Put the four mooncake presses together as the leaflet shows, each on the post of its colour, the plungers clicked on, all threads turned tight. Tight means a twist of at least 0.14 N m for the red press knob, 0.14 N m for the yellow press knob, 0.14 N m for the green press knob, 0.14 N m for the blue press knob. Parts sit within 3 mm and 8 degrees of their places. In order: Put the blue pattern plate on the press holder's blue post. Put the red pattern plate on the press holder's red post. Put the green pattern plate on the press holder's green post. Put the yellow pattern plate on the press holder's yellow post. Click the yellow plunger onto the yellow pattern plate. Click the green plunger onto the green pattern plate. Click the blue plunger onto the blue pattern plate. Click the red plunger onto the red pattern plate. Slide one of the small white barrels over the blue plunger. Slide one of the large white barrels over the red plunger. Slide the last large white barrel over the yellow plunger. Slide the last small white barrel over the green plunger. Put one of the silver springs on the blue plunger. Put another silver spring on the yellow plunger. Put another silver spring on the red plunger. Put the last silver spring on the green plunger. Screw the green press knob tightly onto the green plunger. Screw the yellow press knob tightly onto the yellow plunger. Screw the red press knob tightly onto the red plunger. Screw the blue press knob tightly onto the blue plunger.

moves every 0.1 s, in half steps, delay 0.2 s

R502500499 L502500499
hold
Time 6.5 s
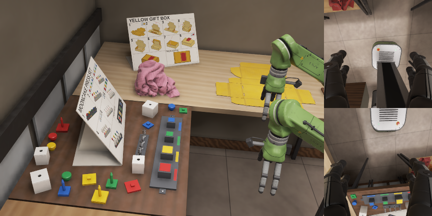C535 R612680514500600500478500402126t518426647i518574647m482574647r482426647e683645513 L596700446500600500521500598126t518574647i518426647m482426647r482574647e664658415

hold
R503498500
hold
L503498500
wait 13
B503498501
B511494503
B523489506
B534483509
B543478512
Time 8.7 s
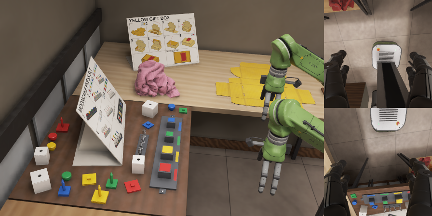C535 R611679514500600500479500402126t518426647i518574647m482574647r482426647e682645514 L596700446500600500521500598126t518574647i518426647m482426647r482574647e663658417

B550475514
B555473515
B556472516
B555473516
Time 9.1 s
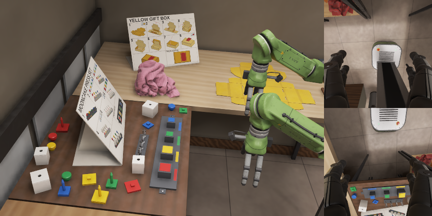C535 R593680524500600500482500402126t518426647i518574647m482574647r482426647e665645526 L581700456500600500518500598126t518574647i518426647m482426647r482574647e649658428

B552475515
L505498496 B547477513
B539480511
B530485508
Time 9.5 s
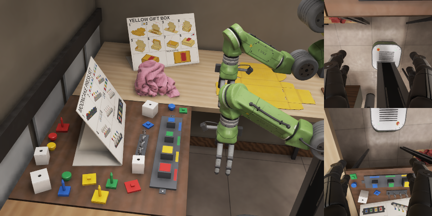C535 R569680536500600500487500401126t518426647i518574647m482574647r482426647e641645540 L560700467500600500513500599126t518574647i518426647m482426647r482574647e630658442

B519490505
B508496502
hold
hold
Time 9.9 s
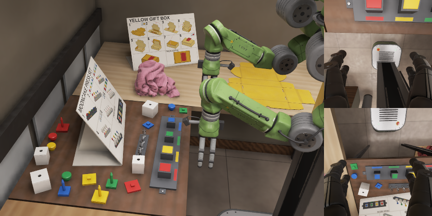C535 R556680542500600500489500401126t518426647i518574647m482574647r482426647e628645549 L548700473500600500511500599126t518574647i518426647m482426647r482574647e619658450

hold
hold
hold
hold
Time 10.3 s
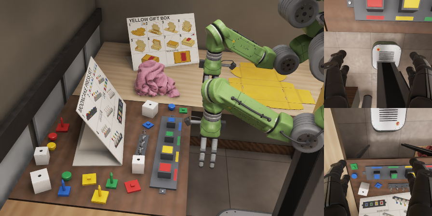C535 R557679542500600500489500401126t518426647i518574647m482574647r482426647e628645549 L549700473500600500511500599126t518574647i518426647m482426647r482574647e619658450

hold
hold
hold
R493504498500496500500t500503500i500498500m500498500r500502500 L494498492500490500500
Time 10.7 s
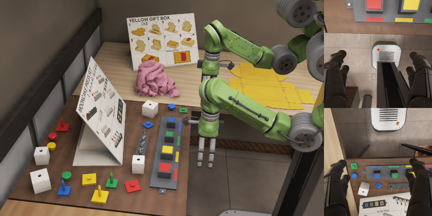C535 R555680542500600500489500401126t518426647i518574647m482574647r482426647e627645549 L548700473500600500511500599126t518574647i518426647m482426647r482574647e619658450

R477514501500488500500t500508500i500492500m500492500r500508500 L478498487500478500500
R454526504498480501500t500512500i500488500m500488500r500512500 L466496481500470500500
R437534506500474503500t500510500i500489500m500489500r500511500 L461496478500466500500
R427540506501468502500t500508500i500489500m500489500r500511500 L460496476500464500500
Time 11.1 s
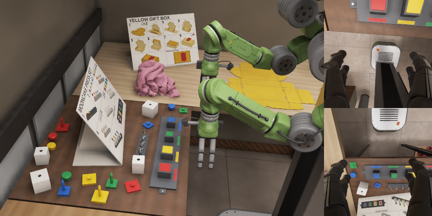C535 R554681542500600500493500400125t518430647i518571647m482571647r482429647e625646549 L546700472500600500503500600126t518574647i518426647m482426647r482574647e617658451

R423544504501464502500t500506500i500489500m500489500r500511500e435510497 L462496477500462500500
R422544503500464500500t500505500i500489500m500489500r500511500 L464494478498462501500
R424542503500464503500t500505500i500489500m500489500r500511500 L464494475498464501500
R423542504500464503500t500507499i500489496m500489496r500511496 L464494475500464503500
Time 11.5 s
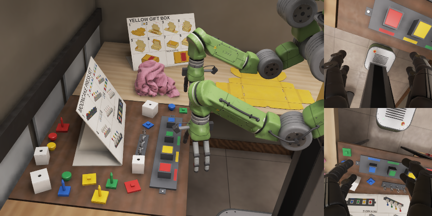C535 R539690543501600500516500401098t518442647i518556647m482556647r482444647e612649548 L537699467500600501477500597126t518574647i518426647m482426647r482574647e610658452

R421544506500464503500t500508499i500489492m500489492r500511492 L464496478501464502500
R421544506500464503500t500509500i500488487m500488487r500512487 L462496480500464500500e464492501
R421546506500464503500t500509496i500488487m500488487r500512487 L462496477500464500500
R420546504500464503500t500509493i500489491m500489491r500511491 L462494477498464501500
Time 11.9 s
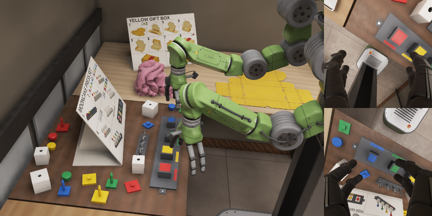C535 R522699544501600500541500409075t518450646i518541644m482541644r482459644e597651547 L529698462500600501452499588126t518574647i518426647m482426647r482574647e603659452

R423544504500464503500t500509490i500490496m500490496r500510496 L464494478498464501500
R429540505501466504500t500511488 L464494475500462500500
R436536504499470506500t500510491i500495500m500495500r500505500 L464494475500462500500
R453526503498478504500t500508495i500495500m500495500r500505500 L464496478500464500500
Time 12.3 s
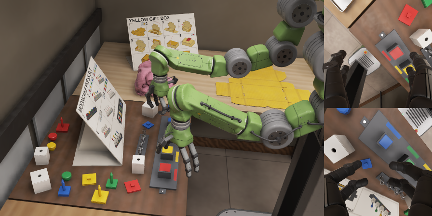C535 R505709545502600500563499422049t518462640i518527631m482527631r482473631e581649547 L521698457500600500430500571126t518574647i518426647m482426647r482574647e595657452

R470516502500486503500t500506498i500497500m500497500r500503500 L464494478498464501500
R486508502501492502500t500505500 L465494477498464501500
R498500501t500506500 L465494477500464503500
Rt500506499i500495498m500495498r500505498 L464494478501464502500
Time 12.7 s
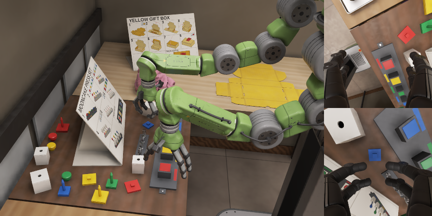C535 R494715545501600500575499434033t518472631i518522631m482522631r482478631e571645547 L513697453501600500415500552126t518574647i518426647m482426647r482574647e586657451

Rt500502500i500499500m500499500r500501500 L464494478500464500500
Rt500502499i500495498m500495498r500505498 L464494478498464501500
Rt500500501i500502501m500502501r500498501 L462494477498464501500
L462494477501462502500
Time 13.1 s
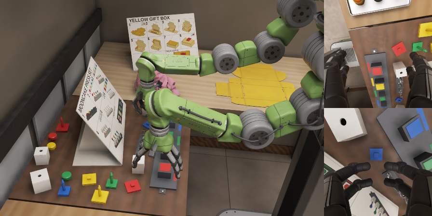C535 R493715545500600500576500435023t518480630i518518630m482518630r482482630e570645547 L504696447500600501403500524126t518574647i518426647m482426647r482574647e578655449

L464494478501464502500
L464494478498464501500
Rt500500499 L464492478498464501500
L464494478500464500500
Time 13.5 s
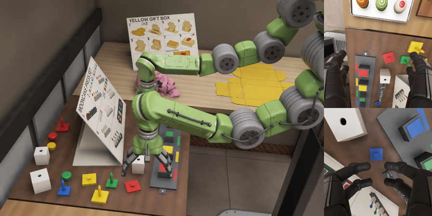C535 R493716545500600500576500435024t518480631i518520631m482520631r482480631e570645547 L496696442500600501400500497126t518574647i518426647m482426647r482574647e570653447

L464494478500464500500
L464494478498462501500
L464494478500462503500
L464494478500464503500
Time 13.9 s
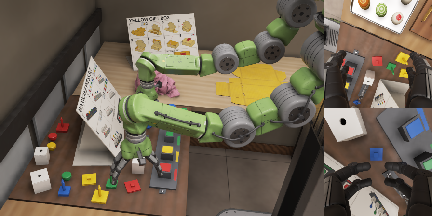C535 R493716545500600500576500435024t518480630i518520631m482520631r482480631e570645547 L487695437501600501404501471126t518574647i518426647m482426647r482574647e562650445

L465494477498464501500
L465492477498464501500
L465492480501464502500
L469494482501468502500
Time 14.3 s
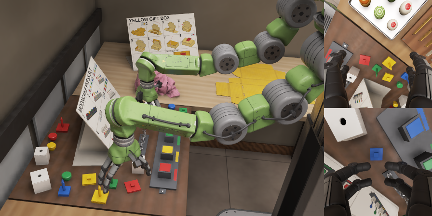C535 R493716545500600500576500435024t518480630i518520631m482520631r482480631e570645547 L479694432500600500416500446126t518574647i518426647m482426647r482574647e554645442

L477496485498476501500
L489496493498486501500
hold
hold
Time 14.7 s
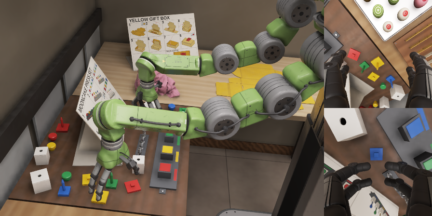C535 R493716545500600500576500435024t518480630i518520631m482520631r482480631e570645547 L472694428500600500431500428126t518574647i518426647m482426647r482574647e548638440

hold
hold
L506496501
R504498502 L507496502
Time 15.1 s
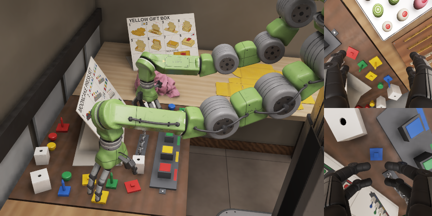C535 R493716545500600500576500435024t518480630i518520631m482520631r482480631e570645547 L471693427500600500432500426126t518574647i518426647m482426647r482574647e548638439

hold
hold
hold
R503508503
R503522503
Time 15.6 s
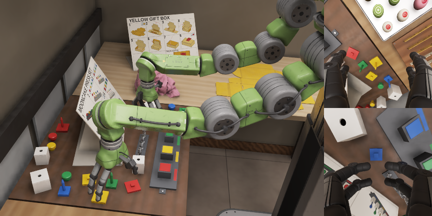C535 R493715545500600500576500435024t518480630i518520631m482520631r482480631e571645547 L472693427500600500432500426126t518574647i518426647m482426647r482574647e548639440

R500540503498502501500
R497554505t500503500i500497500m500497500r500503500
R497558505500502500500t500505500i500495500m500495500r500505500
R500556503i500495500m500495500r500505500
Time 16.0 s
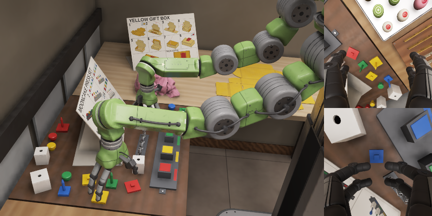C535 R493722546500600500576500435024t518480630i518520631m482520631r482480631e570646548 L472693427500600500432500426126t518574647i518426647m482426647r482574647e548639440

R504542502t500503501i500495500m500495500r500505500
R506526501t500503501i500495500m500495500r500505500
R506512501t500503500i500495500m500495500r500505500
Rt500503500i500499500m500496500r500504500
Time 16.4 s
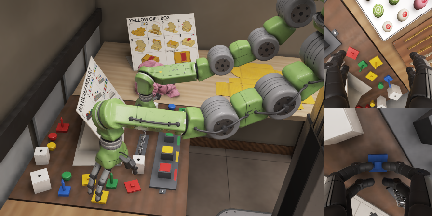C535 R492732546501600500575500434015t518485630i518515631m482515631r482485631e566647548 L471693428500600500432500426126t518574647i518426647m482426647r482574647e548639440

R506502501t500501499i500496498m500497498r500503498
Rt500504497i500492495m500493495r500507495
Rt500506495i500487493m500490493r500510493
Rt500506496i500488494m500492495r500508495
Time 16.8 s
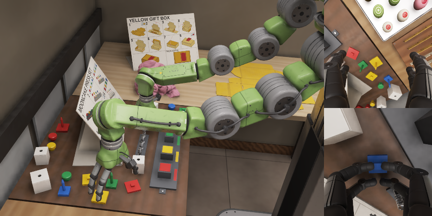C535 R492733546500600500575500434010t518486630i518513630m482510630r482490630e566647548 L472693427500600500432500426126t518574647i518426647m482426647r482574647e548639440

Rt500508497i500487494m500493497r500507497
hold
R506498501
R506488501
R508472501498496501500
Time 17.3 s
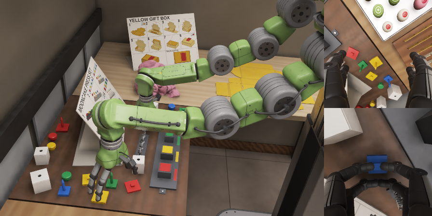C535 R492733546500600500575500434009t518487630i518512630m482506627r482494627e566647548 L471693427500600500432500426126t518574647i518426647m482426647r482574647e548639440

R518452500498484501500
R533442499500470500500
R549448496500464500500
R562460493500462500500
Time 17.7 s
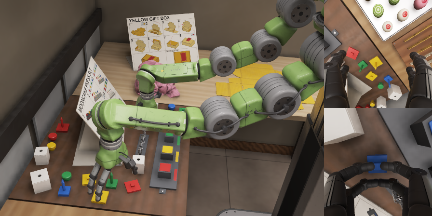C535 R493728546499600500579500438008t518487630i518512630m482506628r482494628e570649548 L471693427500600500432500426126t518574647i518426647m482426647r482574647e548639440

R570474494502462499500
R573482494502462499500
R573488494500462497500
R570490494500464497500
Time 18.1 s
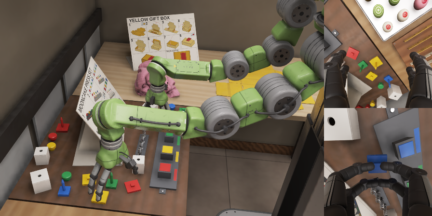C535 R505719545499600500592501461008t518487630i518512630m482506628r482494628e583653547 L472693427500600500432500426126t518574647i518426647m482426647r482574647e548638440

R556492495499472498500
R540494498500480500500
R521498501
hold
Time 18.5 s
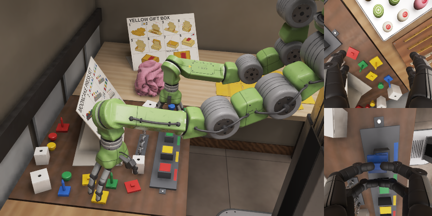C535 R519717544499600500599501485008t518487630i518512630m482506628r482494628e597656547 L472693428500600500432500426126t518574647i518426647m482426647r482574647e548638440

hold
R500498500499500498500
R503498500
hold
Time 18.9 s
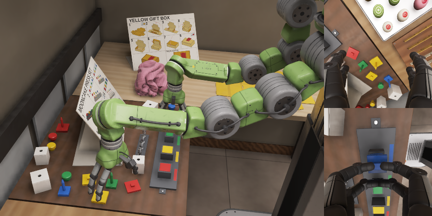C535 R521717544499600500599501489008t518487630i518512630m482506628r482494628e599656547 L472693428500600500432500426126t518574647i518426647m482426647r482574647e548638440

R504500502
R500508503
R500520503
R500524503
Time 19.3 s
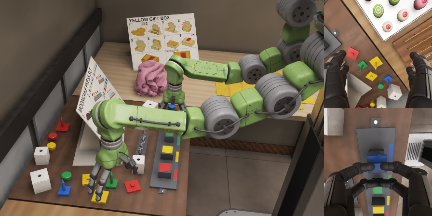C535 R521717544500600500599500489008t518487630i518512630m482506628r482494628e599656547 L472693427500600500432500426126t518574647i518426647m482426647r482574647e548638440

R501520502
R503514500
R503510500
hold
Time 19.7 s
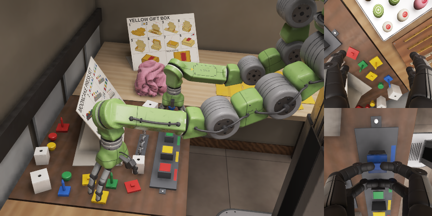C535 R521722544500600500599500489008t518487630i518512630m482506628r482494628e598657548 L471693428500600500432500426126t518574647i518426647m482426647r482574647e548638440

R504504502
hold
R501504502500502500500
hold
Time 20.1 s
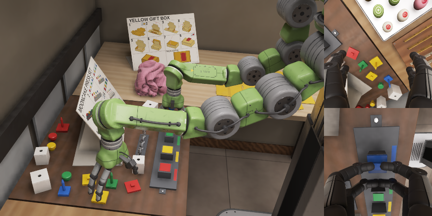C535 R521723544500600500599500489008t518487630i518512630m482506628r482494628e599658548 L472693427500600500432500426126t518574647i518426647m482426647r482574647e548638440

R504504502500500500500
Rt500506497i500490495m500494497r500506497
R504502502t500502499i500496499m500498499r500502499
R504500502t500499500i500501500m500501500r500499500
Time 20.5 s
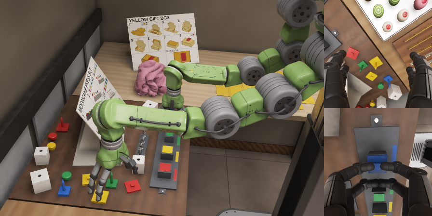C535 R521723544499600500599501489008t518487630i518512630m482506628r482494628e598658547 L472693427500600500432500426126t518574647i518426647m482426647r482574647e548638440

Rt500499500
R503500500t500498500i500502500m500502500r500498500
Rt500498500i500502500m500503500r500497500
Rt500494500i500506500m500508500r500492500
Rt500493500i500508500m500509501r500491501
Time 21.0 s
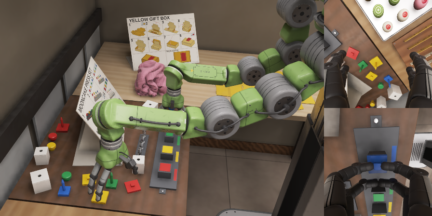C535 R521723544500600500599500489012t518485630i518513630m482508628r482492628e599658547 L472693427500600500432500426126t518574647i518426647m482426647r482574647e548638440

Ri500508501m500508502r500492502
Rt500496501i500506501m500505502r500495502
R503496503i500503501 L504498502500498500500t500497500i500504500m500504500r500496500
R503486503t500499501 L505502506500486500500t500491500i500509500m500509500r500491500
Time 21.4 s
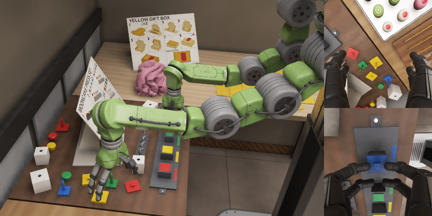C535 R521723544500600500599500489025t518479630i518520630m482516629r482484629e599658547 L472693427500600500432500426126t518574647i518426647m482426647r482574647e548638440

R504474505500496500500t500504500i500498500 L507506512500472500500t500488500i500512500m500512500r500488500
R506466508496482498500t500506499i500497499m500498499r500502499 L510508515500464500500t500490500i500511500m500511500r500489500
R509462511493470498500t500508497i500493497m500494497r500506497 L512508514500462500500t500492500i500511500m500511500r500489500
R513466518492466496500t500501500i500499500m500499500r500501500 L512510514500462500500t500494500i500511500m500511500r500489500
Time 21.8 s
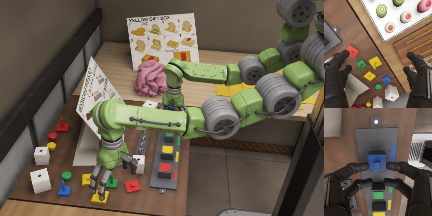C535 R521720544500600500599500490028t518478631i518522631m482518630r482482630e599657548 L472694428500600500440500420115t518566647i518435647m482435647r482565647e548639440

R516472526492464496500t500502499i500495498m500496499r500504499 L510510515500462500500t500495500i500511500m500511500r500489500
R520480530493464495500t500498502i500500502m500503502r500497502 L510510515500462500500t500494500i500511500m500511500r500489500
R520486533493464495500t500499501i500500501 L509508514500462500500t500493499i500511495m500511495r500489495
R521494535493464495500 L509508514500462500500t500492500i500511491m500511491r500489491
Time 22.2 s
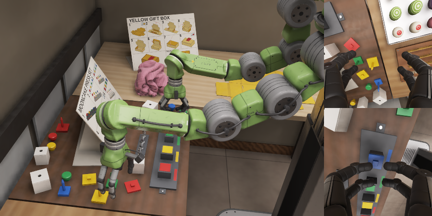C535 R523713548502600495599498514019t518483630i518518629m482515629r482485629e599654549 L474697431500600500465500406092t518556647i518448647m482448647r482552647e550642442

R521500535495464494500 L510510515500462500500t500491499i500512485m500512485r500488485
R521502535495464494500 L510510515500462500500t500491496i500512488m500512488r500488488
R521504535495466494500 L512510514500462500500t500491492i500511492m500511492r500489492
R523506533496466493500 L510508512500462500500t500491489i500511497m500511497r500489497
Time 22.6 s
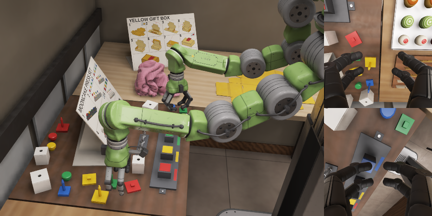C535 R527712555508599492592496539019t518482631i518518630m482517630r482483630e599651552 L475699434500600500493500400067t518547647i518463638m482463638r482537638e552645443

R521504535498464494500 L509508514500462500500t500488488i500506499m500506499r500494499
R521504535498464494500 L509510514500462500500t500490492i500505500m500505500r500495500
R523506533496464493500 L510510512500464500500t500492495i500504500m500504500r500496500
R521504532498464494500 L510510512500464500500t500494498i500503500m500503500
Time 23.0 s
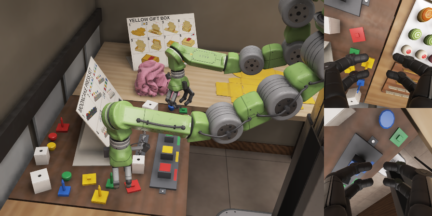C535 R531713562515599491578494562019t518482631i518518630m482517630r482482631e599649554 L476701437500600500521500402041t518534635i518476630m482476630r482524630e553647444

R523504533499464496500 L510510515500462500500t500495500
R523506533500464497500 L510508515500462500500r500499500
R524506535502464499500 L509508514501462502500t500494498i500507497m500507497r500494497
R523504533500462500500 L510508512501462502500t500498500i500500501m500500501r500500501
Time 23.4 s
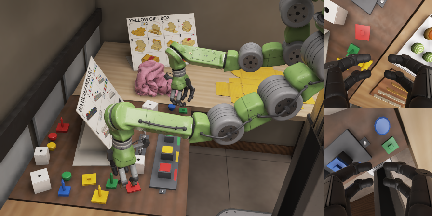C535 R536714569521598494559492580019t518482631i518518630m482517630r482482631e598646556 L478704440500600500547500412029t518524630i518479630m482479630r482521630e555649446

R523506533500464500500 L510510512500462500500t500496499i500506498m500506498r500494498
R520504530500468500500 L510510512500462500500t500500501i500497501m500497501r500503501
R516502523500476500500 L509510514500462500500
R510500512501486502500 L509510514500462500500
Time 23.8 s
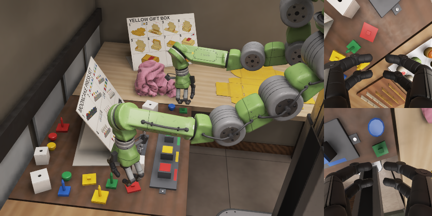C535 R540716577522598500535492593019t518482631i518518630m482517630r482482631e601645556 L479706443500600500570500429022t518520630i518482630m482482630r482518630e556651447

L509508514500462500500i500498501m500498501r500502501
L510510512500462500500
L509510511500462500500
L510510512500462500500
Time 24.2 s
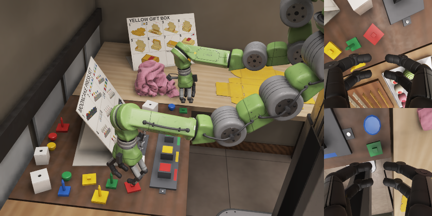C535 R542716580522598503524492597019t518482631i518518630m482517630r482482631e603645556 L481708446500600500587500451024t518520630i518480630m482480630r482520630e558653448

L509510514500462500500
L509510514500462500500
L509508514500462500500
L509508514500462500500
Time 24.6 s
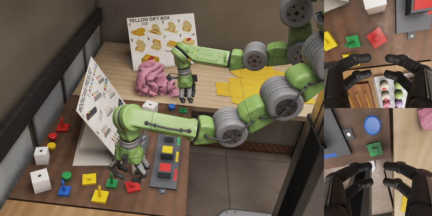C535 R542716580522598503524491597019t518482631i518518630m482517630r482482631e603645556 L482711448500600500597500477024t518520630i518480631m482480631r482520631e559655450

L510510512500464500500
L510510512500464500500
L510510512500462500500
L509508514501464502500
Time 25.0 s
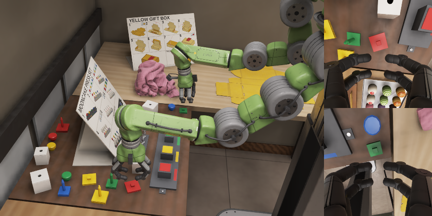C535 R542716580522598503524491597019t518482631i518518630m482517630r482482631e602645556 L483713451500600500600500505024t518520630i518480631m482480631r482520631e561656451

L509508511501470502500
L505504506500482500500
hold
hold
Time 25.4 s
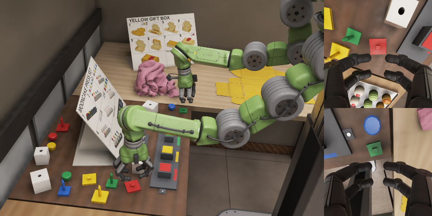C535 R542716580522598503524491597019t518482631i518518630m482517630r482482631e602645556 L485716454500600501595500530024t518520630i518480631m482480631r482520631e563658452

hold
hold
L502498499
R502500499 L500498497
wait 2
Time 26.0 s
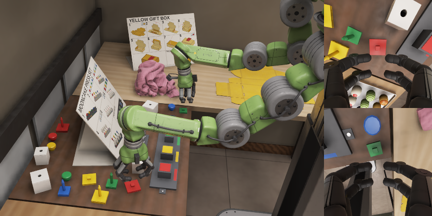C535 R542716580522598503524491597019t518482631i518518630m482517630r482482631e602645556 L485716454500600500594500533024t518520630i518480631m482480631r482520631e562657452

L503500497
L503508497
L504520499
L504538499
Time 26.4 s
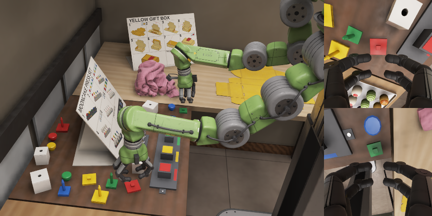C535 R542716580522598503524491597019t518482631i518518630m482517630r482482631e602645556 L485716454500600500594500533024t518520630i518480631m482480631r482520631e562657452

L505554496t500496500i500503500m500503500r500497500
L503560497t500494500i500505500m500505500r500495500
L502556499i500505500m500505500r500495500
L503542500t500497500i500505500m500505500r500495500
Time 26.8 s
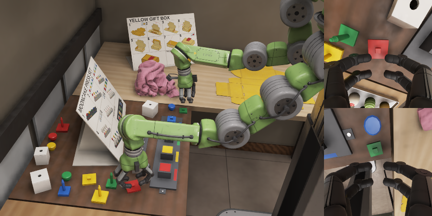C535 R542716580522598503524491597019t518482631i518518630m482517630r482482631e602645556 L485726453501600500594499533021t518518631i518481631m482481631r482519631e562658452

L503526500t500498500i500505500m500505500r500495500
L503512500t500498500i500505500m500505500r500495500
Lt500502500i500501500m500501500r500499500
Lt500499498i500504497m500504497r500496497
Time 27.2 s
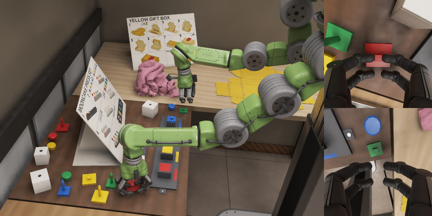C535 R542716580522598503524491597019t518482631i518518630m482517630r482482631e602645556 L485733453500600501594500533011t518514630i518487630m482487631r482513631e561657452

Lt500496497i500509495m500508495r500492495
Lt500493497i500510495m500510494r500490494
hold
Lt500492497i500511496m500506497r500494497
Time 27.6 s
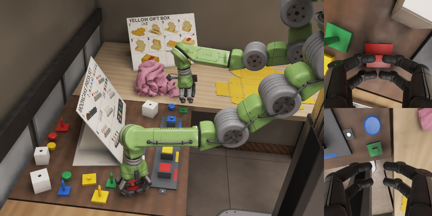C535 R542716580522598503524491597019t518482631i518518630m482517630r482482631e602645556 L485734453500600501594500533009t518514629i518488629m482493627r482507627e561657452

hold
L504500499t500492497i500512495m500507497r500493497
L504490499
L507478499
L514458504498510501500
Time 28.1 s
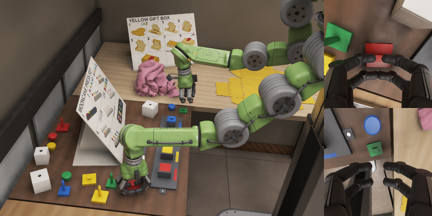C535 R542716580522598503524491597019t518482631i518518630m482517630r482482631e602645556 L485733453500600501594500533009t518513630i518488630m482494627r482506627e561657452

L526442512498520501500
L546444524500526500500
L562454534502528499500
L576470541499532498500
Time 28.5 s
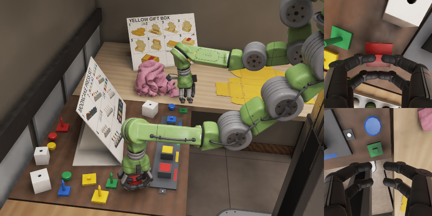C535 R542716580522598503524491597019t518482631i518518630m482517630r482482631e602645556 L487726454499600500596501526008t518513630i518488630m482494628r482506628e566660452

L581480544499532498500
L577488542500530497500
L565490537500526497500
L549492527500520497500
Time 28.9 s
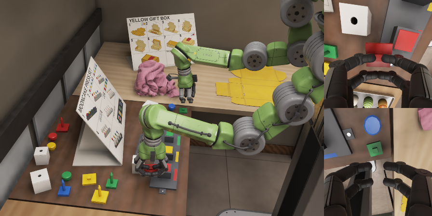C535 R542716580522598503524491597019t518482631i518518630m482517630r482482631e602645556 L500719461499600500600501507008t518513630i518488630m482494628r482506628e579668455

R502498499 L533496517502512499500
L516498507
L507498502500502500500
hold
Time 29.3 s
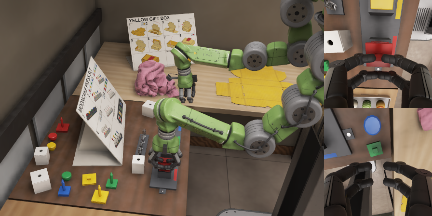C535 R542716580522598503524491597019t518482631i518518630m482517630r482482631e602645556 L512717469499600500600501490008t518513630i518488630m482494628r482506628e587671456

L502500499
L502502499
L499510498
L499518498
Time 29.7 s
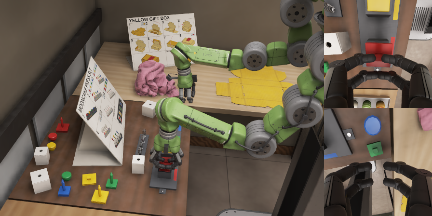C535 R542716580522598503524491597019t518482631i518518630m482517630r482482631e602645556 L513717469499600500599501489008t518513630i518488630m482494628r482506628e588671456

L499520498
L499518498
L502514499
L503510500
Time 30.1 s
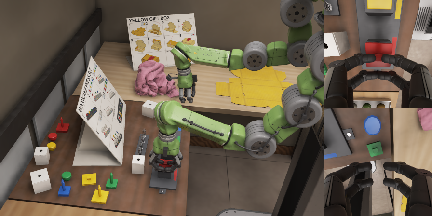C535 R542716580522598503524491597019t518482631i518518630m482517630r482482631e602645556 L512721469500600500599500489008t518513630i518488630m482494628r482506628e588671456

L503506500
L502504499
hold
hold
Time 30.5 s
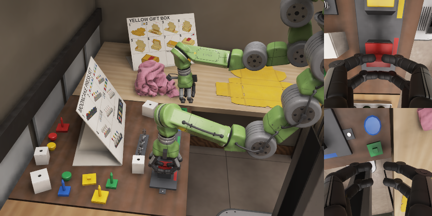C535 R542716580522598503524491597019t518482631i518518630m482517630r482482631e602645556 L512723469499600500599501489008t518513630i518488630m482494628r482506628e588671456

Lt500496498i500507497m500503498r500497498
L502500499t500499500i500501500m500501500r500499500
Lt500501500i500499500m500499500r500501500
Lt500502500i500498500m500498500r500502500
Lt500502500i500498500m500497500r500503500
Lt500503500i500497500m500497500r500503500
L504500499t500506500i500493500m500491501r500509501
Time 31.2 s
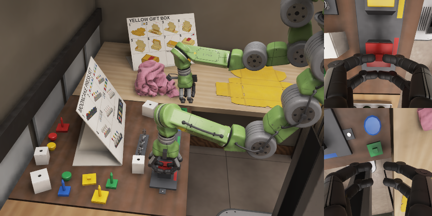C535 R542716580522598503524491597019t518482631i518518630m482517630r482482631e602645556 L512723469499600500599501489011t518515630i518487630m482493628r482507628e588671456

Lt500506501i500492501m500491502r500509502
Lt500505501i500492501
L502498499t500504501m500496501
R502498499502500509500e516498494 L502490499i500496501m500498501r500502501e498500501
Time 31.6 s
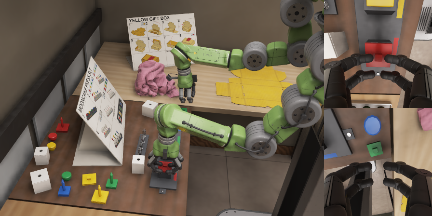C535 R542716580522598503524491597019t518482631i518518630m482517630r482482631e602645556 L512723469499600500599501489021t518520630i518482630m482486629r482515629e588672456

R502498499505500519500 L500476497t500501501e493498501
R502498499506498523500 L501456489t500497500i500502500e489496499
R503496497507498520500 L502444480t500496500i500504500
R502498499506498516500 L500450466
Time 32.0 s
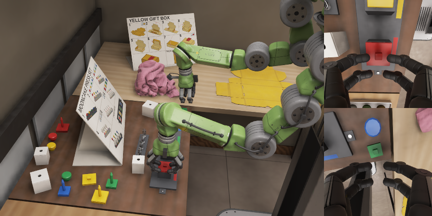C535 R542716580515599505525491597019t518482631i518518630m482517630r482482631e606646555 L512721469500600500599500489030t518523631i518477631m482482630r482518630e588671456

R500500500503500513500 L497464456
L498480460
L498492470
R502498499 L500498484
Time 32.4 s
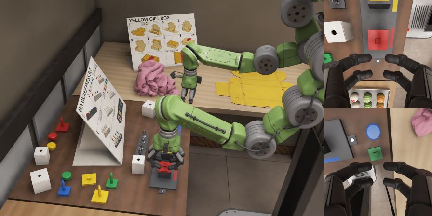C535 R541716580503600508525491597019t518482631i518518630m482517630r482482631e614648553 L512711462499600501599501489023t518520631i518481631m482482630r482518630e586670454

hold
hold
hold
R503500500500514500500
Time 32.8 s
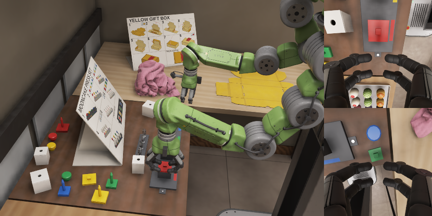C535 R541716580502600508525491596019t518482631i518518630m482517630r482482631e614648553 L511710458500600500599501489022t518519631i518481631m482482630r482518630e586670453

R503500500498530501500
R500498500498538501500
R500498500498538501500
R501498502498538501500
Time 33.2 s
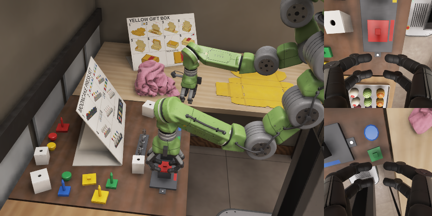C535 R541716580503600508535492593019t518482631i518518630m482517630r482482631e614649553 L512710458499600500599501489022t518519631i518481631m482482630r482518630e586670453

R503500500498538501500
R503498500498538501500
R503498500498536501500
R501498502498536501500
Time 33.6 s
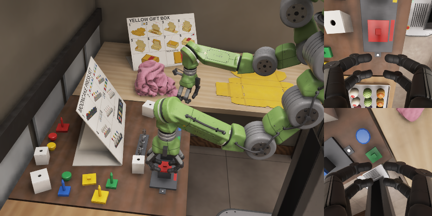C535 R541716580504600506560493580019t518482631i518518630m482517630r482482631e613650553 L512710458499600500599501489022t518519631i518481631m482482630r482518630e586670453

R500500500498538501500
R502500499498538501500
R503500500500536500500
R503498500501536502500
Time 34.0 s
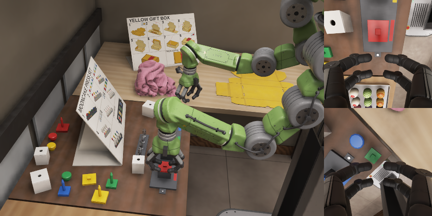C535 R541716580504600503579495561019t518482631i518518630m482517630r482482631e612651554 L512710458499600500599501489022t518519631i518481631m482482630r482518630e586670453

R503498500500538503500
R503500500498538501500
R501498502498536501500
R501498502500536503500
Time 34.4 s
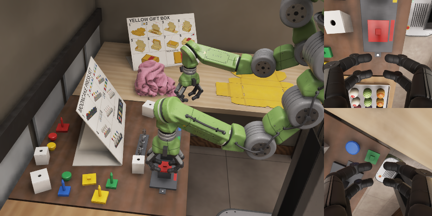C535 R541716580504600502593496537019t518482631i518518630m482517630r482482631e612652554 L512710458499600500599501489022t518519631i518481631m482482630r482518630e586670453

R503500500500538503500
R504500499500538500500
R502498499500536500500
R502498499500536503500
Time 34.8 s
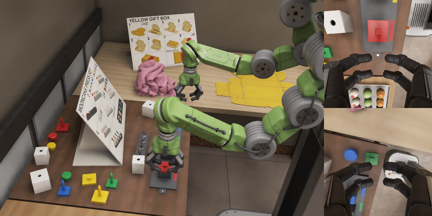C535 R541716580503600501599497513019t518482631i518518630m482517630r482482631e612653554 L512710458499600500599501489022t518519631i518481631m482482630r482518630e586670453

R503498500500538503500
R503498500500538500500
R501498502500536500500
R501500502500536500500
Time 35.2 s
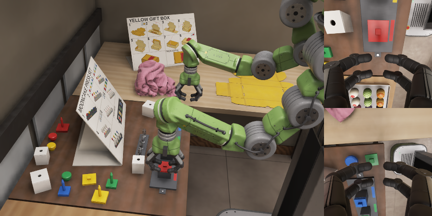C535 R541716580502600499598498482019t518482631i518518630m482517630r482482631e613655554 L512710458499600500599501489022t518519631i518481631m482482630r482518630e586670453

R503500500500538500500e500500500
R503498500501538502500
R503498500501538502500
R502500499500536500500
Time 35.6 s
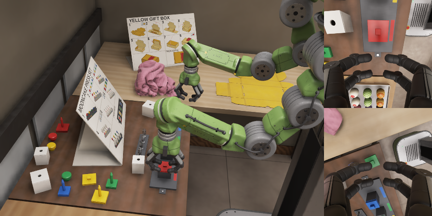C535 R541716580502600499590498456019t518482631i518518630m482517630r482482631e613655554 L512710458499600500599501489022t518519631i518481631m482482630r482518630e586670453

R502500499500536500500
R503498500500538500500
R503498500500538500500
R502498499501536502500
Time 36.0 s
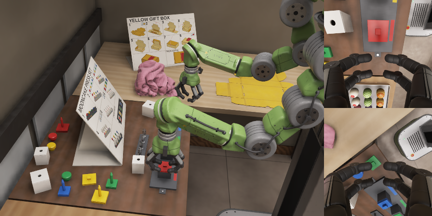C535 R541716580501600499574499433019t518482631i518518630m482517630r482482631e613656554 L512710458499600500599501489022t518519631i518481631m482482630r482518630e586670453

R502498499501536502500
R503500500500538500500
R501500502500538500500
R501498502500536500500
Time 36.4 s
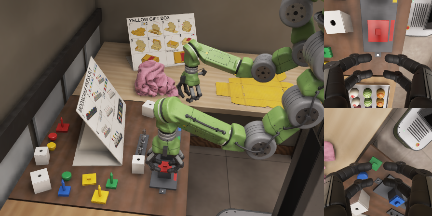C535 R541716580500600499553499415019t518482631i518518630m482517630r482482631e614657554 L512710458499600500599501489022t518519631i518481631m482482630r482518630e586670453

R503498500500536500500
R503500500501538502500
R502500499501538502500
R502498499500536500500
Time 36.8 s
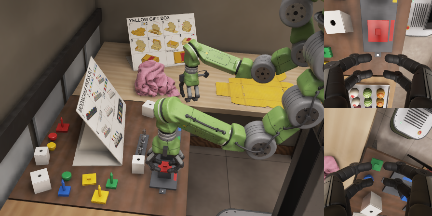C535 R541716581500600499528499404019t518482631i518518630m482517630r482482631e614659554 L512710458499600500599501489022t518519631i518481631m482482630r482518630e586670453

R503498500500534500500
R503498500500522500500
hold
hold
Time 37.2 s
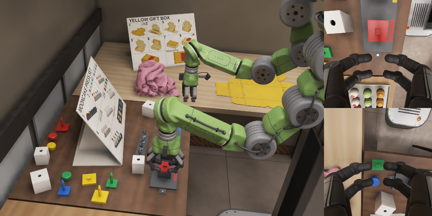C535 R541716581499600500501500400019t518482631i518518630m482517630r482482631e614660554 L512710458499600500599501489022t518519631i518481631m482482630r482518630e586670453

hold
R502510499
R502522499
R502540499
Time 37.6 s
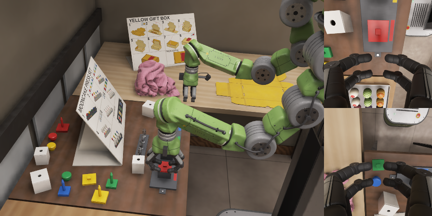C535 R541716581500600500497500400019t518482631i518518630m482517630r482482631e614660554 L512710458499600500599501489022t518519631i518481631m482482630r482518630e586670453

R502554499
R502558499
R502554499t500504500i500497500m500497500r500503500
R502542499t500506500i500495500m500495500r500505500
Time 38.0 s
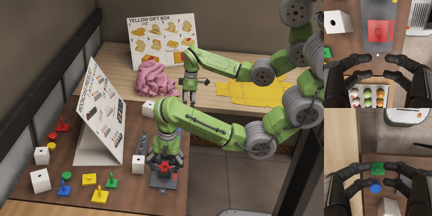C535 R541724581500600500497500400019t518482631i518518630m482517630r482482631e614662554 L512710458499600500599501489022t518519631i518481631m482482630r482518630e586670453

R502528499
R502512499t500504500i500495500m500495500r500505500
R504504499t500503500i500496500m500500501r500500501
Rt500498500i500499500m500499500r500501500
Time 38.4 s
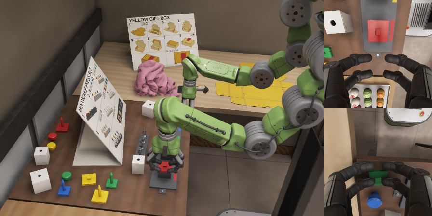C535 R541733580500600500498500400011t518487631i518514630m482514630r482486630e614665554 L512710458499600500599501489022t518519631i518481631m482482630r482518630e586670453

Rt500500498i500497497m500495497r500505497
Rt500503497i500493495m500491495r500509495
Rt500506496i500490494m500488494r500512494
hold
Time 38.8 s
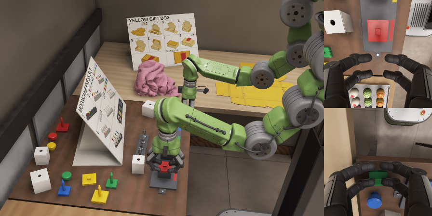C535 R541733580499600500498500400007t518488630i518511630m482513630r482487630e614665554 L512710458499600500599501489022t518519631i518481631m482482630r482518630e586670453

Ri500496498
Rt500498501i500502502m500494498r500506498
Rt500496502i500506503m500498500r500502500
R503500500
R503488500t500501500i500501500m500494498r500506498
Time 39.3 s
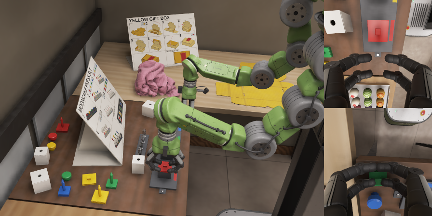C535 R541734580499600500498500400000t518491628i518505626m482513629r482487629e614665554 L512710458499600500599501489022t518519631i518481631m482482630r482518630e586670453

R503474500t500505497i500493496m500489494r500511494
R502448496m500488493r500512493
R499430490500502500500e499474498 Le498502501
R495430475t500500501i500499500m500491495r500509495
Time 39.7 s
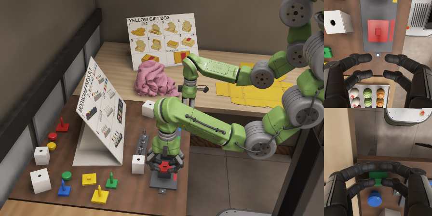C535 R541732580499600500498500400003t518490629i518509628m482513630r482487630e614665554 L512710458499600500599501489022t518519631i518481631m482482630r482518630e586670453

R489442459502502499500t500496502i500505503m500497499r500503499
R480462436t500496502i500506503m500498499r500502499
R473480418499504498500t500498500i500503501m500496498r500504498
R472494407t500503499i500496498m500491496r500509496
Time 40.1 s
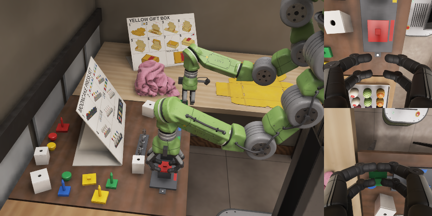C535 R540718576499600501496500400000t518491628i518506627m482512630r482487630e614660553 L512710458499600500599501489022t518519631i518481631m482482630r482518630e586670453

R469500403498504501500t500505497i500492495m500488493r500512493
R471504402498504501500i500493496
R471504402i500496498m500489494
R471502402498504501500t500498501i500502501m500494497r500506497
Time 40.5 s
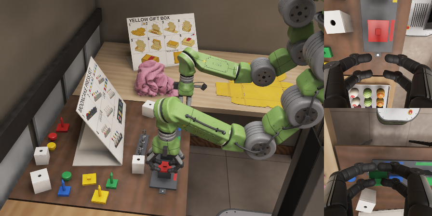C535 R534716557500600501494501400000t518491628i518505627m482512630r482487630e611660550 L512710458500600500599501489022t518519631i518481631m482482630r482518630e586670453

R469502403t500496502i500506503m500498499r500502499
R473502411t500496502i500506503
R476502424497502500500t500501500i500500501m500494497r500507497
R482502444t500505498i500493497m500489494r500511494
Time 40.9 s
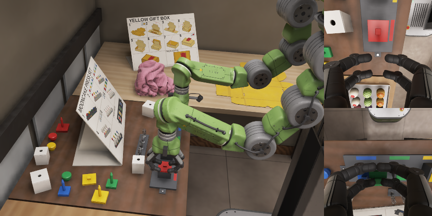C535 R527716536500600501491501400000t518490628i518506627m482513630r482487630e604661546 L512710458499600500599501489022t518519631i518481631m482482630r482518630e586670453

R489500465498502501500t500505497i500492495m500488493r500512493
R497498484t500503498i500494496m500488494r500511494
Rt500501500i500499499m500491495r500509495
Rt500496502i500505503m500497499r500503499
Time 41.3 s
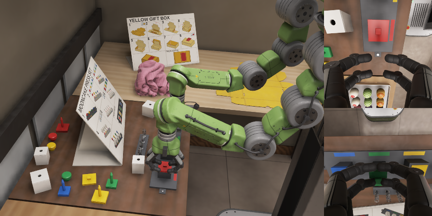C535 R523717523500600500490500401000t518492627i518505627m482513630r482487630e598660542 L511710458499600500599501489022t518519631i518481631m482482630r482518630e586670453

Ri500506503m500498499r500502499
R501500502t500496502
Rt500501500i500498499m500493497r500507497
R501504502t500505498i500493496m500489494r500511494
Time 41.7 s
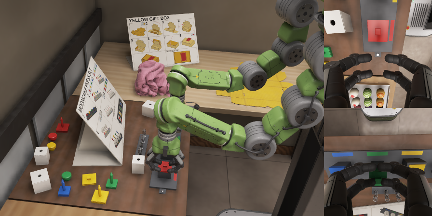C535 R523717522499600500490500401002t518489629i518508628m482513630r482487630e598660541 L512710458499600500599501489022t518519631i518481631m482482630r482518630e586670453

R501512502t500506496i500492495m500488493r500512493
R503518503t500504498
R503520503t500501500i500499500m500491495r500509495
R503518500t500496502i500505503m500497499r500503499
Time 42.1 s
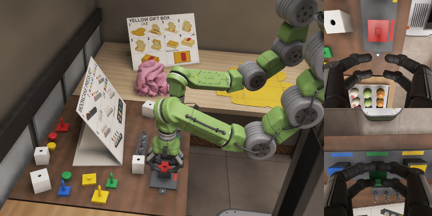C535 R523718523500600500490500401000t518491628i518505627m482512630r482487630e598660541 L512710458499600500599501489022t518519631i518481631m482482630r482518630e586670453

R501512502t500496502i500506503m500498499r500502499
R503506500
R503504500t500501499i500498499m500493496r500507496
Rt500505497i500492496m500489494r500511494
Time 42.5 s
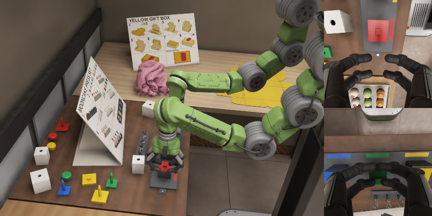C535 R523722523500600500490500401002t518489629i518508628m482513630r482487630e598661541 L512710458499600500599501489022t518519631i518481631m482482630r482518630e586670453

R503502500m500488494r500512494
hold
Rt500501500i500499500m500491496r500509496
Rt500496502i500505503m500497499r500503499
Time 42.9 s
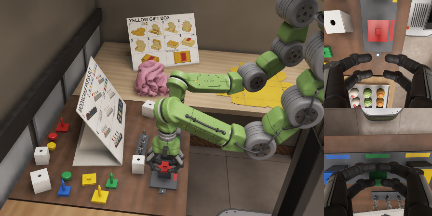C535 R523723523499600500490500401000t518492627i518505626m482512629r482487629e598662542 L512710458499600500599501489022t518519631i518481631m482482630r482518630e586670453

R501500502i500506503m500498499r500502499
R501498502t500494502i500509503m500502500r500499500
R503496500t500493502i500510502m500505501r500495501
Rt500493502i500509502m500506501r500494501
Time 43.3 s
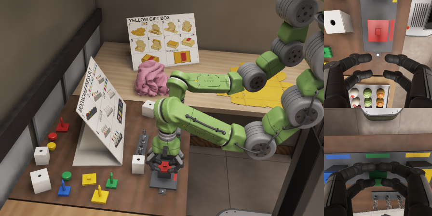C535 R523723523499600500490500401004t518488629i518509629m482513630r482487630e598662542 L512710458499600500599501489022t518519631i518481631m482482630r482518630e586670453

Rt500496501i500506501
hold
Rm500501500r500499500
R500490500
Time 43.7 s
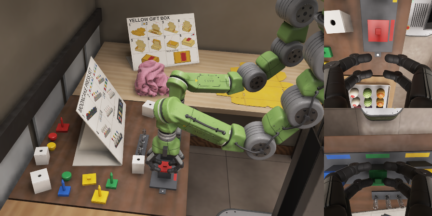C535 R523723523499600500490500401021t518481631i518518631m482519631r482481631e598662542 L512710458499600500599501489022t518519631i518481631m482482630r482518630e586670453

R500478500
R501456502
R504432502
R503418500
R502414499
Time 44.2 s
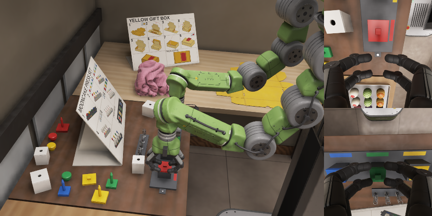C535 R523718523499600500490500401021t518481631i518519631m482519631r482481631e598660541 L512710458500600500599501489022t518519631i518481631m482482630r482518630e586670453

R503426500e487462497 Le497502500
R503446500
R503470500
hold
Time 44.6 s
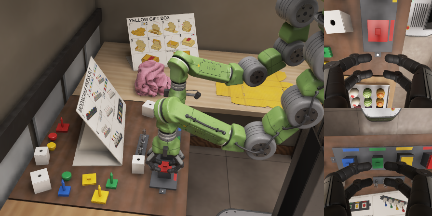C535 R523701523499600500490500401021t518481631i518519631m482519631r482481631e597654541 L512710458500600500599500489022t518519631i518481631m482482630r482518630e586670453

R501496502
R501498502
hold
B503500500
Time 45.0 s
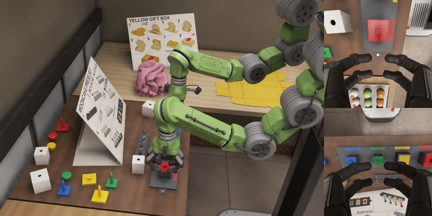C535 R523697523499600500490500401021t518481631i518519631m482519631r482481631e596652541 L512710458499600500599501489022t518519631i518481631m482482630r482518630e586670453

B509500500
B519500500
B529500500
B538500500
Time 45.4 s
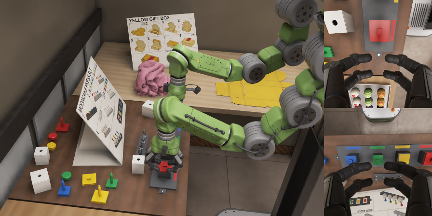C535 R521697523499600500490500401021t518481631i518519631m482519631r482481631e595652541 L510709458499600500599501489022t518519631i518481631m482482630r482518630e584670453

B545500500
B549500500
B551500500
B551500499
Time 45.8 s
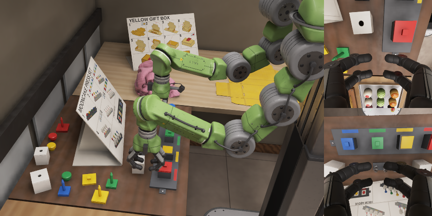C535 R504697525499600500490500401021t518481631i518519631m482519631r482481631e580652543 L493710460499600500599501489022t518519631i518481631m482482630r482518630e569670455

B549500499
B544500500
B538500500
B530500500
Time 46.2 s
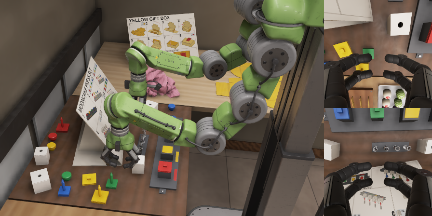C535 R482697527500600500490500401021t518481631i518519631m482519631r482481631e559652545 L471710463500600500599500489022t518519631i518481631m482482630r482518630e548670457

B521500500
B511500500
hold
hold
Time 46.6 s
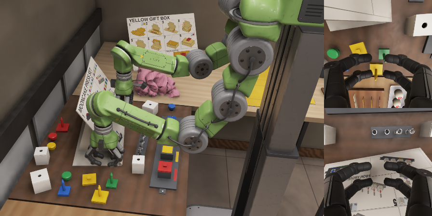C535 R470698529500600500490500401021t518481631i518519631m482519631r482481631e546652547 L459710464500600500599500489022t518519631i518481631m482482630r482518630e535670459

hold
hold
hold
hold
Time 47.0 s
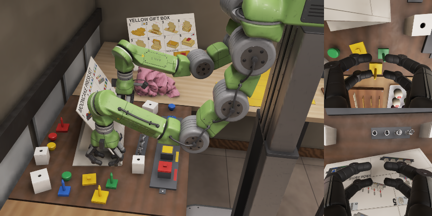C535 R472697529499600500490500401021t518481631i518519631m482519631r482481631e545652547 L460710464499600500599501489022t518519631i518481631m482482630r482518630e534670459

hold
hold
hold
R501498510 L496498501500512500500t500501500i500499500m500498500r500502500
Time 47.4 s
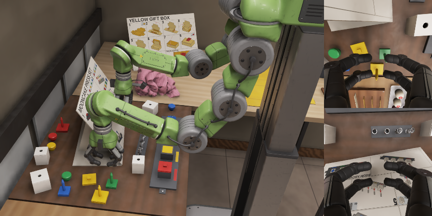C535 R470697529500600500490500401021t518481631i518519631m482519631r482481631e544652547 L459710464500600500599500489022t518519631i518481631m482482630r482518630e533670459

R494498524 L486502502500526500500
R485498536 L480504501500534500500
R483498543 L480506501500536500500i500499500
R488498539 L480504501500536500500
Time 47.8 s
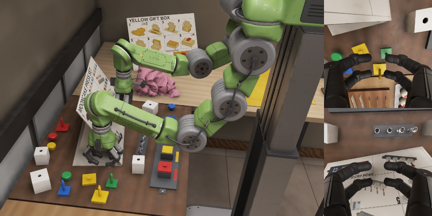C535 R470697532499600500490500401021t518481631i518519631m482519631r482481631e544652547 L458710464500600500597500477024t518520631i518480631m482480631r482520631e532670459

R492498528 L483502501500536500500
R497496513 L483502501498536501500
L483502501498536501500
R503498500 L482502500501536502500
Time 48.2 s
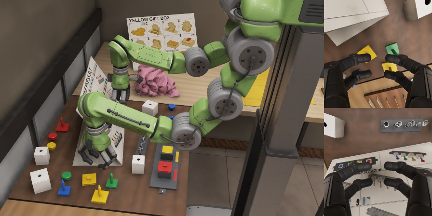C535 R466697539500600500490500401021t518481631i518519631m482519631r482481631e542651550 L453712464500600500588500452025t518520631i518480631m482480631r482520631e528668459

R503500500 L482504500501534502500
L480504501500534500500
L480504501500536500500
L480504501498536501500
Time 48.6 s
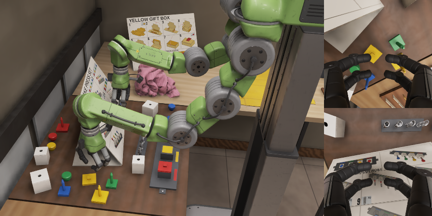C535 R467697539499600500490500401021t518481631i518519631m482519631r482481631e542651550 L448713464500600500572500431025t518520631i518480631m482480631r482520631e525666459

L483504501498536501500
L483502501501536502500
L482502500501536502500
L480502501500534500500
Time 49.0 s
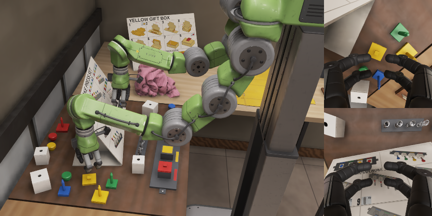C535 R467697539500600500490500401021t518481631i518519631m482519631r482481631e542651550 L444714465500600500551500414025t518520631i518480631m482480631r482520631e520664459

L481504503500534500500
L483504501500534500500
L487502500498530501500
L493498501500518503500
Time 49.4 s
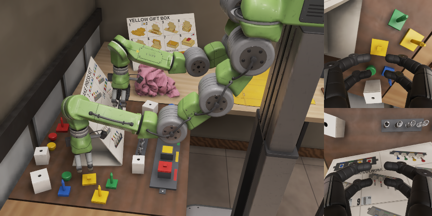C535 R467697539499600500490500401021t518481631i518519631m482519631r482481631e542651550 L439715465500600500527500404025t518520631i518479631m482480631r482520631e516661460

L500500500
hold
L503498500
hold
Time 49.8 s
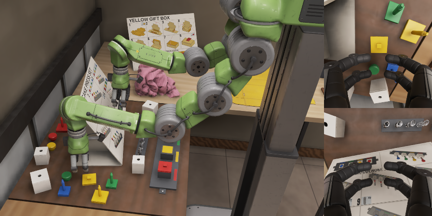C535 R467697539499600500490500401021t518481631i518519631m482519631r482481631e542651550 L437716465500600500516500401025t518520631i518479631m482480631r482520631e515660460

hold
L503508500
L504522499
L506538498
L507552499500498500500t500497500i500503500m500503500r500497500
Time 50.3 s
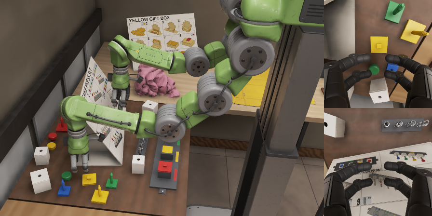C535 R467697539500600500490500401021t518481631i518519631m482519631r482481631e542651550 L437716465499600500517500401025t518520631i518479631m482480631r482520631e515661460

L507558499t500495500i500505500m500505500r500495500
L504556499t500495500i500505500
L503542500t500496500i500505500m500505500r500495500
L503528500i500505500m500505500r500495500
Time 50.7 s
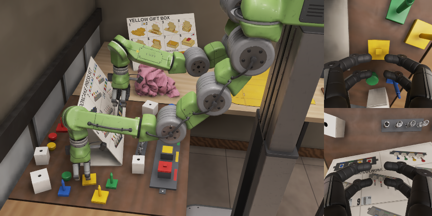C535 R467697539499600500490500401021t518481631i518519631m482519631r482481631e542651550 L438725464500600500517500402022t518519631i518481631m482481631r482519631e516662460

L503512500t500497500i500505500m500505500r500495500
Lt500502500i500501500m500501500r500499500
Lt500499499i500504498m500504498r500497498
Lt500496497i500508495m500507495r500493495
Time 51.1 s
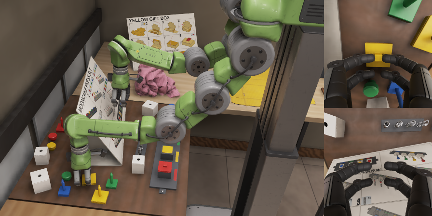C535 R467697539499600500490500401021t518481631i518519631m482519631r482481631e542651550 L438733464500600500517500402011t518514630i518487630m482488631r482513631e515662460

Lt500493496i500511494m500510493r500490493
Li500510495m500508495r500492495
L503500500t500492497i500511495m500506497r500493497
Lm500506498r500494498
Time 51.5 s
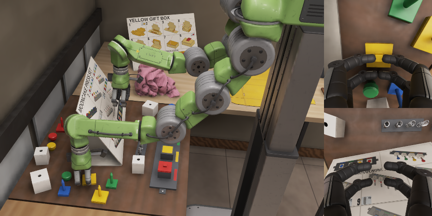C535 R467697539499600500490500401021t518481631i518519631m482519631r482481631e542651550 L438734464500600500518500402009t518514629i518488629m482494627r482507627e515662459

L503498500i500512495
L503488500r500494497
L504474499
L513452497500502500500
L528436493500504500500
L546426490500506500500
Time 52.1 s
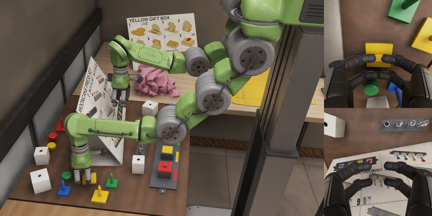C535 R466697539500600500490500401021t518481631i518519631m482519631r482481631e542651550 L438731464500600500518500402008t518513630i518488630m482494627r482506627e516662459

R503498500500500500500 L563426492500508500500
R503498500 L579438494499508498500
L589456504500510497500
L593474518500510497500
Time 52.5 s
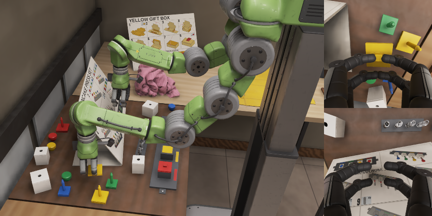C535 R467697539500600500490500401021t518481631i518519631m482519631r482481631e542651550 L447717463499600500513500401008t518513630i518488630m482494627r482506627e524666459

L594488531500510497500
L593498542500510497500
L590504552499510498500
L587508558499510498500
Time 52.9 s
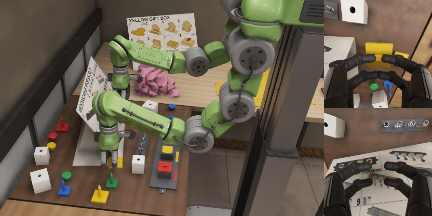C535 R467697539500600500490500401021t518481631i518519631m482519631r482481631e542651550 L466710466499600500506500400008t518513630i518488630m482494627r482506627e540671459

L584512560500508497500
L581514560500508497500
L581514560502508499500
L580514561502510499500
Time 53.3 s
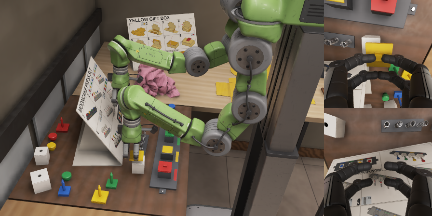C535 R467697539500600500490500401021t518481631i518519631m482519631r482481631e542651550 L484712478499600500500500400008t518513630i518488630m482494627r482506627e555673459

L578514562502510499500
L571512558502508499500
L562512547502506499500
L544508534502504499500
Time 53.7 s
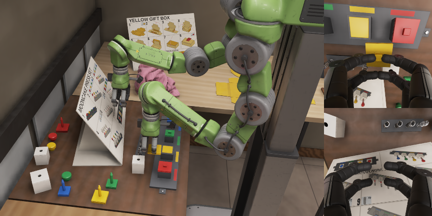C535 R467697539500600500490500401021t518481631i518519631m482519631r482481631e541651550 L500715491499600499493499400008t518513630i518488630m482494627r482506627e565675456

L529504523
L515502511502502499500
hold
hold
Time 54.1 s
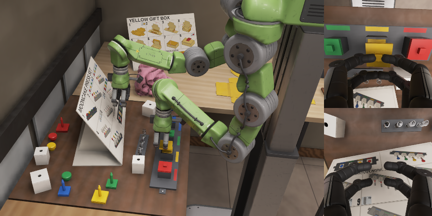C535 R467697539500600500490500401021t518481631i518519631m482519631r482481631e541651550 L509717498499600500490500400008t518513630i518488630m482494627r482506627e569675453

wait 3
L503500500
hold
L501500502i500513493
hold
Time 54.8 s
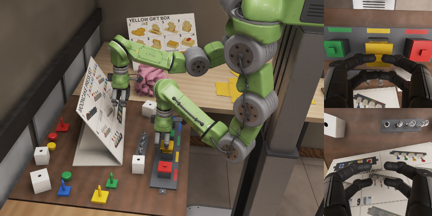C535 R467697539500600500490500401021t518481631i518519631m482519631r482481631e541651550 L510717499500600500489500401008t518513630i518488630m482494627r482506627e569675453

hold
L504508499
L507518499
L506522501
L503520500
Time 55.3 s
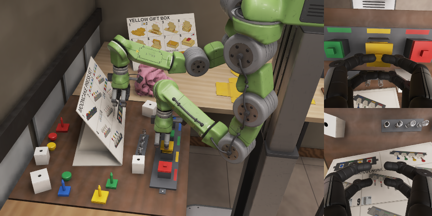C535 R467697539500600500490500401021t518481631i518519631m482519631r482481631e541651550 L511718499500600500489500401008t518513630i518489630m482494627r482506627e569676453

L503514500
L503510500
hold
L502504499
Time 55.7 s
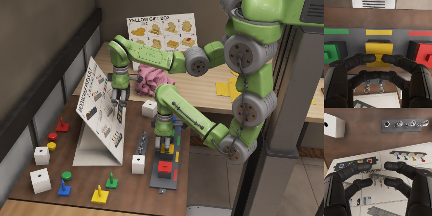C535 R467697539500600500490500401021t518481631i518519631m482519631r482481631e541651550 L511722499500600500489500401008t518513630i518489630m482494627r482506627e570676452

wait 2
L502500499t500495498i500510495m500505498r500495498
L502498499t500498499i500504498m500502499r500498499
Lt500501500i500499500m500499500r500501500
Lt500501500
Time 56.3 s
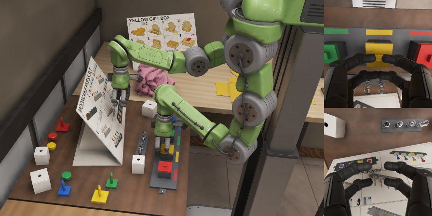C535 R467697539500600500490500401021t518481631i518519631m482519631r482481631e541651550 L511723499500600500490500401009t518514630i518489630m482494628r482506628e570676452

Lt500502500i500498500m500498500r500502500
Lt500502500i500498500m500497500r500503500
Lt500506500i500494500m500492501r500508501
Lt500505500i500493500m500491502r500509502
Lt500503500i500495500m500492502r500508502
Li500498500
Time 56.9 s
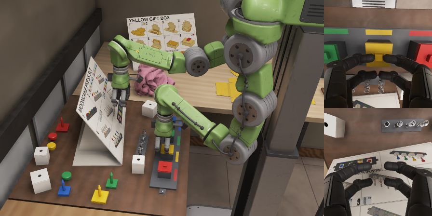C535 R467697539500600500490500401021t518481631i518519631m482519631r482481631e541651550 L511723499500600500489500401016t518517630i518485630m482490628r482510628e570676452

R503498503 L503496500m500497501
R504500515 L502484499
R507500530 L497470497500498500500t500498500i500501500
R509498552 L488454489500494500500
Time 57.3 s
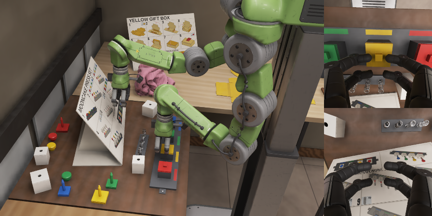C535 R467697539500600500490500401021t518481631i518519631m482519631r482481631e542651550 L511722499500600500489500401024t518520630i518481630m482482630r482518630e570676452

R510498562 L476448478500492500500
R511500554 L460458461500490500500
R507498536 L444476445498488501500
R504500517 L432492434498486501500
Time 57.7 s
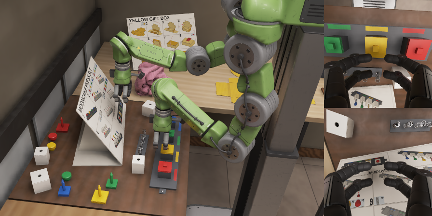C535 R468697549500600500490500401021t518481631i518519631m482519631r482481631e543651553 L508714497500600501493501400021t518519630i518481630m482481630r482518630e568675454

L425504429497486500500
L423508426497486500500
L423506426498486501500
R502498499e499502498 L424506428500486503500e449488504
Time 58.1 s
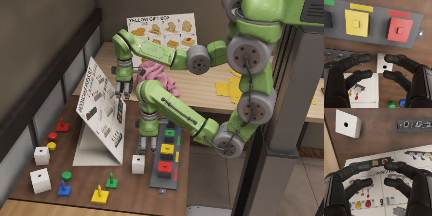C535 R469697554500600500490500401021t518481631i518519631m482519631r482481631e544651554 L495711484500600500502500400021t518519630i518482630m482481630r482518630e563674457

L424506428498484501500
L423506429498484501500
L423508429498486501500
L423508429500486503500
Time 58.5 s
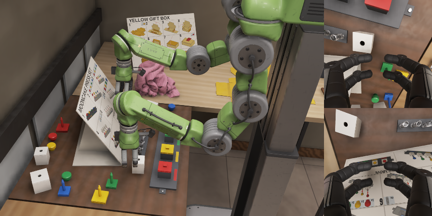C535 R468697554500600500490500401021t518481631i518519631m482519631r482481631e544651554 L478713468501600501513500401021t518519630i518482630m482481630r482518630e551672458

L425506429500486503500
L433504436498486501500
L441504445498488501500
L457504461
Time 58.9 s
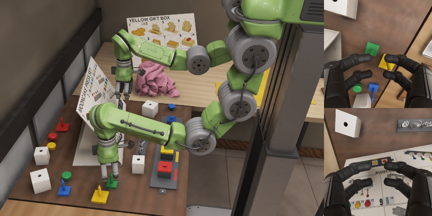C535 R468697553500600500490500401021t518481631i518519631m482519631r482481631e544651554 L462715453501600501523501403021t518519630i518482630m482481630r482518630e537669455

L475502476500496503500
L489498491
L499498498498498501500
hold
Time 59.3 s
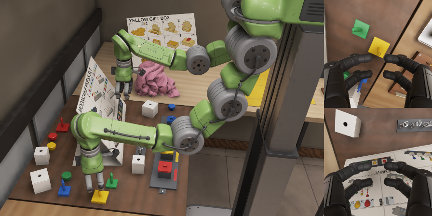C535 R468697553500600500490500401021t518481631i518519631m482519631r482481631e544651554 L452716443501600501529501404021t518519630i518482630m482481630r482518630e528666452

hold
L501506502
L503518503
L504534502
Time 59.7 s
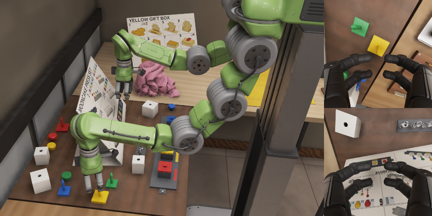C535 R469697553500600500490500401021t518481631i518519631m482519631r482481631e544651554 L452716443500600500530500405021t518519630i518482630m482481630r482518630e527666452

L504546502t500498500i500502500m500502500r500498500
L504552502t500495500i500505500m500505500r500496500
L503550500
L503536500t500496500i500505500m500505500r500496500
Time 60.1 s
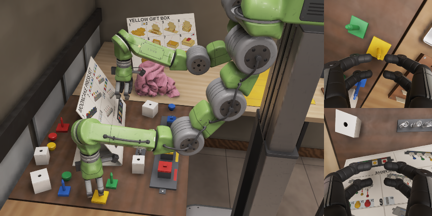C535 R468697553500600500490500401021t518481631i518519631m482519631r482481631e544651554 L452723443500600500530500405020t518518630i518482630m482482630r482518630e528667452

L503522500t500497500i500505500m500505500r500496500
L501510502t500497500i500505500m500505500r500496500
Lt500497500i500505500m500505500r500496500
L503500500t500502500i500499500m500505500r500496501
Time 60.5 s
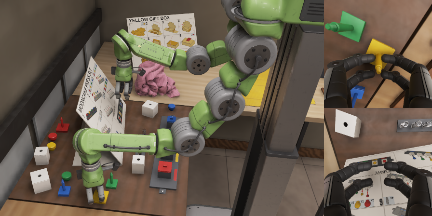C535 R468697553500600500490500401021t518481631i518519631m482519631r482481631e544651554 L452731443500600500530500405009t518513630i518488630m482487630r482513630e529668452

Lm500505500r500496501
L503500500m500504500r500496500
Lt500499500i500501500m500501500r500499500
Lt500494498i500508497m500506496r500494496
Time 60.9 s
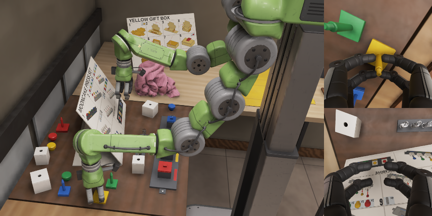C535 R469697553500600500490500401021t518481631i518519631m482519631r482481631e544651554 L452732443500600500530500405009t518513631i518488631m482493631r482509631e529668452

Lt500497500i500502500m500502500r500497500
Li500502499m500502499r500497499
Lt500495497i500507495m500508495r500492495
Lt500491495i500513492m500514491r500487491
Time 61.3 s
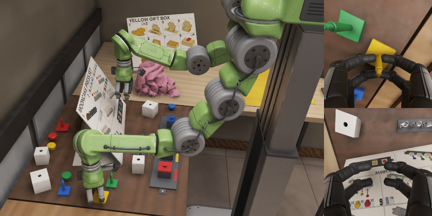C535 R468697553500600500490500401021t518481631i518519631m482519631r482481631e544651554 L452732443500600500530500405006t518512631i518489631m482494631r482507631e529668452

Lt500490494i500515491m500515490r500485490
Lt500490494m500515490r500485490
L503496500
L503486500i500515491
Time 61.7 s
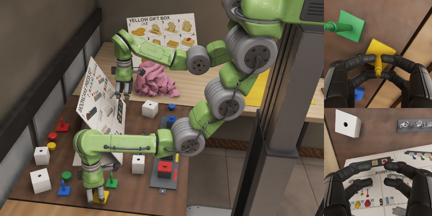C535 R468697553500600500490500401021t518481631i518519631m482519631r482481631e544651554 L452732443500600500530500405004t518511630i518490630m482496630r482506630e529668452

L503472500
L503452503
L507434505
L517430514
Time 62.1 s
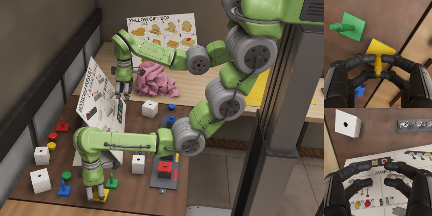C535 R468697553500600500490500401021t518481631i518519631m482519631r482481631e544651554 L452728443500600500530500405004t518511630i518490630m482496630r482506630e529668452

L530438527
L547454541
L562472552
L574490563
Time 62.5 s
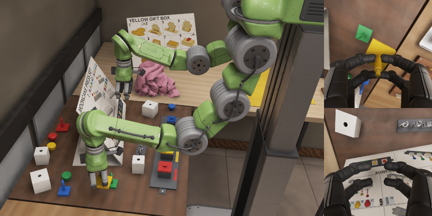C535 R468697553500600500490500401021t518481631i518519631m482519631r482481631e544651554 L456715447499600500530500405004t518511630i518490630m482496630r482506630e531668453

L578498568
L578502568
L578502568
L580504568
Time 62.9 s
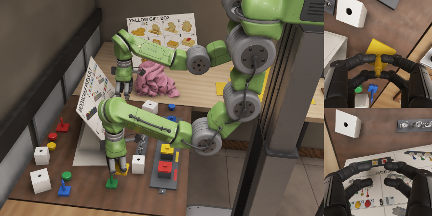C535 R469697553500600500490500401021t518481631i518519631m482519631r482481631e544651554 L471712461499600500530500405004t518511630i518490630m482496630r482506630e544671457

L579502567502498499500
L578502568
L578502568
L579502567
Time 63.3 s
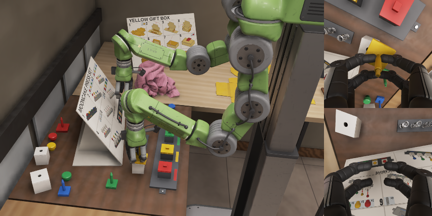C535 R469697554500600500490500401021t518481631i518519631m482519631r482481631e544651554 L487713475499600500531500405004t518511630i518490630m482496630r482506630e558673458

L578502565
L570502562
L563502554
L546502540
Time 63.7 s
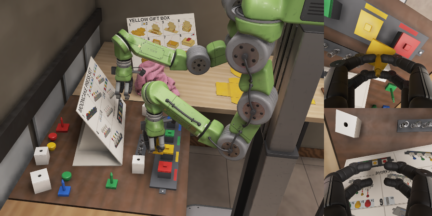C535 R469697554500600500490500401021t518481631i518519631m482519631r482481631e544651554 L503713489499600500531500405004t518511630i518490630m482496630r482506630e567674455

L530502524
L516500513
L507500505500500500500
hold
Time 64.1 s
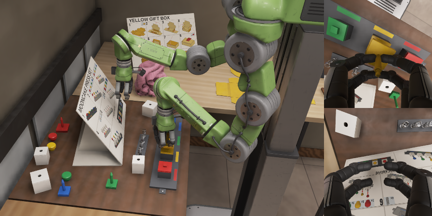C535 R469697554500600500490500401021t518481631i518519631m482519631r482481631e544651554 L511714497500600500531500405004t518511630i518490630m482496630r482506630e570674452

hold
L502506499502496499500
L504516499502492499500
L503518500
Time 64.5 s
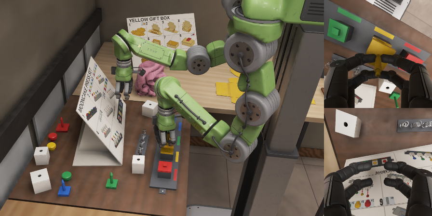C535 R468697554500600500490500401021t518481631i518519631m482519631r482481631e544651554 L511714497500600500531500405004t518511630i518490630m482496630r482506630e570674452

L503518500
L502516499
L502514499
L502514499
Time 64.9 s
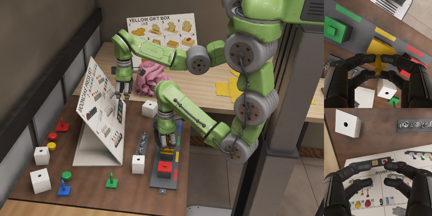C535 R469697554500600500490500401021t518481631i518519631m482519631r482481631e544651554 L512718497500600500534500406004t518511630i518490630m482496630r482506630e571675452

L502514499
L502518499498500501500
L502522499i500514493
L502526499
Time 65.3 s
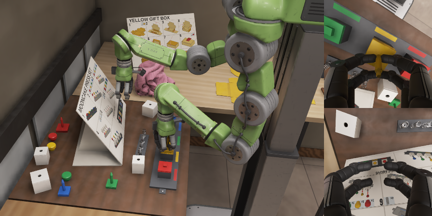C535 R469697553500600500490500401021t518481631i518519631m482519631r482481631e544651554 L511720497500600501534501406005t518511629i518490629m482496630r482506630e571675451

L502528499
hold
hold
hold
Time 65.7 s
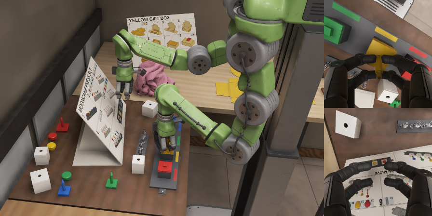C535 R469697553500600500490500401021t518481631i518519631m482519631r482481631e544651554 L511721497500600501534501406005t518512627i518490627m482496629r482506630e571675452

L503510497t500495499i500508498m500508496r500492496
L503496497t500499500i500501500m500501500r500499500
L502494499t500501500i500499500m500499500r500501500
Lt500502499m500499499r500501499
L504496499t500503499i500498499m500498499r500502499
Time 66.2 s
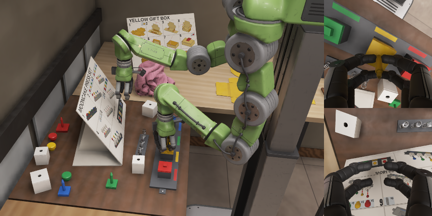C535 R469697554500600500490500401021t518481631i518519631m482519631r482481631e544651554 L511720497501600500534500406005t518512628i518490628m482495630r482507630e571675452

Lt500503499i500497499m500498499r500502499
Lt500506501i500493501m500490500r500509500
Lt500504502i500494502m500489501r500509501
Lt500502502
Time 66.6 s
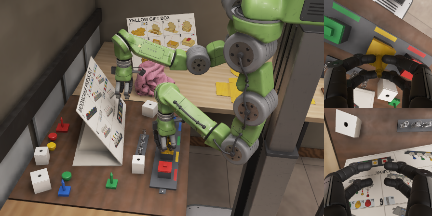C535 R469697554500600500490500401021t518481631i518519631m482519631r482481631e544651554 L512720497500600500534500406011t518515627i518488628m482493629r482509630e571675451

Lt500500502i500498502m500495501
L502492499r500502500
L502480499
L502460499
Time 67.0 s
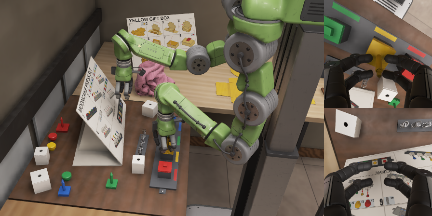C535 R468697554500600500490500401021t518481631i518519631m482519631r482481631e544651554 L511720497500600500534500406020t518519630i518482630m482483630r482517630e571675451

L502440499
L495430497500502500500
L485432489500506500500
L472448479500510500500
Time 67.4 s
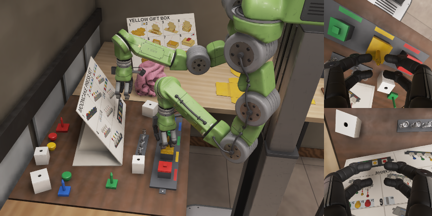C535 R469697554500600500490500401021t518481631i518519631m482519631r482481631e544651554 L511712497499600500534500406021t518519630i518482630m482482631r482518630e570674452

L456470466499512498500
L439494458500514500500
L428514451500516500500
L421524446498516501500
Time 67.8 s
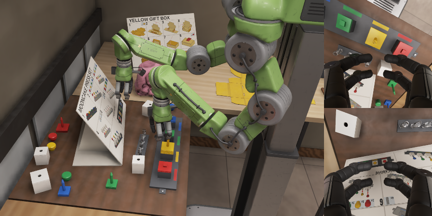C535 R469697554500600500490500401021t518481631i518519631m482519631r482481631e544651554 L507701494500600500529500404021t518519630i518482630m482482631r482518630e567666455

L421526443498516501500
L421528443500516503500
L421528443500516503500
L421526443500518503500
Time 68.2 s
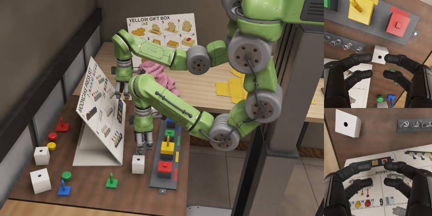C535 R468697554500600500490500401021t518481631i518519631m482519631r482481631e544651554 L489705481501600500517500401021t518519630i518482630m482482631r482519630e558667459

L423526445500518503500
L425524448500516503500
L432522453498514504500
L446518464498510504500
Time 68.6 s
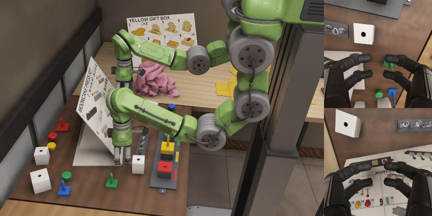C535 R469697554500600500490500401021t518481631i518519631m482519631r482481631e544651554 L473711469501600501504501400021t518519630i518482630m482482631r482519630e546668459

L465512477498506501500
L481504487498504501500
hold
L500498500
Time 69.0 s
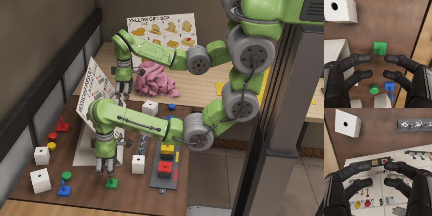C535 R468697553500600500490500401021t518481631i518519631m482519631r482481631e544651554 L461715461501600500497500400021t518519630i518482630m482482631r482519630e536667458

hold
hold
L501508502
L503520500
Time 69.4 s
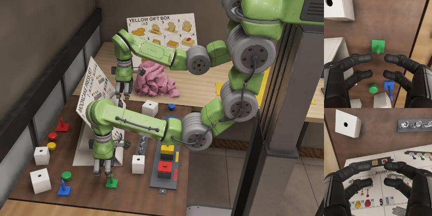C535 R469697553500600500490500401021t518481631i518519631m482519631r482481631e544651554 L460716460500600500496500400021t518519630i518482630m482482631r482519630e536667457

L503536500
L504546502t500497500i500503500m500503500r500497500
L504552502t500494500i500505500m500505500r500495500
L503550500
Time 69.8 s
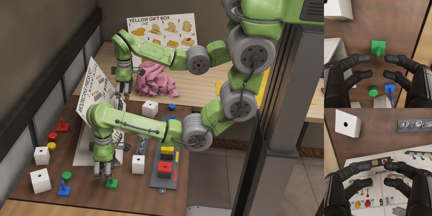C535 R468697553500600500490500401021t518481631i518519631m482519631r482481631e544651554 L460720460500600500496500400021t518519630i518482630m482482631r482519630e536668457

L502538499t500496500i500505500m500505500r500495500
L503524500t500497500i500505500m500505500r500495500
L503512500i500505500m500505500r500495500
Lt500502500i500501500m500505500r500495500
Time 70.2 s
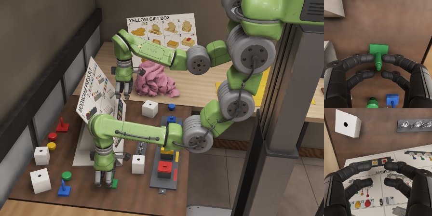C535 R468697553500600500490500401021t518481631i518519631m482519631r482481631e544651554 L460730460500600500496500400010t518513630i518486630m482487631r482514630e537669457

Li500499500m500505500r500495500
Lm500505500r500495500
Lt500497499i500504498m500503498r500498498
Lt500492497i500511495m500508495r500492495
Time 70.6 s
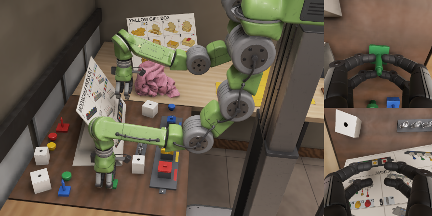C535 R469697554500600500490500401021t518481631i518519631m482519631r482481631e544651554 L460732460500600500496500400009t518514631i518489631m482493631r482508631e537669457

Lt500489494i500516491m500513490r500487490
Lt500490494i500515491m500514491r500486491
L503496500t500490494i500516491m500514491
L503484500
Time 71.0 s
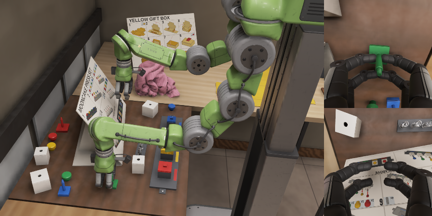C535 R468697553500600500490500401021t518481631i518519631m482519631r482481631e544651554 L460732460500600500496500400005t518511630i518490630m482495630r482506630e537670457

L501470502
L503448503
L508432506
L518430519
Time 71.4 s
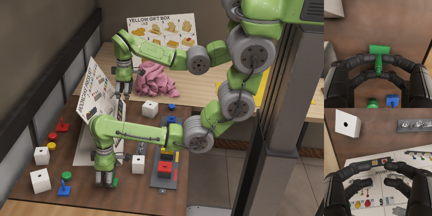C535 R468697553500600500490500401021t518481631i518519631m482519631r482481631e544651554 L460730460500600500496500400004t518511630i518491630m482495630r482506630e537669457

L531438534
L545458551
L558478566
L567492574502502499500
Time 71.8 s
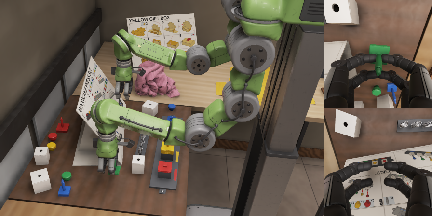C535 R468697553500600500490500401021t518481631i518519631m482519631r482481631e544651554 L463716464499600500496500400004t518511630i518491630m482495630r482506630e539668458

L570498577
L571500579
L571502579
L570502577
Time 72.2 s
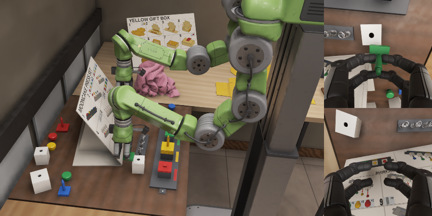C535 R469697554500600500490500401021t518481631i518519631m482519631r482481631e544651554 L476713479499600500495500400004t518511630i518491630m482495630r482506630e549669461

L570502577
L570502577
L569502580502502499500
L569502580
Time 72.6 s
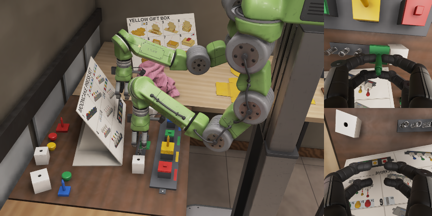C535 R469697554500600500490500401021t518481631i518519631m482519631r482481631e544651554 L490713496499600500495500400004t518511630i518491630m482495630r482506630e556671461

L568500579
L563500570
L556500560
L540500545
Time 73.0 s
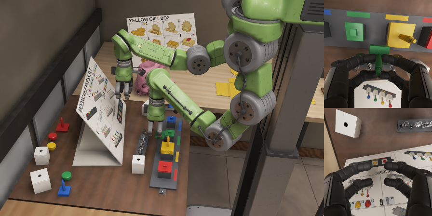C535 R469697554500600500490500401021t518481631i518519631m482519631r482481631e544651554 L505713513499600500494500400004t518511630i518491630m482495630r482506630e559672462

L526500528
L513500513
hold
hold
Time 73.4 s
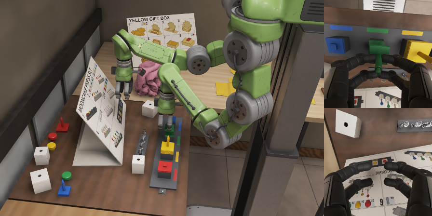C535 R469697554500600500490500401021t518481631i518519631m482519631r482481631e544651554 L513714523500600500494500400004t518511630i518491630m482495630r482506630e559672464

hold
hold
L501508502500498500500
L501516502
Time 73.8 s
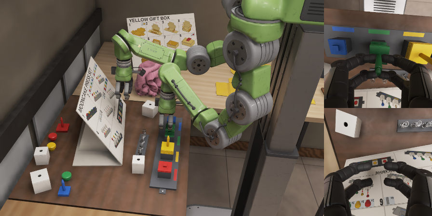C535 R469697554500600500490500401021t518481631i518519631m482519631r482481631e544651554 L514714524500600500494500400004t518511630i518491630m482495630r482506630e559672464

L501518502500498500500
L500518500
L502516499
L502514499
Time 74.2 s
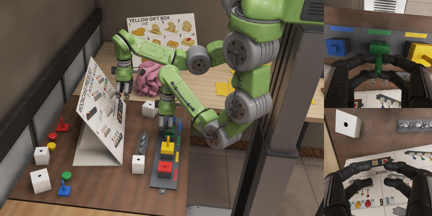C535 R469697554500600500490500401021t518481631i518519631m482519631r482481631e544651554 L514716524500600500495500400004t518511630i518491630m482495630r482506630e559673464

L502514499
L502514499
L503518497
L503524497
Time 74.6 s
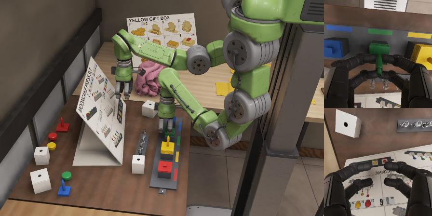C535 R469697554500600500490500401021t518481631i518519631m482519631r482481631e544651554 L514719524500600500495500400004t518511630i518491630m482495630r482506630e559673464

L502526496498500501500
L502528496
L502528496
hold
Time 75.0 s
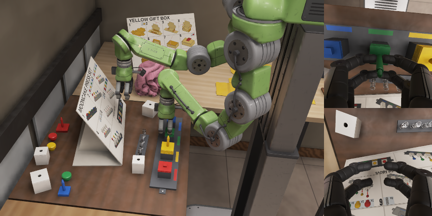C535 R469697553500600500490500401021t518481631i518519631m482519631r482481631e544651554 L514720524500600501495501400005t518512628i518491628m482495630r482506630e559673464

hold
L502510496t500494499i500508498m500507496r500493496
L502496496t500500501i500501500m500501500r500499500
L503494497t500502499i500500499m500499500r500501500
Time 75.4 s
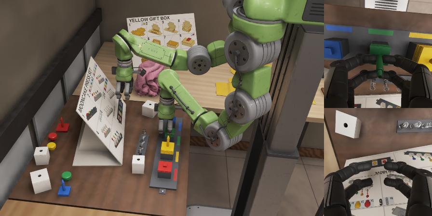C535 R469697553500600500490500401021t518481631i518519631m482519631r482481631e544651554 L514720524501600501495501400005t518512628i518491628m482495630r482506630e559673464

Li500499499m500498500r500502500
Lt500502499i500498499m500498499r500502499
Lt500503500i500497500m500497500r500503500
Lt500506501i500493501m500490500r500510500
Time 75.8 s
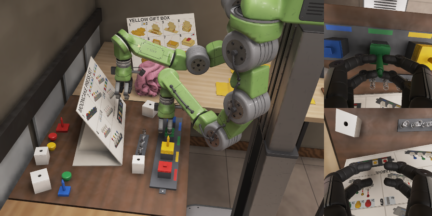C535 R468697554500600500490500401021t518481631i518519631m482519631r482481631e544651554 L513720524500600500495500400008t518515628i518490628m482493630r482508630e559673464

Lt500504502i500494502m500490501r500509501
Lt500501502i500495502
hold
R502500506500496500500 L502492499t500499501i500498501m500498500r500502500
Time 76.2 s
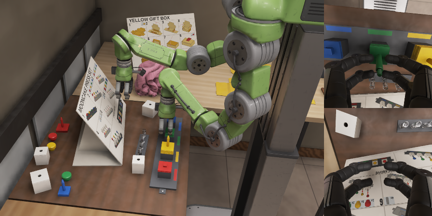C535 R469697554500600500490500401021t518481631i518519631m482519631r482481631e544651554 L514720524500600500495500400019t518520629i518484629m482484630r482516630e559673464

R501502517500486500500 L502478499r500501500
R502506530500476500500 L502458499
R501510538500470500500 L502438499
R500512544500466500500 L498426491500492500500
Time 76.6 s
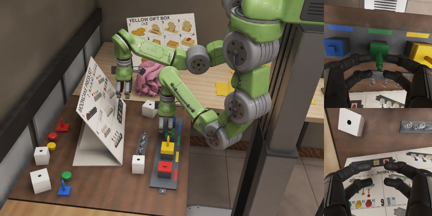C535 R468697555500600500494500400021t518481631i518519631m482519631r482481631e544651555 L514718524500600500495500400020t518519630i518482630m482482631r482518630e559673464

R500512547501464502500 L489428478499478498500
R499512545501464502500 L481444461499470496500
R500512544500464500500 L471466443499466496500
R499510543500464500500 L465488430500466497500
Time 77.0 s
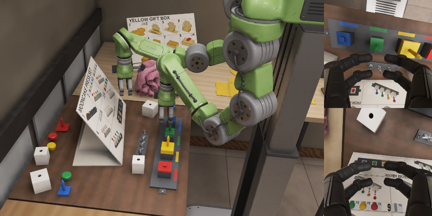C535 R468700565500600500518500402021t518481631i518519631m482519631r482481631e544651558 L513703522500600500502500400020t518519630i518482630m482482631r482518630e558668465

R500512544501466502500 L461504425500464497500
R499512545501466502500 L461510425500464497500
R499512545501464502500 L461512425500464497500
R499510545500464500500 L461514425500464497500
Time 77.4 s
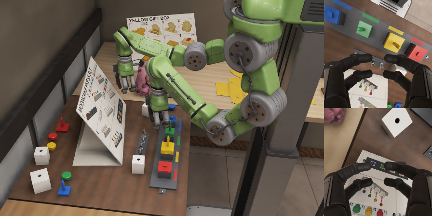C535 R467703575500600499546500411021t518481631i518519631m482519631r482481631e543650561 L504700506503600502531501405021t518518630i518482630m482482631r482518630e559664461

R502512546502464499500 L459512425499462498500
R499510545501466502500 L457512427499464498500
R500510544501466502500 L454512429500464497500
R500510544501464502500 L449512433502464499500
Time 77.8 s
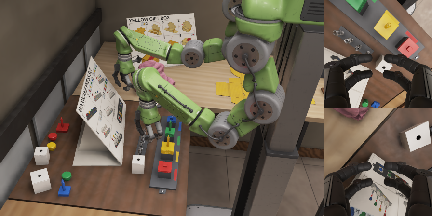C535 R467705584500600500566499425021t518481631i518519631m482519631r482481631e541649564 L497702493505600504553501415021t518518630i518482630m482482631r482518630e559666459

R499510545500464500500 L445512437502464499500
R499510543500468500500 L442512439500462500500
R500508534501474502500 L439512442500462500500
R501504520501482502500 L437512446502464499500
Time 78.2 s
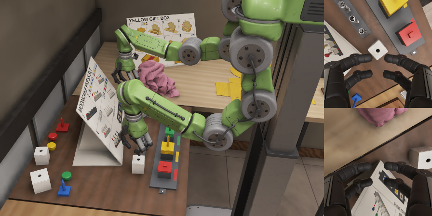C535 R466708594500600499583500444021t518481631i518519631m482519631r482481631e539648568 L486705478506600507573500432021t518518630i518482630m482482631r482518630e554668459

R502502509 L434512449502464499500
L432512453503464500500
L429510455503464500500
L427510459501464502500
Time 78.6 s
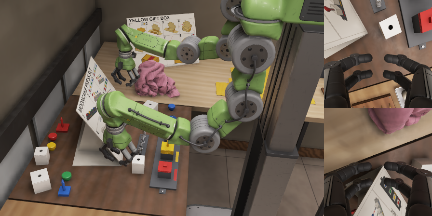C535 R466710599500600500590500456021t518481631i518519631m482519631r482481631e537648570 L470709465505599510591499457021t518518630i518482630m482482631r482518630e542669457

L425510463500464503500
L425510466500462503500
L425510469500462503500
L423510470498464501500
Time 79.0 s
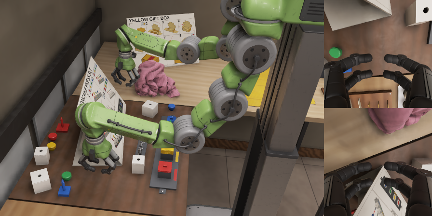C535 R466710599500600500590500456021t518481631i518519631m482519631r482481631e538648570 L454711457503599512599500483021t518518630i518482630m482482631r482518630e529667454

L423510473498464501500
L423510473500464503500
L427510475500466503500
L441506479500472503500
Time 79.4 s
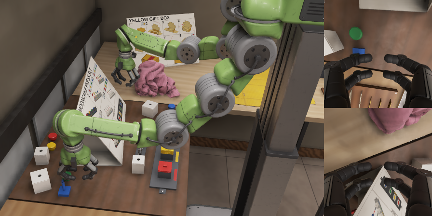C535 R466710599500600500590500456021t518481631i518519631m482519631r482481631e538648570 L437714450500599512599499510021t518518630i518482630m482482631r482518630e515660451

L457504486500480503500
L478502492500488503500
L493500498500494503500
hold
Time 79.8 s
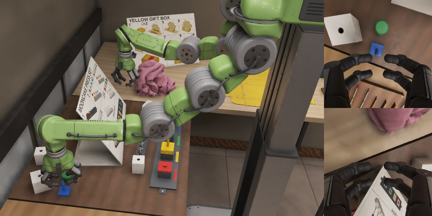C535 R465710599500600500590500456021t518481631i518519631m482519631r482481631e538648570 L425716446497599512596499528021t518518630i518482630m482482631r482518630e504651448

hold
hold
L503508500
L503520500
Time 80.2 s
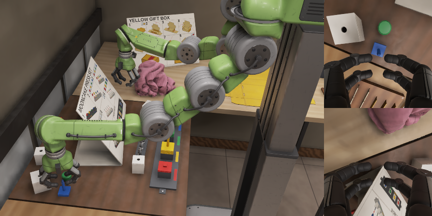C535 R466709599500600500590500456021t518481631i518519631m482519631r482481631e538648570 L424716446496599512595500530021t518518630i518482630m482482631r482518630e504650448

L506536501
L506546501t500497500i500502500m500503500r500497500
L506552501t500495500i500505500m500505500r500495500
L504550499t500495500m500505500
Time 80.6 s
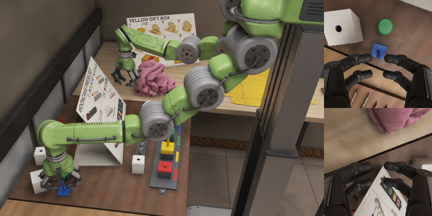C535 R466710599500600500590500456021t518481631i518519631m482519631r482481631e538648570 L425722446496599512595500530020t518518630i518482630m482482631r482518630e504650448

L502538499t500496500i500505500m500505500r500495500
L503524500t500497500i500505500m500505500r500495500
L503510500t500497500i500505500m500505500r500495500
Lt500497500i500500501m500505500r500495500
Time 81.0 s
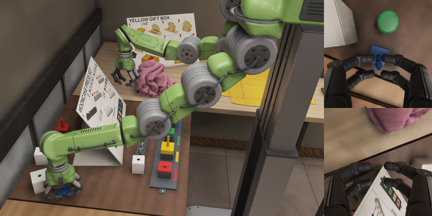C535 R466710599500600500590500456021t518481631i518519631m482519631r482481631e538648570 L425731446496599512595500530009t518513630i518487630m482487631r482513630e501648448

Lt500502500i500499500m500505500r500495500
Lm500505500r500495500
Lt500497498i500507496m500504497r500496497
Lt500491496i500513493m500509493r500491493
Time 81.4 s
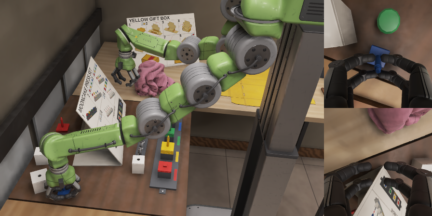C535 R466710599500600500590500456021t518481631i518519631m482519631r482481631e538648570 L425732446496599512595500530008t518512631i518488631m482493631r482507631e501648448

Lt500490495i500515492m500512491r500488491
Lr500489493
Lt500491495
Li500514492r500488493
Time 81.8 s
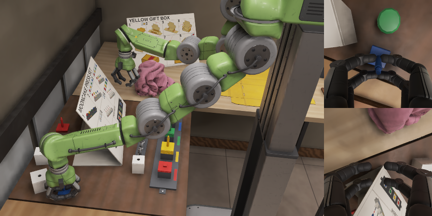C535 R466710599500600500590500456021t518481631i518519631m482519631r482481631e538648570 L425732446496599512595500530004t518511630i518490630m482494629r482506629e501648448

Lm500512492
L504496499i500515491m500513492r500488492
Lt500490494r500487492
Li500516491
Lm500513492
hold
L504490502
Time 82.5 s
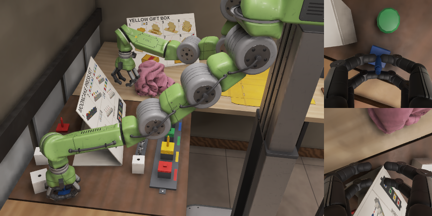C535 R466710599500600500590500456021t518481631i518519631m482519631r482481631e538648570 L425732446496599512595500530004t518510630i518490630m482495629r482505629e501648448

L506478501
L514462504497504500500
L529448507492512496500
L548442514486518496500
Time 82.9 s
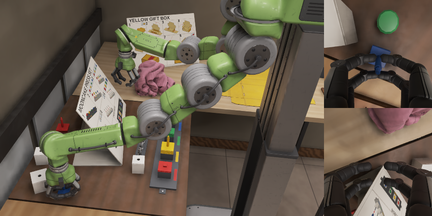C535 R466710599500600500590500456021t518481631i518519631m482519631r482481631e538648570 L425730446496599512595500530004t518511631i518490631m482495629r482505629e502649448

L562446521485524497500
L576456525486530496500
L584462529492534496500
L589466535496536498500
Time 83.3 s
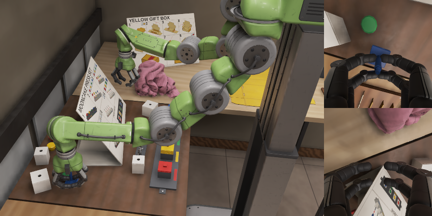C535 R466710599500600500590500456021t518481631i518519631m482519631r482481631e538648570 L433719448498600504598501518004t518511631i518490631m482495629r482505629e512658452

L589470541499536498500
L589476548500536497500
L587480558500536497500
L581482566500538497500
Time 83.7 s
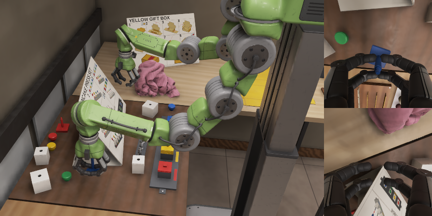C535 R466710599500600500590500456021t518481631i518519631m482519631r482481631e538648570 L451712455498600500600502493004t518511631i518490631m482495629r482505629e528667456

L576486572500538497500
L569492580500536497500
L563496585500534497500
L557498588500534497500
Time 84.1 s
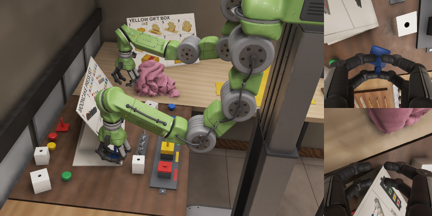C535 R466710599500600500590500456021t518481631i518519631m482519631r482481631e538648570 L466708467499600500595501470004t518511631i518490631m482495629r482505629e541670459

L554500590500536497500
L551500593500536500500
L550500591502534499500
L550500591502532499500
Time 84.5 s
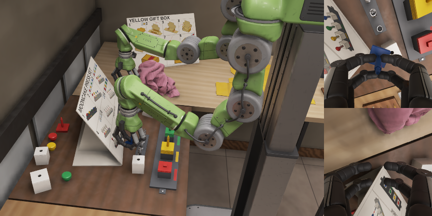C535 R466710599500600500590500456021t518481631i518519631m482519631r482481631e537648570 L480707488500600499583500444004t518511631i518490631m482495629r482505629e548671462

L548502592502532499500
L548504592502534499500
L550502591502534499500
L551504590502534499500
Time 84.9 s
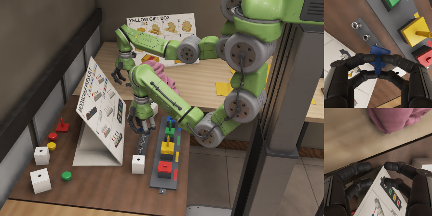C535 R466710599500600500590500456021t518481631i518519631m482519631r482481631e537648570 L490708507499600499567500426004t518511631i518490631m482495629r482505629e550671467

L553506589502534499500
L555508584505534496500
L557512578505532491500
L558514569507530486500
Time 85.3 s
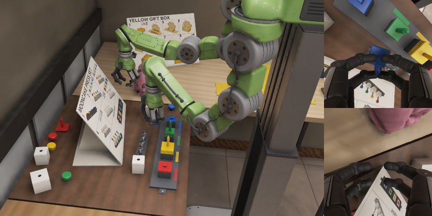C535 R466710599500600500590500456021t518481631i518519631m482519631r482481631e537648570 L500709527500600499547499412004t518511631i518490631m482495629r482505629e550670473

L554516559507526486500
L546514545505522491500
L533510530503516495500
L521506516
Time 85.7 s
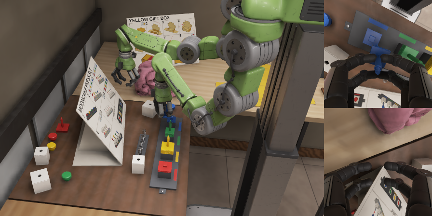C535 R466710599500600500590500456021t518481631i518519631m482519631r482481631e538648570 L512712543508600501526499403004t518511631i518490631m482495629r482505629e549670480

L509502505502504499500
hold
hold
hold
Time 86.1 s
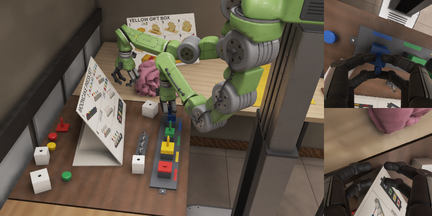C535 R466710599500600500590500456021t518481631i518519631m482519631r482481631e538648570 L517714548510599502518500402004t518511631i518490631m482495629r482505629e549670482

hold
hold
L499500496
hold
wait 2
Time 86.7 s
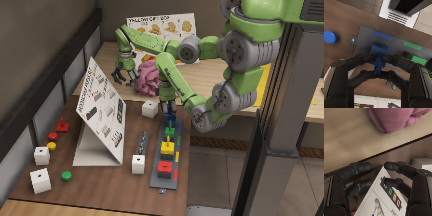C535 R466710599500600500590500456021t518481631i518519631m482519631r482481631e537648570 L517714548510599502518500402004t518511631i518490631m482495629r482505629e549670482

L504508499
L507518499
L506520498
L503518497
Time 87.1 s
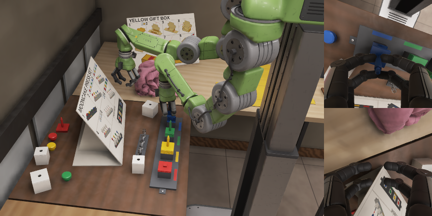C535 R466710599500600500590500456021t518481631i518519631m482519631r482481631e537648570 L517715547510599502518500402004t518511631i518490631m482495629r482505629e549670482

L502516499
L500514497
L500514497
L502516496
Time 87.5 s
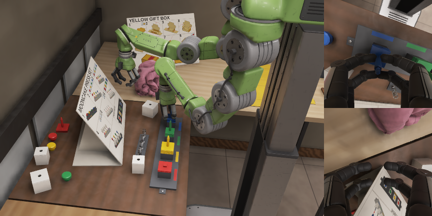C535 R466710599500600500590500456021t518481631i518519631m482519631r482481631e537648570 L517720548510599502518500402004t518511631i518490631m482495629r482505629e550670481

L502520496
L502526496
L503530495
L502532493
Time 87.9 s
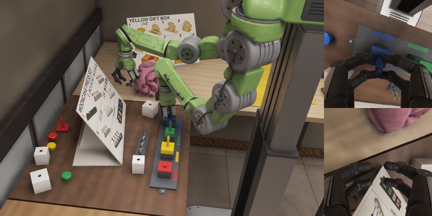C535 R466709599500600500590500456021t518481631i518519631m482519631r482481631e537648570 L517720548511599503518501402005t518511629i518490629m482495629r482505629e550670481

hold
hold
hold
L502512493t500492498i500511496m500510494r500490495
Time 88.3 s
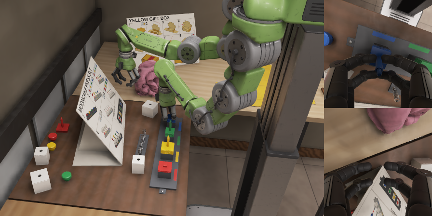C535 R466709599500600500590500456021t518481631i518519631m482519631r482481631e537648570 L517721548511599503518501402005t518512628i518490628m482495629r482505629e549670481

L502496493t500497499i500504499m500504498r500496498
L502494496t500501499i500501499m500499500r500501500
Lt500502499i500499499
Lt500503499i500498499m500498499r500502499
Li500498500r500502500
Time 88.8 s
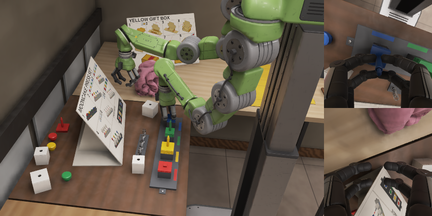C535 R466710600500600500590500456021t518481631i518519631m482519631r482481631e537648570 L517720548511599502518500402005t518511629i518490629m482494630r482506629e550671481

Lt500506500i500494500m500493500r500507500
Lt500505502i500494502m500490501r500510501
Lt500502502i500494502
Lt500500502i500497502m500494501r500506501
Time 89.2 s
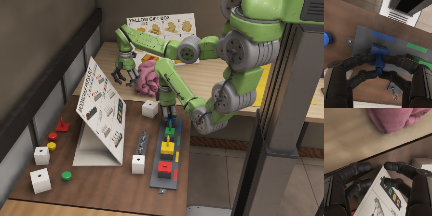C535 R466709599500600500590500456021t518481631i518519631m482519631r482481631e538648570 L517720547510599502518500402012t518516628i518487628m482491629r482509629e550671481

L500490497
L502478496
L503458497
L503436497
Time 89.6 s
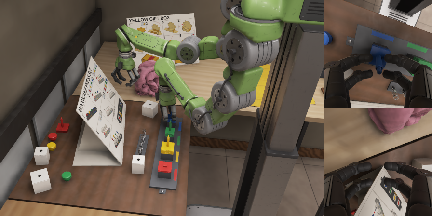C535 R466710599500600500590500456021t518481631i518519631m482519631r482481631e537648570 L517720548511599502518500402020t518518630i518482630m482482630r482517630e550670481

L502422499
L502422499
L502436499
L502456499
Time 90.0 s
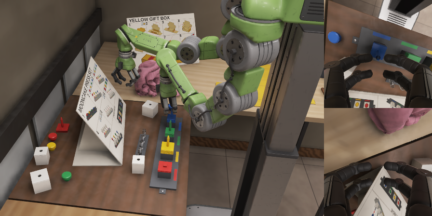C535 R466710599500600500590500456021t518481631i518519631m482519631r482481631e537648570 L517707547510599502518500402020t518518630i518482631m482482631r482518630e549668483

L503474497
hold
hold
R503496500 L499500496
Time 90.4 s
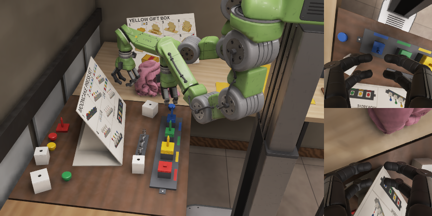C535 R466710599500600500590500456021t518481631i518519631m482519631r482481631e537648570 L517697547510599502518500402020t518518630i518482631m482482631r482518630e548661484

R506492510 L496500485
R509484524 L488500471
R512470545 L479498450
R516458562 L470498429
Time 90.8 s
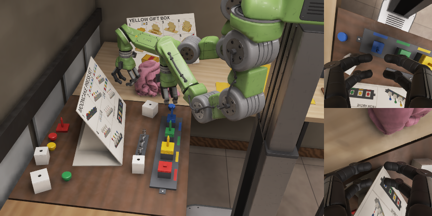C535 R466709600500600500590500456021t518481631i518519631m482519631r482481631e538647570 L517697546511599502518500402020t518518630i518482631m482482631r482518630e548660483

R519456570 L464500413
R521458569 L457500405
R514466554 L453500403
R510478534 L452500405
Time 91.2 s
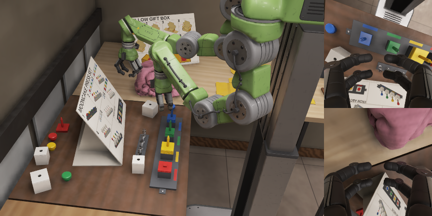C535 R469702613500600500590500456021t518481631i518519631m482519631r482481631e537644576 L511697533511599502518501402020t518518630i518482631m482482631r482518630e550660474

R506490513 L450500406
R503494503 L447500406
L443500407
L442500408
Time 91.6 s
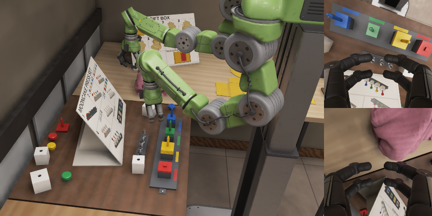C535 R471697621500600499590500456021t518481631i518519631m482519631r482481631e536640580 L500697513511599503518501402020t518518630i518482631m482482631r482518630e552658466

L440498412
L437498415
L431498417
L429500418
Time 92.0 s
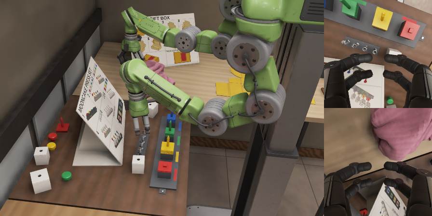C535 R471697621500600500590500456021t518481631i518519631m482519631r482481631e536640580 L488697494511599503518501402020t518518630i518482631m482482631r482518630e550655463

L428500420
L426498421
L424498425
L423498426
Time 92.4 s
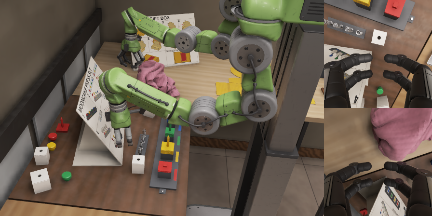C535 R471697621500600500590500456021t518481631i518519631m482519631r482481631e536640580 L473697477511599502518500402020t518518630i518482631m482482631r482518630e540653461

L431498433
L439498442
L454498458
L471498472
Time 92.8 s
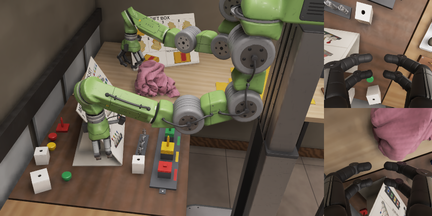C535 R471697621500600500590500456021t518481631i518519631m482519631r482481631e536640580 L458697461511599502518500402020t518518630i518482631m482482631r482518630e526650457

L488498486
hold
hold
hold
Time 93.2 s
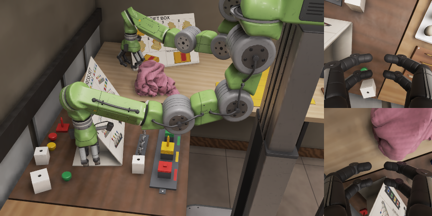C535 R471697621500600500590500456021t518481631i518519631m482519631r482481631e536640580 L450697455511599502518500402020t518518630i518482631m482482631r482518630e520648455

hold
hold
hold
L503500500
hold
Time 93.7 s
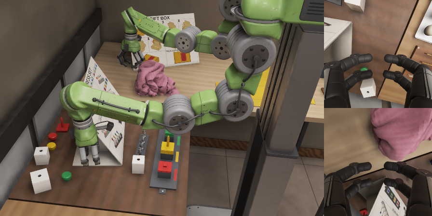C535 R471697621500600500590500456021t518481631i518519631m482519631r482481631e536640580 L450697455510599502518500402020t518518630i518482631m482482631r482518630e520649455

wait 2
B502500500
B510500500
B520500500
B531500500
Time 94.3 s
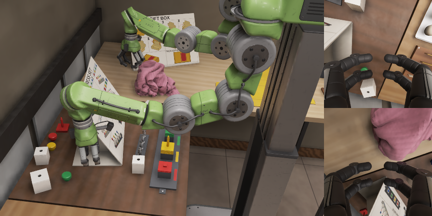C535 R470697621500600500590500456021t518481631i518519631m482519631r482481631e536640580 L450697455510599502518500402020t518518630i518482631m482482631r482518630e520649455

B539500499
B545500499
B547500500
B548501500
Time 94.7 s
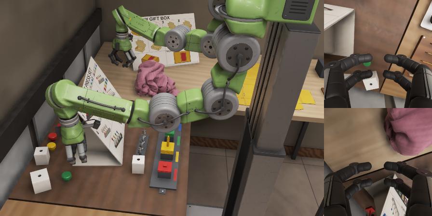C535 R457697623500600500590500456021t518481631i518519631m482519631r482481631e524640581 L437697457510599502518500402020t518518630i518482631m482482631r482518630e508649457

B545501500
B540500499
L509496498 B532500500
B523500500
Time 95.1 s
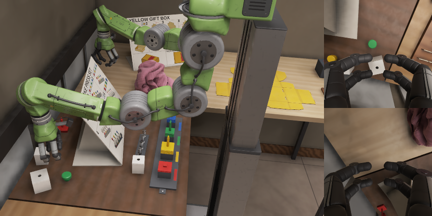C535 R438697625500600500590500456021t518481631i518519631m482519631r482481631e504640583 L418697459510599502518500402020t518518630i518482631m482482631r482518630e488649459

B513500500
hold
hold
hold
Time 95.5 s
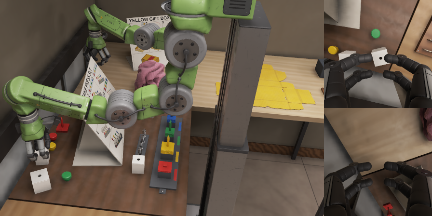C535 R428697626500600500590500456021t518481631i518519631m482519631r482481631e494640584 L407697460511599502518500402020t518518630i518482631m482482631r482518630e478649460

hold
hold
hold
hold
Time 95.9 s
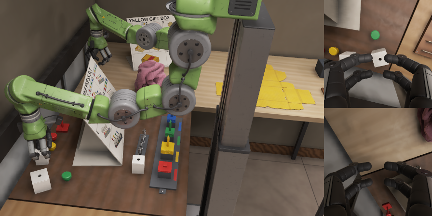C535 R429697626500600500590500456021t518481631i518519631m482519631r482481631e494640585 L409697460510599502518500402020t518518630i518482631m482482631r482518630e478649460

hold
hold
hold
L500500513500502503500
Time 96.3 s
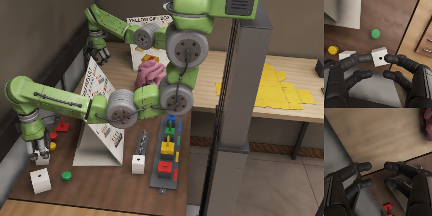C535 R428697626500600500590500456021t518481631i518519631m482519631r482481631e494640585 L407697460510599502518500402020t518518630i518482631m482482631r482518630e478649460

L496504529499504506500
L492508556499508508500
L489508577499510511500
L487510594499514514500
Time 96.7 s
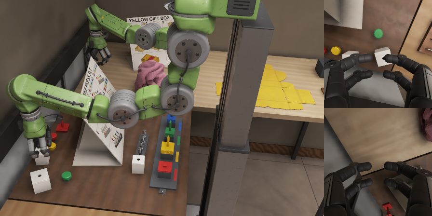C535 R429697626500600500590500456021t518481631i518519631m482519631r482481631e494640585 L407698464508600501516500401020t518518630i518482631m482482631r482518630e478650461

L486512602498514517500
L486512605500514518500
L486512602501516520500
L485512604503516519500
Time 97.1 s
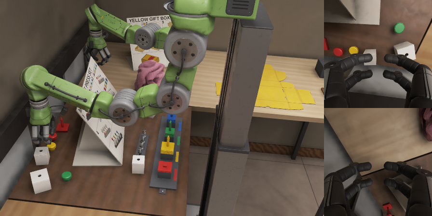C535 R429697626500600500590500456021t518481631i518519631m482519631r482481631e494640585 L403701485498600499506499400020t518518630i518482631m482482631r482518630e479653469

L485514604501514517500
L485512604501514517500
L485512604503516516500
L485512604503516510500
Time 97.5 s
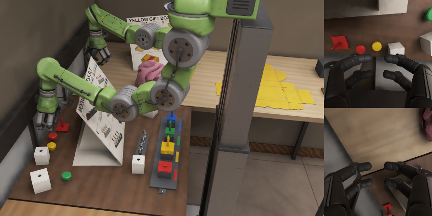C535 R429697626500600500590500456021t518481631i518519631m482519631r482481631e494640585 L399704507485599500495499400020t518518630i518482631m482482631r482518630e479656477

L484512602502514506500
L484512594503514503500
L487510581503512500500
L490506560503510500500
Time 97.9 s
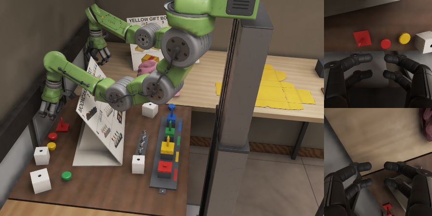C535 R429697626500600500590500456021t518481631i518519631m482519631r482481631e494640585 L395706530479598502484499401020t518518630i518482631m482482631r482518630e476653487

L494502536501506502500
L499500514
hold
L502498496
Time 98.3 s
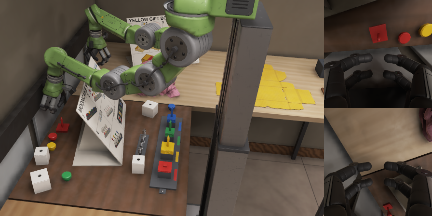C535 R428697626500600500590500456021t518481631i518519631m482519631r482481631e494640584 L393708542480598504478500402020t518518630i518482631m482482631r482518630e471646495

hold
hold
hold
hold
L502496496
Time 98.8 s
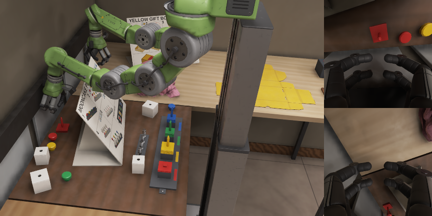C535 R429697626500600500590500456021t518481631i518519631m482519631r482481631e494640584 L393708542479598504478500402020t518518630i518482631m482482631r482518630e470646496

hold
hold
hold
L507494496499510496500
L513490497498520491500
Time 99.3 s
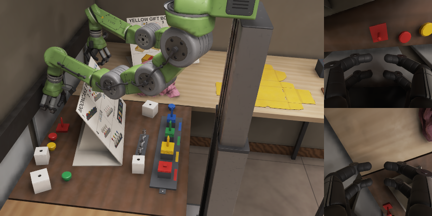C535 R429697626500600500590500456021t518481631i518519631m482519631r482481631e494640584 L393708541479598504478500402020t518518630i518482631m482482631r482518630e470646496

L515490496497524490500
L517494496497524490500
L515502496496524493500
L510508497499522496500
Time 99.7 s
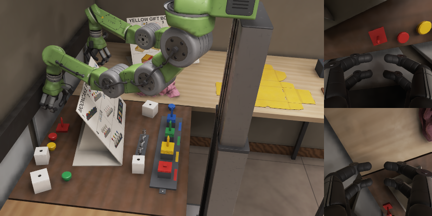C535 R429697626500600500590500456021t518481631i518519631m482519631r482481631e494640585 L395707541485599505467500405020t518518630i518482631m482482631r482518630e469645496

L506508498500514500500
L503502497
L503498497500500500500
hold
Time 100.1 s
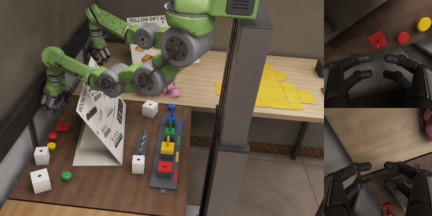C535 R429697626500600500590500456021t518481631i518519631m482519631r482481631e494640584 L396708541489599506453500412020t518518630i518482631m482482631r482518630e469644495

L502500496
L502508496
L503518497
L503532500
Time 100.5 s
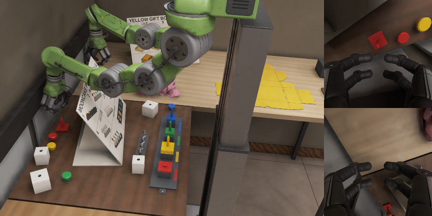C535 R429697626500600500590500456021t518481631i518519631m482519631r482481631e494640584 L396708541489599505454500411020t518518630i518482631m482482631r482518630e469644495

L503544500
L503544497
L503536497
L503518497
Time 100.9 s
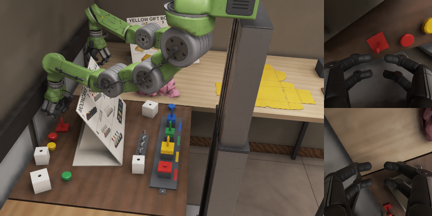C535 R429697626500600500590500456021t518481631i518519631m482519631r482481631e494640584 L396716541489599505454500411020t518518630i518482631m482482631r482518630e468645496

hold
hold
hold
hold
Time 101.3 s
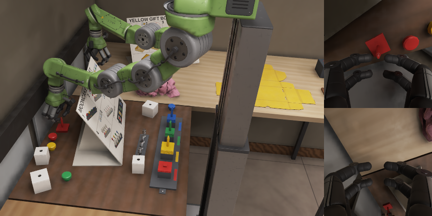C535 R429697626500600500590500456021t518481631i518519631m482519631r482481631e494640584 L397720541489599505454500411020t518518630i518482631m482482631r482518630e468645496

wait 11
L502496496
L503494497
L503494497
hold
hold
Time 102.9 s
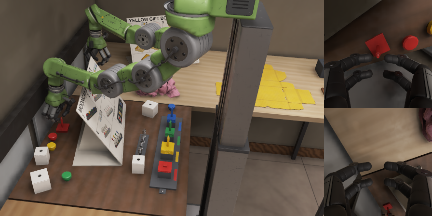C535 R429697626500600500590500456021t518481631i518519631m482519631r482481631e494640584 L397720541489599505454500411020t518518630i518482631m482482631r482518630e468645496

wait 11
L503494497
L503492497
hold
hold
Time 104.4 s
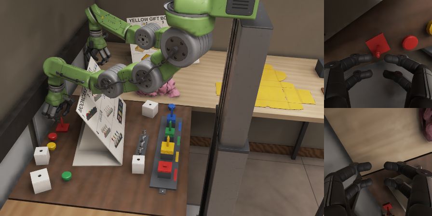C535 R429697626500600500590500456021t518481631i518519631m482519631r482481631e494640584 L397719541489599506454500411020t518518630i518482631m482482631r482518630e468645496

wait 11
L502532496
L500560497
L503548497
hold
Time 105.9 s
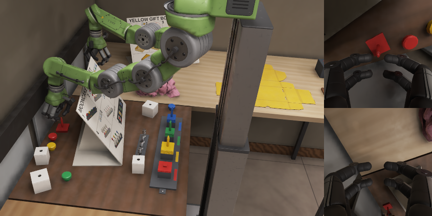C535 R429697626500600500590500456021t518481631i518519631m482519631r482481631e494640584 L397721541489599506454500411020t518518630i518482631m482482631r482518630e468645496

L505502496
hold
hold
hold
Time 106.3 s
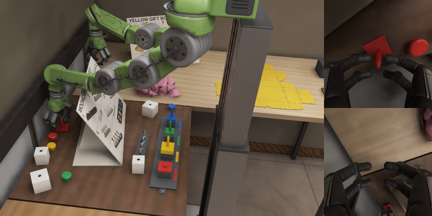C535 R428697626500600500590500456021t518481631i518519631m482519631r482481631e494640584 L396727541489599506454500411020t518518630i518482631m482482631r482518630e466643497

Le493488504
hold
hold
hold
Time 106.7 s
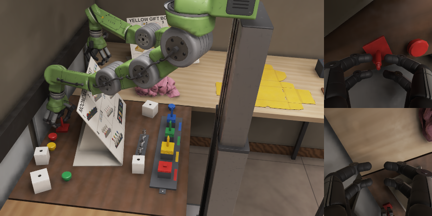C535 R429697626500600500590500456021t518481631i518519631m482519631r482481631e494640584 L397728541489599506454500411020t518518630i518482631m482482631r482518630e466643497

hold
hold
L503496497
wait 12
L503494497
L503492497
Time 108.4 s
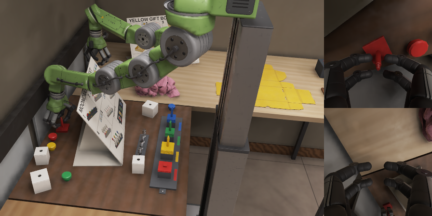C535 R429697626500600500590500456021t518481631i518519631m482519631r482481631e494640584 L397728541489599505454500411020t518518630i518482631m482482631r482518630e466643497

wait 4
L503496497
hold
L505496496
hold
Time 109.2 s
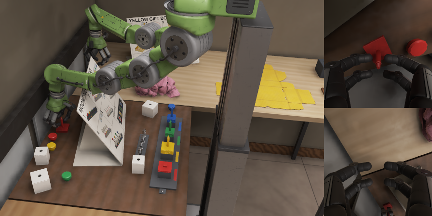C535 R429697626500600500590500456021t518481631i518519631m482519631r482481631e494640584 L397727541489599505454500411020t518518630i518482631m482482631r482518630e466643497

hold
hold
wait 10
L503494497
L503492497
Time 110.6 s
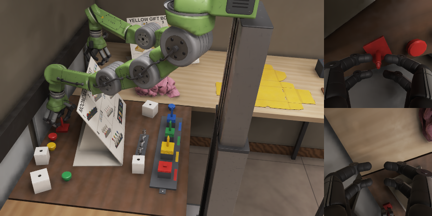C535 R429697626500600500590500456021t518481631i518519631m482519631r482481631e494640584 L397727541489599505454500411020t518518630i518482631m482482631r482518630e467643497

hold
hold
hold
hold
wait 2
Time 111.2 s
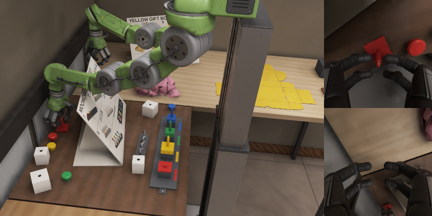C535 R429697626500600500590500456021t518481631i518519631m482519631r482481631e494640584 L397726541489599505454500411020t518518630i518482631m482482631r482518630e467643497

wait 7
L503502497
L502504499t500496500i500503500m500503500r500497500
L502502499t500494500i500505500m500505500r500495500
L500498497i500505500
Lt500496500i500505500m500505500r500495500
Li500505500m500505500r500495500
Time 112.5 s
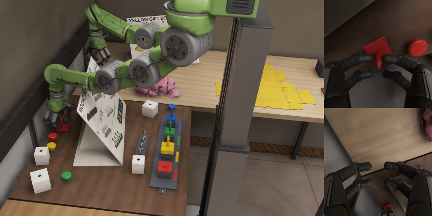C535 R429697626500600500590500456021t518481631i518519631m482519631r482481631e494640584 L397727541489599506454500411015t518515630i518484631m482484631r482516630e466643497

Lt500497500i500505500m500505500r500495500
Lt500502500i500500499m500505500r500495500
Li500499499m500505500r500495500
Lm500505500r500495500
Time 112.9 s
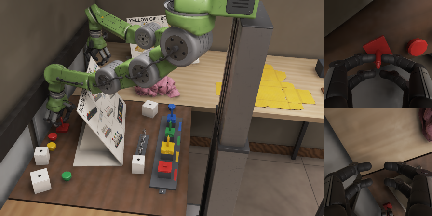C535 R429697626500600500590500456021t518481631i518519631m482519631r482481631e494640584 L396727541489599505454500411007t518512631i518489631m482490631r482510631e466643497

Lt500496498i500507497m500504497r500496497
Lt500491496i500513494m500509493r500491493
Lt500488494i500517491m500514490r500486490
Lm500513491r500487491
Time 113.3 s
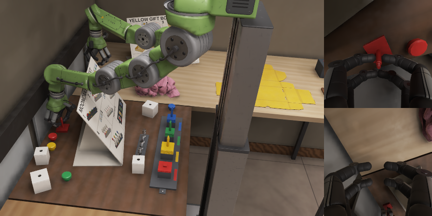C535 R429697626500600500590500456021t518481631i518519631m482519631r482481631e494640584 L396727541489599505454500411008t518513630i518489630m482493631r482506631e466643497

hold
Li500516491
hold
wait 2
L505486496
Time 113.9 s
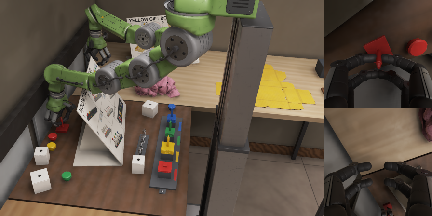C535 R429697626500600500590500456021t518481631i518519631m482519631r482481631e494640584 L396727541489599506454500411004t518511630i518490630m482494629r482506629e466643497

L503468497
L503444497
L503424497
L503416497
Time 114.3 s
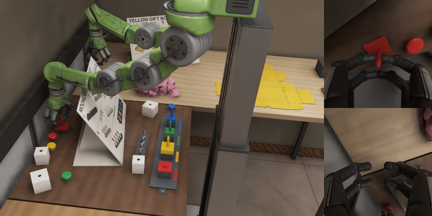C535 R428697626500600500590500456021t518481631i518519631m482519631r482481631e494640584 L396723541489599506454500411004t518511630i518491630m482494629r482506629e467644497

L502420499
L503440497
L503460497
L502480499
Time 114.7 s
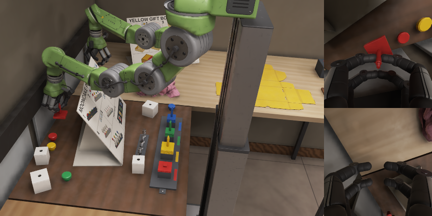C535 R429697626500600500590500456021t518481631i518519631m482519631r482481631e494640584 L397707541489599506454500411004t518511630i518491630m482494629r482506629e469644495

L500492497
hold
hold
L506488492
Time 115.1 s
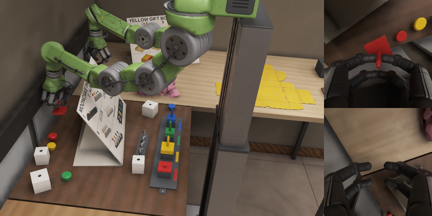C535 R429697626500600500590500456021t518481631i518519631m482519631r482481631e494640585 L397703541489599506454500411004t518511630i518491630m482494629r482506629e469643496

L510478487
L513466481
L517454473
L522440466
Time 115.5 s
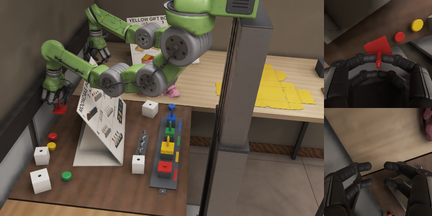C535 R429697626500600500590500456021t518481631i518519631m482519631r482481631e494640584 L398700540489599506454500411004t518511630i518491630m482494629r482506629e470643495

L525432461
L523436462
L518446469
L513460478
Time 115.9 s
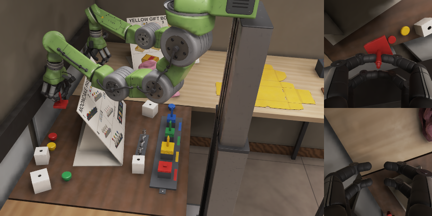C535 R429697626500600500590500456021t518481631i518519631m482519631r482481631e494640585 L402688533488599506454500411004t518511630i518491630m482494629r482506629e473645491

L510474487
L506488492
hold
hold
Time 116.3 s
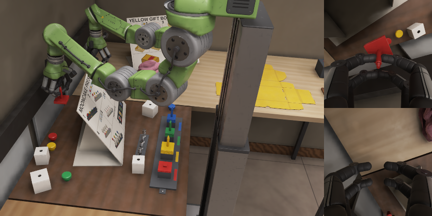C535 R429697626500600500590500456021t518481631i518519631m482519631r482481631e494640585 L404681529489599506454500411004t518511630i518491630m482494629r482506629e475643489

hold
hold
L499498498 B499500500
L493498498 B497500500
L490498498 B494500500
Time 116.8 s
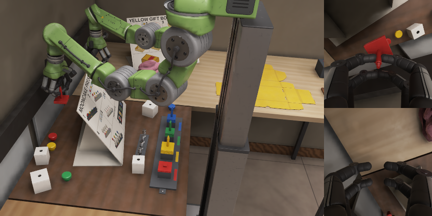C535 R429697626500600500590500456021t518481631i518519631m482519631r482481631e494640585 L404681529489599506454500411004t518511630i518491630m482494629r482506629e475643489

L487498497 B491500500
L484498500 B489500500
L480496501 B487500500
L477496501 B486500500
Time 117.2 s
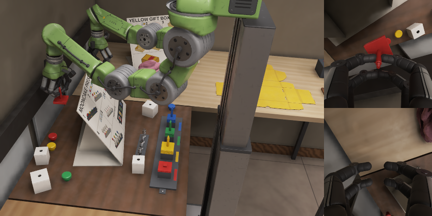C535 R431697626500600500590500456021t518481631i518519631m482519631r482481631e496640584 L404681529489599505454500411004t518511630i518491630m482494629r482506629e475642489

L472498500 B485499500
L472498500 B484499500
L472498500 B484500500
L472498500 B485500500
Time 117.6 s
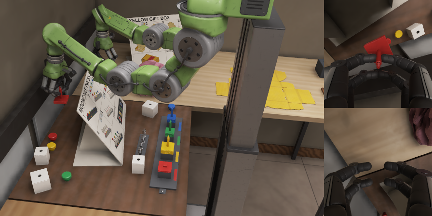C535 R438697625500600500590500456021t518481631i518519631m482519631r482481631e502640584 L404681529489599505454500411004t518511630i518491630m482494629r482506629e476639490

L475498498 B486500500
L476498499 B487500500
L480498501 B488500500
L484498500 B490500500
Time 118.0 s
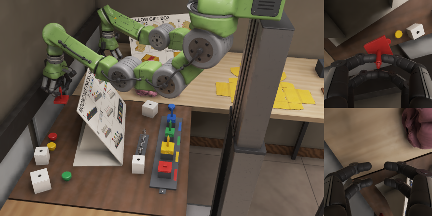C535 R444697625500600500590500456021t518481631i518519631m482519631r482481631e508640583 L404681529489599505454500411004t518511630i518491630m482494629r482506629e478635490

L489498499 B493500500
L493498498 B496500500
hold
hold
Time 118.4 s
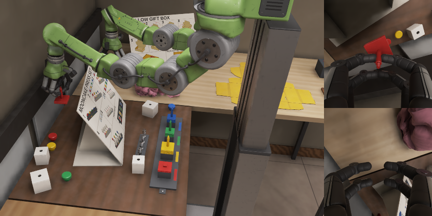C535 R448697624500600500590500456021t518481631i518519631m482519631r482481631e513640583 L405681529489599505454500411004t518511630i518491630m482494629r482506629e479632491

hold
hold
hold
L508492485
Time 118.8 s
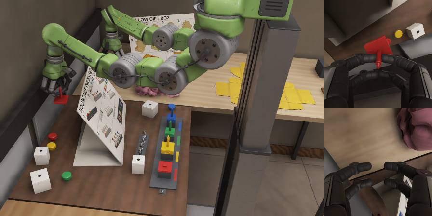C535 R447697624500600500590500456021t518481631i518519631m482519631r482481631e513640583 L404681529489599505454500411004t518511630i518491630m482494629r482506629e479632491

L510490468499502498500
L514484444498504494500
L518480425495504491500
L522476411493504488500
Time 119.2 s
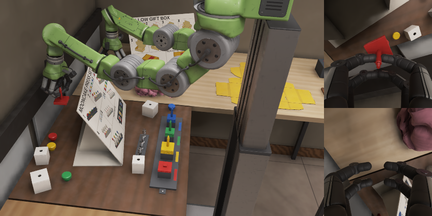C535 R448697624500600500590500456021t518481631i518519631m482519631r482481631e513640583 L405680525490599505453500412004t518511630i518491630m482494629r482506629e480633489

L526472403493504485500
L528470399494506490500
L529472398495506494500i500516489
L532474398497506497500
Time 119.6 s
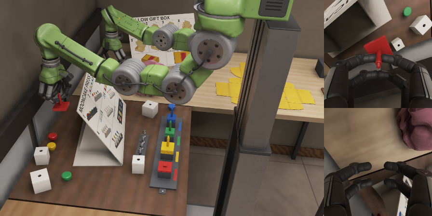C535 R448697624500600500590500456021t518481631i518519631m482519631r482481631e513640583 L410674506498600501450500413004t518511630i518491630m482494629r482506629e482632482

L535474398
L540476399499504498500
L547480403499506498500
L561488410
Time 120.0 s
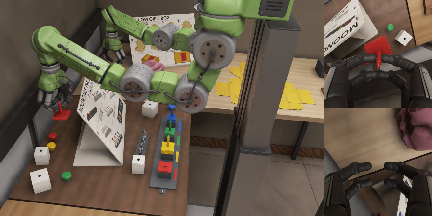C535 R448697624500600500590500456021t518481631i518519631m482519631r482481631e513640583 L417669486499600501447500415004t518511630i518491630m482494629r482506629e488632471

L574498423499504498500
L588512443
L596524462
L598538483499502496500
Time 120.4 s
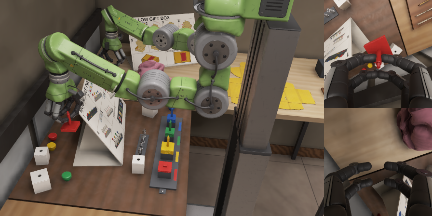C535 R448697624500600500590500456021t518481631i518519631m482519631r482481631e513640583 L430667468498600501444500417004t518511630i518491630m482494629r482506629e501632463

L600546498
L596550506
L596552509
L596554512
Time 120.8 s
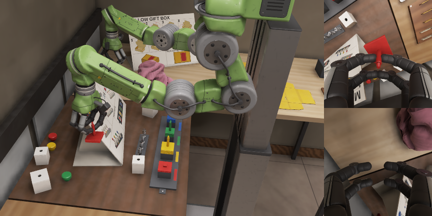C535 R448697624500600500590500456021t518481631i518519631m482519631r482481631e513640583 L450675466499600500444500417004t518511630i518491630m482494629r482506629e521638460

L595554514499502498500
L595554514
L595552514
L594552516502500499500
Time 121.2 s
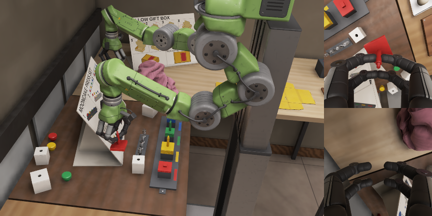C535 R448697624500600500590500456021t518481631i518519631m482519631r482481631e513640583 L470686469499600500443499418004t518511630i518491630m482494629r482506629e540647459

L594554516
L594554516505502503500
L592552514508502509500
L586546512508500509500
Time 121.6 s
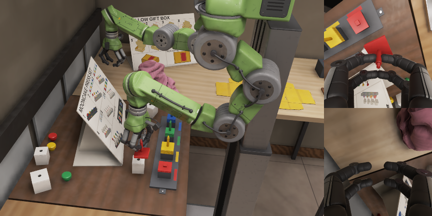C535 R448697624500600500590500456021t518481631i518519631m482519631r482481631e513640583 L489698473499600500443499418004t518511630i518491630m482494629r482506629e560654455

L577540511506500508500
L556530508507500505500
L535518505504500502500
L517508502
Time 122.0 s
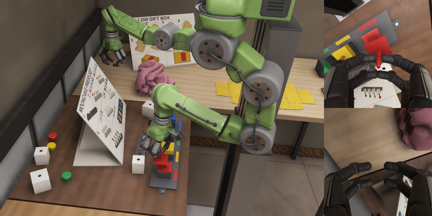C535 R448697624500600500590500456021t518481631i518519631m482519631r482481631e513640583 L506707476492600505442499418004t518511630i518491630m482494629r482506629e579656443

Le501522494
Le497524500
Le497520500
hold
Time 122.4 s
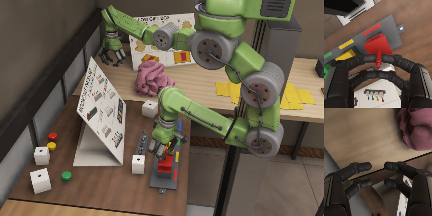C535 R448697624500600500590500456021t518481631i518519631m482519631r482481631e513640583 L509709476491599506442500418004t518511630i518491630m482494629r482506629e583655438

hold
L504508502500498500500
L504516502500494500500
L503520500
L501518502
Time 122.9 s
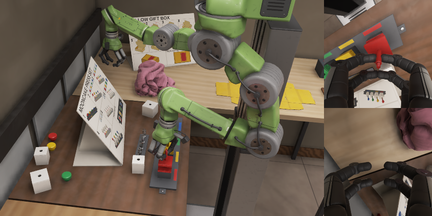C535 R448697624500600500590500456021t518481631i518519631m482519631r482481631e513640583 L509709476491599506443500418004t518511630i518491630m482494629r482506629e583655438

L503514500
L502510499t500493496i500513492m500510494r500490494
L502504499t500497499i500505498m500504498r500496498
Lt500501500i500499500m500499500r500501500
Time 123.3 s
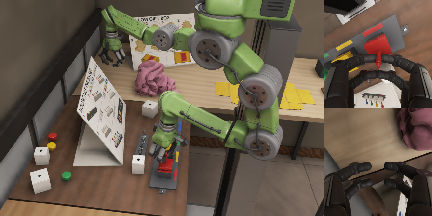C535 R448697624500600500590500456021t518481631i518519631m482519631r482481631e513640583 L509714477492599506444500417004t518511630i518491630m482494629r482506629e583656437

Lt500501500
Lt500502500i500498500m500498500r500502500
L502506499t500502499i500498499m500498499r500502499
L502514499t500498500i500501500m500502501r500498501
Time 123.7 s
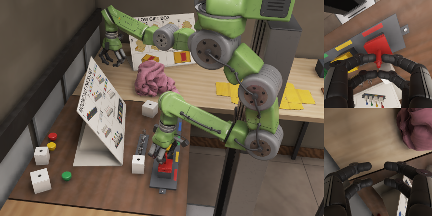C535 R448697624500600500590500456021t518481631i518519631m482519631r482481631e513640583 L509714477491599506444500417008t518513631i518489631m482493630r482507630e583656437

L502518499t500496499i500504499m500502500r500498500
L502518499t500492496i500510495m500508496r500492496
Lt500490494i500514491m500512492r500488492
Lt500490494i500515491m500513491r500487491e502514496
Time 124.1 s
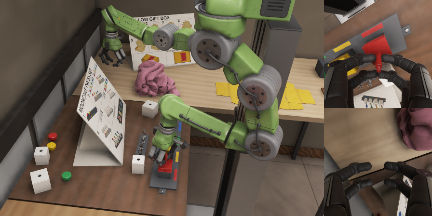C535 R448697624500600500590500456021t518481631i518519631m482519631r482481631e513640583 L509717477491599506444500417006t518512631i518489631m482493630r482507630e583656437

L503504497
Lr500488492
hold
hold
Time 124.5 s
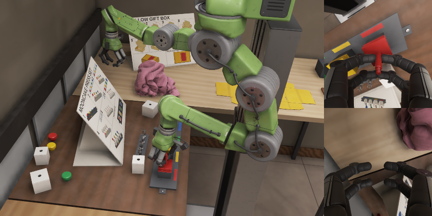C535 R448697624500600500590500456021t518481631i518519631m482519631r482481631e513640583 L509717477491599506444500417005t518511629i518490629m482494629r482506629e583657437

L503508497
L503514497
L503518497
L503524497
L503526497
L503524497
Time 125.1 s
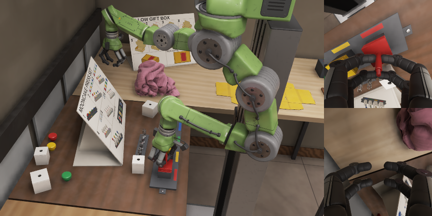C535 R448697624500600500590500456021t518481631i518519631m482519631r482481631e513640583 L509719477492599506444500417005t518511629i518490628m482494629r482506629e583658438

L503526497
L503528497
L504528499
hold
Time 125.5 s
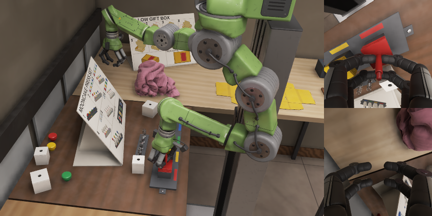C535 R448697624500600500590500456021t518481631i518519631m482519631r482481631e513640583 L509720477492599505444500417005t518511627i518490627m482494629r482506629e582658438

hold
L505510496t500492499i500511497m500510494r500491494
L505496496t500497499i500504499m500504498r500497498
L503494497t500501499i500500499m500499500r500501500
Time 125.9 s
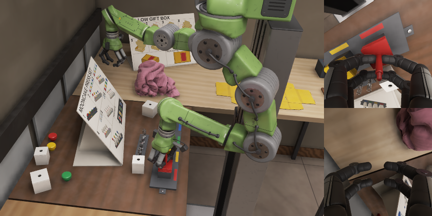C535 R448697624500600500590500456021t518481631i518519631m482519631r482481631e513640583 L509720477492600505444500417005t518512627i518490627m482494629r482506629e582658438

Lt500502498i500499498
Lt500503499i500498499m500498500r500502500
L504498499t500503500i500498500m500497500r500502500
Lt500505501i500494500m500493500r500507500
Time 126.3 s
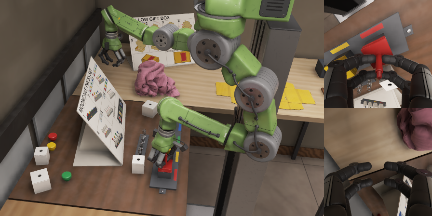C535 R448697624500600500590500456021t518481631i518519631m482519631r482481631e513640583 L509719477492600506444500417008t518513627i518489627m482493629r482507629e583658437

Lt500505502i500495502m500490501r500509501
Lt500502503i500496503r500509501
Li500498503
R505498493t500496500i500504500m500504500r500496500 L502494499i500498502
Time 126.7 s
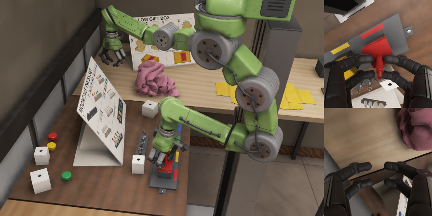C535 R448697624500600500590500456021t518481631i518519631m482519631r482481631e513640583 L509719477491599506444500417018t518519628i518484628m482485630r482514630e583658437

R510494481t500490500i500510500m500510500r500491500 L503482497
R517488465500498500500t500486502i500515503m500515503r500486503 L503464497e498502501
R527482441500496500500t500486506i500514506m500514506r500486506 L502446499e496502501
R534478422500494500500 L496436498t500504500i500496500m500496500r500504500
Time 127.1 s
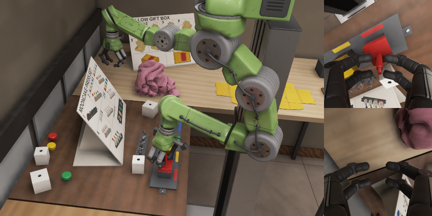C535 R449696622500600500590500456034t518475631i518525631m482525631r482476631e514640582 L509717477491599506444500417020t518518630i518482631m482482630r482518630e583657437

R539474410500492500500 L486436496497498497500t500510501i500490500m500490500r500510500
R541474403499492498500 L471444493495498494500t500514502i500485502m500485502r500515502
R540476399499492498500 L451456491494496490500t500514506i500485506m500485506r500515506
R534482397499492498500 L438466492494494490500
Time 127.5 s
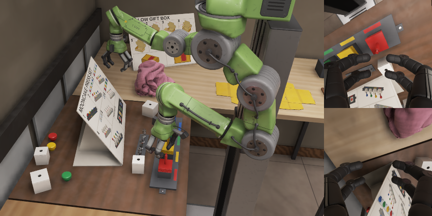C535 R456691605499600501592501460057t518463637i518536637m482536637r482464637e523642573 L507704476492600505445500416032t518524631i518476631m482476631r482524630e581658439

R527490394499492498500e542514463 L431472490495494491500e455502530
R520498392499492498500 L430480488495494494500
R517508392499490498500 L429484486496494495500
R518518391499490498500 L430486485499494498500
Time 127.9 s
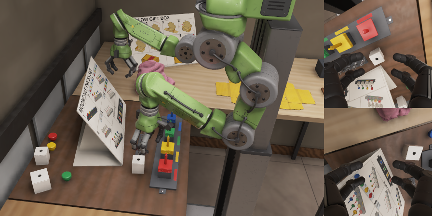C535 R463688584499600501594501465057t518463637i518536637m482536637r482464637e534643563 L494697474499600501448500414056t519536636i518464636m482464636r482536636e567658451

R521522391499490498500 L432488484501494502500
R525524393499490498500 L432490484500494503500
R527526394497490500500 L432492484498494501500
R526528397497490500500 L432494484498492501500
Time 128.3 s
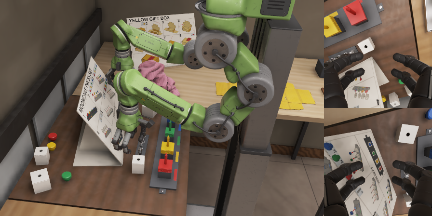C535 R467692561500600501596501472057t518463637i518536637m482536637r482464637e541647558 L479694471501600501452501412056t518536637i518464637m482464636r482537636e552657457

R526530397497490500500e515512493 L431496482500492503500
R525530396497490500500 L432498478501490502500
R526528397497490500500 L434500474501490502500
R528528396499490498500 L434502471500488503500
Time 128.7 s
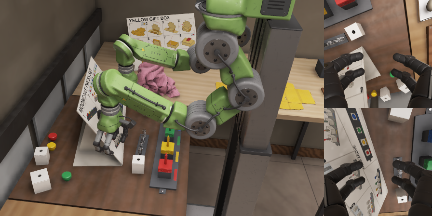C535 R472697539500600501598501479057t518463637i518536637m482536637r482464637e546650556 L464693467500600500457500410056t518536636i518464637m482464636r482537636e538656459

R528530396499490498500 L438504469498486501500
R528530396497490500500 L444510464498484501500
R528528396498490501500 L445516460500482503500
R528528396498490501500 L449520457500478503500
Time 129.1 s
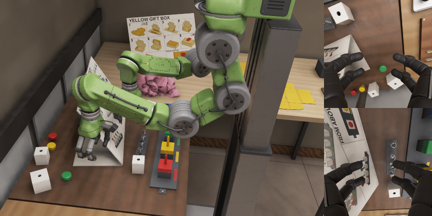C535 R478704517500600501599500487057t518463637i518536637m482536637r482464637e545654553 L450694460501600500466501406056t518536636i518464637m482464636r482537636e524656459

R526528397497490500500 L453524456498476501500
R526528400497490500500 L454528455498474501500
R524526407497492500500 L456530453500472503500
R521520422497494500500 L460532455500472503500
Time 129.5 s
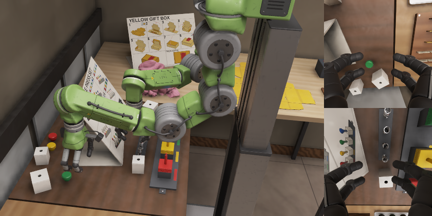C535 R483710496500600501600500494057t518463637i518536637m482536637r482464637e541657547 L439700451501600500482500402056t518536636i518464637m482464636r482537636e514658457

R516514445497494500500 L463532455498472501500
R512508467 L467528460498474501500
R504502486 L476522471500480503500
R502500499 L485514482500486503500
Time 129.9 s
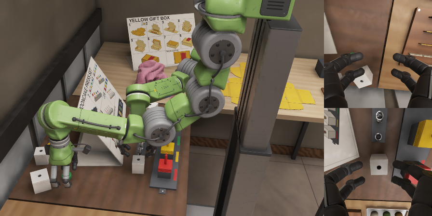C535 R487714481500600501600500499057t518463637i518536637m482536637r482464637e537658540 L430707440501600500502500400056t519536636i518464637m482464636r482537636e505659453

hold
hold
hold
hold
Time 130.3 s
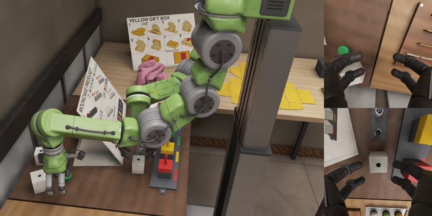C535 R487714480500600500600500499057t518463637i518536637m482536637r482464637e537658539 L426710437500600500511500401056t518536636i518464637m482464636r482537636e501659451

hold
hold
R503500503 L501500504
hold
hold
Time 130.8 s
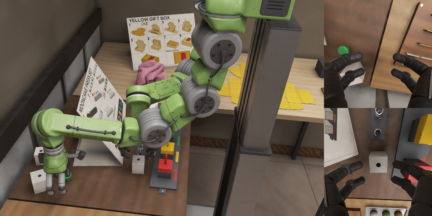C535 R487714480500600500600500499057t518463637i518536637m482536637r482464637e537658539 L426710437500600500511500401056t518536636i518464637m482464636r482537636e502659451

R501498502 L503498503
hold
hold
R503504503
R503512503
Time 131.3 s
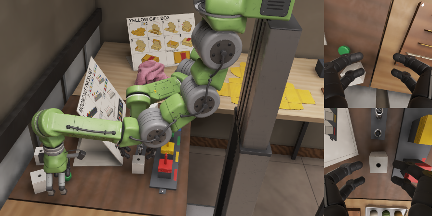C535 R487714480500600500600500499057t518463637i518536637m482536637r482464637e537658539 L426710437500600500511500401056t518536636i518464637m482464636r482537636e502659452

R504524505
R504534505500502500500
R504540505
R504540502t500501499i500499499m500499499r500501499
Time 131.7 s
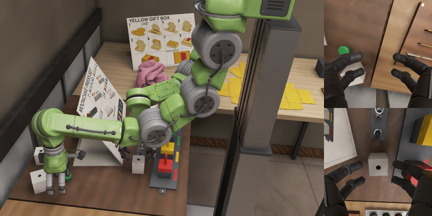C535 R488718480500600500600500499057t518463637i518536637m482536637r482464637e537659539 L426710437500600500511500401056t518536636i518464637m482464636r482537636e502659452

R503534500t500507494i500494494m500493494r500506494
R501522502t500512494i500489494m500488494r500512494
R503512503i500489496m500489496
Rt500504499i500491498m500495499r500508498
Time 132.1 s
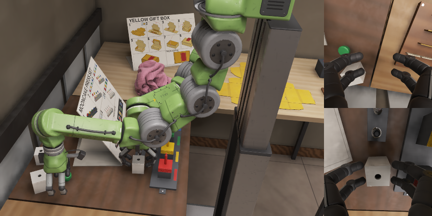C535 R488726480500600500600500498048t518468633i518532633m482532633r482468634e537661539 L426710437500600500511500401056t518536636i518464637m482464636r482537636e502659452

Rt500497503i500497499m500497499r500502499
Rt500504501i500489496m500489496r500511496
Rt500511498i500482492m500481492r500519492
R501500502t500513496
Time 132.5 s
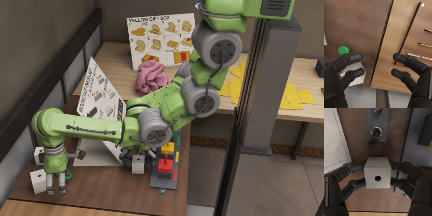C535 R488727481500600500600500498042t518470633i518528632m482528632r482471632e538662539 L426710437500600500511500401056t518536636i518464637m482464636r482537636e502659452

Rm500483493
Rr500519492
hold
R501490502
R501478502
R501454502
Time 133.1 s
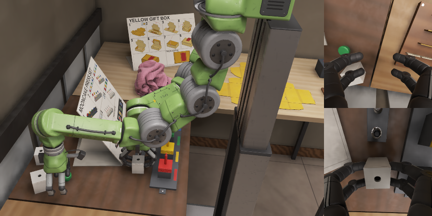C535 R488727481500600500600500498039t518471634i518527631m482527631r482472631e538662539 L426710437500600500511500401056t519536636i518464637m482464636r482537636e502659452

R504430502
R505414506
R510410515
R518418534500502500500
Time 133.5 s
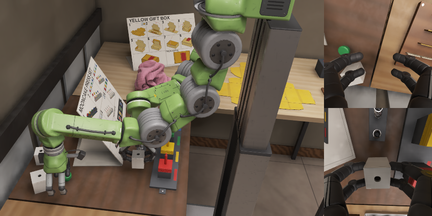C535 R488718481500600500600500498039t518471634i518527631m482527631r482472631e538660540 L426710437500600500511500401056t518536636i518464637m482464636r482537636e502659452

R529436554
R537458573502502499500
R543476586503504500500
R547486594t500512495i500484495m500484494
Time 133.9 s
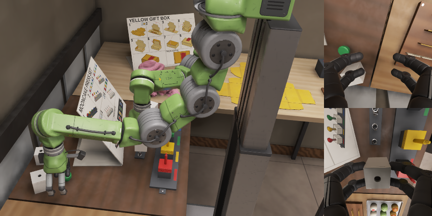C535 R491701487500600499600500497039t518471634i518527631m482527631r482472631e541655544 L426710437500600500511500401056t518536636i518464637m482464636r482537636e502659452

R550488594502502499500
R551490596502504499500
R548490595
R548490595502502499500
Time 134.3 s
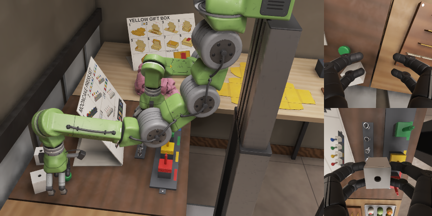C535 R500697506499600499600501495039t518472634i518527631m482527631r482472631e554654559 L426710437500600500511500401056t518536636i518464637m482464636r482537636e502659452

R550490594502502499500e577492542 Le500498500
R550492594503504500500e581502531 Le500496500
R550490594e584502516 Le500496500
R545494588502502499500
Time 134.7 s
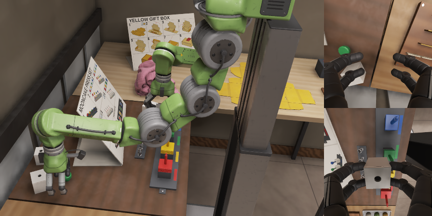C535 R510695526500600499600500493039t518472633i518527631m482527631r482472631e570651570 L426710437500600500511500401056t518536636i518464637m482464636r482537636e502659452

R541500578503502497500
R530508555t500512494i500484494r500518493
R517516530503502500500
R509514514
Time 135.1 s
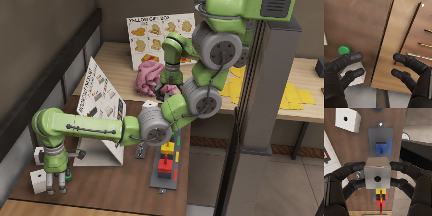C535 R518694544500600499600500491039t518472633i518527631m482527631r482472631e588651571 L426710438500600500511500401056t518536636i518464637m482464636r482537636e502658452

hold
hold
hold
R503500500
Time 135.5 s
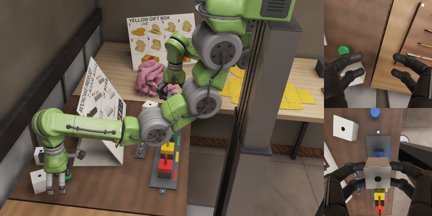C535 R520696548499600500599501490039t518472633i518527631m482527631r482472631e593651569 L426710437500600500511500401056t518536636i518464637m482464636r482537636e502658452

hold
R503500500
R503502500
hold
R503500500
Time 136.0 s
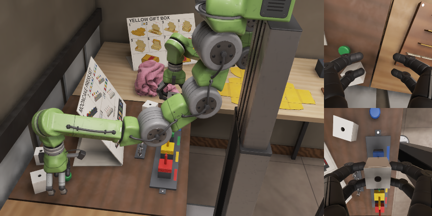C535 R521696548500600500599500490039t518472633i518527631m482527631r482472631e593651569 L426710437500600500511500401056t518536636i518464637m482464636r482537636e502658452

hold
Rt500513493
R503506500
R503516500
R504530502
R506540501
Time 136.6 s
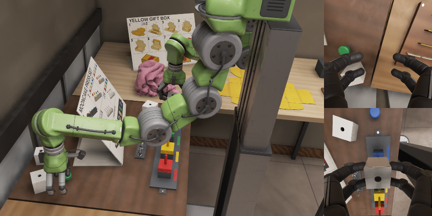C535 R521697548500600500599500490039t518472632i518527631m482527631r482472631e593651569 L426710437500600500511500401056t518536636i518464637m482464636r482537636e502658452

R506544501
R503542500
R503534500
R503526500
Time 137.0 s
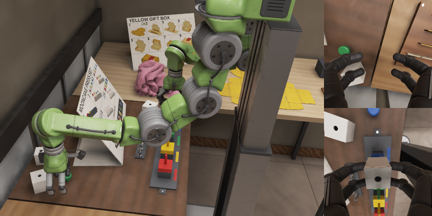C535 R521705548500600500599500490039t518472632i518527631m482528631r482472631e594654570 L426710437500600500511500401056t518536636i518464637m482464636r482537636e502658452

R503520500m500483494r500517494
R503516500
R503522500
R501530502
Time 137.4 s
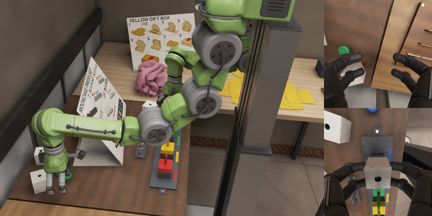C535 R521711548500600500599500490039t518472632i518527631m482528631r482472631e595655570 L426710437500600500511500401056t518536636i518464637m482464636r482537636e502658452

R501536502
R503536500
R503534500
R503526500
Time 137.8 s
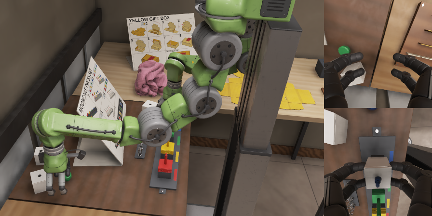C535 R521717548500600500599500490039t518472632i518528631m482528631r482472631e595657570 L426710437500600500511500401056t518536636i518464637m482464636r482537636e502658452

R503518500
R503512500
R503506500
Re500514497
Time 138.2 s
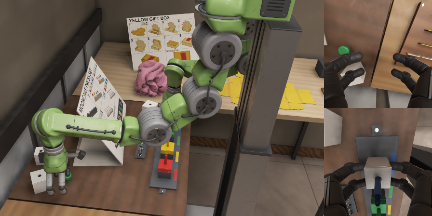C535 R521723548500600500599500490039t518472632i518528631m482528631r482472631e595658570 L426710437500600500511500401056t518536636i518464637m482464636r482537636e502658452

hold
hold
Rt500512493i500485496m500485495r500515496
R503498500t500505498i500493498m500493498r500507498
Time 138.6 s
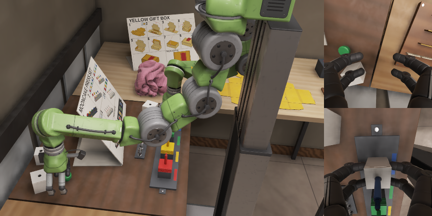C535 R521724548500600500599500490039t518472632i518528631m482528631r482472631e596659570 L426710437500600500511500401056t518536636i518464637m482464636r482537636e502658452

Rt500499500i500499500m500499500r500501500
Rt500499500i500501500m500501500r500499500
Rt500499500i500501500m500501500r500499500
Rt500498500i500502500m500502500r500498500
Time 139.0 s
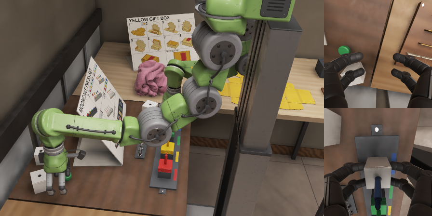C535 R521724548500600500599500490041t518471632i518528631m482528632r482471631e595659570 L426710437500600500511500401056t519536636i518464637m482464636r482537636e502658452

Rt500497500i500504499m500504499r500497500
Rt500493504i500507505m500508505r500493505
Rt500495503i500505504m500505504r500495504
R501496502t500498502r500497503 L501498502500498500500t500503503i500497504m500497504r500503504
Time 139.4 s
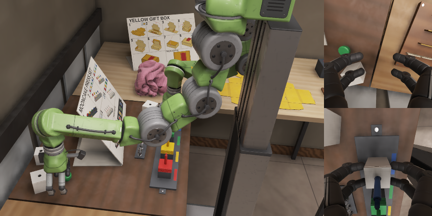C535 R521724548500600500599500490046t518468633i518531631m482531632r482469631e596659570 L426710437500600500511500401056t518536636i518464637m482464636r482537636e502658452

R501486502 L492498509500496500500t500506508i500494508m500494508r500506508
R501470502t500500502i500502503m500502503r500499503 L481500518500492500500t500505507
R501450507502504499500t500494507i500507509m500507509r500494509e496500495 L463502531500486500500
R498438517504510499500t500493509 L449504542500478500500
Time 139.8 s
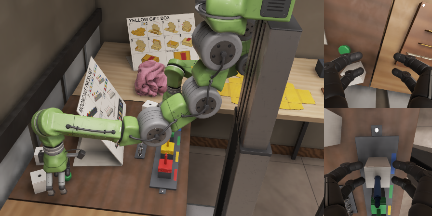C535 R521723548500600500599500490055t518464636i518536635m482536636r482464635e596659570 L426710438500600500512500401063t519539640i518460640m482460640r482540640e501658452

R494446534507514499500 L437506553500474500500
R488462549509516498500 L430506556500472500500t500501500
R480484564509518498500 L435506554500474503500
R469500572510518497500 L445504546500478503500
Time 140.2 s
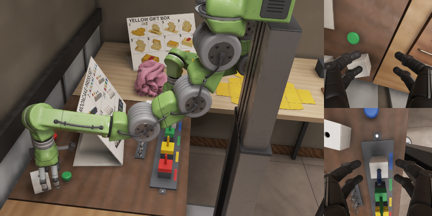C535 R521711552500600503599501484069t518458644i518543644m482543644r482457644e596658566 L415711446501600500526500404068t519542644i518457644m482458644r482543644e491655454

R450508568510520497500t500500499 L462502532501484502500
R431512558510522497500 L477498519501490502500
R423510546507520499500 L491500511
R430508532503516500500 L498498504501498502500
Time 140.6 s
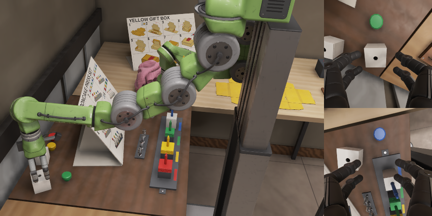C535 R513710566503600509596500470069t518458645i518543644m482543644r482458644e587660554 L403712456501600500542500409069t519542644i518458644m482458644r482543644e480647458

R451504520501512502500 L503498500
R469502510501508502500
hold
hold
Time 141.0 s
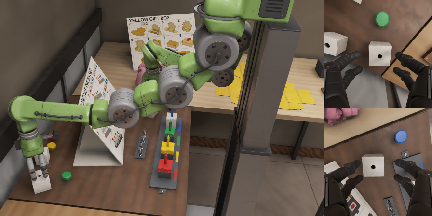C535 R499712574505599511591500459069t518458644i518543644m482543644r482458644e571665554 L401712457500600501544500410069t519542644i518458644m482458644r482543644e479646458

hold
hold
R500500500
hold
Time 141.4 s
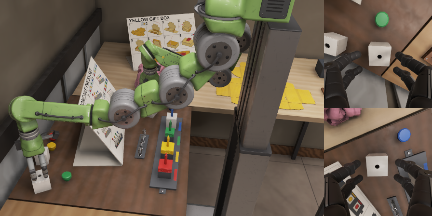C535 R497712574505599511590500457069t518458644i518543644m482543644r482458644e569665554 L402712457500600501544501410069t519542644i518458644m482458644r482543644e479647458

hold
L502500499
hold
hold
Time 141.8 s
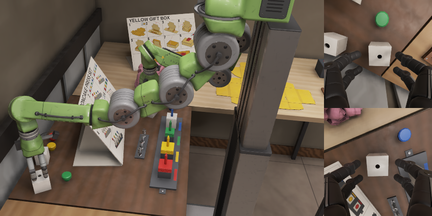C535 R497712574505599511590500457069t518458644i518543644m482543644r482458644e569665555 L401712457500600501544501410069t519542644i518458644m482458644r482543644e479647458

hold
L503506497
L505516496
L505530496
L503540497
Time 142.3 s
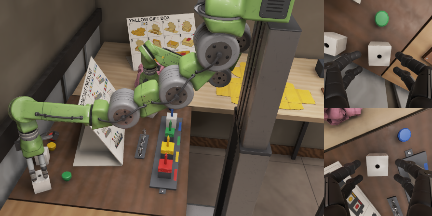C535 R497712574505599511590500457069t518458644i518543644m482543644r482458644e569665555 L401713457500600501544500410069t519542644i518458644m482458644r482543644e479647458

L503544497498500501500
L504544499t500497496i500503496m500503496r500497496
L503534500t500493492i500508489m500508489r500491489
L503522500t500488487i500512487m500512487r500488487
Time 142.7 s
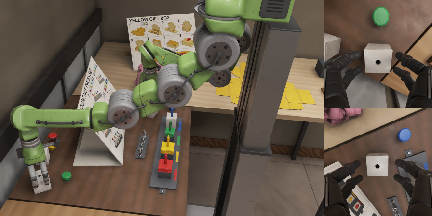C535 R497712574505599511590500457069t518458644i518543644m482543644r482458644e569665555 L402721456500600500544500410069t519542644i518458644m482458644r482543644e478647458

Lt500490490i500510490m500510490r500490490
L503500500t500493497i500500501m500500501r500500501
Lt500493504i500509501m500509501r500491501
Lt500491505i500520497m500520497r500482498
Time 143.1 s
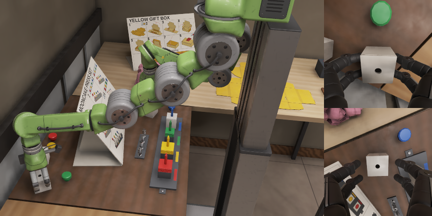C535 R497712574505599511590500457069t518458644i518543644m482543644r482458644e569665555 L402727456500600500544500410053t519535633i518465633m482465633r482535633e477647458

Lt500486501i500528491m500528491r500475492
Lt500484497i500526491m500526491r500475491
Li500524492m500524492r500474491
Lt500483495i500523492m500523492
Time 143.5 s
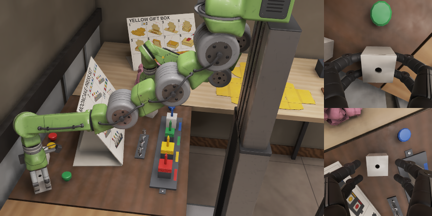C535 R497712574505599511590500457069t518458644i518543644m482543644r482458644e569665555 L402727456500600500544500410051t519535639i518467635m482467635r482534636e477647458

L503498500
L503488500
L504472499
L517454502500496500500
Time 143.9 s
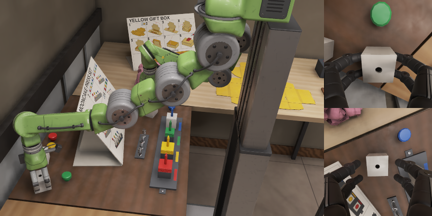C535 R497712574505599511590500457069t518458644i518543644m482543644r482458644e569665555 L402726456500600500544500410051t519534640i518467636m482467635r482534636e477647458

L535444505500492500500
L552448506500486500500
L562456506500484500500
L566466507502482499500
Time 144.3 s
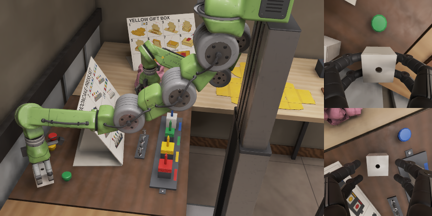C535 R497712574505599511590500457069t518458644i518543644m482543644r482458644e569665555 L406717456499600500547500412051t519534640i518467636m482467635r482534636e483651458

L568472506500480497500
L569478508500480497500t500482494m500523493
L572480508499480498500
L573480509499478498500
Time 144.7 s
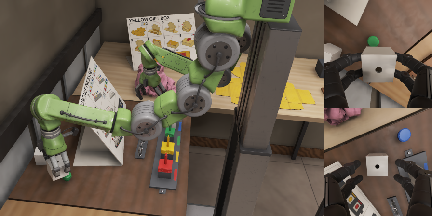C535 R497712574505599511590500457069t518458644i518543644m482543644r482458644e569665555 L420710458499600500559500419051t519534640i518467636m482467635r482534636e495658459

L573482509502478499500
L571484511502478499500
L573484512500476497500
L573486512500476497500
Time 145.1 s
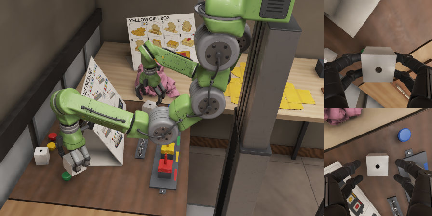C535 R497712574505599511590500457069t518458644i518543644m482543644r482458644e568665555 L435706460499600500570501429051t519534640i518467636m482467635r482534636e509663459

L573486509499478498500
L573486509499478498500e565494500
Re498508501 L573486509500478497500e567484499
Re497514500 L573486507500480497500e568478498
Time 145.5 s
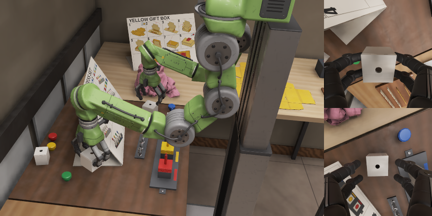C535 R497712574505599511590500457069t518458644i518543644m482543644r482458644e568665555 L448703462499600500580501440051t519534640i518467636m482467635r482534636e522665460

L573488507502480499500
L573486509500482500500
L571486511499484498500t500482493i500523493
L571486511500484497500
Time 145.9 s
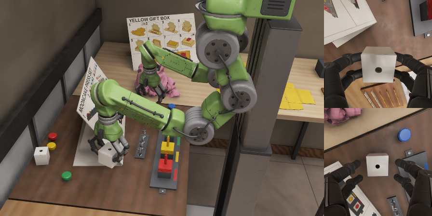C535 R497712574505599511590500457069t518458644i518543644m482543644r482458644e568667555 L465700464499600500589501455051t519534640i518467636m482467635r482534636e537662459

L573488512502484499500
L571488514500484500500
L571488514499484498500
L571490514500484497500
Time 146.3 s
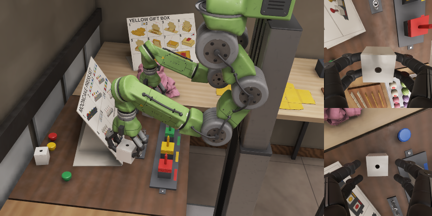C535 R497712574505599511590500457069t518458644i518543644m482543644r482458644e568667555 L479698467499600500593501464051t519534639i518466636m482467636r482534636e551661458

L573492512502484499500
L573496512502486499500
L571498514499486498500
L571502514499486498500
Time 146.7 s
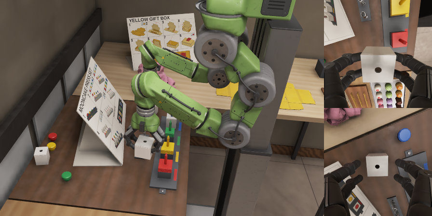C535 R497712574505599511590500457069t518458644i518543644m482543644r482458644e568667555 L494695470499600500597501476051t519533639i518466636m482467636r482534636e564660454

L567506512502486499500
L552508509502488499500
L535508507500492497500
L519504505
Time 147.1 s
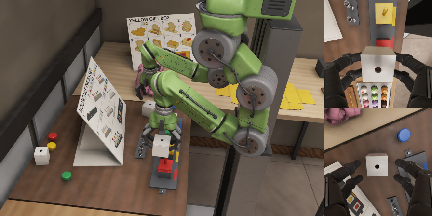C535 R497712574505599511590500457069t518458644i518543644m482543644r482458644e568667555 L510696473499600500599501487051t519533639i518466636m482467636r482534636e575660445

hold
hold
hold
hold
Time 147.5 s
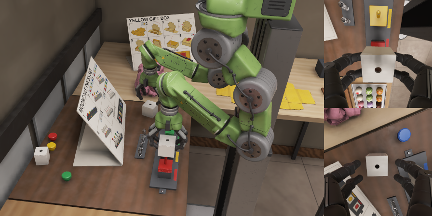C535 R497712574505599511590500457069t518458644i518543644m482543644r482458644e568667555 L513696474500600500599500489051t519533639i518466636m482467636r482534636e577660440

hold
L502512499
L502524499503500500500t499482493m501523494r501475492
L499534498e519504505
L499540498506500501500e524496506
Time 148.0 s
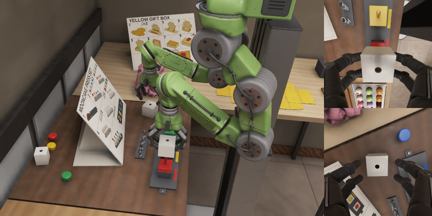C535 R497712574505599511590500457069t518458644i518543644m482543644r482458644e568667555 L514697474500600500599500489051t519533639i518466636m482467636r482534636e578660440

L500542497i501525492m501525493r501476492e524492506
L502540499503500500500e519492505
L500532500
L500524500
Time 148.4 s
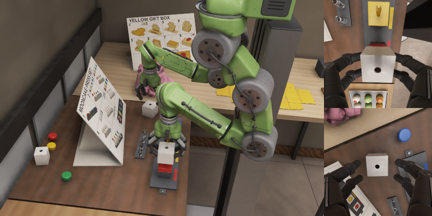C535 R497712574505599511590500457069t518458644i518543644m482543644r482458644e568667555 L513705473500600503599500489051t518533639i518466636m482466636r482533636e582660442

L500520500
L500518500
L500524500
L500532500
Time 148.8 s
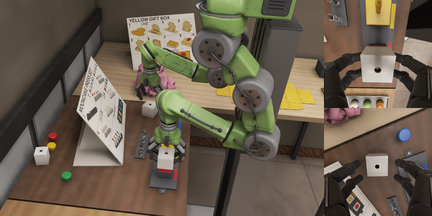C535 R497712574505599511590500457069t518458644i518543644m482543644r482458644e568667555 L513711473500600503599500489051t518533639i518466636m482466637r482533636e583660441

L500536500
L500536500
L502532499
L502526499
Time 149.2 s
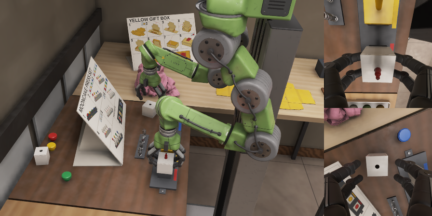C535 R497712574505599511590500457069t518458644i518543644m482543644r482458644e568667555 L513718473500600503599500489051t518533639i518466636m482466637r482533636e584660441

L502518499
L502510499
L502506499
hold
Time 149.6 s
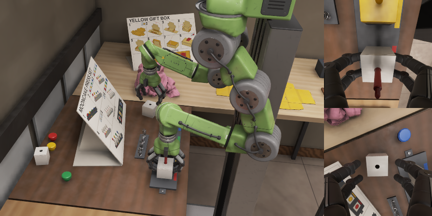C535 R497712574505599511590500457069t518458644i518543644m482543644r482458644e568667555 L513723473500600504599500489051t518533639i518466636m482466637r482533636e584660441

hold
L502502499t500486495i500519495m500519495r500482495
Lt500495499i500507499m500507499r500493499
L502502499t500500501i500500501m500500501r500500501
Lt500501502i500499502m500499502r500501502
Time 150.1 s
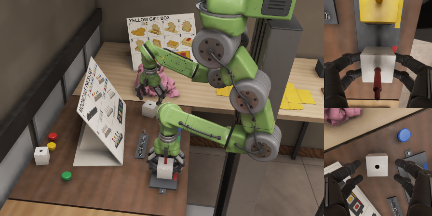C535 R497712574505599511590500457069t518458644i518543644m482543644r482458644e568667555 L513724473500600503599500490051t518533639i518466636m482466637r482533636e584660441

Lt500501503i500499504m500499504r500501504
Lt500502504i500499505m500499505r500501505
Lt500502504i500498506m500498506r500502506
L500498500r500502503
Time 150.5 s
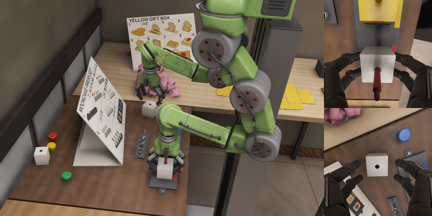C535 R497712574505599511590500457069t518458644i518543644m482543644r482458644e568667555 L513724473500600503599500489056t518535642i518463640m482463640r482536639e584660441

Lt500503501i500499501m500499501r500502501
R501504502 L500492500t500503500i500499500m500499500r500502500
R500512500 L500482500t500503499i500498499m500498499r500503500
R498526501 L500462500
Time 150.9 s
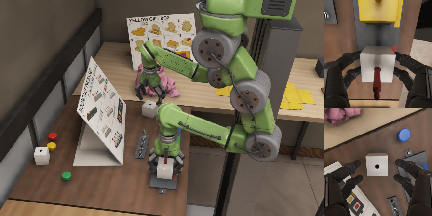C535 R497712574505599511590500457069t518458644i518543644m482543644r482458644e568667555 L513724473500600504599500489061t518538645i518461644m482461644r482538643e584660441

R498540501 L498440501t501501499r500502500
R498546501 L493428501500498500500t501498494i500504493m500504493r500497493
R500548500 L479426499500494500500t500495496i500503500m500503500r500498500
R500542500t500505494i500494492m500494492r500506492e504506499 L460438499499490498500t500491498i500512498m500512498r500488498e457508536
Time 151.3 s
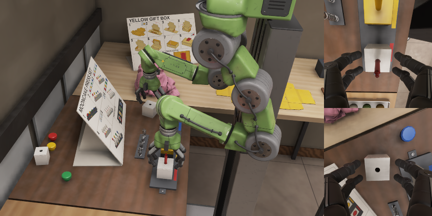C535 R497719574505599511590500457069t518458644i518543644m482543644r482458644e568668555 L513714473500600504599500489065t518541644i518459643m482459643r482540643e584660441

R500530500t500509489i500488486m500488486r500511486 L439458499497490500500t500499498i500501497m500501497r500499497
R498516501t500512488i500488488m500488488r500511488 L419480500497490500500t500498500i500505498m500505498r500495498
Rt500509492i500496493m500498496r500502496 L406498500497488500500t500493499i500512496m500512496r500487496
Rt500509501i500493502m500493502r500508502 L401506497497486500500t500502498i500497498m500497498r500503498
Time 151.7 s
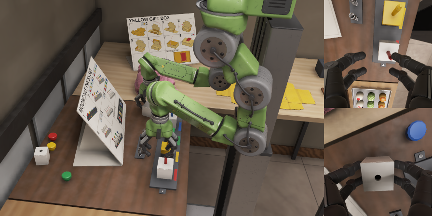C535 R497727574505599511590500457054t518464637i518534635m482535635r482465635e569669554 L503703473500600503600501496051t519534639i518467639m482467639r482533639e576662448

Rt500509504i500483499m500482498r500517499 L401508497497486500500t500499499i500503498m500502498r500497498
R502500499t500514502i500474495m500472493r500524494 L399508498497488500500t500507499i500490499m500490499r500510499
Rt500515498i500474492r500524492 L399508498498488501500t500503499
Rt500517496i500476492m500475492 L407510497498488501500i500494500
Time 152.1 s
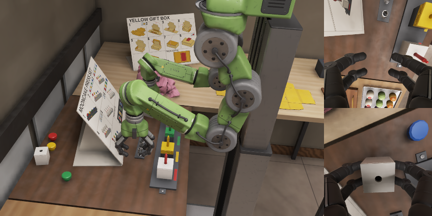C535 R497727574505599511590500457052t518466639i518534635m482534636r482466636e569669554 L482704472501600501600499506047t518533638i518470637m482470637r482530637e556666456

Ri500477493m500476492r500525491 L418514498500490503500
L439518499500492503500
L466520500500494503500
L487516500500496503500
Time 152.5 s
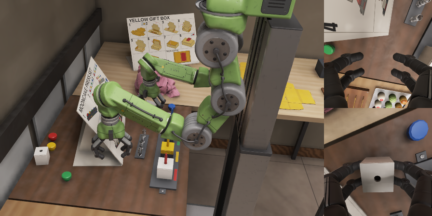C535 R497727574505599512590501457051t518466640i518533635m482533636r482466636e570669554 L465706472501600500599499513056t518536637i518464637m482464636r482536637e536668460

hold
hold
L503500500
hold
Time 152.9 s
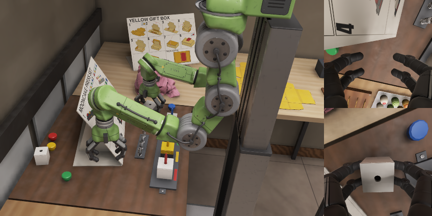C535 R497727574505599512590501457051t519466640i518533635m482533636r482466636e570669554 L460710471500600500599500516056t518536637i518464637m482463636r482537637e533669460

R502494499
R502482499
R503460500
R503434500t500518494m500476493
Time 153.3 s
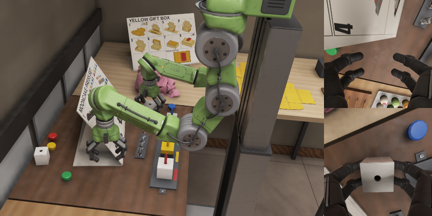C535 R497726574505599511590500457051t519466640i518533636m482533636r482466636e570669554 L460710471500600500599500516056t518536637i518464637m482463636r482537637e533670460

R503416495500498500500
R504408483500494500500
R509416464499492498500e502462509 Le500502500
R515434440499490498500
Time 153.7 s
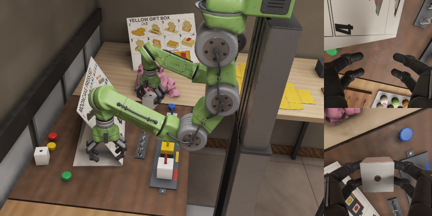C535 R497712573504599511591501458051t518466640i518533636m482533636r482466636e569667555 L460710471500600500599500516056t518536637i518464637m482463636r482537637e533670460

R520456421500490500500
R524476407500490500500
R528486399499488498500
R528490396499488498500
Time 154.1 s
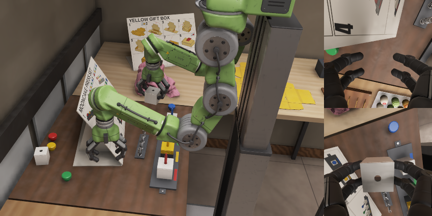C535 R500699560503599512594501465051t518466640i518533636m482533636r482466636e571660558 L460710471500600500599500516056t518536637i518464637m482463636r482537637e533670460

R528490396499488498500
R527490394499488498500
R528490396497488500500e463470512 Le500502500
R528490396497488500500e459472501
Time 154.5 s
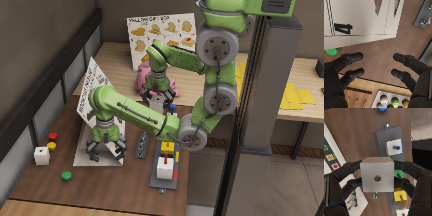C535 R506697538503599513596501473051t518466640i518533636m482533636r482466636e569657565 L460710471500600500599500516056t518536637i518464637m482463636r482537637e533670460

R527490394497488500500e454476486
R527490394497488500500e453478472
R526490400497488500500t500518493i500477493m500476493r500525492e459478464
R524494410497490500500e464482460
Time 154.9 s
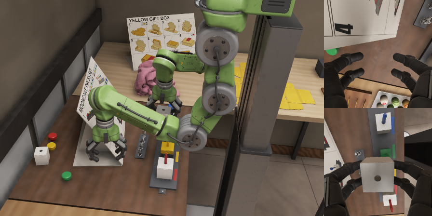C535 R511695516502599513598501482051t518466640i518533636m482533636r482466636e560652566 L460710471500600500599500516056t518536637i518464637m482463636r482537637e533670460

R519504432497492500500e475494466
R512514459497494500500e488502479
R506514482
R503508495
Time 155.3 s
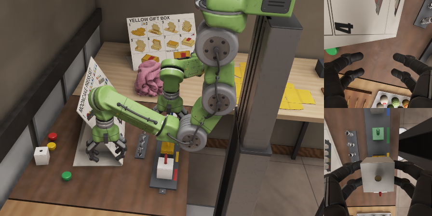C535 R516695500501599513599501488051t518466640i518533636m482534636r482467636e553648558 L460710471500600500599500516056t518536637i518464637m482463636r482537637e533670460

hold
hold
hold
R501508502
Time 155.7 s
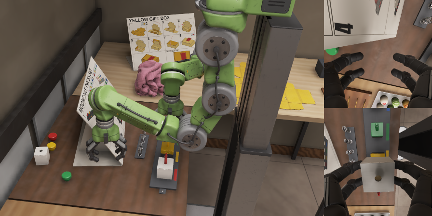C535 R516697498501599512599500489051t518466639i518533636m482534636r482467636e552649557 L460710471500600500599500516056t518536637i518464637m482463636r482537637e533670460

R501518502
R503532503
R501540504500502500500
R501542504
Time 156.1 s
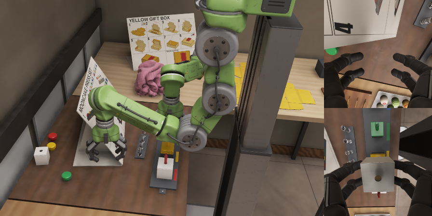C535 R516699499501599512599500489051t518466639i518533636m482534636r482467636e552650557 L460710471500600500599500516056t518536637i518464637m482463636r482537637e533670460

R503540503
R501534502
R502524499
R503518500
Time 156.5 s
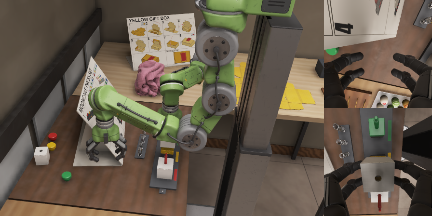C535 R516708499501599512599500488051t518466639i518533636m482534636r482467636e553655558 L460710471500600500599500516056t518536637i518464637m482463636r482537637e533670460

R503516500
R501524502
R501532502
R504538502
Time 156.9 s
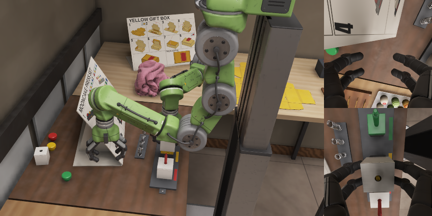C535 R516713499501599512599500488051t518466639i518533636m482534636r482467636e553657558 L460710471500600500599500516056t518536637i518464637m482463636r482537637e533670460

R503536500
R501532502
R501524502
R503516500
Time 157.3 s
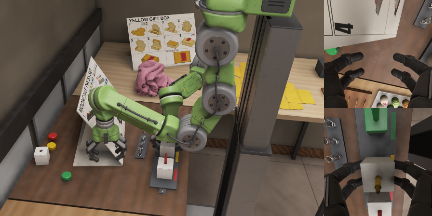C535 R516721499501599512599500488051t518466639i518533636m482534636r482467636e553660558 L460710471500600500599500516056t518536637i518464637m482463636r482537637e533670460

R503510500
R501506502t500518493r500523493
R501502502
hold
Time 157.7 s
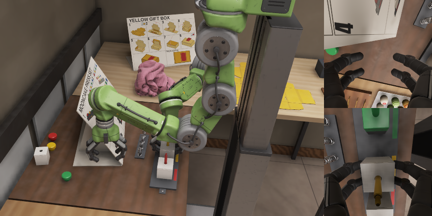C535 R516724499501599512599500488051t519466639i518534636m482534636r482467636e553661558 L460710471500600500599500516056t518536637i518464637m482463636r482537637e533670460

hold
R501500502t500510497i500487497m500487497r500512497
Rt499500500i500499500m500499500r500501500
Rt500499502i500501502m500501502r500499502
Ri500501503m500501503r500499503
R503500500t501498503i500501504m500501504r500499504
Rt500498504i500501505m500501505r500498505
Rt500497505i500502505m500502505r500498505
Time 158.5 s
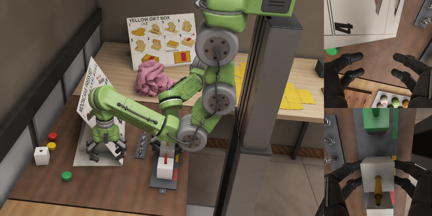C535 R516724499501599512599500488055t518464641i518536638m482537638r482465638e553661559 L460710471500600500599500516056t518536637i518464637m482463636r482537637e533670460

Rt500498503i500502503m500502503r500498503
R500498500t500497500i500502501m500502501r500498501
Rt500498498i500502500m500502500r500498500
Ri500503500r500497500
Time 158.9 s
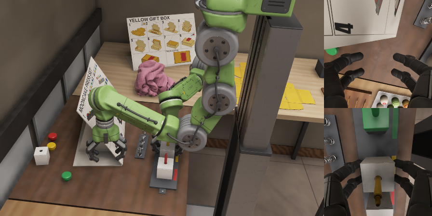C535 R516724499501599512599500488061t519461646i518538643m482539644r482462644e553661558 L460710471500600500599500516056t518536637i518464637m482463636r482537637e533670460

hold
hold
R503484500 L493498495500512500500
R503468500 L484496487500524500500
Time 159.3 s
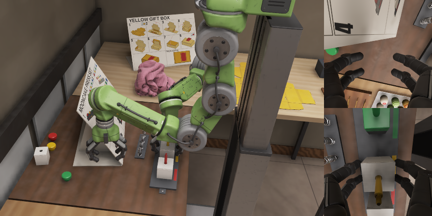C535 R516724499501599512599500488066t519459644i518541644m482541644r482459644e553661558 L460710471500600500599500516056t518536637i518464637m482463636r482537637e533670460

R501446502 L476494484500532500500
R501428502500502500500t500502496i500498496m500498496r500502496 L473494483500536500500
R497418505500510500500t500506492i500492489m500493489r500508489 L473494483500536500500
R492422515498518501500t500511488i500488488m500489488r500511488 L473494483498536501500
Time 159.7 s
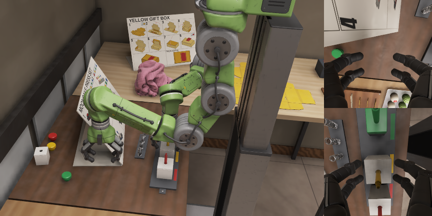C535 R516715499501599512599500488066t519459644i518541643m482541644r482459644e553659559 L456709469500600501600500498056t518536637i518464637m482463636r482537637e530669460

R483440533497526500500t500510490i500489491m500490491r500511491 L472494482498536501500
R473460549497532500500i500490496m500490496r500510496 L470494483500536500500
R465482561496534501500m500491499r500509499 L469494484500536500500
R463500568497534503500t500502500i500495500m500494500r500506500 L470494486498538501500
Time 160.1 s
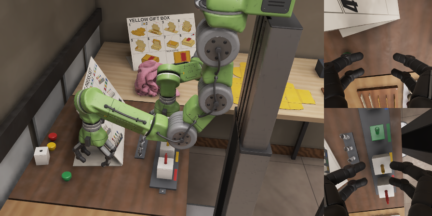C535 R513701504503600509596500473042t519471631i518529631m482529631r482471631e554653560 L450708465500600500596500471056t518536637i518464637m482463636r482537637e524668460

R460510570497536503500t500505500i500496500m500496500 L469494487500538503500
R460514570497536503500i500500499m500499500 L467496488501536502500
R460514570498536504500t500506498i500495497m500495497r500505497 L464496488500536500500
R460514570498536504500t500501500i500499500m500499500r500501500 L461496491498536501500
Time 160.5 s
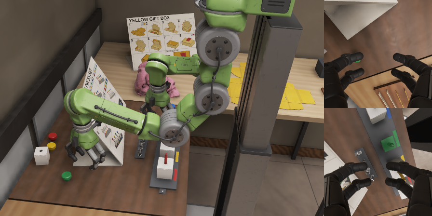C535 R504701518504600505586499449031t519475631i518522631m482522631r482478631e559654563 L442708462500600500584500446056t518536637i518464637m482463636r482537637e518666460

R458514569497536505500t500501499i500497499m500496498r500504498 L456498495498536501500
R458514569497536505500t500506498i500490497m500490496r500510496 L452500501500536500500
R460514570498536504500t500501501i500501501m500502501r500498501 L447500508500536500500
R460514570501536504500 L442500515501536502500
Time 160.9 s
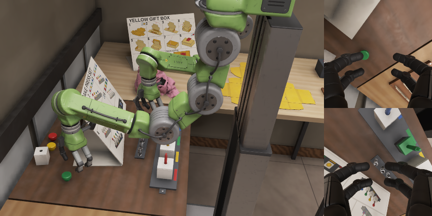C535 R495704532502600501570499429026t519478630i518520629m482518629r482482630e563656562 L433707460500600500567500426056t518536637i518464637m482463636r482537637e510663459

R460514570503536503500 L435500523500536503500
R457512570501536502500m500503501r500497501 L430498535499534506500
R460514567501534502500e468504490 L430498548501532510500
R463512562501532502500e466500494 L432498559503530516500
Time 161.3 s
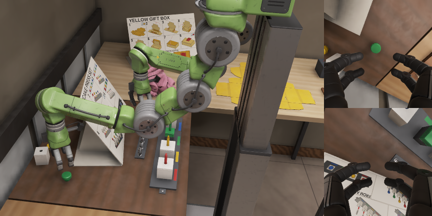C535 R485707547500600500548500412025t519479631i518521630m482520631r482480631e561658559 L420708463500600500545500411056t518536637i518464637m482463636r482537637e498658460

R474508547501526502500 L434496565504528520500e468474524
R483502533501518502500 L435494569504526520500e469472526
R494500515 L443492569505522519500e468474524
R500502503 L452496561506518513500
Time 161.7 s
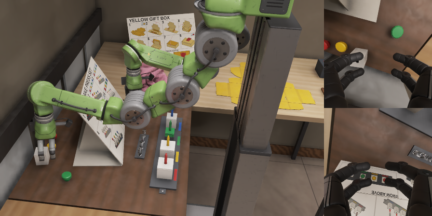C535 R478709559500600499529499404026t519479631i518521630m482521631r482479631e555659557 L404708476490600502524504403056t518536637i518464637m482463636r482537637e488652465

L462494545505512509500
R502500499 L476496528502508506500
L492498515
hold
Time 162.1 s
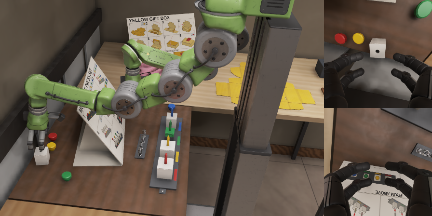C535 R477710560500600500527500404026t519479631i518521630m482521631r482479631e553659557 L394707487483598507511509401056t518536637i518464637m482463636r482537637e481646470

hold
hold
hold
hold
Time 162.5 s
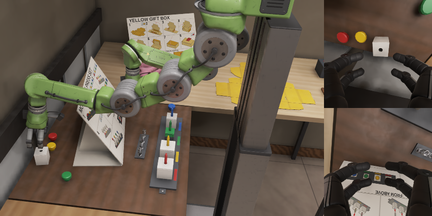C535 R477710560500600500527500404026t519479631i518521630m482521631r482479631e554659557 L393707489482598507510509401056t518536637i518464637m482463636r482537637e480645470

hold
Le493480501
L502498499e494470499
Le493460501
Le493460501
Le493464501
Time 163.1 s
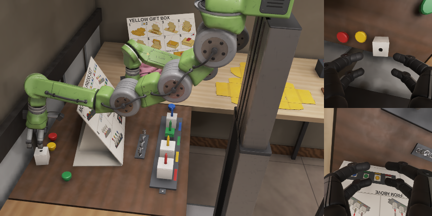C535 R477710560500600500527500404026t519479631i518521630m482521631r482479631e554659557 L393707489483598507510509401056t518536637i518464637m482463636r482537637e480643470

Le493460501
Le491458502
Le488456502
Le487452503
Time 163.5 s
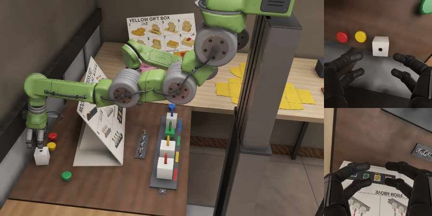C535 R477710560500600500527500404026t519479631i518521630m482521631r482479631e554658557 L393707489482598507510509401056t518536637i518464637m482463636r482537637e479635470

hold
Le493482501
hold
hold
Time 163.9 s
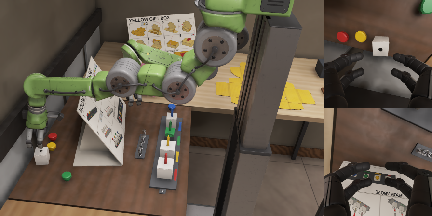C535 R477710560500600500527500404026t519479631i518521630m482521631r482479631e554658557 L393707489482598507510509401056t518536637i518464637m482463636r482537637e478627471

R503494500 L503502500
L504510499e496510501
L503526497500498500500
R502498499 L502540496500496500500
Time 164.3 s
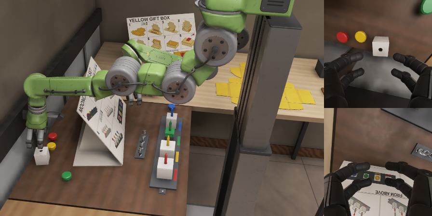C535 R477710560500600500527500404026t519479631i518521630m482521631r482479631e554658557 L393707489482598507510509401056t518536637i518464637m482463636r482537637e478626471

L499550498
L503556500
L503552500
L503544500t500498497i500502496m500503496r500497496
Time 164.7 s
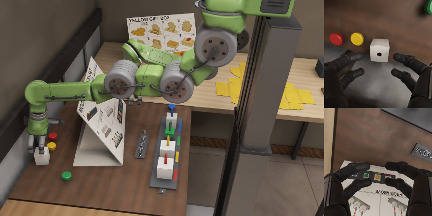C535 R477709560500600500527500404026t519479631i518521630m482521631r482479631e553659557 L393715488483598507512509401056t518536637i518464637m482463636r482537637e476629471

L504530499t500491493i500508494m500509494r500491494
L504518499t500488494i500512495m500512495r500488495
L502506499i500511497m500511497r500489497
Lt500505503i500500499m500499499r500501499
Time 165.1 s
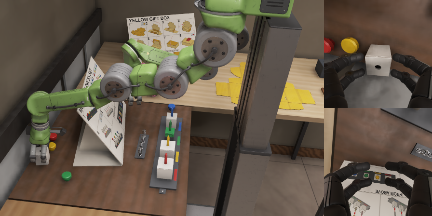C535 R477709560500600500527500404026t519479631i518521630m482521631r482479631e554659557 L393725488483598507512509401050t518533634i518467634m482467633r482533633e473632472

L504500499t500500501i500507496m500507496r500494496
Lt500492497i500515492m500515492r500485492
Lt500486495i500520490m500520490r500479490
Li500518492m500518492
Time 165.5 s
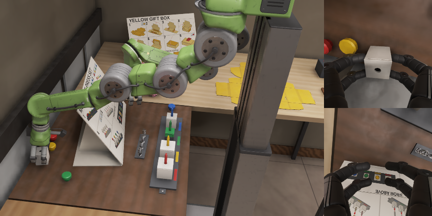C535 R477709560500600500527500404026t519479631i518521630m482521631r482479631e553659557 L393726488482598507512509401044t518531634i518471631m482471631r482529631e473632472

Li500517493m500517493
Li500516494m500517494
hold
hold
L504500499
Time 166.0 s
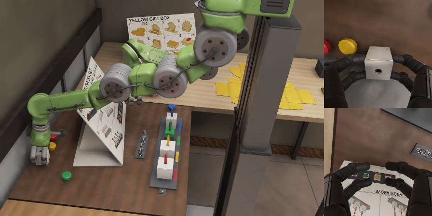C535 R477709560500600500527500404026t519479631i518521630m482521631r482479631e554659557 L393727488482598507512509401039t519529633i518473629m482473628r482528630e473632472

hold
L504500499
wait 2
L504486499
L504468499
L502446499
L503432500
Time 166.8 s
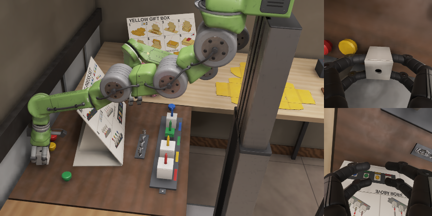C535 R477709560500600500527500404026t519479631i518521630m482521631r482479631e553659557 L393726488483598507512509401039t519529633i518473629m482473628r482528630e474632471

L504424499
L507426496499502498500
L518436485496510493500
L531446474494518487500
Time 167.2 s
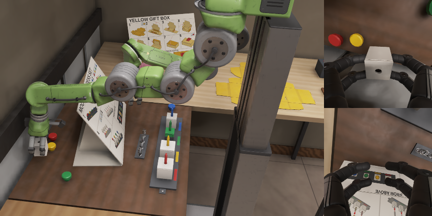C535 R477709560500600500527500404026t519479631i518521630m482521631r482479631e554659557 L393715488482598507512509401039t519529633i518473629m482473628r482528630e478630471

L541462465493524482500
L547474463492526481500
L555484460490528482500
L557488455491532486500
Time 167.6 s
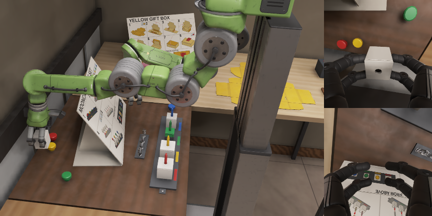C535 R477709560500600500527500404026t519479631i518521630m482521631r482479631e553659557 L398702485488599505504506400039t519529633i518473629m482473628r482528630e480625469

L559494456494534492500
L562496456497534497500
L564496455499534498500
L564496455499534498500
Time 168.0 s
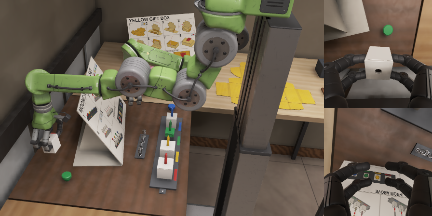C535 R477709560500600500527500404026t519479631i518521630m482521631r482479631e553659557 L410699475499600501479500402039t519529633i518473629m482473628r482528630e487624466

L566498458499534498500
L567500462499534498500
L570500468499534498500
L572498477499536498500
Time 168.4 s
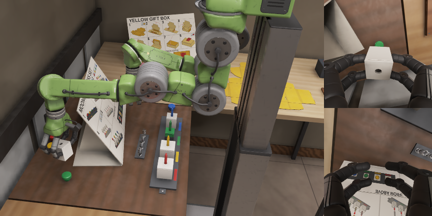C535 R477709560500600500527500404026t519479631i518521630m482521631r482479631e553659557 L423698466499600500456500410039t519529633i518473629m482473628r482528630e501625461

L573498491499534498500
L573496504500532497500t500488495i500516495m500517495
L572496518500528497500
L568498529499524498500
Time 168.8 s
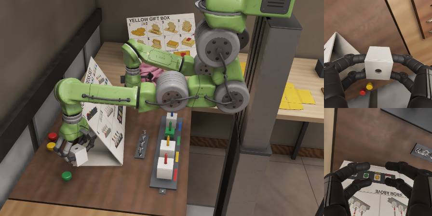C535 R477709560500600500527500404026t519479631i518521630m482521631r482479631e553659557 L438698461499600500435499424039t519529633i518473629m482473628r482528630e516632460

L566498536500524500500
L565496540502522499500
L563496544500520497500
L561496545499520498500
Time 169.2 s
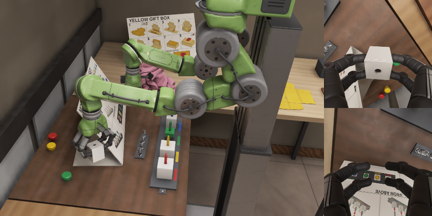C535 R477709560500600500527500404026t519479631i518521630m482521631r482479631e553659557 L452697466499600500422499438040t519529633i518473629m482473629r482528630e530638460

L561496545500520500500
L561496545502518499500
L560496547502518499500
L558496548502518499500
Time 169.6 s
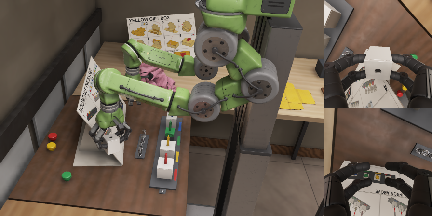C535 R477709560500600500527500404026t519479631i518521630m482521631r482479631e553659557 L465696476499600500413499450040t519529633i518473629m482473629r482528630e541639459

L558496548502518499500
L557496546500518497500
L558496548500520497500
L557496549500520500500
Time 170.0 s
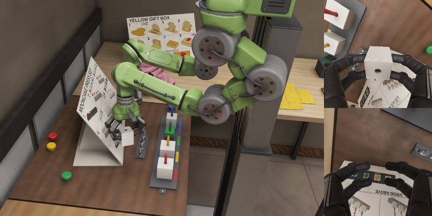C535 R477709560500600500527500404026t519479631i518521630m482521631r482479631e553659557 L477695486499600500407499462040t519529633i518473629m482473629r482528630e548639456

L557496549500518500500
L555498548502518499500
L555498548503518497500
L558498548506518498500
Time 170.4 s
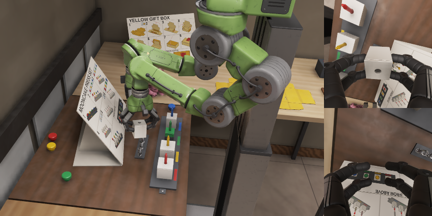C535 R477709560500600500527500404026t519479631i518521630m482521631r482479631e553659557 L489695497499600499403499476040t519529633i518473629m482473629r482528630e551639452

L557498549510518497500
L555500548513518494500
L554500546516518492500
L554502546516518492500
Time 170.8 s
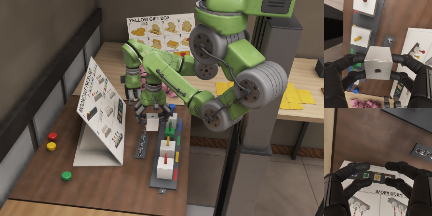C535 R477709560500600500527500404026t519479631i518521630m482521631r482479631e553659557 L500694506500600502401500487040t519529633i518473629m482473629r482528630e551641448

L554506546514518491500
L553508545512518493500
L542506538509514495500
L529504525505510496500
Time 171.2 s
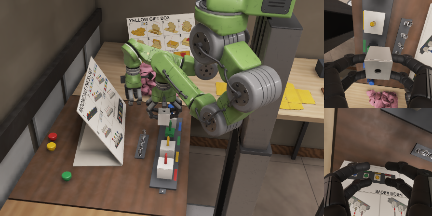C535 R477709560500600500527500404026t519479631i518521630m482521631r482479631e553659557 L513695518507599512400506503040t519529633i518473629m482473629r482528630e550644446

L515504511
L505500503
hold
hold
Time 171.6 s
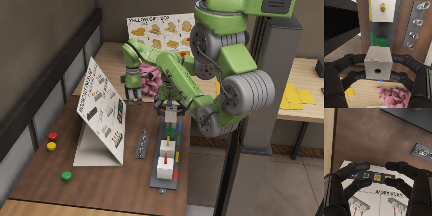C535 R477709560500600500527500404026t519479631i518521630m482521631r482479631e553659557 L519696524510598515401509511040t519529633i518473629m482473629r482528630e548645447

hold
hold
L500502500
Lt500488494
L500500500
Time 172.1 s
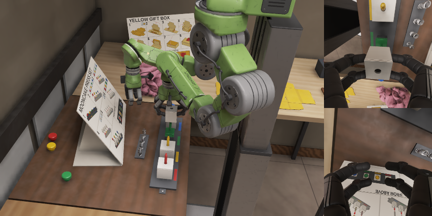C535 R477709560500600500527500404026t519479631i518521630m482521631r482479631e553659557 L519696524511598516401509511040t519529633i518473629m482473629r482528630e548645447

hold
hold
hold
R500504500 L500514500501500502500
L501526502
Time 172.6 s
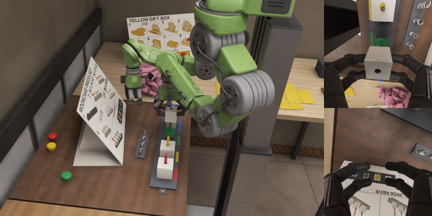C535 R477709560500600500527500404026t519479631i518521630m482521631r482479631e553659557 L519696524511598516401509511040t519529632i518473629m482473630r482528630e548646447

Re500498500 L501536502500500503500e500528497
L501542502501500504500
L501544502
L501540502
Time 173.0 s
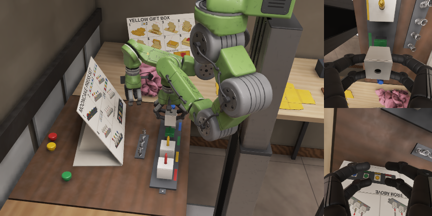C535 R477710560500600500527500404026t519479631i518521630m482521631r482479631e553659557 L519703524509598516401507511040t519529632i518473629m482473630r482528630e548648446

L503532500
L503524500
L502520499501500502500
L500518500
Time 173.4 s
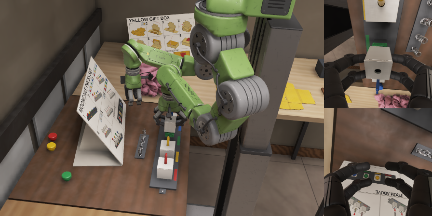C535 R477709560500600500527500404026t519479631i518521630m482521631r482479631e553658557 L519710525508598516401507511040t519529632i518473629m482473630r482528630e548652446

L500522500
L502532499
L502538499
L502538499
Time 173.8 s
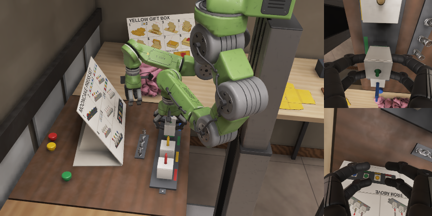C535 R477709560500600500527500404026t519479631i518521630m482521631r482479631e553658557 L519715524508598517401506511040t519529632i518473629m482473630r482528630e548654445

L500532500
L500524500
L501516502
L503510500
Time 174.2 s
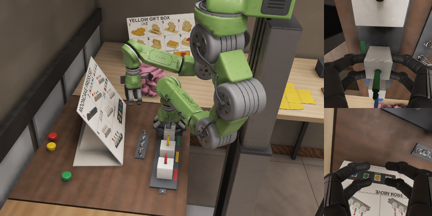C535 R477709560500600500527500404026t519479631i518521630m482521631r482479631e553658557 L519723524508598516401506511040t519529632i518473629m482473630r482528630e548656445

L503508500
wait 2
R501500502 L502506499t500494498i500509498m500510497r500489496
L502504499t500500501i500501500m500501500r500499500
Lt500501500i500500501m500499500r500501500
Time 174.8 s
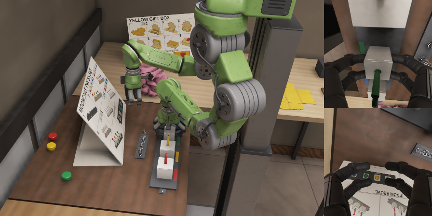C535 R477709560500600500527500404026t519479631i518521630m482521631r482479631e553658557 L519724524508598517401506511040t519529632i518473629m482473629r482528629e548656445

Lt500502500i500499500m500499500r500501500
Lt500502499i500499500m500499500r500501500
Lt500503500i500498500m500498501r500502502
Lt500505504i500493506m500494506r500506507
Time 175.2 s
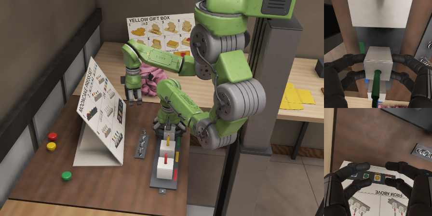C535 R477709560500600500527500404026t519479631i518521630m482521631r482479631e553659557 L519724524508598517401506511044t519531632i518471630m482471630r482530630e548657445

Lt500503503m500494506r500506507
L503498500i500496504m500496504r500503503
L503494500
hold
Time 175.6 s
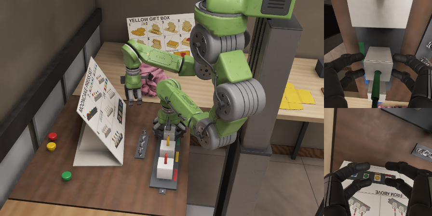C535 R477709560500600500527500404026t519479631i518521630m482521631r482479631e553659557 L519725524508598517401506511055t519535635i518465635m482465635r482536636e548657445

hold
hold
hold
L500486500
L500468500500498500500
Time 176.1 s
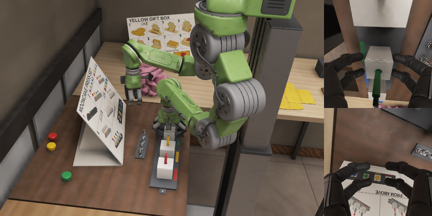C535 R477709560500600500527500404026t519479631i518521630m482521631r482479631e553658557 L519724524508598517401506511054t519535635i518464635m482464636r482536635e548656445

L502450499e502498499
R503500497500502500500e500502500 L503438497500498500500t500499498i500503496m500503496r500497496e500504500
R507502489500512500500e504502499 L505442496497490500500t500492496i500508495m500508495r500492495
R509504480500524500500 L505454493496478501500t500489496i500512496m500512496r500488496
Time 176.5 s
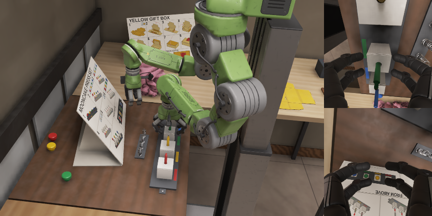C535 R477709560500600500527500404026t519479631i518521630m482521631r482479631e553659557 L519718524508598517401506510054t519535635i518465635m482464636r482536635e548656445

R511504473500532500500 L507464489494468502500i500511498m500511498r500489498
R513506471500536500500 L509470482493464501500t500495499i500505499m500506499r500495499
R513506469500538500500 L512474477493464501500t500497500i500504500m500504500r500496500
R513506469500538500500 L513480471491464502500t500495499i500502499m500502499r500498499
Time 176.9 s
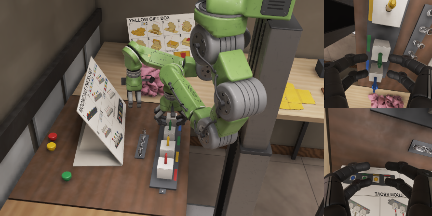C535 R478710557500600500512500401026t519479631i518521630m482521631r482479631e555660557 L519708523504599515400505495034t519525631i518475631m482475631r482525631e548655444

R513506469500538500500 L513488469490462501500t500492498i500508497m500508497r500492497
R514506470498538501500 L514496467492462499500t500499500i500501500m500501500r500499500
R514506470498538501500 L516500466492464499500t500499499i500507498m500507498r500493498
R514508470499536498500 L515504464492464499500t500503502i500497502m500497502r500503502
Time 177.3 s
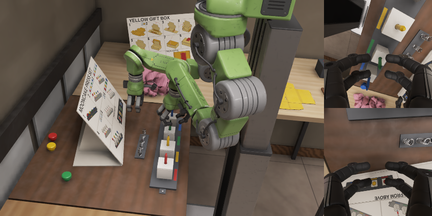C535 R481712550500600501484501401026t519479631i518521630m482521631r482479631e557662558 L522703517500599510405503468023t519519630i518480629m482480630r482521629e549653440

R513506469499536498500 L513506466493462498500t500502501
R513506469500538500500 L514506467493462498500
R514506470500538500500 L514506467493464498500
R513506471498538501500 L514506467493464498500
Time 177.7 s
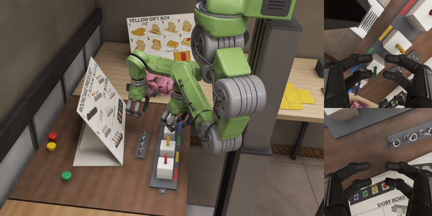C535 R484713544500600500458500409026t519479631i518521630m482521631r482479631e558663558 L525704510499600505418502443023t519520631i518481630m482481630r482519630e550652434

R513506471498538501500 L515508464495462497500
R513508471500536500500 L515508464499462498500
R511506473499534498500 L513510466500462500500
R509504477499528498500 L514514467500462500500
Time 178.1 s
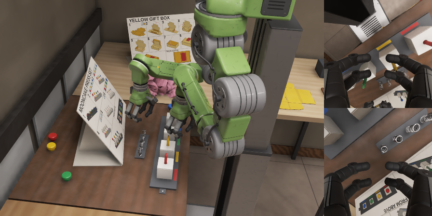C535 R487715537499600500434500425026t519479631i518521630m482521631r482479631e559665559 L528705502500600500436500423026t519521631i518479631m482479631r482521631e551652429

R507502486500516500500 L511520475500466500500
L506522485500472500500
L503514495499484498500
Le498542501
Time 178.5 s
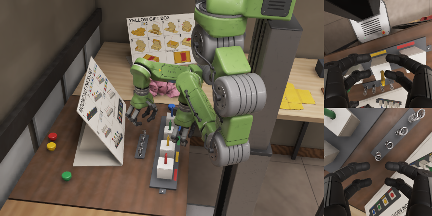C535 R488716532500600501421500439026t519479631i518521630m482521631r482479631e559666560 L530708495500600501460500409026t519521631i518479631m482479631r482521631e553652422

Le497540503
Le496540501
Le496540501
Le497540500
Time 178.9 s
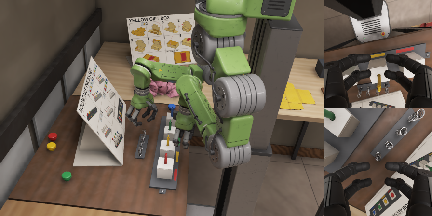C535 R489716533500600500421500439026t519479631i518521630m482521631r482479631e559666560 L531710495500600500466500406026t519521631i518479631m482479631r482521631e553652421

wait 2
R501508502500510500500
R503516500500520500500
R503522500500524500500
R503528500498522501500t500504500i500497500m500497500r500503500
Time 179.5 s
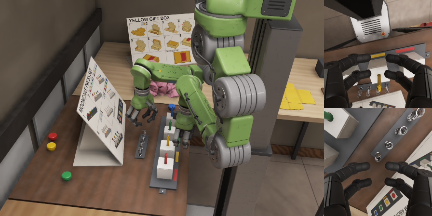C535 R489717533500600501418500443026t519479631i518521630m482521631r482479631e559667560 L531710495500600500466500406026t519521631i518479631m482479631r482521631e553652421

R501538502498514501500t500507500i500495500m500495500r500505500
R501544502m500495500r500505500
R500538500i500495500m500495500r500505500
R500526500500500500500t500502500i500495500m500495500r500505500
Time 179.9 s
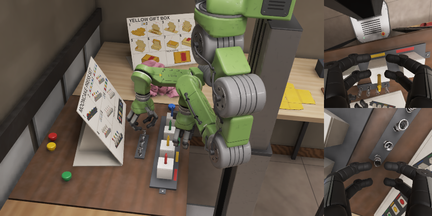C535 R489724533500600500411500454018t519484631i518518630m482518631r482482631e560668560 L531710495500600500466500406026t519521631i518479631m482479631r482521631e553652421

R500512500t500502500i500495500m500495500r500505500
R503504500t500498500i500499500m500499500r500501500
Rt500501498i500497498m500497498r500503498
Rt500504496i500493495m500494495r500506495
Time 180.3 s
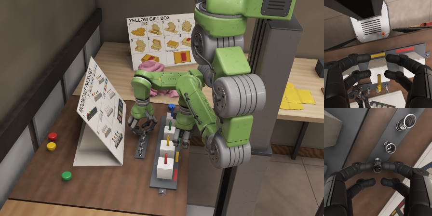C535 R489729532500600500411500454012t519486631i518514631m482512631r482488631e560669560 L531710495500600500466500406026t519521631i518479631m482479631r482521631e553652421

Rt500507496i500491495m500491495r500509495
Rm500494496
Rt500507497i500490496m500495498r500505498
Rm500495499r500505499
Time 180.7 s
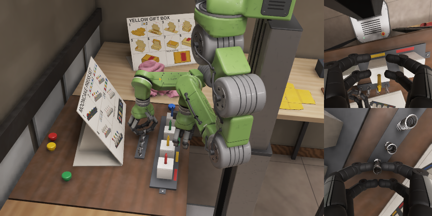C535 R489729533500600500411500454010t519486629i518513629m482507627r482493627e561670560 L531710495500600500466500406026t519521631i518479631m482479631r482521631e553652421

R500498500t500507497
R500486500i500489495m500495498r500505498
R500470500
R501446502
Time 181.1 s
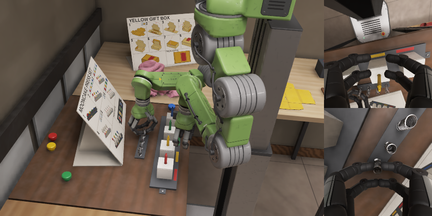C535 R489729532500600500411500454010t519487630i518513630m482506628r482494628e561669560 L531710495500600500466500406026t519521631i518479631m482479631r482521631e553652421

R505426503
R517414512
R535414523
R556428536
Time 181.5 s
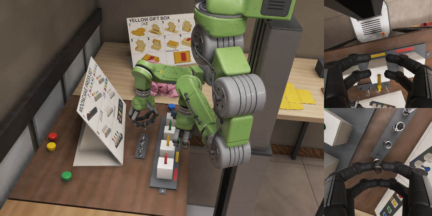C535 R490716533500600500411499454010t519487630i518513630m482506628r482494628e561668560 L530710495501600500466500406026t519521631i518479631m482479631r482521631e553652421

R574446548
R585460555
R585470555
R578478550
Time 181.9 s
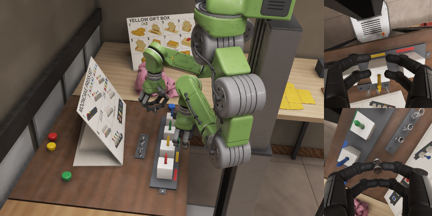C535 R502702541499600499411499454010t519487630i518513630m482506628r482494628e571661563 L530710495501600500466500406026t519521631i518479631m482479631r482521631e553652421

R566488541
R544502528
R524514516
hold
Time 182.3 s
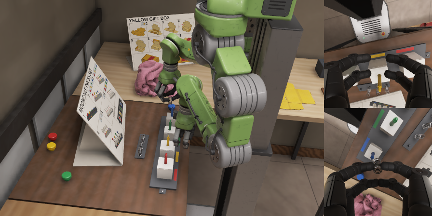C535 R516698550499600500411499454010t519487630i518513630m482506628r482494628e589655564 L531710495500600500466500406026t519521631i518479631m482479631r482521631e553652421

hold
hold
hold
hold
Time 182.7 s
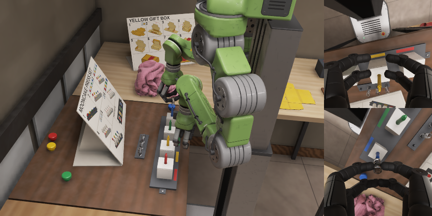C535 R519699552500600500411500454010t519487630i518513630m482506628r482494628e593654563 L531710495500600500466500406026t519521631i518479631m482479631r482521631e553652421

hold
R500502500
hold
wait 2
R499506498
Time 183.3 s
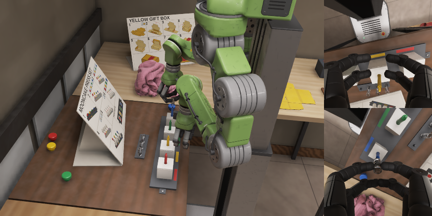C535 R519700552500600500411500454010t519487630i518513630m482506628r482494628e593654563 L531710495500600500466500406026t519521631i518479631m482479631r482521631e553652421

R499510498
R499514498
R500514500
R500518500
R498522501
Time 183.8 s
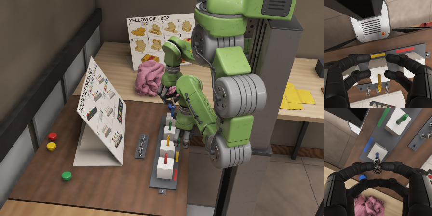C535 R519701552500600500411500454010t519487630i518513630m482506628r482494628e593655563 L531710495500600500466500406026t519521631i518479631m482479631r482521631e553652421

R500528500t500506497i500489493
R500532500
R500532500
R500530500
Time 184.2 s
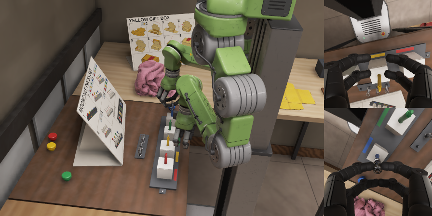C535 R519706552500600500411500454010t519487630i518513630m482506628r482494628e593656564 L531710495500600500466500406026t519521631i518479631m482479631r482521631e553652421

R498522501
R498516501
R500510500
hold
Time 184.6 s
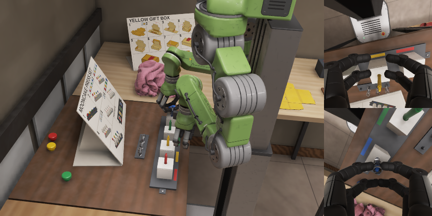C535 R519712552500600500411500454010t519486630i518512630m482506628r482494628e594658564 L531710495500600500466500406026t519521631i518479631m482479631r482521631e553652421

hold
R500500500
hold
hold
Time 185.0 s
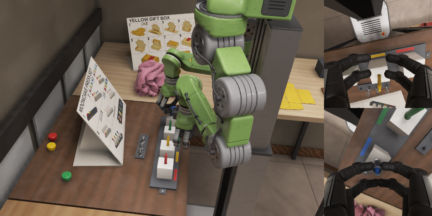C535 R519714552500600500411500454010t519486630i518512630m482506628r482494628e594658564 L531710495500600500466500406026t519521631i518479631m482479631r482521631e553652421

R500502500t500505498i500491495m500496498r500504498
Rt500502499i500497498m500499499r500501499
R498502501t500499500i500501500m500501500r500499500
hold
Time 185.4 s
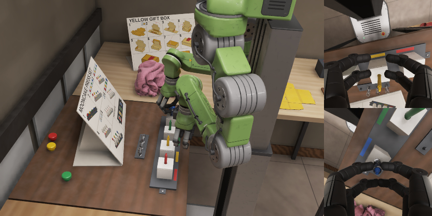C535 R519714552500600500411500454010t519486631i518512630m482506628r482494628e594658564 L531710495500600500466500406026t519521631i518479631m482479631r482521631e553652421

R500502500t500498500i500502500m500502500r500498500
Rt500497500i500502500m500503500r500497500
Rt500494499i500506500m500508500r500492500
Ri500506500m500510501r500490501
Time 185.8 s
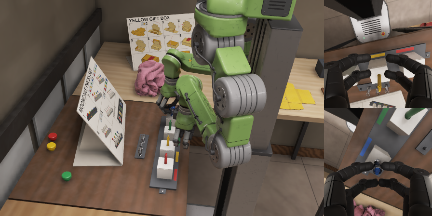C535 R519714552500600500411500454014t519484631i518514630m482508628r482492628e594658564 L531710495500600500466500406026t519521631i518479631m482479631r482521631e553652421

Rt500498500i500504500m500509502r500491502
Rr500494502
R498498501
R498486501m500502501
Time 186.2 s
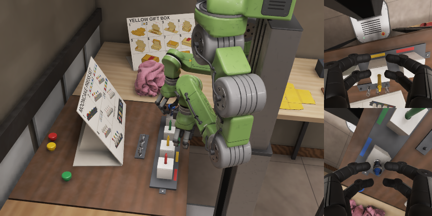C535 R519714552500600500411500454024t519479630i518520630m482518629r482482630e594658564 L531710495500600500466500406026t519521631i518479631m482479631r482521631e553652421

R500472500t500499500i500501500r500498500
R496456501500492500500m500502500
R490446503500484500500m500501500
R478446505500474500500m500501500
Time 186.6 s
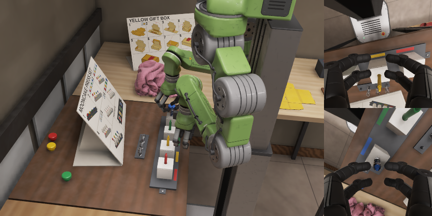C535 R519710552500600500411500454024t519480631i518520630m482520630r482480630e594658564 L531710495500600500466500406026t519521631i518479631m482479631r482521631e553652421

R467452507500466500500
R454464510500464500500
R445478512500464500500 L498498501
R439490512500464500500 L497488503500502500500
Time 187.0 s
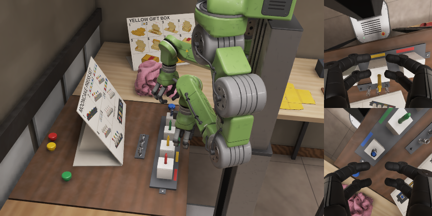C535 R513699553499600500423499437025t519479630i518521630m482521630r482479630e589656561 L531710495500600500466500406026t519521631i518479631m482479631r482521631e553652421

R438496513500464500500 L490478506500506500500
R439498514500464500500 L473472517500514500500e507514533
R439498514501462502500 L453472531500522500500e507528559
R439498514501462502500 L436482545500530500500e498534579
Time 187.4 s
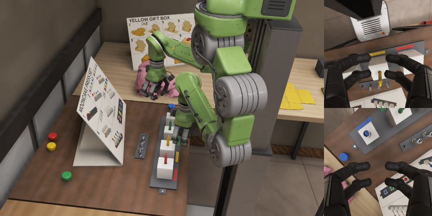C535 R501697555500600499442500419025t519479631i518521630m482521630r482479630e576656558 L529707496500600500463500407026t519521631i518479631m482479631r482521631e553652422

R440500516501464502500 L424492553498534501500
R442500517501464502500 L418496555498536501500
R440500519500464500500 L418498555500536500500
R441498520498464501500 L420500554501536502500
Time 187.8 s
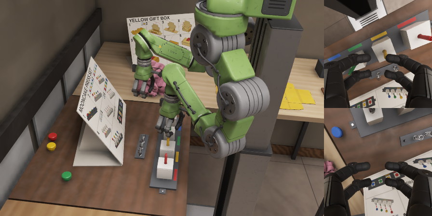C535 R488697559500600500466500406025t519479631i518521630m482521630r482479630e563655557 L515704505500600500444500417026t519521631i518479631m482479631r482521631e553658438

R445498525500464503500 L421502553501536502500
R449498529501464502500 L428512547501534502500
R450498534501464502500e471498503 L437524543501530502500e460500552
R454498538500464503500 L453540531501528502500
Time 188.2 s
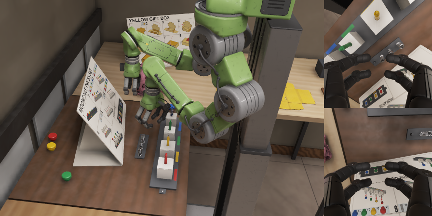C535 R475697563500600500493500400025t519479631i518521630m482521630r482479630e551654557 L497704516501600500424500435026t519521631i518479631m482479631r482521631e544658455

R458498543500464500500 L473550520501524502500
R463498546500466500500 L489546509501518502500
R470498548501464502500 L498532504501512502500
R477498553501464502500 L503518500501508502500
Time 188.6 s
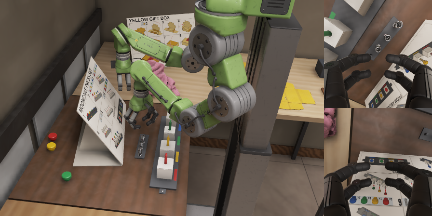C535 R466697571500600500516500401025t519479631i518521630m482521630r482479630e540652559 L488712522501600500414501449026t519521631i518479631m482479631r482521631e537659464

R479496556501464502500
R483498558501464502500 L503500497501500502500
R489498556501466502500
R493498545501472502500
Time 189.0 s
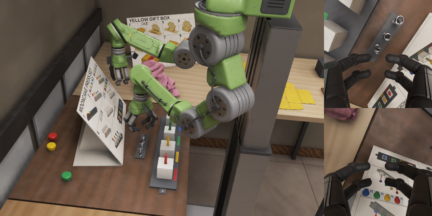C535 R459697584500600500544500410025t519479631i518521630m482521630r482479630e533650563 L488716523500600500411500454026t519521631i518479631m482479631r482521631e537661464

R496498532501480502500
R500498516
hold
hold
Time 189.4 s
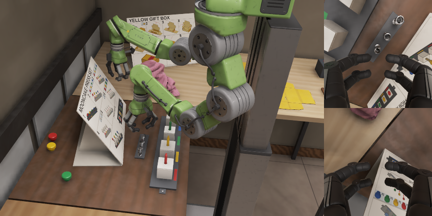C535 R458697593500600500560500420025t519479631i518521630m482521630r482479630e529648566 L488716523500600500411500454026t519521631i518479631m482479631r482521631e537661464

L502498499
hold
hold
hold
R503498497
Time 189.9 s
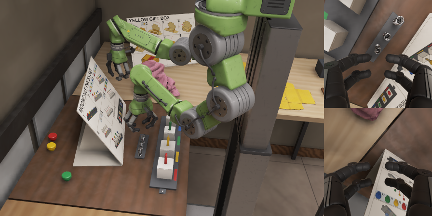C535 R458697593500600500560500420025t519479631i518521630m482521630r482479630e529648566 L488716523500600500411500454026t519521631i518479631m482479631r482521631e537661464

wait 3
L504506499500510500500
L506514501500520500500
L507522502500524500500
L507526502500522500500t500496500i500503500m500503500r500497500
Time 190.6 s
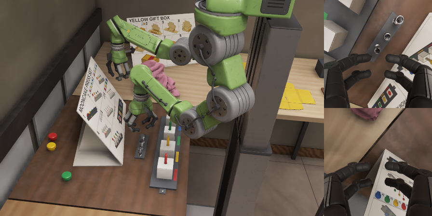C535 R458697593500600500560500420025t519479631i518521630m482521630r482479630e529648566 L488717523500600500410500456026t519521631i518479631m482479631r482521631e537661464

L506536501501514502500t500494500i500505500m500505500r500495500
L504544499t500494500i500505500m500505500r500495500
L502538499i500505500m500505500r500495500
L502524499t500498500i500505500m500505500r500495500
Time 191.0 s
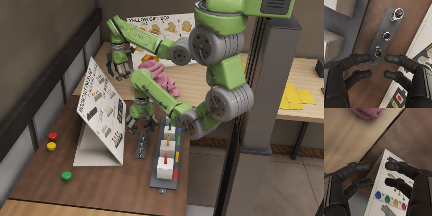C535 R458697593500600500560500420025t519479631i518521630m482521630r482479630e529648566 L489723523500600500405500470020t519518631i518481631m482481631r482519631e538662463

L502510499t500498500i500505500m500505500r500495500
L502504499t500502500i500500499m500505500r500495500
Lt500500498i500503498m500503498r500497498
Lt500496497i500507496m500505496r500495496
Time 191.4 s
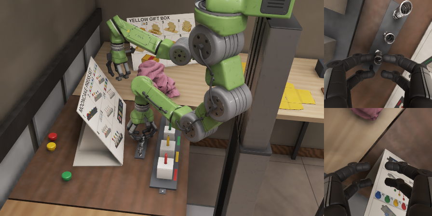C535 R458697593500600500560500420025t519479631i518521630m482521630r482479630e529648566 L489729523500600500404500470012t519514631i518486631m482487631r482513631e538664463

Lt500493496i500510495m500508494r500493494
Lm500506496r500494496
Lt500493497i500510496m500506498r500494498
hold
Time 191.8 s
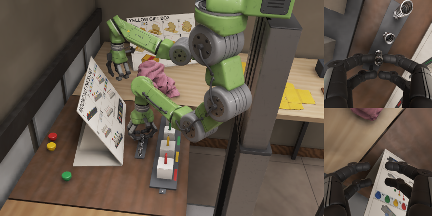C535 R458697593500600500560500420025t519479631i518521630m482521630r482479630e529648566 L489729523500600500405500470010t519514630i518488629m482493627r482508627e538664463

L502496499t500493497
L502486499
L502472499
L503450497
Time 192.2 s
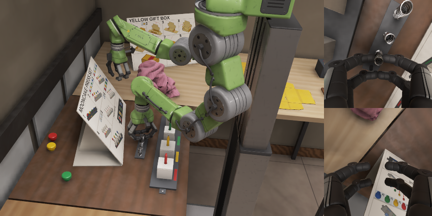C535 R458697593500600500560500420025t519479631i518521630m482521630r482479630e529648566 L489729523500600500404500470010t519514630i518488630m482494628r482506628e538664463

L505430496
L515416487
L529414478
L547426463
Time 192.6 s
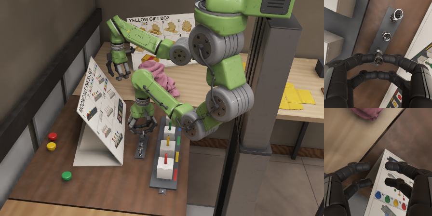C535 R458697593500600500560500420025t519479631i518521630m482521630r482479630e529648566 L489719523499600501404500470010t519514630i518488630m482494628r482506628e538662463

L561442449
L571456441
L574466439
L566478445
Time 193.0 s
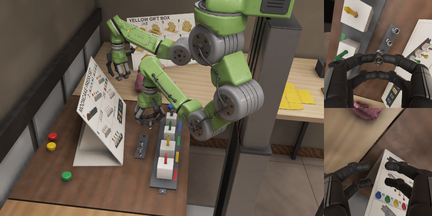C535 R458697593500600500560500420025t519479631i518521630m482521630r482479630e529648566 L498703516499600501405500470010t519514630i518488630m482494628r482506628e544657455

L555488454
L537502469e517500465
L522512482e507510481
Re500494500 L509510492e501510494
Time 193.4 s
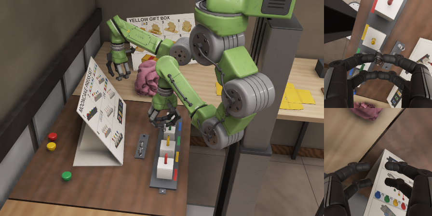C535 R458697593500600500560500420025t519479631i518521630m482521630r482479630e529648566 L511698505499600501405500470010t519514630i518488630m482494628r482506628e553653441

L504502499499500498500
L503500500
hold
hold
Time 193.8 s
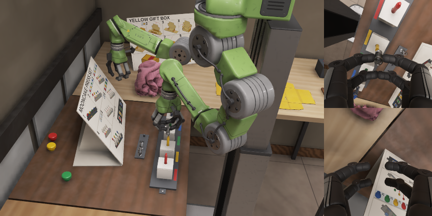C535 R458697593500600500560500420025t519479631i518521630m482521630r482479630e529647566 L514699503500600500405500470010t519514630i518488630m482494628r482506628e554654439

L506506501
L507512502
L506514501
L503514497
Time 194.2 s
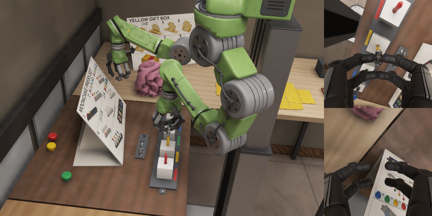C535 R458697593500600500560500420025t519479631i518521630m482521630r482479630e529647566 L514700503500600500405500470010t519514630i518488630m482494628r482506628e554655439

L502518499
L503522500i500511494
L502526499
L502532499
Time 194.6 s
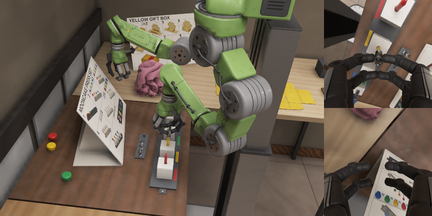C535 R458697593500600500560500420025t519479631i518521630m482521630r482479630e529647566 L515704503500600500405500470010t519514630i518488630m482494628r482506628e554656438

L502532499
L503530500
L502522499
L502516499
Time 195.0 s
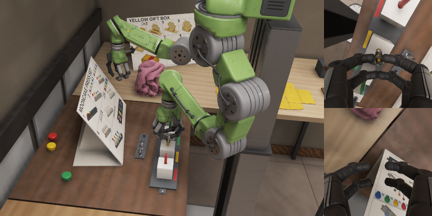C535 R458697593500600500560500420025t519479631i518521630m482521630r482479630e529647566 L515711503500600500405500470010t519514630i518488630m482494628r482506628e554659438

L502510499
hold
hold
hold
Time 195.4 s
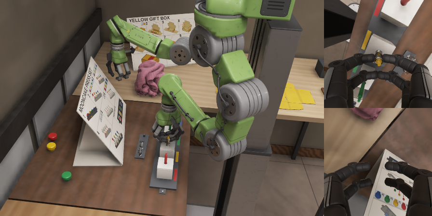C535 R458697593500600500560500420025t519479631i518521630m482521630r482479630e529647566 L515714503500600500405500470010t519514630i518488630m482494628r482506628e554660437

L503502500t500497499i500506498m500503499r500498499
Lt500500499i500501500m500501500r500499500
L502502499t500501500i500499500m500499500r500501500
Lt500501500i500498500m500498500r500502500
Lt500502500i500498500m500497500r500502500
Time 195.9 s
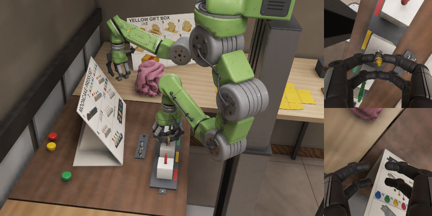C535 R458697593500600500560500420025t519479631i518521630m482521630r482479630e529647566 L515714503500600500405500470010t519514630i518488630m482494628r482507628e554660437

Lt500503500i500497500m500497500r500503500
Lt500507500i500493500m500490501r500510501
Lt500504500i500495500m500490501r500510502
Lt500502500m500491501
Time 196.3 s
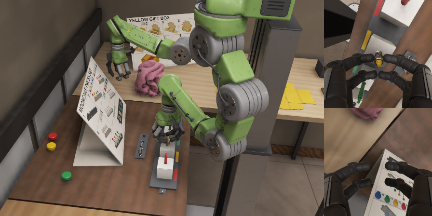C535 R458697593500600500560500420025t519479631i518521630m482521630r482479630e529647566 L515714503500600500405500470015t519517630i518485631m482491628r482509628e554660437

Lt500499500m500495501r500504501
L503498500r500502501
L503486500m500499501
L500470500t500501501i500499500m500499501r500502501
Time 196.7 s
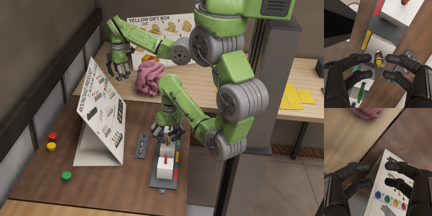C535 R458697593500600500560500420025t519479631i518521630m482521630r482479630e529647566 L515714503500600500405500470024t519521630i518480631m482481630r482518630e554660437

L494450502t500501500r500502500
L485442504m500499500
L469460513
L451488520
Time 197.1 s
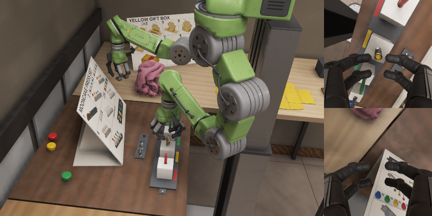C535 R458697593500600500560500420025t519479631i518521630m482521630r482479630e529647566 L514708503500600500405500470025t519521631i518480631m482480631r482520631e554658438

L434518527
L423540530
L426550530
L432546528
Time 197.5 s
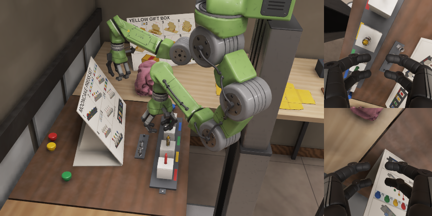C535 R458697593500600500560500420025t519479631i518521630m482521630r482479630e529647566 L504705507501600500405501470026t519521630i518479631m482479631r482521630e550658448

L450536518
L468522511
L488510505
L498502501
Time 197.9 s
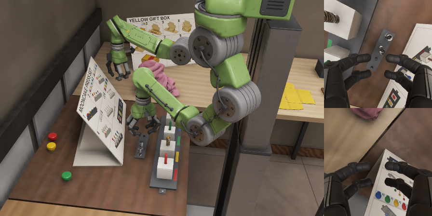C535 R458697593500600500560500420025t519479631i518521630m482521630r482479630e529647566 L490715513501600500405501470026t519521630i518479631m482479631r482521630e543663458

hold
hold
L502508499
L502516499
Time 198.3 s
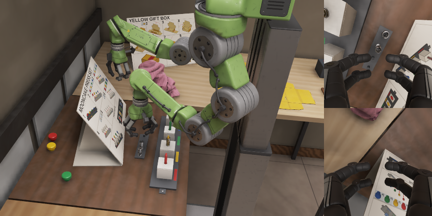C535 R458697593500600500560500420025t519479631i518521630m482521630r482479630e529647566 L488716513500600500405500470026t519521630i518479631m482479631r482521630e541663459

L502528499
L503536497t500497500i500503500m500503500r500497500
L503540497t500494500i500505500m500505500r500495500
L502540499i500505500
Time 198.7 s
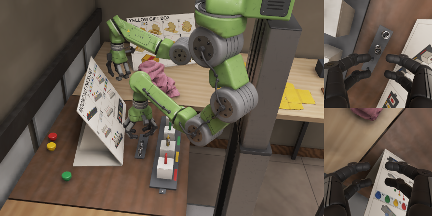C535 R458697593500600500560500420025t519479631i518521630m482521630r482479630e529647566 L488719513500600500405500470026t519521630i518479631m482479631r482521630e542664459

L502530499i500505500m500505500r500495500
L502518499t500498500i500505500m500505500r500495500
L502508499t500498500i500505500m500505500r500495500
Lt500502500i500501500m500505500r500495500
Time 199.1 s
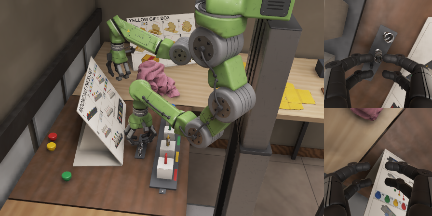C535 R458697593500600500560500420025t519479631i518521630m482521630r482479630e529647566 L488727513500600500405500470015t519515630i518484631m482484631r482516630e542666458

Lt500500499i500503498m500502499r500498499
Lt500497498i500506496m500504497r500496497
Lt500493497i500510495m500507495r500493495
L502500499
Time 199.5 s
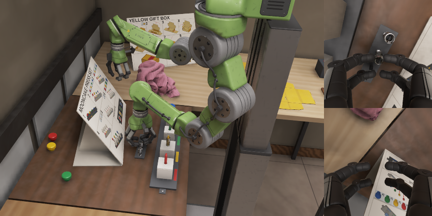C535 R458697593500600500560500420025t519479631i518521630m482521630r482479630e529647566 L488729513500600500405500470013t519516631i518487631m482489631r482511630e542666458

Lt500492496i500510495m500507497r500494497
Li500511495r500495498
L503496500
L503486500t500493497
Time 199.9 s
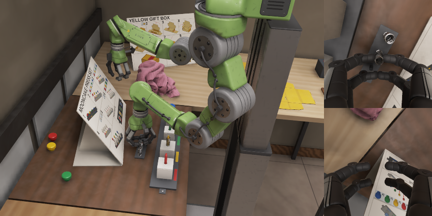C535 R458697593500600500560500420025t519479631i518521630m482521630r482479630e529647566 L488729513500600500405500470010t519514630i518488630m482494627r482506627e542666458

L502472499
L502452499
L502432496
L511420485
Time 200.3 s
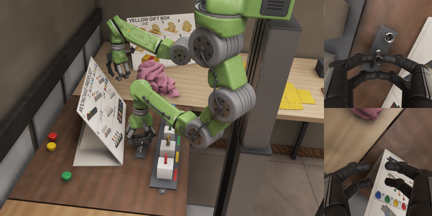C535 R458697593500600500560500420025t519479631i518521630m482521630r482479630e529647566 L488726513500600500405500470010t519514630i518488631m482494628r482506627e542666458

L521418472
L533430452
L543446436
L551462424
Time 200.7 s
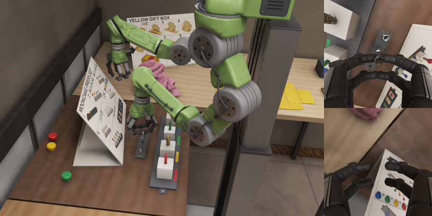C535 R458697593500600500560500420025t519479631i518521630m482521630r482479630e529647566 L490710511500600501405500470010t519514630i518488631m482494628r482506627e544662456

L556472420
L556476417
L554480418
L549486428
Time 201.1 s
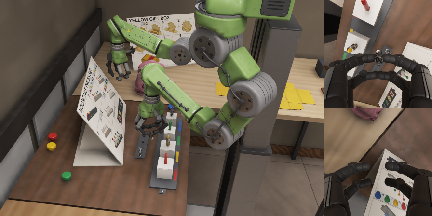C535 R458697593500600500560500420025t519479631i518521630m482521630r482479630e529647566 L500701496500600501405500470010t519514630i518488631m482494628r482506627e556656446

L544494440
L529506460
L516514479
L506510492
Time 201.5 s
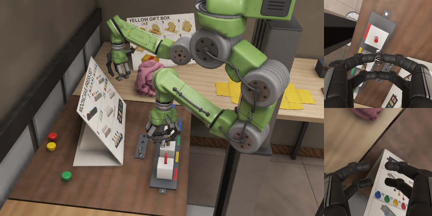C535 R458697593500600500560500420025t519479631i518521630m482521630r482479630e529647566 L510697481500600501405500470010t519514630i518488631m482494628r482506627e572650438

hold
Le493540501
L502500499
L502502499
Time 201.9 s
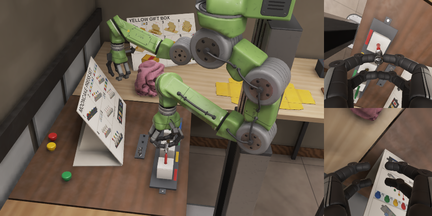C535 R458697593500600500560500420025t519479631i518521630m482521630r482479630e529647566 L512699478500600500405500470010t519514630i518488631m482494628r482506627e576650437

Re500498500 L503506497e502510499
Re500496500 L503510497e502516499
L503514497
L502514499
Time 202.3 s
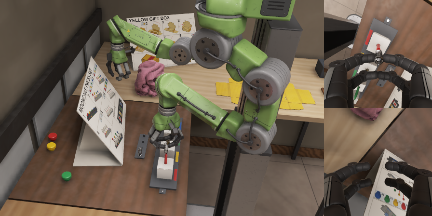C535 R458697593500600500560500420025t519479631i518521630m482521630r482479630e529647566 L512700478500600500405500470010t519514630i518488631m482494628r482506627e576651437

L502518499
L503522500
L503528500
L502530499
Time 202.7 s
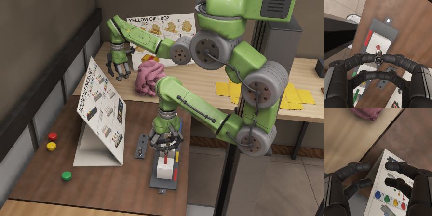C535 R458697593500600500560500420025t519479631i518521630m482521630r482479630e529647566 L512703478500600500404500470010t519514630i518488631m482494628r482506627e576653437

L502532499
L502530499
L500522500
L503516500
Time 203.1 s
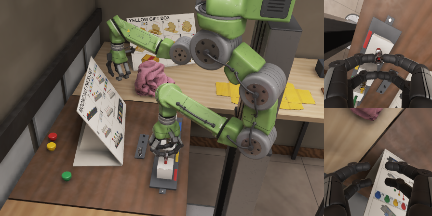C535 R458697593500600500560500420025t519479631i518521630m482521630r482479630e529647566 L512710478500600500405500470010t519514630i518488631m482494628r482506627e577655437

L503510500
hold
hold
L502502499t500494497i500509496m500504498r500496498
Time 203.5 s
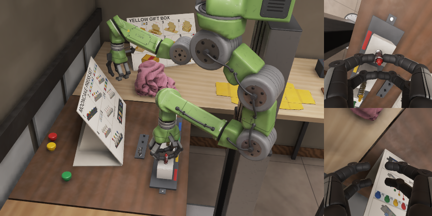C535 R458697593500600500560500420025t519479631i518521630m482521630r482479630e529647566 L512714478500600500405500470010t519514630i518488631m482494628r482506627e577656436

L500504500t500498499i500503499m500501499r500499499
Lt500501500i500499500m500499500r500501500
Lt500502500i500499500
Lt500502500i500498500m500498500r500502500
Lt500502500i500498500m500497500r500503500
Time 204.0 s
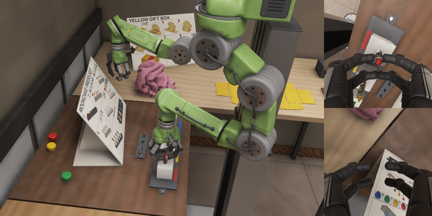C535 R458697593500600500560500420025t519479631i518521630m482521630r482479630e529647566 L512714478500600500405500470011t519515630i518487631m482493628r482507628e577656436

L502500499t500505500i500494500m500492501r500508501
Lt500505500i500494500m500490502r500510502
Lt500502500m500491502
Lr500505502
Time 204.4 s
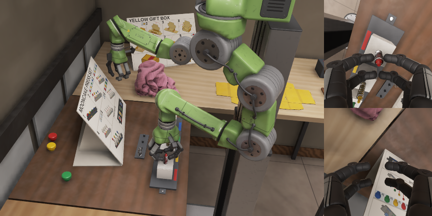C535 R458697593500600500560500420025t519479631i518521630m482521630r482479630e529647566 L512714478500600500405500470017t519518630i518484631m482490628r482511628e577656436

L503498500m500497501r500503501
L503486500m500498501r500502501e499508498
L500472500t499501501i500499500m500498501r500502501
L495454504t499501500
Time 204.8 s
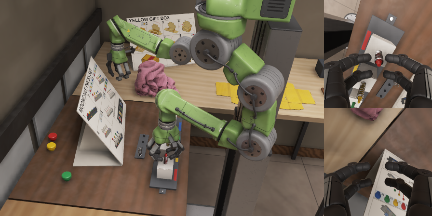C535 R458697593500600500560500420025t519479631i518521630m482521630r482479630e529647566 L512714478500600500405500470024t519520630i518480631m482481630r482519630e577656436

L492444509
L481454521m500499500r500501500
L469474534
L453502547
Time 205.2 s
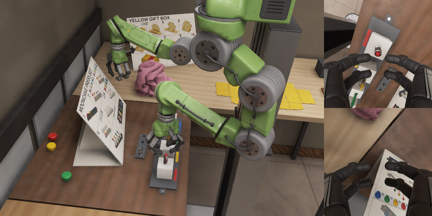C535 R458697593500600500560500420025t519479631i518521630m482521630r482479630e529647566 L511707478500600500405500470025t518521631i518479631m482480631r482520631e575656437

L444524555
L441538560
L439542561
L444542557
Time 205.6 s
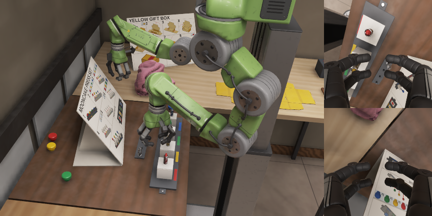C535 R458697593500600500560500420025t519479631i518521630m482521630r482479630e529647566 L502705488500600500405500470026t518521630i518479631m482479631r482521631e562660444

L453536550
L467526535
L481516521
L492506509
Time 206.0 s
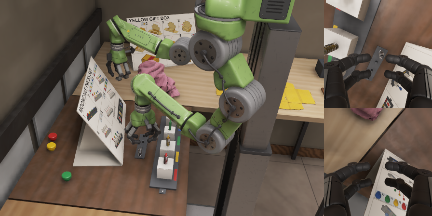C535 R458697593500600500560500420025t519479631i518521630m482521630r482479630e529647566 L490714500501600500405501470026t518521630i518479631m482479631r482521631e549666453

hold
hold
hold
hold
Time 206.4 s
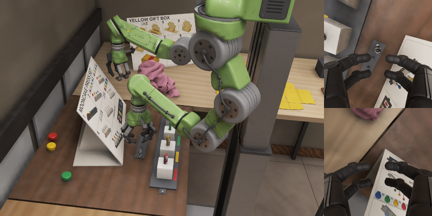C535 R458697593500600500560500420025t519479631i518521630m482521630r482479630e529647566 L487716503500600500405500470026t518521630i518479631m482479631r482521631e546667456

L502508499
L502516499
L502528499
L503538500t500497501i500503500m500503500r500497500
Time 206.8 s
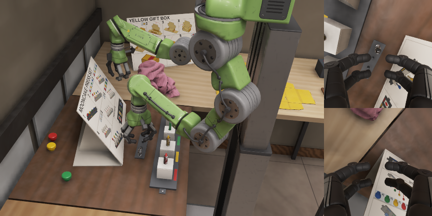C535 R458697593500600500560500420025t519479631i518521630m482521630r482479630e529647566 L487716503500600500405500470026t518521630i518479631m482479631r482521631e546667455

L503542500t500495501i500506500m500505500r500495500
L503538500t500495500m500505500r500495500
L500528500t500496500i500506500m500505500r500495500
L502518499i500506500m500505500r500495500
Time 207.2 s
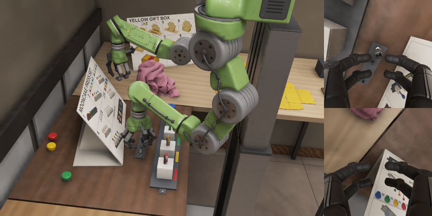C535 R458697593500600500560500420025t519479631i518521630m482521630r482479630e529647566 L487724503500600500405500470021t518518631i518481631m482481631r482519631e546669455

L502510499t500498500i500506500m500505500r500495500
Lt500501499i500501499m500503499r500497499
Lt500499498i500504497m500503498r500497498
Lt500496497i500508495m500506496r500494496
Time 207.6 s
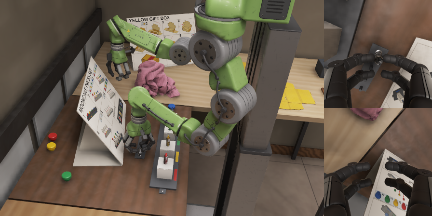C535 R458697593500600500560500420025t519479631i518521630m482521630r482479630e529647566 L487728503500600500405500470012t518515631i518487632m482487631r482513631e547670455

Lt500494497i500510494m500508495r500492495
Li500509495
Lt500492497i500511495m500505498r500494498
hold
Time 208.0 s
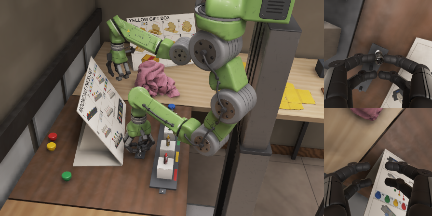C535 R458697593500600500560500420025t519479631i518521630m482521630r482479630e529647566 L487729503500600500405500470010t518515630i518488630m482493627r482507627e547670455

L502496499
L502484499m500505498
L502468499
L503442500
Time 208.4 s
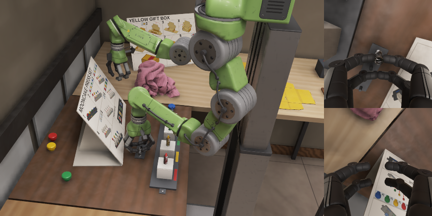C535 R458697593500600500560500420025t519479631i518521630m482521630r482479630e529647566 L487728503500600500405500470010t518514630i518488631m482493627r482506628e547670455

L508422504
Re500498500 L520412515e490486506
L539414528
L558432545
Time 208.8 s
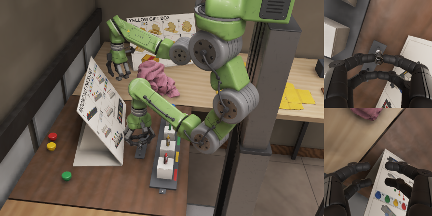C535 R458697593500600500560500420025t519479631i518521630m482521630r482479630e529647566 L487717503500600500405500470010t518514630i518488631m482494628r482506628e546668455

Re500502500 L573450556e492468499
L581464563
L583470566
L578478560
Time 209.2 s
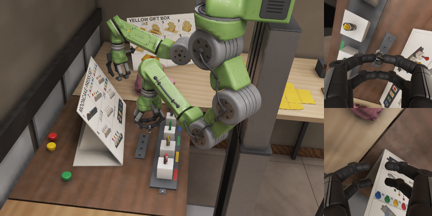C535 R458697593500600500560500420025t519479631i518521630m482521630r482479630e529647566 L498702512499600500405500470010t518514630i518488631m482494628r482506628e545663455

L568486550
L547500534
L527512519
hold
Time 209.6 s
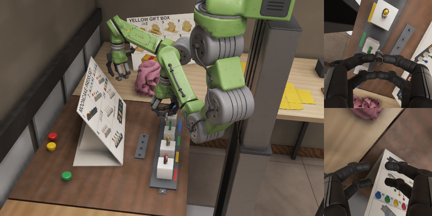C535 R458697593500600500560500420025t519479631i518521630m482521630r482479630e529647566 L513698525499600500405499470010t518514630i518488631m482494628r482506628e542661458

L504504499
hold
Le504462492
hold
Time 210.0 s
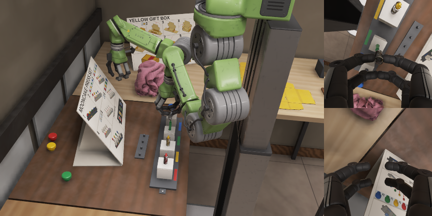C535 R458697593500600500560500420025t519479631i518521630m482521630r482479630e529647566 L517699528500600500405500470010t518514630i518488631m482494628r482506628e541662459

hold
L504504502
L505510503
L504512502
L503514500e502502496
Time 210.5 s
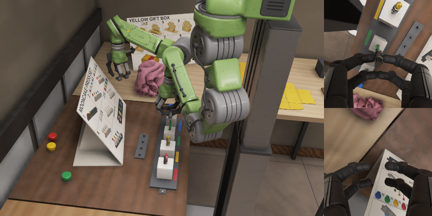C535 R458697593500600500560500420025t519479631i518521630m482521630r482479630e529647566 L517699528500600500405500470010t518514630i518488631m482494628r482506628e541663459

L503518497e502502493
L503520497
L503526497
L502532499
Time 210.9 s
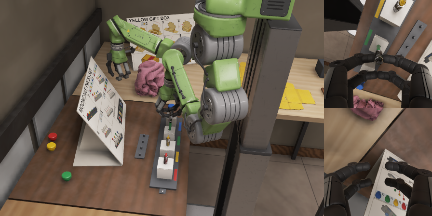C535 R458697593500600500560500420025t519479631i518521630m482521630r482479630e529647566 L517703528500600500405500470010t518514630i518488631m482494628r482506628e541664459

L502532499
L502530499
L502522499
L502516499
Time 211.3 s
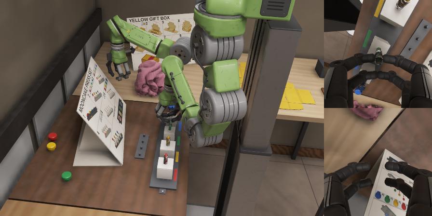C535 R458697593500600500560500420025t519479631i518521630m482521630r482479630e529647566 L517710528500600500405500470010t518514630i518488631m482494628r482506628e542666458

L502508499
hold
L502500499
L502500499
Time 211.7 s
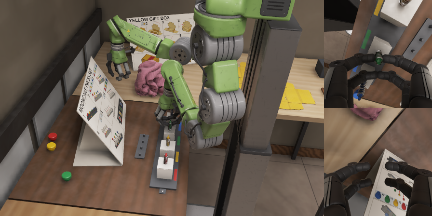C535 R458697593500600500560500420025t519479631i518521630m482521630r482479630e529647566 L517713528500600500405500470010t518514630i518488631m482494628r482506628e542668457

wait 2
L502502499t500497498i500506497m500503499r500498499
Lt500500499i500501500m500501500r500499500
Lt500501500i500499500m500499500r500501500
Lt500502500i500498500m500498500r500502500
Li500498500m500497500r500502500
Lt500503500i500497500m500497500r500503500
Lt500506500i500494500m500490501r500510501
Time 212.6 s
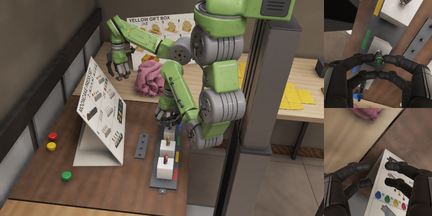C535 R458697593500600500560500420025t519479631i518521630m482521630r482479630e529647566 L517714528500600500405500470012t518515630i518487631m482493628r482507628e542668457

Lt500504500r500510501
Lm500492502r500509502
Lt501499500
L502496499
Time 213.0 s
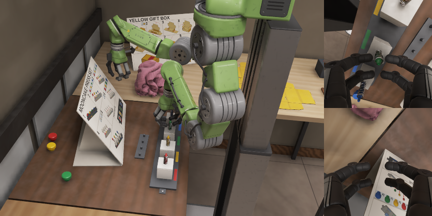C535 R458697593500600500560500420025t519479631i518521630m482521630r482479630e529647566 L517714528500600500405500470023t518521630i518482631m482485629r482515629e542668457

L502484499
L500468497t500503500i500497499m500496500r500504500
L501452494500498500500t500504500i500496499m500495500r500505500
L490446485500496500500r500504500
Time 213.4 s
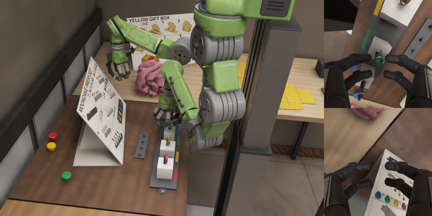C535 R458697593500600500560500420025t519479631i518521630m482521630r482479630e529647566 L517713528500600500405500470024t519520630i518480631m482481630r482519630e542668457

L471452465500494500500i500498500
L452464446498490501500
L441480432498486501500
L433494426498484501500
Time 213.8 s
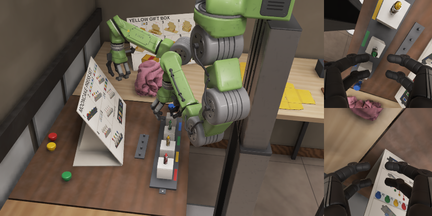C535 R458697593500600500560500420025t519479631i518521630m482521630r482479630e529647566 L514702525500600501405501468031t519524630i518476630m482476630r482524631e542664457

L430502423498484501500
L430506423498484501500
L433510423498484501500
L433512423498484501500
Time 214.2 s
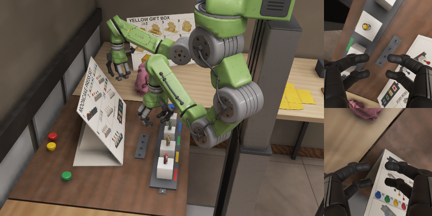C535 R458697593500600500560500420025t519479631i518521630m482521630r482479630e529647566 L500700510500600501409500458031t519524630i518476630m482476630r482524631e547661453

L432512424498484501500
L429512424498484501500
L429514424498484501500
L430514425498484501500
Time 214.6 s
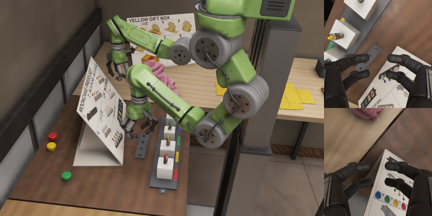C535 R458697593500600500560500420025t519479631i518521630m482521630r482479630e529647566 L486702494501600501415501448031t519524630i518476630m482476630r482524631e549661455

L429514427497482503500
L427514428497480503500
L425514429498480501500
L421516433498478501500
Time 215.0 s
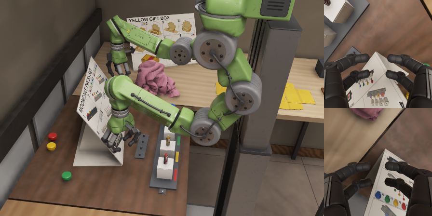C535 R458697593500600500560500420025t519479631i518521630m482521630r482479630e529647566 L471705478501600501422501438031t519524630i518476630m482476630r482524631e542662459

Re498502501 L416518443498474501500e430490501
L413518455498470501500
L416518474500466503500
L421518493500464503500
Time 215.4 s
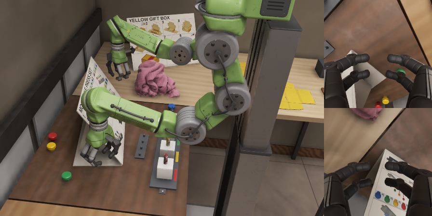C535 R458697593500600500560500420025t519479631i518521630m482521630r482479630e529648566 L456708465501600501431501427031t519524630i518476630m482476630r482524631e529662460

L424518506498462501500
L426516515498464501500
L430516519500466503500
L439514520500468503500
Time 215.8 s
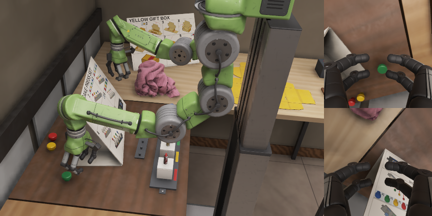C535 R458697593500600500560500420025t519479631i518521630m482521630r482479630e529648566 L437712461501600501454501411031t519524630i518476630m482476630r482524631e513661460

L456510516500476503500
L473504512500484503500
L490500506
L498498501
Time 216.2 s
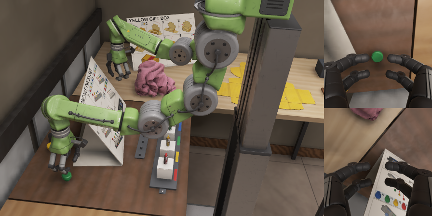C535 R458697593500600500560500420025t519479631i518521630m482521630r482479630e529648566 L424716464501600500475500403031t519524630i518476630m482476630r482524631e501658461

hold
hold
L502508499
L502522499
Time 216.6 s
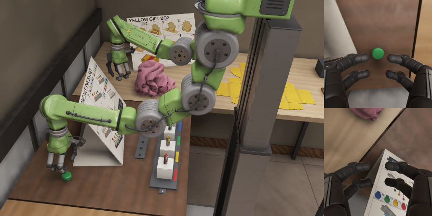C535 R458697593500600500560500420025t519479631i518521630m482521630r482479630e530648566 L422716465500600500478500402031t519524630i518476630m482476630r482524631e499658461

L503538500
L503550500t500496500i500502500m500503500r500497500
L501554502t500494500i500505500m500505500r500495500
L501550502
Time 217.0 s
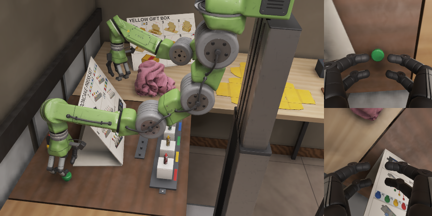C535 R458697593500600500560500420025t519479631i518521630m482521630r482479630e529648566 L422720465500600500478500402031t519524630i518476630m482476630r482524631e500659461

L503538500t500497500i500505500m500505500r500495500
L502524499t500498500i500505500m500505500r500495500
L502512499i500505500m500505500r500495500
Lt500498500i500505500m500505500r500495500
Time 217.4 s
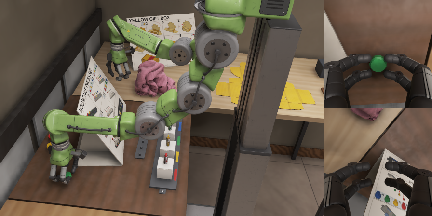C535 R458697593500600500560500420025t519479631i518521630m482521630r482479630e529648566 L422731465500600500478500402021t519518630i518481630m482481630r482519631e499660461

Lt500502500i500500501m500501500r500499500
Lt500499499i500503498m500503498r500496498
Lt500496498i500507496m500507496r500492496
hold
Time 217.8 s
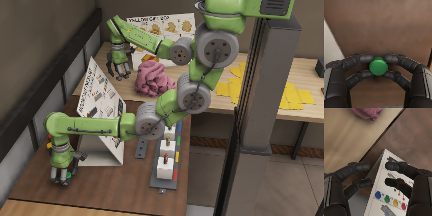C535 R458697593500600500560500420025t519479631i518521630m482521630r482479630e529648566 L422733465500600500478500402017t519518631i518484631m482485631r482516631e499660461

L503496500
L503484500t500498499
L504470499
L515454496500496500500
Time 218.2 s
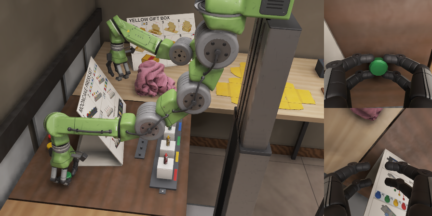C535 R458697593500600500560500420025t519479631i518521630m482521630r482479630e529648566 L422733465500600500478500402015t519516630i518485630m482486630r482515630e499660461

L526442491500490500500t500497498
L538440489500486500500r500493496
L547444487500484500500t500496498i500507497m500507497r500491496
L551450486499482498500i500509496m500508496r500490495
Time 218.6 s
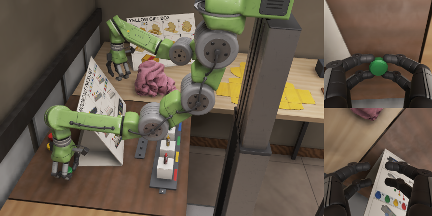C535 R458697593500600500560500420025t519479631i518521630m482521630r482479630e529648566 L425724464500600500481500402015t519516630i518486630m482486630r482515630e503661461

L557454487500480497500
L559458490500478497500
L562460493502478499500i500508496
L564464496500478500500
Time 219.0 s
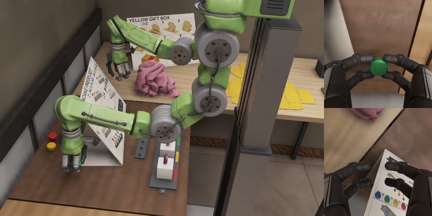C535 R458697593500600500560500420025t519479631i518521630m482521630r482479630e529648566 L435713462499600500494500400014t519516629i518486629m482487629r482514630e512662460

L567468502499478498500
L569472508500476497500
L569476510500476497500
L570482515500478497500
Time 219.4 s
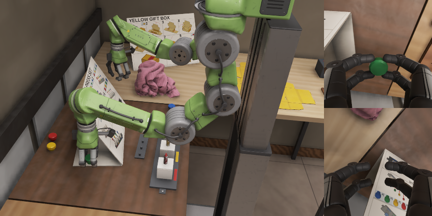C535 R458697593500600500560500420025t519479631i518521630m482521630r482479630e529648566 L448705461499600500510500401014t519516630i518486629m482487629r482515630e524663460

L568486522500480497500
L567490530499480498500
L563492538500480500500
L560496544502482499500
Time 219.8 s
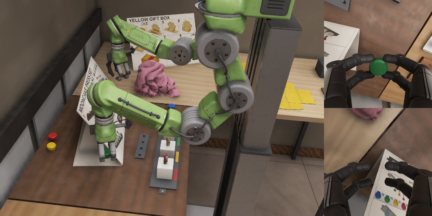C535 R458697593500600500560500420025t519479631i518521630m482521630r482479630e529648566 L462701465499600500526500403014t519516630i518486629m482487629r482515630e536662459

L557496546502484499500
L554498549500486497500
L552500550502486499500
L551500551502486499500
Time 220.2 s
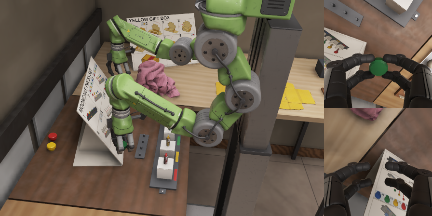C535 R458697593500600500560500420025t519479631i518521630m482521630r482479630e529648566 L475700474499600500539500408014t519516630i518486629m482487629r482514630e546663458

L551500551502486499500
L551500551502486499500
L549500553500486500500t499496497
L549502553500488500500
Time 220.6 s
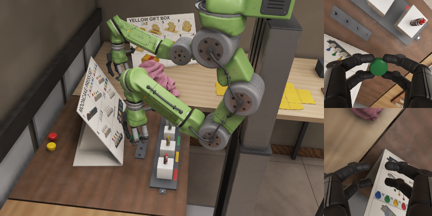C535 R458697593500600500560500420025t519479631i518521630m482521630r482479630e529648566 L485700485500600500548500413014t519516630i518486629m482487629r482514630e551664455

L549502553502488499500
L548500554502486499500
L548500554502486499500
L549502553502488499500
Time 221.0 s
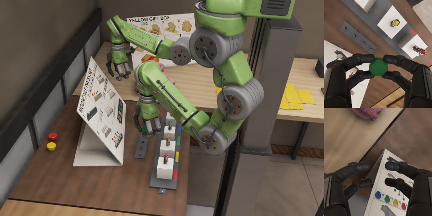C535 R458697593500600500560500420025t519479631i518521630m482521630r482479630e529648566 L495700497499600499557500418014t518516629i518486629m482487629r482514630e551665451

L549504553502488499500
L549502553502486499500
L549502556503486500500
L548504554503488500500
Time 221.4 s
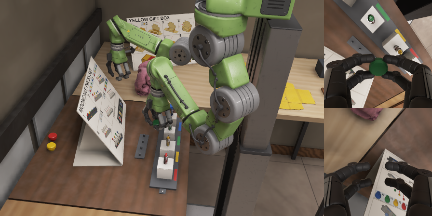C535 R458697593500600500560500420025t519479631i518521630m482521630r482479630e529648566 L505701508500600499564500424014t518516629i518486629m482487629r482514630e548666450

L545504551502488499500
L536504540502490499500
L525502526502494499500
L515500511
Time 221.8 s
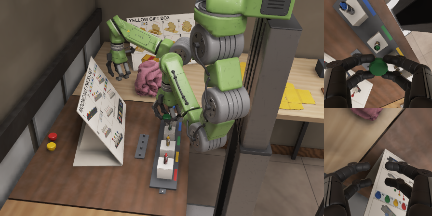C535 R458697593500600500560500420025t519479631i518521630m482521630r482479630e529648566 L515702520499600500572500430014t518516629i518486629m482487629r482514630e543667454

hold
hold
hold
L500506497
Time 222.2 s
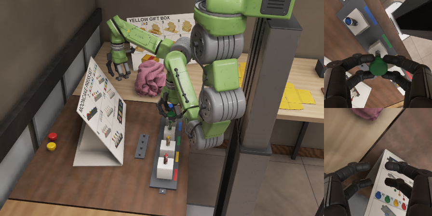C535 R458697593500600500560500420025t519479631i518521630m482521630r482479630e529648566 L518702524500600500573500432014t518516629i518486629m482487629r482514630e542668456

L500512497
L502512499e500502497
L502508499e502498496
L502506499e502498496
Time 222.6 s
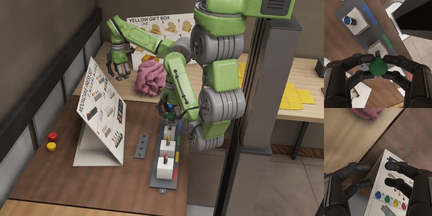C535 R458697593500600500560500420025t519479631i518521630m482521630r482479630e529648566 L518703523500600500573500432014t518516629i518486629m482487629r482514630e543669456

L503506497e502498496
Le500498497
L502500499
hold
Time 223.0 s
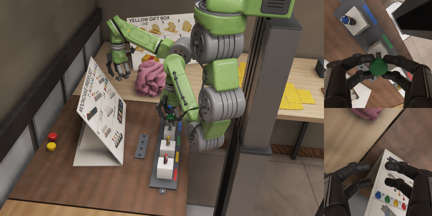C535 R458697593500600500560500420025t519479631i518521630m482521630r482479630e529647566 L518705523500600500573500432014t518516629i518486629m482487629r482514630e543668455

hold
L502500499500546500500
L502502499500592500500
L502502499500610500500
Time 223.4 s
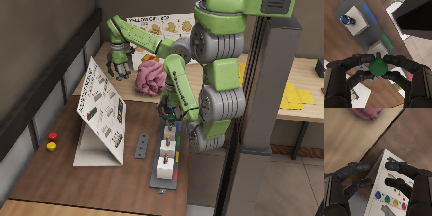C535 R458697593500600500560500420025t519479631i518521630m482521630r482479630e529647566 L518705523500600500571500430014t518516629i518486629m482487629r482514630e543668455

L502502499500612500500
L503502497500614500500
L502500499500612500500
L502500499500612500500
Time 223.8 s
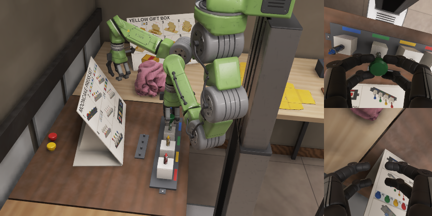C535 R458697593500600500560500420025t519479631i518521630m482521630r482479630e529647566 L518705524500600500499500400014t518516629i518486629m482487629r482514630e543666454

L500500497500612500500
L500502497500612500500
L502502499501614502500t501495498i499507497m499507497r499491496
L503502497501612502500
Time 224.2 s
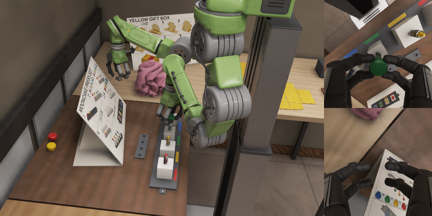C535 R458697593500600500560500420025t519479631i518521630m482521630r482479630e529647566 L518705524500600500426500433014t518516629i518486629m482487629r482514630e543663454

L502502496500612500500
L500502497500612500500
L499502498500612500500
L502502499500612500500
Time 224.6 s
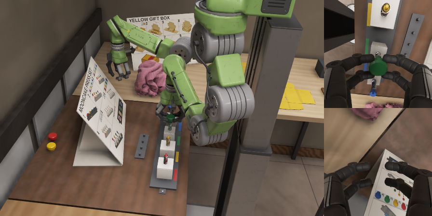C535 R458697593500600500560500420025t519479631i518521630m482521630r482479630e529647566 L518705523500600500400500509014t519516629i518486629m482487629r482514630e544660453

L502502499501614502500
L502502499501614502500
L500502497500612500500
L502502499500612500500
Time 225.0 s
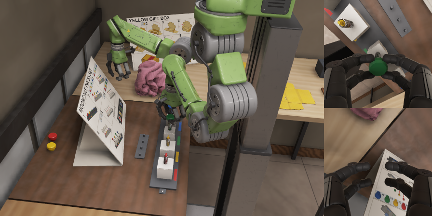C535 R458697593500600500560500420025t519479631i518521630m482521630r482479630e529647566 L518705524500600500431500573014t519516629i518486629m482487629r482514630e544656452

L502502499501612502500
L502502499501612502500
L502502499500612500500
L500502500500614500500
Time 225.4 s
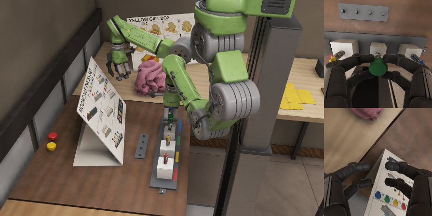C535 R458697593500600500560500420025t519479631i518521630m482521630r482479630e529647566 L518706523500600500517500599014t519515629i518486629m482487629r482514629e544653451

L500502500500614500500t500497499i499506498m499505498r499493497e500494500
L502502499500614500500t500499499i500502499m500502499r500498499
L502502499500604500500t500501500i500499500m500499500r500501500
L502502499500566500500t500501500i500499500m500499500r500501500
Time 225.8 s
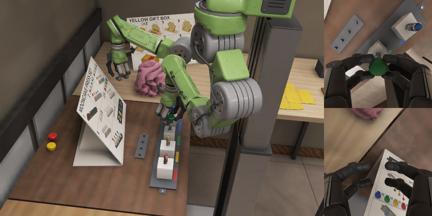C535 R458697593500600500560500420025t519479631i518521630m482521630r482479630e529647566 L518706523500600500578500562014t519516629i518486629m482487629r482514629e544650451

L502502499501526502500t500502500i500498500m500498500r500501500
Lt500503500i500498500m500498500r500502500
Lt500504500i500496500m500496500r500503500
Lt500504500r500503500
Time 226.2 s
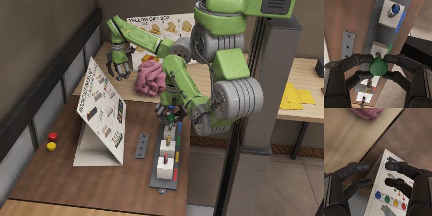C535 R458697593500600500560500420025t519479631i518521630m482521630r482479630e529647566 L518706523500600500599500516018t519518629i518483629m482485629r482516630e544648451

L500498500500488500500t500501500
L500498500500448500500m500498500
L503498500500408500500t500499501i500500501m500498501
L504500499500388500500
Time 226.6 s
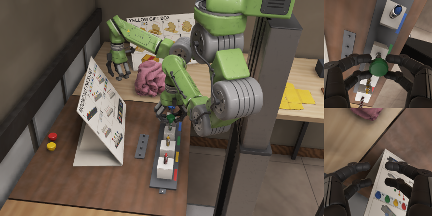C535 R458697593500600500560500420025t519479631i518521630m482521630r482479630e529647566 L518706523500600500597500524025t519521629i518480629m482482629r482519630e544649451

L502500499500386500500r500501500
L502500499500386500500
L502498499500386500500i500499500
L502500499500386500500
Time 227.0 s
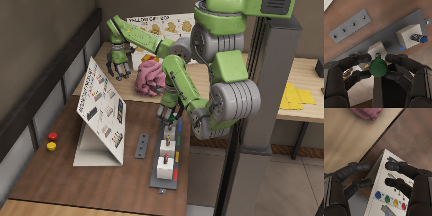C535 R458697593500600500560500420025t519479631i518521630m482521630r482479630e529647566 L518706523500600500550500586024t519520630i518480630m482480630r482520630e544652451

L502500499500386500500t500501500m500499500
L503500500500386500500
L504498499500386500500
L502500499500386500500r500500501
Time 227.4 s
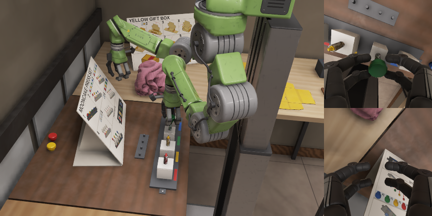C535 R458697593500600500560500420025t519479631i518521630m482521630r482479630e529647566 L518706523500600501470500595025t519521630i518479630m482480630r482521630e544656452

L502500499500386500500
L502500499500386500500
L503498500500386500500t499500501
L502500499499386498500
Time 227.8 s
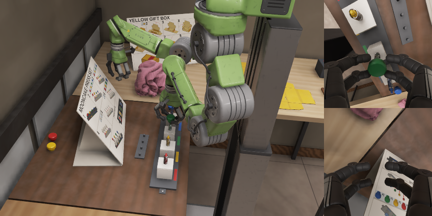C535 R458697593500600500560500420025t519479631i518521630m482521630r482479630e529647566 L518706523500600501409500541026t519521630i518479630m482479630r482521631e544660452

L503500497499386498500
L502500499500386500500
L502498499500386500500
L502498499500388500500
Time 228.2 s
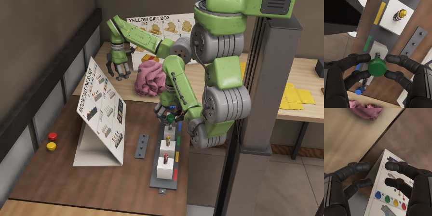C535 R458697593500600500560500420025t519479631i518521630m482521630r482479630e529647566 L518706523500600500408500460026t518521631i518479630m482479630r482521631e543664453

L504498499500388500500t500496500i500503500m500503500r500496500
L504498499500386500500t500495500i500505500m500505500r500495500e498506504
L502500499500396500500r500495500
L502500499500436500500t500496500i500505500m500505500r500495500
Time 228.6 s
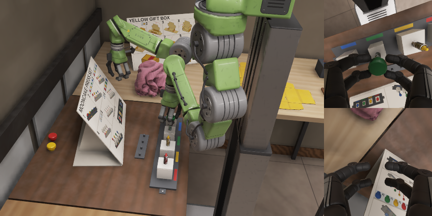C535 R458697593500600500560500420025t519479631i518521630m482521630r482479630e529647566 L518706523500600500468500405023t518519631i518480630m482480630r482519631e543667454

Lt500502500i500499500m500502500r500498500
Lt500499498i500503498m500503498r500496498
Lt500497497i500507496m500507496r500493496
L502500499500510500500
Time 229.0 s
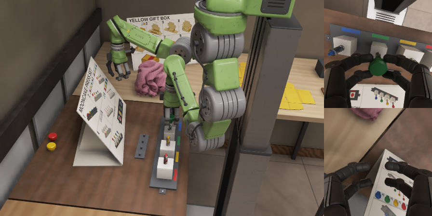C535 R458697593500600500560500420025t519479631i518521630m482521630r482479630e529647566 L518706524500600500507500400018t518518631i518483631m482483631r482516631e543668455

L502500499500548500500i500506498
L502500499500584500500i500505498m500504498
L502500499500602500500m500505498
L502500499500606500500t500496498i500506497m500506497r500492496
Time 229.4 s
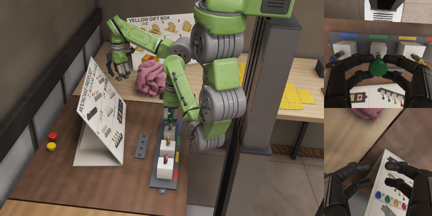C535 R458697593500600500560500420025t519479631i518521630m482521630r482479630e529647566 L518706523500600500484500401015t518517630i518485629m482485629r482515630e543667455

L502500499500606500500i500508497m500507497
L502500499501606502500i500508496r500491495
L503500497501604502500
L503500497500604500500
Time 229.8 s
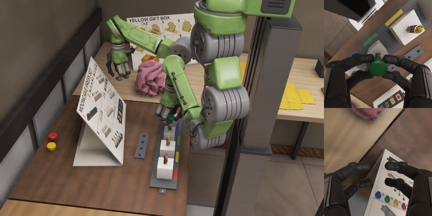C535 R458697593500600500560500420025t519479631i518521630m482521630r482479630e529647566 L518706524500600500419500441015t518516629i518485629m482486629r482514630e543665454

L502498499500606500500
L502498499500606500500
L502500499500606500500
L502500499500604500500
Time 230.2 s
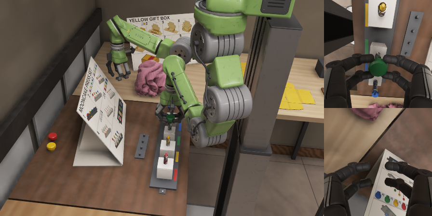C535 R458697593500600500560500420025t519479631i518521630m482521630r482479630e529647566 L518706523500600500401500514014t518516629i518485629m482486629r482514630e544662453

L502498499501604502500
L502498499501606502500
L502500499500606500500
L502500499500606500500
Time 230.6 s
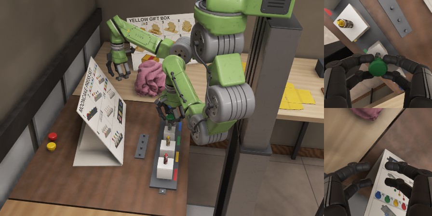C535 R458697593500600500560500420025t519479631i518521630m482521630r482479630e529647566 L518706524500600500439500579014t518516629i518485629m482486629r482514630e544659453

L503500497500606500500
L502498499501606502500
L502498499500604500500
L502500499500604500500
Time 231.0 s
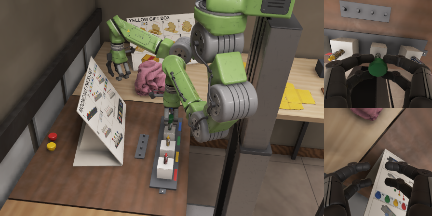C535 R458697593500600500560500420025t519479631i518521630m482521630r482479630e529647566 L518706523500600500512500599014t518516629i518485629m482486629r482514629e544656452

L502500499500606500500
L503500497500606500500t500497499i500505498m500505498r500494498
L502498499500606500500t500499500i500502500m500502500r500498500
L502498499502596499500t500501500i500499500m500499500r500501500
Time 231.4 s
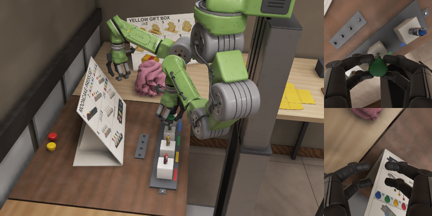C535 R458697593500600500560500420025t519479631i518521630m482521630r482479630e529647566 L518706523500600500578500563014t518516629i518485629m482486629r482514629e544652452

L502500499502558499500t500502500
L502500499501520502500t500502499i500498499m500498499r500502499
Lt500503500i500498500m500497500
Lt500503500i500497500m500496500r500503500
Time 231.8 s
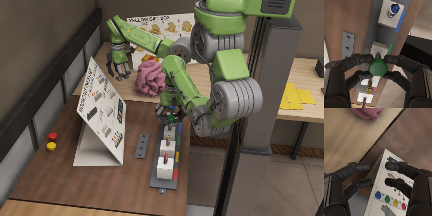C535 R458697593500600500560500420025t519479631i518521630m482521630r482479630e529647566 L518706523500600500599500513018t518518630i518484630m482485629r482516630e544650451

Li500497500r500503500
Lt500501500i500498500m500499500
Lr500501500
L503500500500482500500m500499500r500501500
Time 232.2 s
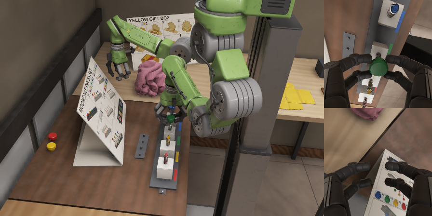C535 R458697593500600500560500420025t519479631i518521630m482521630r482479630e529647566 L518706523500600500599500513024t518521630i518481630m482481629r482519630e544650451

L502500499500440500500t500500501m500499501
L502498499500404500500i500499501m500498501r500501501
L502498499500388500500r500501501
L503500500500386500500
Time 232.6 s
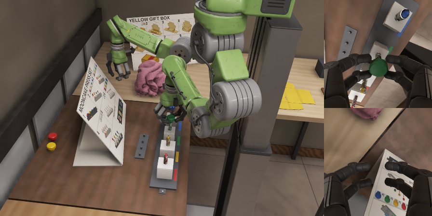C535 R458697593500600500560500420025t519479631i518521630m482521630r482479630e529647566 L518706523500600500591500541025t518521630i518480630m482480630r482520630e544651451

L502500499500386500500
L502500499500386500500
L502500499500386500500
L503500497500386500500
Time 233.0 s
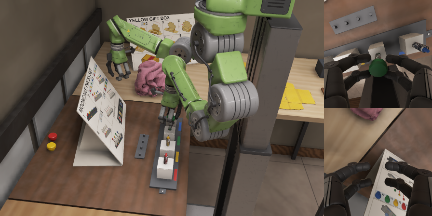C535 R458697593500600500560500420025t519479631i518521630m482521630r482479630e529647566 L518706523500600500531500595025t518521631i518479631m482479630r482521631e544654452

L503498500500386500500
L503498500498386501500
L502498499500386500500
L502500499500386500500
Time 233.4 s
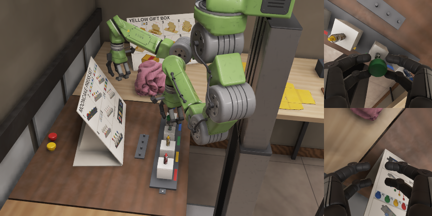C535 R458697593500600500560500420025t519479631i518521630m482521630r482479630e529647566 L518706524500600500450500587025t518521631i518479631m482479630r482521631e544658452

L502500499500386500500
L502500499500386500500
L503500497500386500500
L503500497500386500500
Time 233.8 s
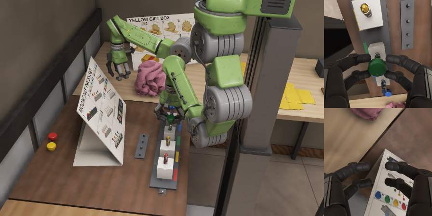C535 R458697593500600500560500420025t519479631i518521630m482521630r482479630e529647566 L518706524500600500405500531025t518521631i518479631m482479630r482521631e544662453

L503498500500386500500
L503498500500386500500
L502500499500386500500
L502500499500386500500
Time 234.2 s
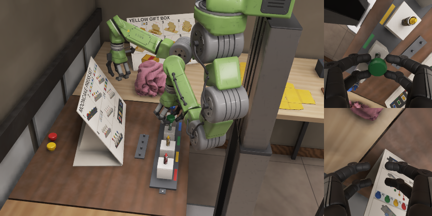C535 R458697593500600500560500420025t519479631i518521630m482521630r482479630e529647566 L518706524500600500419500441025t518521631i518479631m482479630r482521631e543665454

L502498499500386500500
L502498499500386500500t501495500i500504500m500504500r500495500
L502498499500386500500i500505500m500505500
L503500497500404500500t500495500i500505500r500495500
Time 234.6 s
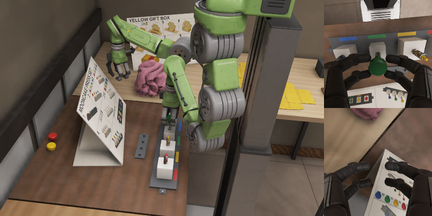C535 R458697593500600500560500420025t519479631i518521630m482521630r482479630e529647566 L518706523500600500489500401025t518521631i518479631m482479630r482521631e543668455

L503500497500446500500t500497500i500505500m500505500r500495500
Lt500502500i500501500m500501500r500499500
Lt500500498i500504498m500504498r500496498
L502500499t500497497i500507496m500507496r500493496
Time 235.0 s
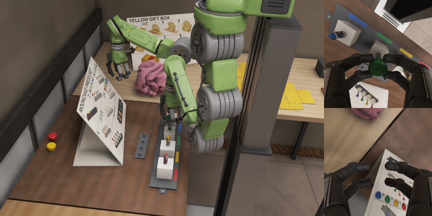C535 R458697593500600500560500420025t519479631i518521630m482521630r482479630e529647566 L518706523500600500544500410016t518516631i518484631m482484631r482516631e543670455

L502500499500518500500t500494497i500510495m500509495r500490494
L502500499500560500500e502482493
L502500499500596500500i500508496
L503500500500610500500
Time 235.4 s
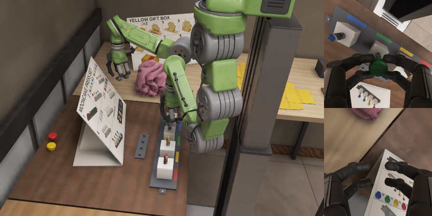C535 R458697593500600500560500420025t519479631i518521630m482521630r482479630e529647566 L518706523500600500534500406013t519516629i518486630m482486629r482515630e543670455

L503500497500612500500
L502498499500612500500
L502498499500612500500m500506497
L502500499500612500500
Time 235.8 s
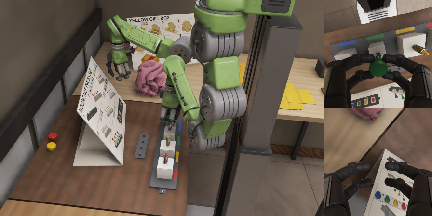C535 R458697593500600500560500420025t519479631i518521630m482521630r482479630e529647566 L518706523500600500457500410013t519515629i518486630m482486629r482515630e543666454

L502500499500612500500e502480493
L502500499500612500500
L503500497500610500500
L502498499500612500500
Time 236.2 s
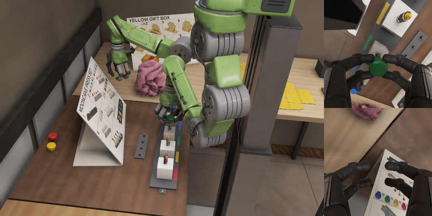C535 R458697593500600500560500420025t519479631i518521630m482521630r482479630e529647566 L518706524500600500404500471013t519515629i518486630m482486629r482515630e543663453

L502498499500612500500
L502500499502612499500
L502500499502612499500
L502498499501612502500
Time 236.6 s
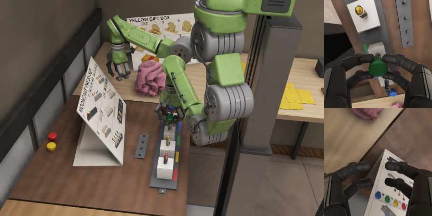C535 R458697593500600500560500420025t519479631i518521630m482521630r482479630e529647566 L518706523500600500413500550013t519515629i518486630m482486629r482515629e544660453

L502500499501612502500
L502500499500612500500
L503500497500612500500
L502500499500612500500
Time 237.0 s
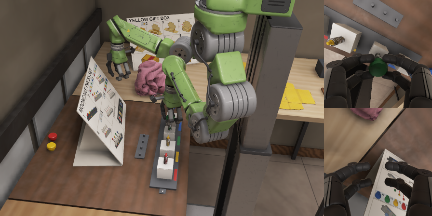C535 R458697593500600500560500420025t519479631i518521630m482521630r482479630e529647566 L518707523500600500477500597013t519515629i518486630m482486629r482515629e544657452

L502498499500612500500
L502498499501612502500
L502500499501612502500t500498499i500505498m500504499r500494498
L502500499500612500500t500499500i500501500m500501500r500499500
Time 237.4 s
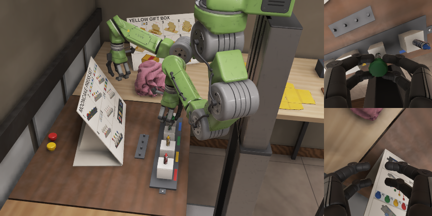C535 R458697593500600500560500420025t519479631i518521630m482521630r482479630e529647566 L518707523500600500556500583013t519515629i518486630m482486629r482515629e544653452

L502498499500596500500t500501500i500499500m500499500r500501500
L502500499500552500500t500502500i500499500m500499500r500501500
L503500500500516500500t500503499i500498499m500498499r500502499
Lt500503500m500497500r500502500
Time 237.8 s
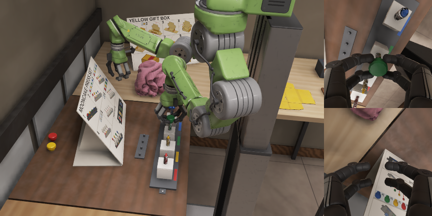C535 R458697593500600500560500420025t519479631i518521630m482521630r482479630e529647566 L518707523500600500597500525016t519516630i518484631m482485630r482516630e544650451

Lt500504500i500496500m500496500r500504500
Li500497500
Li500498500
Lt500500501i500499500
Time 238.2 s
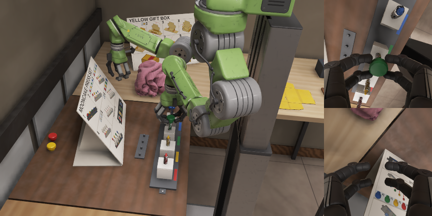C535 R458697593500600500560500420025t519479631i518521630m482521630r482479630e529647566 L518707524500600500597500522022t519520629i518482630m482482629r482519630e544650451

L502500499500472500500i500499500m500499500
L502500499500426500500m500499501r500500501
L502498499500396500500m500499501
L502498499500386500500m500499501
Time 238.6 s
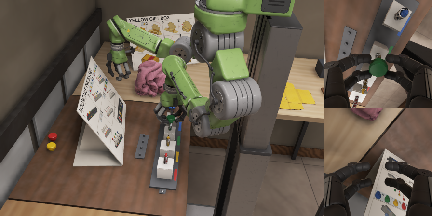C535 R458697593500600500560500420025t519479631i518521630m482521630r482479630e529647566 L518707523500600500593500537025t519521630i518480630m482481629r482520630e544650451

L502500499500386500500
L502500499500386500500
L502500499501386502500m500499500
L503500497498386501500
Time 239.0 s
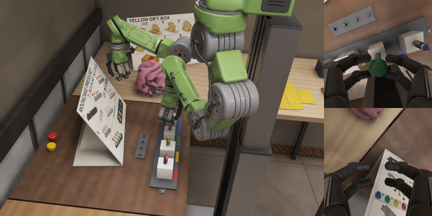C535 R458697593500600500560500420025t519479631i518521630m482521630r482479630e529647566 L518707524500600500536500593025t519521630i518480630m482480630r482521631e544654452

L503498497500386500500
L503498500500386500500r500501500
L502500499500386500500
L502500499500386500500
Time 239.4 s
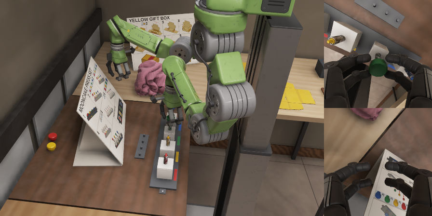C535 R458697593500600500560500420025t519479631i518521630m482521630r482479630e529647566 L518707523500600500455500589025t519521630i518479630m482479630r482520631e544657452

L502500499500386500500
L503500500500386500500
L503498500500386500500
L502498499500386500500
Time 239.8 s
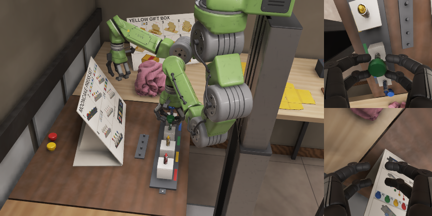C535 R458697593500600500560500420025t519479631i518521630m482521630r482479630e529647566 L518707523500600501403500526025t519521630i518479630m482479630r482521631e544661452

L502500499500386500500
L502500499500386500500
L503500497500388500500
L503500497500386500500
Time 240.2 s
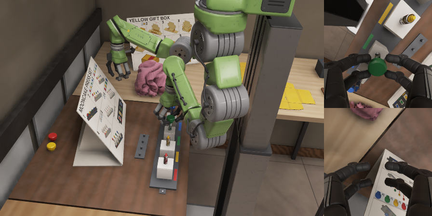C535 R458697593500600500560500420025t519479631i518521630m482521630r482479630e529647566 L518707524500600501411500454025t519521630i518479630m482479630r482521631e543664453

L503498500500386500500
L502498499500386500500r500499500
L502498499500386500500t500495500i500504501m500505500r500495500
L502498499500388500500e498502501
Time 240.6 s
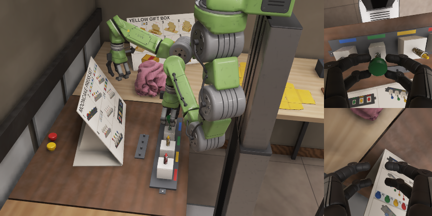C535 R458697593500600500560500420025t519479631i518521630m482521630r482479630e529647566 L518707524500600500484500401025t519521630i518479630m482479630r482521631e543667454

L502498499500416500500i500505500m500505500r500495500
L503500497500460500500t500497500i500505500m500505500r500495500
Lt500502500i500500499m500499500r500495500
L502500499t500500499i500504498m500504498r500496498
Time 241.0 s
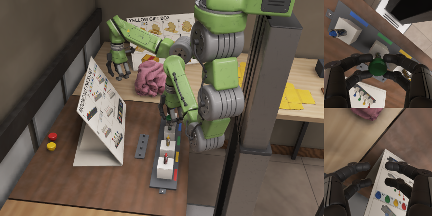C535 R458697593500600500560500420025t519479631i518521630m482521630r482479630e529647566 L518706523500600500550500414017t519516631i518483631m482483631r482517631e543668455

Lt500496497i500509495m500509495r500491495
L502500499500528500500t500494497i500511495m500511495r500491494
L502500499500574500500
L502500499500604500500r500490495
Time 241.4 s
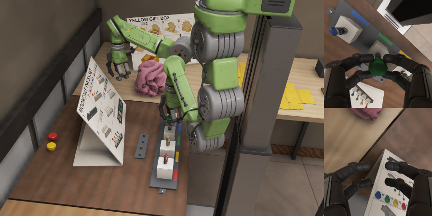C535 R458697593500600500560500420025t519479631i518521630m482521630r482479630e529647566 L518707523500600500550500413014t519516630i518486630m482485630r482515630e543668455

L502500499500614500500i500509495m500508496r500489494e502482493
L503500497500614500500t500495497i500510494m500509495r500488493
L503500497500614500500t500494496i500512493m500511494r500487492
L502500499500614500500r500487493
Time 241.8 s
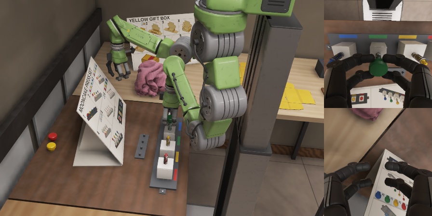C535 R458697593500600500560500420025t519479631i518521630m482521630r482479630e529647566 L518707523500600500488500401013t519515629i518486630m482486629r482514630e543666454

L502498499500614500500i500511494
L502498499500614500500m500510495
L502500499500614500500
L502500499500614500500
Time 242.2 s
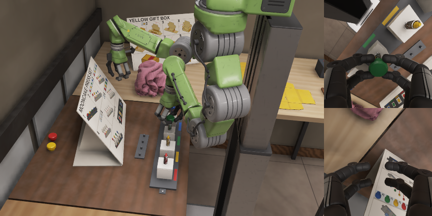C535 R458697593500600500560500420025t519479631i518521630m482521630r482479630e529647566 L518707523500600500413500451012t519515629i518487629m482487629r482514629e543663453

L503500497500614500500
L502498499500614500500e502478496
L502498499500616500500
L502500499500614500500
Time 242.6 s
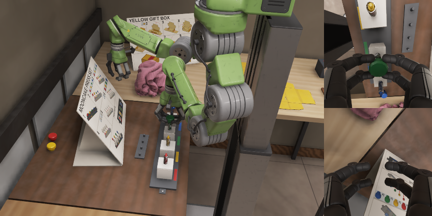C535 R458697593500600500560500420025t519479631i518521630m482521630r482479630e529647566 L518707523500600500405500532012t519515629i518487629m482487629r482514629e544660453

L502500499501614502500
L503500497501614502500
L503500497500614500500
L502500499500614500500
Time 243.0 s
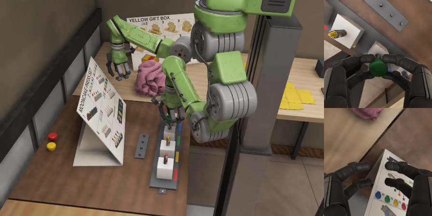C535 R458697593500600500560500420025t519479631i518521630m482521630r482479630e529647566 L518707524500600500461500592012t519515629i518487629m482487628r482514629e544656452

L502500499500614500500
L502500499500600500500
L502498499500578500500
L502498499501562502500
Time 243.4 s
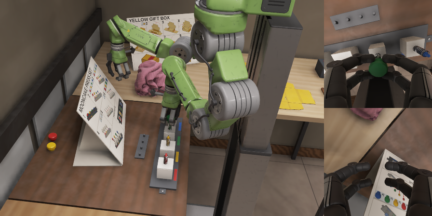C535 R458697593500600500560500420025t519479631i518521630m482521630r482479630e529647566 L518707523500600500541500591012t519514629i518487629m482487628r482514629e544653452

L502500499501558502500
L502500499500548500500
L502500499500532500500
L502500499500492500500
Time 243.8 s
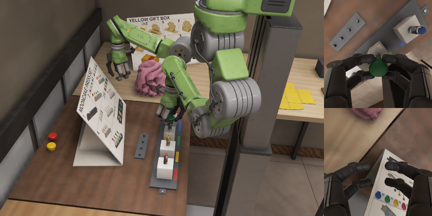C535 R458697593500600500560500420025t519479631i518521630m482521630r482479630e529647566 L518707523500600500577500564012t519514629i518486629m482488628r482514629e544651451

hold
hold
hold
hold
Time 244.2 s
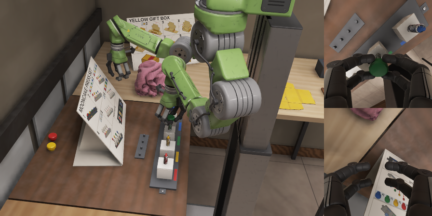C535 R458697593500600500560500420025t519479631i518521630m482521630r482479630e529647566 L518707523500600500577500564011t519514629i518487629m482489628r482513629e544650451

L503496497501508502500
L503494497501516502500
L503494500501520502500
L503494500500518500500
L503496500500514500500
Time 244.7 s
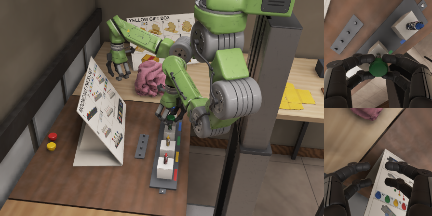C535 R458697593500600500560500420025t519479631i518521630m482521630r482479630e529647566 L518707523500600500581500559011t519514629i518486629m482489628r482514629e544650451

L502500499500496500500
hold
hold
hold
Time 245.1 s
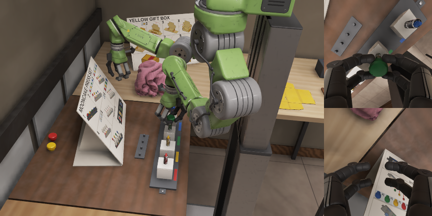C535 R458697593500600500560500420025t519479631i518521630m482521630r482479630e529647566 L518707523500600500583500556011t519514629i518486629m482489628r482514630e544650451

hold
Lt500497498i500508496m500506497r500492496
L502498499t500499499i500502499m500502499r500498499
Lt500501500i500499500m500499500r500501500
Lt500502500i500499500r500501500
Lt500502500i500498500m500498500r500501500
Lt500502500i500498500m500498500r500502500
Lt500506500i500494500m500493500r500506500
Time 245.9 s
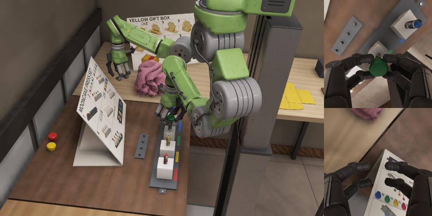C535 R458697593500600500560500420025t519479631i518521630m482521630r482479630e529647566 L518707523500600500582500557015t519516629i518485630m482487629r482516630e544650451

Lt499506500i500493500m500491501r500507500
L504500499t499506501m500491501
L504502499t499502501i500498501m500496501r500502500
Lt500500501m500499501
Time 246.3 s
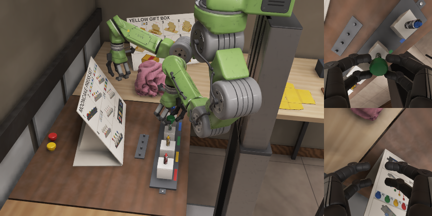C535 R458697593500600500560500420025t519479631i518521630m482521630r482479630e529647566 L518707523500600500582500557027t519522629i518479630m482480629r482522630e544650451

Lr500499500
L502500499t500499500
Lm500501500
R505498503t500497500i500503500m500503500r500497500 L502494499
R512494511 L502480499500502500500
R523494525 L498464494500498500500t500502500i500498500m500498500r500502500
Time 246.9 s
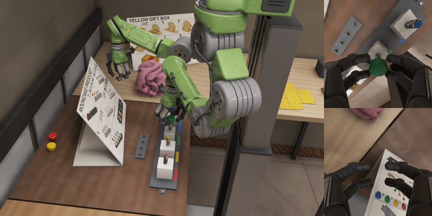C535 R458697593500600500560500420025t519479631i518521630m482521630r482479630e529647566 L518707523500600500582500557029t519523630i518478631m482477631r482522630e544650451

R536496540 L490454485500486500500
R544498552 L480454475500476500500t500501500e508492494
R546496555 L473466468500468500500e509500492
R541496549 L469478463498462501500
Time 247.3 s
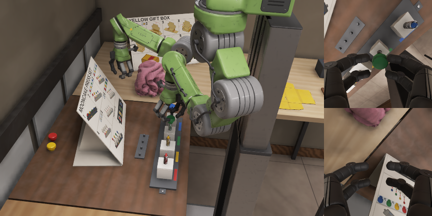C535 R461697597500600500560500420031t519476630i518523630m482524630r482476630e532646567 L518702523500600500581500558030t518523630i518477631m482477631r482523630e545648450

R529498535 L468486462498460501500
R517498520 L468490462498462501500
L468494462500462500500
Re500498500 L466496463500462500500e513512500
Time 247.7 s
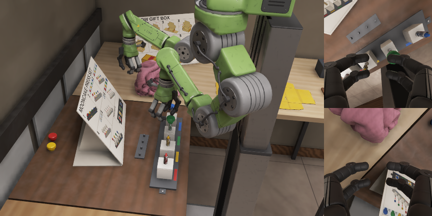C535 R470696608499600500560500420031t519476630i518523630m482524630r482476630e535646568 L511695515500600501562500579032t518524630i518476631m482476631r482524630e547647448

Re500496500 L468498462498462501500e511514504
L468498462498462501500
L466496463498462501500
R503500500 L468498464500462500500
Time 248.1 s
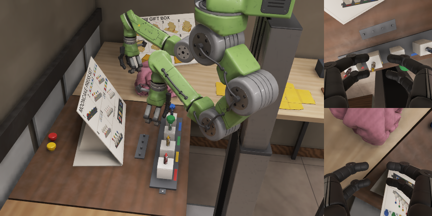C535 R471696609500600500560500420031t519476630i518523630m482524630r482476630e535646568 L503694507500600501537499593032t518524630i518476631m482476631r482524630e550649448

L469500463500462500500
L468502462498462501500
L466500463498462501500
L468500464498462501500
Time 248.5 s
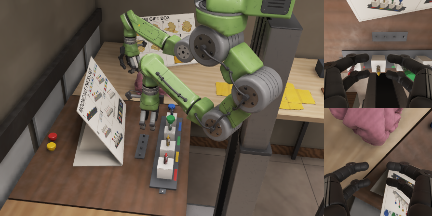C535 R471696610500600500560500420031t519476630i518523630m482524630r482476630e535646568 L496694499500600501510499600032t518524630i518476631m482476631r482524630e553649449

L468500464498462501500
L466502463500462500500
L466502463500462500500
L468502464498464501500
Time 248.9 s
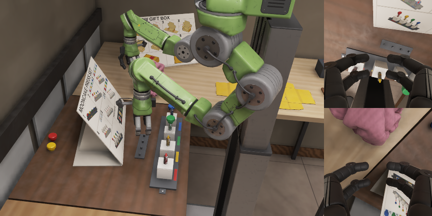C535 R471696610500600500560500420031t519476630i518523630m482524630r482476630e535646568 L489694491500600500482500598032t518524630i518476631m482476631r482524630e553650452

L468500464498464501500
L468502464498462501500
L466502466498462501500
L466502466500462500500
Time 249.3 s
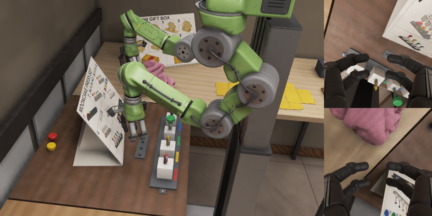C535 R471696610500600500560500420031t519476630i518523630m482524630r482476630e535646568 L481695484500600500455500590032t518524630i518476631m482476631r482524630e551651455

L466502466500462500500
L465502467498462501500
L465502467498462501500
L463502468501462502500
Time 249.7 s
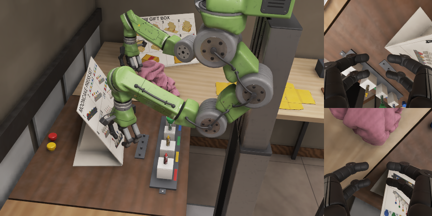C535 R471696610500600500560500420031t519476630i518523630m482524630r482476630e535646568 L474695476500600500432500573032t518524630i518476631m482476631r482524630e546653458

L463502471501462502500
L461504472498462501500
L458504475498462501500
L456506479498462501500
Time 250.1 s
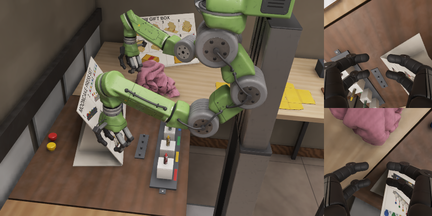C535 R471696610500600500560500420031t519476630i518523630m482524630r482476630e535646568 L466696470500600501414500551032t518524630i518476631m482476631r482524630e539654459

L455506483500462500500
L453506484500462500500
L452508486498462501500
L450508487500462503500e453498500
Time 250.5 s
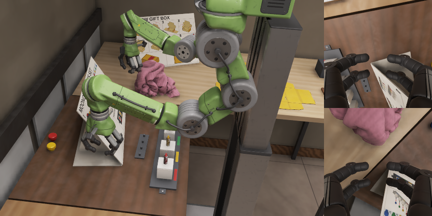C535 R471696610500600500560500420031t519476630i518523630m482524630r482476630e535646568 L456698465500600500403500525032t518524630i518476631m482476631r482524630e530656460

L449508488500462503500
L447508490501460502500
L447508490501460502500
L447508490500462503500
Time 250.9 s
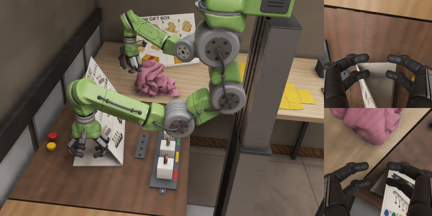C535 R471696610500600500560500420031t519476630i518523630m482524630r482476630e535645568 L446699463500600500400500500032t518524630i518476631m482476631r482524630e520656460

L448508491498462501500
L452508493500466500500
L461506494501472502500
L475504495500482503500
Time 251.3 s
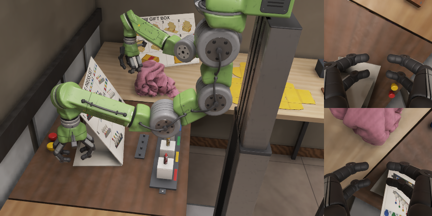C535 R471696610500600500560500420031t519476630i518523630m482524630r482476630e535645568 L435702460500600500404500472032t518524630i518476631m482476631r482524630e509656459

L489500496500492503500
hold
hold
hold
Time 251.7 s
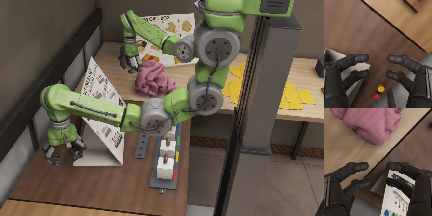C535 R470696610500600500560500420031t519476630i518523630m482524630r482476630e535645568 L427703459500600500411500455032t518524630i518476631m482476631r482524630e503655459

hold
hold
R502502499
R503504500
hold
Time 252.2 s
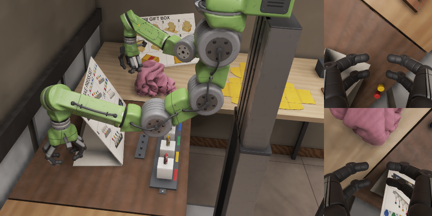C535 R471696610500600500560500420031t519476630i518523630m482524630r482476630e535645568 L427703459499600500411499455032t518524630i518476631m482476631r482524630e503655459

hold
R502498499
B504500500
B515500500
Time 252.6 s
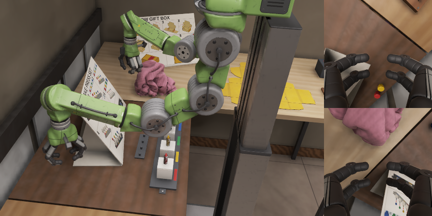C535 R471697610500600500560500420031t519476630i518524630m482524630r482476630e535646568 L427703459499600500411499455032t518524630i518476631m482476631r482524630e503655459

B527500500
B534500500
B532500500
B523500500
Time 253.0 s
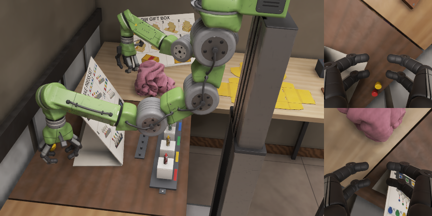C535 R465696610499600500560501420031t519476630i518524630m482524630r482476630e529646569 L421702460498600501411499455032t518524630i518476631m482476631r482524630e497655460

hold
R519490497
hold
hold
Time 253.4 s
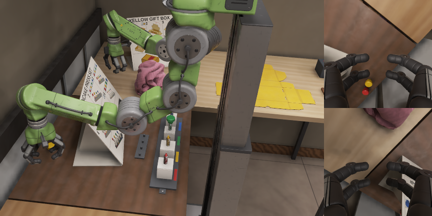C535 R452698612501600500560499420031t519476630i518524630m482524630r482476630e520646570 L408704461500600500411500455032t518524630i518476631m482476631r482524630e488655461

hold
hold
hold
hold
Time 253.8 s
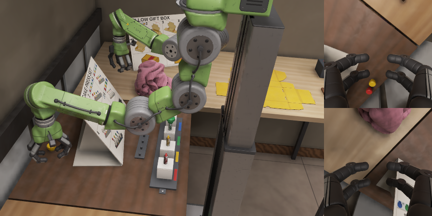C535 R457696611499600500560501420031t519476630i518524630m482524630r482476630e521646570 L413702461499600501411499455032t518524630i518476631m482476631r482524630e489655461

hold
hold
R509496498 L505496512500496500500
L493500529499490498500
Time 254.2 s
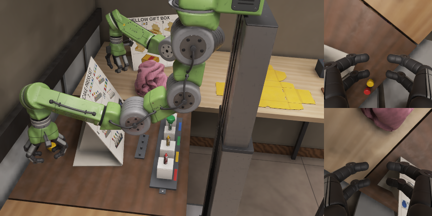C535 R455697611500600500560500420031t519476630i518524630m482524630r482476630e520646570 L411703461499600500411500455032t518524630i518476631m482476631r482524630e488655461

L481506552500482497500
L475510570502476499500
L474510587502470499500
L476508596502468499500
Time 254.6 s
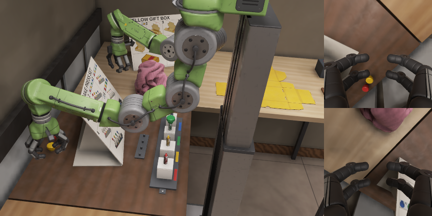C535 R456697611500600500560500420031t519476630i518524630m482524630r482476630e520646570 L409704469500600500415501447032t518524630i518476631m482476631r482524630e485655463

L477506600503466500500
L475506599503466500500
L476506590503468500500
L479506578501472502500
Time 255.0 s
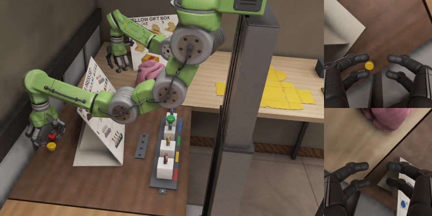C535 R455697611500600500560500420031t519476630i518524630m482524630r482476630e520646570 L403706489502600501431502428032t518524630i518476631m482476631r482524630e478652471

L484506555501480502500
L490502535501488502500
L497500515501494502500
hold
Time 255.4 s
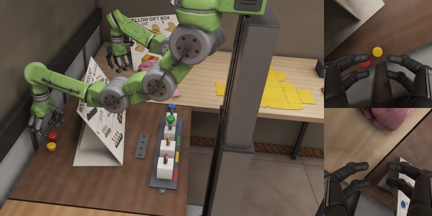C535 R455697612500600500560500420031t519476630i518524630m482524630r482476630e520646570 L398708504502600502445502417032t518524630i518476631m482476631r482524630e472648478

hold
hold
hold
hold
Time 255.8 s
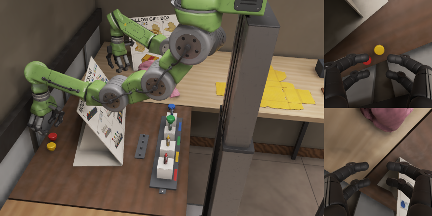C535 R456697611500600500560500420031t519476630i518524630m482524630r482476630e520646570 L398708506501600502446502416032t518524630i518476631m482476631r482524630e471647480

L502496499
R502498499 L500494497
hold
hold
hold
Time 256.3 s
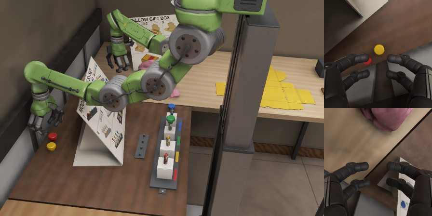C535 R455697611500600500560500420031t519476630i518524630m482524630r482476630e520646570 L398707506501600502446502416032t518524630i518476631m482476631r482524630e471647479

hold
Le497482500
Le497470500
Le497466500
Le496466501
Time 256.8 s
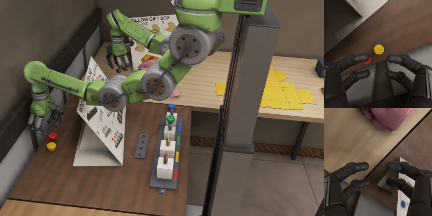C535 R455697611500600500560500420031t519476630i518524630m482524630r482476630e520645570 L398707505501600502446502416032t518524630i518476631m482476631r482524630e471646479

Le496462501
Le494458502
Le494456502
Le491454502
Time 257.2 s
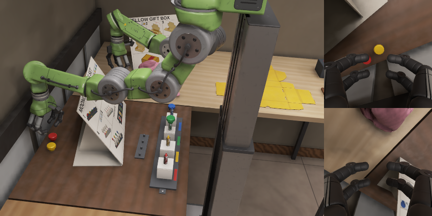C535 R455697612500600500560500420031t519476630i518524630m482524630r482476630e520645570 L398707505501600502446502416032t518524630i518476631m482476631r482524630e471639480

Le490452503
Le490454503
hold
hold
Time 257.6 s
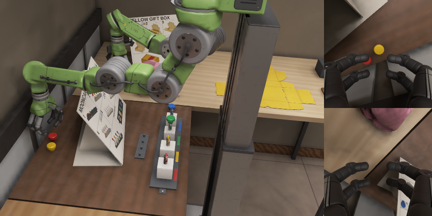C535 R455697611500600500560500420031t519476630i518524630m482524630r482476630e520645570 L398707505501600502446502416032t518524630i518476631m482476631r482524630e469629480

L504498499
hold
hold
L502508499
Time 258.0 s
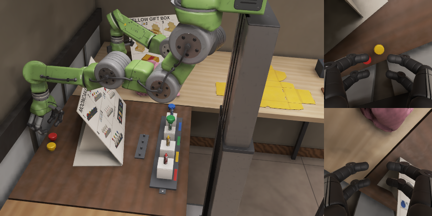C535 R455697611500600500560500420031t519476630i518524630m482524630r482476630e520645570 L398707506501600502446502416032t518524630i518476631m482476631r482524630e469626480

L500518497
Re498498501 L502534496e493526501
L502544496
L500550497500510500500
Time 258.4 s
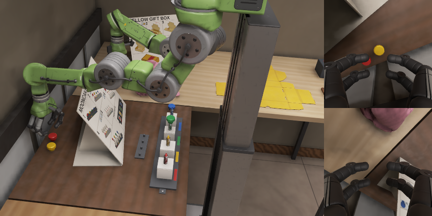C535 R455697612500600500560500420031t519476630i518524630m482524630r482476630e520645570 L398710506501600502446502416032t518524630i518476631m482476631r482524630e468627480

L499548498501522502500
L503548497501530502500
L503544497501530502500t500496500i500503500m500503500r500498500
L502544499500522500500t500494500i500505500m500505500r500495500
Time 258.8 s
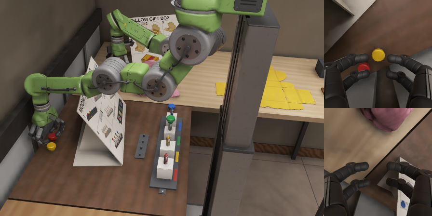C535 R455697611500600500560500420031t519476630i518524630m482524630r482476630e520645570 L398721505502600502437503422032t518524630i518476631m482476631r482524630e466632481

L502544499500512500500i500505500m500505500
L502534499i500505500m500505500r500495500
L503522497t500498500i500505500m500505500r500495500
L504510499i500505500m500505500r500495500
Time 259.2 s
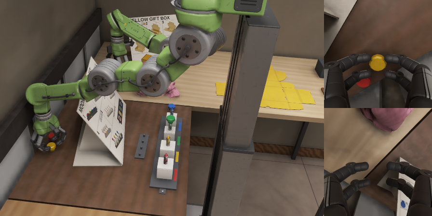C535 R455697611500600500560500420031t519476630i518524630m482524630r482476630e520645570 L398730505502600502427503432022t518518630i518480631m482480631r482520630e463634482

Lt500498500i500505500m500505500r500495500
Lt500501499i500502499m500501499r500499499
Lt500498498i500505497m500505497r500495497
Lt500496497i500508495m500508495r500492495
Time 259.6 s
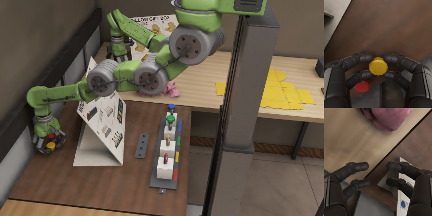C535 R455697611500600500560500420031t519476630i518524630m482524630r482476630e520645570 L397733505502600502427503432016t518517631i518484631m482484631r482516631e462635482

Lt500494497i500509495m500509495r500490495
L502496499t500495498
L503484497e507508496
L503466497m500507497e518518493
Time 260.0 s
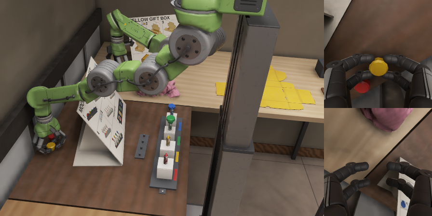C535 R455697611500600500560500420031t519476630i518524630m482524630r482476630e520645570 L397733505502600502427503431014t518516629i518486629m482486629r482515629e462635482

L503448497e524520491
L503432497
L503426497
L503424497
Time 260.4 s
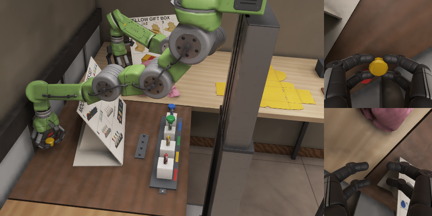C535 R455697611500600500560500420031t519476630i518524630m482524630r482476630e520645570 L397725505501600502427502431014t518516629i518486629m482486629r482515629e466638481

L506426492500502500500
L513432484498504501500
L523444468498506501500
L530456452496510501500
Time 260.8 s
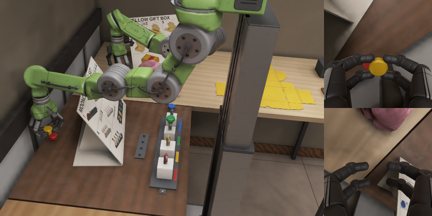C535 R455697612500600500560500420031t519476630i518524630m482524630r482476630e520645570 L398709504501600502427502432014t518516629i518486629m482486629r482515629e470636479

L535468439497512500500
L537478435499514498500
L539486434499514498500
L537488435499514498500e541498471
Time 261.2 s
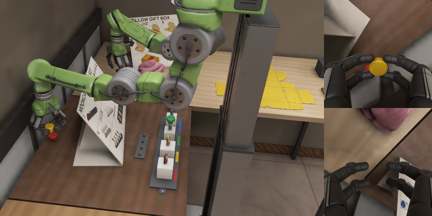C535 R455697611500600500560500420031t519476630i518524630m482524630r482476630e520645570 L404701494499600501422500438014t518516629i518486629m482486629r482515629e478637474

L540490435499514498500e541496471
L543490436500514500500e542498473
L544492437500514500500
L547492440499512498500
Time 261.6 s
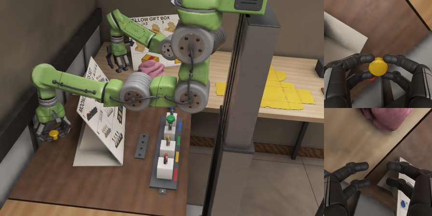C535 R455697611500600500560500420031t519476630i518524630m482524630r482476630e520645570 L412698481499600501416500446014t518516629i518486629m482486629r482515629e488637468

L550492445499512498500e544510481
L556492448499510498500e550518485
Re498502501 L562492462499506498500e555524488
L569490476
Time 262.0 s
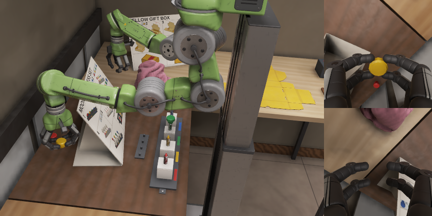C535 R455697611500600500560500420031t519476630i518524630m482524630r482476630e520645570 L422696469499600501411499454014t518516629i518486629m482486629r482515629e499638463

L575492490499496498500
L577494501499490498500
L577500511499484498500
L574504517500478497500
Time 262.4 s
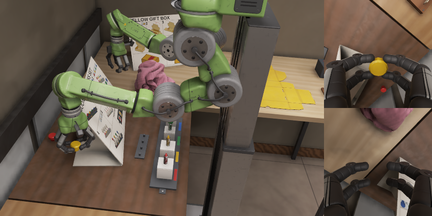C535 R455697611500600500560500420031t519476630i518524630m482524630r482476630e520645570 L437694465499600500411499454014t518516629i518486629m482486629r482515629e512642461

L572506521502474499500
L572506524502472499500
L573506525500470497500
L570506528499470498500
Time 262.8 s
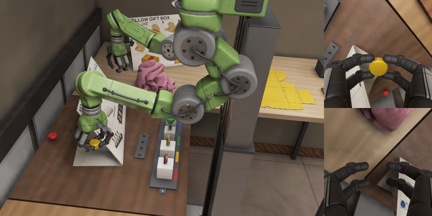C535 R455697611500600500560500420031t519476630i518524630m482524630r482476630e520645570 L452695469499600500420499440014t518516629i518486629m482486629r482515629e527643461

L570508528500470500500
L571508529502470499500
L570506530502468499500
L568506529502468499500
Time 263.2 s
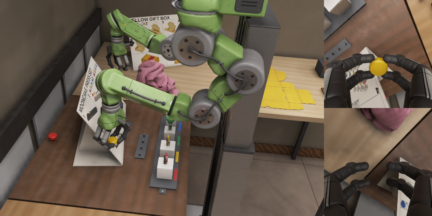C535 R455697611500600500560500420031t519476630i518524630m482524630r482476630e520645570 L465696474499600499433499425014t518516629i518486629m482486629r482515629e540644458

L568508529502468499500
L567508530502468499500
L568508532502468499500
L568508532502468499500
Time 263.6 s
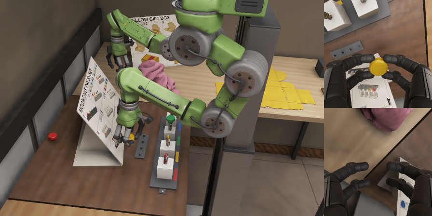C535 R455697611500600500560500420031t519476630i518524630m482524630r482476630e520645570 L481698482499600500455499411014t518516629i518486629m482486629r482515629e550647451

L567508530502466499500
L567510530502466499500
L568510532502468499500
L568508532500468497500
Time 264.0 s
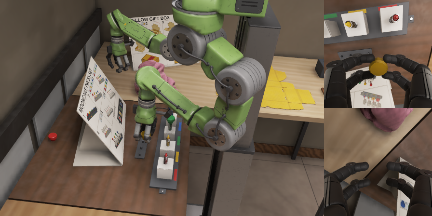C535 R456697611500600500560500420031t519476630i518524630m482524630r482476630e520645570 L495700488499600500478500402014t518516629i518486629m482486629r482515629e553649439

L567508533500468497500
L562508531502468499500
L552506525502474499500
L538504518502482499500
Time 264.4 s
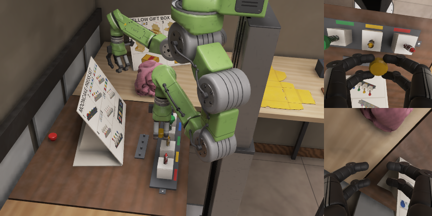C535 R455697611500600500560500420031t519476630i518524630m482524630r482476630e520645570 L509701495499600500502500400014t518516629i518486629m482486629r482515629e544652428

L519502510
L507500505
L503500500
hold
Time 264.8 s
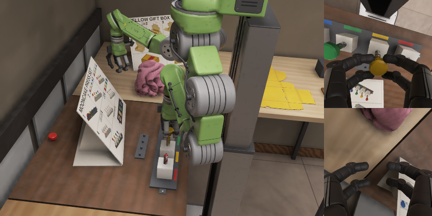C535 R455697611500600500560500420031t519476630i518524630m482524630r482476630e520645570 L516702498499600500513500401014t518516629i518486629m482486629r482515629e536655425

hold
L500506500
L501510502
Re500498500 L501510502e500514503
L501510502
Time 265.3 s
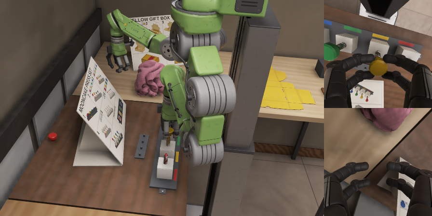C535 R455697611500600500560500420031t519476630i518524630m482524630r482476630e520645570 L516703498500600500512500401014t518516629i518486629m482486629r482515629e536655425

L500508500
L502504499
hold
Li500507498m500506498
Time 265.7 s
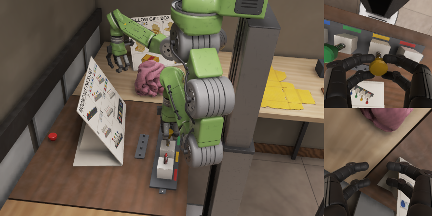C535 R455697611500600500560500420031t519476630i518524630m482524630r482476630e520645570 L516705499500600500512500401013t518516629i518486629m482487629r482514629e536657426

hold
hold
L503502500500542500500
L503502500500586500500
L502502499498604501500
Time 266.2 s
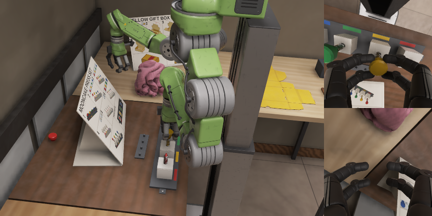C535 R455697611500600500560500420031t519476630i518524630m482524630r482476630e520645570 L516705499500600500512500401013t519516629i518486630m482486629r482514629e536657425

L502502499498606501500
L502502499498606501500
L502502499500606500500
L502502499500606500500
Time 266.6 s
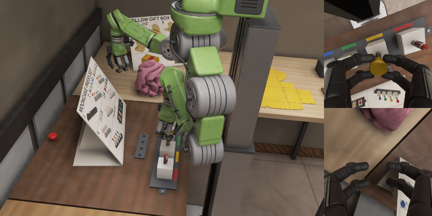C535 R455697611500600500560500420031t519476630i518524630m482524630r482476630e520645570 L516705499500600500447500415013t519516629i518486630m482487629r482514629e536654425

L502502499498606501500
L500502500498606501500
L500502500500606500500
L500502500500606500500
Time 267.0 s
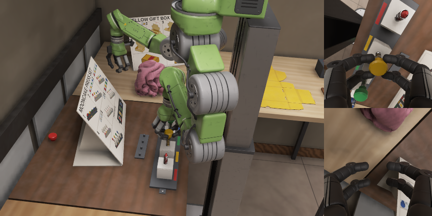C535 R455697611500600500560500420031t519476630i518524630m482524630r482476630e520645570 L516705499500600500403500477013t519516629i518486630m482487629r482514629e536652425

L500502500501606502500
L500502500501606502500
L500502500500604500500
L500502500498604501500
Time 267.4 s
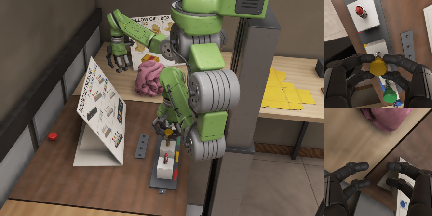C535 R456697611500600500560500420031t519476630i518524630m482524630r482476630e520645570 L516705499500600500414500551013t519516629i518486630m482487629r482514629e536650425

L500502500498606501500
L501502502500606500500
L501502502500606500500
L500502500500606500500
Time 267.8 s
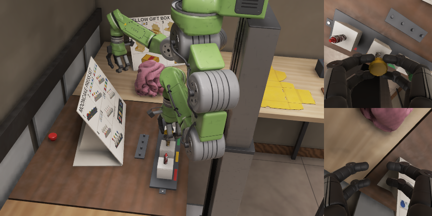C535 R455697611500600500560500420031t519476630i518524630m482524630r482476630e520645570 L516705498500600500474500597013t519516629i518486630m482487629r482514629e536650425

L500502500500606500500
L501502502500606500500
L501502502500606500500
L501502502500606500500
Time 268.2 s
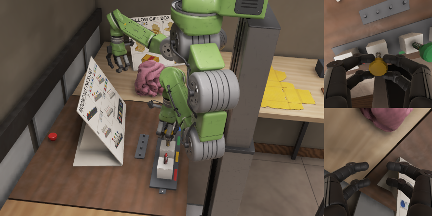C535 R455697611500600500560500420031t519476630i518524630m482524630r482476630e520645570 L516705498500600500549500587013t519516629i518486630m482487629r482514629e536650425

L503502500500606500500t500497498i500506497m500505498r500494497
L503502500500606500500t500499499i500502499m500502499r500498499
L503502500499598498500t500501500i500499500m500499500r500501500
L503502500500562500500m500499500r500501500
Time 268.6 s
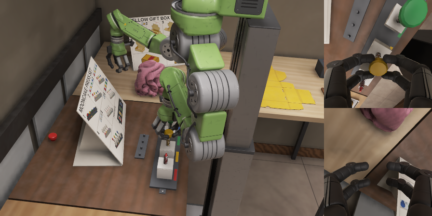C535 R455697611500600500560500420031t519476630i518524630m482524630r482476630e520645570 L516705499499600500596501528013t519516629i518486630m482487629r482514629e536650424

L502502499500524500500t500502500i500499500m500498500r500502500
Lt500503500i500498500m500498500r500502500
Lt500505500i500496500m500496500r500504500
Lm500496500r500504500
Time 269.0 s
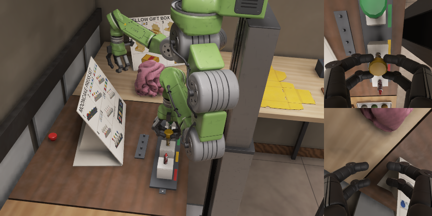C535 R455697611500600500560500420031t519476630i518524630m482524630r482476630e520645570 L516706499499600500598501481016t519517629i518484630m482485629r482516629e536650424

Lt500501500i500497500r500502500
Re500498500 L501500502500488500500i500498500e498512501
L501500502500448500500t500499501m500499501r500500501
L502498499500408500500t500500501i500499501m500499501r500501501
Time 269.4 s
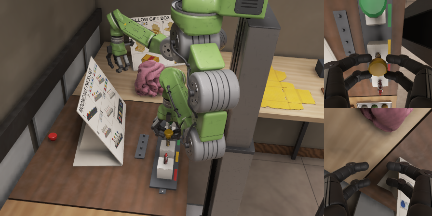C535 R455697611500600500560500420031t519476630i518524630m482524630r482476630e520645570 L516706499500600500598500481025t519522629i518481630m482481629r482520629e536650424

L502498499500390500500
L502500499500386500500
L501500502500386500500
L502500499500386500500
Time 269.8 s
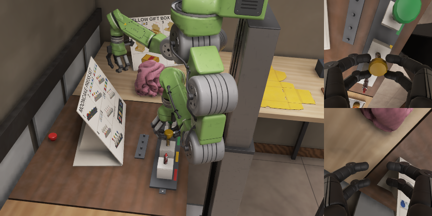C535 R455697611500600500560500420031t519476630i518524630m482524630r482476630e520645570 L516706499500600500597500526025t519521630i518479630m482480630r482520630e536654425

L502500499500386500500
L502500499500386500500
L503500500500386500500
L503500500498386501500
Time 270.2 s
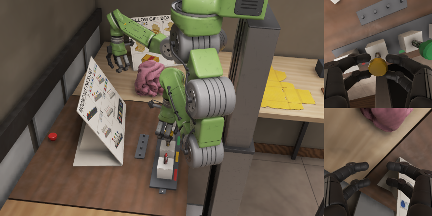C535 R455697611500600500560500420031t519476630i518524630m482524630r482476630e520645570 L516706499500600500536500593026t519521630i518479631m482480630r482521630e536657425

L500500500498386501500
L500500500500386500500
L502500499500386500500
L502500499500386500500
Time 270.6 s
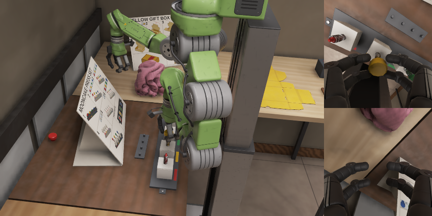C535 R455697611500600500560500420031t519476630i518524630m482524630r482476630e520645570 L516706499499600500454500589026t519521630i518479631m482480630r482521630e535661426

L503500500500386500500
L503500500500386500500
L502500499500386500500e498502501
L502500499500386500500
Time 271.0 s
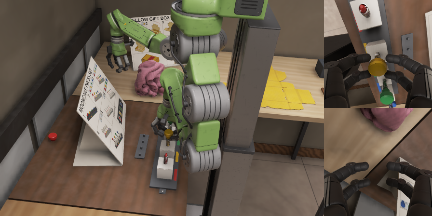C535 R455697611500600500560500420031t519476630i518524630m482524630r482476630e520645570 L516706499500600500403500526026t519521630i518479631m482480630r482521630e535664427

L502500499500386500500e500500500
L502500499500386500500
L502498499500388500500e500498500
L501498502501386502500t500496500i500504500m500503500r500497500
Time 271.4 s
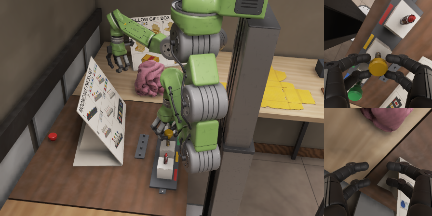C535 R455697611500600500560500420031t519476630i518524630m482524630r482476630e520644570 L516706499500600500416500445026t519521630i518479631m482480630r482521630e535664427

L502500499500386500500t500495500i500505500m500505500r500495500
L502500499500396500500t500495500i500505500
L502498499500436500500t500497500i500505500m500505500r500495500
Lt500502500i500501499m500501500r500499500
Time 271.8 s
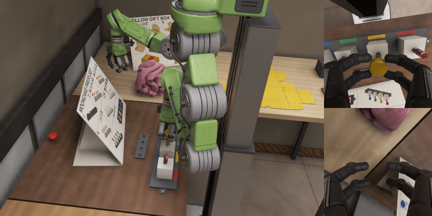C535 R455697611500600500560500420031t519476630i518524630m482524630r482476630e520644570 L516706499500600500484500401020t519518630i518482631m482482630r482519630e535665427

Lt500499499i500504498m500504498r500496498
Lt500496497i500508495m500507496r500493496
L502500499500510500500t500496498i500506497m500506497
L502500499500550500500r500494497
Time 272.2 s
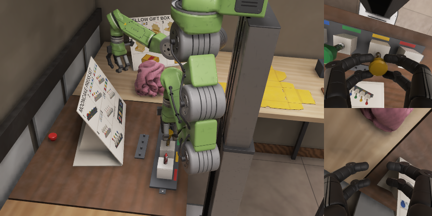C535 R455697611500600500560500420031t519476630i518524630m482524630r482476630e520644570 L516706499500600500512500401017t519517630i518484631m482484631r482516631e535666428

L503500500500588500500t500498499
L503500500500606500500i500506497
L502500499500610500500t500497498m500506497r500493496
L502500499500610500500t500496498i500508496r500492496
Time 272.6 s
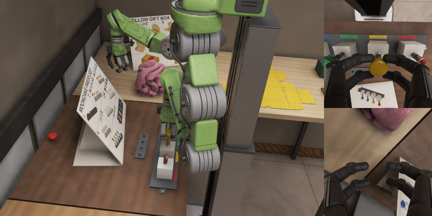C535 R455697611500600500560500420031t519476630i518524630m482524630r482476630e520644570 L516706499500600500488500401015t519516630i518485630m482486630r482515630e535665428

L502500499500610500500m500507497r500491496
L502500499500610500500
L500500500500610500500r500492496
L500500500500610500500
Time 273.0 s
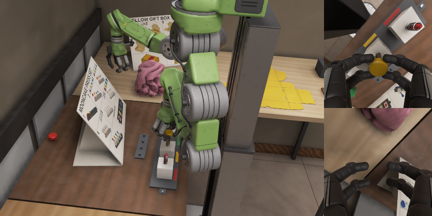C535 R455697611500600500560500420031t519476630i518524630m482524630r482476630e520644570 L516706499500600500415500447014t519516629i518485630m482486629r482515629e535663427

L502500499500610500500
L502500499501610502500
L502500499500610500500
L500498500500608500500
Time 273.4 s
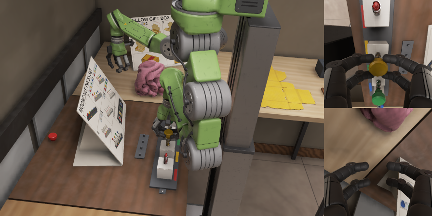C535 R455697611500600500560500420031t519476630i518524630m482524630r482476630e520644570 L516706499500600500403500525014t519515629i518485630m482486629r482515629e536661426

L501500502500610500500
L503500500500610500500
L502500499500610500500e500492497
L500500500500610500500e502502499
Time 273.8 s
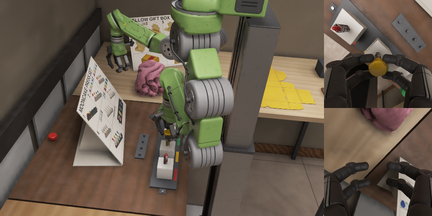C535 R455697611500600500560500420031t519476630i518524630m482524630r482476630e520644570 L516706499500600500451500587014t519515629i518485630m482486629r482515629e536658426

L500500500500610500500
Re500498500 L500500500500610500500e499504498
L502500499500610500500
L502500499500610500500
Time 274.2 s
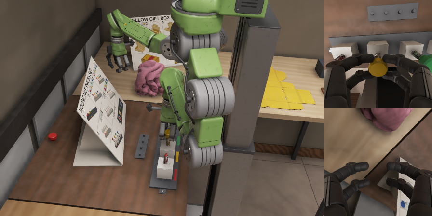C535 R455697611500600500560500420031t519476630i518524630m482524630r482476630e520644570 L516706499500600500528500596014t519515629i518485630m482486629r482515629e536657426

L503500500500610500500t500498499i500506498m500504498r500495498
L501498502500610500500t500499499i500502499m500501499r500498499
L502500499500600500500t500501500i500499500m500499500r500501500
L502500499500560500500t500501500m500499500r500501500
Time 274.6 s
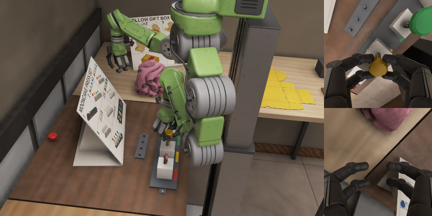C535 R455697611500600500560500420031t519476630i518524630m482524630r482476630e520644570 L516706499500600500589501546014t519515629i518485630m482486629r482515629e536655425

L503500500500522500500t500502500i500498500m500498500r500502500
Lt500503500i500498500m500498500r500502500
Lt500504500i500497500m500496500r500504500
hold
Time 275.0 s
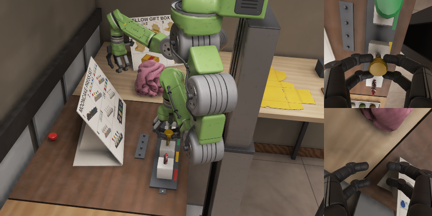C535 R455697611500600500560500420031t519476630i518524630m482524630r482476630e520644570 L516706499499600500600501500017t519517629i518483630m482485630r482516630e536653425

Lm500497500r500502500
Lm500499500
Lr500499500
Li500499500m500499501r500500501
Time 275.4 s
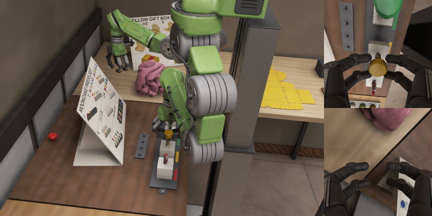C535 R455697611500600500560500420031t519476630i518524630m482524630r482476630e520644570 L516706499499600500600501500025t519521629i518480630m482480630r482520630e536653425

Lt500500501r500501501
hold
Lm500499500
L500500500500472500500
L500498500500426500500
L503498500500396500500
L503500500501386502500
L502500499501386502500
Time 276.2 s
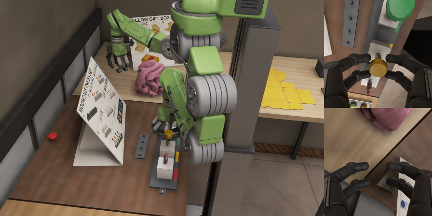C535 R455697611500600500560500420031t519476630i518524630m482524630r482476630e520644570 L516706499500600500597500525025t519521630i518479630m482479630r482520630e536654425

L502500499500386500500
L500500500500386500500
L501500502500386500500
L503500500500386500500
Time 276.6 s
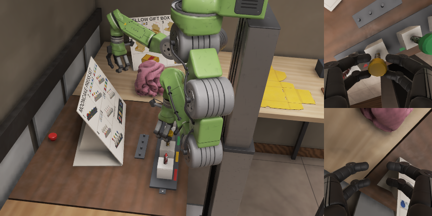C535 R455697611500600500560500420031t519476630i518524630m482524630r482476630e520644570 L516706499499600500547500588025t519521630i518479630m482479630r482521630e536658426

L502500499500386500500
L502500499500386500500
L502500499500386500500
L503500500500386500500
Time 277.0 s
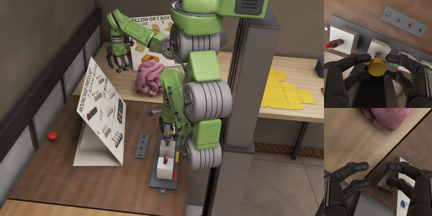C535 R455697611500600500560500420031t519476630i518524630m482524630r482476630e520644570 L516706499500600500466500594025t519521630i518479630m482479630r482521630e536661426

L502500499500386500500
L502500499500386500500
L502500499500386500500
L501498502500386500500
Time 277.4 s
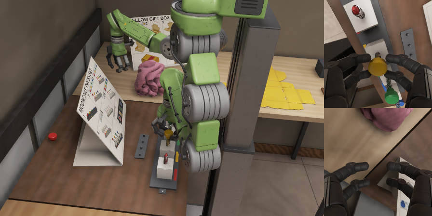C535 R455697611500600500560500420031t519476630i518524630m482524630r482476630e520644570 L516706499500600500407500538025t519521630i518479630m482479630r482521630e535664427

L503498500500386500500e498500501
L502500499500386500500
L502500499500386500500
L502500499500386500500
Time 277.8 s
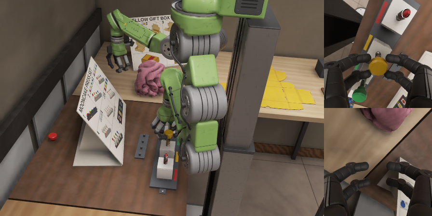C535 R455697611500600500560500420031t519476630i518524630m482524630r482476630e520644570 L516706499500600500410500456025t519521630i518479630m482479630r482521630e535665428

L502500499500386500500t500499500
L502498499500386500500t500495500i500505500m500505500r500495500
L502498499500386500500
L502500499500416500500t500496500r500495500
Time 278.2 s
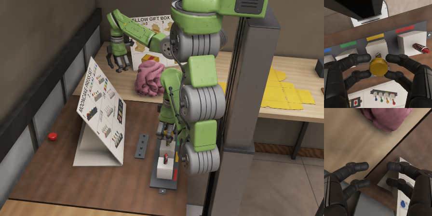C535 R455697611500600500560500420031t519476630i518524630m482524630r482476630e520643570 L516706499500600500472500404025t519521630i518479630m482479630r482521630e535667428

L503500500500460500500t499500500i500505500m500505500r500495500
Li500501499m500502499r500498499
L500500500t500498498i500505497m500505497r500495497
Lt500496497i500506496m500506496r500493496
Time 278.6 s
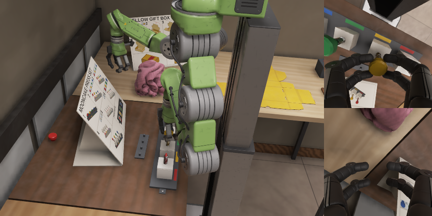C535 R455697611500600500560500420031t519476630i518524630m482524630r482476630e520643570 L516706499500600500531500405016t519517631i518484631m482483631r482516631e535667428

Li500506497m500506497e501482492
L503498500500502500500t500497499i500505498r500494497
L503500500500534500500
L502502499500578500500
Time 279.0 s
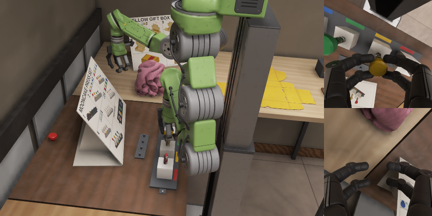C535 R455697611500600500560500420031t519476630i518524630m482524630r482476630e520643570 L516706499500600500531500405015t518516629i518485629m482485629r482515630e535668428

L502500499500604500500i500506497r500494497
L502500499500612500500t500497498i500507497m500506497r500493497
L502500499500614500500t500496498i500508496m500507497r500492496
L502500499500614500500
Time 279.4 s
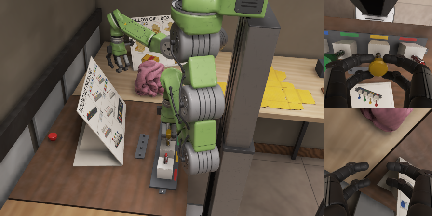C535 R455697611500600500560500420031t519476630i518524630m482524630r482476630e520643570 L516706499500600500485500401014t518516630i518485629m482485629r482515630e535667428

L502500499500614500500
L500500500500612500500
L503500500500614500500
L502500499501614502500
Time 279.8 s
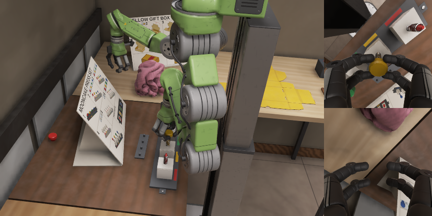C535 R455697611500600500560500420031t519476630i518524630m482524630r482476630e520643570 L516706499500600500417500445014t518516629i518486629m482486629r482515630e535665428

L500500500500614500500
L500500500500612500500
L501500502500612500500
L503500500500614500500
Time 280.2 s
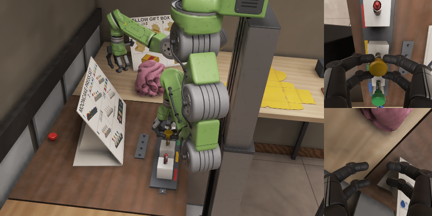C535 R455697611500600500560500420031t519476630i518524630m482524630r482476630e520643570 L516706499500600500401500514014t518516629i518486629m482486629r482515629e535663427

L500500500500614500500
L502500499500614500500
L502500499500612500500
L502500499500612500500
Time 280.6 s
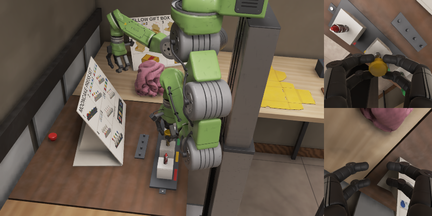C535 R455697611500600500560500420031t519476630i518524630m482524630r482476630e520643570 L516706499500600500452500588013t518516629i518486629m482486629r482515629e536660427

L500500500500614500500
L500500500500614500500e502498496
L502500499500612500500
L503500500500612500500i500506497
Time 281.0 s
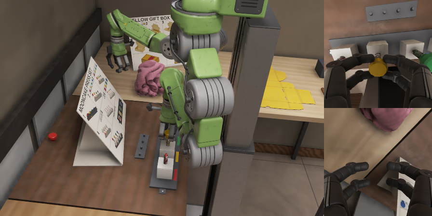C535 R455697611500600500560500420031t519476630i518524630m482524630r482476630e520643570 L516707499500600499533501594013t518516629i518486629m482486629r482515629e536657426

L501500502500614500500t500498499i500503499m500503499r500496499
L500500500502612499500t500501500i500501500m500500501r500500501
L502500499502580499500i500499500m500499500r500501500
L502500499500536500500t500502500i500499500m500498500r500502500
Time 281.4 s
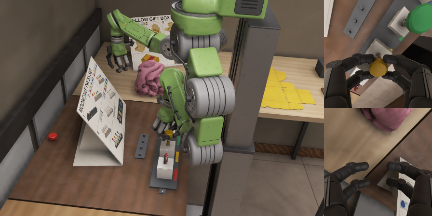C535 R455697611500600500560500420031t519476630i518524630m482524630r482476630e520644570 L516707499499600500592501540014t518516629i518486629m482486629r482515629e535655426

Lt500502500i500498500m500498500r500502500
Lt500504500i500497500m500496500r500503500
Li500497500r500503500
Li500497499r500503499
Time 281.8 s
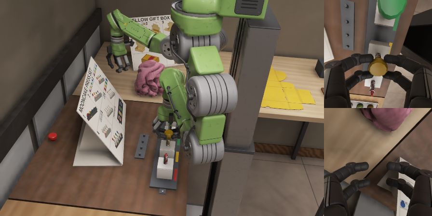C535 R455697611500600500560500420031t519476630i518524630m482524630r482476630e520644570 L516707499500600500600500504018t518518630i518484630m482484630r482517630e536653425

L503500500500470500500i500499500
L502500499500426500500r500501500
L502500499501396502500i500499501m500499501
L500500500501388502500t500500501r500500501
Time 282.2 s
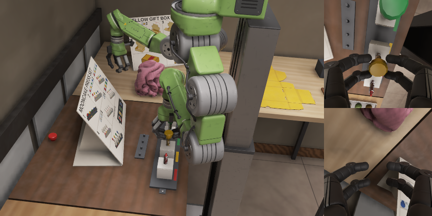C535 R455697611500600500560500420031t519476630i518524630m482524630r482476630e520644570 L516707499500600500599500512024t518521630i518481629m482481630r482520629e536654425

L501498502500386500500i500499501m500499501r500500501
L503498500500384500500
L502500499500386500500m500499500
L502500499500386500500i500499500
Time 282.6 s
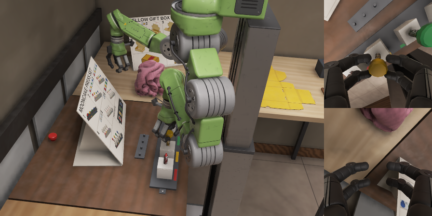C535 R455697611500600500560500420031t519476630i518524630m482524630r482476630e520644570 L516707499500600500561500579025t518521630i518480630m482480630r482521630e536657426

L500500500500386500500
L503500500500386500500
L503500500500386500500
L502500499500386500500
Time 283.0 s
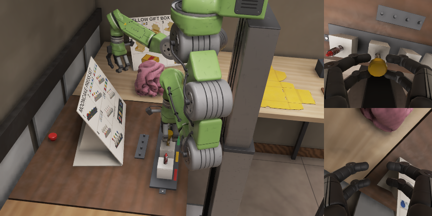C535 R455697611500600500560500420031t519476630i518524630m482524630r482476630e520644570 L516707499500600500492500600026t518521631i518479631m482479630r482521630e536660426

L502500499500386500500
L502500499500386500500
L502500499500386500500
L500500500500386500500
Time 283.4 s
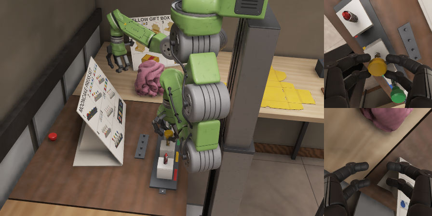C535 R455697611500600500560500420031t519476630i518524630m482524630r482476630e520644570 L516707499500600500415500552026t518521631i518479631m482479630r482521630e536663427

L501500502500386500500
L503500500500386500500e498500501
L502500499500386500500
L502500499500386500500
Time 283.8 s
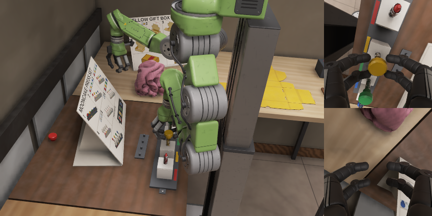C535 R455697611500600500560500420031t519476630i518524630m482524630r482476630e520644570 L516707499500600500404500471026t518521631i518479631m482479630r482521630e535666428

L502500499500386500500
L502500499500386500500
L502498499500386500500
L502498499500386500500t500499500
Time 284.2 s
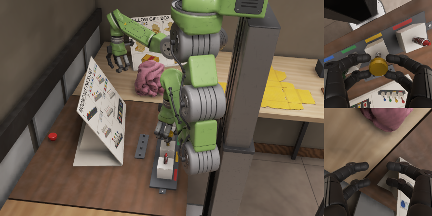C535 R455697611500600500560500420031t519476630i518524630m482524630r482476630e520643570 L516707499500600500457500410026t518521631i518479631m482479630r482521630e535666428

L502498499501386502500t500494500i500505500m500505500r500495500
L502500499500386500500
L503500500500416500500i500505500m500505500r500495500
L502500499500460500500t500502500i500505500m500505500r500495500
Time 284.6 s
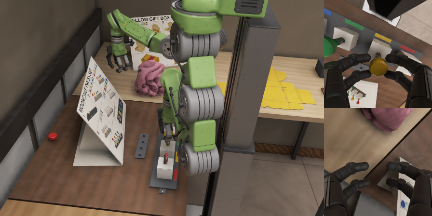C535 R455697611500600500560500420031t519476630i518524630m482524630r482476630e520643570 L516706499499600500538500408024t518520631i518480631m482480630r482520631e535668428

Lt500501499i500501499m500501499r500499499
Lt500497498i500506497m500506497r500494497
Lt500494496i500509494m500510494r500490494
L501500502500530500500t500494497i500509495
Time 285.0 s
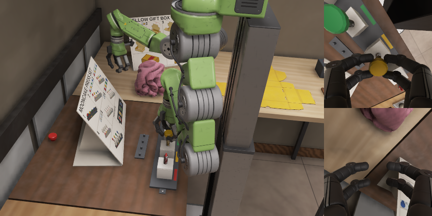C535 R455697611500600500560500420031t519476630i518524630m482524630r482476630e520643570 L516706499500600500571500429018t518518631i518484631m482484631r482516631e535668428

L501500502500574500500m500508496
L502500499500604500500i500509496m500508496
L502500499500614500500t500495498m500509496r500490496
L502500499500616500500t500494497i500511495m500510495r500489494
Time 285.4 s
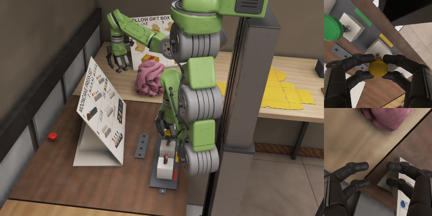C535 R455697611500600500560500420031t519476630i518524630m482524630r482476630e520643570 L516707499500600500551500414014t518516629i518486629m482486629r482514629e535668429

L502500499500614500500i500511494m500511495r500488494
L503498500500614500500
L503498500500614500500t500494497
L500498500500614500500
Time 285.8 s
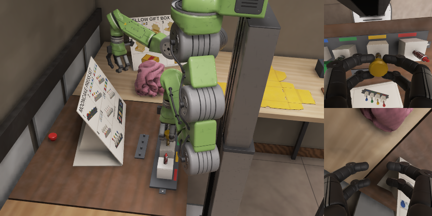C535 R455697611500600500560500420031t519476630i518524630m482524630r482476630e520643570 L516707499500600500470500404013t518515629i518486629m482487629r482514629e535667428

L500500500500614500500
L502500499500614500500
L502500499500616500500
L502498499500616500500
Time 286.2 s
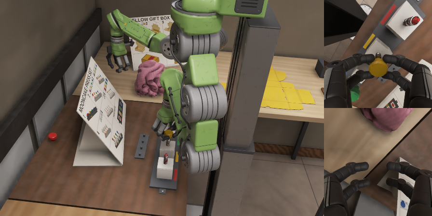C535 R455697611500600500560500420031t519476630i518524630m482524630r482476630e520643570 L516707499500600500409500458013t518515629i518486629m482487629r482514629e535665428

L502498499500614500500
L502500499500614500500
L500500500500614500500
L501498502500614500500
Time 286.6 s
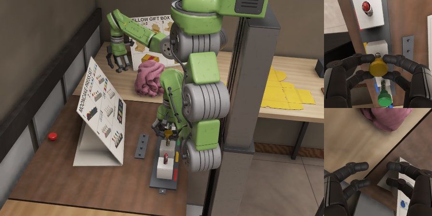C535 R455697611500600500560500420031t519476630i518524630m482524630r482476630e520643570 L516707499500600500405500530013t518515629i518486629m482487629r482514629e535662427

L503498500501614502500
L502500499500614500500
L502500499500614500500
L502500499500600500500
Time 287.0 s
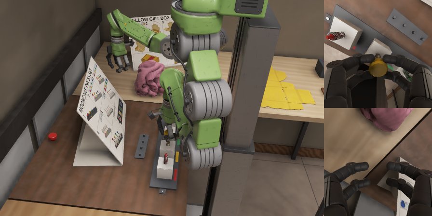C535 R455697611500600500560500420031t519476630i518524630m482524630r482476630e520643570 L516707499500600500468500595013t518515629i518486629m482487629r482514629e535660426

L502500499500578500500
L502500499500562500500e502500499
L502500499500558500500e502508499
L502500499500548500500
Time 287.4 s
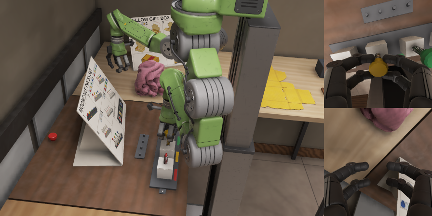C535 R455697611500600500560500420031t519476630i518524630m482524630r482476630e520643570 L516707499500600500538501592013t518515629i518486629m482488629r482514629e536657426

L502500499500532500500
L502500499500496500500t500494496m500507496r500487493
hold
hold
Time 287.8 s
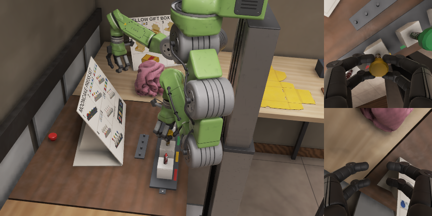C535 R455697611500600500560500420031t519476630i518524630m482524630r482476630e520644570 L516707499500600500566501575012t518515629i518486629m482489628r482514629e536658426

hold
hold
L502498499500508500500
Re500498500 L502498499502516499500e502508499
L502498499502520499500
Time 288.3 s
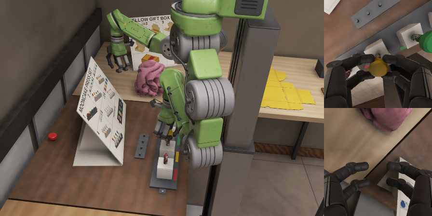C535 R455697611500600500560500420031t519476630i518524630m482524630r482476630e520644570 L516707499500600499561501579012t519515629i518486629m482489628r482513629e536658426

L502498499500520500500
R502498499 L502500499500498500500
hold
hold
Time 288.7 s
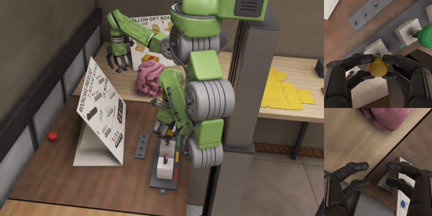C535 R455697611500600500560500420031t519476630i518524630m482524630r482476630e520644570 L516707499500600500569500572012t519514628i518486629m482489628r482514629e536659426

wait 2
Lt500496498i500509496m500507497r500490495
L503502500t500498499i500504498m500503499r500496498
Lt500501500i500500501m500500501r500500501
Li500499500m500499500r500501500
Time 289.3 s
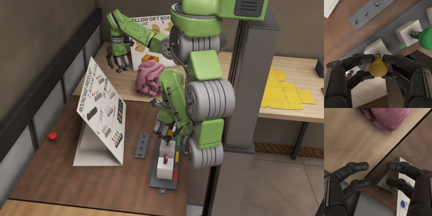C535 R455697611500600500560500420031t519476630i518524630m482524630r482476630e520644570 L516707499501600500566500575012t519514628i518486629m482488628r482513629e536659426

Lt500502500i500499500m500498500r500501500
Lt500502500i500498500m500497500r500502500
L502502499t500504500i500496500m500495500r500504500
Lt500506501i500493501m500492501r500507501
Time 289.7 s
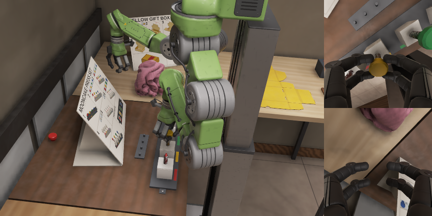C535 R455697611500600500560500420031t519476630i518524630m482524630r482476630e520644570 L516707499501600500566500575016t519517629i518484629m482486629r482515630e536659426

Lt500506501i500493501m500491501r500507501
Lt500503501i500496501m500493501
L500496500m500497501
L502482499501492502500t500501500i500499500
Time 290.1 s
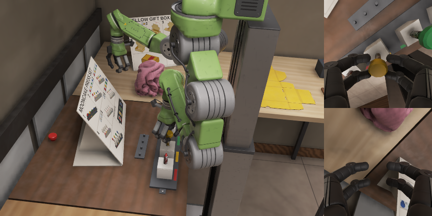C535 R455697611500600500560500420031t519476630i518524630m482524630r482476630e520644570 L516707499500600500566500575029t519523630i518478630m482478630r482522630e536659426

L502466499501482502500t500501500i500499500
L502452499500472500500
L503450500500458500500
L503468500498428501500
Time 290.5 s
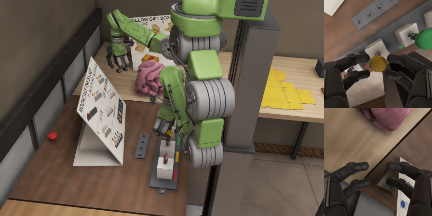C535 R455697611500600500560500420031t519476630i518524630m482524630r482476630e520644570 L516703499500600501560499580031t519524630i518477630m482476630r482523630e536658426

L502490499498402501500
L500498500500390500500
L500500500500386500500
L502500499500386500500
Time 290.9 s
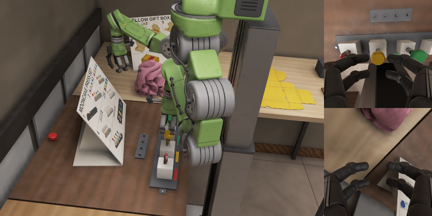C535 R455697611500600500560500420031t519476630i518524630m482524630r482476630e520644570 L516697499499600500517500599032t519524630i518476630m482476630r482523630e535658428

L503500500500386500500e500510503
L503500500500386500500e500502500
L500502497500394500500e503498500
L488502492500422500500
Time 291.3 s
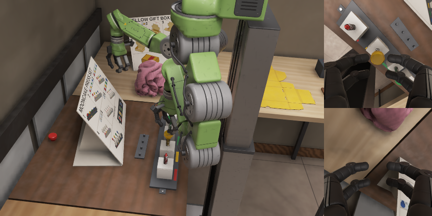C535 R455697611500600500560500420031t519476630i518524630m482524630r482476630e520644570 L516697499500600500430499571032t519524630i518476630m482477630r482523630e535661429

L474502485500450500500
L454504473500468500500
L436506464500476500500
L420506457500476500500
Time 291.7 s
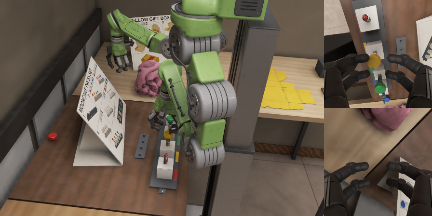C535 R455697611500600500560500420031t519476630i518524630m482524630r482476630e520644570 L512697497500600500404500527032t519524630i518476630m482477630r482523630e538661429

L412506454498474501500
L409508451498472501500
L408508452500472503500
L407508450500472503500
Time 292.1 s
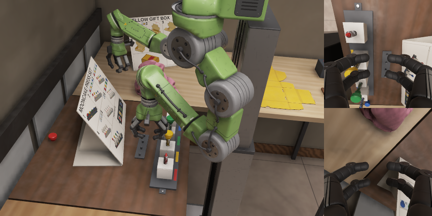C535 R456697611500600500560500420031t519476630i518524630m482524630r482476630e520644570 L495699487501600500400501508032t519524630i518476630m482477630r482523630e550661439

L405508452498474501500
L405506452498474501500
L405506454500472503500
L403508456497472503500
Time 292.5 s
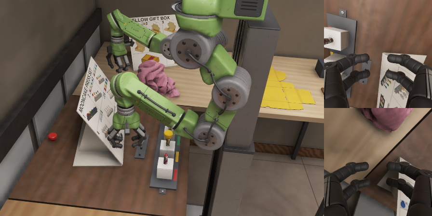C535 R455697611500600500560500420031t519476630i518524630m482524630r482476630e520644570 L475701477501600501401501488032t519524630i518476630m482477630r482523630e546663454

L404508460498472501500
L402508467498472501500
L399510475498474501500
L398510486497474503500
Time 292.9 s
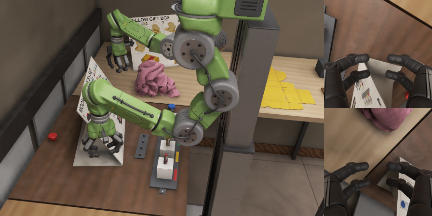C535 R455697611500600500560500420031t519476630i518524630m482524630r482476630e520644570 L455703468501600501406502467032t519524630i518476630m482477630r482523630e529665460

L398508499498472504500
L406504516500468503500
L415498532500466503500
L429492549500466503500
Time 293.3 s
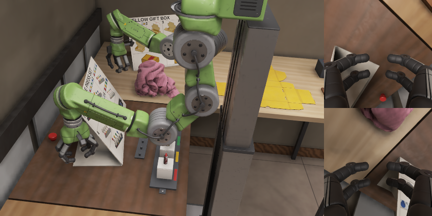C535 R455697611500600500560500420031t519476630i518524630m482524630r482476630e520644570 L433706466501600500415501448032t519524630i518476630m482477630r482523630e509666462

L439490561500464503500
L448488569500464503500
L452486574501464502500
L458488574501464502500
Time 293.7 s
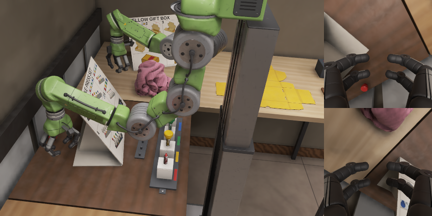C535 R455697611500600500560500420031t519476630i518524630m482524630r482476630e520644570 L418705476501600500432500427032t519524630i518476630m482477630r482523630e493664465

L462492573501464502500
L465496574500464503500
L468498574501464502500
L471504571503464503500
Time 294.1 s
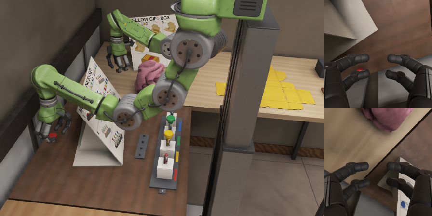C535 R455697611500600500560500420031t519476630i518524630m482524630r482476630e520644570 L409703492501600500453500412032t519524630i518476630m482477630r482523630e482660472

L473508567504464505500
L474510563506466508500
L475510560507468512500
L476512559509470514500
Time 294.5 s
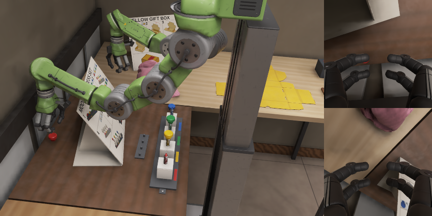C535 R455697611500600500560500420031t519476630i518524630m482524630r482476630e520644570 L402705507499600501478501402032t519524630i518476630m482477630r482523630e474655479

L480510554507472512500
L485510541505478509500
L489506527504484505500
L495502512503492503500
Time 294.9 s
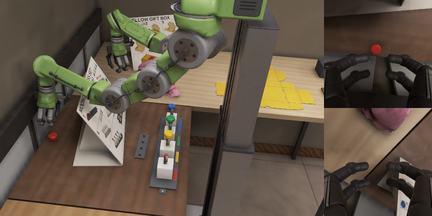C535 R455697611500600500560500420031t519476630i518524630m482524630r482476630e520644570 L397707518492600504497504400032t519524630i518476630m482477630r482523630e472653485

hold
hold
R503498497
hold
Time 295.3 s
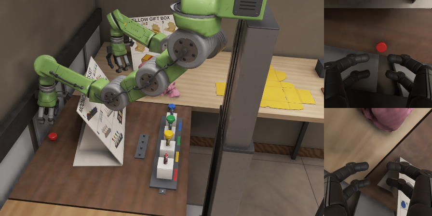C535 R455697612500600500560500420031t519476630i518524630m482524630r482476630e520644570 L395708522489599504504505400032t519524630i518476630m482477630r482523630e472651486

L503498497
hold
L503498495
hold
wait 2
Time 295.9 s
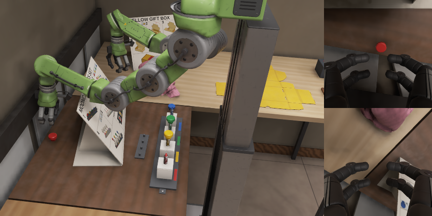C535 R455697612500600500560500420031t519476630i518524630m482524630r482476630e520644570 L395708522489599505504505400032t519524630i518476630m482477630r482523630e472652486

hold
L502498499
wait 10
L503498497
hold
hold
hold
hold
hold
L500500497
L500502497500498500500
L502502496
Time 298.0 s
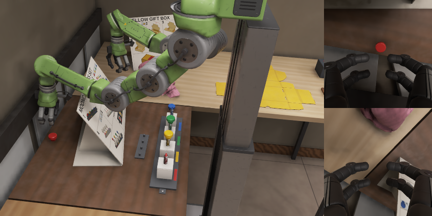C535 R455697611500600500560500420031t519476630i518524630m482524630r482476630e520644570 L395708521489599505504505400032t519524630i518476630m482477630r482523630e472652486

hold
L506498495
L508498494
L508498494
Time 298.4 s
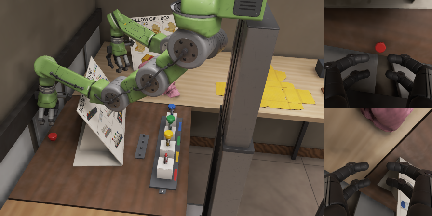C535 R455697611500600500560500420031t519476630i518524630m482524630r482476630e520644570 L395708521489599505505505400032t519524630i518476630m482477630r482523630e472652486

hold
hold
hold
hold
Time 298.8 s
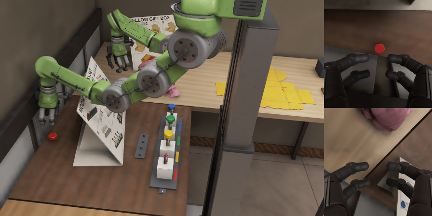C535 R455697611500600500560500420031t519476630i518524630m482524630r482476630e520644570 L396708521489599505505505400032t519524630i518476630m482477630r482523630e473653485

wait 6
Re498484501 Le496498501
Re500472500 Le496498501
Re500472500 Le496498501
hold
hold
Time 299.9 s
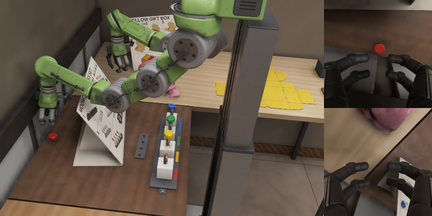C535 R455697612500600500560500420031t519476630i518524630m482524630r482476630e521641570 L396708521489599504505505400032t519524630i518476630m482477630r482523630e473653486

hold
L502484499
L502468499500498500500
L503444497
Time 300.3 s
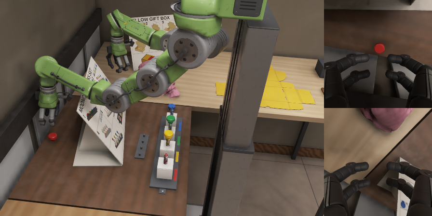C535 R455697611500600500560500420031t519476630i518524630m482524630r482476630e521639570 L396708521489599504505505400032t519524630i518476630m482477630r482523630e473653486

L503424497
L505406496500500497500
L508398494501500494500
L515394490501500492500
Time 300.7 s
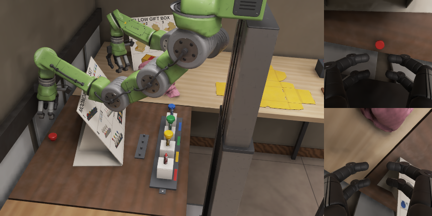C535 R455697611500600500560500420031t519476630i518524630m482524630r482476630e521639570 L396698521489599504506505400032t519524630i518476630m482477630r482523630e472651486

L519396489501500489500
L518404490501500489500
L514414491499502490500
L510438494
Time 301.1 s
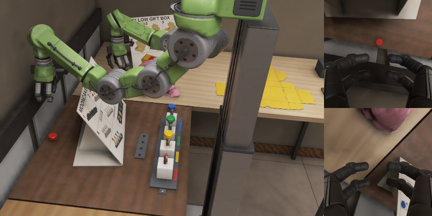C535 R455697612500600500560500420031t519476630i518524630m482524630r482476630e521639570 L398676519494600505506506400032t519524630i518476630m482477630r482523630e468644487

L508458494
L505480496
Le497482500
L502498499
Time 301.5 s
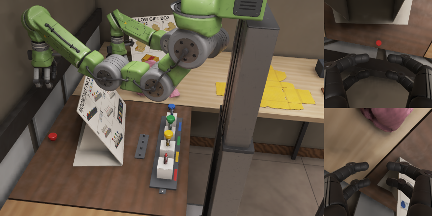C535 R455697611500600500560500420031t519476630i518524630m482524630r482476630e521639570 L400663518498600505505505400032t519524630i518476630m482477630r482523630e467631487

hold
hold
hold
hold
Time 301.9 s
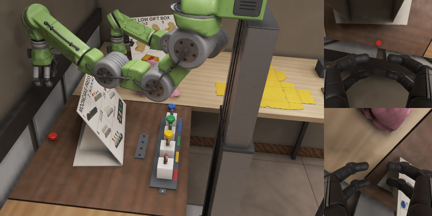C535 R455697611500600500560500420031t519476630i518524630m482524630r482476630e521639570 L400662518498600505505505400032t519524630i518476630m482477630r482523630e467630487

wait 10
R502496499 L503496497
R502494499 L503494497
hold
R503498497
hold
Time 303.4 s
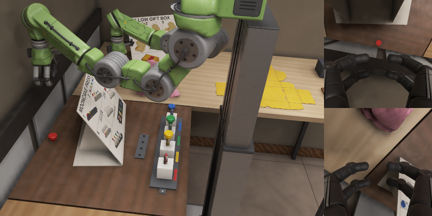C535 R455697612500600500560500420031t519476630i518524630m482524630r482476630e521639570 L400662518498600505505505400032t519524630i518476630m482477630r482523630e467629487

hold
hold
Le497494500
hold
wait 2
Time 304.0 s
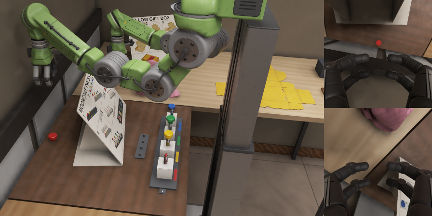C535 R455697612500600500560500420031t519476630i518524630m482524630r482476630e521639570 L400661518498600505505505400032t519524630i518476630m482477630r482523630e467629487

hold
hold
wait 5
L503500497500456497500e497498500
Re498502501 L503498497502414496500e502490499
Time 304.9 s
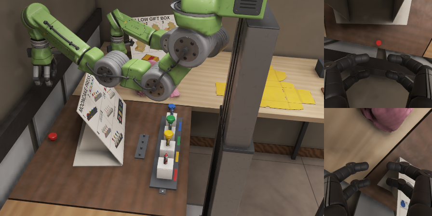C535 R455697612500600500560500420031t519476630i518524630m482524630r482476630e521638570 L400661518498600505505505400032t519524630i518476630m482477630r482523630e467628487

L503498497502394496500
L503498497502388496500
L503500497502386493500
L506498498502394493500
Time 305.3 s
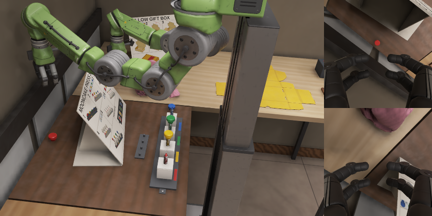C535 R455697612500600500560500420031t519476630i518524630m482524630r482476630e521638570 L400662518498600505561505421032t519524630i518476630m482477630r482523630e467628487

L529496497500432484500
L557496499501474473500
L571490501502496467500
L571488501502500467500
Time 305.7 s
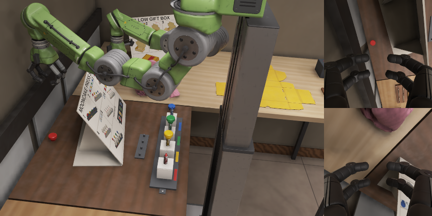C535 R455697612500600500560500420031t519476630i518524630m482524630r482476630e521639570 L404661519505600505596497471032t519524630i518476630m482477630r482523630e468627486

L558488501503502472500
L538494499502504480500
L513506494502516493500
L497518490504530502500
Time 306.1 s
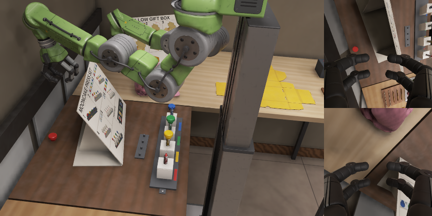C535 R456697611500600500560500420031t519476630i518524630m482524630r482476630e521639570 L418659519525597507593478471032t519524630i518476630m482477630r482523630e472613485

L487524487504536507500
L483526488505536512500
L482526491505536512500
L482526491505538512500
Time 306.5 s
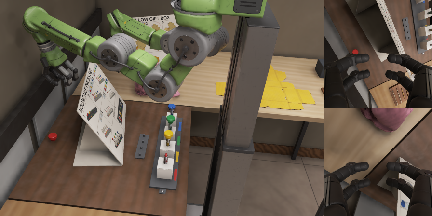C535 R455697612500600500560500420031t519476630i518524630m482524630r482476630e521639570 L417663518526597504587479455032t519524630i518476630m482477630r482523630e471613485

L481524493505538512500
L481524495505536512500
L479526497505536512500
L477524498505536512500
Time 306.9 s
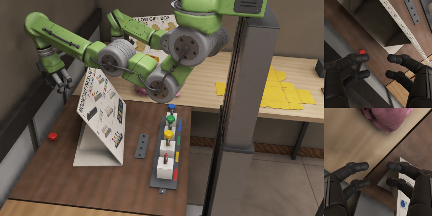C535 R456697612500600500560500420031t519476630i518524630m482524630r482476630e521639570 L412669516517599501571488430032t519524630i518476630m482477630r482523630e471618485

L479524499505536512500
L480522501505536512500
L481524503505536512500
L480522504505536512500
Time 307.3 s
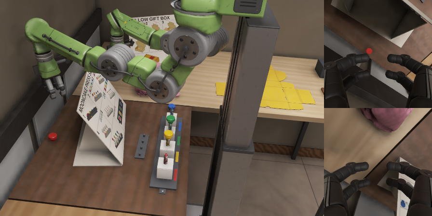C535 R455697612500600500560500420031t519476630i518524630m482524630r482476630e521639570 L406675517509600501550496414032t519524630i518476630m482477630r482523630e471622485

L481522505505536512500
L480520507505536512500
L481522508505536512500
L482524510505534512500
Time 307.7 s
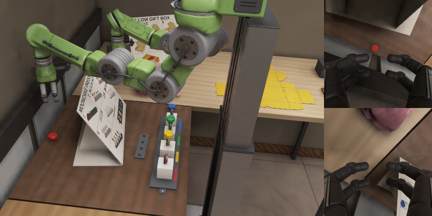C535 R455697612500600500560500420031t519476630i518524630m482524630r482476630e521639570 L401680518502600502525502403032t519524630i518476630m482477630r482523630e471625485

L488540505503520510500
L493560501501508507500
L496574498501500507500
L494576499501500507500
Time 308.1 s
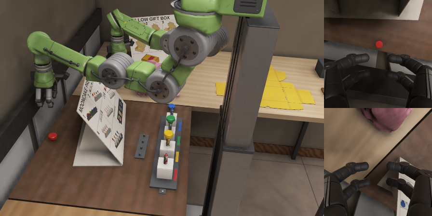C535 R455697612500600500560500420031t519476630i518524630m482524630r482476630e521639570 L397687520495600504506505400032t519524630i518476630m482477630r482523630e471629486

L496570498501500507500
L496558498
L499544498501498504500
L499526498
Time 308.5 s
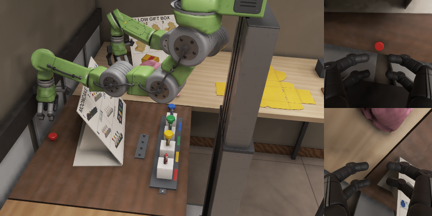C535 R455697612500600500560500420031t519476630i518524630m482524630r482476630e521639570 L396703520491600504505505400032t519524630i518476630m482477630r482523630e472637485

L500512497
hold
hold
hold
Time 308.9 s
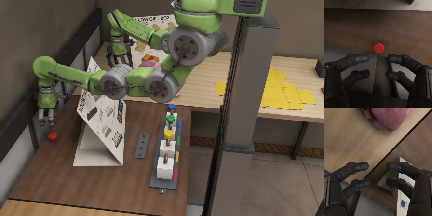C535 R455697612500600500560500420031t519476630i518524630m482524630r482476630e521639570 L395709520490599504506505400032t519524630i518476630m482477630r482523630e472640485

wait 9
Lt500501502i500498502m500498502r500502502
Lt500510510i500489510m500489510r500511510
Lt500525516i500471517m500471517r500529517
Lt500542514i500458514m500458514r500542514
Lt500535507i500463506m500462506r500538506
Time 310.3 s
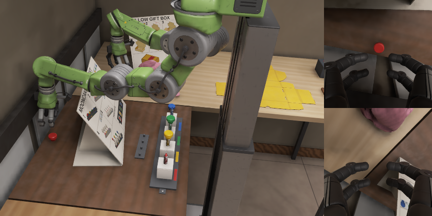C535 R455697612500600500560500420031t519476630i518524630m482524630r482476630e521639570 L395708520490599505506505400044t519530637i518470637m482470637r482530637e472640485

Lt500525500i500477499
Li500491499
Lm500497499r500503499
Li500499500
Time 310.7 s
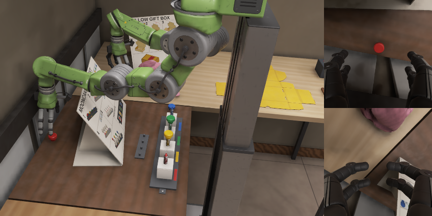C535 R455697612500600500560500420031t519476630i518524630m482524630r482476630e521639570 L395708520490599505506505400126t519572647i518428647m482427647r482573647e472640485

Lt499490500i500506500m500505500r500495500
Lt499487500i500511500m500511500r500489500
Lt500488500i500511500m500512500r500488500
Lt500492500i500511500m500511500r500489500
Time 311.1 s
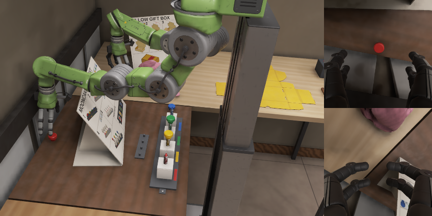C535 R455697612500600500560500420031t519476630i518524630m482524630r482476630e521639570 L395708520490599505506505400122t518569647i518430647m482429647r482571647e472640485

Lt500494500i500511500m500511500r500489500
Li500511500m500511500r500489500
Lt500495500i500511500m500511500r500489500
Lt500494500i500511500m500511500r500489500
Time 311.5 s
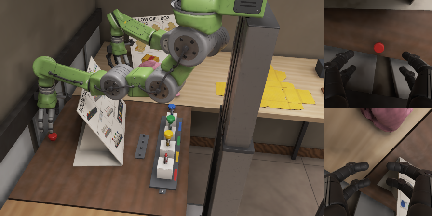C535 R455697612500600500560500420031t519476630i518524630m482524630r482476630e521639570 L395708520490599505506505400096t518557647i518444647m482444647r482556647e472640485

Lt500493500i500511500m500511500r500489500
Lt500492500i500511500m500511500r500489500
Lt500492500i500511500m500512500r500488500
Lt500491500i500512500m500512500r500488500
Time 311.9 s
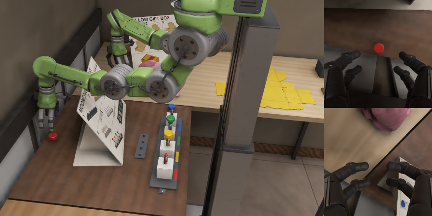C535 R455697612500600500560500420031t519476630i518524630m482524630r482476630e521639570 L395708520490599505506505400076t518550647i518457647m482457647r482543647e472640485

Lt500491500i500512500m500512500r500488500
Lt500490500i500511500m500507500r500493500
Lt500488500i500506500m500506500r500494500
Lt500488500i500504500m500504500r500496500
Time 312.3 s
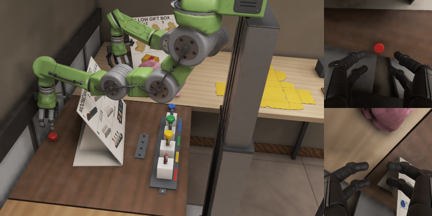C535 R455697612500600500560500420031t519476630i518524630m482524630r482476630e521639570 L395708520490599505506505400052t518539647i518471647m482471647r482529647e472640485

Lt500498499i500505499m500505499r500495499
Lt500494498i500512496m500513496r500487496
L503502497501498502500t500499500i500501500m500501500r500499500
L503510497t500492499i500506498m500506498r500494498
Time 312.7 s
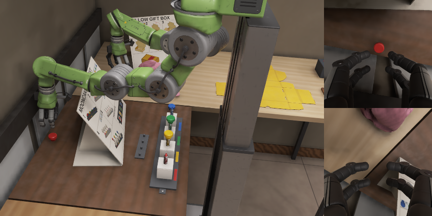C535 R455697612500600500560500420031t519476630i518524630m482524630r482476630e521639570 L395708520490599505506505400035t518529647i518477647m482476647r482524646e472640485

L503522500497496500500t500500501i500494502m500494502r500506502
L503534500496494498500t500499500i500495501
L501544502496492498500
L502556499495492497500
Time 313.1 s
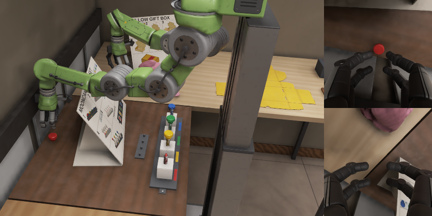C535 R456697611500600500560500420031t519476630i518524630m482524630r482476630e521639570 L395712520490599503508504400027t518524646i518480646m482480646r482520646e472640486

L502556499495494497500
L502548499496498498500
L504536499t500496500i500505500m500505500r500495500
L503524497
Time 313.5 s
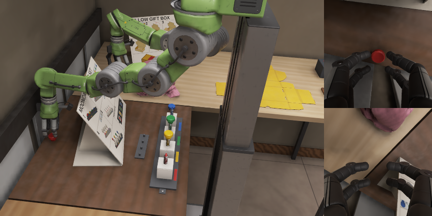C535 R455697612500600500560500420031t519476630i518524630m482524630r482476630e521639570 L395723521492600499513500401032t518524646i518476647m482476647r482524647e468639489

L503514497t500496501i500505500m500506500r500494500
Lt500496501i500505500m500506500r500494500
Lt500496500i500505500m500506500r500495500
Lt500494500i500505500m500506500r500494500
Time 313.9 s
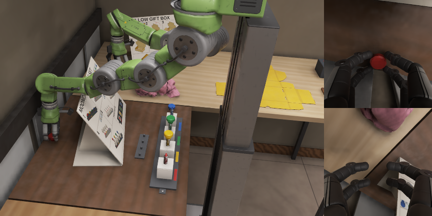C535 R455697612500600500560500420031t519476630i518524630m482524630r482476630e521639570 L395729521492600499513500401023t518520647i518481647m482481647r482519647e465639490

Lt500498499i500501499m500502499r500498499
Lt500494498i500507497m500507497r500492497
Lt500491496i500514494m500514494r500486494
L503490497t500488495i500518493m500517493r500483493
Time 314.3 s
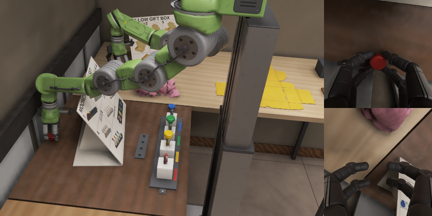C535 R455697612500600500560500420031t519476630i518524630m482524630r482476630e521639570 L395728521492600499513500401018t518517647i518483647m482484647r482516647e465639490

L503476497
L503456497i500516494m500513495r500487495
L503432497m500510496
L503412497r500489495
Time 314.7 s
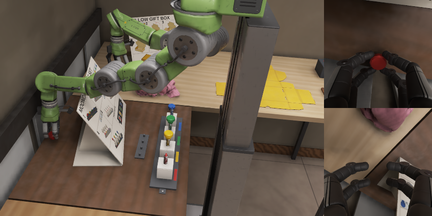C535 R455697612500600500560500420031t519476630i518524630m482524630r482476630e521639570 L395725521492600499513500401015t519516646i518485646m482490645r482511645e466639490

L503400497
L502394496500498500500
L504394492500496500500
L510406478499490498500
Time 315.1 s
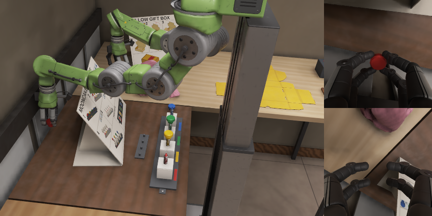C535 R456697612500600500560500420031t519476630i518524630m482524630r482476630e521639570 L395707520492600499513500401015t520516646i518484646m482490645r482511645e470638488

L519424461499486498500
L530448439500482497500
L540470417500478497500
L546486405499476498500i501517493m501509496r501490496
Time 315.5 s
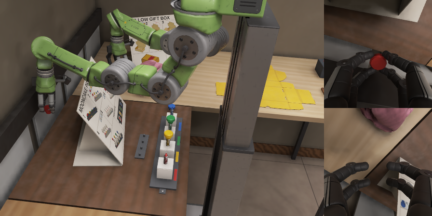C535 R455697612500600500560500420031t519476630i518524630m482524630r482476630e521639570 L398689515491600499521500402015t520516646i518484646m482490645r482511645e473635485

L549496399499476498500
L549498399499476498500
L547500401499476498500
L547500401499476498500
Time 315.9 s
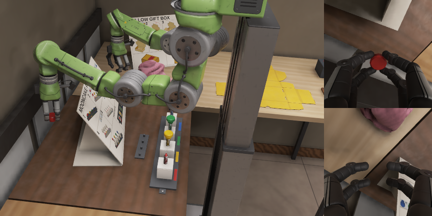C535 R456697611500600500560500420031t519476630i518524630m482524630r482476630e521639570 L406686498492600498535501406015t520516646i518484646m482490645r482511645e483639475

L547500401499476498500
L549500402499478498500
L549502399499476498500i501517493m501509497r501490496
L545510408499478498500i501517493m501508497r501490496
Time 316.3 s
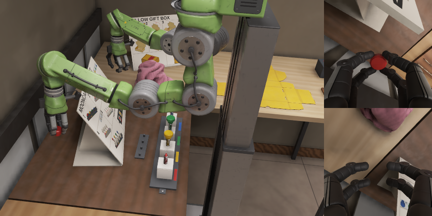C535 R455697611500600500560500420031t519476630i518524630m482524630r482476630e521639570 L417686475492600497552501415015t520516646i518484646m482490645r482511645e494643467

L537524422497480497500i501517493m501509497r501490496
L528532446497484497500i501517493m501509496r501490496
L515534472499488498500i501517492m501509496r501490496
L507524489t498489495i501517492m502509496r501490496
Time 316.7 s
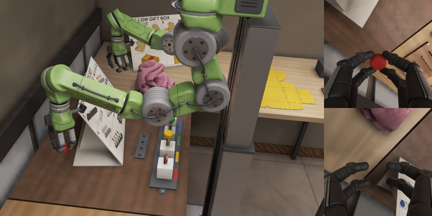C535 R456697611500600500560500420031t519476630i518524630m482524630r482476630e521639570 L425688459493600496563501422015t520516646i518484646m482489645r482511645e504646461

Li502517492m502509496r502490496
Li502517493m502508496r502490496
Li502517493m502508496r502490496
Li502517493m502509497r502490496
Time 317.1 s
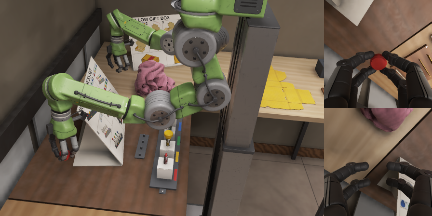C535 R455697611500600500560500420031t519476630i518524630m482524630r482476630e521639570 L427693456494600495567500426015t519516646i518485646m482490645r482511645e506649460

L502500499i502517493m502509497r502490496
Li502517493m502509497r502490496
Li502517493m502509496r502490496e506484501 B494500500
Li502517493m502509496r502490496 B483500500
Li502517493m502509496r502490496 B471500500
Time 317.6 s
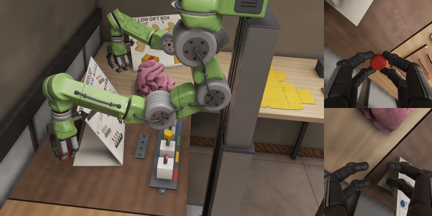C535 R456697611500600500560500420031t519476630i518524630m482524630r482476630e521639570 L427693456494600495567500426015t519516646i518485646m482489646r482511645e506649460

Li502517493m502509497r502490496 B460500500
Li502517493m502509497r502490496 B450500500
Li502517493m502509497r502490496 B442500499
Li502517493m502509496r502490496 B437500499
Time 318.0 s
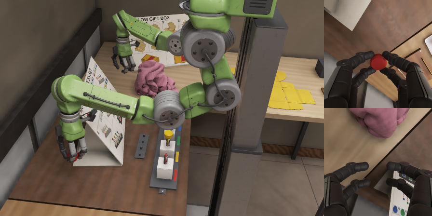C535 R465697610500600500560500420031t519476630i518524630m482524630r482476630e532638568 L437694454495600495567500426015t519516646i518485646m482489645r482511646e517648459

Li502517493m502509496r502490496 B434500500
Li502517493m502509496r502490496 B433500500
Li502517493m502509496r502490496 B434500500
Li502517493m502509496r502490496 B438500499
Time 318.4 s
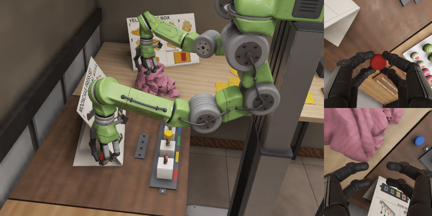C535 R493696607499600500560500420031t519476630i518524630m482524630r482476630e558639566 L464693451494600495567500426015t519516646i518485646m482489646r482511646e543648456

Li502517493m502509496r502490496 B444500500
Li502517493m502509496r502490496e506486501 B451500500
Re500502500 Li502517493m502509496r502490496e503484500 B461500500
Li502517493m502509496r502490496 B472500499
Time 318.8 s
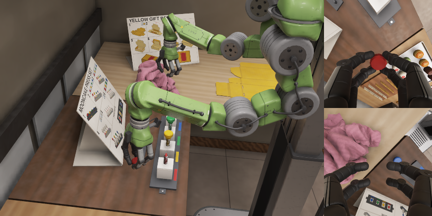C535 R517696605500600500560500420031t519476630i518524630m482524630r482476630e584639563 L488693449494600495567500426015t519516646i518485646m482489646r482511646e569648453

Li502517493m502509497r502490496 B484500500
Li502517492m502509496r502490496
Li502517492m502509496r502490496
Li502517492m503509496r503490496
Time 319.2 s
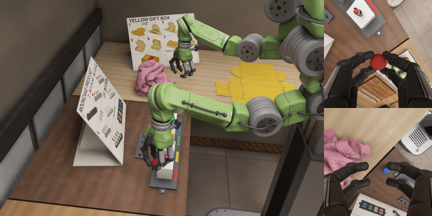C535 R533696603499600500560501420031t519476630i518524630m482524630r482476630e597639561 L504693447494600495567500426015t519516646i518485646m482489645r482511646e582646452

Li502517493m503509496r503490496
Li502517493m503509496r503490496
Li503517493m503509496r503490496
Li503517493m503508497r503490496
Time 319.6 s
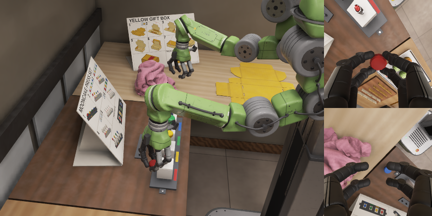C535 R531697603500600500560500420031t519476630i518524630m482524630r482476630e596639561 L502694447495600495567500426015t519516646i518485645m482489645r482511646e582646452

Li503517493m503508497r503490496
Li503517493m503509497r503490496
Li503517493m503509496r503490496
Li503517493m503509496r503490496
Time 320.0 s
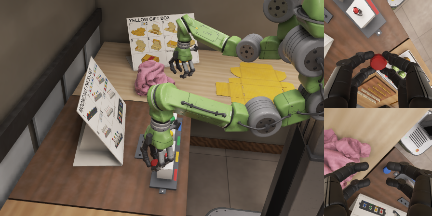C535 R532696603499600500560500420031t519476630i518524630m482524630r482476630e597639561 L503693447494600495567500426015t519516646i518485646m482489646r482511646e582646452

R502504493 L506500508500496500500i503517493m503509496r503490496
R498510486500500500500 L513502518502490499500i503517493m503509496r503490496
R491524474 L519506536503482497500i503517493m503509496r503490496
R484536462 L522510552506474495500i503517492m503509496r503490496
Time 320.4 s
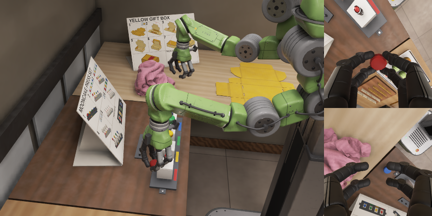C535 R531697602500600500560500420031t519476630i518524630m482524630r482476630e597639561 L503693448495600495568500426015t519516646i518485646m482489645r482511646e582646452

R477548451 L524512560506470495500i503517493m503509497r503490496
R474554444 L524512563506468495500i503517493m503509497r503490496
R476552447 L527512564506468498500i503517493m503509497r503490496
R480546454e495532491 L526510562504470499500i503517493m503509496r503490496e508508504
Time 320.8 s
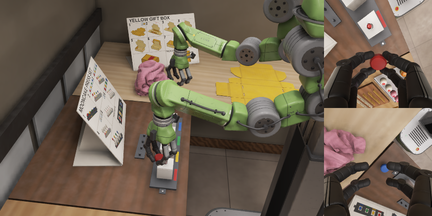C535 R528704595500600500560500420031t519476630i518524630m482524630r482476630e596643559 L507695458498600497579500439015t519516646i518485645m482489645r482511646e584647454

R486532465 L521508547502476499500i503517493m503509496r503490496
R494520477 L516504531502482499500i503517493m503509496r503490496
R495508488 L508500516i503517493m503509496r503490496
Li503517492m503509496r503490496
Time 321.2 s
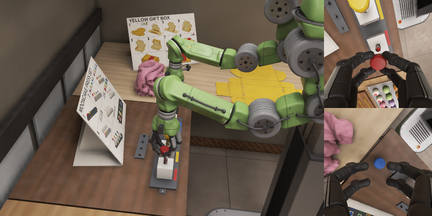C535 R523715585500600500560500420031t519476630i518524630m482524630r482476630e595649557 L512698470500600499590500457015t519516646i518485646m482489646r482511646e586650456

Li503517492m503509496r503490496
Li503517492m503509496r503490496
Li503517493m503509497r503490496
Li503517493m503509497r503490496
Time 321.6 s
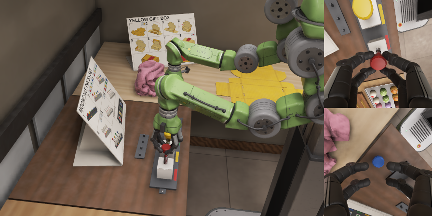C535 R523716584500600500560500420031t519476630i518524630m482524630r482476630e595649557 L512698473500600500592500461015t519516646i518485645m482489645r482511646e586650456

R504498499 L503500500i503517493m503509496r503490496
R504494499 Li503517493m503509496r503491496
Li503518493m503509496r503491496
L503498500i503517493m503509496r503490496
Li503517493m503509496r503490496
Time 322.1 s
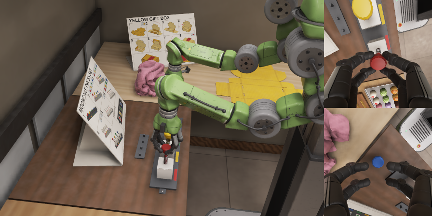C535 R523715584500600500560500420031t519476630i518524630m482524630r482476630e595649557 L512698473500600500592500461015t519516646i518484645m482489646r482512646e586650456

Li503518492m503509496r503490496
Li503518493m503509497r503490497
L503504500i503518493m504509497r504490497
L506510501i503518493m504509497r504490496
L506510501i503518492m504509496r504490495
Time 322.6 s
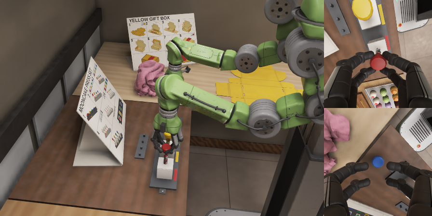C535 R523715584500600500560500420031t519476630i518524630m482524630r482476630e595649557 L513698473500600500592500461015t519516646i518484645m482489645r482512646e586650456

L503508500i503518493m504509496r504490496
L500506500i503518493m504509496r504491496
L502506499i503518492m504509496r504491496
Li504518492m504509496r504490496
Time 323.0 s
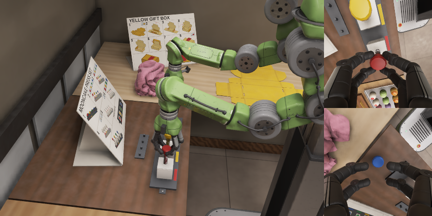C535 R523715584500600500560500420031t519476630i518524630m482524630r482476630e595649557 L513700473500600500592500461015t519516646i518484646m482489646r482511646e587651456

Li504518492m504509496r504490496
Li504518492m504509496r504490496
Li504518492m504510496r504490496
L502500499500502500500i504518492m504510496r504490496
L502500499500520500500i504518492m504510496r504490496
L502500499501542502500i504518492m504509496r504490496
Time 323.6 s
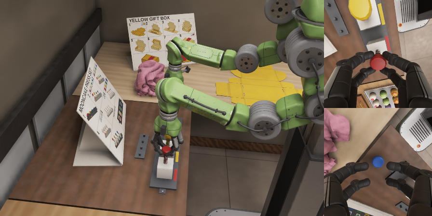C535 R523715584500600500560500420031t519476630i518524630m482524630r482476630e595649557 L513701473500600500592500461015t519516646i518484646m482488646r482512646e587652456

L503500500501554502500i504518492m504509496r504490496
L503500500500560500500i504518492m504509496r504490496
L500500500500578500500i504518492m504510496r504490496
L500502500500600500500i504518492m504509496r504490496
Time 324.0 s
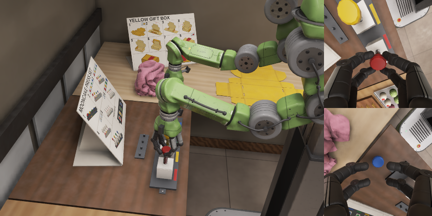C535 R523715584500600500560500420031t519476630i518524630m482524630r482476630e595649557 L513701473500600500582500443015t519516646i518484646m482488646r482512646e587651456

L503500500500612500500i504518492m504509496r504490496
L503500500500614500500i504518492m504509496r504490496
L503500500500614500500i504518492m504509496r504490496e500480500
Re498502501 L503500500500614500500i504518493m504509497r504490497
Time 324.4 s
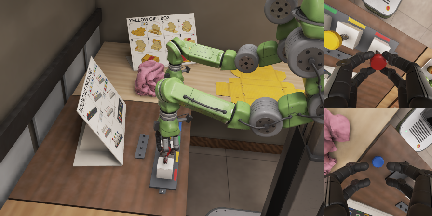C535 R523715584500600500560500420031t519476630i518524630m482524630r482476630e595649557 L513701473500600500523500403015t519516646i518484646m482488645r482512646e587648456

L503502500500614500500i504518493m504509497r504490497
L504500499500614500500i504518492m504509496r504490496e498496501
L503500497500614500500i504518492m504510496r504491496e497502500
L503502497500614500500i504518492m504510496r504491496
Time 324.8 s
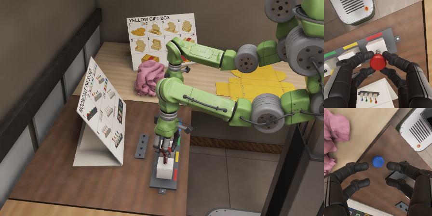C535 R523715584500600500560500420031t519476630i518524630m482524630r482476630e595649557 L513701474500600500444500417015t519516646i518484646m482488646r482512646e588645456

Re498498501 L503500497500614500500i504518492m504510496r504491496e497502500
L503500497500614500500i504518493m504509497r504491497
Re500498500 L500500497500614500500i504518493m504509497r504490497e497504500
L500500497500614500500i504518492m504509497r504491497
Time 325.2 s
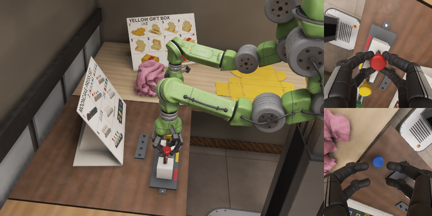C535 R523715584500600500560500420031t519476630i518524630m482524630r482476630e595649557 L513702474500600500401500486015t519516646i518484646m482488645r482512645e588645456

L500500497500614500500i504518492m504510496r504491496
L502502496498614501500i504518492m504510496r504491496
L500502497498614501500i504518492m504510496r504491496
L502502499500614500500i504518492m504509497r504491497
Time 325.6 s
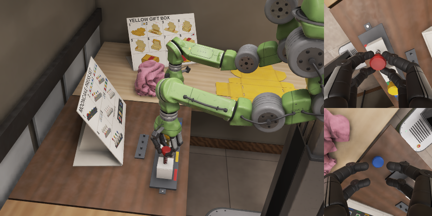C535 R523715584500600500560500420031t519476630i518524630m482524630r482476630e595649557 L513702474500600501423500564015t519516646i518484646m482488646r482512645e588644456

L502502499500614500500i504518492m504509497r504491497
L502502499500614500500t499491497i503515494m503507498r503492498
L500500497501614502500t500496499i501506498m501503499r501497499
L502500499501610502500t500501500i500499500m500499500r500500499
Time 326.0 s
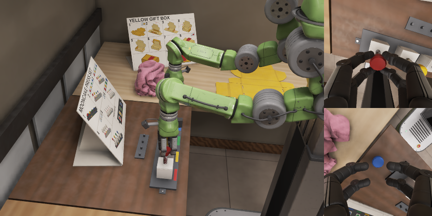C535 R523715584500600500560500420031t519476630i518524630m482524630r482476630e595649557 L513702474500600500496500600015t519516646i518484646m482489645r482512645e588640456

L500502500500572500500t500501500i500499500m500499500r500501500
L500500500500528500500t500502500i500499500m500498500r500502500
Lt500502500i500498500m500497500r500502500
Lt499503500m500496500r500503500
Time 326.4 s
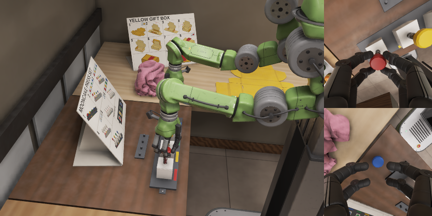C535 R523715584500600500560500420031t519476630i518524630m482524630r482476630e595649557 L513702473500600500563500578019t519517646i518482646m482488646r482513645e588638455

L501500502500494500500i500498500
L503500500500458500500m500497500r500502500
L502498499498414501500t500499500m500499500
L502498499498392501500i500501500
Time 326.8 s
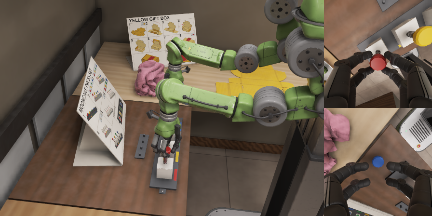C535 R523715584500600500560500420031t519476630i518524630m482524630r482476630e595649557 L513702473500600500563500577024t518520646i518480646m482484646r482516645e588639455

L501498502500386500500m500501500r500499500
L502500499500386500500r500499500
L502500499500386500500
Re498498501 L502498499500386500500e498528501
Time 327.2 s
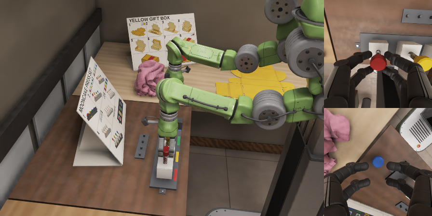C535 R523715584500600500560500420031t519476630i518524630m482524630r482476630e595649557 L513702474500600500497500600023t518520646i518480646m482483646r482517645e588642456

L502498499498386501500
L502500499500386500500
L500498500500386500500
L502500499500386500500
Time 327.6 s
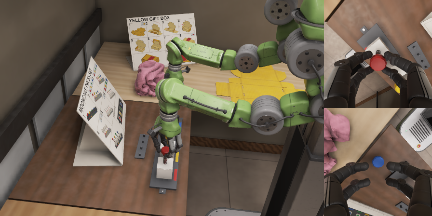C535 R523715584500600500560500420031t519476630i518524630m482524630r482476630e595649557 L513702473500600500424500565022t518519646i518481646m482484646r482516645e588647456

L502498499500386500500
L502500499500386500500
L503500500500386500500
L503500500500386500500
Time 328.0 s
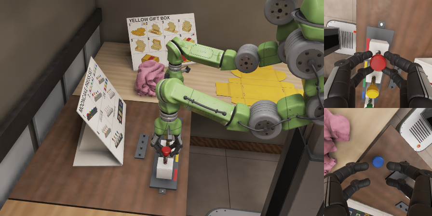C535 R523715584500600500560500420031t519476630i518524630m482524630r482476630e595649557 L513702473500600500401500487022t518519646i518481646m482484646r482516645e587652456

L502498499500386500500e496508501
L502498499499386498500
L502498499500386500500
L503500500500386500500
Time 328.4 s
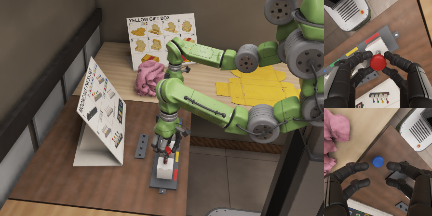C535 R523715584500600500560500420031t519476630i518524630m482524630r482476630e595649557 L513702474500600500443500418022t518519646i518481646m482484646r482516645e587655456

L502500499500386500500
L502498499500386500500
L502498499500386500500t500498500i500501500m500500501r500503501
L503498500500386500500t500496500i500504500m500503501
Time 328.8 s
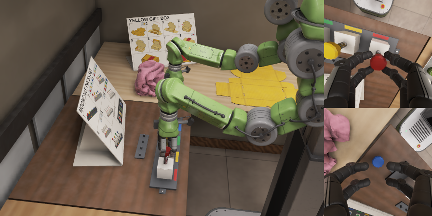C535 R523715584500600500560500420031t519476630i518524630m482524630r482476630e595649557 L513702474500600500524500403022t518519646i518481646m482484646r482516645e586659456

L503498500500392500500t500496500
L502498499500428500500t500498500i500504500m500499500
Li500499500m500502499
L503500497500496500500t500495498i500505498m500508497r500494498
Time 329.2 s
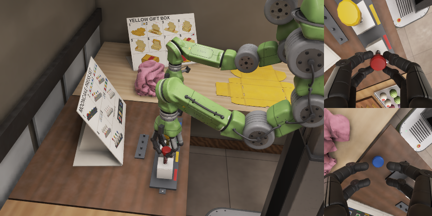C535 R523715584500600500560500420031t519476630i518524630m482524630r482476630e595649557 L513702474500600500587500451018t518517647i518483646m482484647r482519646e585662456

Lt500492497i500510496m500514495r500489496
L502500499500504500500t500492497r500489496
L502500499500540500500r500491497
L502500499500582500500r500491497
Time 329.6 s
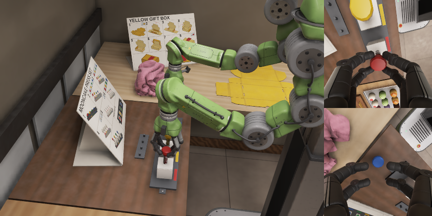C535 R523715584500600500560500420031t519476630i518524630m482524630r482476630e595649557 L513702473500600500593500462014t519516646i518485646m482485646r482517645e584663456

L503500500500604500500t499492497i500510497m500512496r500490497
L503500500500608500500t499491497i500512496m500513495r500488496
L503500497500608500500t499490496i500513495m500514494r500487495
L503500497500610500500m500515494
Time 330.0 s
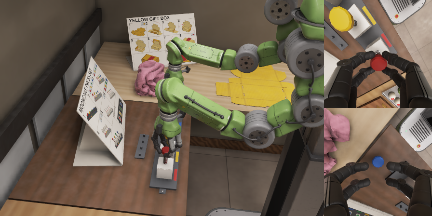C535 R523715584500600500560500420031t519476630i518524630m482524630r482476630e595649557 L513702474500600500564500423013t519515646i518486645m482487646r482516645e585661456

Re498502501 L502500499500608500500e506478498
L502500499500608500500
L502500499500608500500
L502500499500608500500
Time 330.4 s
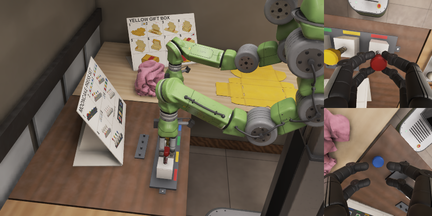C535 R523715584500600500560500420031t519476630i518524630m482524630r482476630e595649557 L513702474500600500490500401012t519514646i518486645m482487646r482515645e586657456

L502500499500610500500
L502500499500610500500
L502500499500610500500
L502500499500608500500
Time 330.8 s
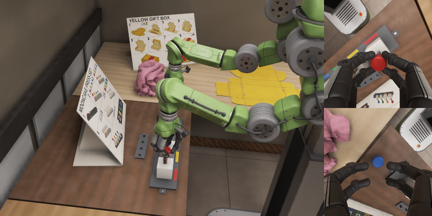C535 R523715584500600500560500420031t519476630i518524630m482524630r482476630e595649557 L513702474500600500422500438012t519514646i518486645m482487646r482515645e587654456

L502500499500608500500
L502500499500608500500
L503500497500608500500
L502500499501608502500
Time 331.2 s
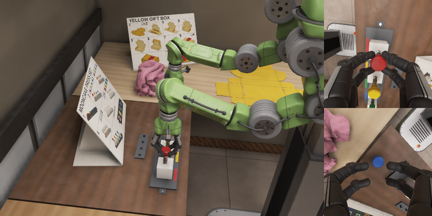C535 R523715584500600500560500420031t519476630i518524630m482524630r482476630e595649557 L513702474500600500401500513012t519514646i518486645m482487646r482515645e587650456

L502500499501610502500
L502500499500610500500
L502500499500608500500
L502500499500608500500t499493497i501510496m501511496r501490497e500494500
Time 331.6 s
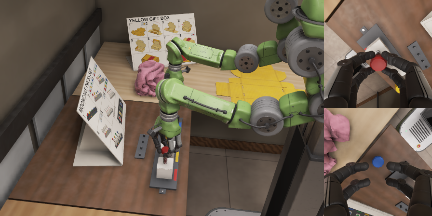C535 R523715584500600500560500420031t519476630i518524630m482524630r482476630e595649557 L513702473500600500440500580012t519514646i518486645m482487646r482515645e588647456

L502500499500608500500t500497499i500504499m500505499r500496499e500502500
L500500500500604500500t500501500i500499500m500499500r500501500
L502500499501570502500t500501500i500499500r500501500e500500500
L503500500501528502500t500502500i500498500m500498500r500502500
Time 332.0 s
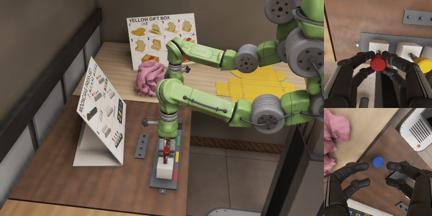C535 R523715584500600500560500420031t519476630i518524630m482524630r482476630e595649557 L513702473500600500515500599012t519515646i518486646m482487646r482516645e588646456

L503500500500506500500t500502500i500498500m500498500r500502500
Lt500503500i500497500m500497500r500503500
Lt499503500m500497500r500503500
L502498499500494500500r500502500
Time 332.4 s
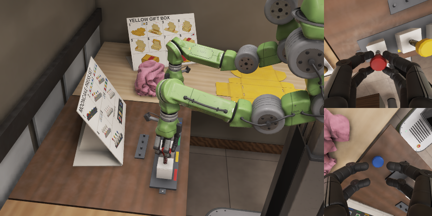C535 R523715584500600500560500420031t519476630i518524630m482524630r482476630e595649557 L513702473500600500545500589017t519517646i518484646m482485646r482518645e588646456

L502498499500456500500r500499500
L502498499500414500500m500499500r500498500
L502500499500392500500i500499500m500497500r500499500
L502500499500386500500i500498501r500501501
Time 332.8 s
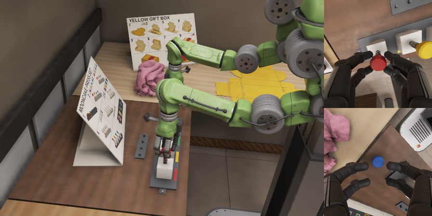C535 R523715584500600500560500420031t519476630i518524630m482524630r482476630e595649557 L513702473500600500533500594022t519520646i518482646m482482646r482520646e588646456

L503500500500386500500t500501501
L502498499498386501500
L503498500500386500500t500501500i500499500
L503498500500386500500r500501500
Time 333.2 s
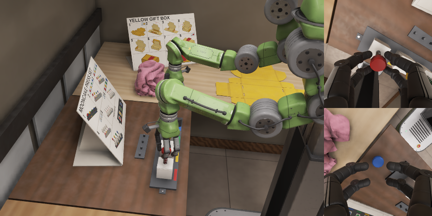C535 R523715584500600500560500420031t519476630i518524630m482524630r482476630e595649557 L513702473500600500455500589024t519520646i518480646m482480646r482520646e587650456

L502500499500386500500
L502500499500386500500
L502500499500386500500
L502498499500386500500
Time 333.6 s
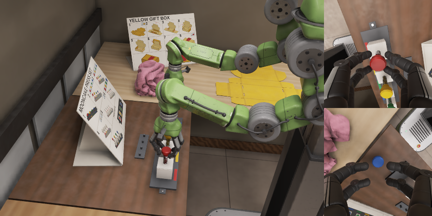C535 R523715584500600500560500420031t519476630i518524630m482524630r482476630e595649557 L513702473500600500403500526025t519521646i518479647m482479646r482521646e587654456

L503498500500386500500
L502498499500386500500
L502500499499386498500
L500500500500386500500
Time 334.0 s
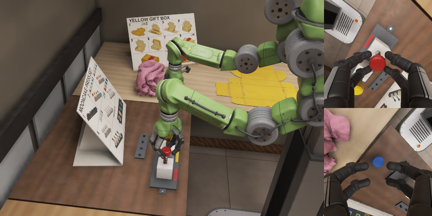C535 R523715584500600500560500420031t519476630i518524630m482524630r482476630e595649557 L513702473500600500416500445025t519521646i518479647m482479646r482521646e586658456

L501500502500386500500
L503500500500386500500
L502498499500386500500
L502498499500386500500e496504501
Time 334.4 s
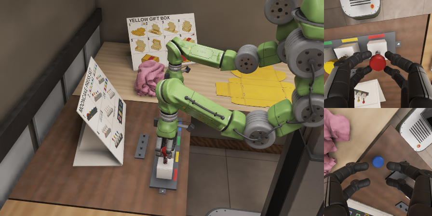C535 R523715584500600500560500420031t519476630i518524630m482524630r482476630e595649557 L513702474500600500484500401025t519521646i518479647m482479646r482521646e585662456

L502498499500386500500e498496501
L503498497500386500500t500499500i500502500m500502500r500498500e498496501
L504498499500386500500t500496500i500505500m500505500r500495500e498498501
L503498500500392500500
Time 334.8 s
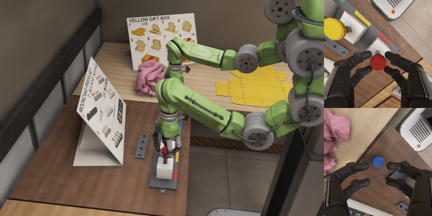C535 R523715584500600500560500420031t519476630i518524630m482524630r482476630e595649557 L513702473500600500563500422025t519521646i518479647m482479646r482521646e584663456

L502500499500428500500t500496500i500505500m500505500r500495500
L502500499501470502500t500496500i500501500m500505500r500495500
Lt500499500i500502500m500502500r500499500
Lt500495498i500508497m500508497r500493497
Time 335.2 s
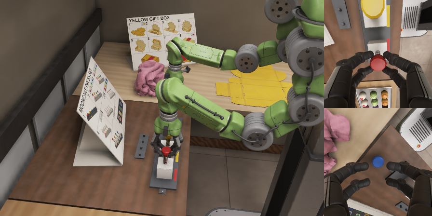C535 R523715584500600500560500420031t519476630i518524630m482524630r482476630e595649557 L513702473500600500599500483018t519517646i518484647m482483647r482517647e584664456

L502500499500506500500t500493497i500513495m500512495r500489495
L502500499500544500500i500512495
L502500499500586500500i500510496m500510496
L502500499500608500500t500494498i500511496m500510496r500489496
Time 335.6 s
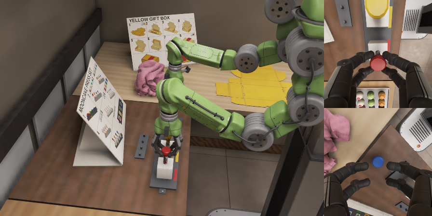C535 R523715584500600500560500420031t519476630i518524630m482524630r482476630e595649557 L513702473500600500599500485014t519516646i518485646m482485646r482515646e584664456

L503500500500614500500t500492497i500512495m500512495r500488495
L502500499500614500500t499491496i500514494m500513494r500486494
L502500499500614500500i500515494m500514494r500485494
L502498499500614500500
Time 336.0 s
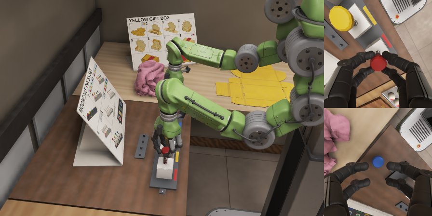C535 R523715584500600500560500420031t519476630i518524630m482524630r482476630e595649557 L513702474500600500565500424013t519515646i518486646m482486646r482515646e585662456

L502498499500614500500
L502498499501614502500
L502498499501614502500
L503500497500614500500
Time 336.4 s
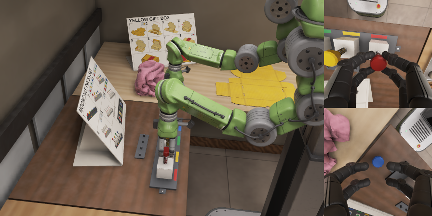C535 R523715584500600500560500420031t519476630i518524630m482524630r482476630e595649557 L513702474501600500487500401012t519515645i518486646m482487646r482514646e586658456

L502500499500614500500
L503498500500614500500
L502500499501614502500
L502500499501612502500
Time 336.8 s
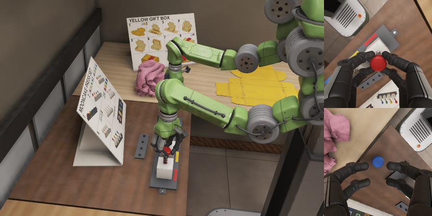C535 R523715584500600500560500420031t519476630i518524630m482524630r482476630e595649557 L513702473501600500418501443012t519515645i518486646m482487646r482514646e586655456

L502498499498612501500
L502500499498614501500
L502500499500616500500
L503498497500614500500
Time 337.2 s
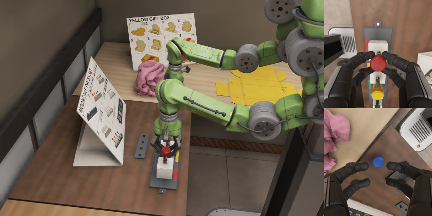C535 R523715584500600500560500420031t519476630i518524630m482524630r482476630e595649557 L513703473500600500403500522012t519515645i518486646m482487646r482514646e587652456

L502498499501614502500
L502500499501614502500
L502498499500614500500t500493498i500512496m500511496r500489496
L502498499500614500500t500497499i500504499m500504499r500496499
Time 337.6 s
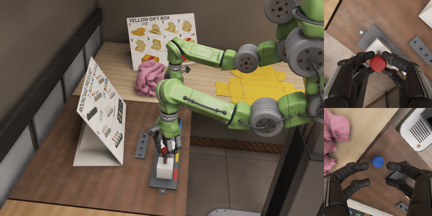C535 R523715584500600500560500420031t519476630i518524630m482524630r482476630e595649557 L513703473500600500451500587012t519515645i518486646m482487646r482514645e588648456

L503500500500610500500t500501500i500499500m500499500r500501500
L503500500500572500500m500499500r500501500
L502500499500528500500t500502500i500499500m500498500r500501500
Lt500503500i500498500m500498500r500502500
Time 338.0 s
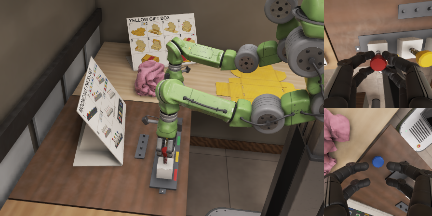C535 R523715584500600500560500420031t519476630i518524630m482524630r482476630e595649557 L513703473500600500531500595014t519515646i518485646m482486646r482515646e588645456

Lm500498500r500502500
L503498500500494500500t499502500i500498500m500498500r500502500
L503498500500458500500
L502500499500416500500t500499500
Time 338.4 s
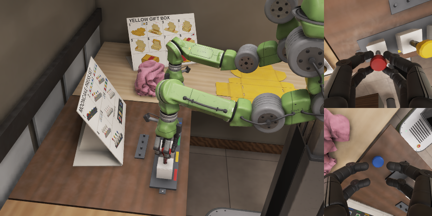C535 R523715584500600500560500420031t519476630i518524630m482524630r482476630e595649557 L513703473500600500543500590019t519518646i518483646m482483646r482518646e588645456

L502500499500392500500t500499500i500499500m500499500
L502498499500386500500t501500500i500498500m500498500r500501500
L502498499500386500500t500501500
L502498499500386500500m500499500
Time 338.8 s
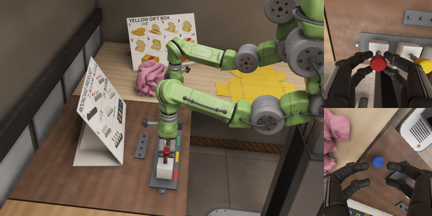C535 R523715584500600500560500420031t519476630i518524630m482524630r482476630e595649557 L513703473500600500493500600020t519518646i518482646m482482646r482519646e588647456

L503498500498386501500
L503500500500384500500
L502500499500386500500t500501500m500499500r500501500
L502500499500386500500i500499500
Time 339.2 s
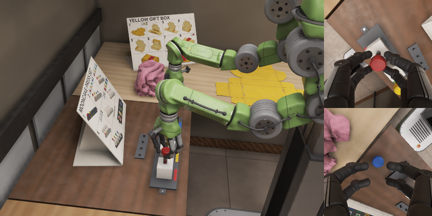C535 R523715584500600500560500420031t519476630i518524630m482524630r482476630e595649557 L513703473500600500421500562023t519519646i518480646m482480646r482520646e587651456

L501498502500386500500
L503498500500386500500t500501500
L502498499500386500500t500501500
L502500499500386500500t500501500
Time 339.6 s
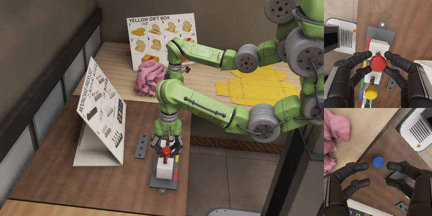C535 R523715584500600500560500420031t519476630i518524630m482524630r482476630e595649557 L513703474500600500402500483024t519520646i518480646m482480646r482520646e587655456

L502500499500386500500t500500501
L502500499500386500500
L502500499500386500500
L502498499500386500500
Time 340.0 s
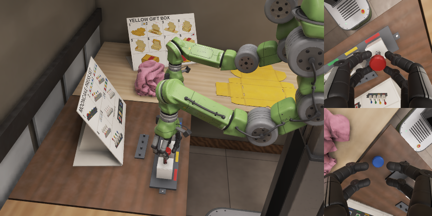C535 R523715584500600500560500420031t519476630i518524630m482524630r482476630e595649557 L513703473499600500447500415025t519521646i518479646m482480646r482520646e586659456

L503498500502386499500
L503500500502386499500
L502500499500386500500
Re498502501 L502498499500386500500e496502501
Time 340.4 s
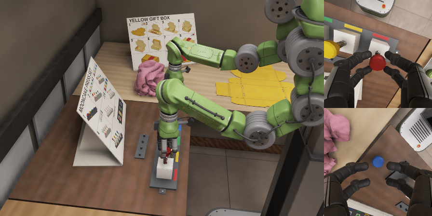C535 R523715584500600500560500420031t519476630i518524630m482524630r482476630e595649557 L513703474500600500528500404025t519521647i518479646m482480646r482520646e585662456

L502498499500386500500
L502498499500386500500t500497500i500502500m500501500r500499500
L503498500500386500500t500495500i500504500m500504500r500496500
L503498500500392500500t500495500i500504500
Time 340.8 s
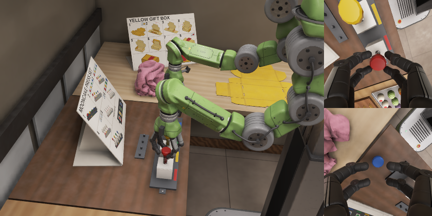C535 R523715584500600500560500420031t519476630i518524630m482524630r482476630e595649557 L513703473500600500590500456025t519521647i518479646m482480646r482520646e584664456

L502498499500428500500t500495500i500504500m500504500r500496500
L502498499500472500500t500494499i500504500m500504500r500496500
Lt500497499i500502499m500503499r500498499
Lt500492497i500510496m500511496r500490496
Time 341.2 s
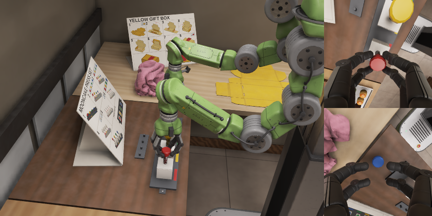C535 R523715584500600500560500420031t519476630i518524630m482524630r482476630e595649557 L513702474500600500596500526017t519516647i518483646m482482647r482517646e583666457

L502500499500506500500t500487494i500519492m500520492r500482492
L502500499500542500500t499485492i500522490m500522489r500479490
L502500499500584500500t499486493m500521490r500480491
L502500499500608500500t499491496i500513495m500513495r500486495
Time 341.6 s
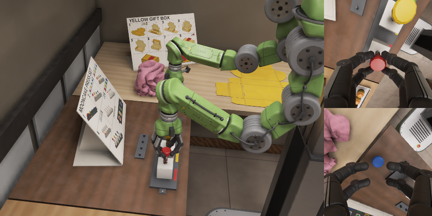C535 R523715584500600500560500420031t519476630i518524630m482524630r482476630e595649557 L513703474500600500596500528013t519514647i518485646m482484646r482515646e583666457

L502500499500614500500t499490496i500515494m500514494r500485494
L503500500500616500500t499488495i500517493m500517493r500483493
L502500499500614500500t499486494i500519491m500519491r500480491
L502498499500614500500
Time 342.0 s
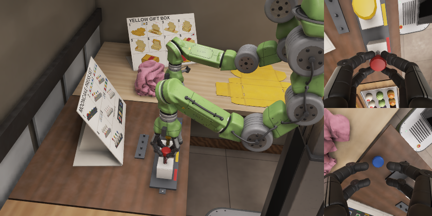C535 R523715584500600500560500420031t519476630i518524630m482524630r482476630e595649557 L513703473500600500595500468010t519513646i518486645m482486646r482514645e584664456

L502498499500614500500
L502500499500614500500
L502500499500614500500
L502500499500614500500
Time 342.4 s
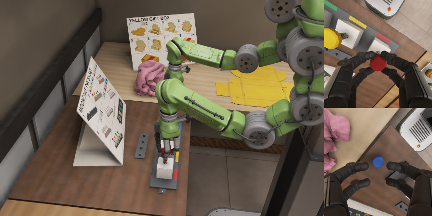C535 R523715584500600500560500420031t519476630i518524630m482524630r482476630e595649557 L513703474500600500529500404010t519512646i518486645m482486645r482514645e585662456

L502500499502614499500
L502498499500614500500
L503498497500614500500
L502500499500614500500
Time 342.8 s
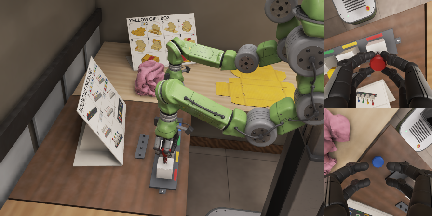C535 R523715584500600500560500420031t519476630i518524630m482524630r482476630e595649557 L513703474500600500449500414010t519512646i518486645m482486645r482514645e586658456

L502500499501614502500
L504500499501614502500
L504500499500614500500
L502498499500616500500
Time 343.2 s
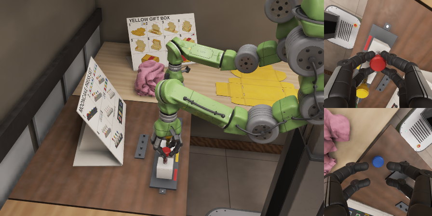C535 R523715584500600500560500420031t519476630i518524630m482524630r482476630e595649557 L513703474500600500402500481010t519512646i518486645m482486645r482514645e587655456

L502498499500612500500
L502498499500594500500
L502498499500572500500t499489495i501516493m501516493r501483493
L502498499501560502500t499491496i501514494m501513494r501486494
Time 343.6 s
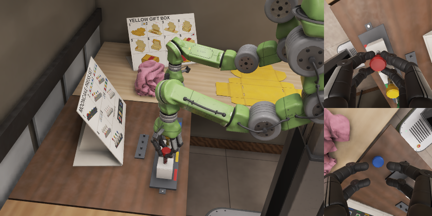C535 R523715584500600500560500420031t519476630i518524630m482524630r482476630e595649557 L513703473500600500420500560010t519512646i518486645m482486645r482514645e587652456

L502498499501556502500t498490495i501516493m501515493r501484493
L502498499500500500500t499488494i500519492m500518492r500482492
hold
hold
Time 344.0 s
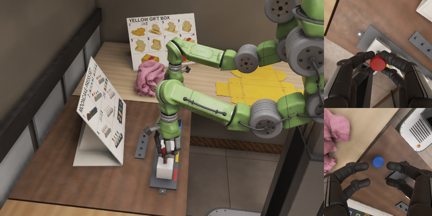C535 R523715584500600500560500420031t519476630i518524630m482524630r482476630e595649557 L513703473500600501452500588010t520512646i518486645m482487645r482514645e588650456

hold
hold
L503498500500502500500t498488495i500517493m500516493r500483493
L504498499500508500500t498492496i500513495m500511495r500487495
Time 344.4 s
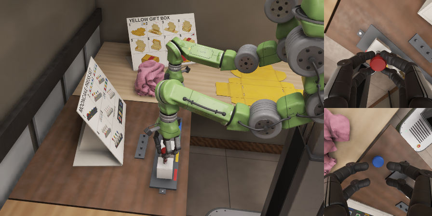C535 R523715584500600500560500420031t519476630i518524630m482524630r482476630e595649557 L513703473501600500447500585009t520512645i518486645m482487645r482514645e587650456

L503498497500514503500
L503498497500518503500
L503498500500520500500i500513495m500512495
L503498500500520500500t499490496i500515493m500514494r500485494
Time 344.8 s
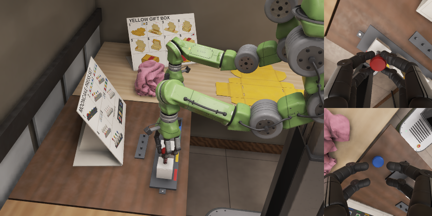C535 R523715584500600500560500420031t519476630i518524630m482524630r482476630e595649557 L513703473500600500453500588010t520512645i518486645m482487645r482514645e588650456

L502498499500520500500t498489495i500518492m500516493r500483493
L502498499500520500500t498487494i500520491m500517492r500481491
L502498499500520500500
L503496500500516500500
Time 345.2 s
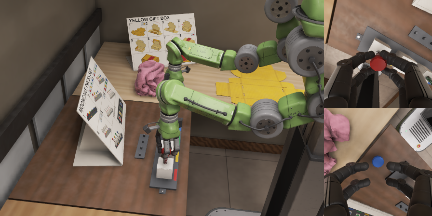C535 R523715584500600500560500420031t519476630i518524630m482524630r482476630e595649557 L513703473500600500464500593009t521511645i518486645m482489645r482514645e588650455

L503496500500510500500
L502498499500498500500
hold
hold
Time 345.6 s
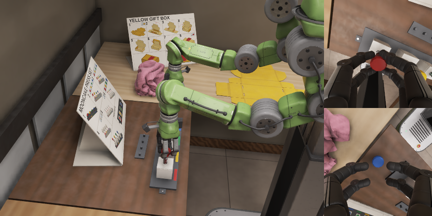C535 R523715584500600500560500420031t519476630i518524630m482524630r482476630e595649557 L513703473500600500473500596007t522509645i518486645m482490644r482514645e588649455

hold
hold
L503498500500508500500
L503498500500514500500
L503498500500516500500
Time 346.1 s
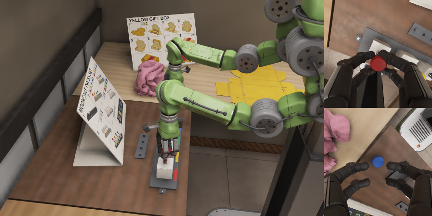C535 R523715584500600500560500420031t519476630i518524630m482524630r482476630e595649557 L513703473500600500472500596007t522510645i518486645m482490644r482513645e588649456

L502498499500516500500
L503498500500496500500
hold
hold
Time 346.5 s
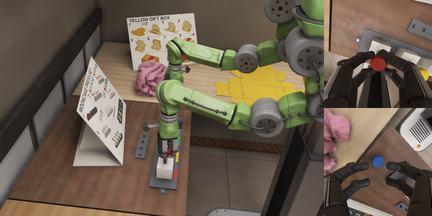C535 R523715584500600500560500420031t519476630i518524630m482524630r482476630e595649557 L513703473500600500480500598006t523509644i518486645m482492644r482513645e588649456

L502498499
hold
L502498499500502500500
L503498500500506500500
L503498500500510500500
L502498499500510500500
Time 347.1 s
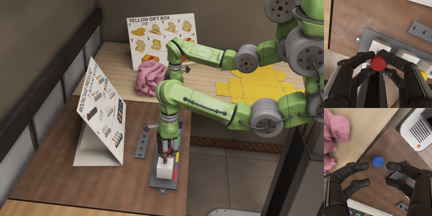C535 R523715584500600500560500420031t519476630i518524630m482524630r482476630e595649557 L513703473500600500476500597007t522509645i518486645m482491644r482513645e588649456

L502498499500510500500
L503498500500512500500
L503498500500512500500
hold
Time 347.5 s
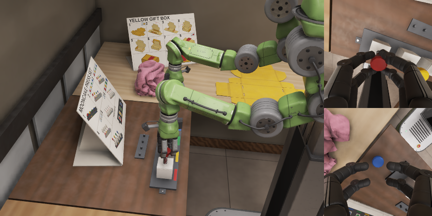C535 R523715584500600500560500420031t519476630i518524630m482524630r482476630e595649557 L513703473500600500481500598006t523509644i518486645m482492644r482513645e588649456

L503498500500506500500
L503498500500508500500
hold
L503498500500506500500
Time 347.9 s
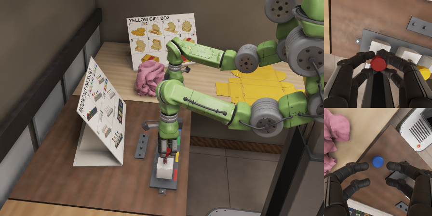C535 R523715584500600500560500420031t519476630i518524630m482524630r482476630e595649557 L513703473500600500485500599006t523508644i518486645m482493643r482513645e588649456

L503498500500506500500
L503498500500506500500
L502498499500506500500
hold
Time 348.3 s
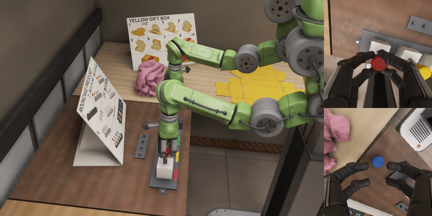C535 R523715584500600500560500420031t519476630i518524630m482524630r482476630e595649557 L513703473500600499488501599004t522507644i518487645m482494643r482513644e588649456

L502498499502506499500
hold
L503498500501504502500
hold
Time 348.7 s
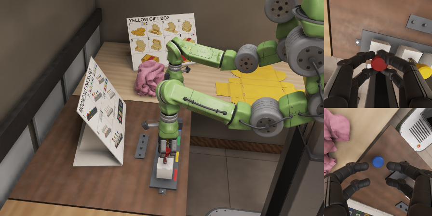C535 R523715584500600500560500420031t519476630i518524630m482524630r482476630e595649557 L513703473500600500491500600004t522507643i518487645m482494643r482513644e588649456

L503498500500504500500
hold
hold
Lt498494497i500517492m500509495r500483493
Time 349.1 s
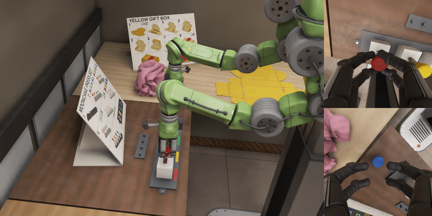C535 R523715584500600500560500420031t519476630i518524630m482524630r482476630e595649557 L513703473500600500492500600003t522506643i518487645m482494643r482513644e588649455

Lt498501499i500509496m500501499r500492497
Lt498510502i500497500m500490503r500503501
Lt498515503i500491502m500484504r500509502
Lt497516504i500490502m500483504r500509502
Lt497516503r500506501
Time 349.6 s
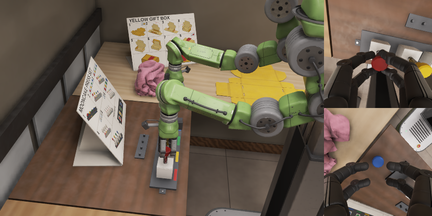C535 R523715584500600500560500420031t519476630i518524630m482524630r482476630e595649557 L513703473500600500493500600007t523509643i518486645m482490644r482516645e588649456

Lt497515503i500497500m500496500
Lt496515503r500502500
Lt496515503i500501500m500501500
Lt495515503r500499500
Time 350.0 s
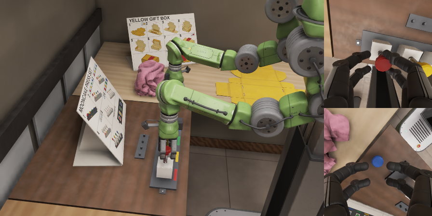C535 R523715583500600500560500420031t519476630i518524630m482524630r482476630e595649557 L513703472500600500493500600023t522517645i518477646m482477646r482524647e588648455

Lt495515503
Lt496503501r500497500
Lt500493499
Lt502491499
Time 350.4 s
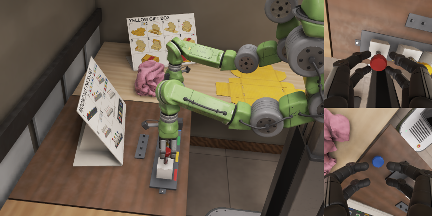C535 R523715584500600500560500420031t519476630i518524630m482524630r482476630e595649557 L513703473500600500493500600037t517532648i518478646m482478646r482524647e588649456

hold
Lt501497500
hold
L500498500500488500500
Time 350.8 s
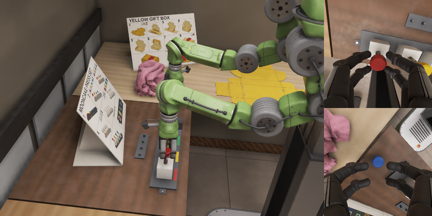C535 R523715584500600500560500420031t519476630i518524630m482524630r482476630e595649557 L513703473500600500493500600029t518523647i518478646m482478647r482522647e588649456

L499498498500472500500t500498500i500501500m500501500r500498500
L499500498500464500500t500494500i500505500m500505500r500495500
L502500499500464500500r500495500
L502498499500474500500t500494500i500505500m500505500r500495500
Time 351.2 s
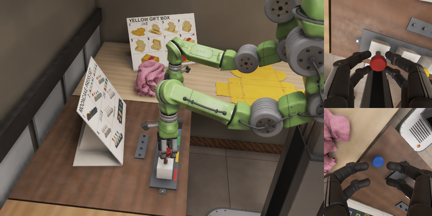C535 R523715584500600500560500420031t519476630i518524630m482524630r482476630e595649557 L513703473500600500484500599027t518522647i518478646m482478646r482522647e588649456

Lt500494500i500505500m500505500r500495500
Lt500499500i500505500m500502500r500499500
Lt500496498i500504498m500505498r500495498
Lt500484492i500522489m500523489r500477489
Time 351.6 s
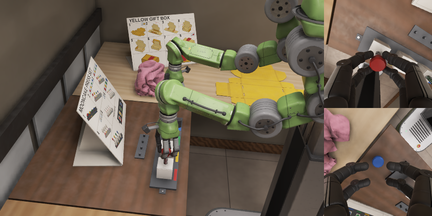C535 R523715584500600500560500420031t519476630i518524630m482524630r482476630e595649557 L513703473501600500466500594015t518515647i518484647m482483647r482517647e587650456

Lt500472484i500536478m500537478r500462477
Lt500468481i500541472m500543471r500457471
Lt499470482m500541472
Lt499472483
hold
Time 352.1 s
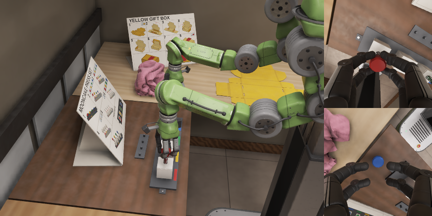C535 R523715584500600500560500420031t519476630i518524630m482524630r482476630e595649557 L513703473501600500466500594007t520511645i518488645m482487645r482513645e587650456

L502498499
L502498499500504503500
L502498499500510503500
L502498499500514500500
L502500499500514500500
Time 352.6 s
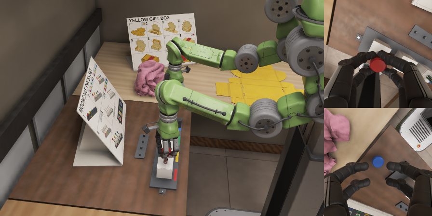C535 R523715584500600500560500420031t519476630i518524630m482524630r482476630e595649557 L513703473500600500467500594002t521507644i518489644m482487645r482513645e587650456

L502500499500514500500
L502498499500514500500
L502498499501514502500
L502498499501516502500
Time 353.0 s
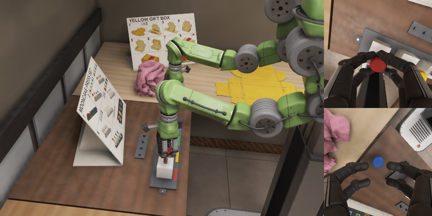C535 R523715584500600500560500420031t519476630i518524630m482524630r482476630e595649557 L513703473501600500477500597002t521506643i518488644m482488645r482514645e587649456

L502498499498516501500
L502498499498516501500
L500498500501514502500
L500498500501510502500t495478485m500535474
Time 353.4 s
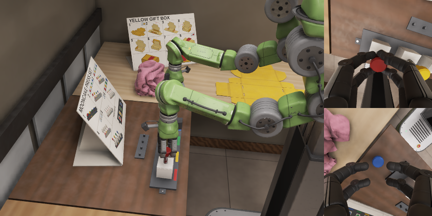C535 R523715584500600500560500420031t519476630i518524630m482524630r482476630e595649557 L513703473501600500485500599001t522505643i518488644m482490644r482514645e587649456

hold
L500498500500506500500
L500498500500508500500
L500498500501508502500
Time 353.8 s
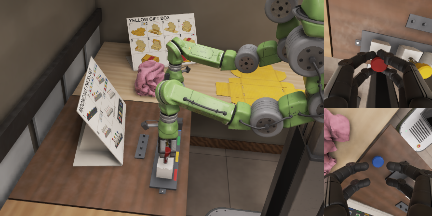C535 R523715584500600500560500420031t519476630i518524630m482524630r482476630e595649557 L513703473500600500492500600001t523505643i518488644m482492644r482513645e588649456

L501498502501508502500
L501498502501510502500
L500498500501510502500
L500498500501508502500
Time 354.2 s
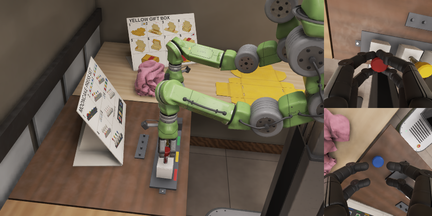C535 R523715584500600500560500420031t519476630i518524630m482524630r482476630e595649557 L513703473501600500496500600000t523503642i518489644m482493643r482513645e587648456

L500498500500506503500
L500498500500506503500
L500498500501506502500
L502500499500500500500
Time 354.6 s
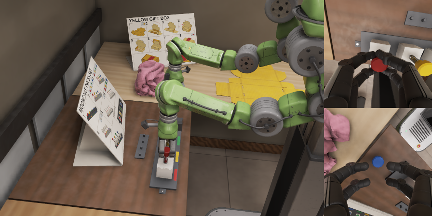C535 R523715584500600500560500420031t519476630i518524630m482524630r482476630e595649557 L513703473501600500500500600000t523502641i518489644m482493643r482514645e587648456

hold
hold
hold
hold
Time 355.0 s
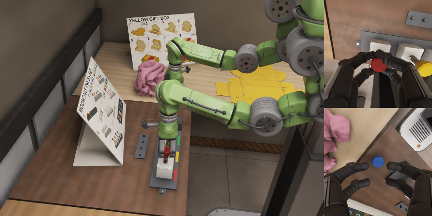C535 R523715584500600500560500420031t519476630i518524630m482524630r482476630e595649557 L513703473501600499499501600000t523502641i518489644m482493643r482513645e587648456

Lt495483488i500537475m500532477r500460474
L502502499t496492495i500525487m500520488r500472486
Lt496509502i500503498m500499499r500494497
Lt496519505i500490502m500486503r500507501
Lt496521505i500489502m500484503r500508501
Lt496521505i500487503m500484503r500506501
L503502500t497518504i500495501m500494501
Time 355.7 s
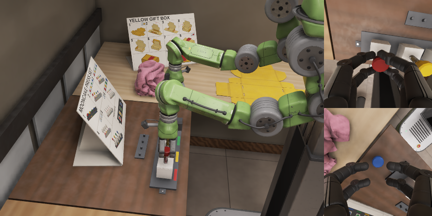C535 R523715584500600500560500420031t519476630i518524630m482524630r482476630e595649557 L513703473501600499499501600008t521510643i518485645m482486645r482520646e587648456

Lt498505501m500499500r500501500
R503500500 Lt500502500i500496500m500497500r500504500
R503510500500496500500 L503498503501500502500t500505499i500491500m500491500r500509500
R502522499500490500500 L502494506503500503500i500490500r500509500
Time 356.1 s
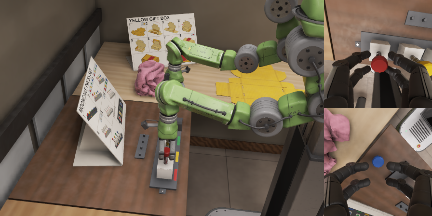C535 R523715584500600500560500420031t519476630i518524630m482524630r482476630e595649557 L513704473501600499500501600034t518528647i518477647m482476647r482524647e587648456

R502538496500478500500 L503484503
R500546497501472502500t500505500i500497500m500497500r500503500 L502468499i500497500
R502554499501480502500t500507500i500495500m500495500r500505500 L502448496500498500500
R502554499 L499434490500496500500
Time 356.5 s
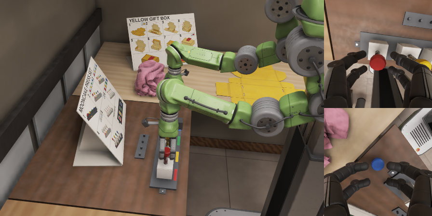C535 R523721584500600500569500427031t519476630i518523630m482524630r482476630e595650557 L513702474499600500500500600049t518533646i518467647m482468647r482532647e588648455

R503542500i500495500m500495500r500505500 L495438473500486500500e487478497
R503526500i500495500m500495500r500505500 L488452455500478500500e485488494
R502512499500500500500t500501500i500495500m500495500r500505500 L484472440500470500500e482494491
Rt500502500i500498500m500495500r500500501e497500500 L482488432500466500500e481498490
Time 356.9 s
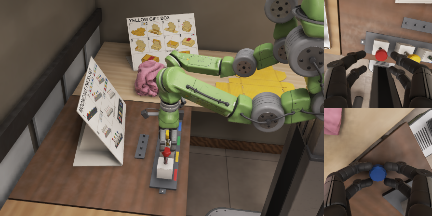C535 R523732584500600500573500431019t519483631i518518630m482518630r482482630e594654557 L512689470499600501493499600050t518533646i518467647m482467647r482533647e587644455

Rt500499499m500498499r500502499 L481498427499464498500
Rt500502498i500495497m500495497r500506497 L483500426499464498500
Rt500504497i500491495m500492495r500510494 L482500429500464500500
Rt500505497i500491495m500492495r500511494 L485500435500466500500
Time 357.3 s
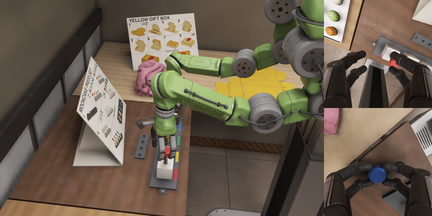C535 R523732583500600500573500431016t519483631i518516631m482515631r482483631e594655557 L509687457499600501472499596050t518533646i518467647m482467647r482533647e584643453

Rt500504498i500493497m500494497r500508496 L487498451498474501500
Rr500506498 L493498467498484501500
Rr500507498 L497498484498492501500
Rr500507497
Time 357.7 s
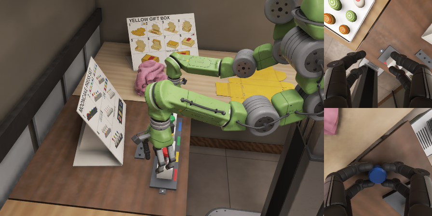C535 R523733583500600500573500431014t519484629i518514629m482513629r482485629e594655557 L505687444500600501450499587050t518533646i518467647m482467647r482533647e580643450

hold
Ri500493497 L503498500
Rr500508496
Ri500492496m500494497
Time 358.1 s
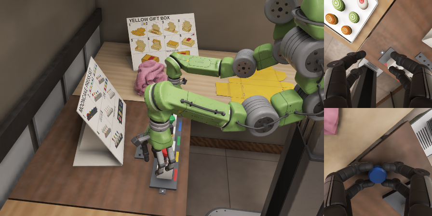C535 R523733583500600500573500431014t519484629i518514629m482513629r482485629e594655557 L504687442499600500447499585050t518533646i518467647m482467647r482533647e579643450

R502490499
R503476500
R503456500
R502436499
R501424492500490500500
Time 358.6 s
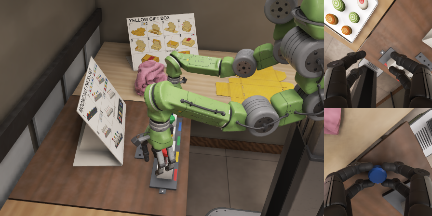C535 R523730583500600500573500432014t519484629i518514629m482513629r482485629e594654557 L504687442499600500447499585050t518533646i518467647m482467647r482533647e579643450

R502420480500476500500
R499428464500468500500
R499438449499464498500e504470489
R497452437499464498500e503472487 Le500498500
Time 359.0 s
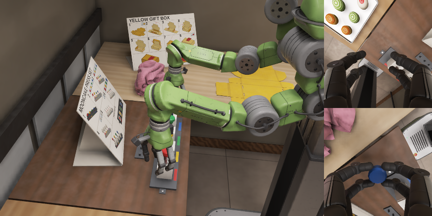C535 R523718582499600500576501435014t519484629i518514629m482513629r482485629e596649556 L504687442499600500447499585050t518533646i518467647m482467647r482533647e579643450

R495462429500464500500e504482486
R497474422499464498500e504502486
R496474420499462498500
R497478424499464498500
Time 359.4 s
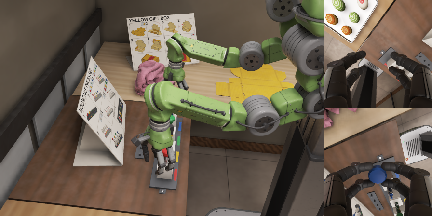C535 R522706571500600500590501457014t519484629i518514629m482513629r482485629e598644553 L505687442499600500447499585050t518533646i518467647m482467647r482533647e580643450

R496482430498468501500e495498488
R499494446498474501500e496510493 Le500494500
R500506466498480501500
R500510484
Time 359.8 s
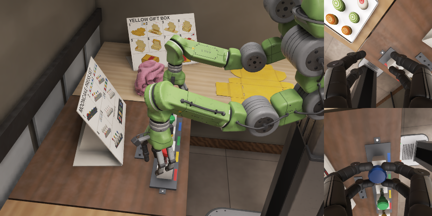C535 R521700553500600501599500485014t519484629i518514629m482513629r482485629e598644551 L504687442499600500447499585050t518533646i518467647m482467647r482533647e579643450

R502506496499496498500
hold
hold
hold
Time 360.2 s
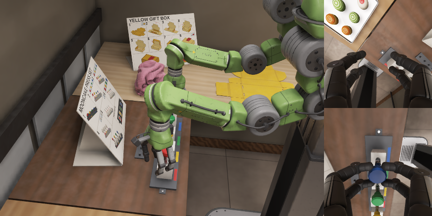C535 R521702548500600500600500494014t519484629i518514629m482513629r482485629e598646550 L504687442499600500447499585050t518533646i518467647m482467647r482533647e580643450

hold
R504508502
R507514502
R504514502
R503510500
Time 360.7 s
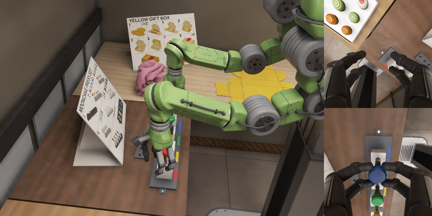C535 R521702548500600500600500495014t519484629i518514629m482513629r482485629e598646550 L504687442499600500447499585050t518533646i518467647m482467647r482533647e580643450

R503508500
R503504500
hold
hold
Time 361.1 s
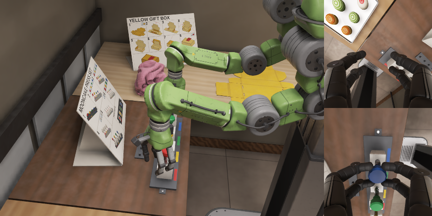C535 R521705548500600500600500495013t519484629i518514629m482513629r482486629e598647550 L504687442499600500447499585050t518533646i518467647m482467647r482533647e580643450

R501502502500546500500
R501502502500590500500m500495498
R501502502500610500500
R503502500500610500500
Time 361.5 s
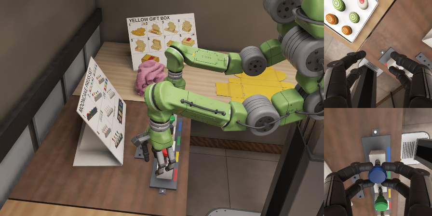C535 R521705548500600500596500473013t519484629i518514629m482513629r482486629e598648550 L505687442499600500447499585050t518533646i518467647m482467647r482533647e580643450

R503502500500610500500
R503502500500610500500
R504502502500610500500
R504502502500610500500
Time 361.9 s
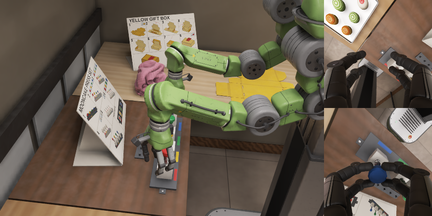C535 R521705548500600500548500412013t519484629i518514629m482513629r482486629e598652550 L504687442499600500447499585050t518533646i518467647m482467647r482533647e580643450

R503502500499612498500e497510500
R503502500499610498500
R504502502500610500500
R503502503500610500500
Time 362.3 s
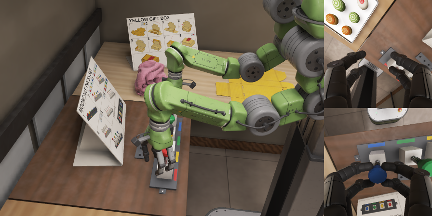C535 R521705548500600500469500405013t519484629i518514629m482513629r482486629e598655550 L504687442499600500447499585050t518533646i518467647m482467647r482533647e580643450

R503502500500610500500
R503502500500610500500
R504502502500610500500
R504502502500610500500i500494498m500496499r500506497
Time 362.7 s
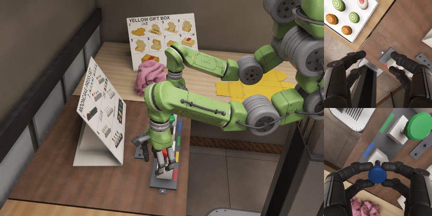C535 R521705548500600500410500456013t519484629i518514629m482513629r482486629e597658550 L504687442499600500447499585050t518533646i518467647m482467647r482533647e580643450

R503502500500610500500t500501499i500498499m500498499r500502499
R503502500500602500500t500499500i500501500m500501500r500499500e497508500
R503502500498566501500t500498500i500501500m500501500r500499500
Rt500498500i500502500m500502500r500498500
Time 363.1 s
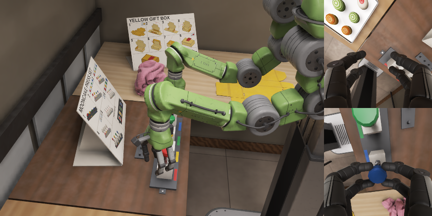C535 R521705548500600501406500534014t519484629i518515629m482514629r482485629e596662550 L504687442499600500447499585050t518533646i518467647m482467647r482533647e580643450

R503502500500504500500t500497500i500502500m500502500r500498500
Rt500496500i500503500m500504500r500496500
Ri500503500
R502498499500492500500t500499500
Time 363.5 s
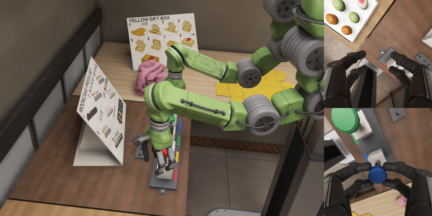C535 R521706548500600500415500552020t519481629i518517629m482516629r482483629e596662550 L504687442499600500447499585050t518533646i518467647m482467647r482533647e580642450

R503498500500452500500i500501500
R503498500500410500500m500501500
R503500500500390500500t500500501i500500501r500500501
R503500500500386500500i500501501m500501501
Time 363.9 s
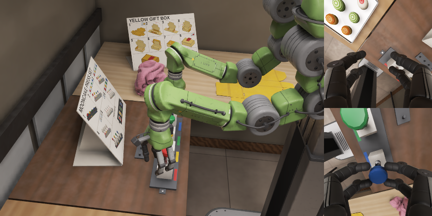C535 R521706548500600500405500531024t519479629i518519629m482519629r482480629e596662550 L504687442499600500447499585050t518533646i518467647m482467647r482533647e580642450

R503500500500386500500m500501501r500499501
R501498502500386500500m500501501
R501498502500386500500
R501498502500386500500
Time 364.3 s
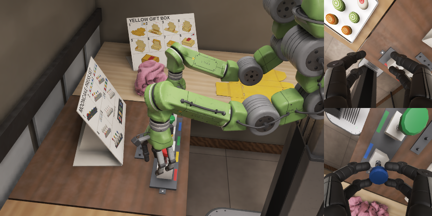C535 R521706548500600500413500450025t519479630i518520630m482520630r482480630e597659550 L504687442499600500447499585050t518533646i518467647m482467647r482533647e580642450

R502500499500388500500m500501500
R502500499500386500500t499500501i500501501
R503498500500386500500
R503498500500386500500
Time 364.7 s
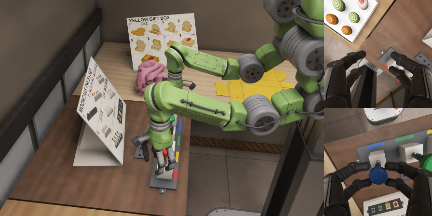C535 R521706548500600500479500402025t519479630i518520630m482520630r482480630e597656550 L504687442499600500447499585050t518533646i518467647m482467647r482533647e580642450

R503498500498386501500
R503500500500386500500
R501500502500386500500
R503498500500386500500
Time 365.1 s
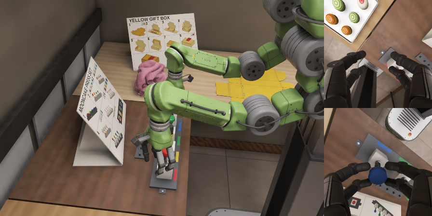C535 R521706548500600500558500419026t518479631i518521631m482521630r482480630e598653550 L504687442499600500447499585050t518533646i518467647m482467647r482533647e580642450

R503498500500386500500
R502498499500386503500
R503500500500386503500
R503500500500386500500
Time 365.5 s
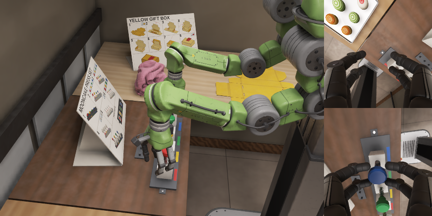C535 R521706548500600500599500489026t518479631i518521631m482521630r482480630e598650550 L504687442499600500447499585050t518533646i518467647m482467647r482533647e580642450

R501498502500386500500
R501498502500386500500
R501498502500386500500
R503498500500386500500t500503500i500497500m500498501r500502501
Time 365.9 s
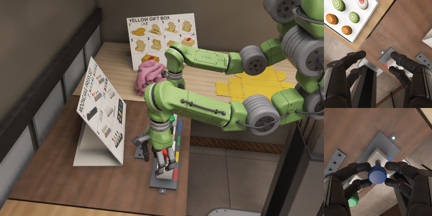C535 R521706548500600500575500567026t518479631i518521631m482521630r482480630e598647550 L504687442499600500447499585050t518533646i518467647m482467647r482533647e580642450

R503498500500386500500t500505500i500495500m500496501r500504501
R503498500498394501500i500495500m500495500r500505500e500504500 Le500498500
R502498499498432501500t500504500i500495500m500495500r500505500
Rt500498500i500495500m500497500r500502500
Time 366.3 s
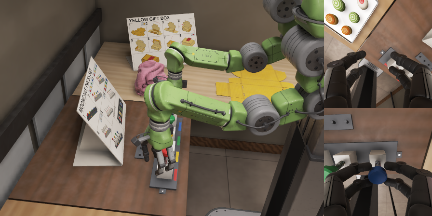C535 R521706548500600500501500600019t518483631i518518631m482519631r482482631e598644550 L504687442499600500447499585050t518533646i518467647m482467647r482533647e580642450

R503498500500496500500t500500499i500496498m500497498r500504498
Rt500503497i500493496m500493496r500508496
Rt500506496i500491494m500490494r500511493
Rm500491495r500511494
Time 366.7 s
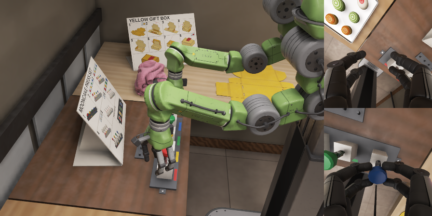C535 R521706548500600500481500598016t518483631i518515631m482516631r482483631e599645550 L504687442499600500447499585050t518533646i518467647m482467647r482533647e580642450

Rm500492496
Rr500509496
R501500502500510500500t500504499
R501500502500550500500
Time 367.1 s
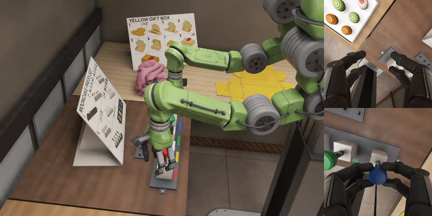C535 R521706548500600500481500598013t518485629i518514629m482514629r482485630e599645550 L504687442499600500447499585050t518533646i518467647m482467647r482533647e580642450

R503500500500592500500
R503500500500610500500
R503500500500614500500
R502500499500614500500
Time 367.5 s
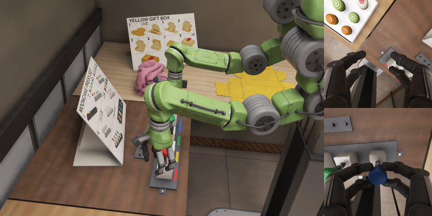C535 R521706548500600500525500597013t518485629i518514629m482514629r482485630e598647550 L504687442499600500447499585050t518533646i518467647m482467647r482533647e580642450

R502500499502614499500
R503500500502614499500
R501500502500614500500
R503500500500614500500
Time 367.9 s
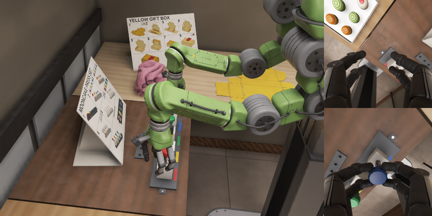C535 R521706548500600500583500555013t518485629i518514629m482514629r482485630e598651550 L505687442499600500447499585050t518533646i518467647m482467647r482533647e580642450

R503500500500614500500
R503500500500612500500
R501500502500612500500
R501500502500614500500
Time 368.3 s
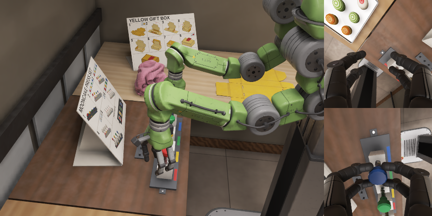C535 R521706548499600500594501465013t518485629i518514629m482514629r482485630e598654550 L504687442499600500447499585050t518533646i518467647m482467647r482533647e580642450

R503500500499614498500
R503500500499614498500
R503500500500614500500
R503500500500614500500
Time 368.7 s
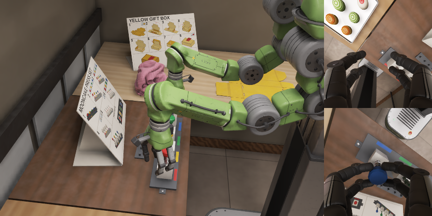C535 R521706548500600500538500407013t518485629i518514629m482514629r482485630e597658550 L504687442499600500447499585050t518533646i518467647m482467647r482533647e580642450

R502500499500612500500
R500500500499614498500e494504499
R503500500499614498500
R501498502500614500500
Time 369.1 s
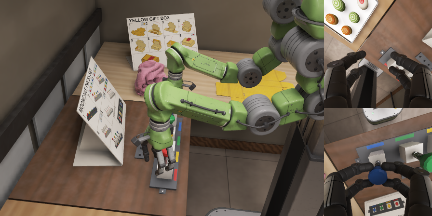C535 R521706548500600500457500410013t518485630i518514629m482514629r482485630e597662550 L504687442499600500447499585050t518533646i518467647m482467647r482533647e580642450

R503498500500614500500
R502498499500612500500
R503498500500612500500t500503498i500495497m500495498r500506497
R503498500500614500500t500501499i500498499m500498499r500502499
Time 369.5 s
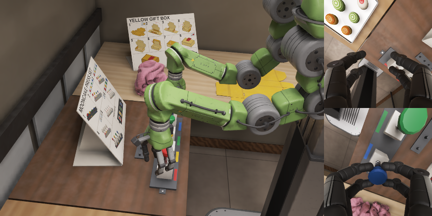C535 R521706548500600500404500472013t518485630i518514629m482514629r482485630e596663550 L504687442499600500447499585050t518533646i518467647m482467647r482533647e580642450

R501498502500604500500t500499500i500501500m500501500r500499500
R501498502500562500500t500498500i500501500m500501500r500499500
R502500499500522500500t500498500i500502500m500502500r500498500
R503500500t500497500i500502500m500502500r500498500
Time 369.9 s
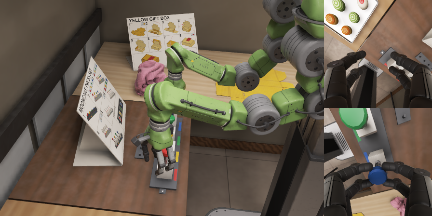C535 R521706548500600500411500546015t518484630i518515630m482516630r482483630e595666550 L504687442499600500447499585050t518533646i518467647m482467647r482533647e580642450

Rt500496500i500504500m500503500r500497500
Rt500497500m500503500r500497500
Rt500499500r500498500
R503498500498470501500m500501500
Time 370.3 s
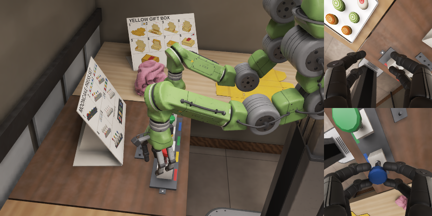C535 R521706548500600500413500549022t518480630i518518630m482518630r482481630e595666550 L504687442499600500447499585050t518533646i518467647m482467647r482533647e580642450

R503498500498426501500
R503498500500396500500i500499500r500501500
R500500500501388502500
R500500500501386502500
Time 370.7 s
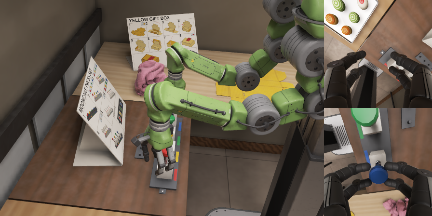C535 R521706548500600500401500516024t518479630i518520630m482520630r482480630e595666550 L504687442499600500447499585050t518533646i518467647m482467647r482533647e580642450

R503498500500386500500
R503498500500386500500i500501500r500499500
R501498502500386500500i500502500m500501500
R503500500500386500500t500500501i500502501m500501501
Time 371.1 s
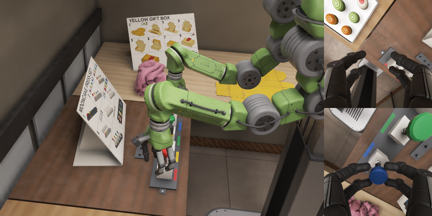C535 R521706548500600500416500446023t518479630i518519630m482520630r482480630e596663550 L504687442499600500447499585050t518533646i518467647m482467647r482533647e580642450

R503500500500386500500
R503498500500386500500
R503498500500386500500
R501500502501386502500
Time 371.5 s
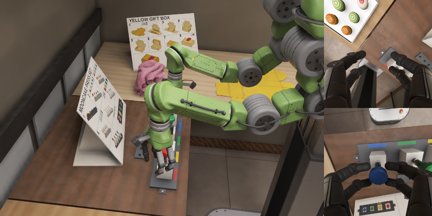C535 R521706548500600500494500400025t518479630i518521631m482521631r482479630e597661550 L504687442499600500447499585050t518533646i518467647m482467647r482533647e580642450

R502500499500386500500
R502498499500386500500
R503498500498386501500
R503498500498386501500
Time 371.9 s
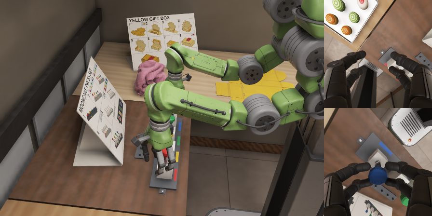C535 R521706548500600500570500429025t518479631i518521631m482521631r482479630e597658550 L504687442499600500447499585050t518533646i518467647m482467647r482533647e580642450

R501498502500386500500
R503500500501386502500
R503500500501386502500
R503500500500386500500
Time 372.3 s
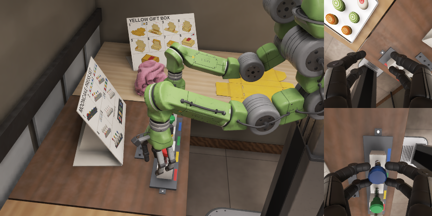C535 R521706548500600500600500505025t518479631i518521631m482521631r482479630e597655550 L504687442499600500447499585050t518533646i518467647m482467647r482533647e580642450

R501498502500386500500
R501498502500386500500
R502496499498388501500t500501500i500499500m500499500
R503498500498386501500t500505500i500495500m500495500r500505500
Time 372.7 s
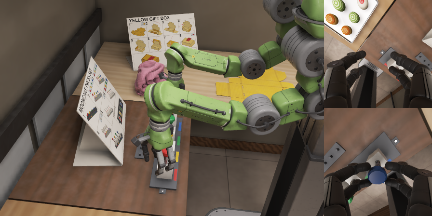C535 R521706548500600500563500578025t518479631i518521631m482521631r482479630e598652550 L504687442499600500447499585050t518533646i518467647m482467647r482533647e580642450

R503498500500386500500
R501498502500414500500t500504500i500495500m500495500
R503500500500460500500t500498500i500495500m500499500r500505500e500480500 Le498502501
Rt500499499i500498499m500498499r500502499
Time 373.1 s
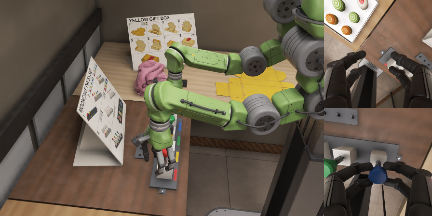C535 R521706548500600500487500599017t518484631i518517631m482517631r482483630e598648550 L504687442499600500447499585050t518533646i518467647m482467647r482533647e580642450

Rt500502498i500495497m500494497r500506497
Rt500506497i500491495m500490495r500509495
Ri500490495m500490495r500510495
R503498500500510500500
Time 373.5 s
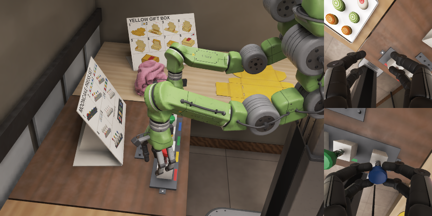C535 R521706548500600500478500598016t518483630i518515630m482515630r482484630e598646550 L504687442499600500447499585050t518533646i518467647m482467647r482533647e580642450

R503498500500550500500
R501498502500592500500i500492496m500492496
R500500500501610502500
R502500499500614500500
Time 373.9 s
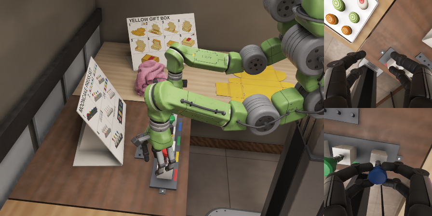C535 R521706548500600500502500600014t518484629i518514630m482514630r482485630e598646550 L504687442499600500447499585050t518533646i518467647m482467647r482533647e580642450

R503498500500614500500
R503498500500614500500
R503498500500614500500
R501498502500614500500
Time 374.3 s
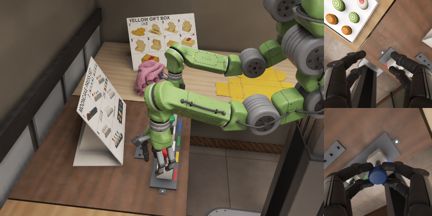C535 R521706548500600500568500573013t518484629i518514630m482514630r482485630e598650550 L504687442499600500447499585050t518533646i518467647m482467647r482533647e580642450

R501498502500616500500
R503500500500614500500
R503500500500614500500
R502498499500614500500
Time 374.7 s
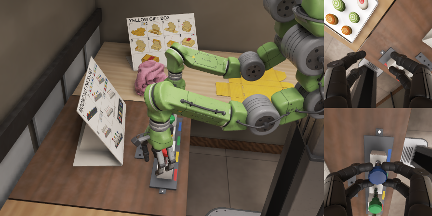C535 R521706548500600500599500488014t518484630i518514630m482514630r482485630e598654550 L504687442499600500447499585050t518533646i518467647m482467647r482533647e580642450

R503498500500614500500
R503498500500614500500
R501500502499614498500
R503500500499614498500
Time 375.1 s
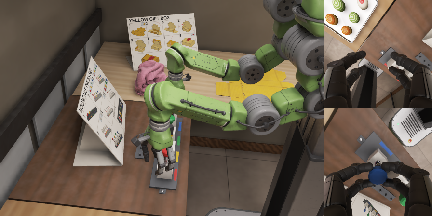C535 R521706548499600500558500418014t518484630i518514630m482514630r482485629e598657550 L504687442499600500447499585050t518533646i518467647m482467647r482533647e580642450

R503500500500614500500
R503498500500614500500
R503498500499614498500
R501500502499614498500
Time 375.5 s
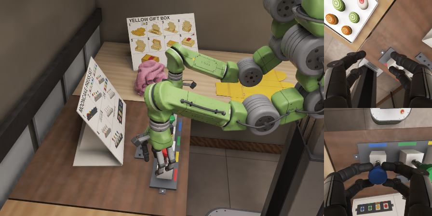C535 R521707548499600500478500403014t518484630i518514630m482514630r482485629e597661550 L504687442499600500447499585050t518533646i518467647m482467647r482533647e580642450

R500500500500614500500
R503500500500614500500
R503498500500614500500
R503498500500614500500t500503498i500494497m500494497r500506497
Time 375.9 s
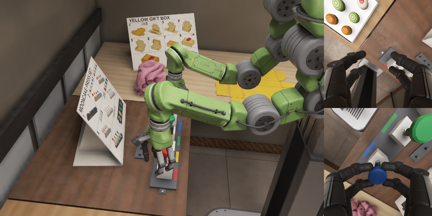C535 R521707548500600500413500451014t518484630i518514630m482514630r482485629e596663550 L504687442499600500447499585050t518533646i518467647m482467647r482533647e580642450

R503500500500614500500t500501499i500498499m500498499r500502499
R503500500500604500500t500499500i500501500m500501500r500499500
R503498500500564500500t500499500i500501500m500501500r500499500
Rt500498500i500502500m500502500r500498500
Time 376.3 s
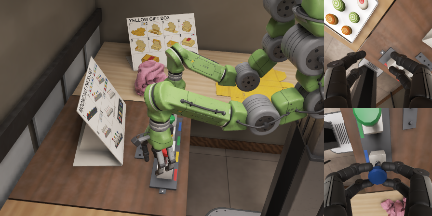C535 R521707548500600500405500531015t518483630i518514630m482515630r482484630e595666550 L504687442499600500447499585050t518533646i518467647m482467647r482533647e580642450

Rt500497500i500502500m500502500r500498500
Rt500496500i500504500m500503500r500496500
Rm500503500
Rt500499500i500503500r500498500
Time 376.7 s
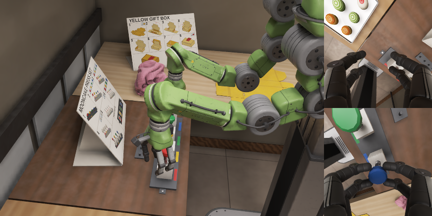C535 R521707548500600500412500548020t518481630i518517630m482517630r482482630e595667550 L504687442499600500447499585050t518533646i518467647m482467647r482533647e580642450

Ri500501500m500501500
R501500502500480500500r500501500
R501500502500436500500i500501500
R503500500500400500500m500501500r500499500
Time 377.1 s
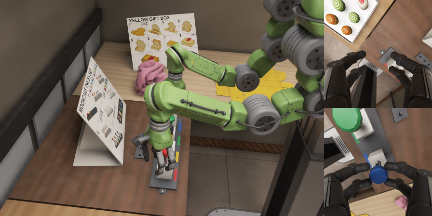C535 R521707548500600500412500548025t518479630i518520630m482520630r482480630e595667550 L504687442499600500447499585050t518533646i518467647m482467647r482533647e580642450

R503498500500388500500t500500501
R502498499500386500500
R502498499500386500500
R501498502500386500500
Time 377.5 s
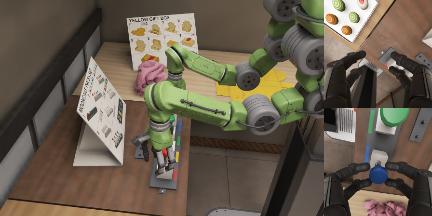C535 R521707548500600500402500478026t518479630i518521630m482520630r482479630e596665550 L504687442499600500447499585050t518533646i518467647m482467647r482533647e580642450

R501500502500386500500
R503500500500386500500
R503498500500386500500
R503498500500386500500
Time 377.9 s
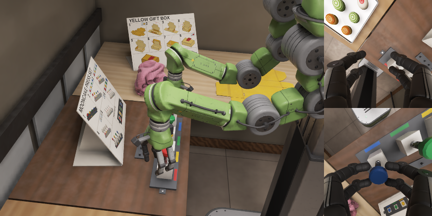C535 R521707548500600500451500413026t518479631i518521630m482520630r482479630e596663550 L504687442499600500447499585050t518533646i518467647m482467647r482533647e580642450

R501498502500386500500
R503500500500386500500
R503500500500386500500
R503500500500386500500
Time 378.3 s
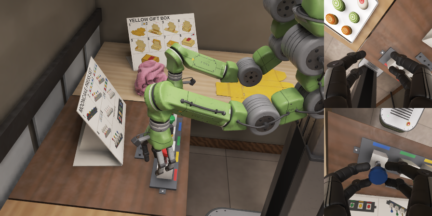C535 R521707548500600500532500405026t518479631i518521630m482520630r482479630e597660550 L504687442499600500447499585050t518533646i518467647m482467647r482533647e580642450

R500498500498386501500
R503498500498386501500
R503498500501386502500
R503500500501386502500
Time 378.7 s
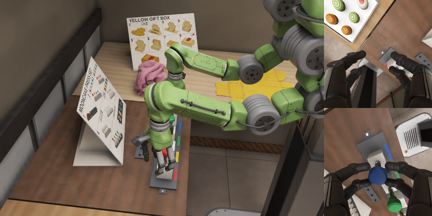C535 R521707548500600500592500460026t518479631i518521630m482521630r482479630e597658550 L504687442499600500447499585050t518533646i518467647m482467647r482533647e580642450

R502498499500386500500
R501498502500386500500
R501498502500386500500
R503500500500386500500
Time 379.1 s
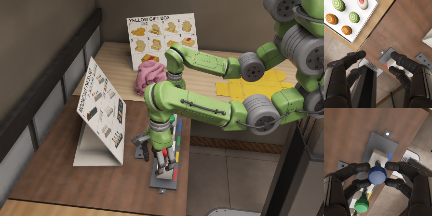C535 R521707548500600500591500542026t518479631i518521630m482521630r482479630e598655550 L504687442499600500447499585050t518533646i518467647m482467647r482533647e580642450

R503498500500386500500
R503496500498386501500t501505500i500495500m500495500r500504500
R503498500498386501500
R501498502500408500500t500505500i500495500r500504500
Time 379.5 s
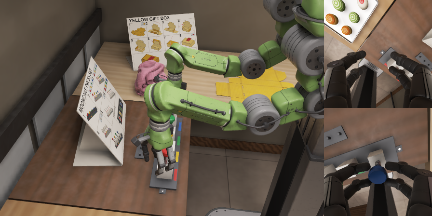C535 R521706548500600500530500595025t518479631i518521630m482520630r482479630e598651550 L504687442499600500447499585050t518533646i518467647m482467647r482533647e580642450

R503500500500450500500t500501500i500495500m500495500r500504500
Rt500497500i500495500m500501500r500502500
Rt500499499i500498499m500498499r500502499
Rt500504497i500494496m500493496r500507496
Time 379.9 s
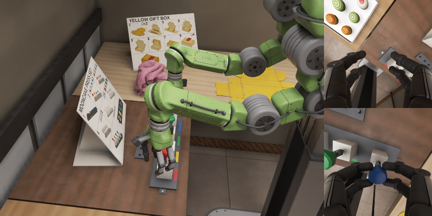C535 R521706548500600500477500597015t518484631i518515631m482516631r482483630e598649550 L504687442499600500447499585050t518533646i518467647m482467647r482533647e580642450

R503496500500522500500t500508496i500488493m500487494r500512494 L503496500
R500496500500566500500t500509496i500487492m500487493r500514493
R500498500501600502500
R503500500500612500500t500507497i500489494m500489494r500512494
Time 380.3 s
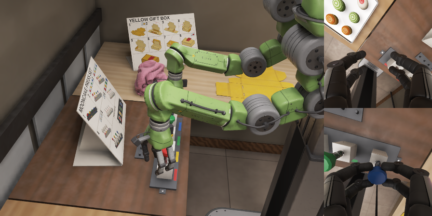C535 R521706548500600500489500599012t519484629i518513629m482513629r482484629e598649550 L504687442499600500447499585050t518533646i518467647m482467647r482533647e580642450

R503498500500614500500
R501498502500614500500
R503500500500614500500
R503500500500614500500
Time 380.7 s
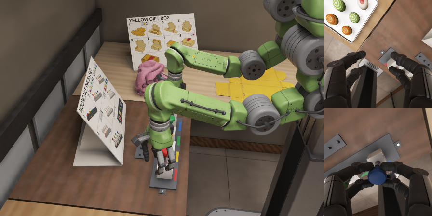C535 R521706548500600500565500576011t519485629i518513629m482513629r482485629e598652550 L504687442499600500447499585050t518533646i518467647m482467647r482533647e580642450

R503500500500614500500
R500498500500614500500
R501498502502614499500
R503498500500614500500
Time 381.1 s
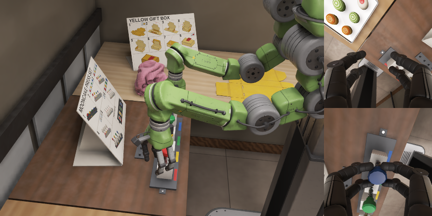C535 R521706548499600500600501503011t519485629i518513629m482513629r482485629e598656550 L505687442499600500447499585050t518533646i518467647m482467647r482533647e580642450

R503500500500614500500
R503498500500614500500
R503498500499616498500
R503500500499614498500
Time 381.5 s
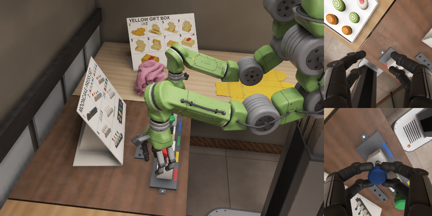C535 R521707548499600500569500428011t519485629i518513629m482513629r482485629e597659550 L504687442499600500447499585050t518533646i518467647m482467647r482533647e580642450

R501500502500614500500
R503500500500614500500
R503498500500614500500
R503498500499616498500
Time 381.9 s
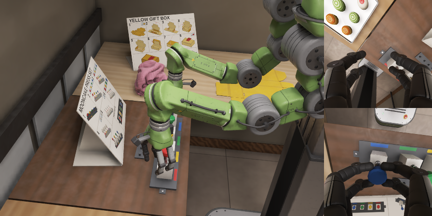C535 R521707548500600500503500400011t519485629i518513629m482513629r482485629e597662550 L504687442499600500447499585050t518533646i518467647m482467647r482533647e580642450

R502498499499614498500
R500498500500614500500
R503498500500604500500
R503498500500582500500
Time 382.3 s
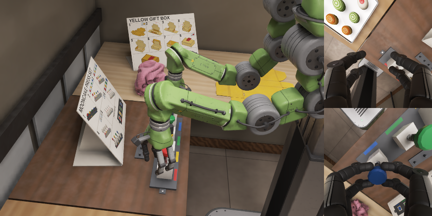C535 R521707548500600500421500439011t519485629i518513629m482513629r482485629e596665550 L504687442499600500447499585050t518533646i518467647m482467647r482533647e580642450

R503498500500564500500
R503498500500558500500
R503498500500558500500
R503498500500558500500
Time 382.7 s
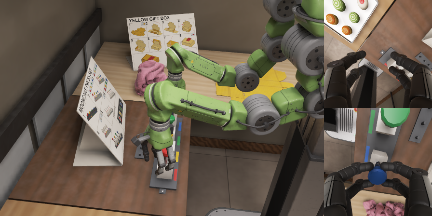C535 R521707548500600500400500492011t519485629i518512629m482513629r482486629e595667550 L504687442499600500447499585050t518533646i518467647m482467647r482533647e580642450

R503498500500558500500
R503498500500558500500
R503498500500492500500t500507495i500492495r500509495
Ri500490495m500491496r500507497
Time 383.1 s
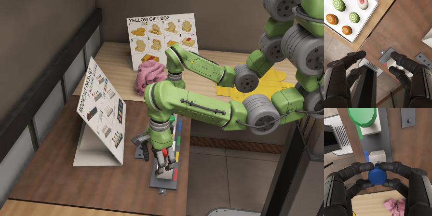C535 R521707548500600500405500532010t519485630i518512629m482513629r482488629e595668550 L504687442499600500447499585050t518533646i518467647m482467647r482533647e580642450

hold
Ri500488494m500493497r500507496
hold
hold
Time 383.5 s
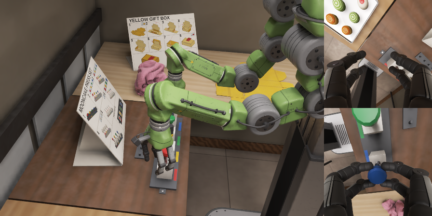C535 R521707548500600500403500524013t519484630i518513630m482510628r482488629e595668550 L505687442499600500447499585050t518533646i518467647m482467647r482533647e580642450

R501498502500508500500
R503498500501514502500
R503498500500518503500
R503498500498520501500
R503498500500500500500
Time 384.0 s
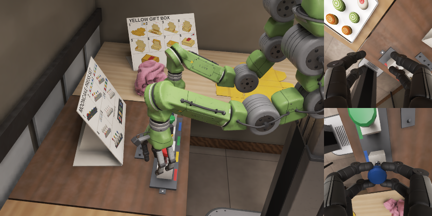C535 R521707548500600500404500529013t519484630i518513629m482511628r482488629e595668550 L504687442499600500447499585050t518533646i518467647m482467647r482533647e580642450

hold
hold
hold
hold
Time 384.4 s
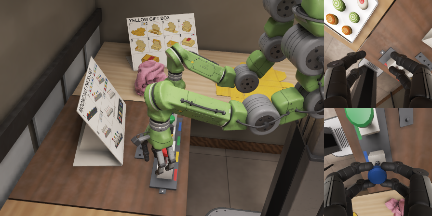C535 R521707548499600500405499531013t519484629i518513630m482511628r482488628e595668550 L504687442499600500447499585050t518533646i518467647m482467647r482533647e580642450

Ri500490495m500494497r500506497
Rt500503498i500495498m500497499r500503499
Rt500499500i500499500m500500501r500500501
Rt500499500i500501500m500501500r500499500
Rt500499500i500501500m500502500r500498500
Rt500498499i500502499m500502499r500497499
Rt500496500i500503500m500504500r500495500
Rt500493500i500508500m500511501r500490501
Rt499495500i500508500m500512501r500490501
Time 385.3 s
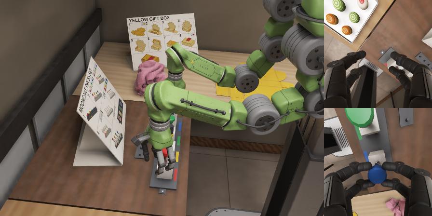C535 R521707548500600500405499531018t519482630i518516630m482513629r482487629e595668550 L504687442499600500447499585050t518533646i518467647m482467647r482533647e580642450

Rt499498500i500506500m500508501r500493501
Ri500502500m500502501r500498501
Rt500501501
hold
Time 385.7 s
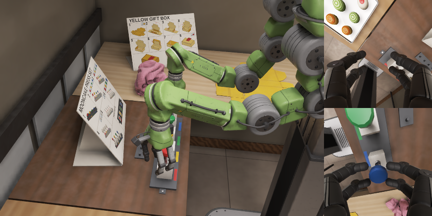C535 R521707548500600500405499531032t519476630i518524630m482524630r482476630e595668550 L505687442499600500447499585050t518533646i518467647m482467647r482533647e580642450

Ri500499500r500501500
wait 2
R502482499
R499466498500502500500t500497499i500503500m500503500r500497500
R489446493t500491499i500509500m500509500r500491500e477464498
R474432485t500488505i500514508m500514508r500486508e465444495
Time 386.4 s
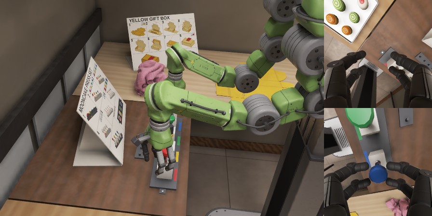C535 R521705548499600500405499532030t519477631i518523630m482523630r482477630e595668550 L504687442499600500447499585050t518533646i518467647m482467647r482533647e580642450

R453432472t500489508i500512508m500512508r500488508e444440492
R433446460e429444486
R418460451e417448481
R412470448e413454476
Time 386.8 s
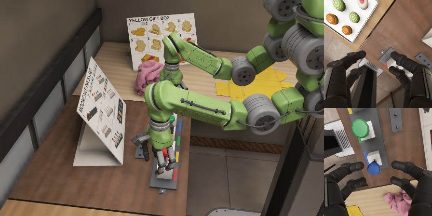C535 R516693545500600500405500532055t519465635i518536636m482535637r482464637e587658549 L505687442499600500447499585050t518533646i518467647m482467647r482533647e580642450

R415476451e418460477
R427480459
R447484468
R468488480
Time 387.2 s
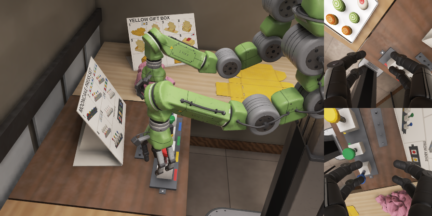C535 R497686534501600501405501532059t519463638i518538638m482538638r482462638e570648544 L504687442499600500447499585050t518533646i518467647m482467647r482533647e580642450

R488494492
hold
hold
hold
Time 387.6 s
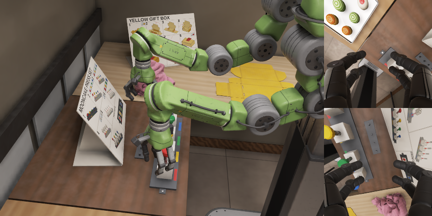C535 R489684529500600501405500532059t519462638i518538638m482538638r482462638e562644541 L504687441499600500447499585050t518533646i518467647m482467647r482533647e580642450

hold
hold
R501500502
R501502502
hold
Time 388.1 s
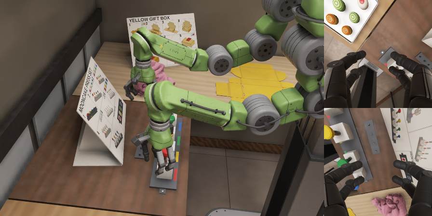C535 R489684529500600500405500532059t519462638i518538638m482538638r482462638e562644542 L504687442499600500447499585050t518533646i518467647m482467647r482533647e580642450

hold
hold
hold
hold
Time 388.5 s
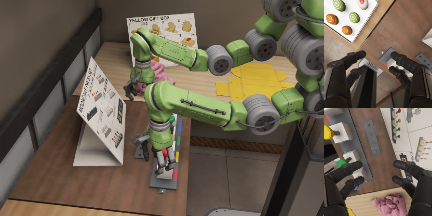C535 R489685529500600500405500532059t519462638i518538638m482538638r482462638e562644542 L504687442499600500447499585050t518533646i518467647m482467647r482533647e580642450

hold
hold
hold
hold
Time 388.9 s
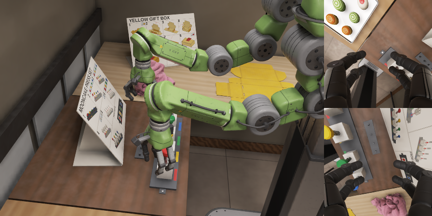C535 R489685529500600500405500532059t519462638i518538638m482538638r482462638e562644542 L504687442499600500447499585050t518533646i518467647m482467647r482533647e580642450

hold
hold
hold
hold
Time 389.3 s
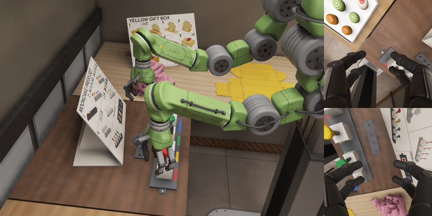C535 R489685529500600500405500532059t519462638i518538638m482538638r482462638e562644542 L504687442499600500447499585050t518533646i518467647m482467647r482533647e580642450

done
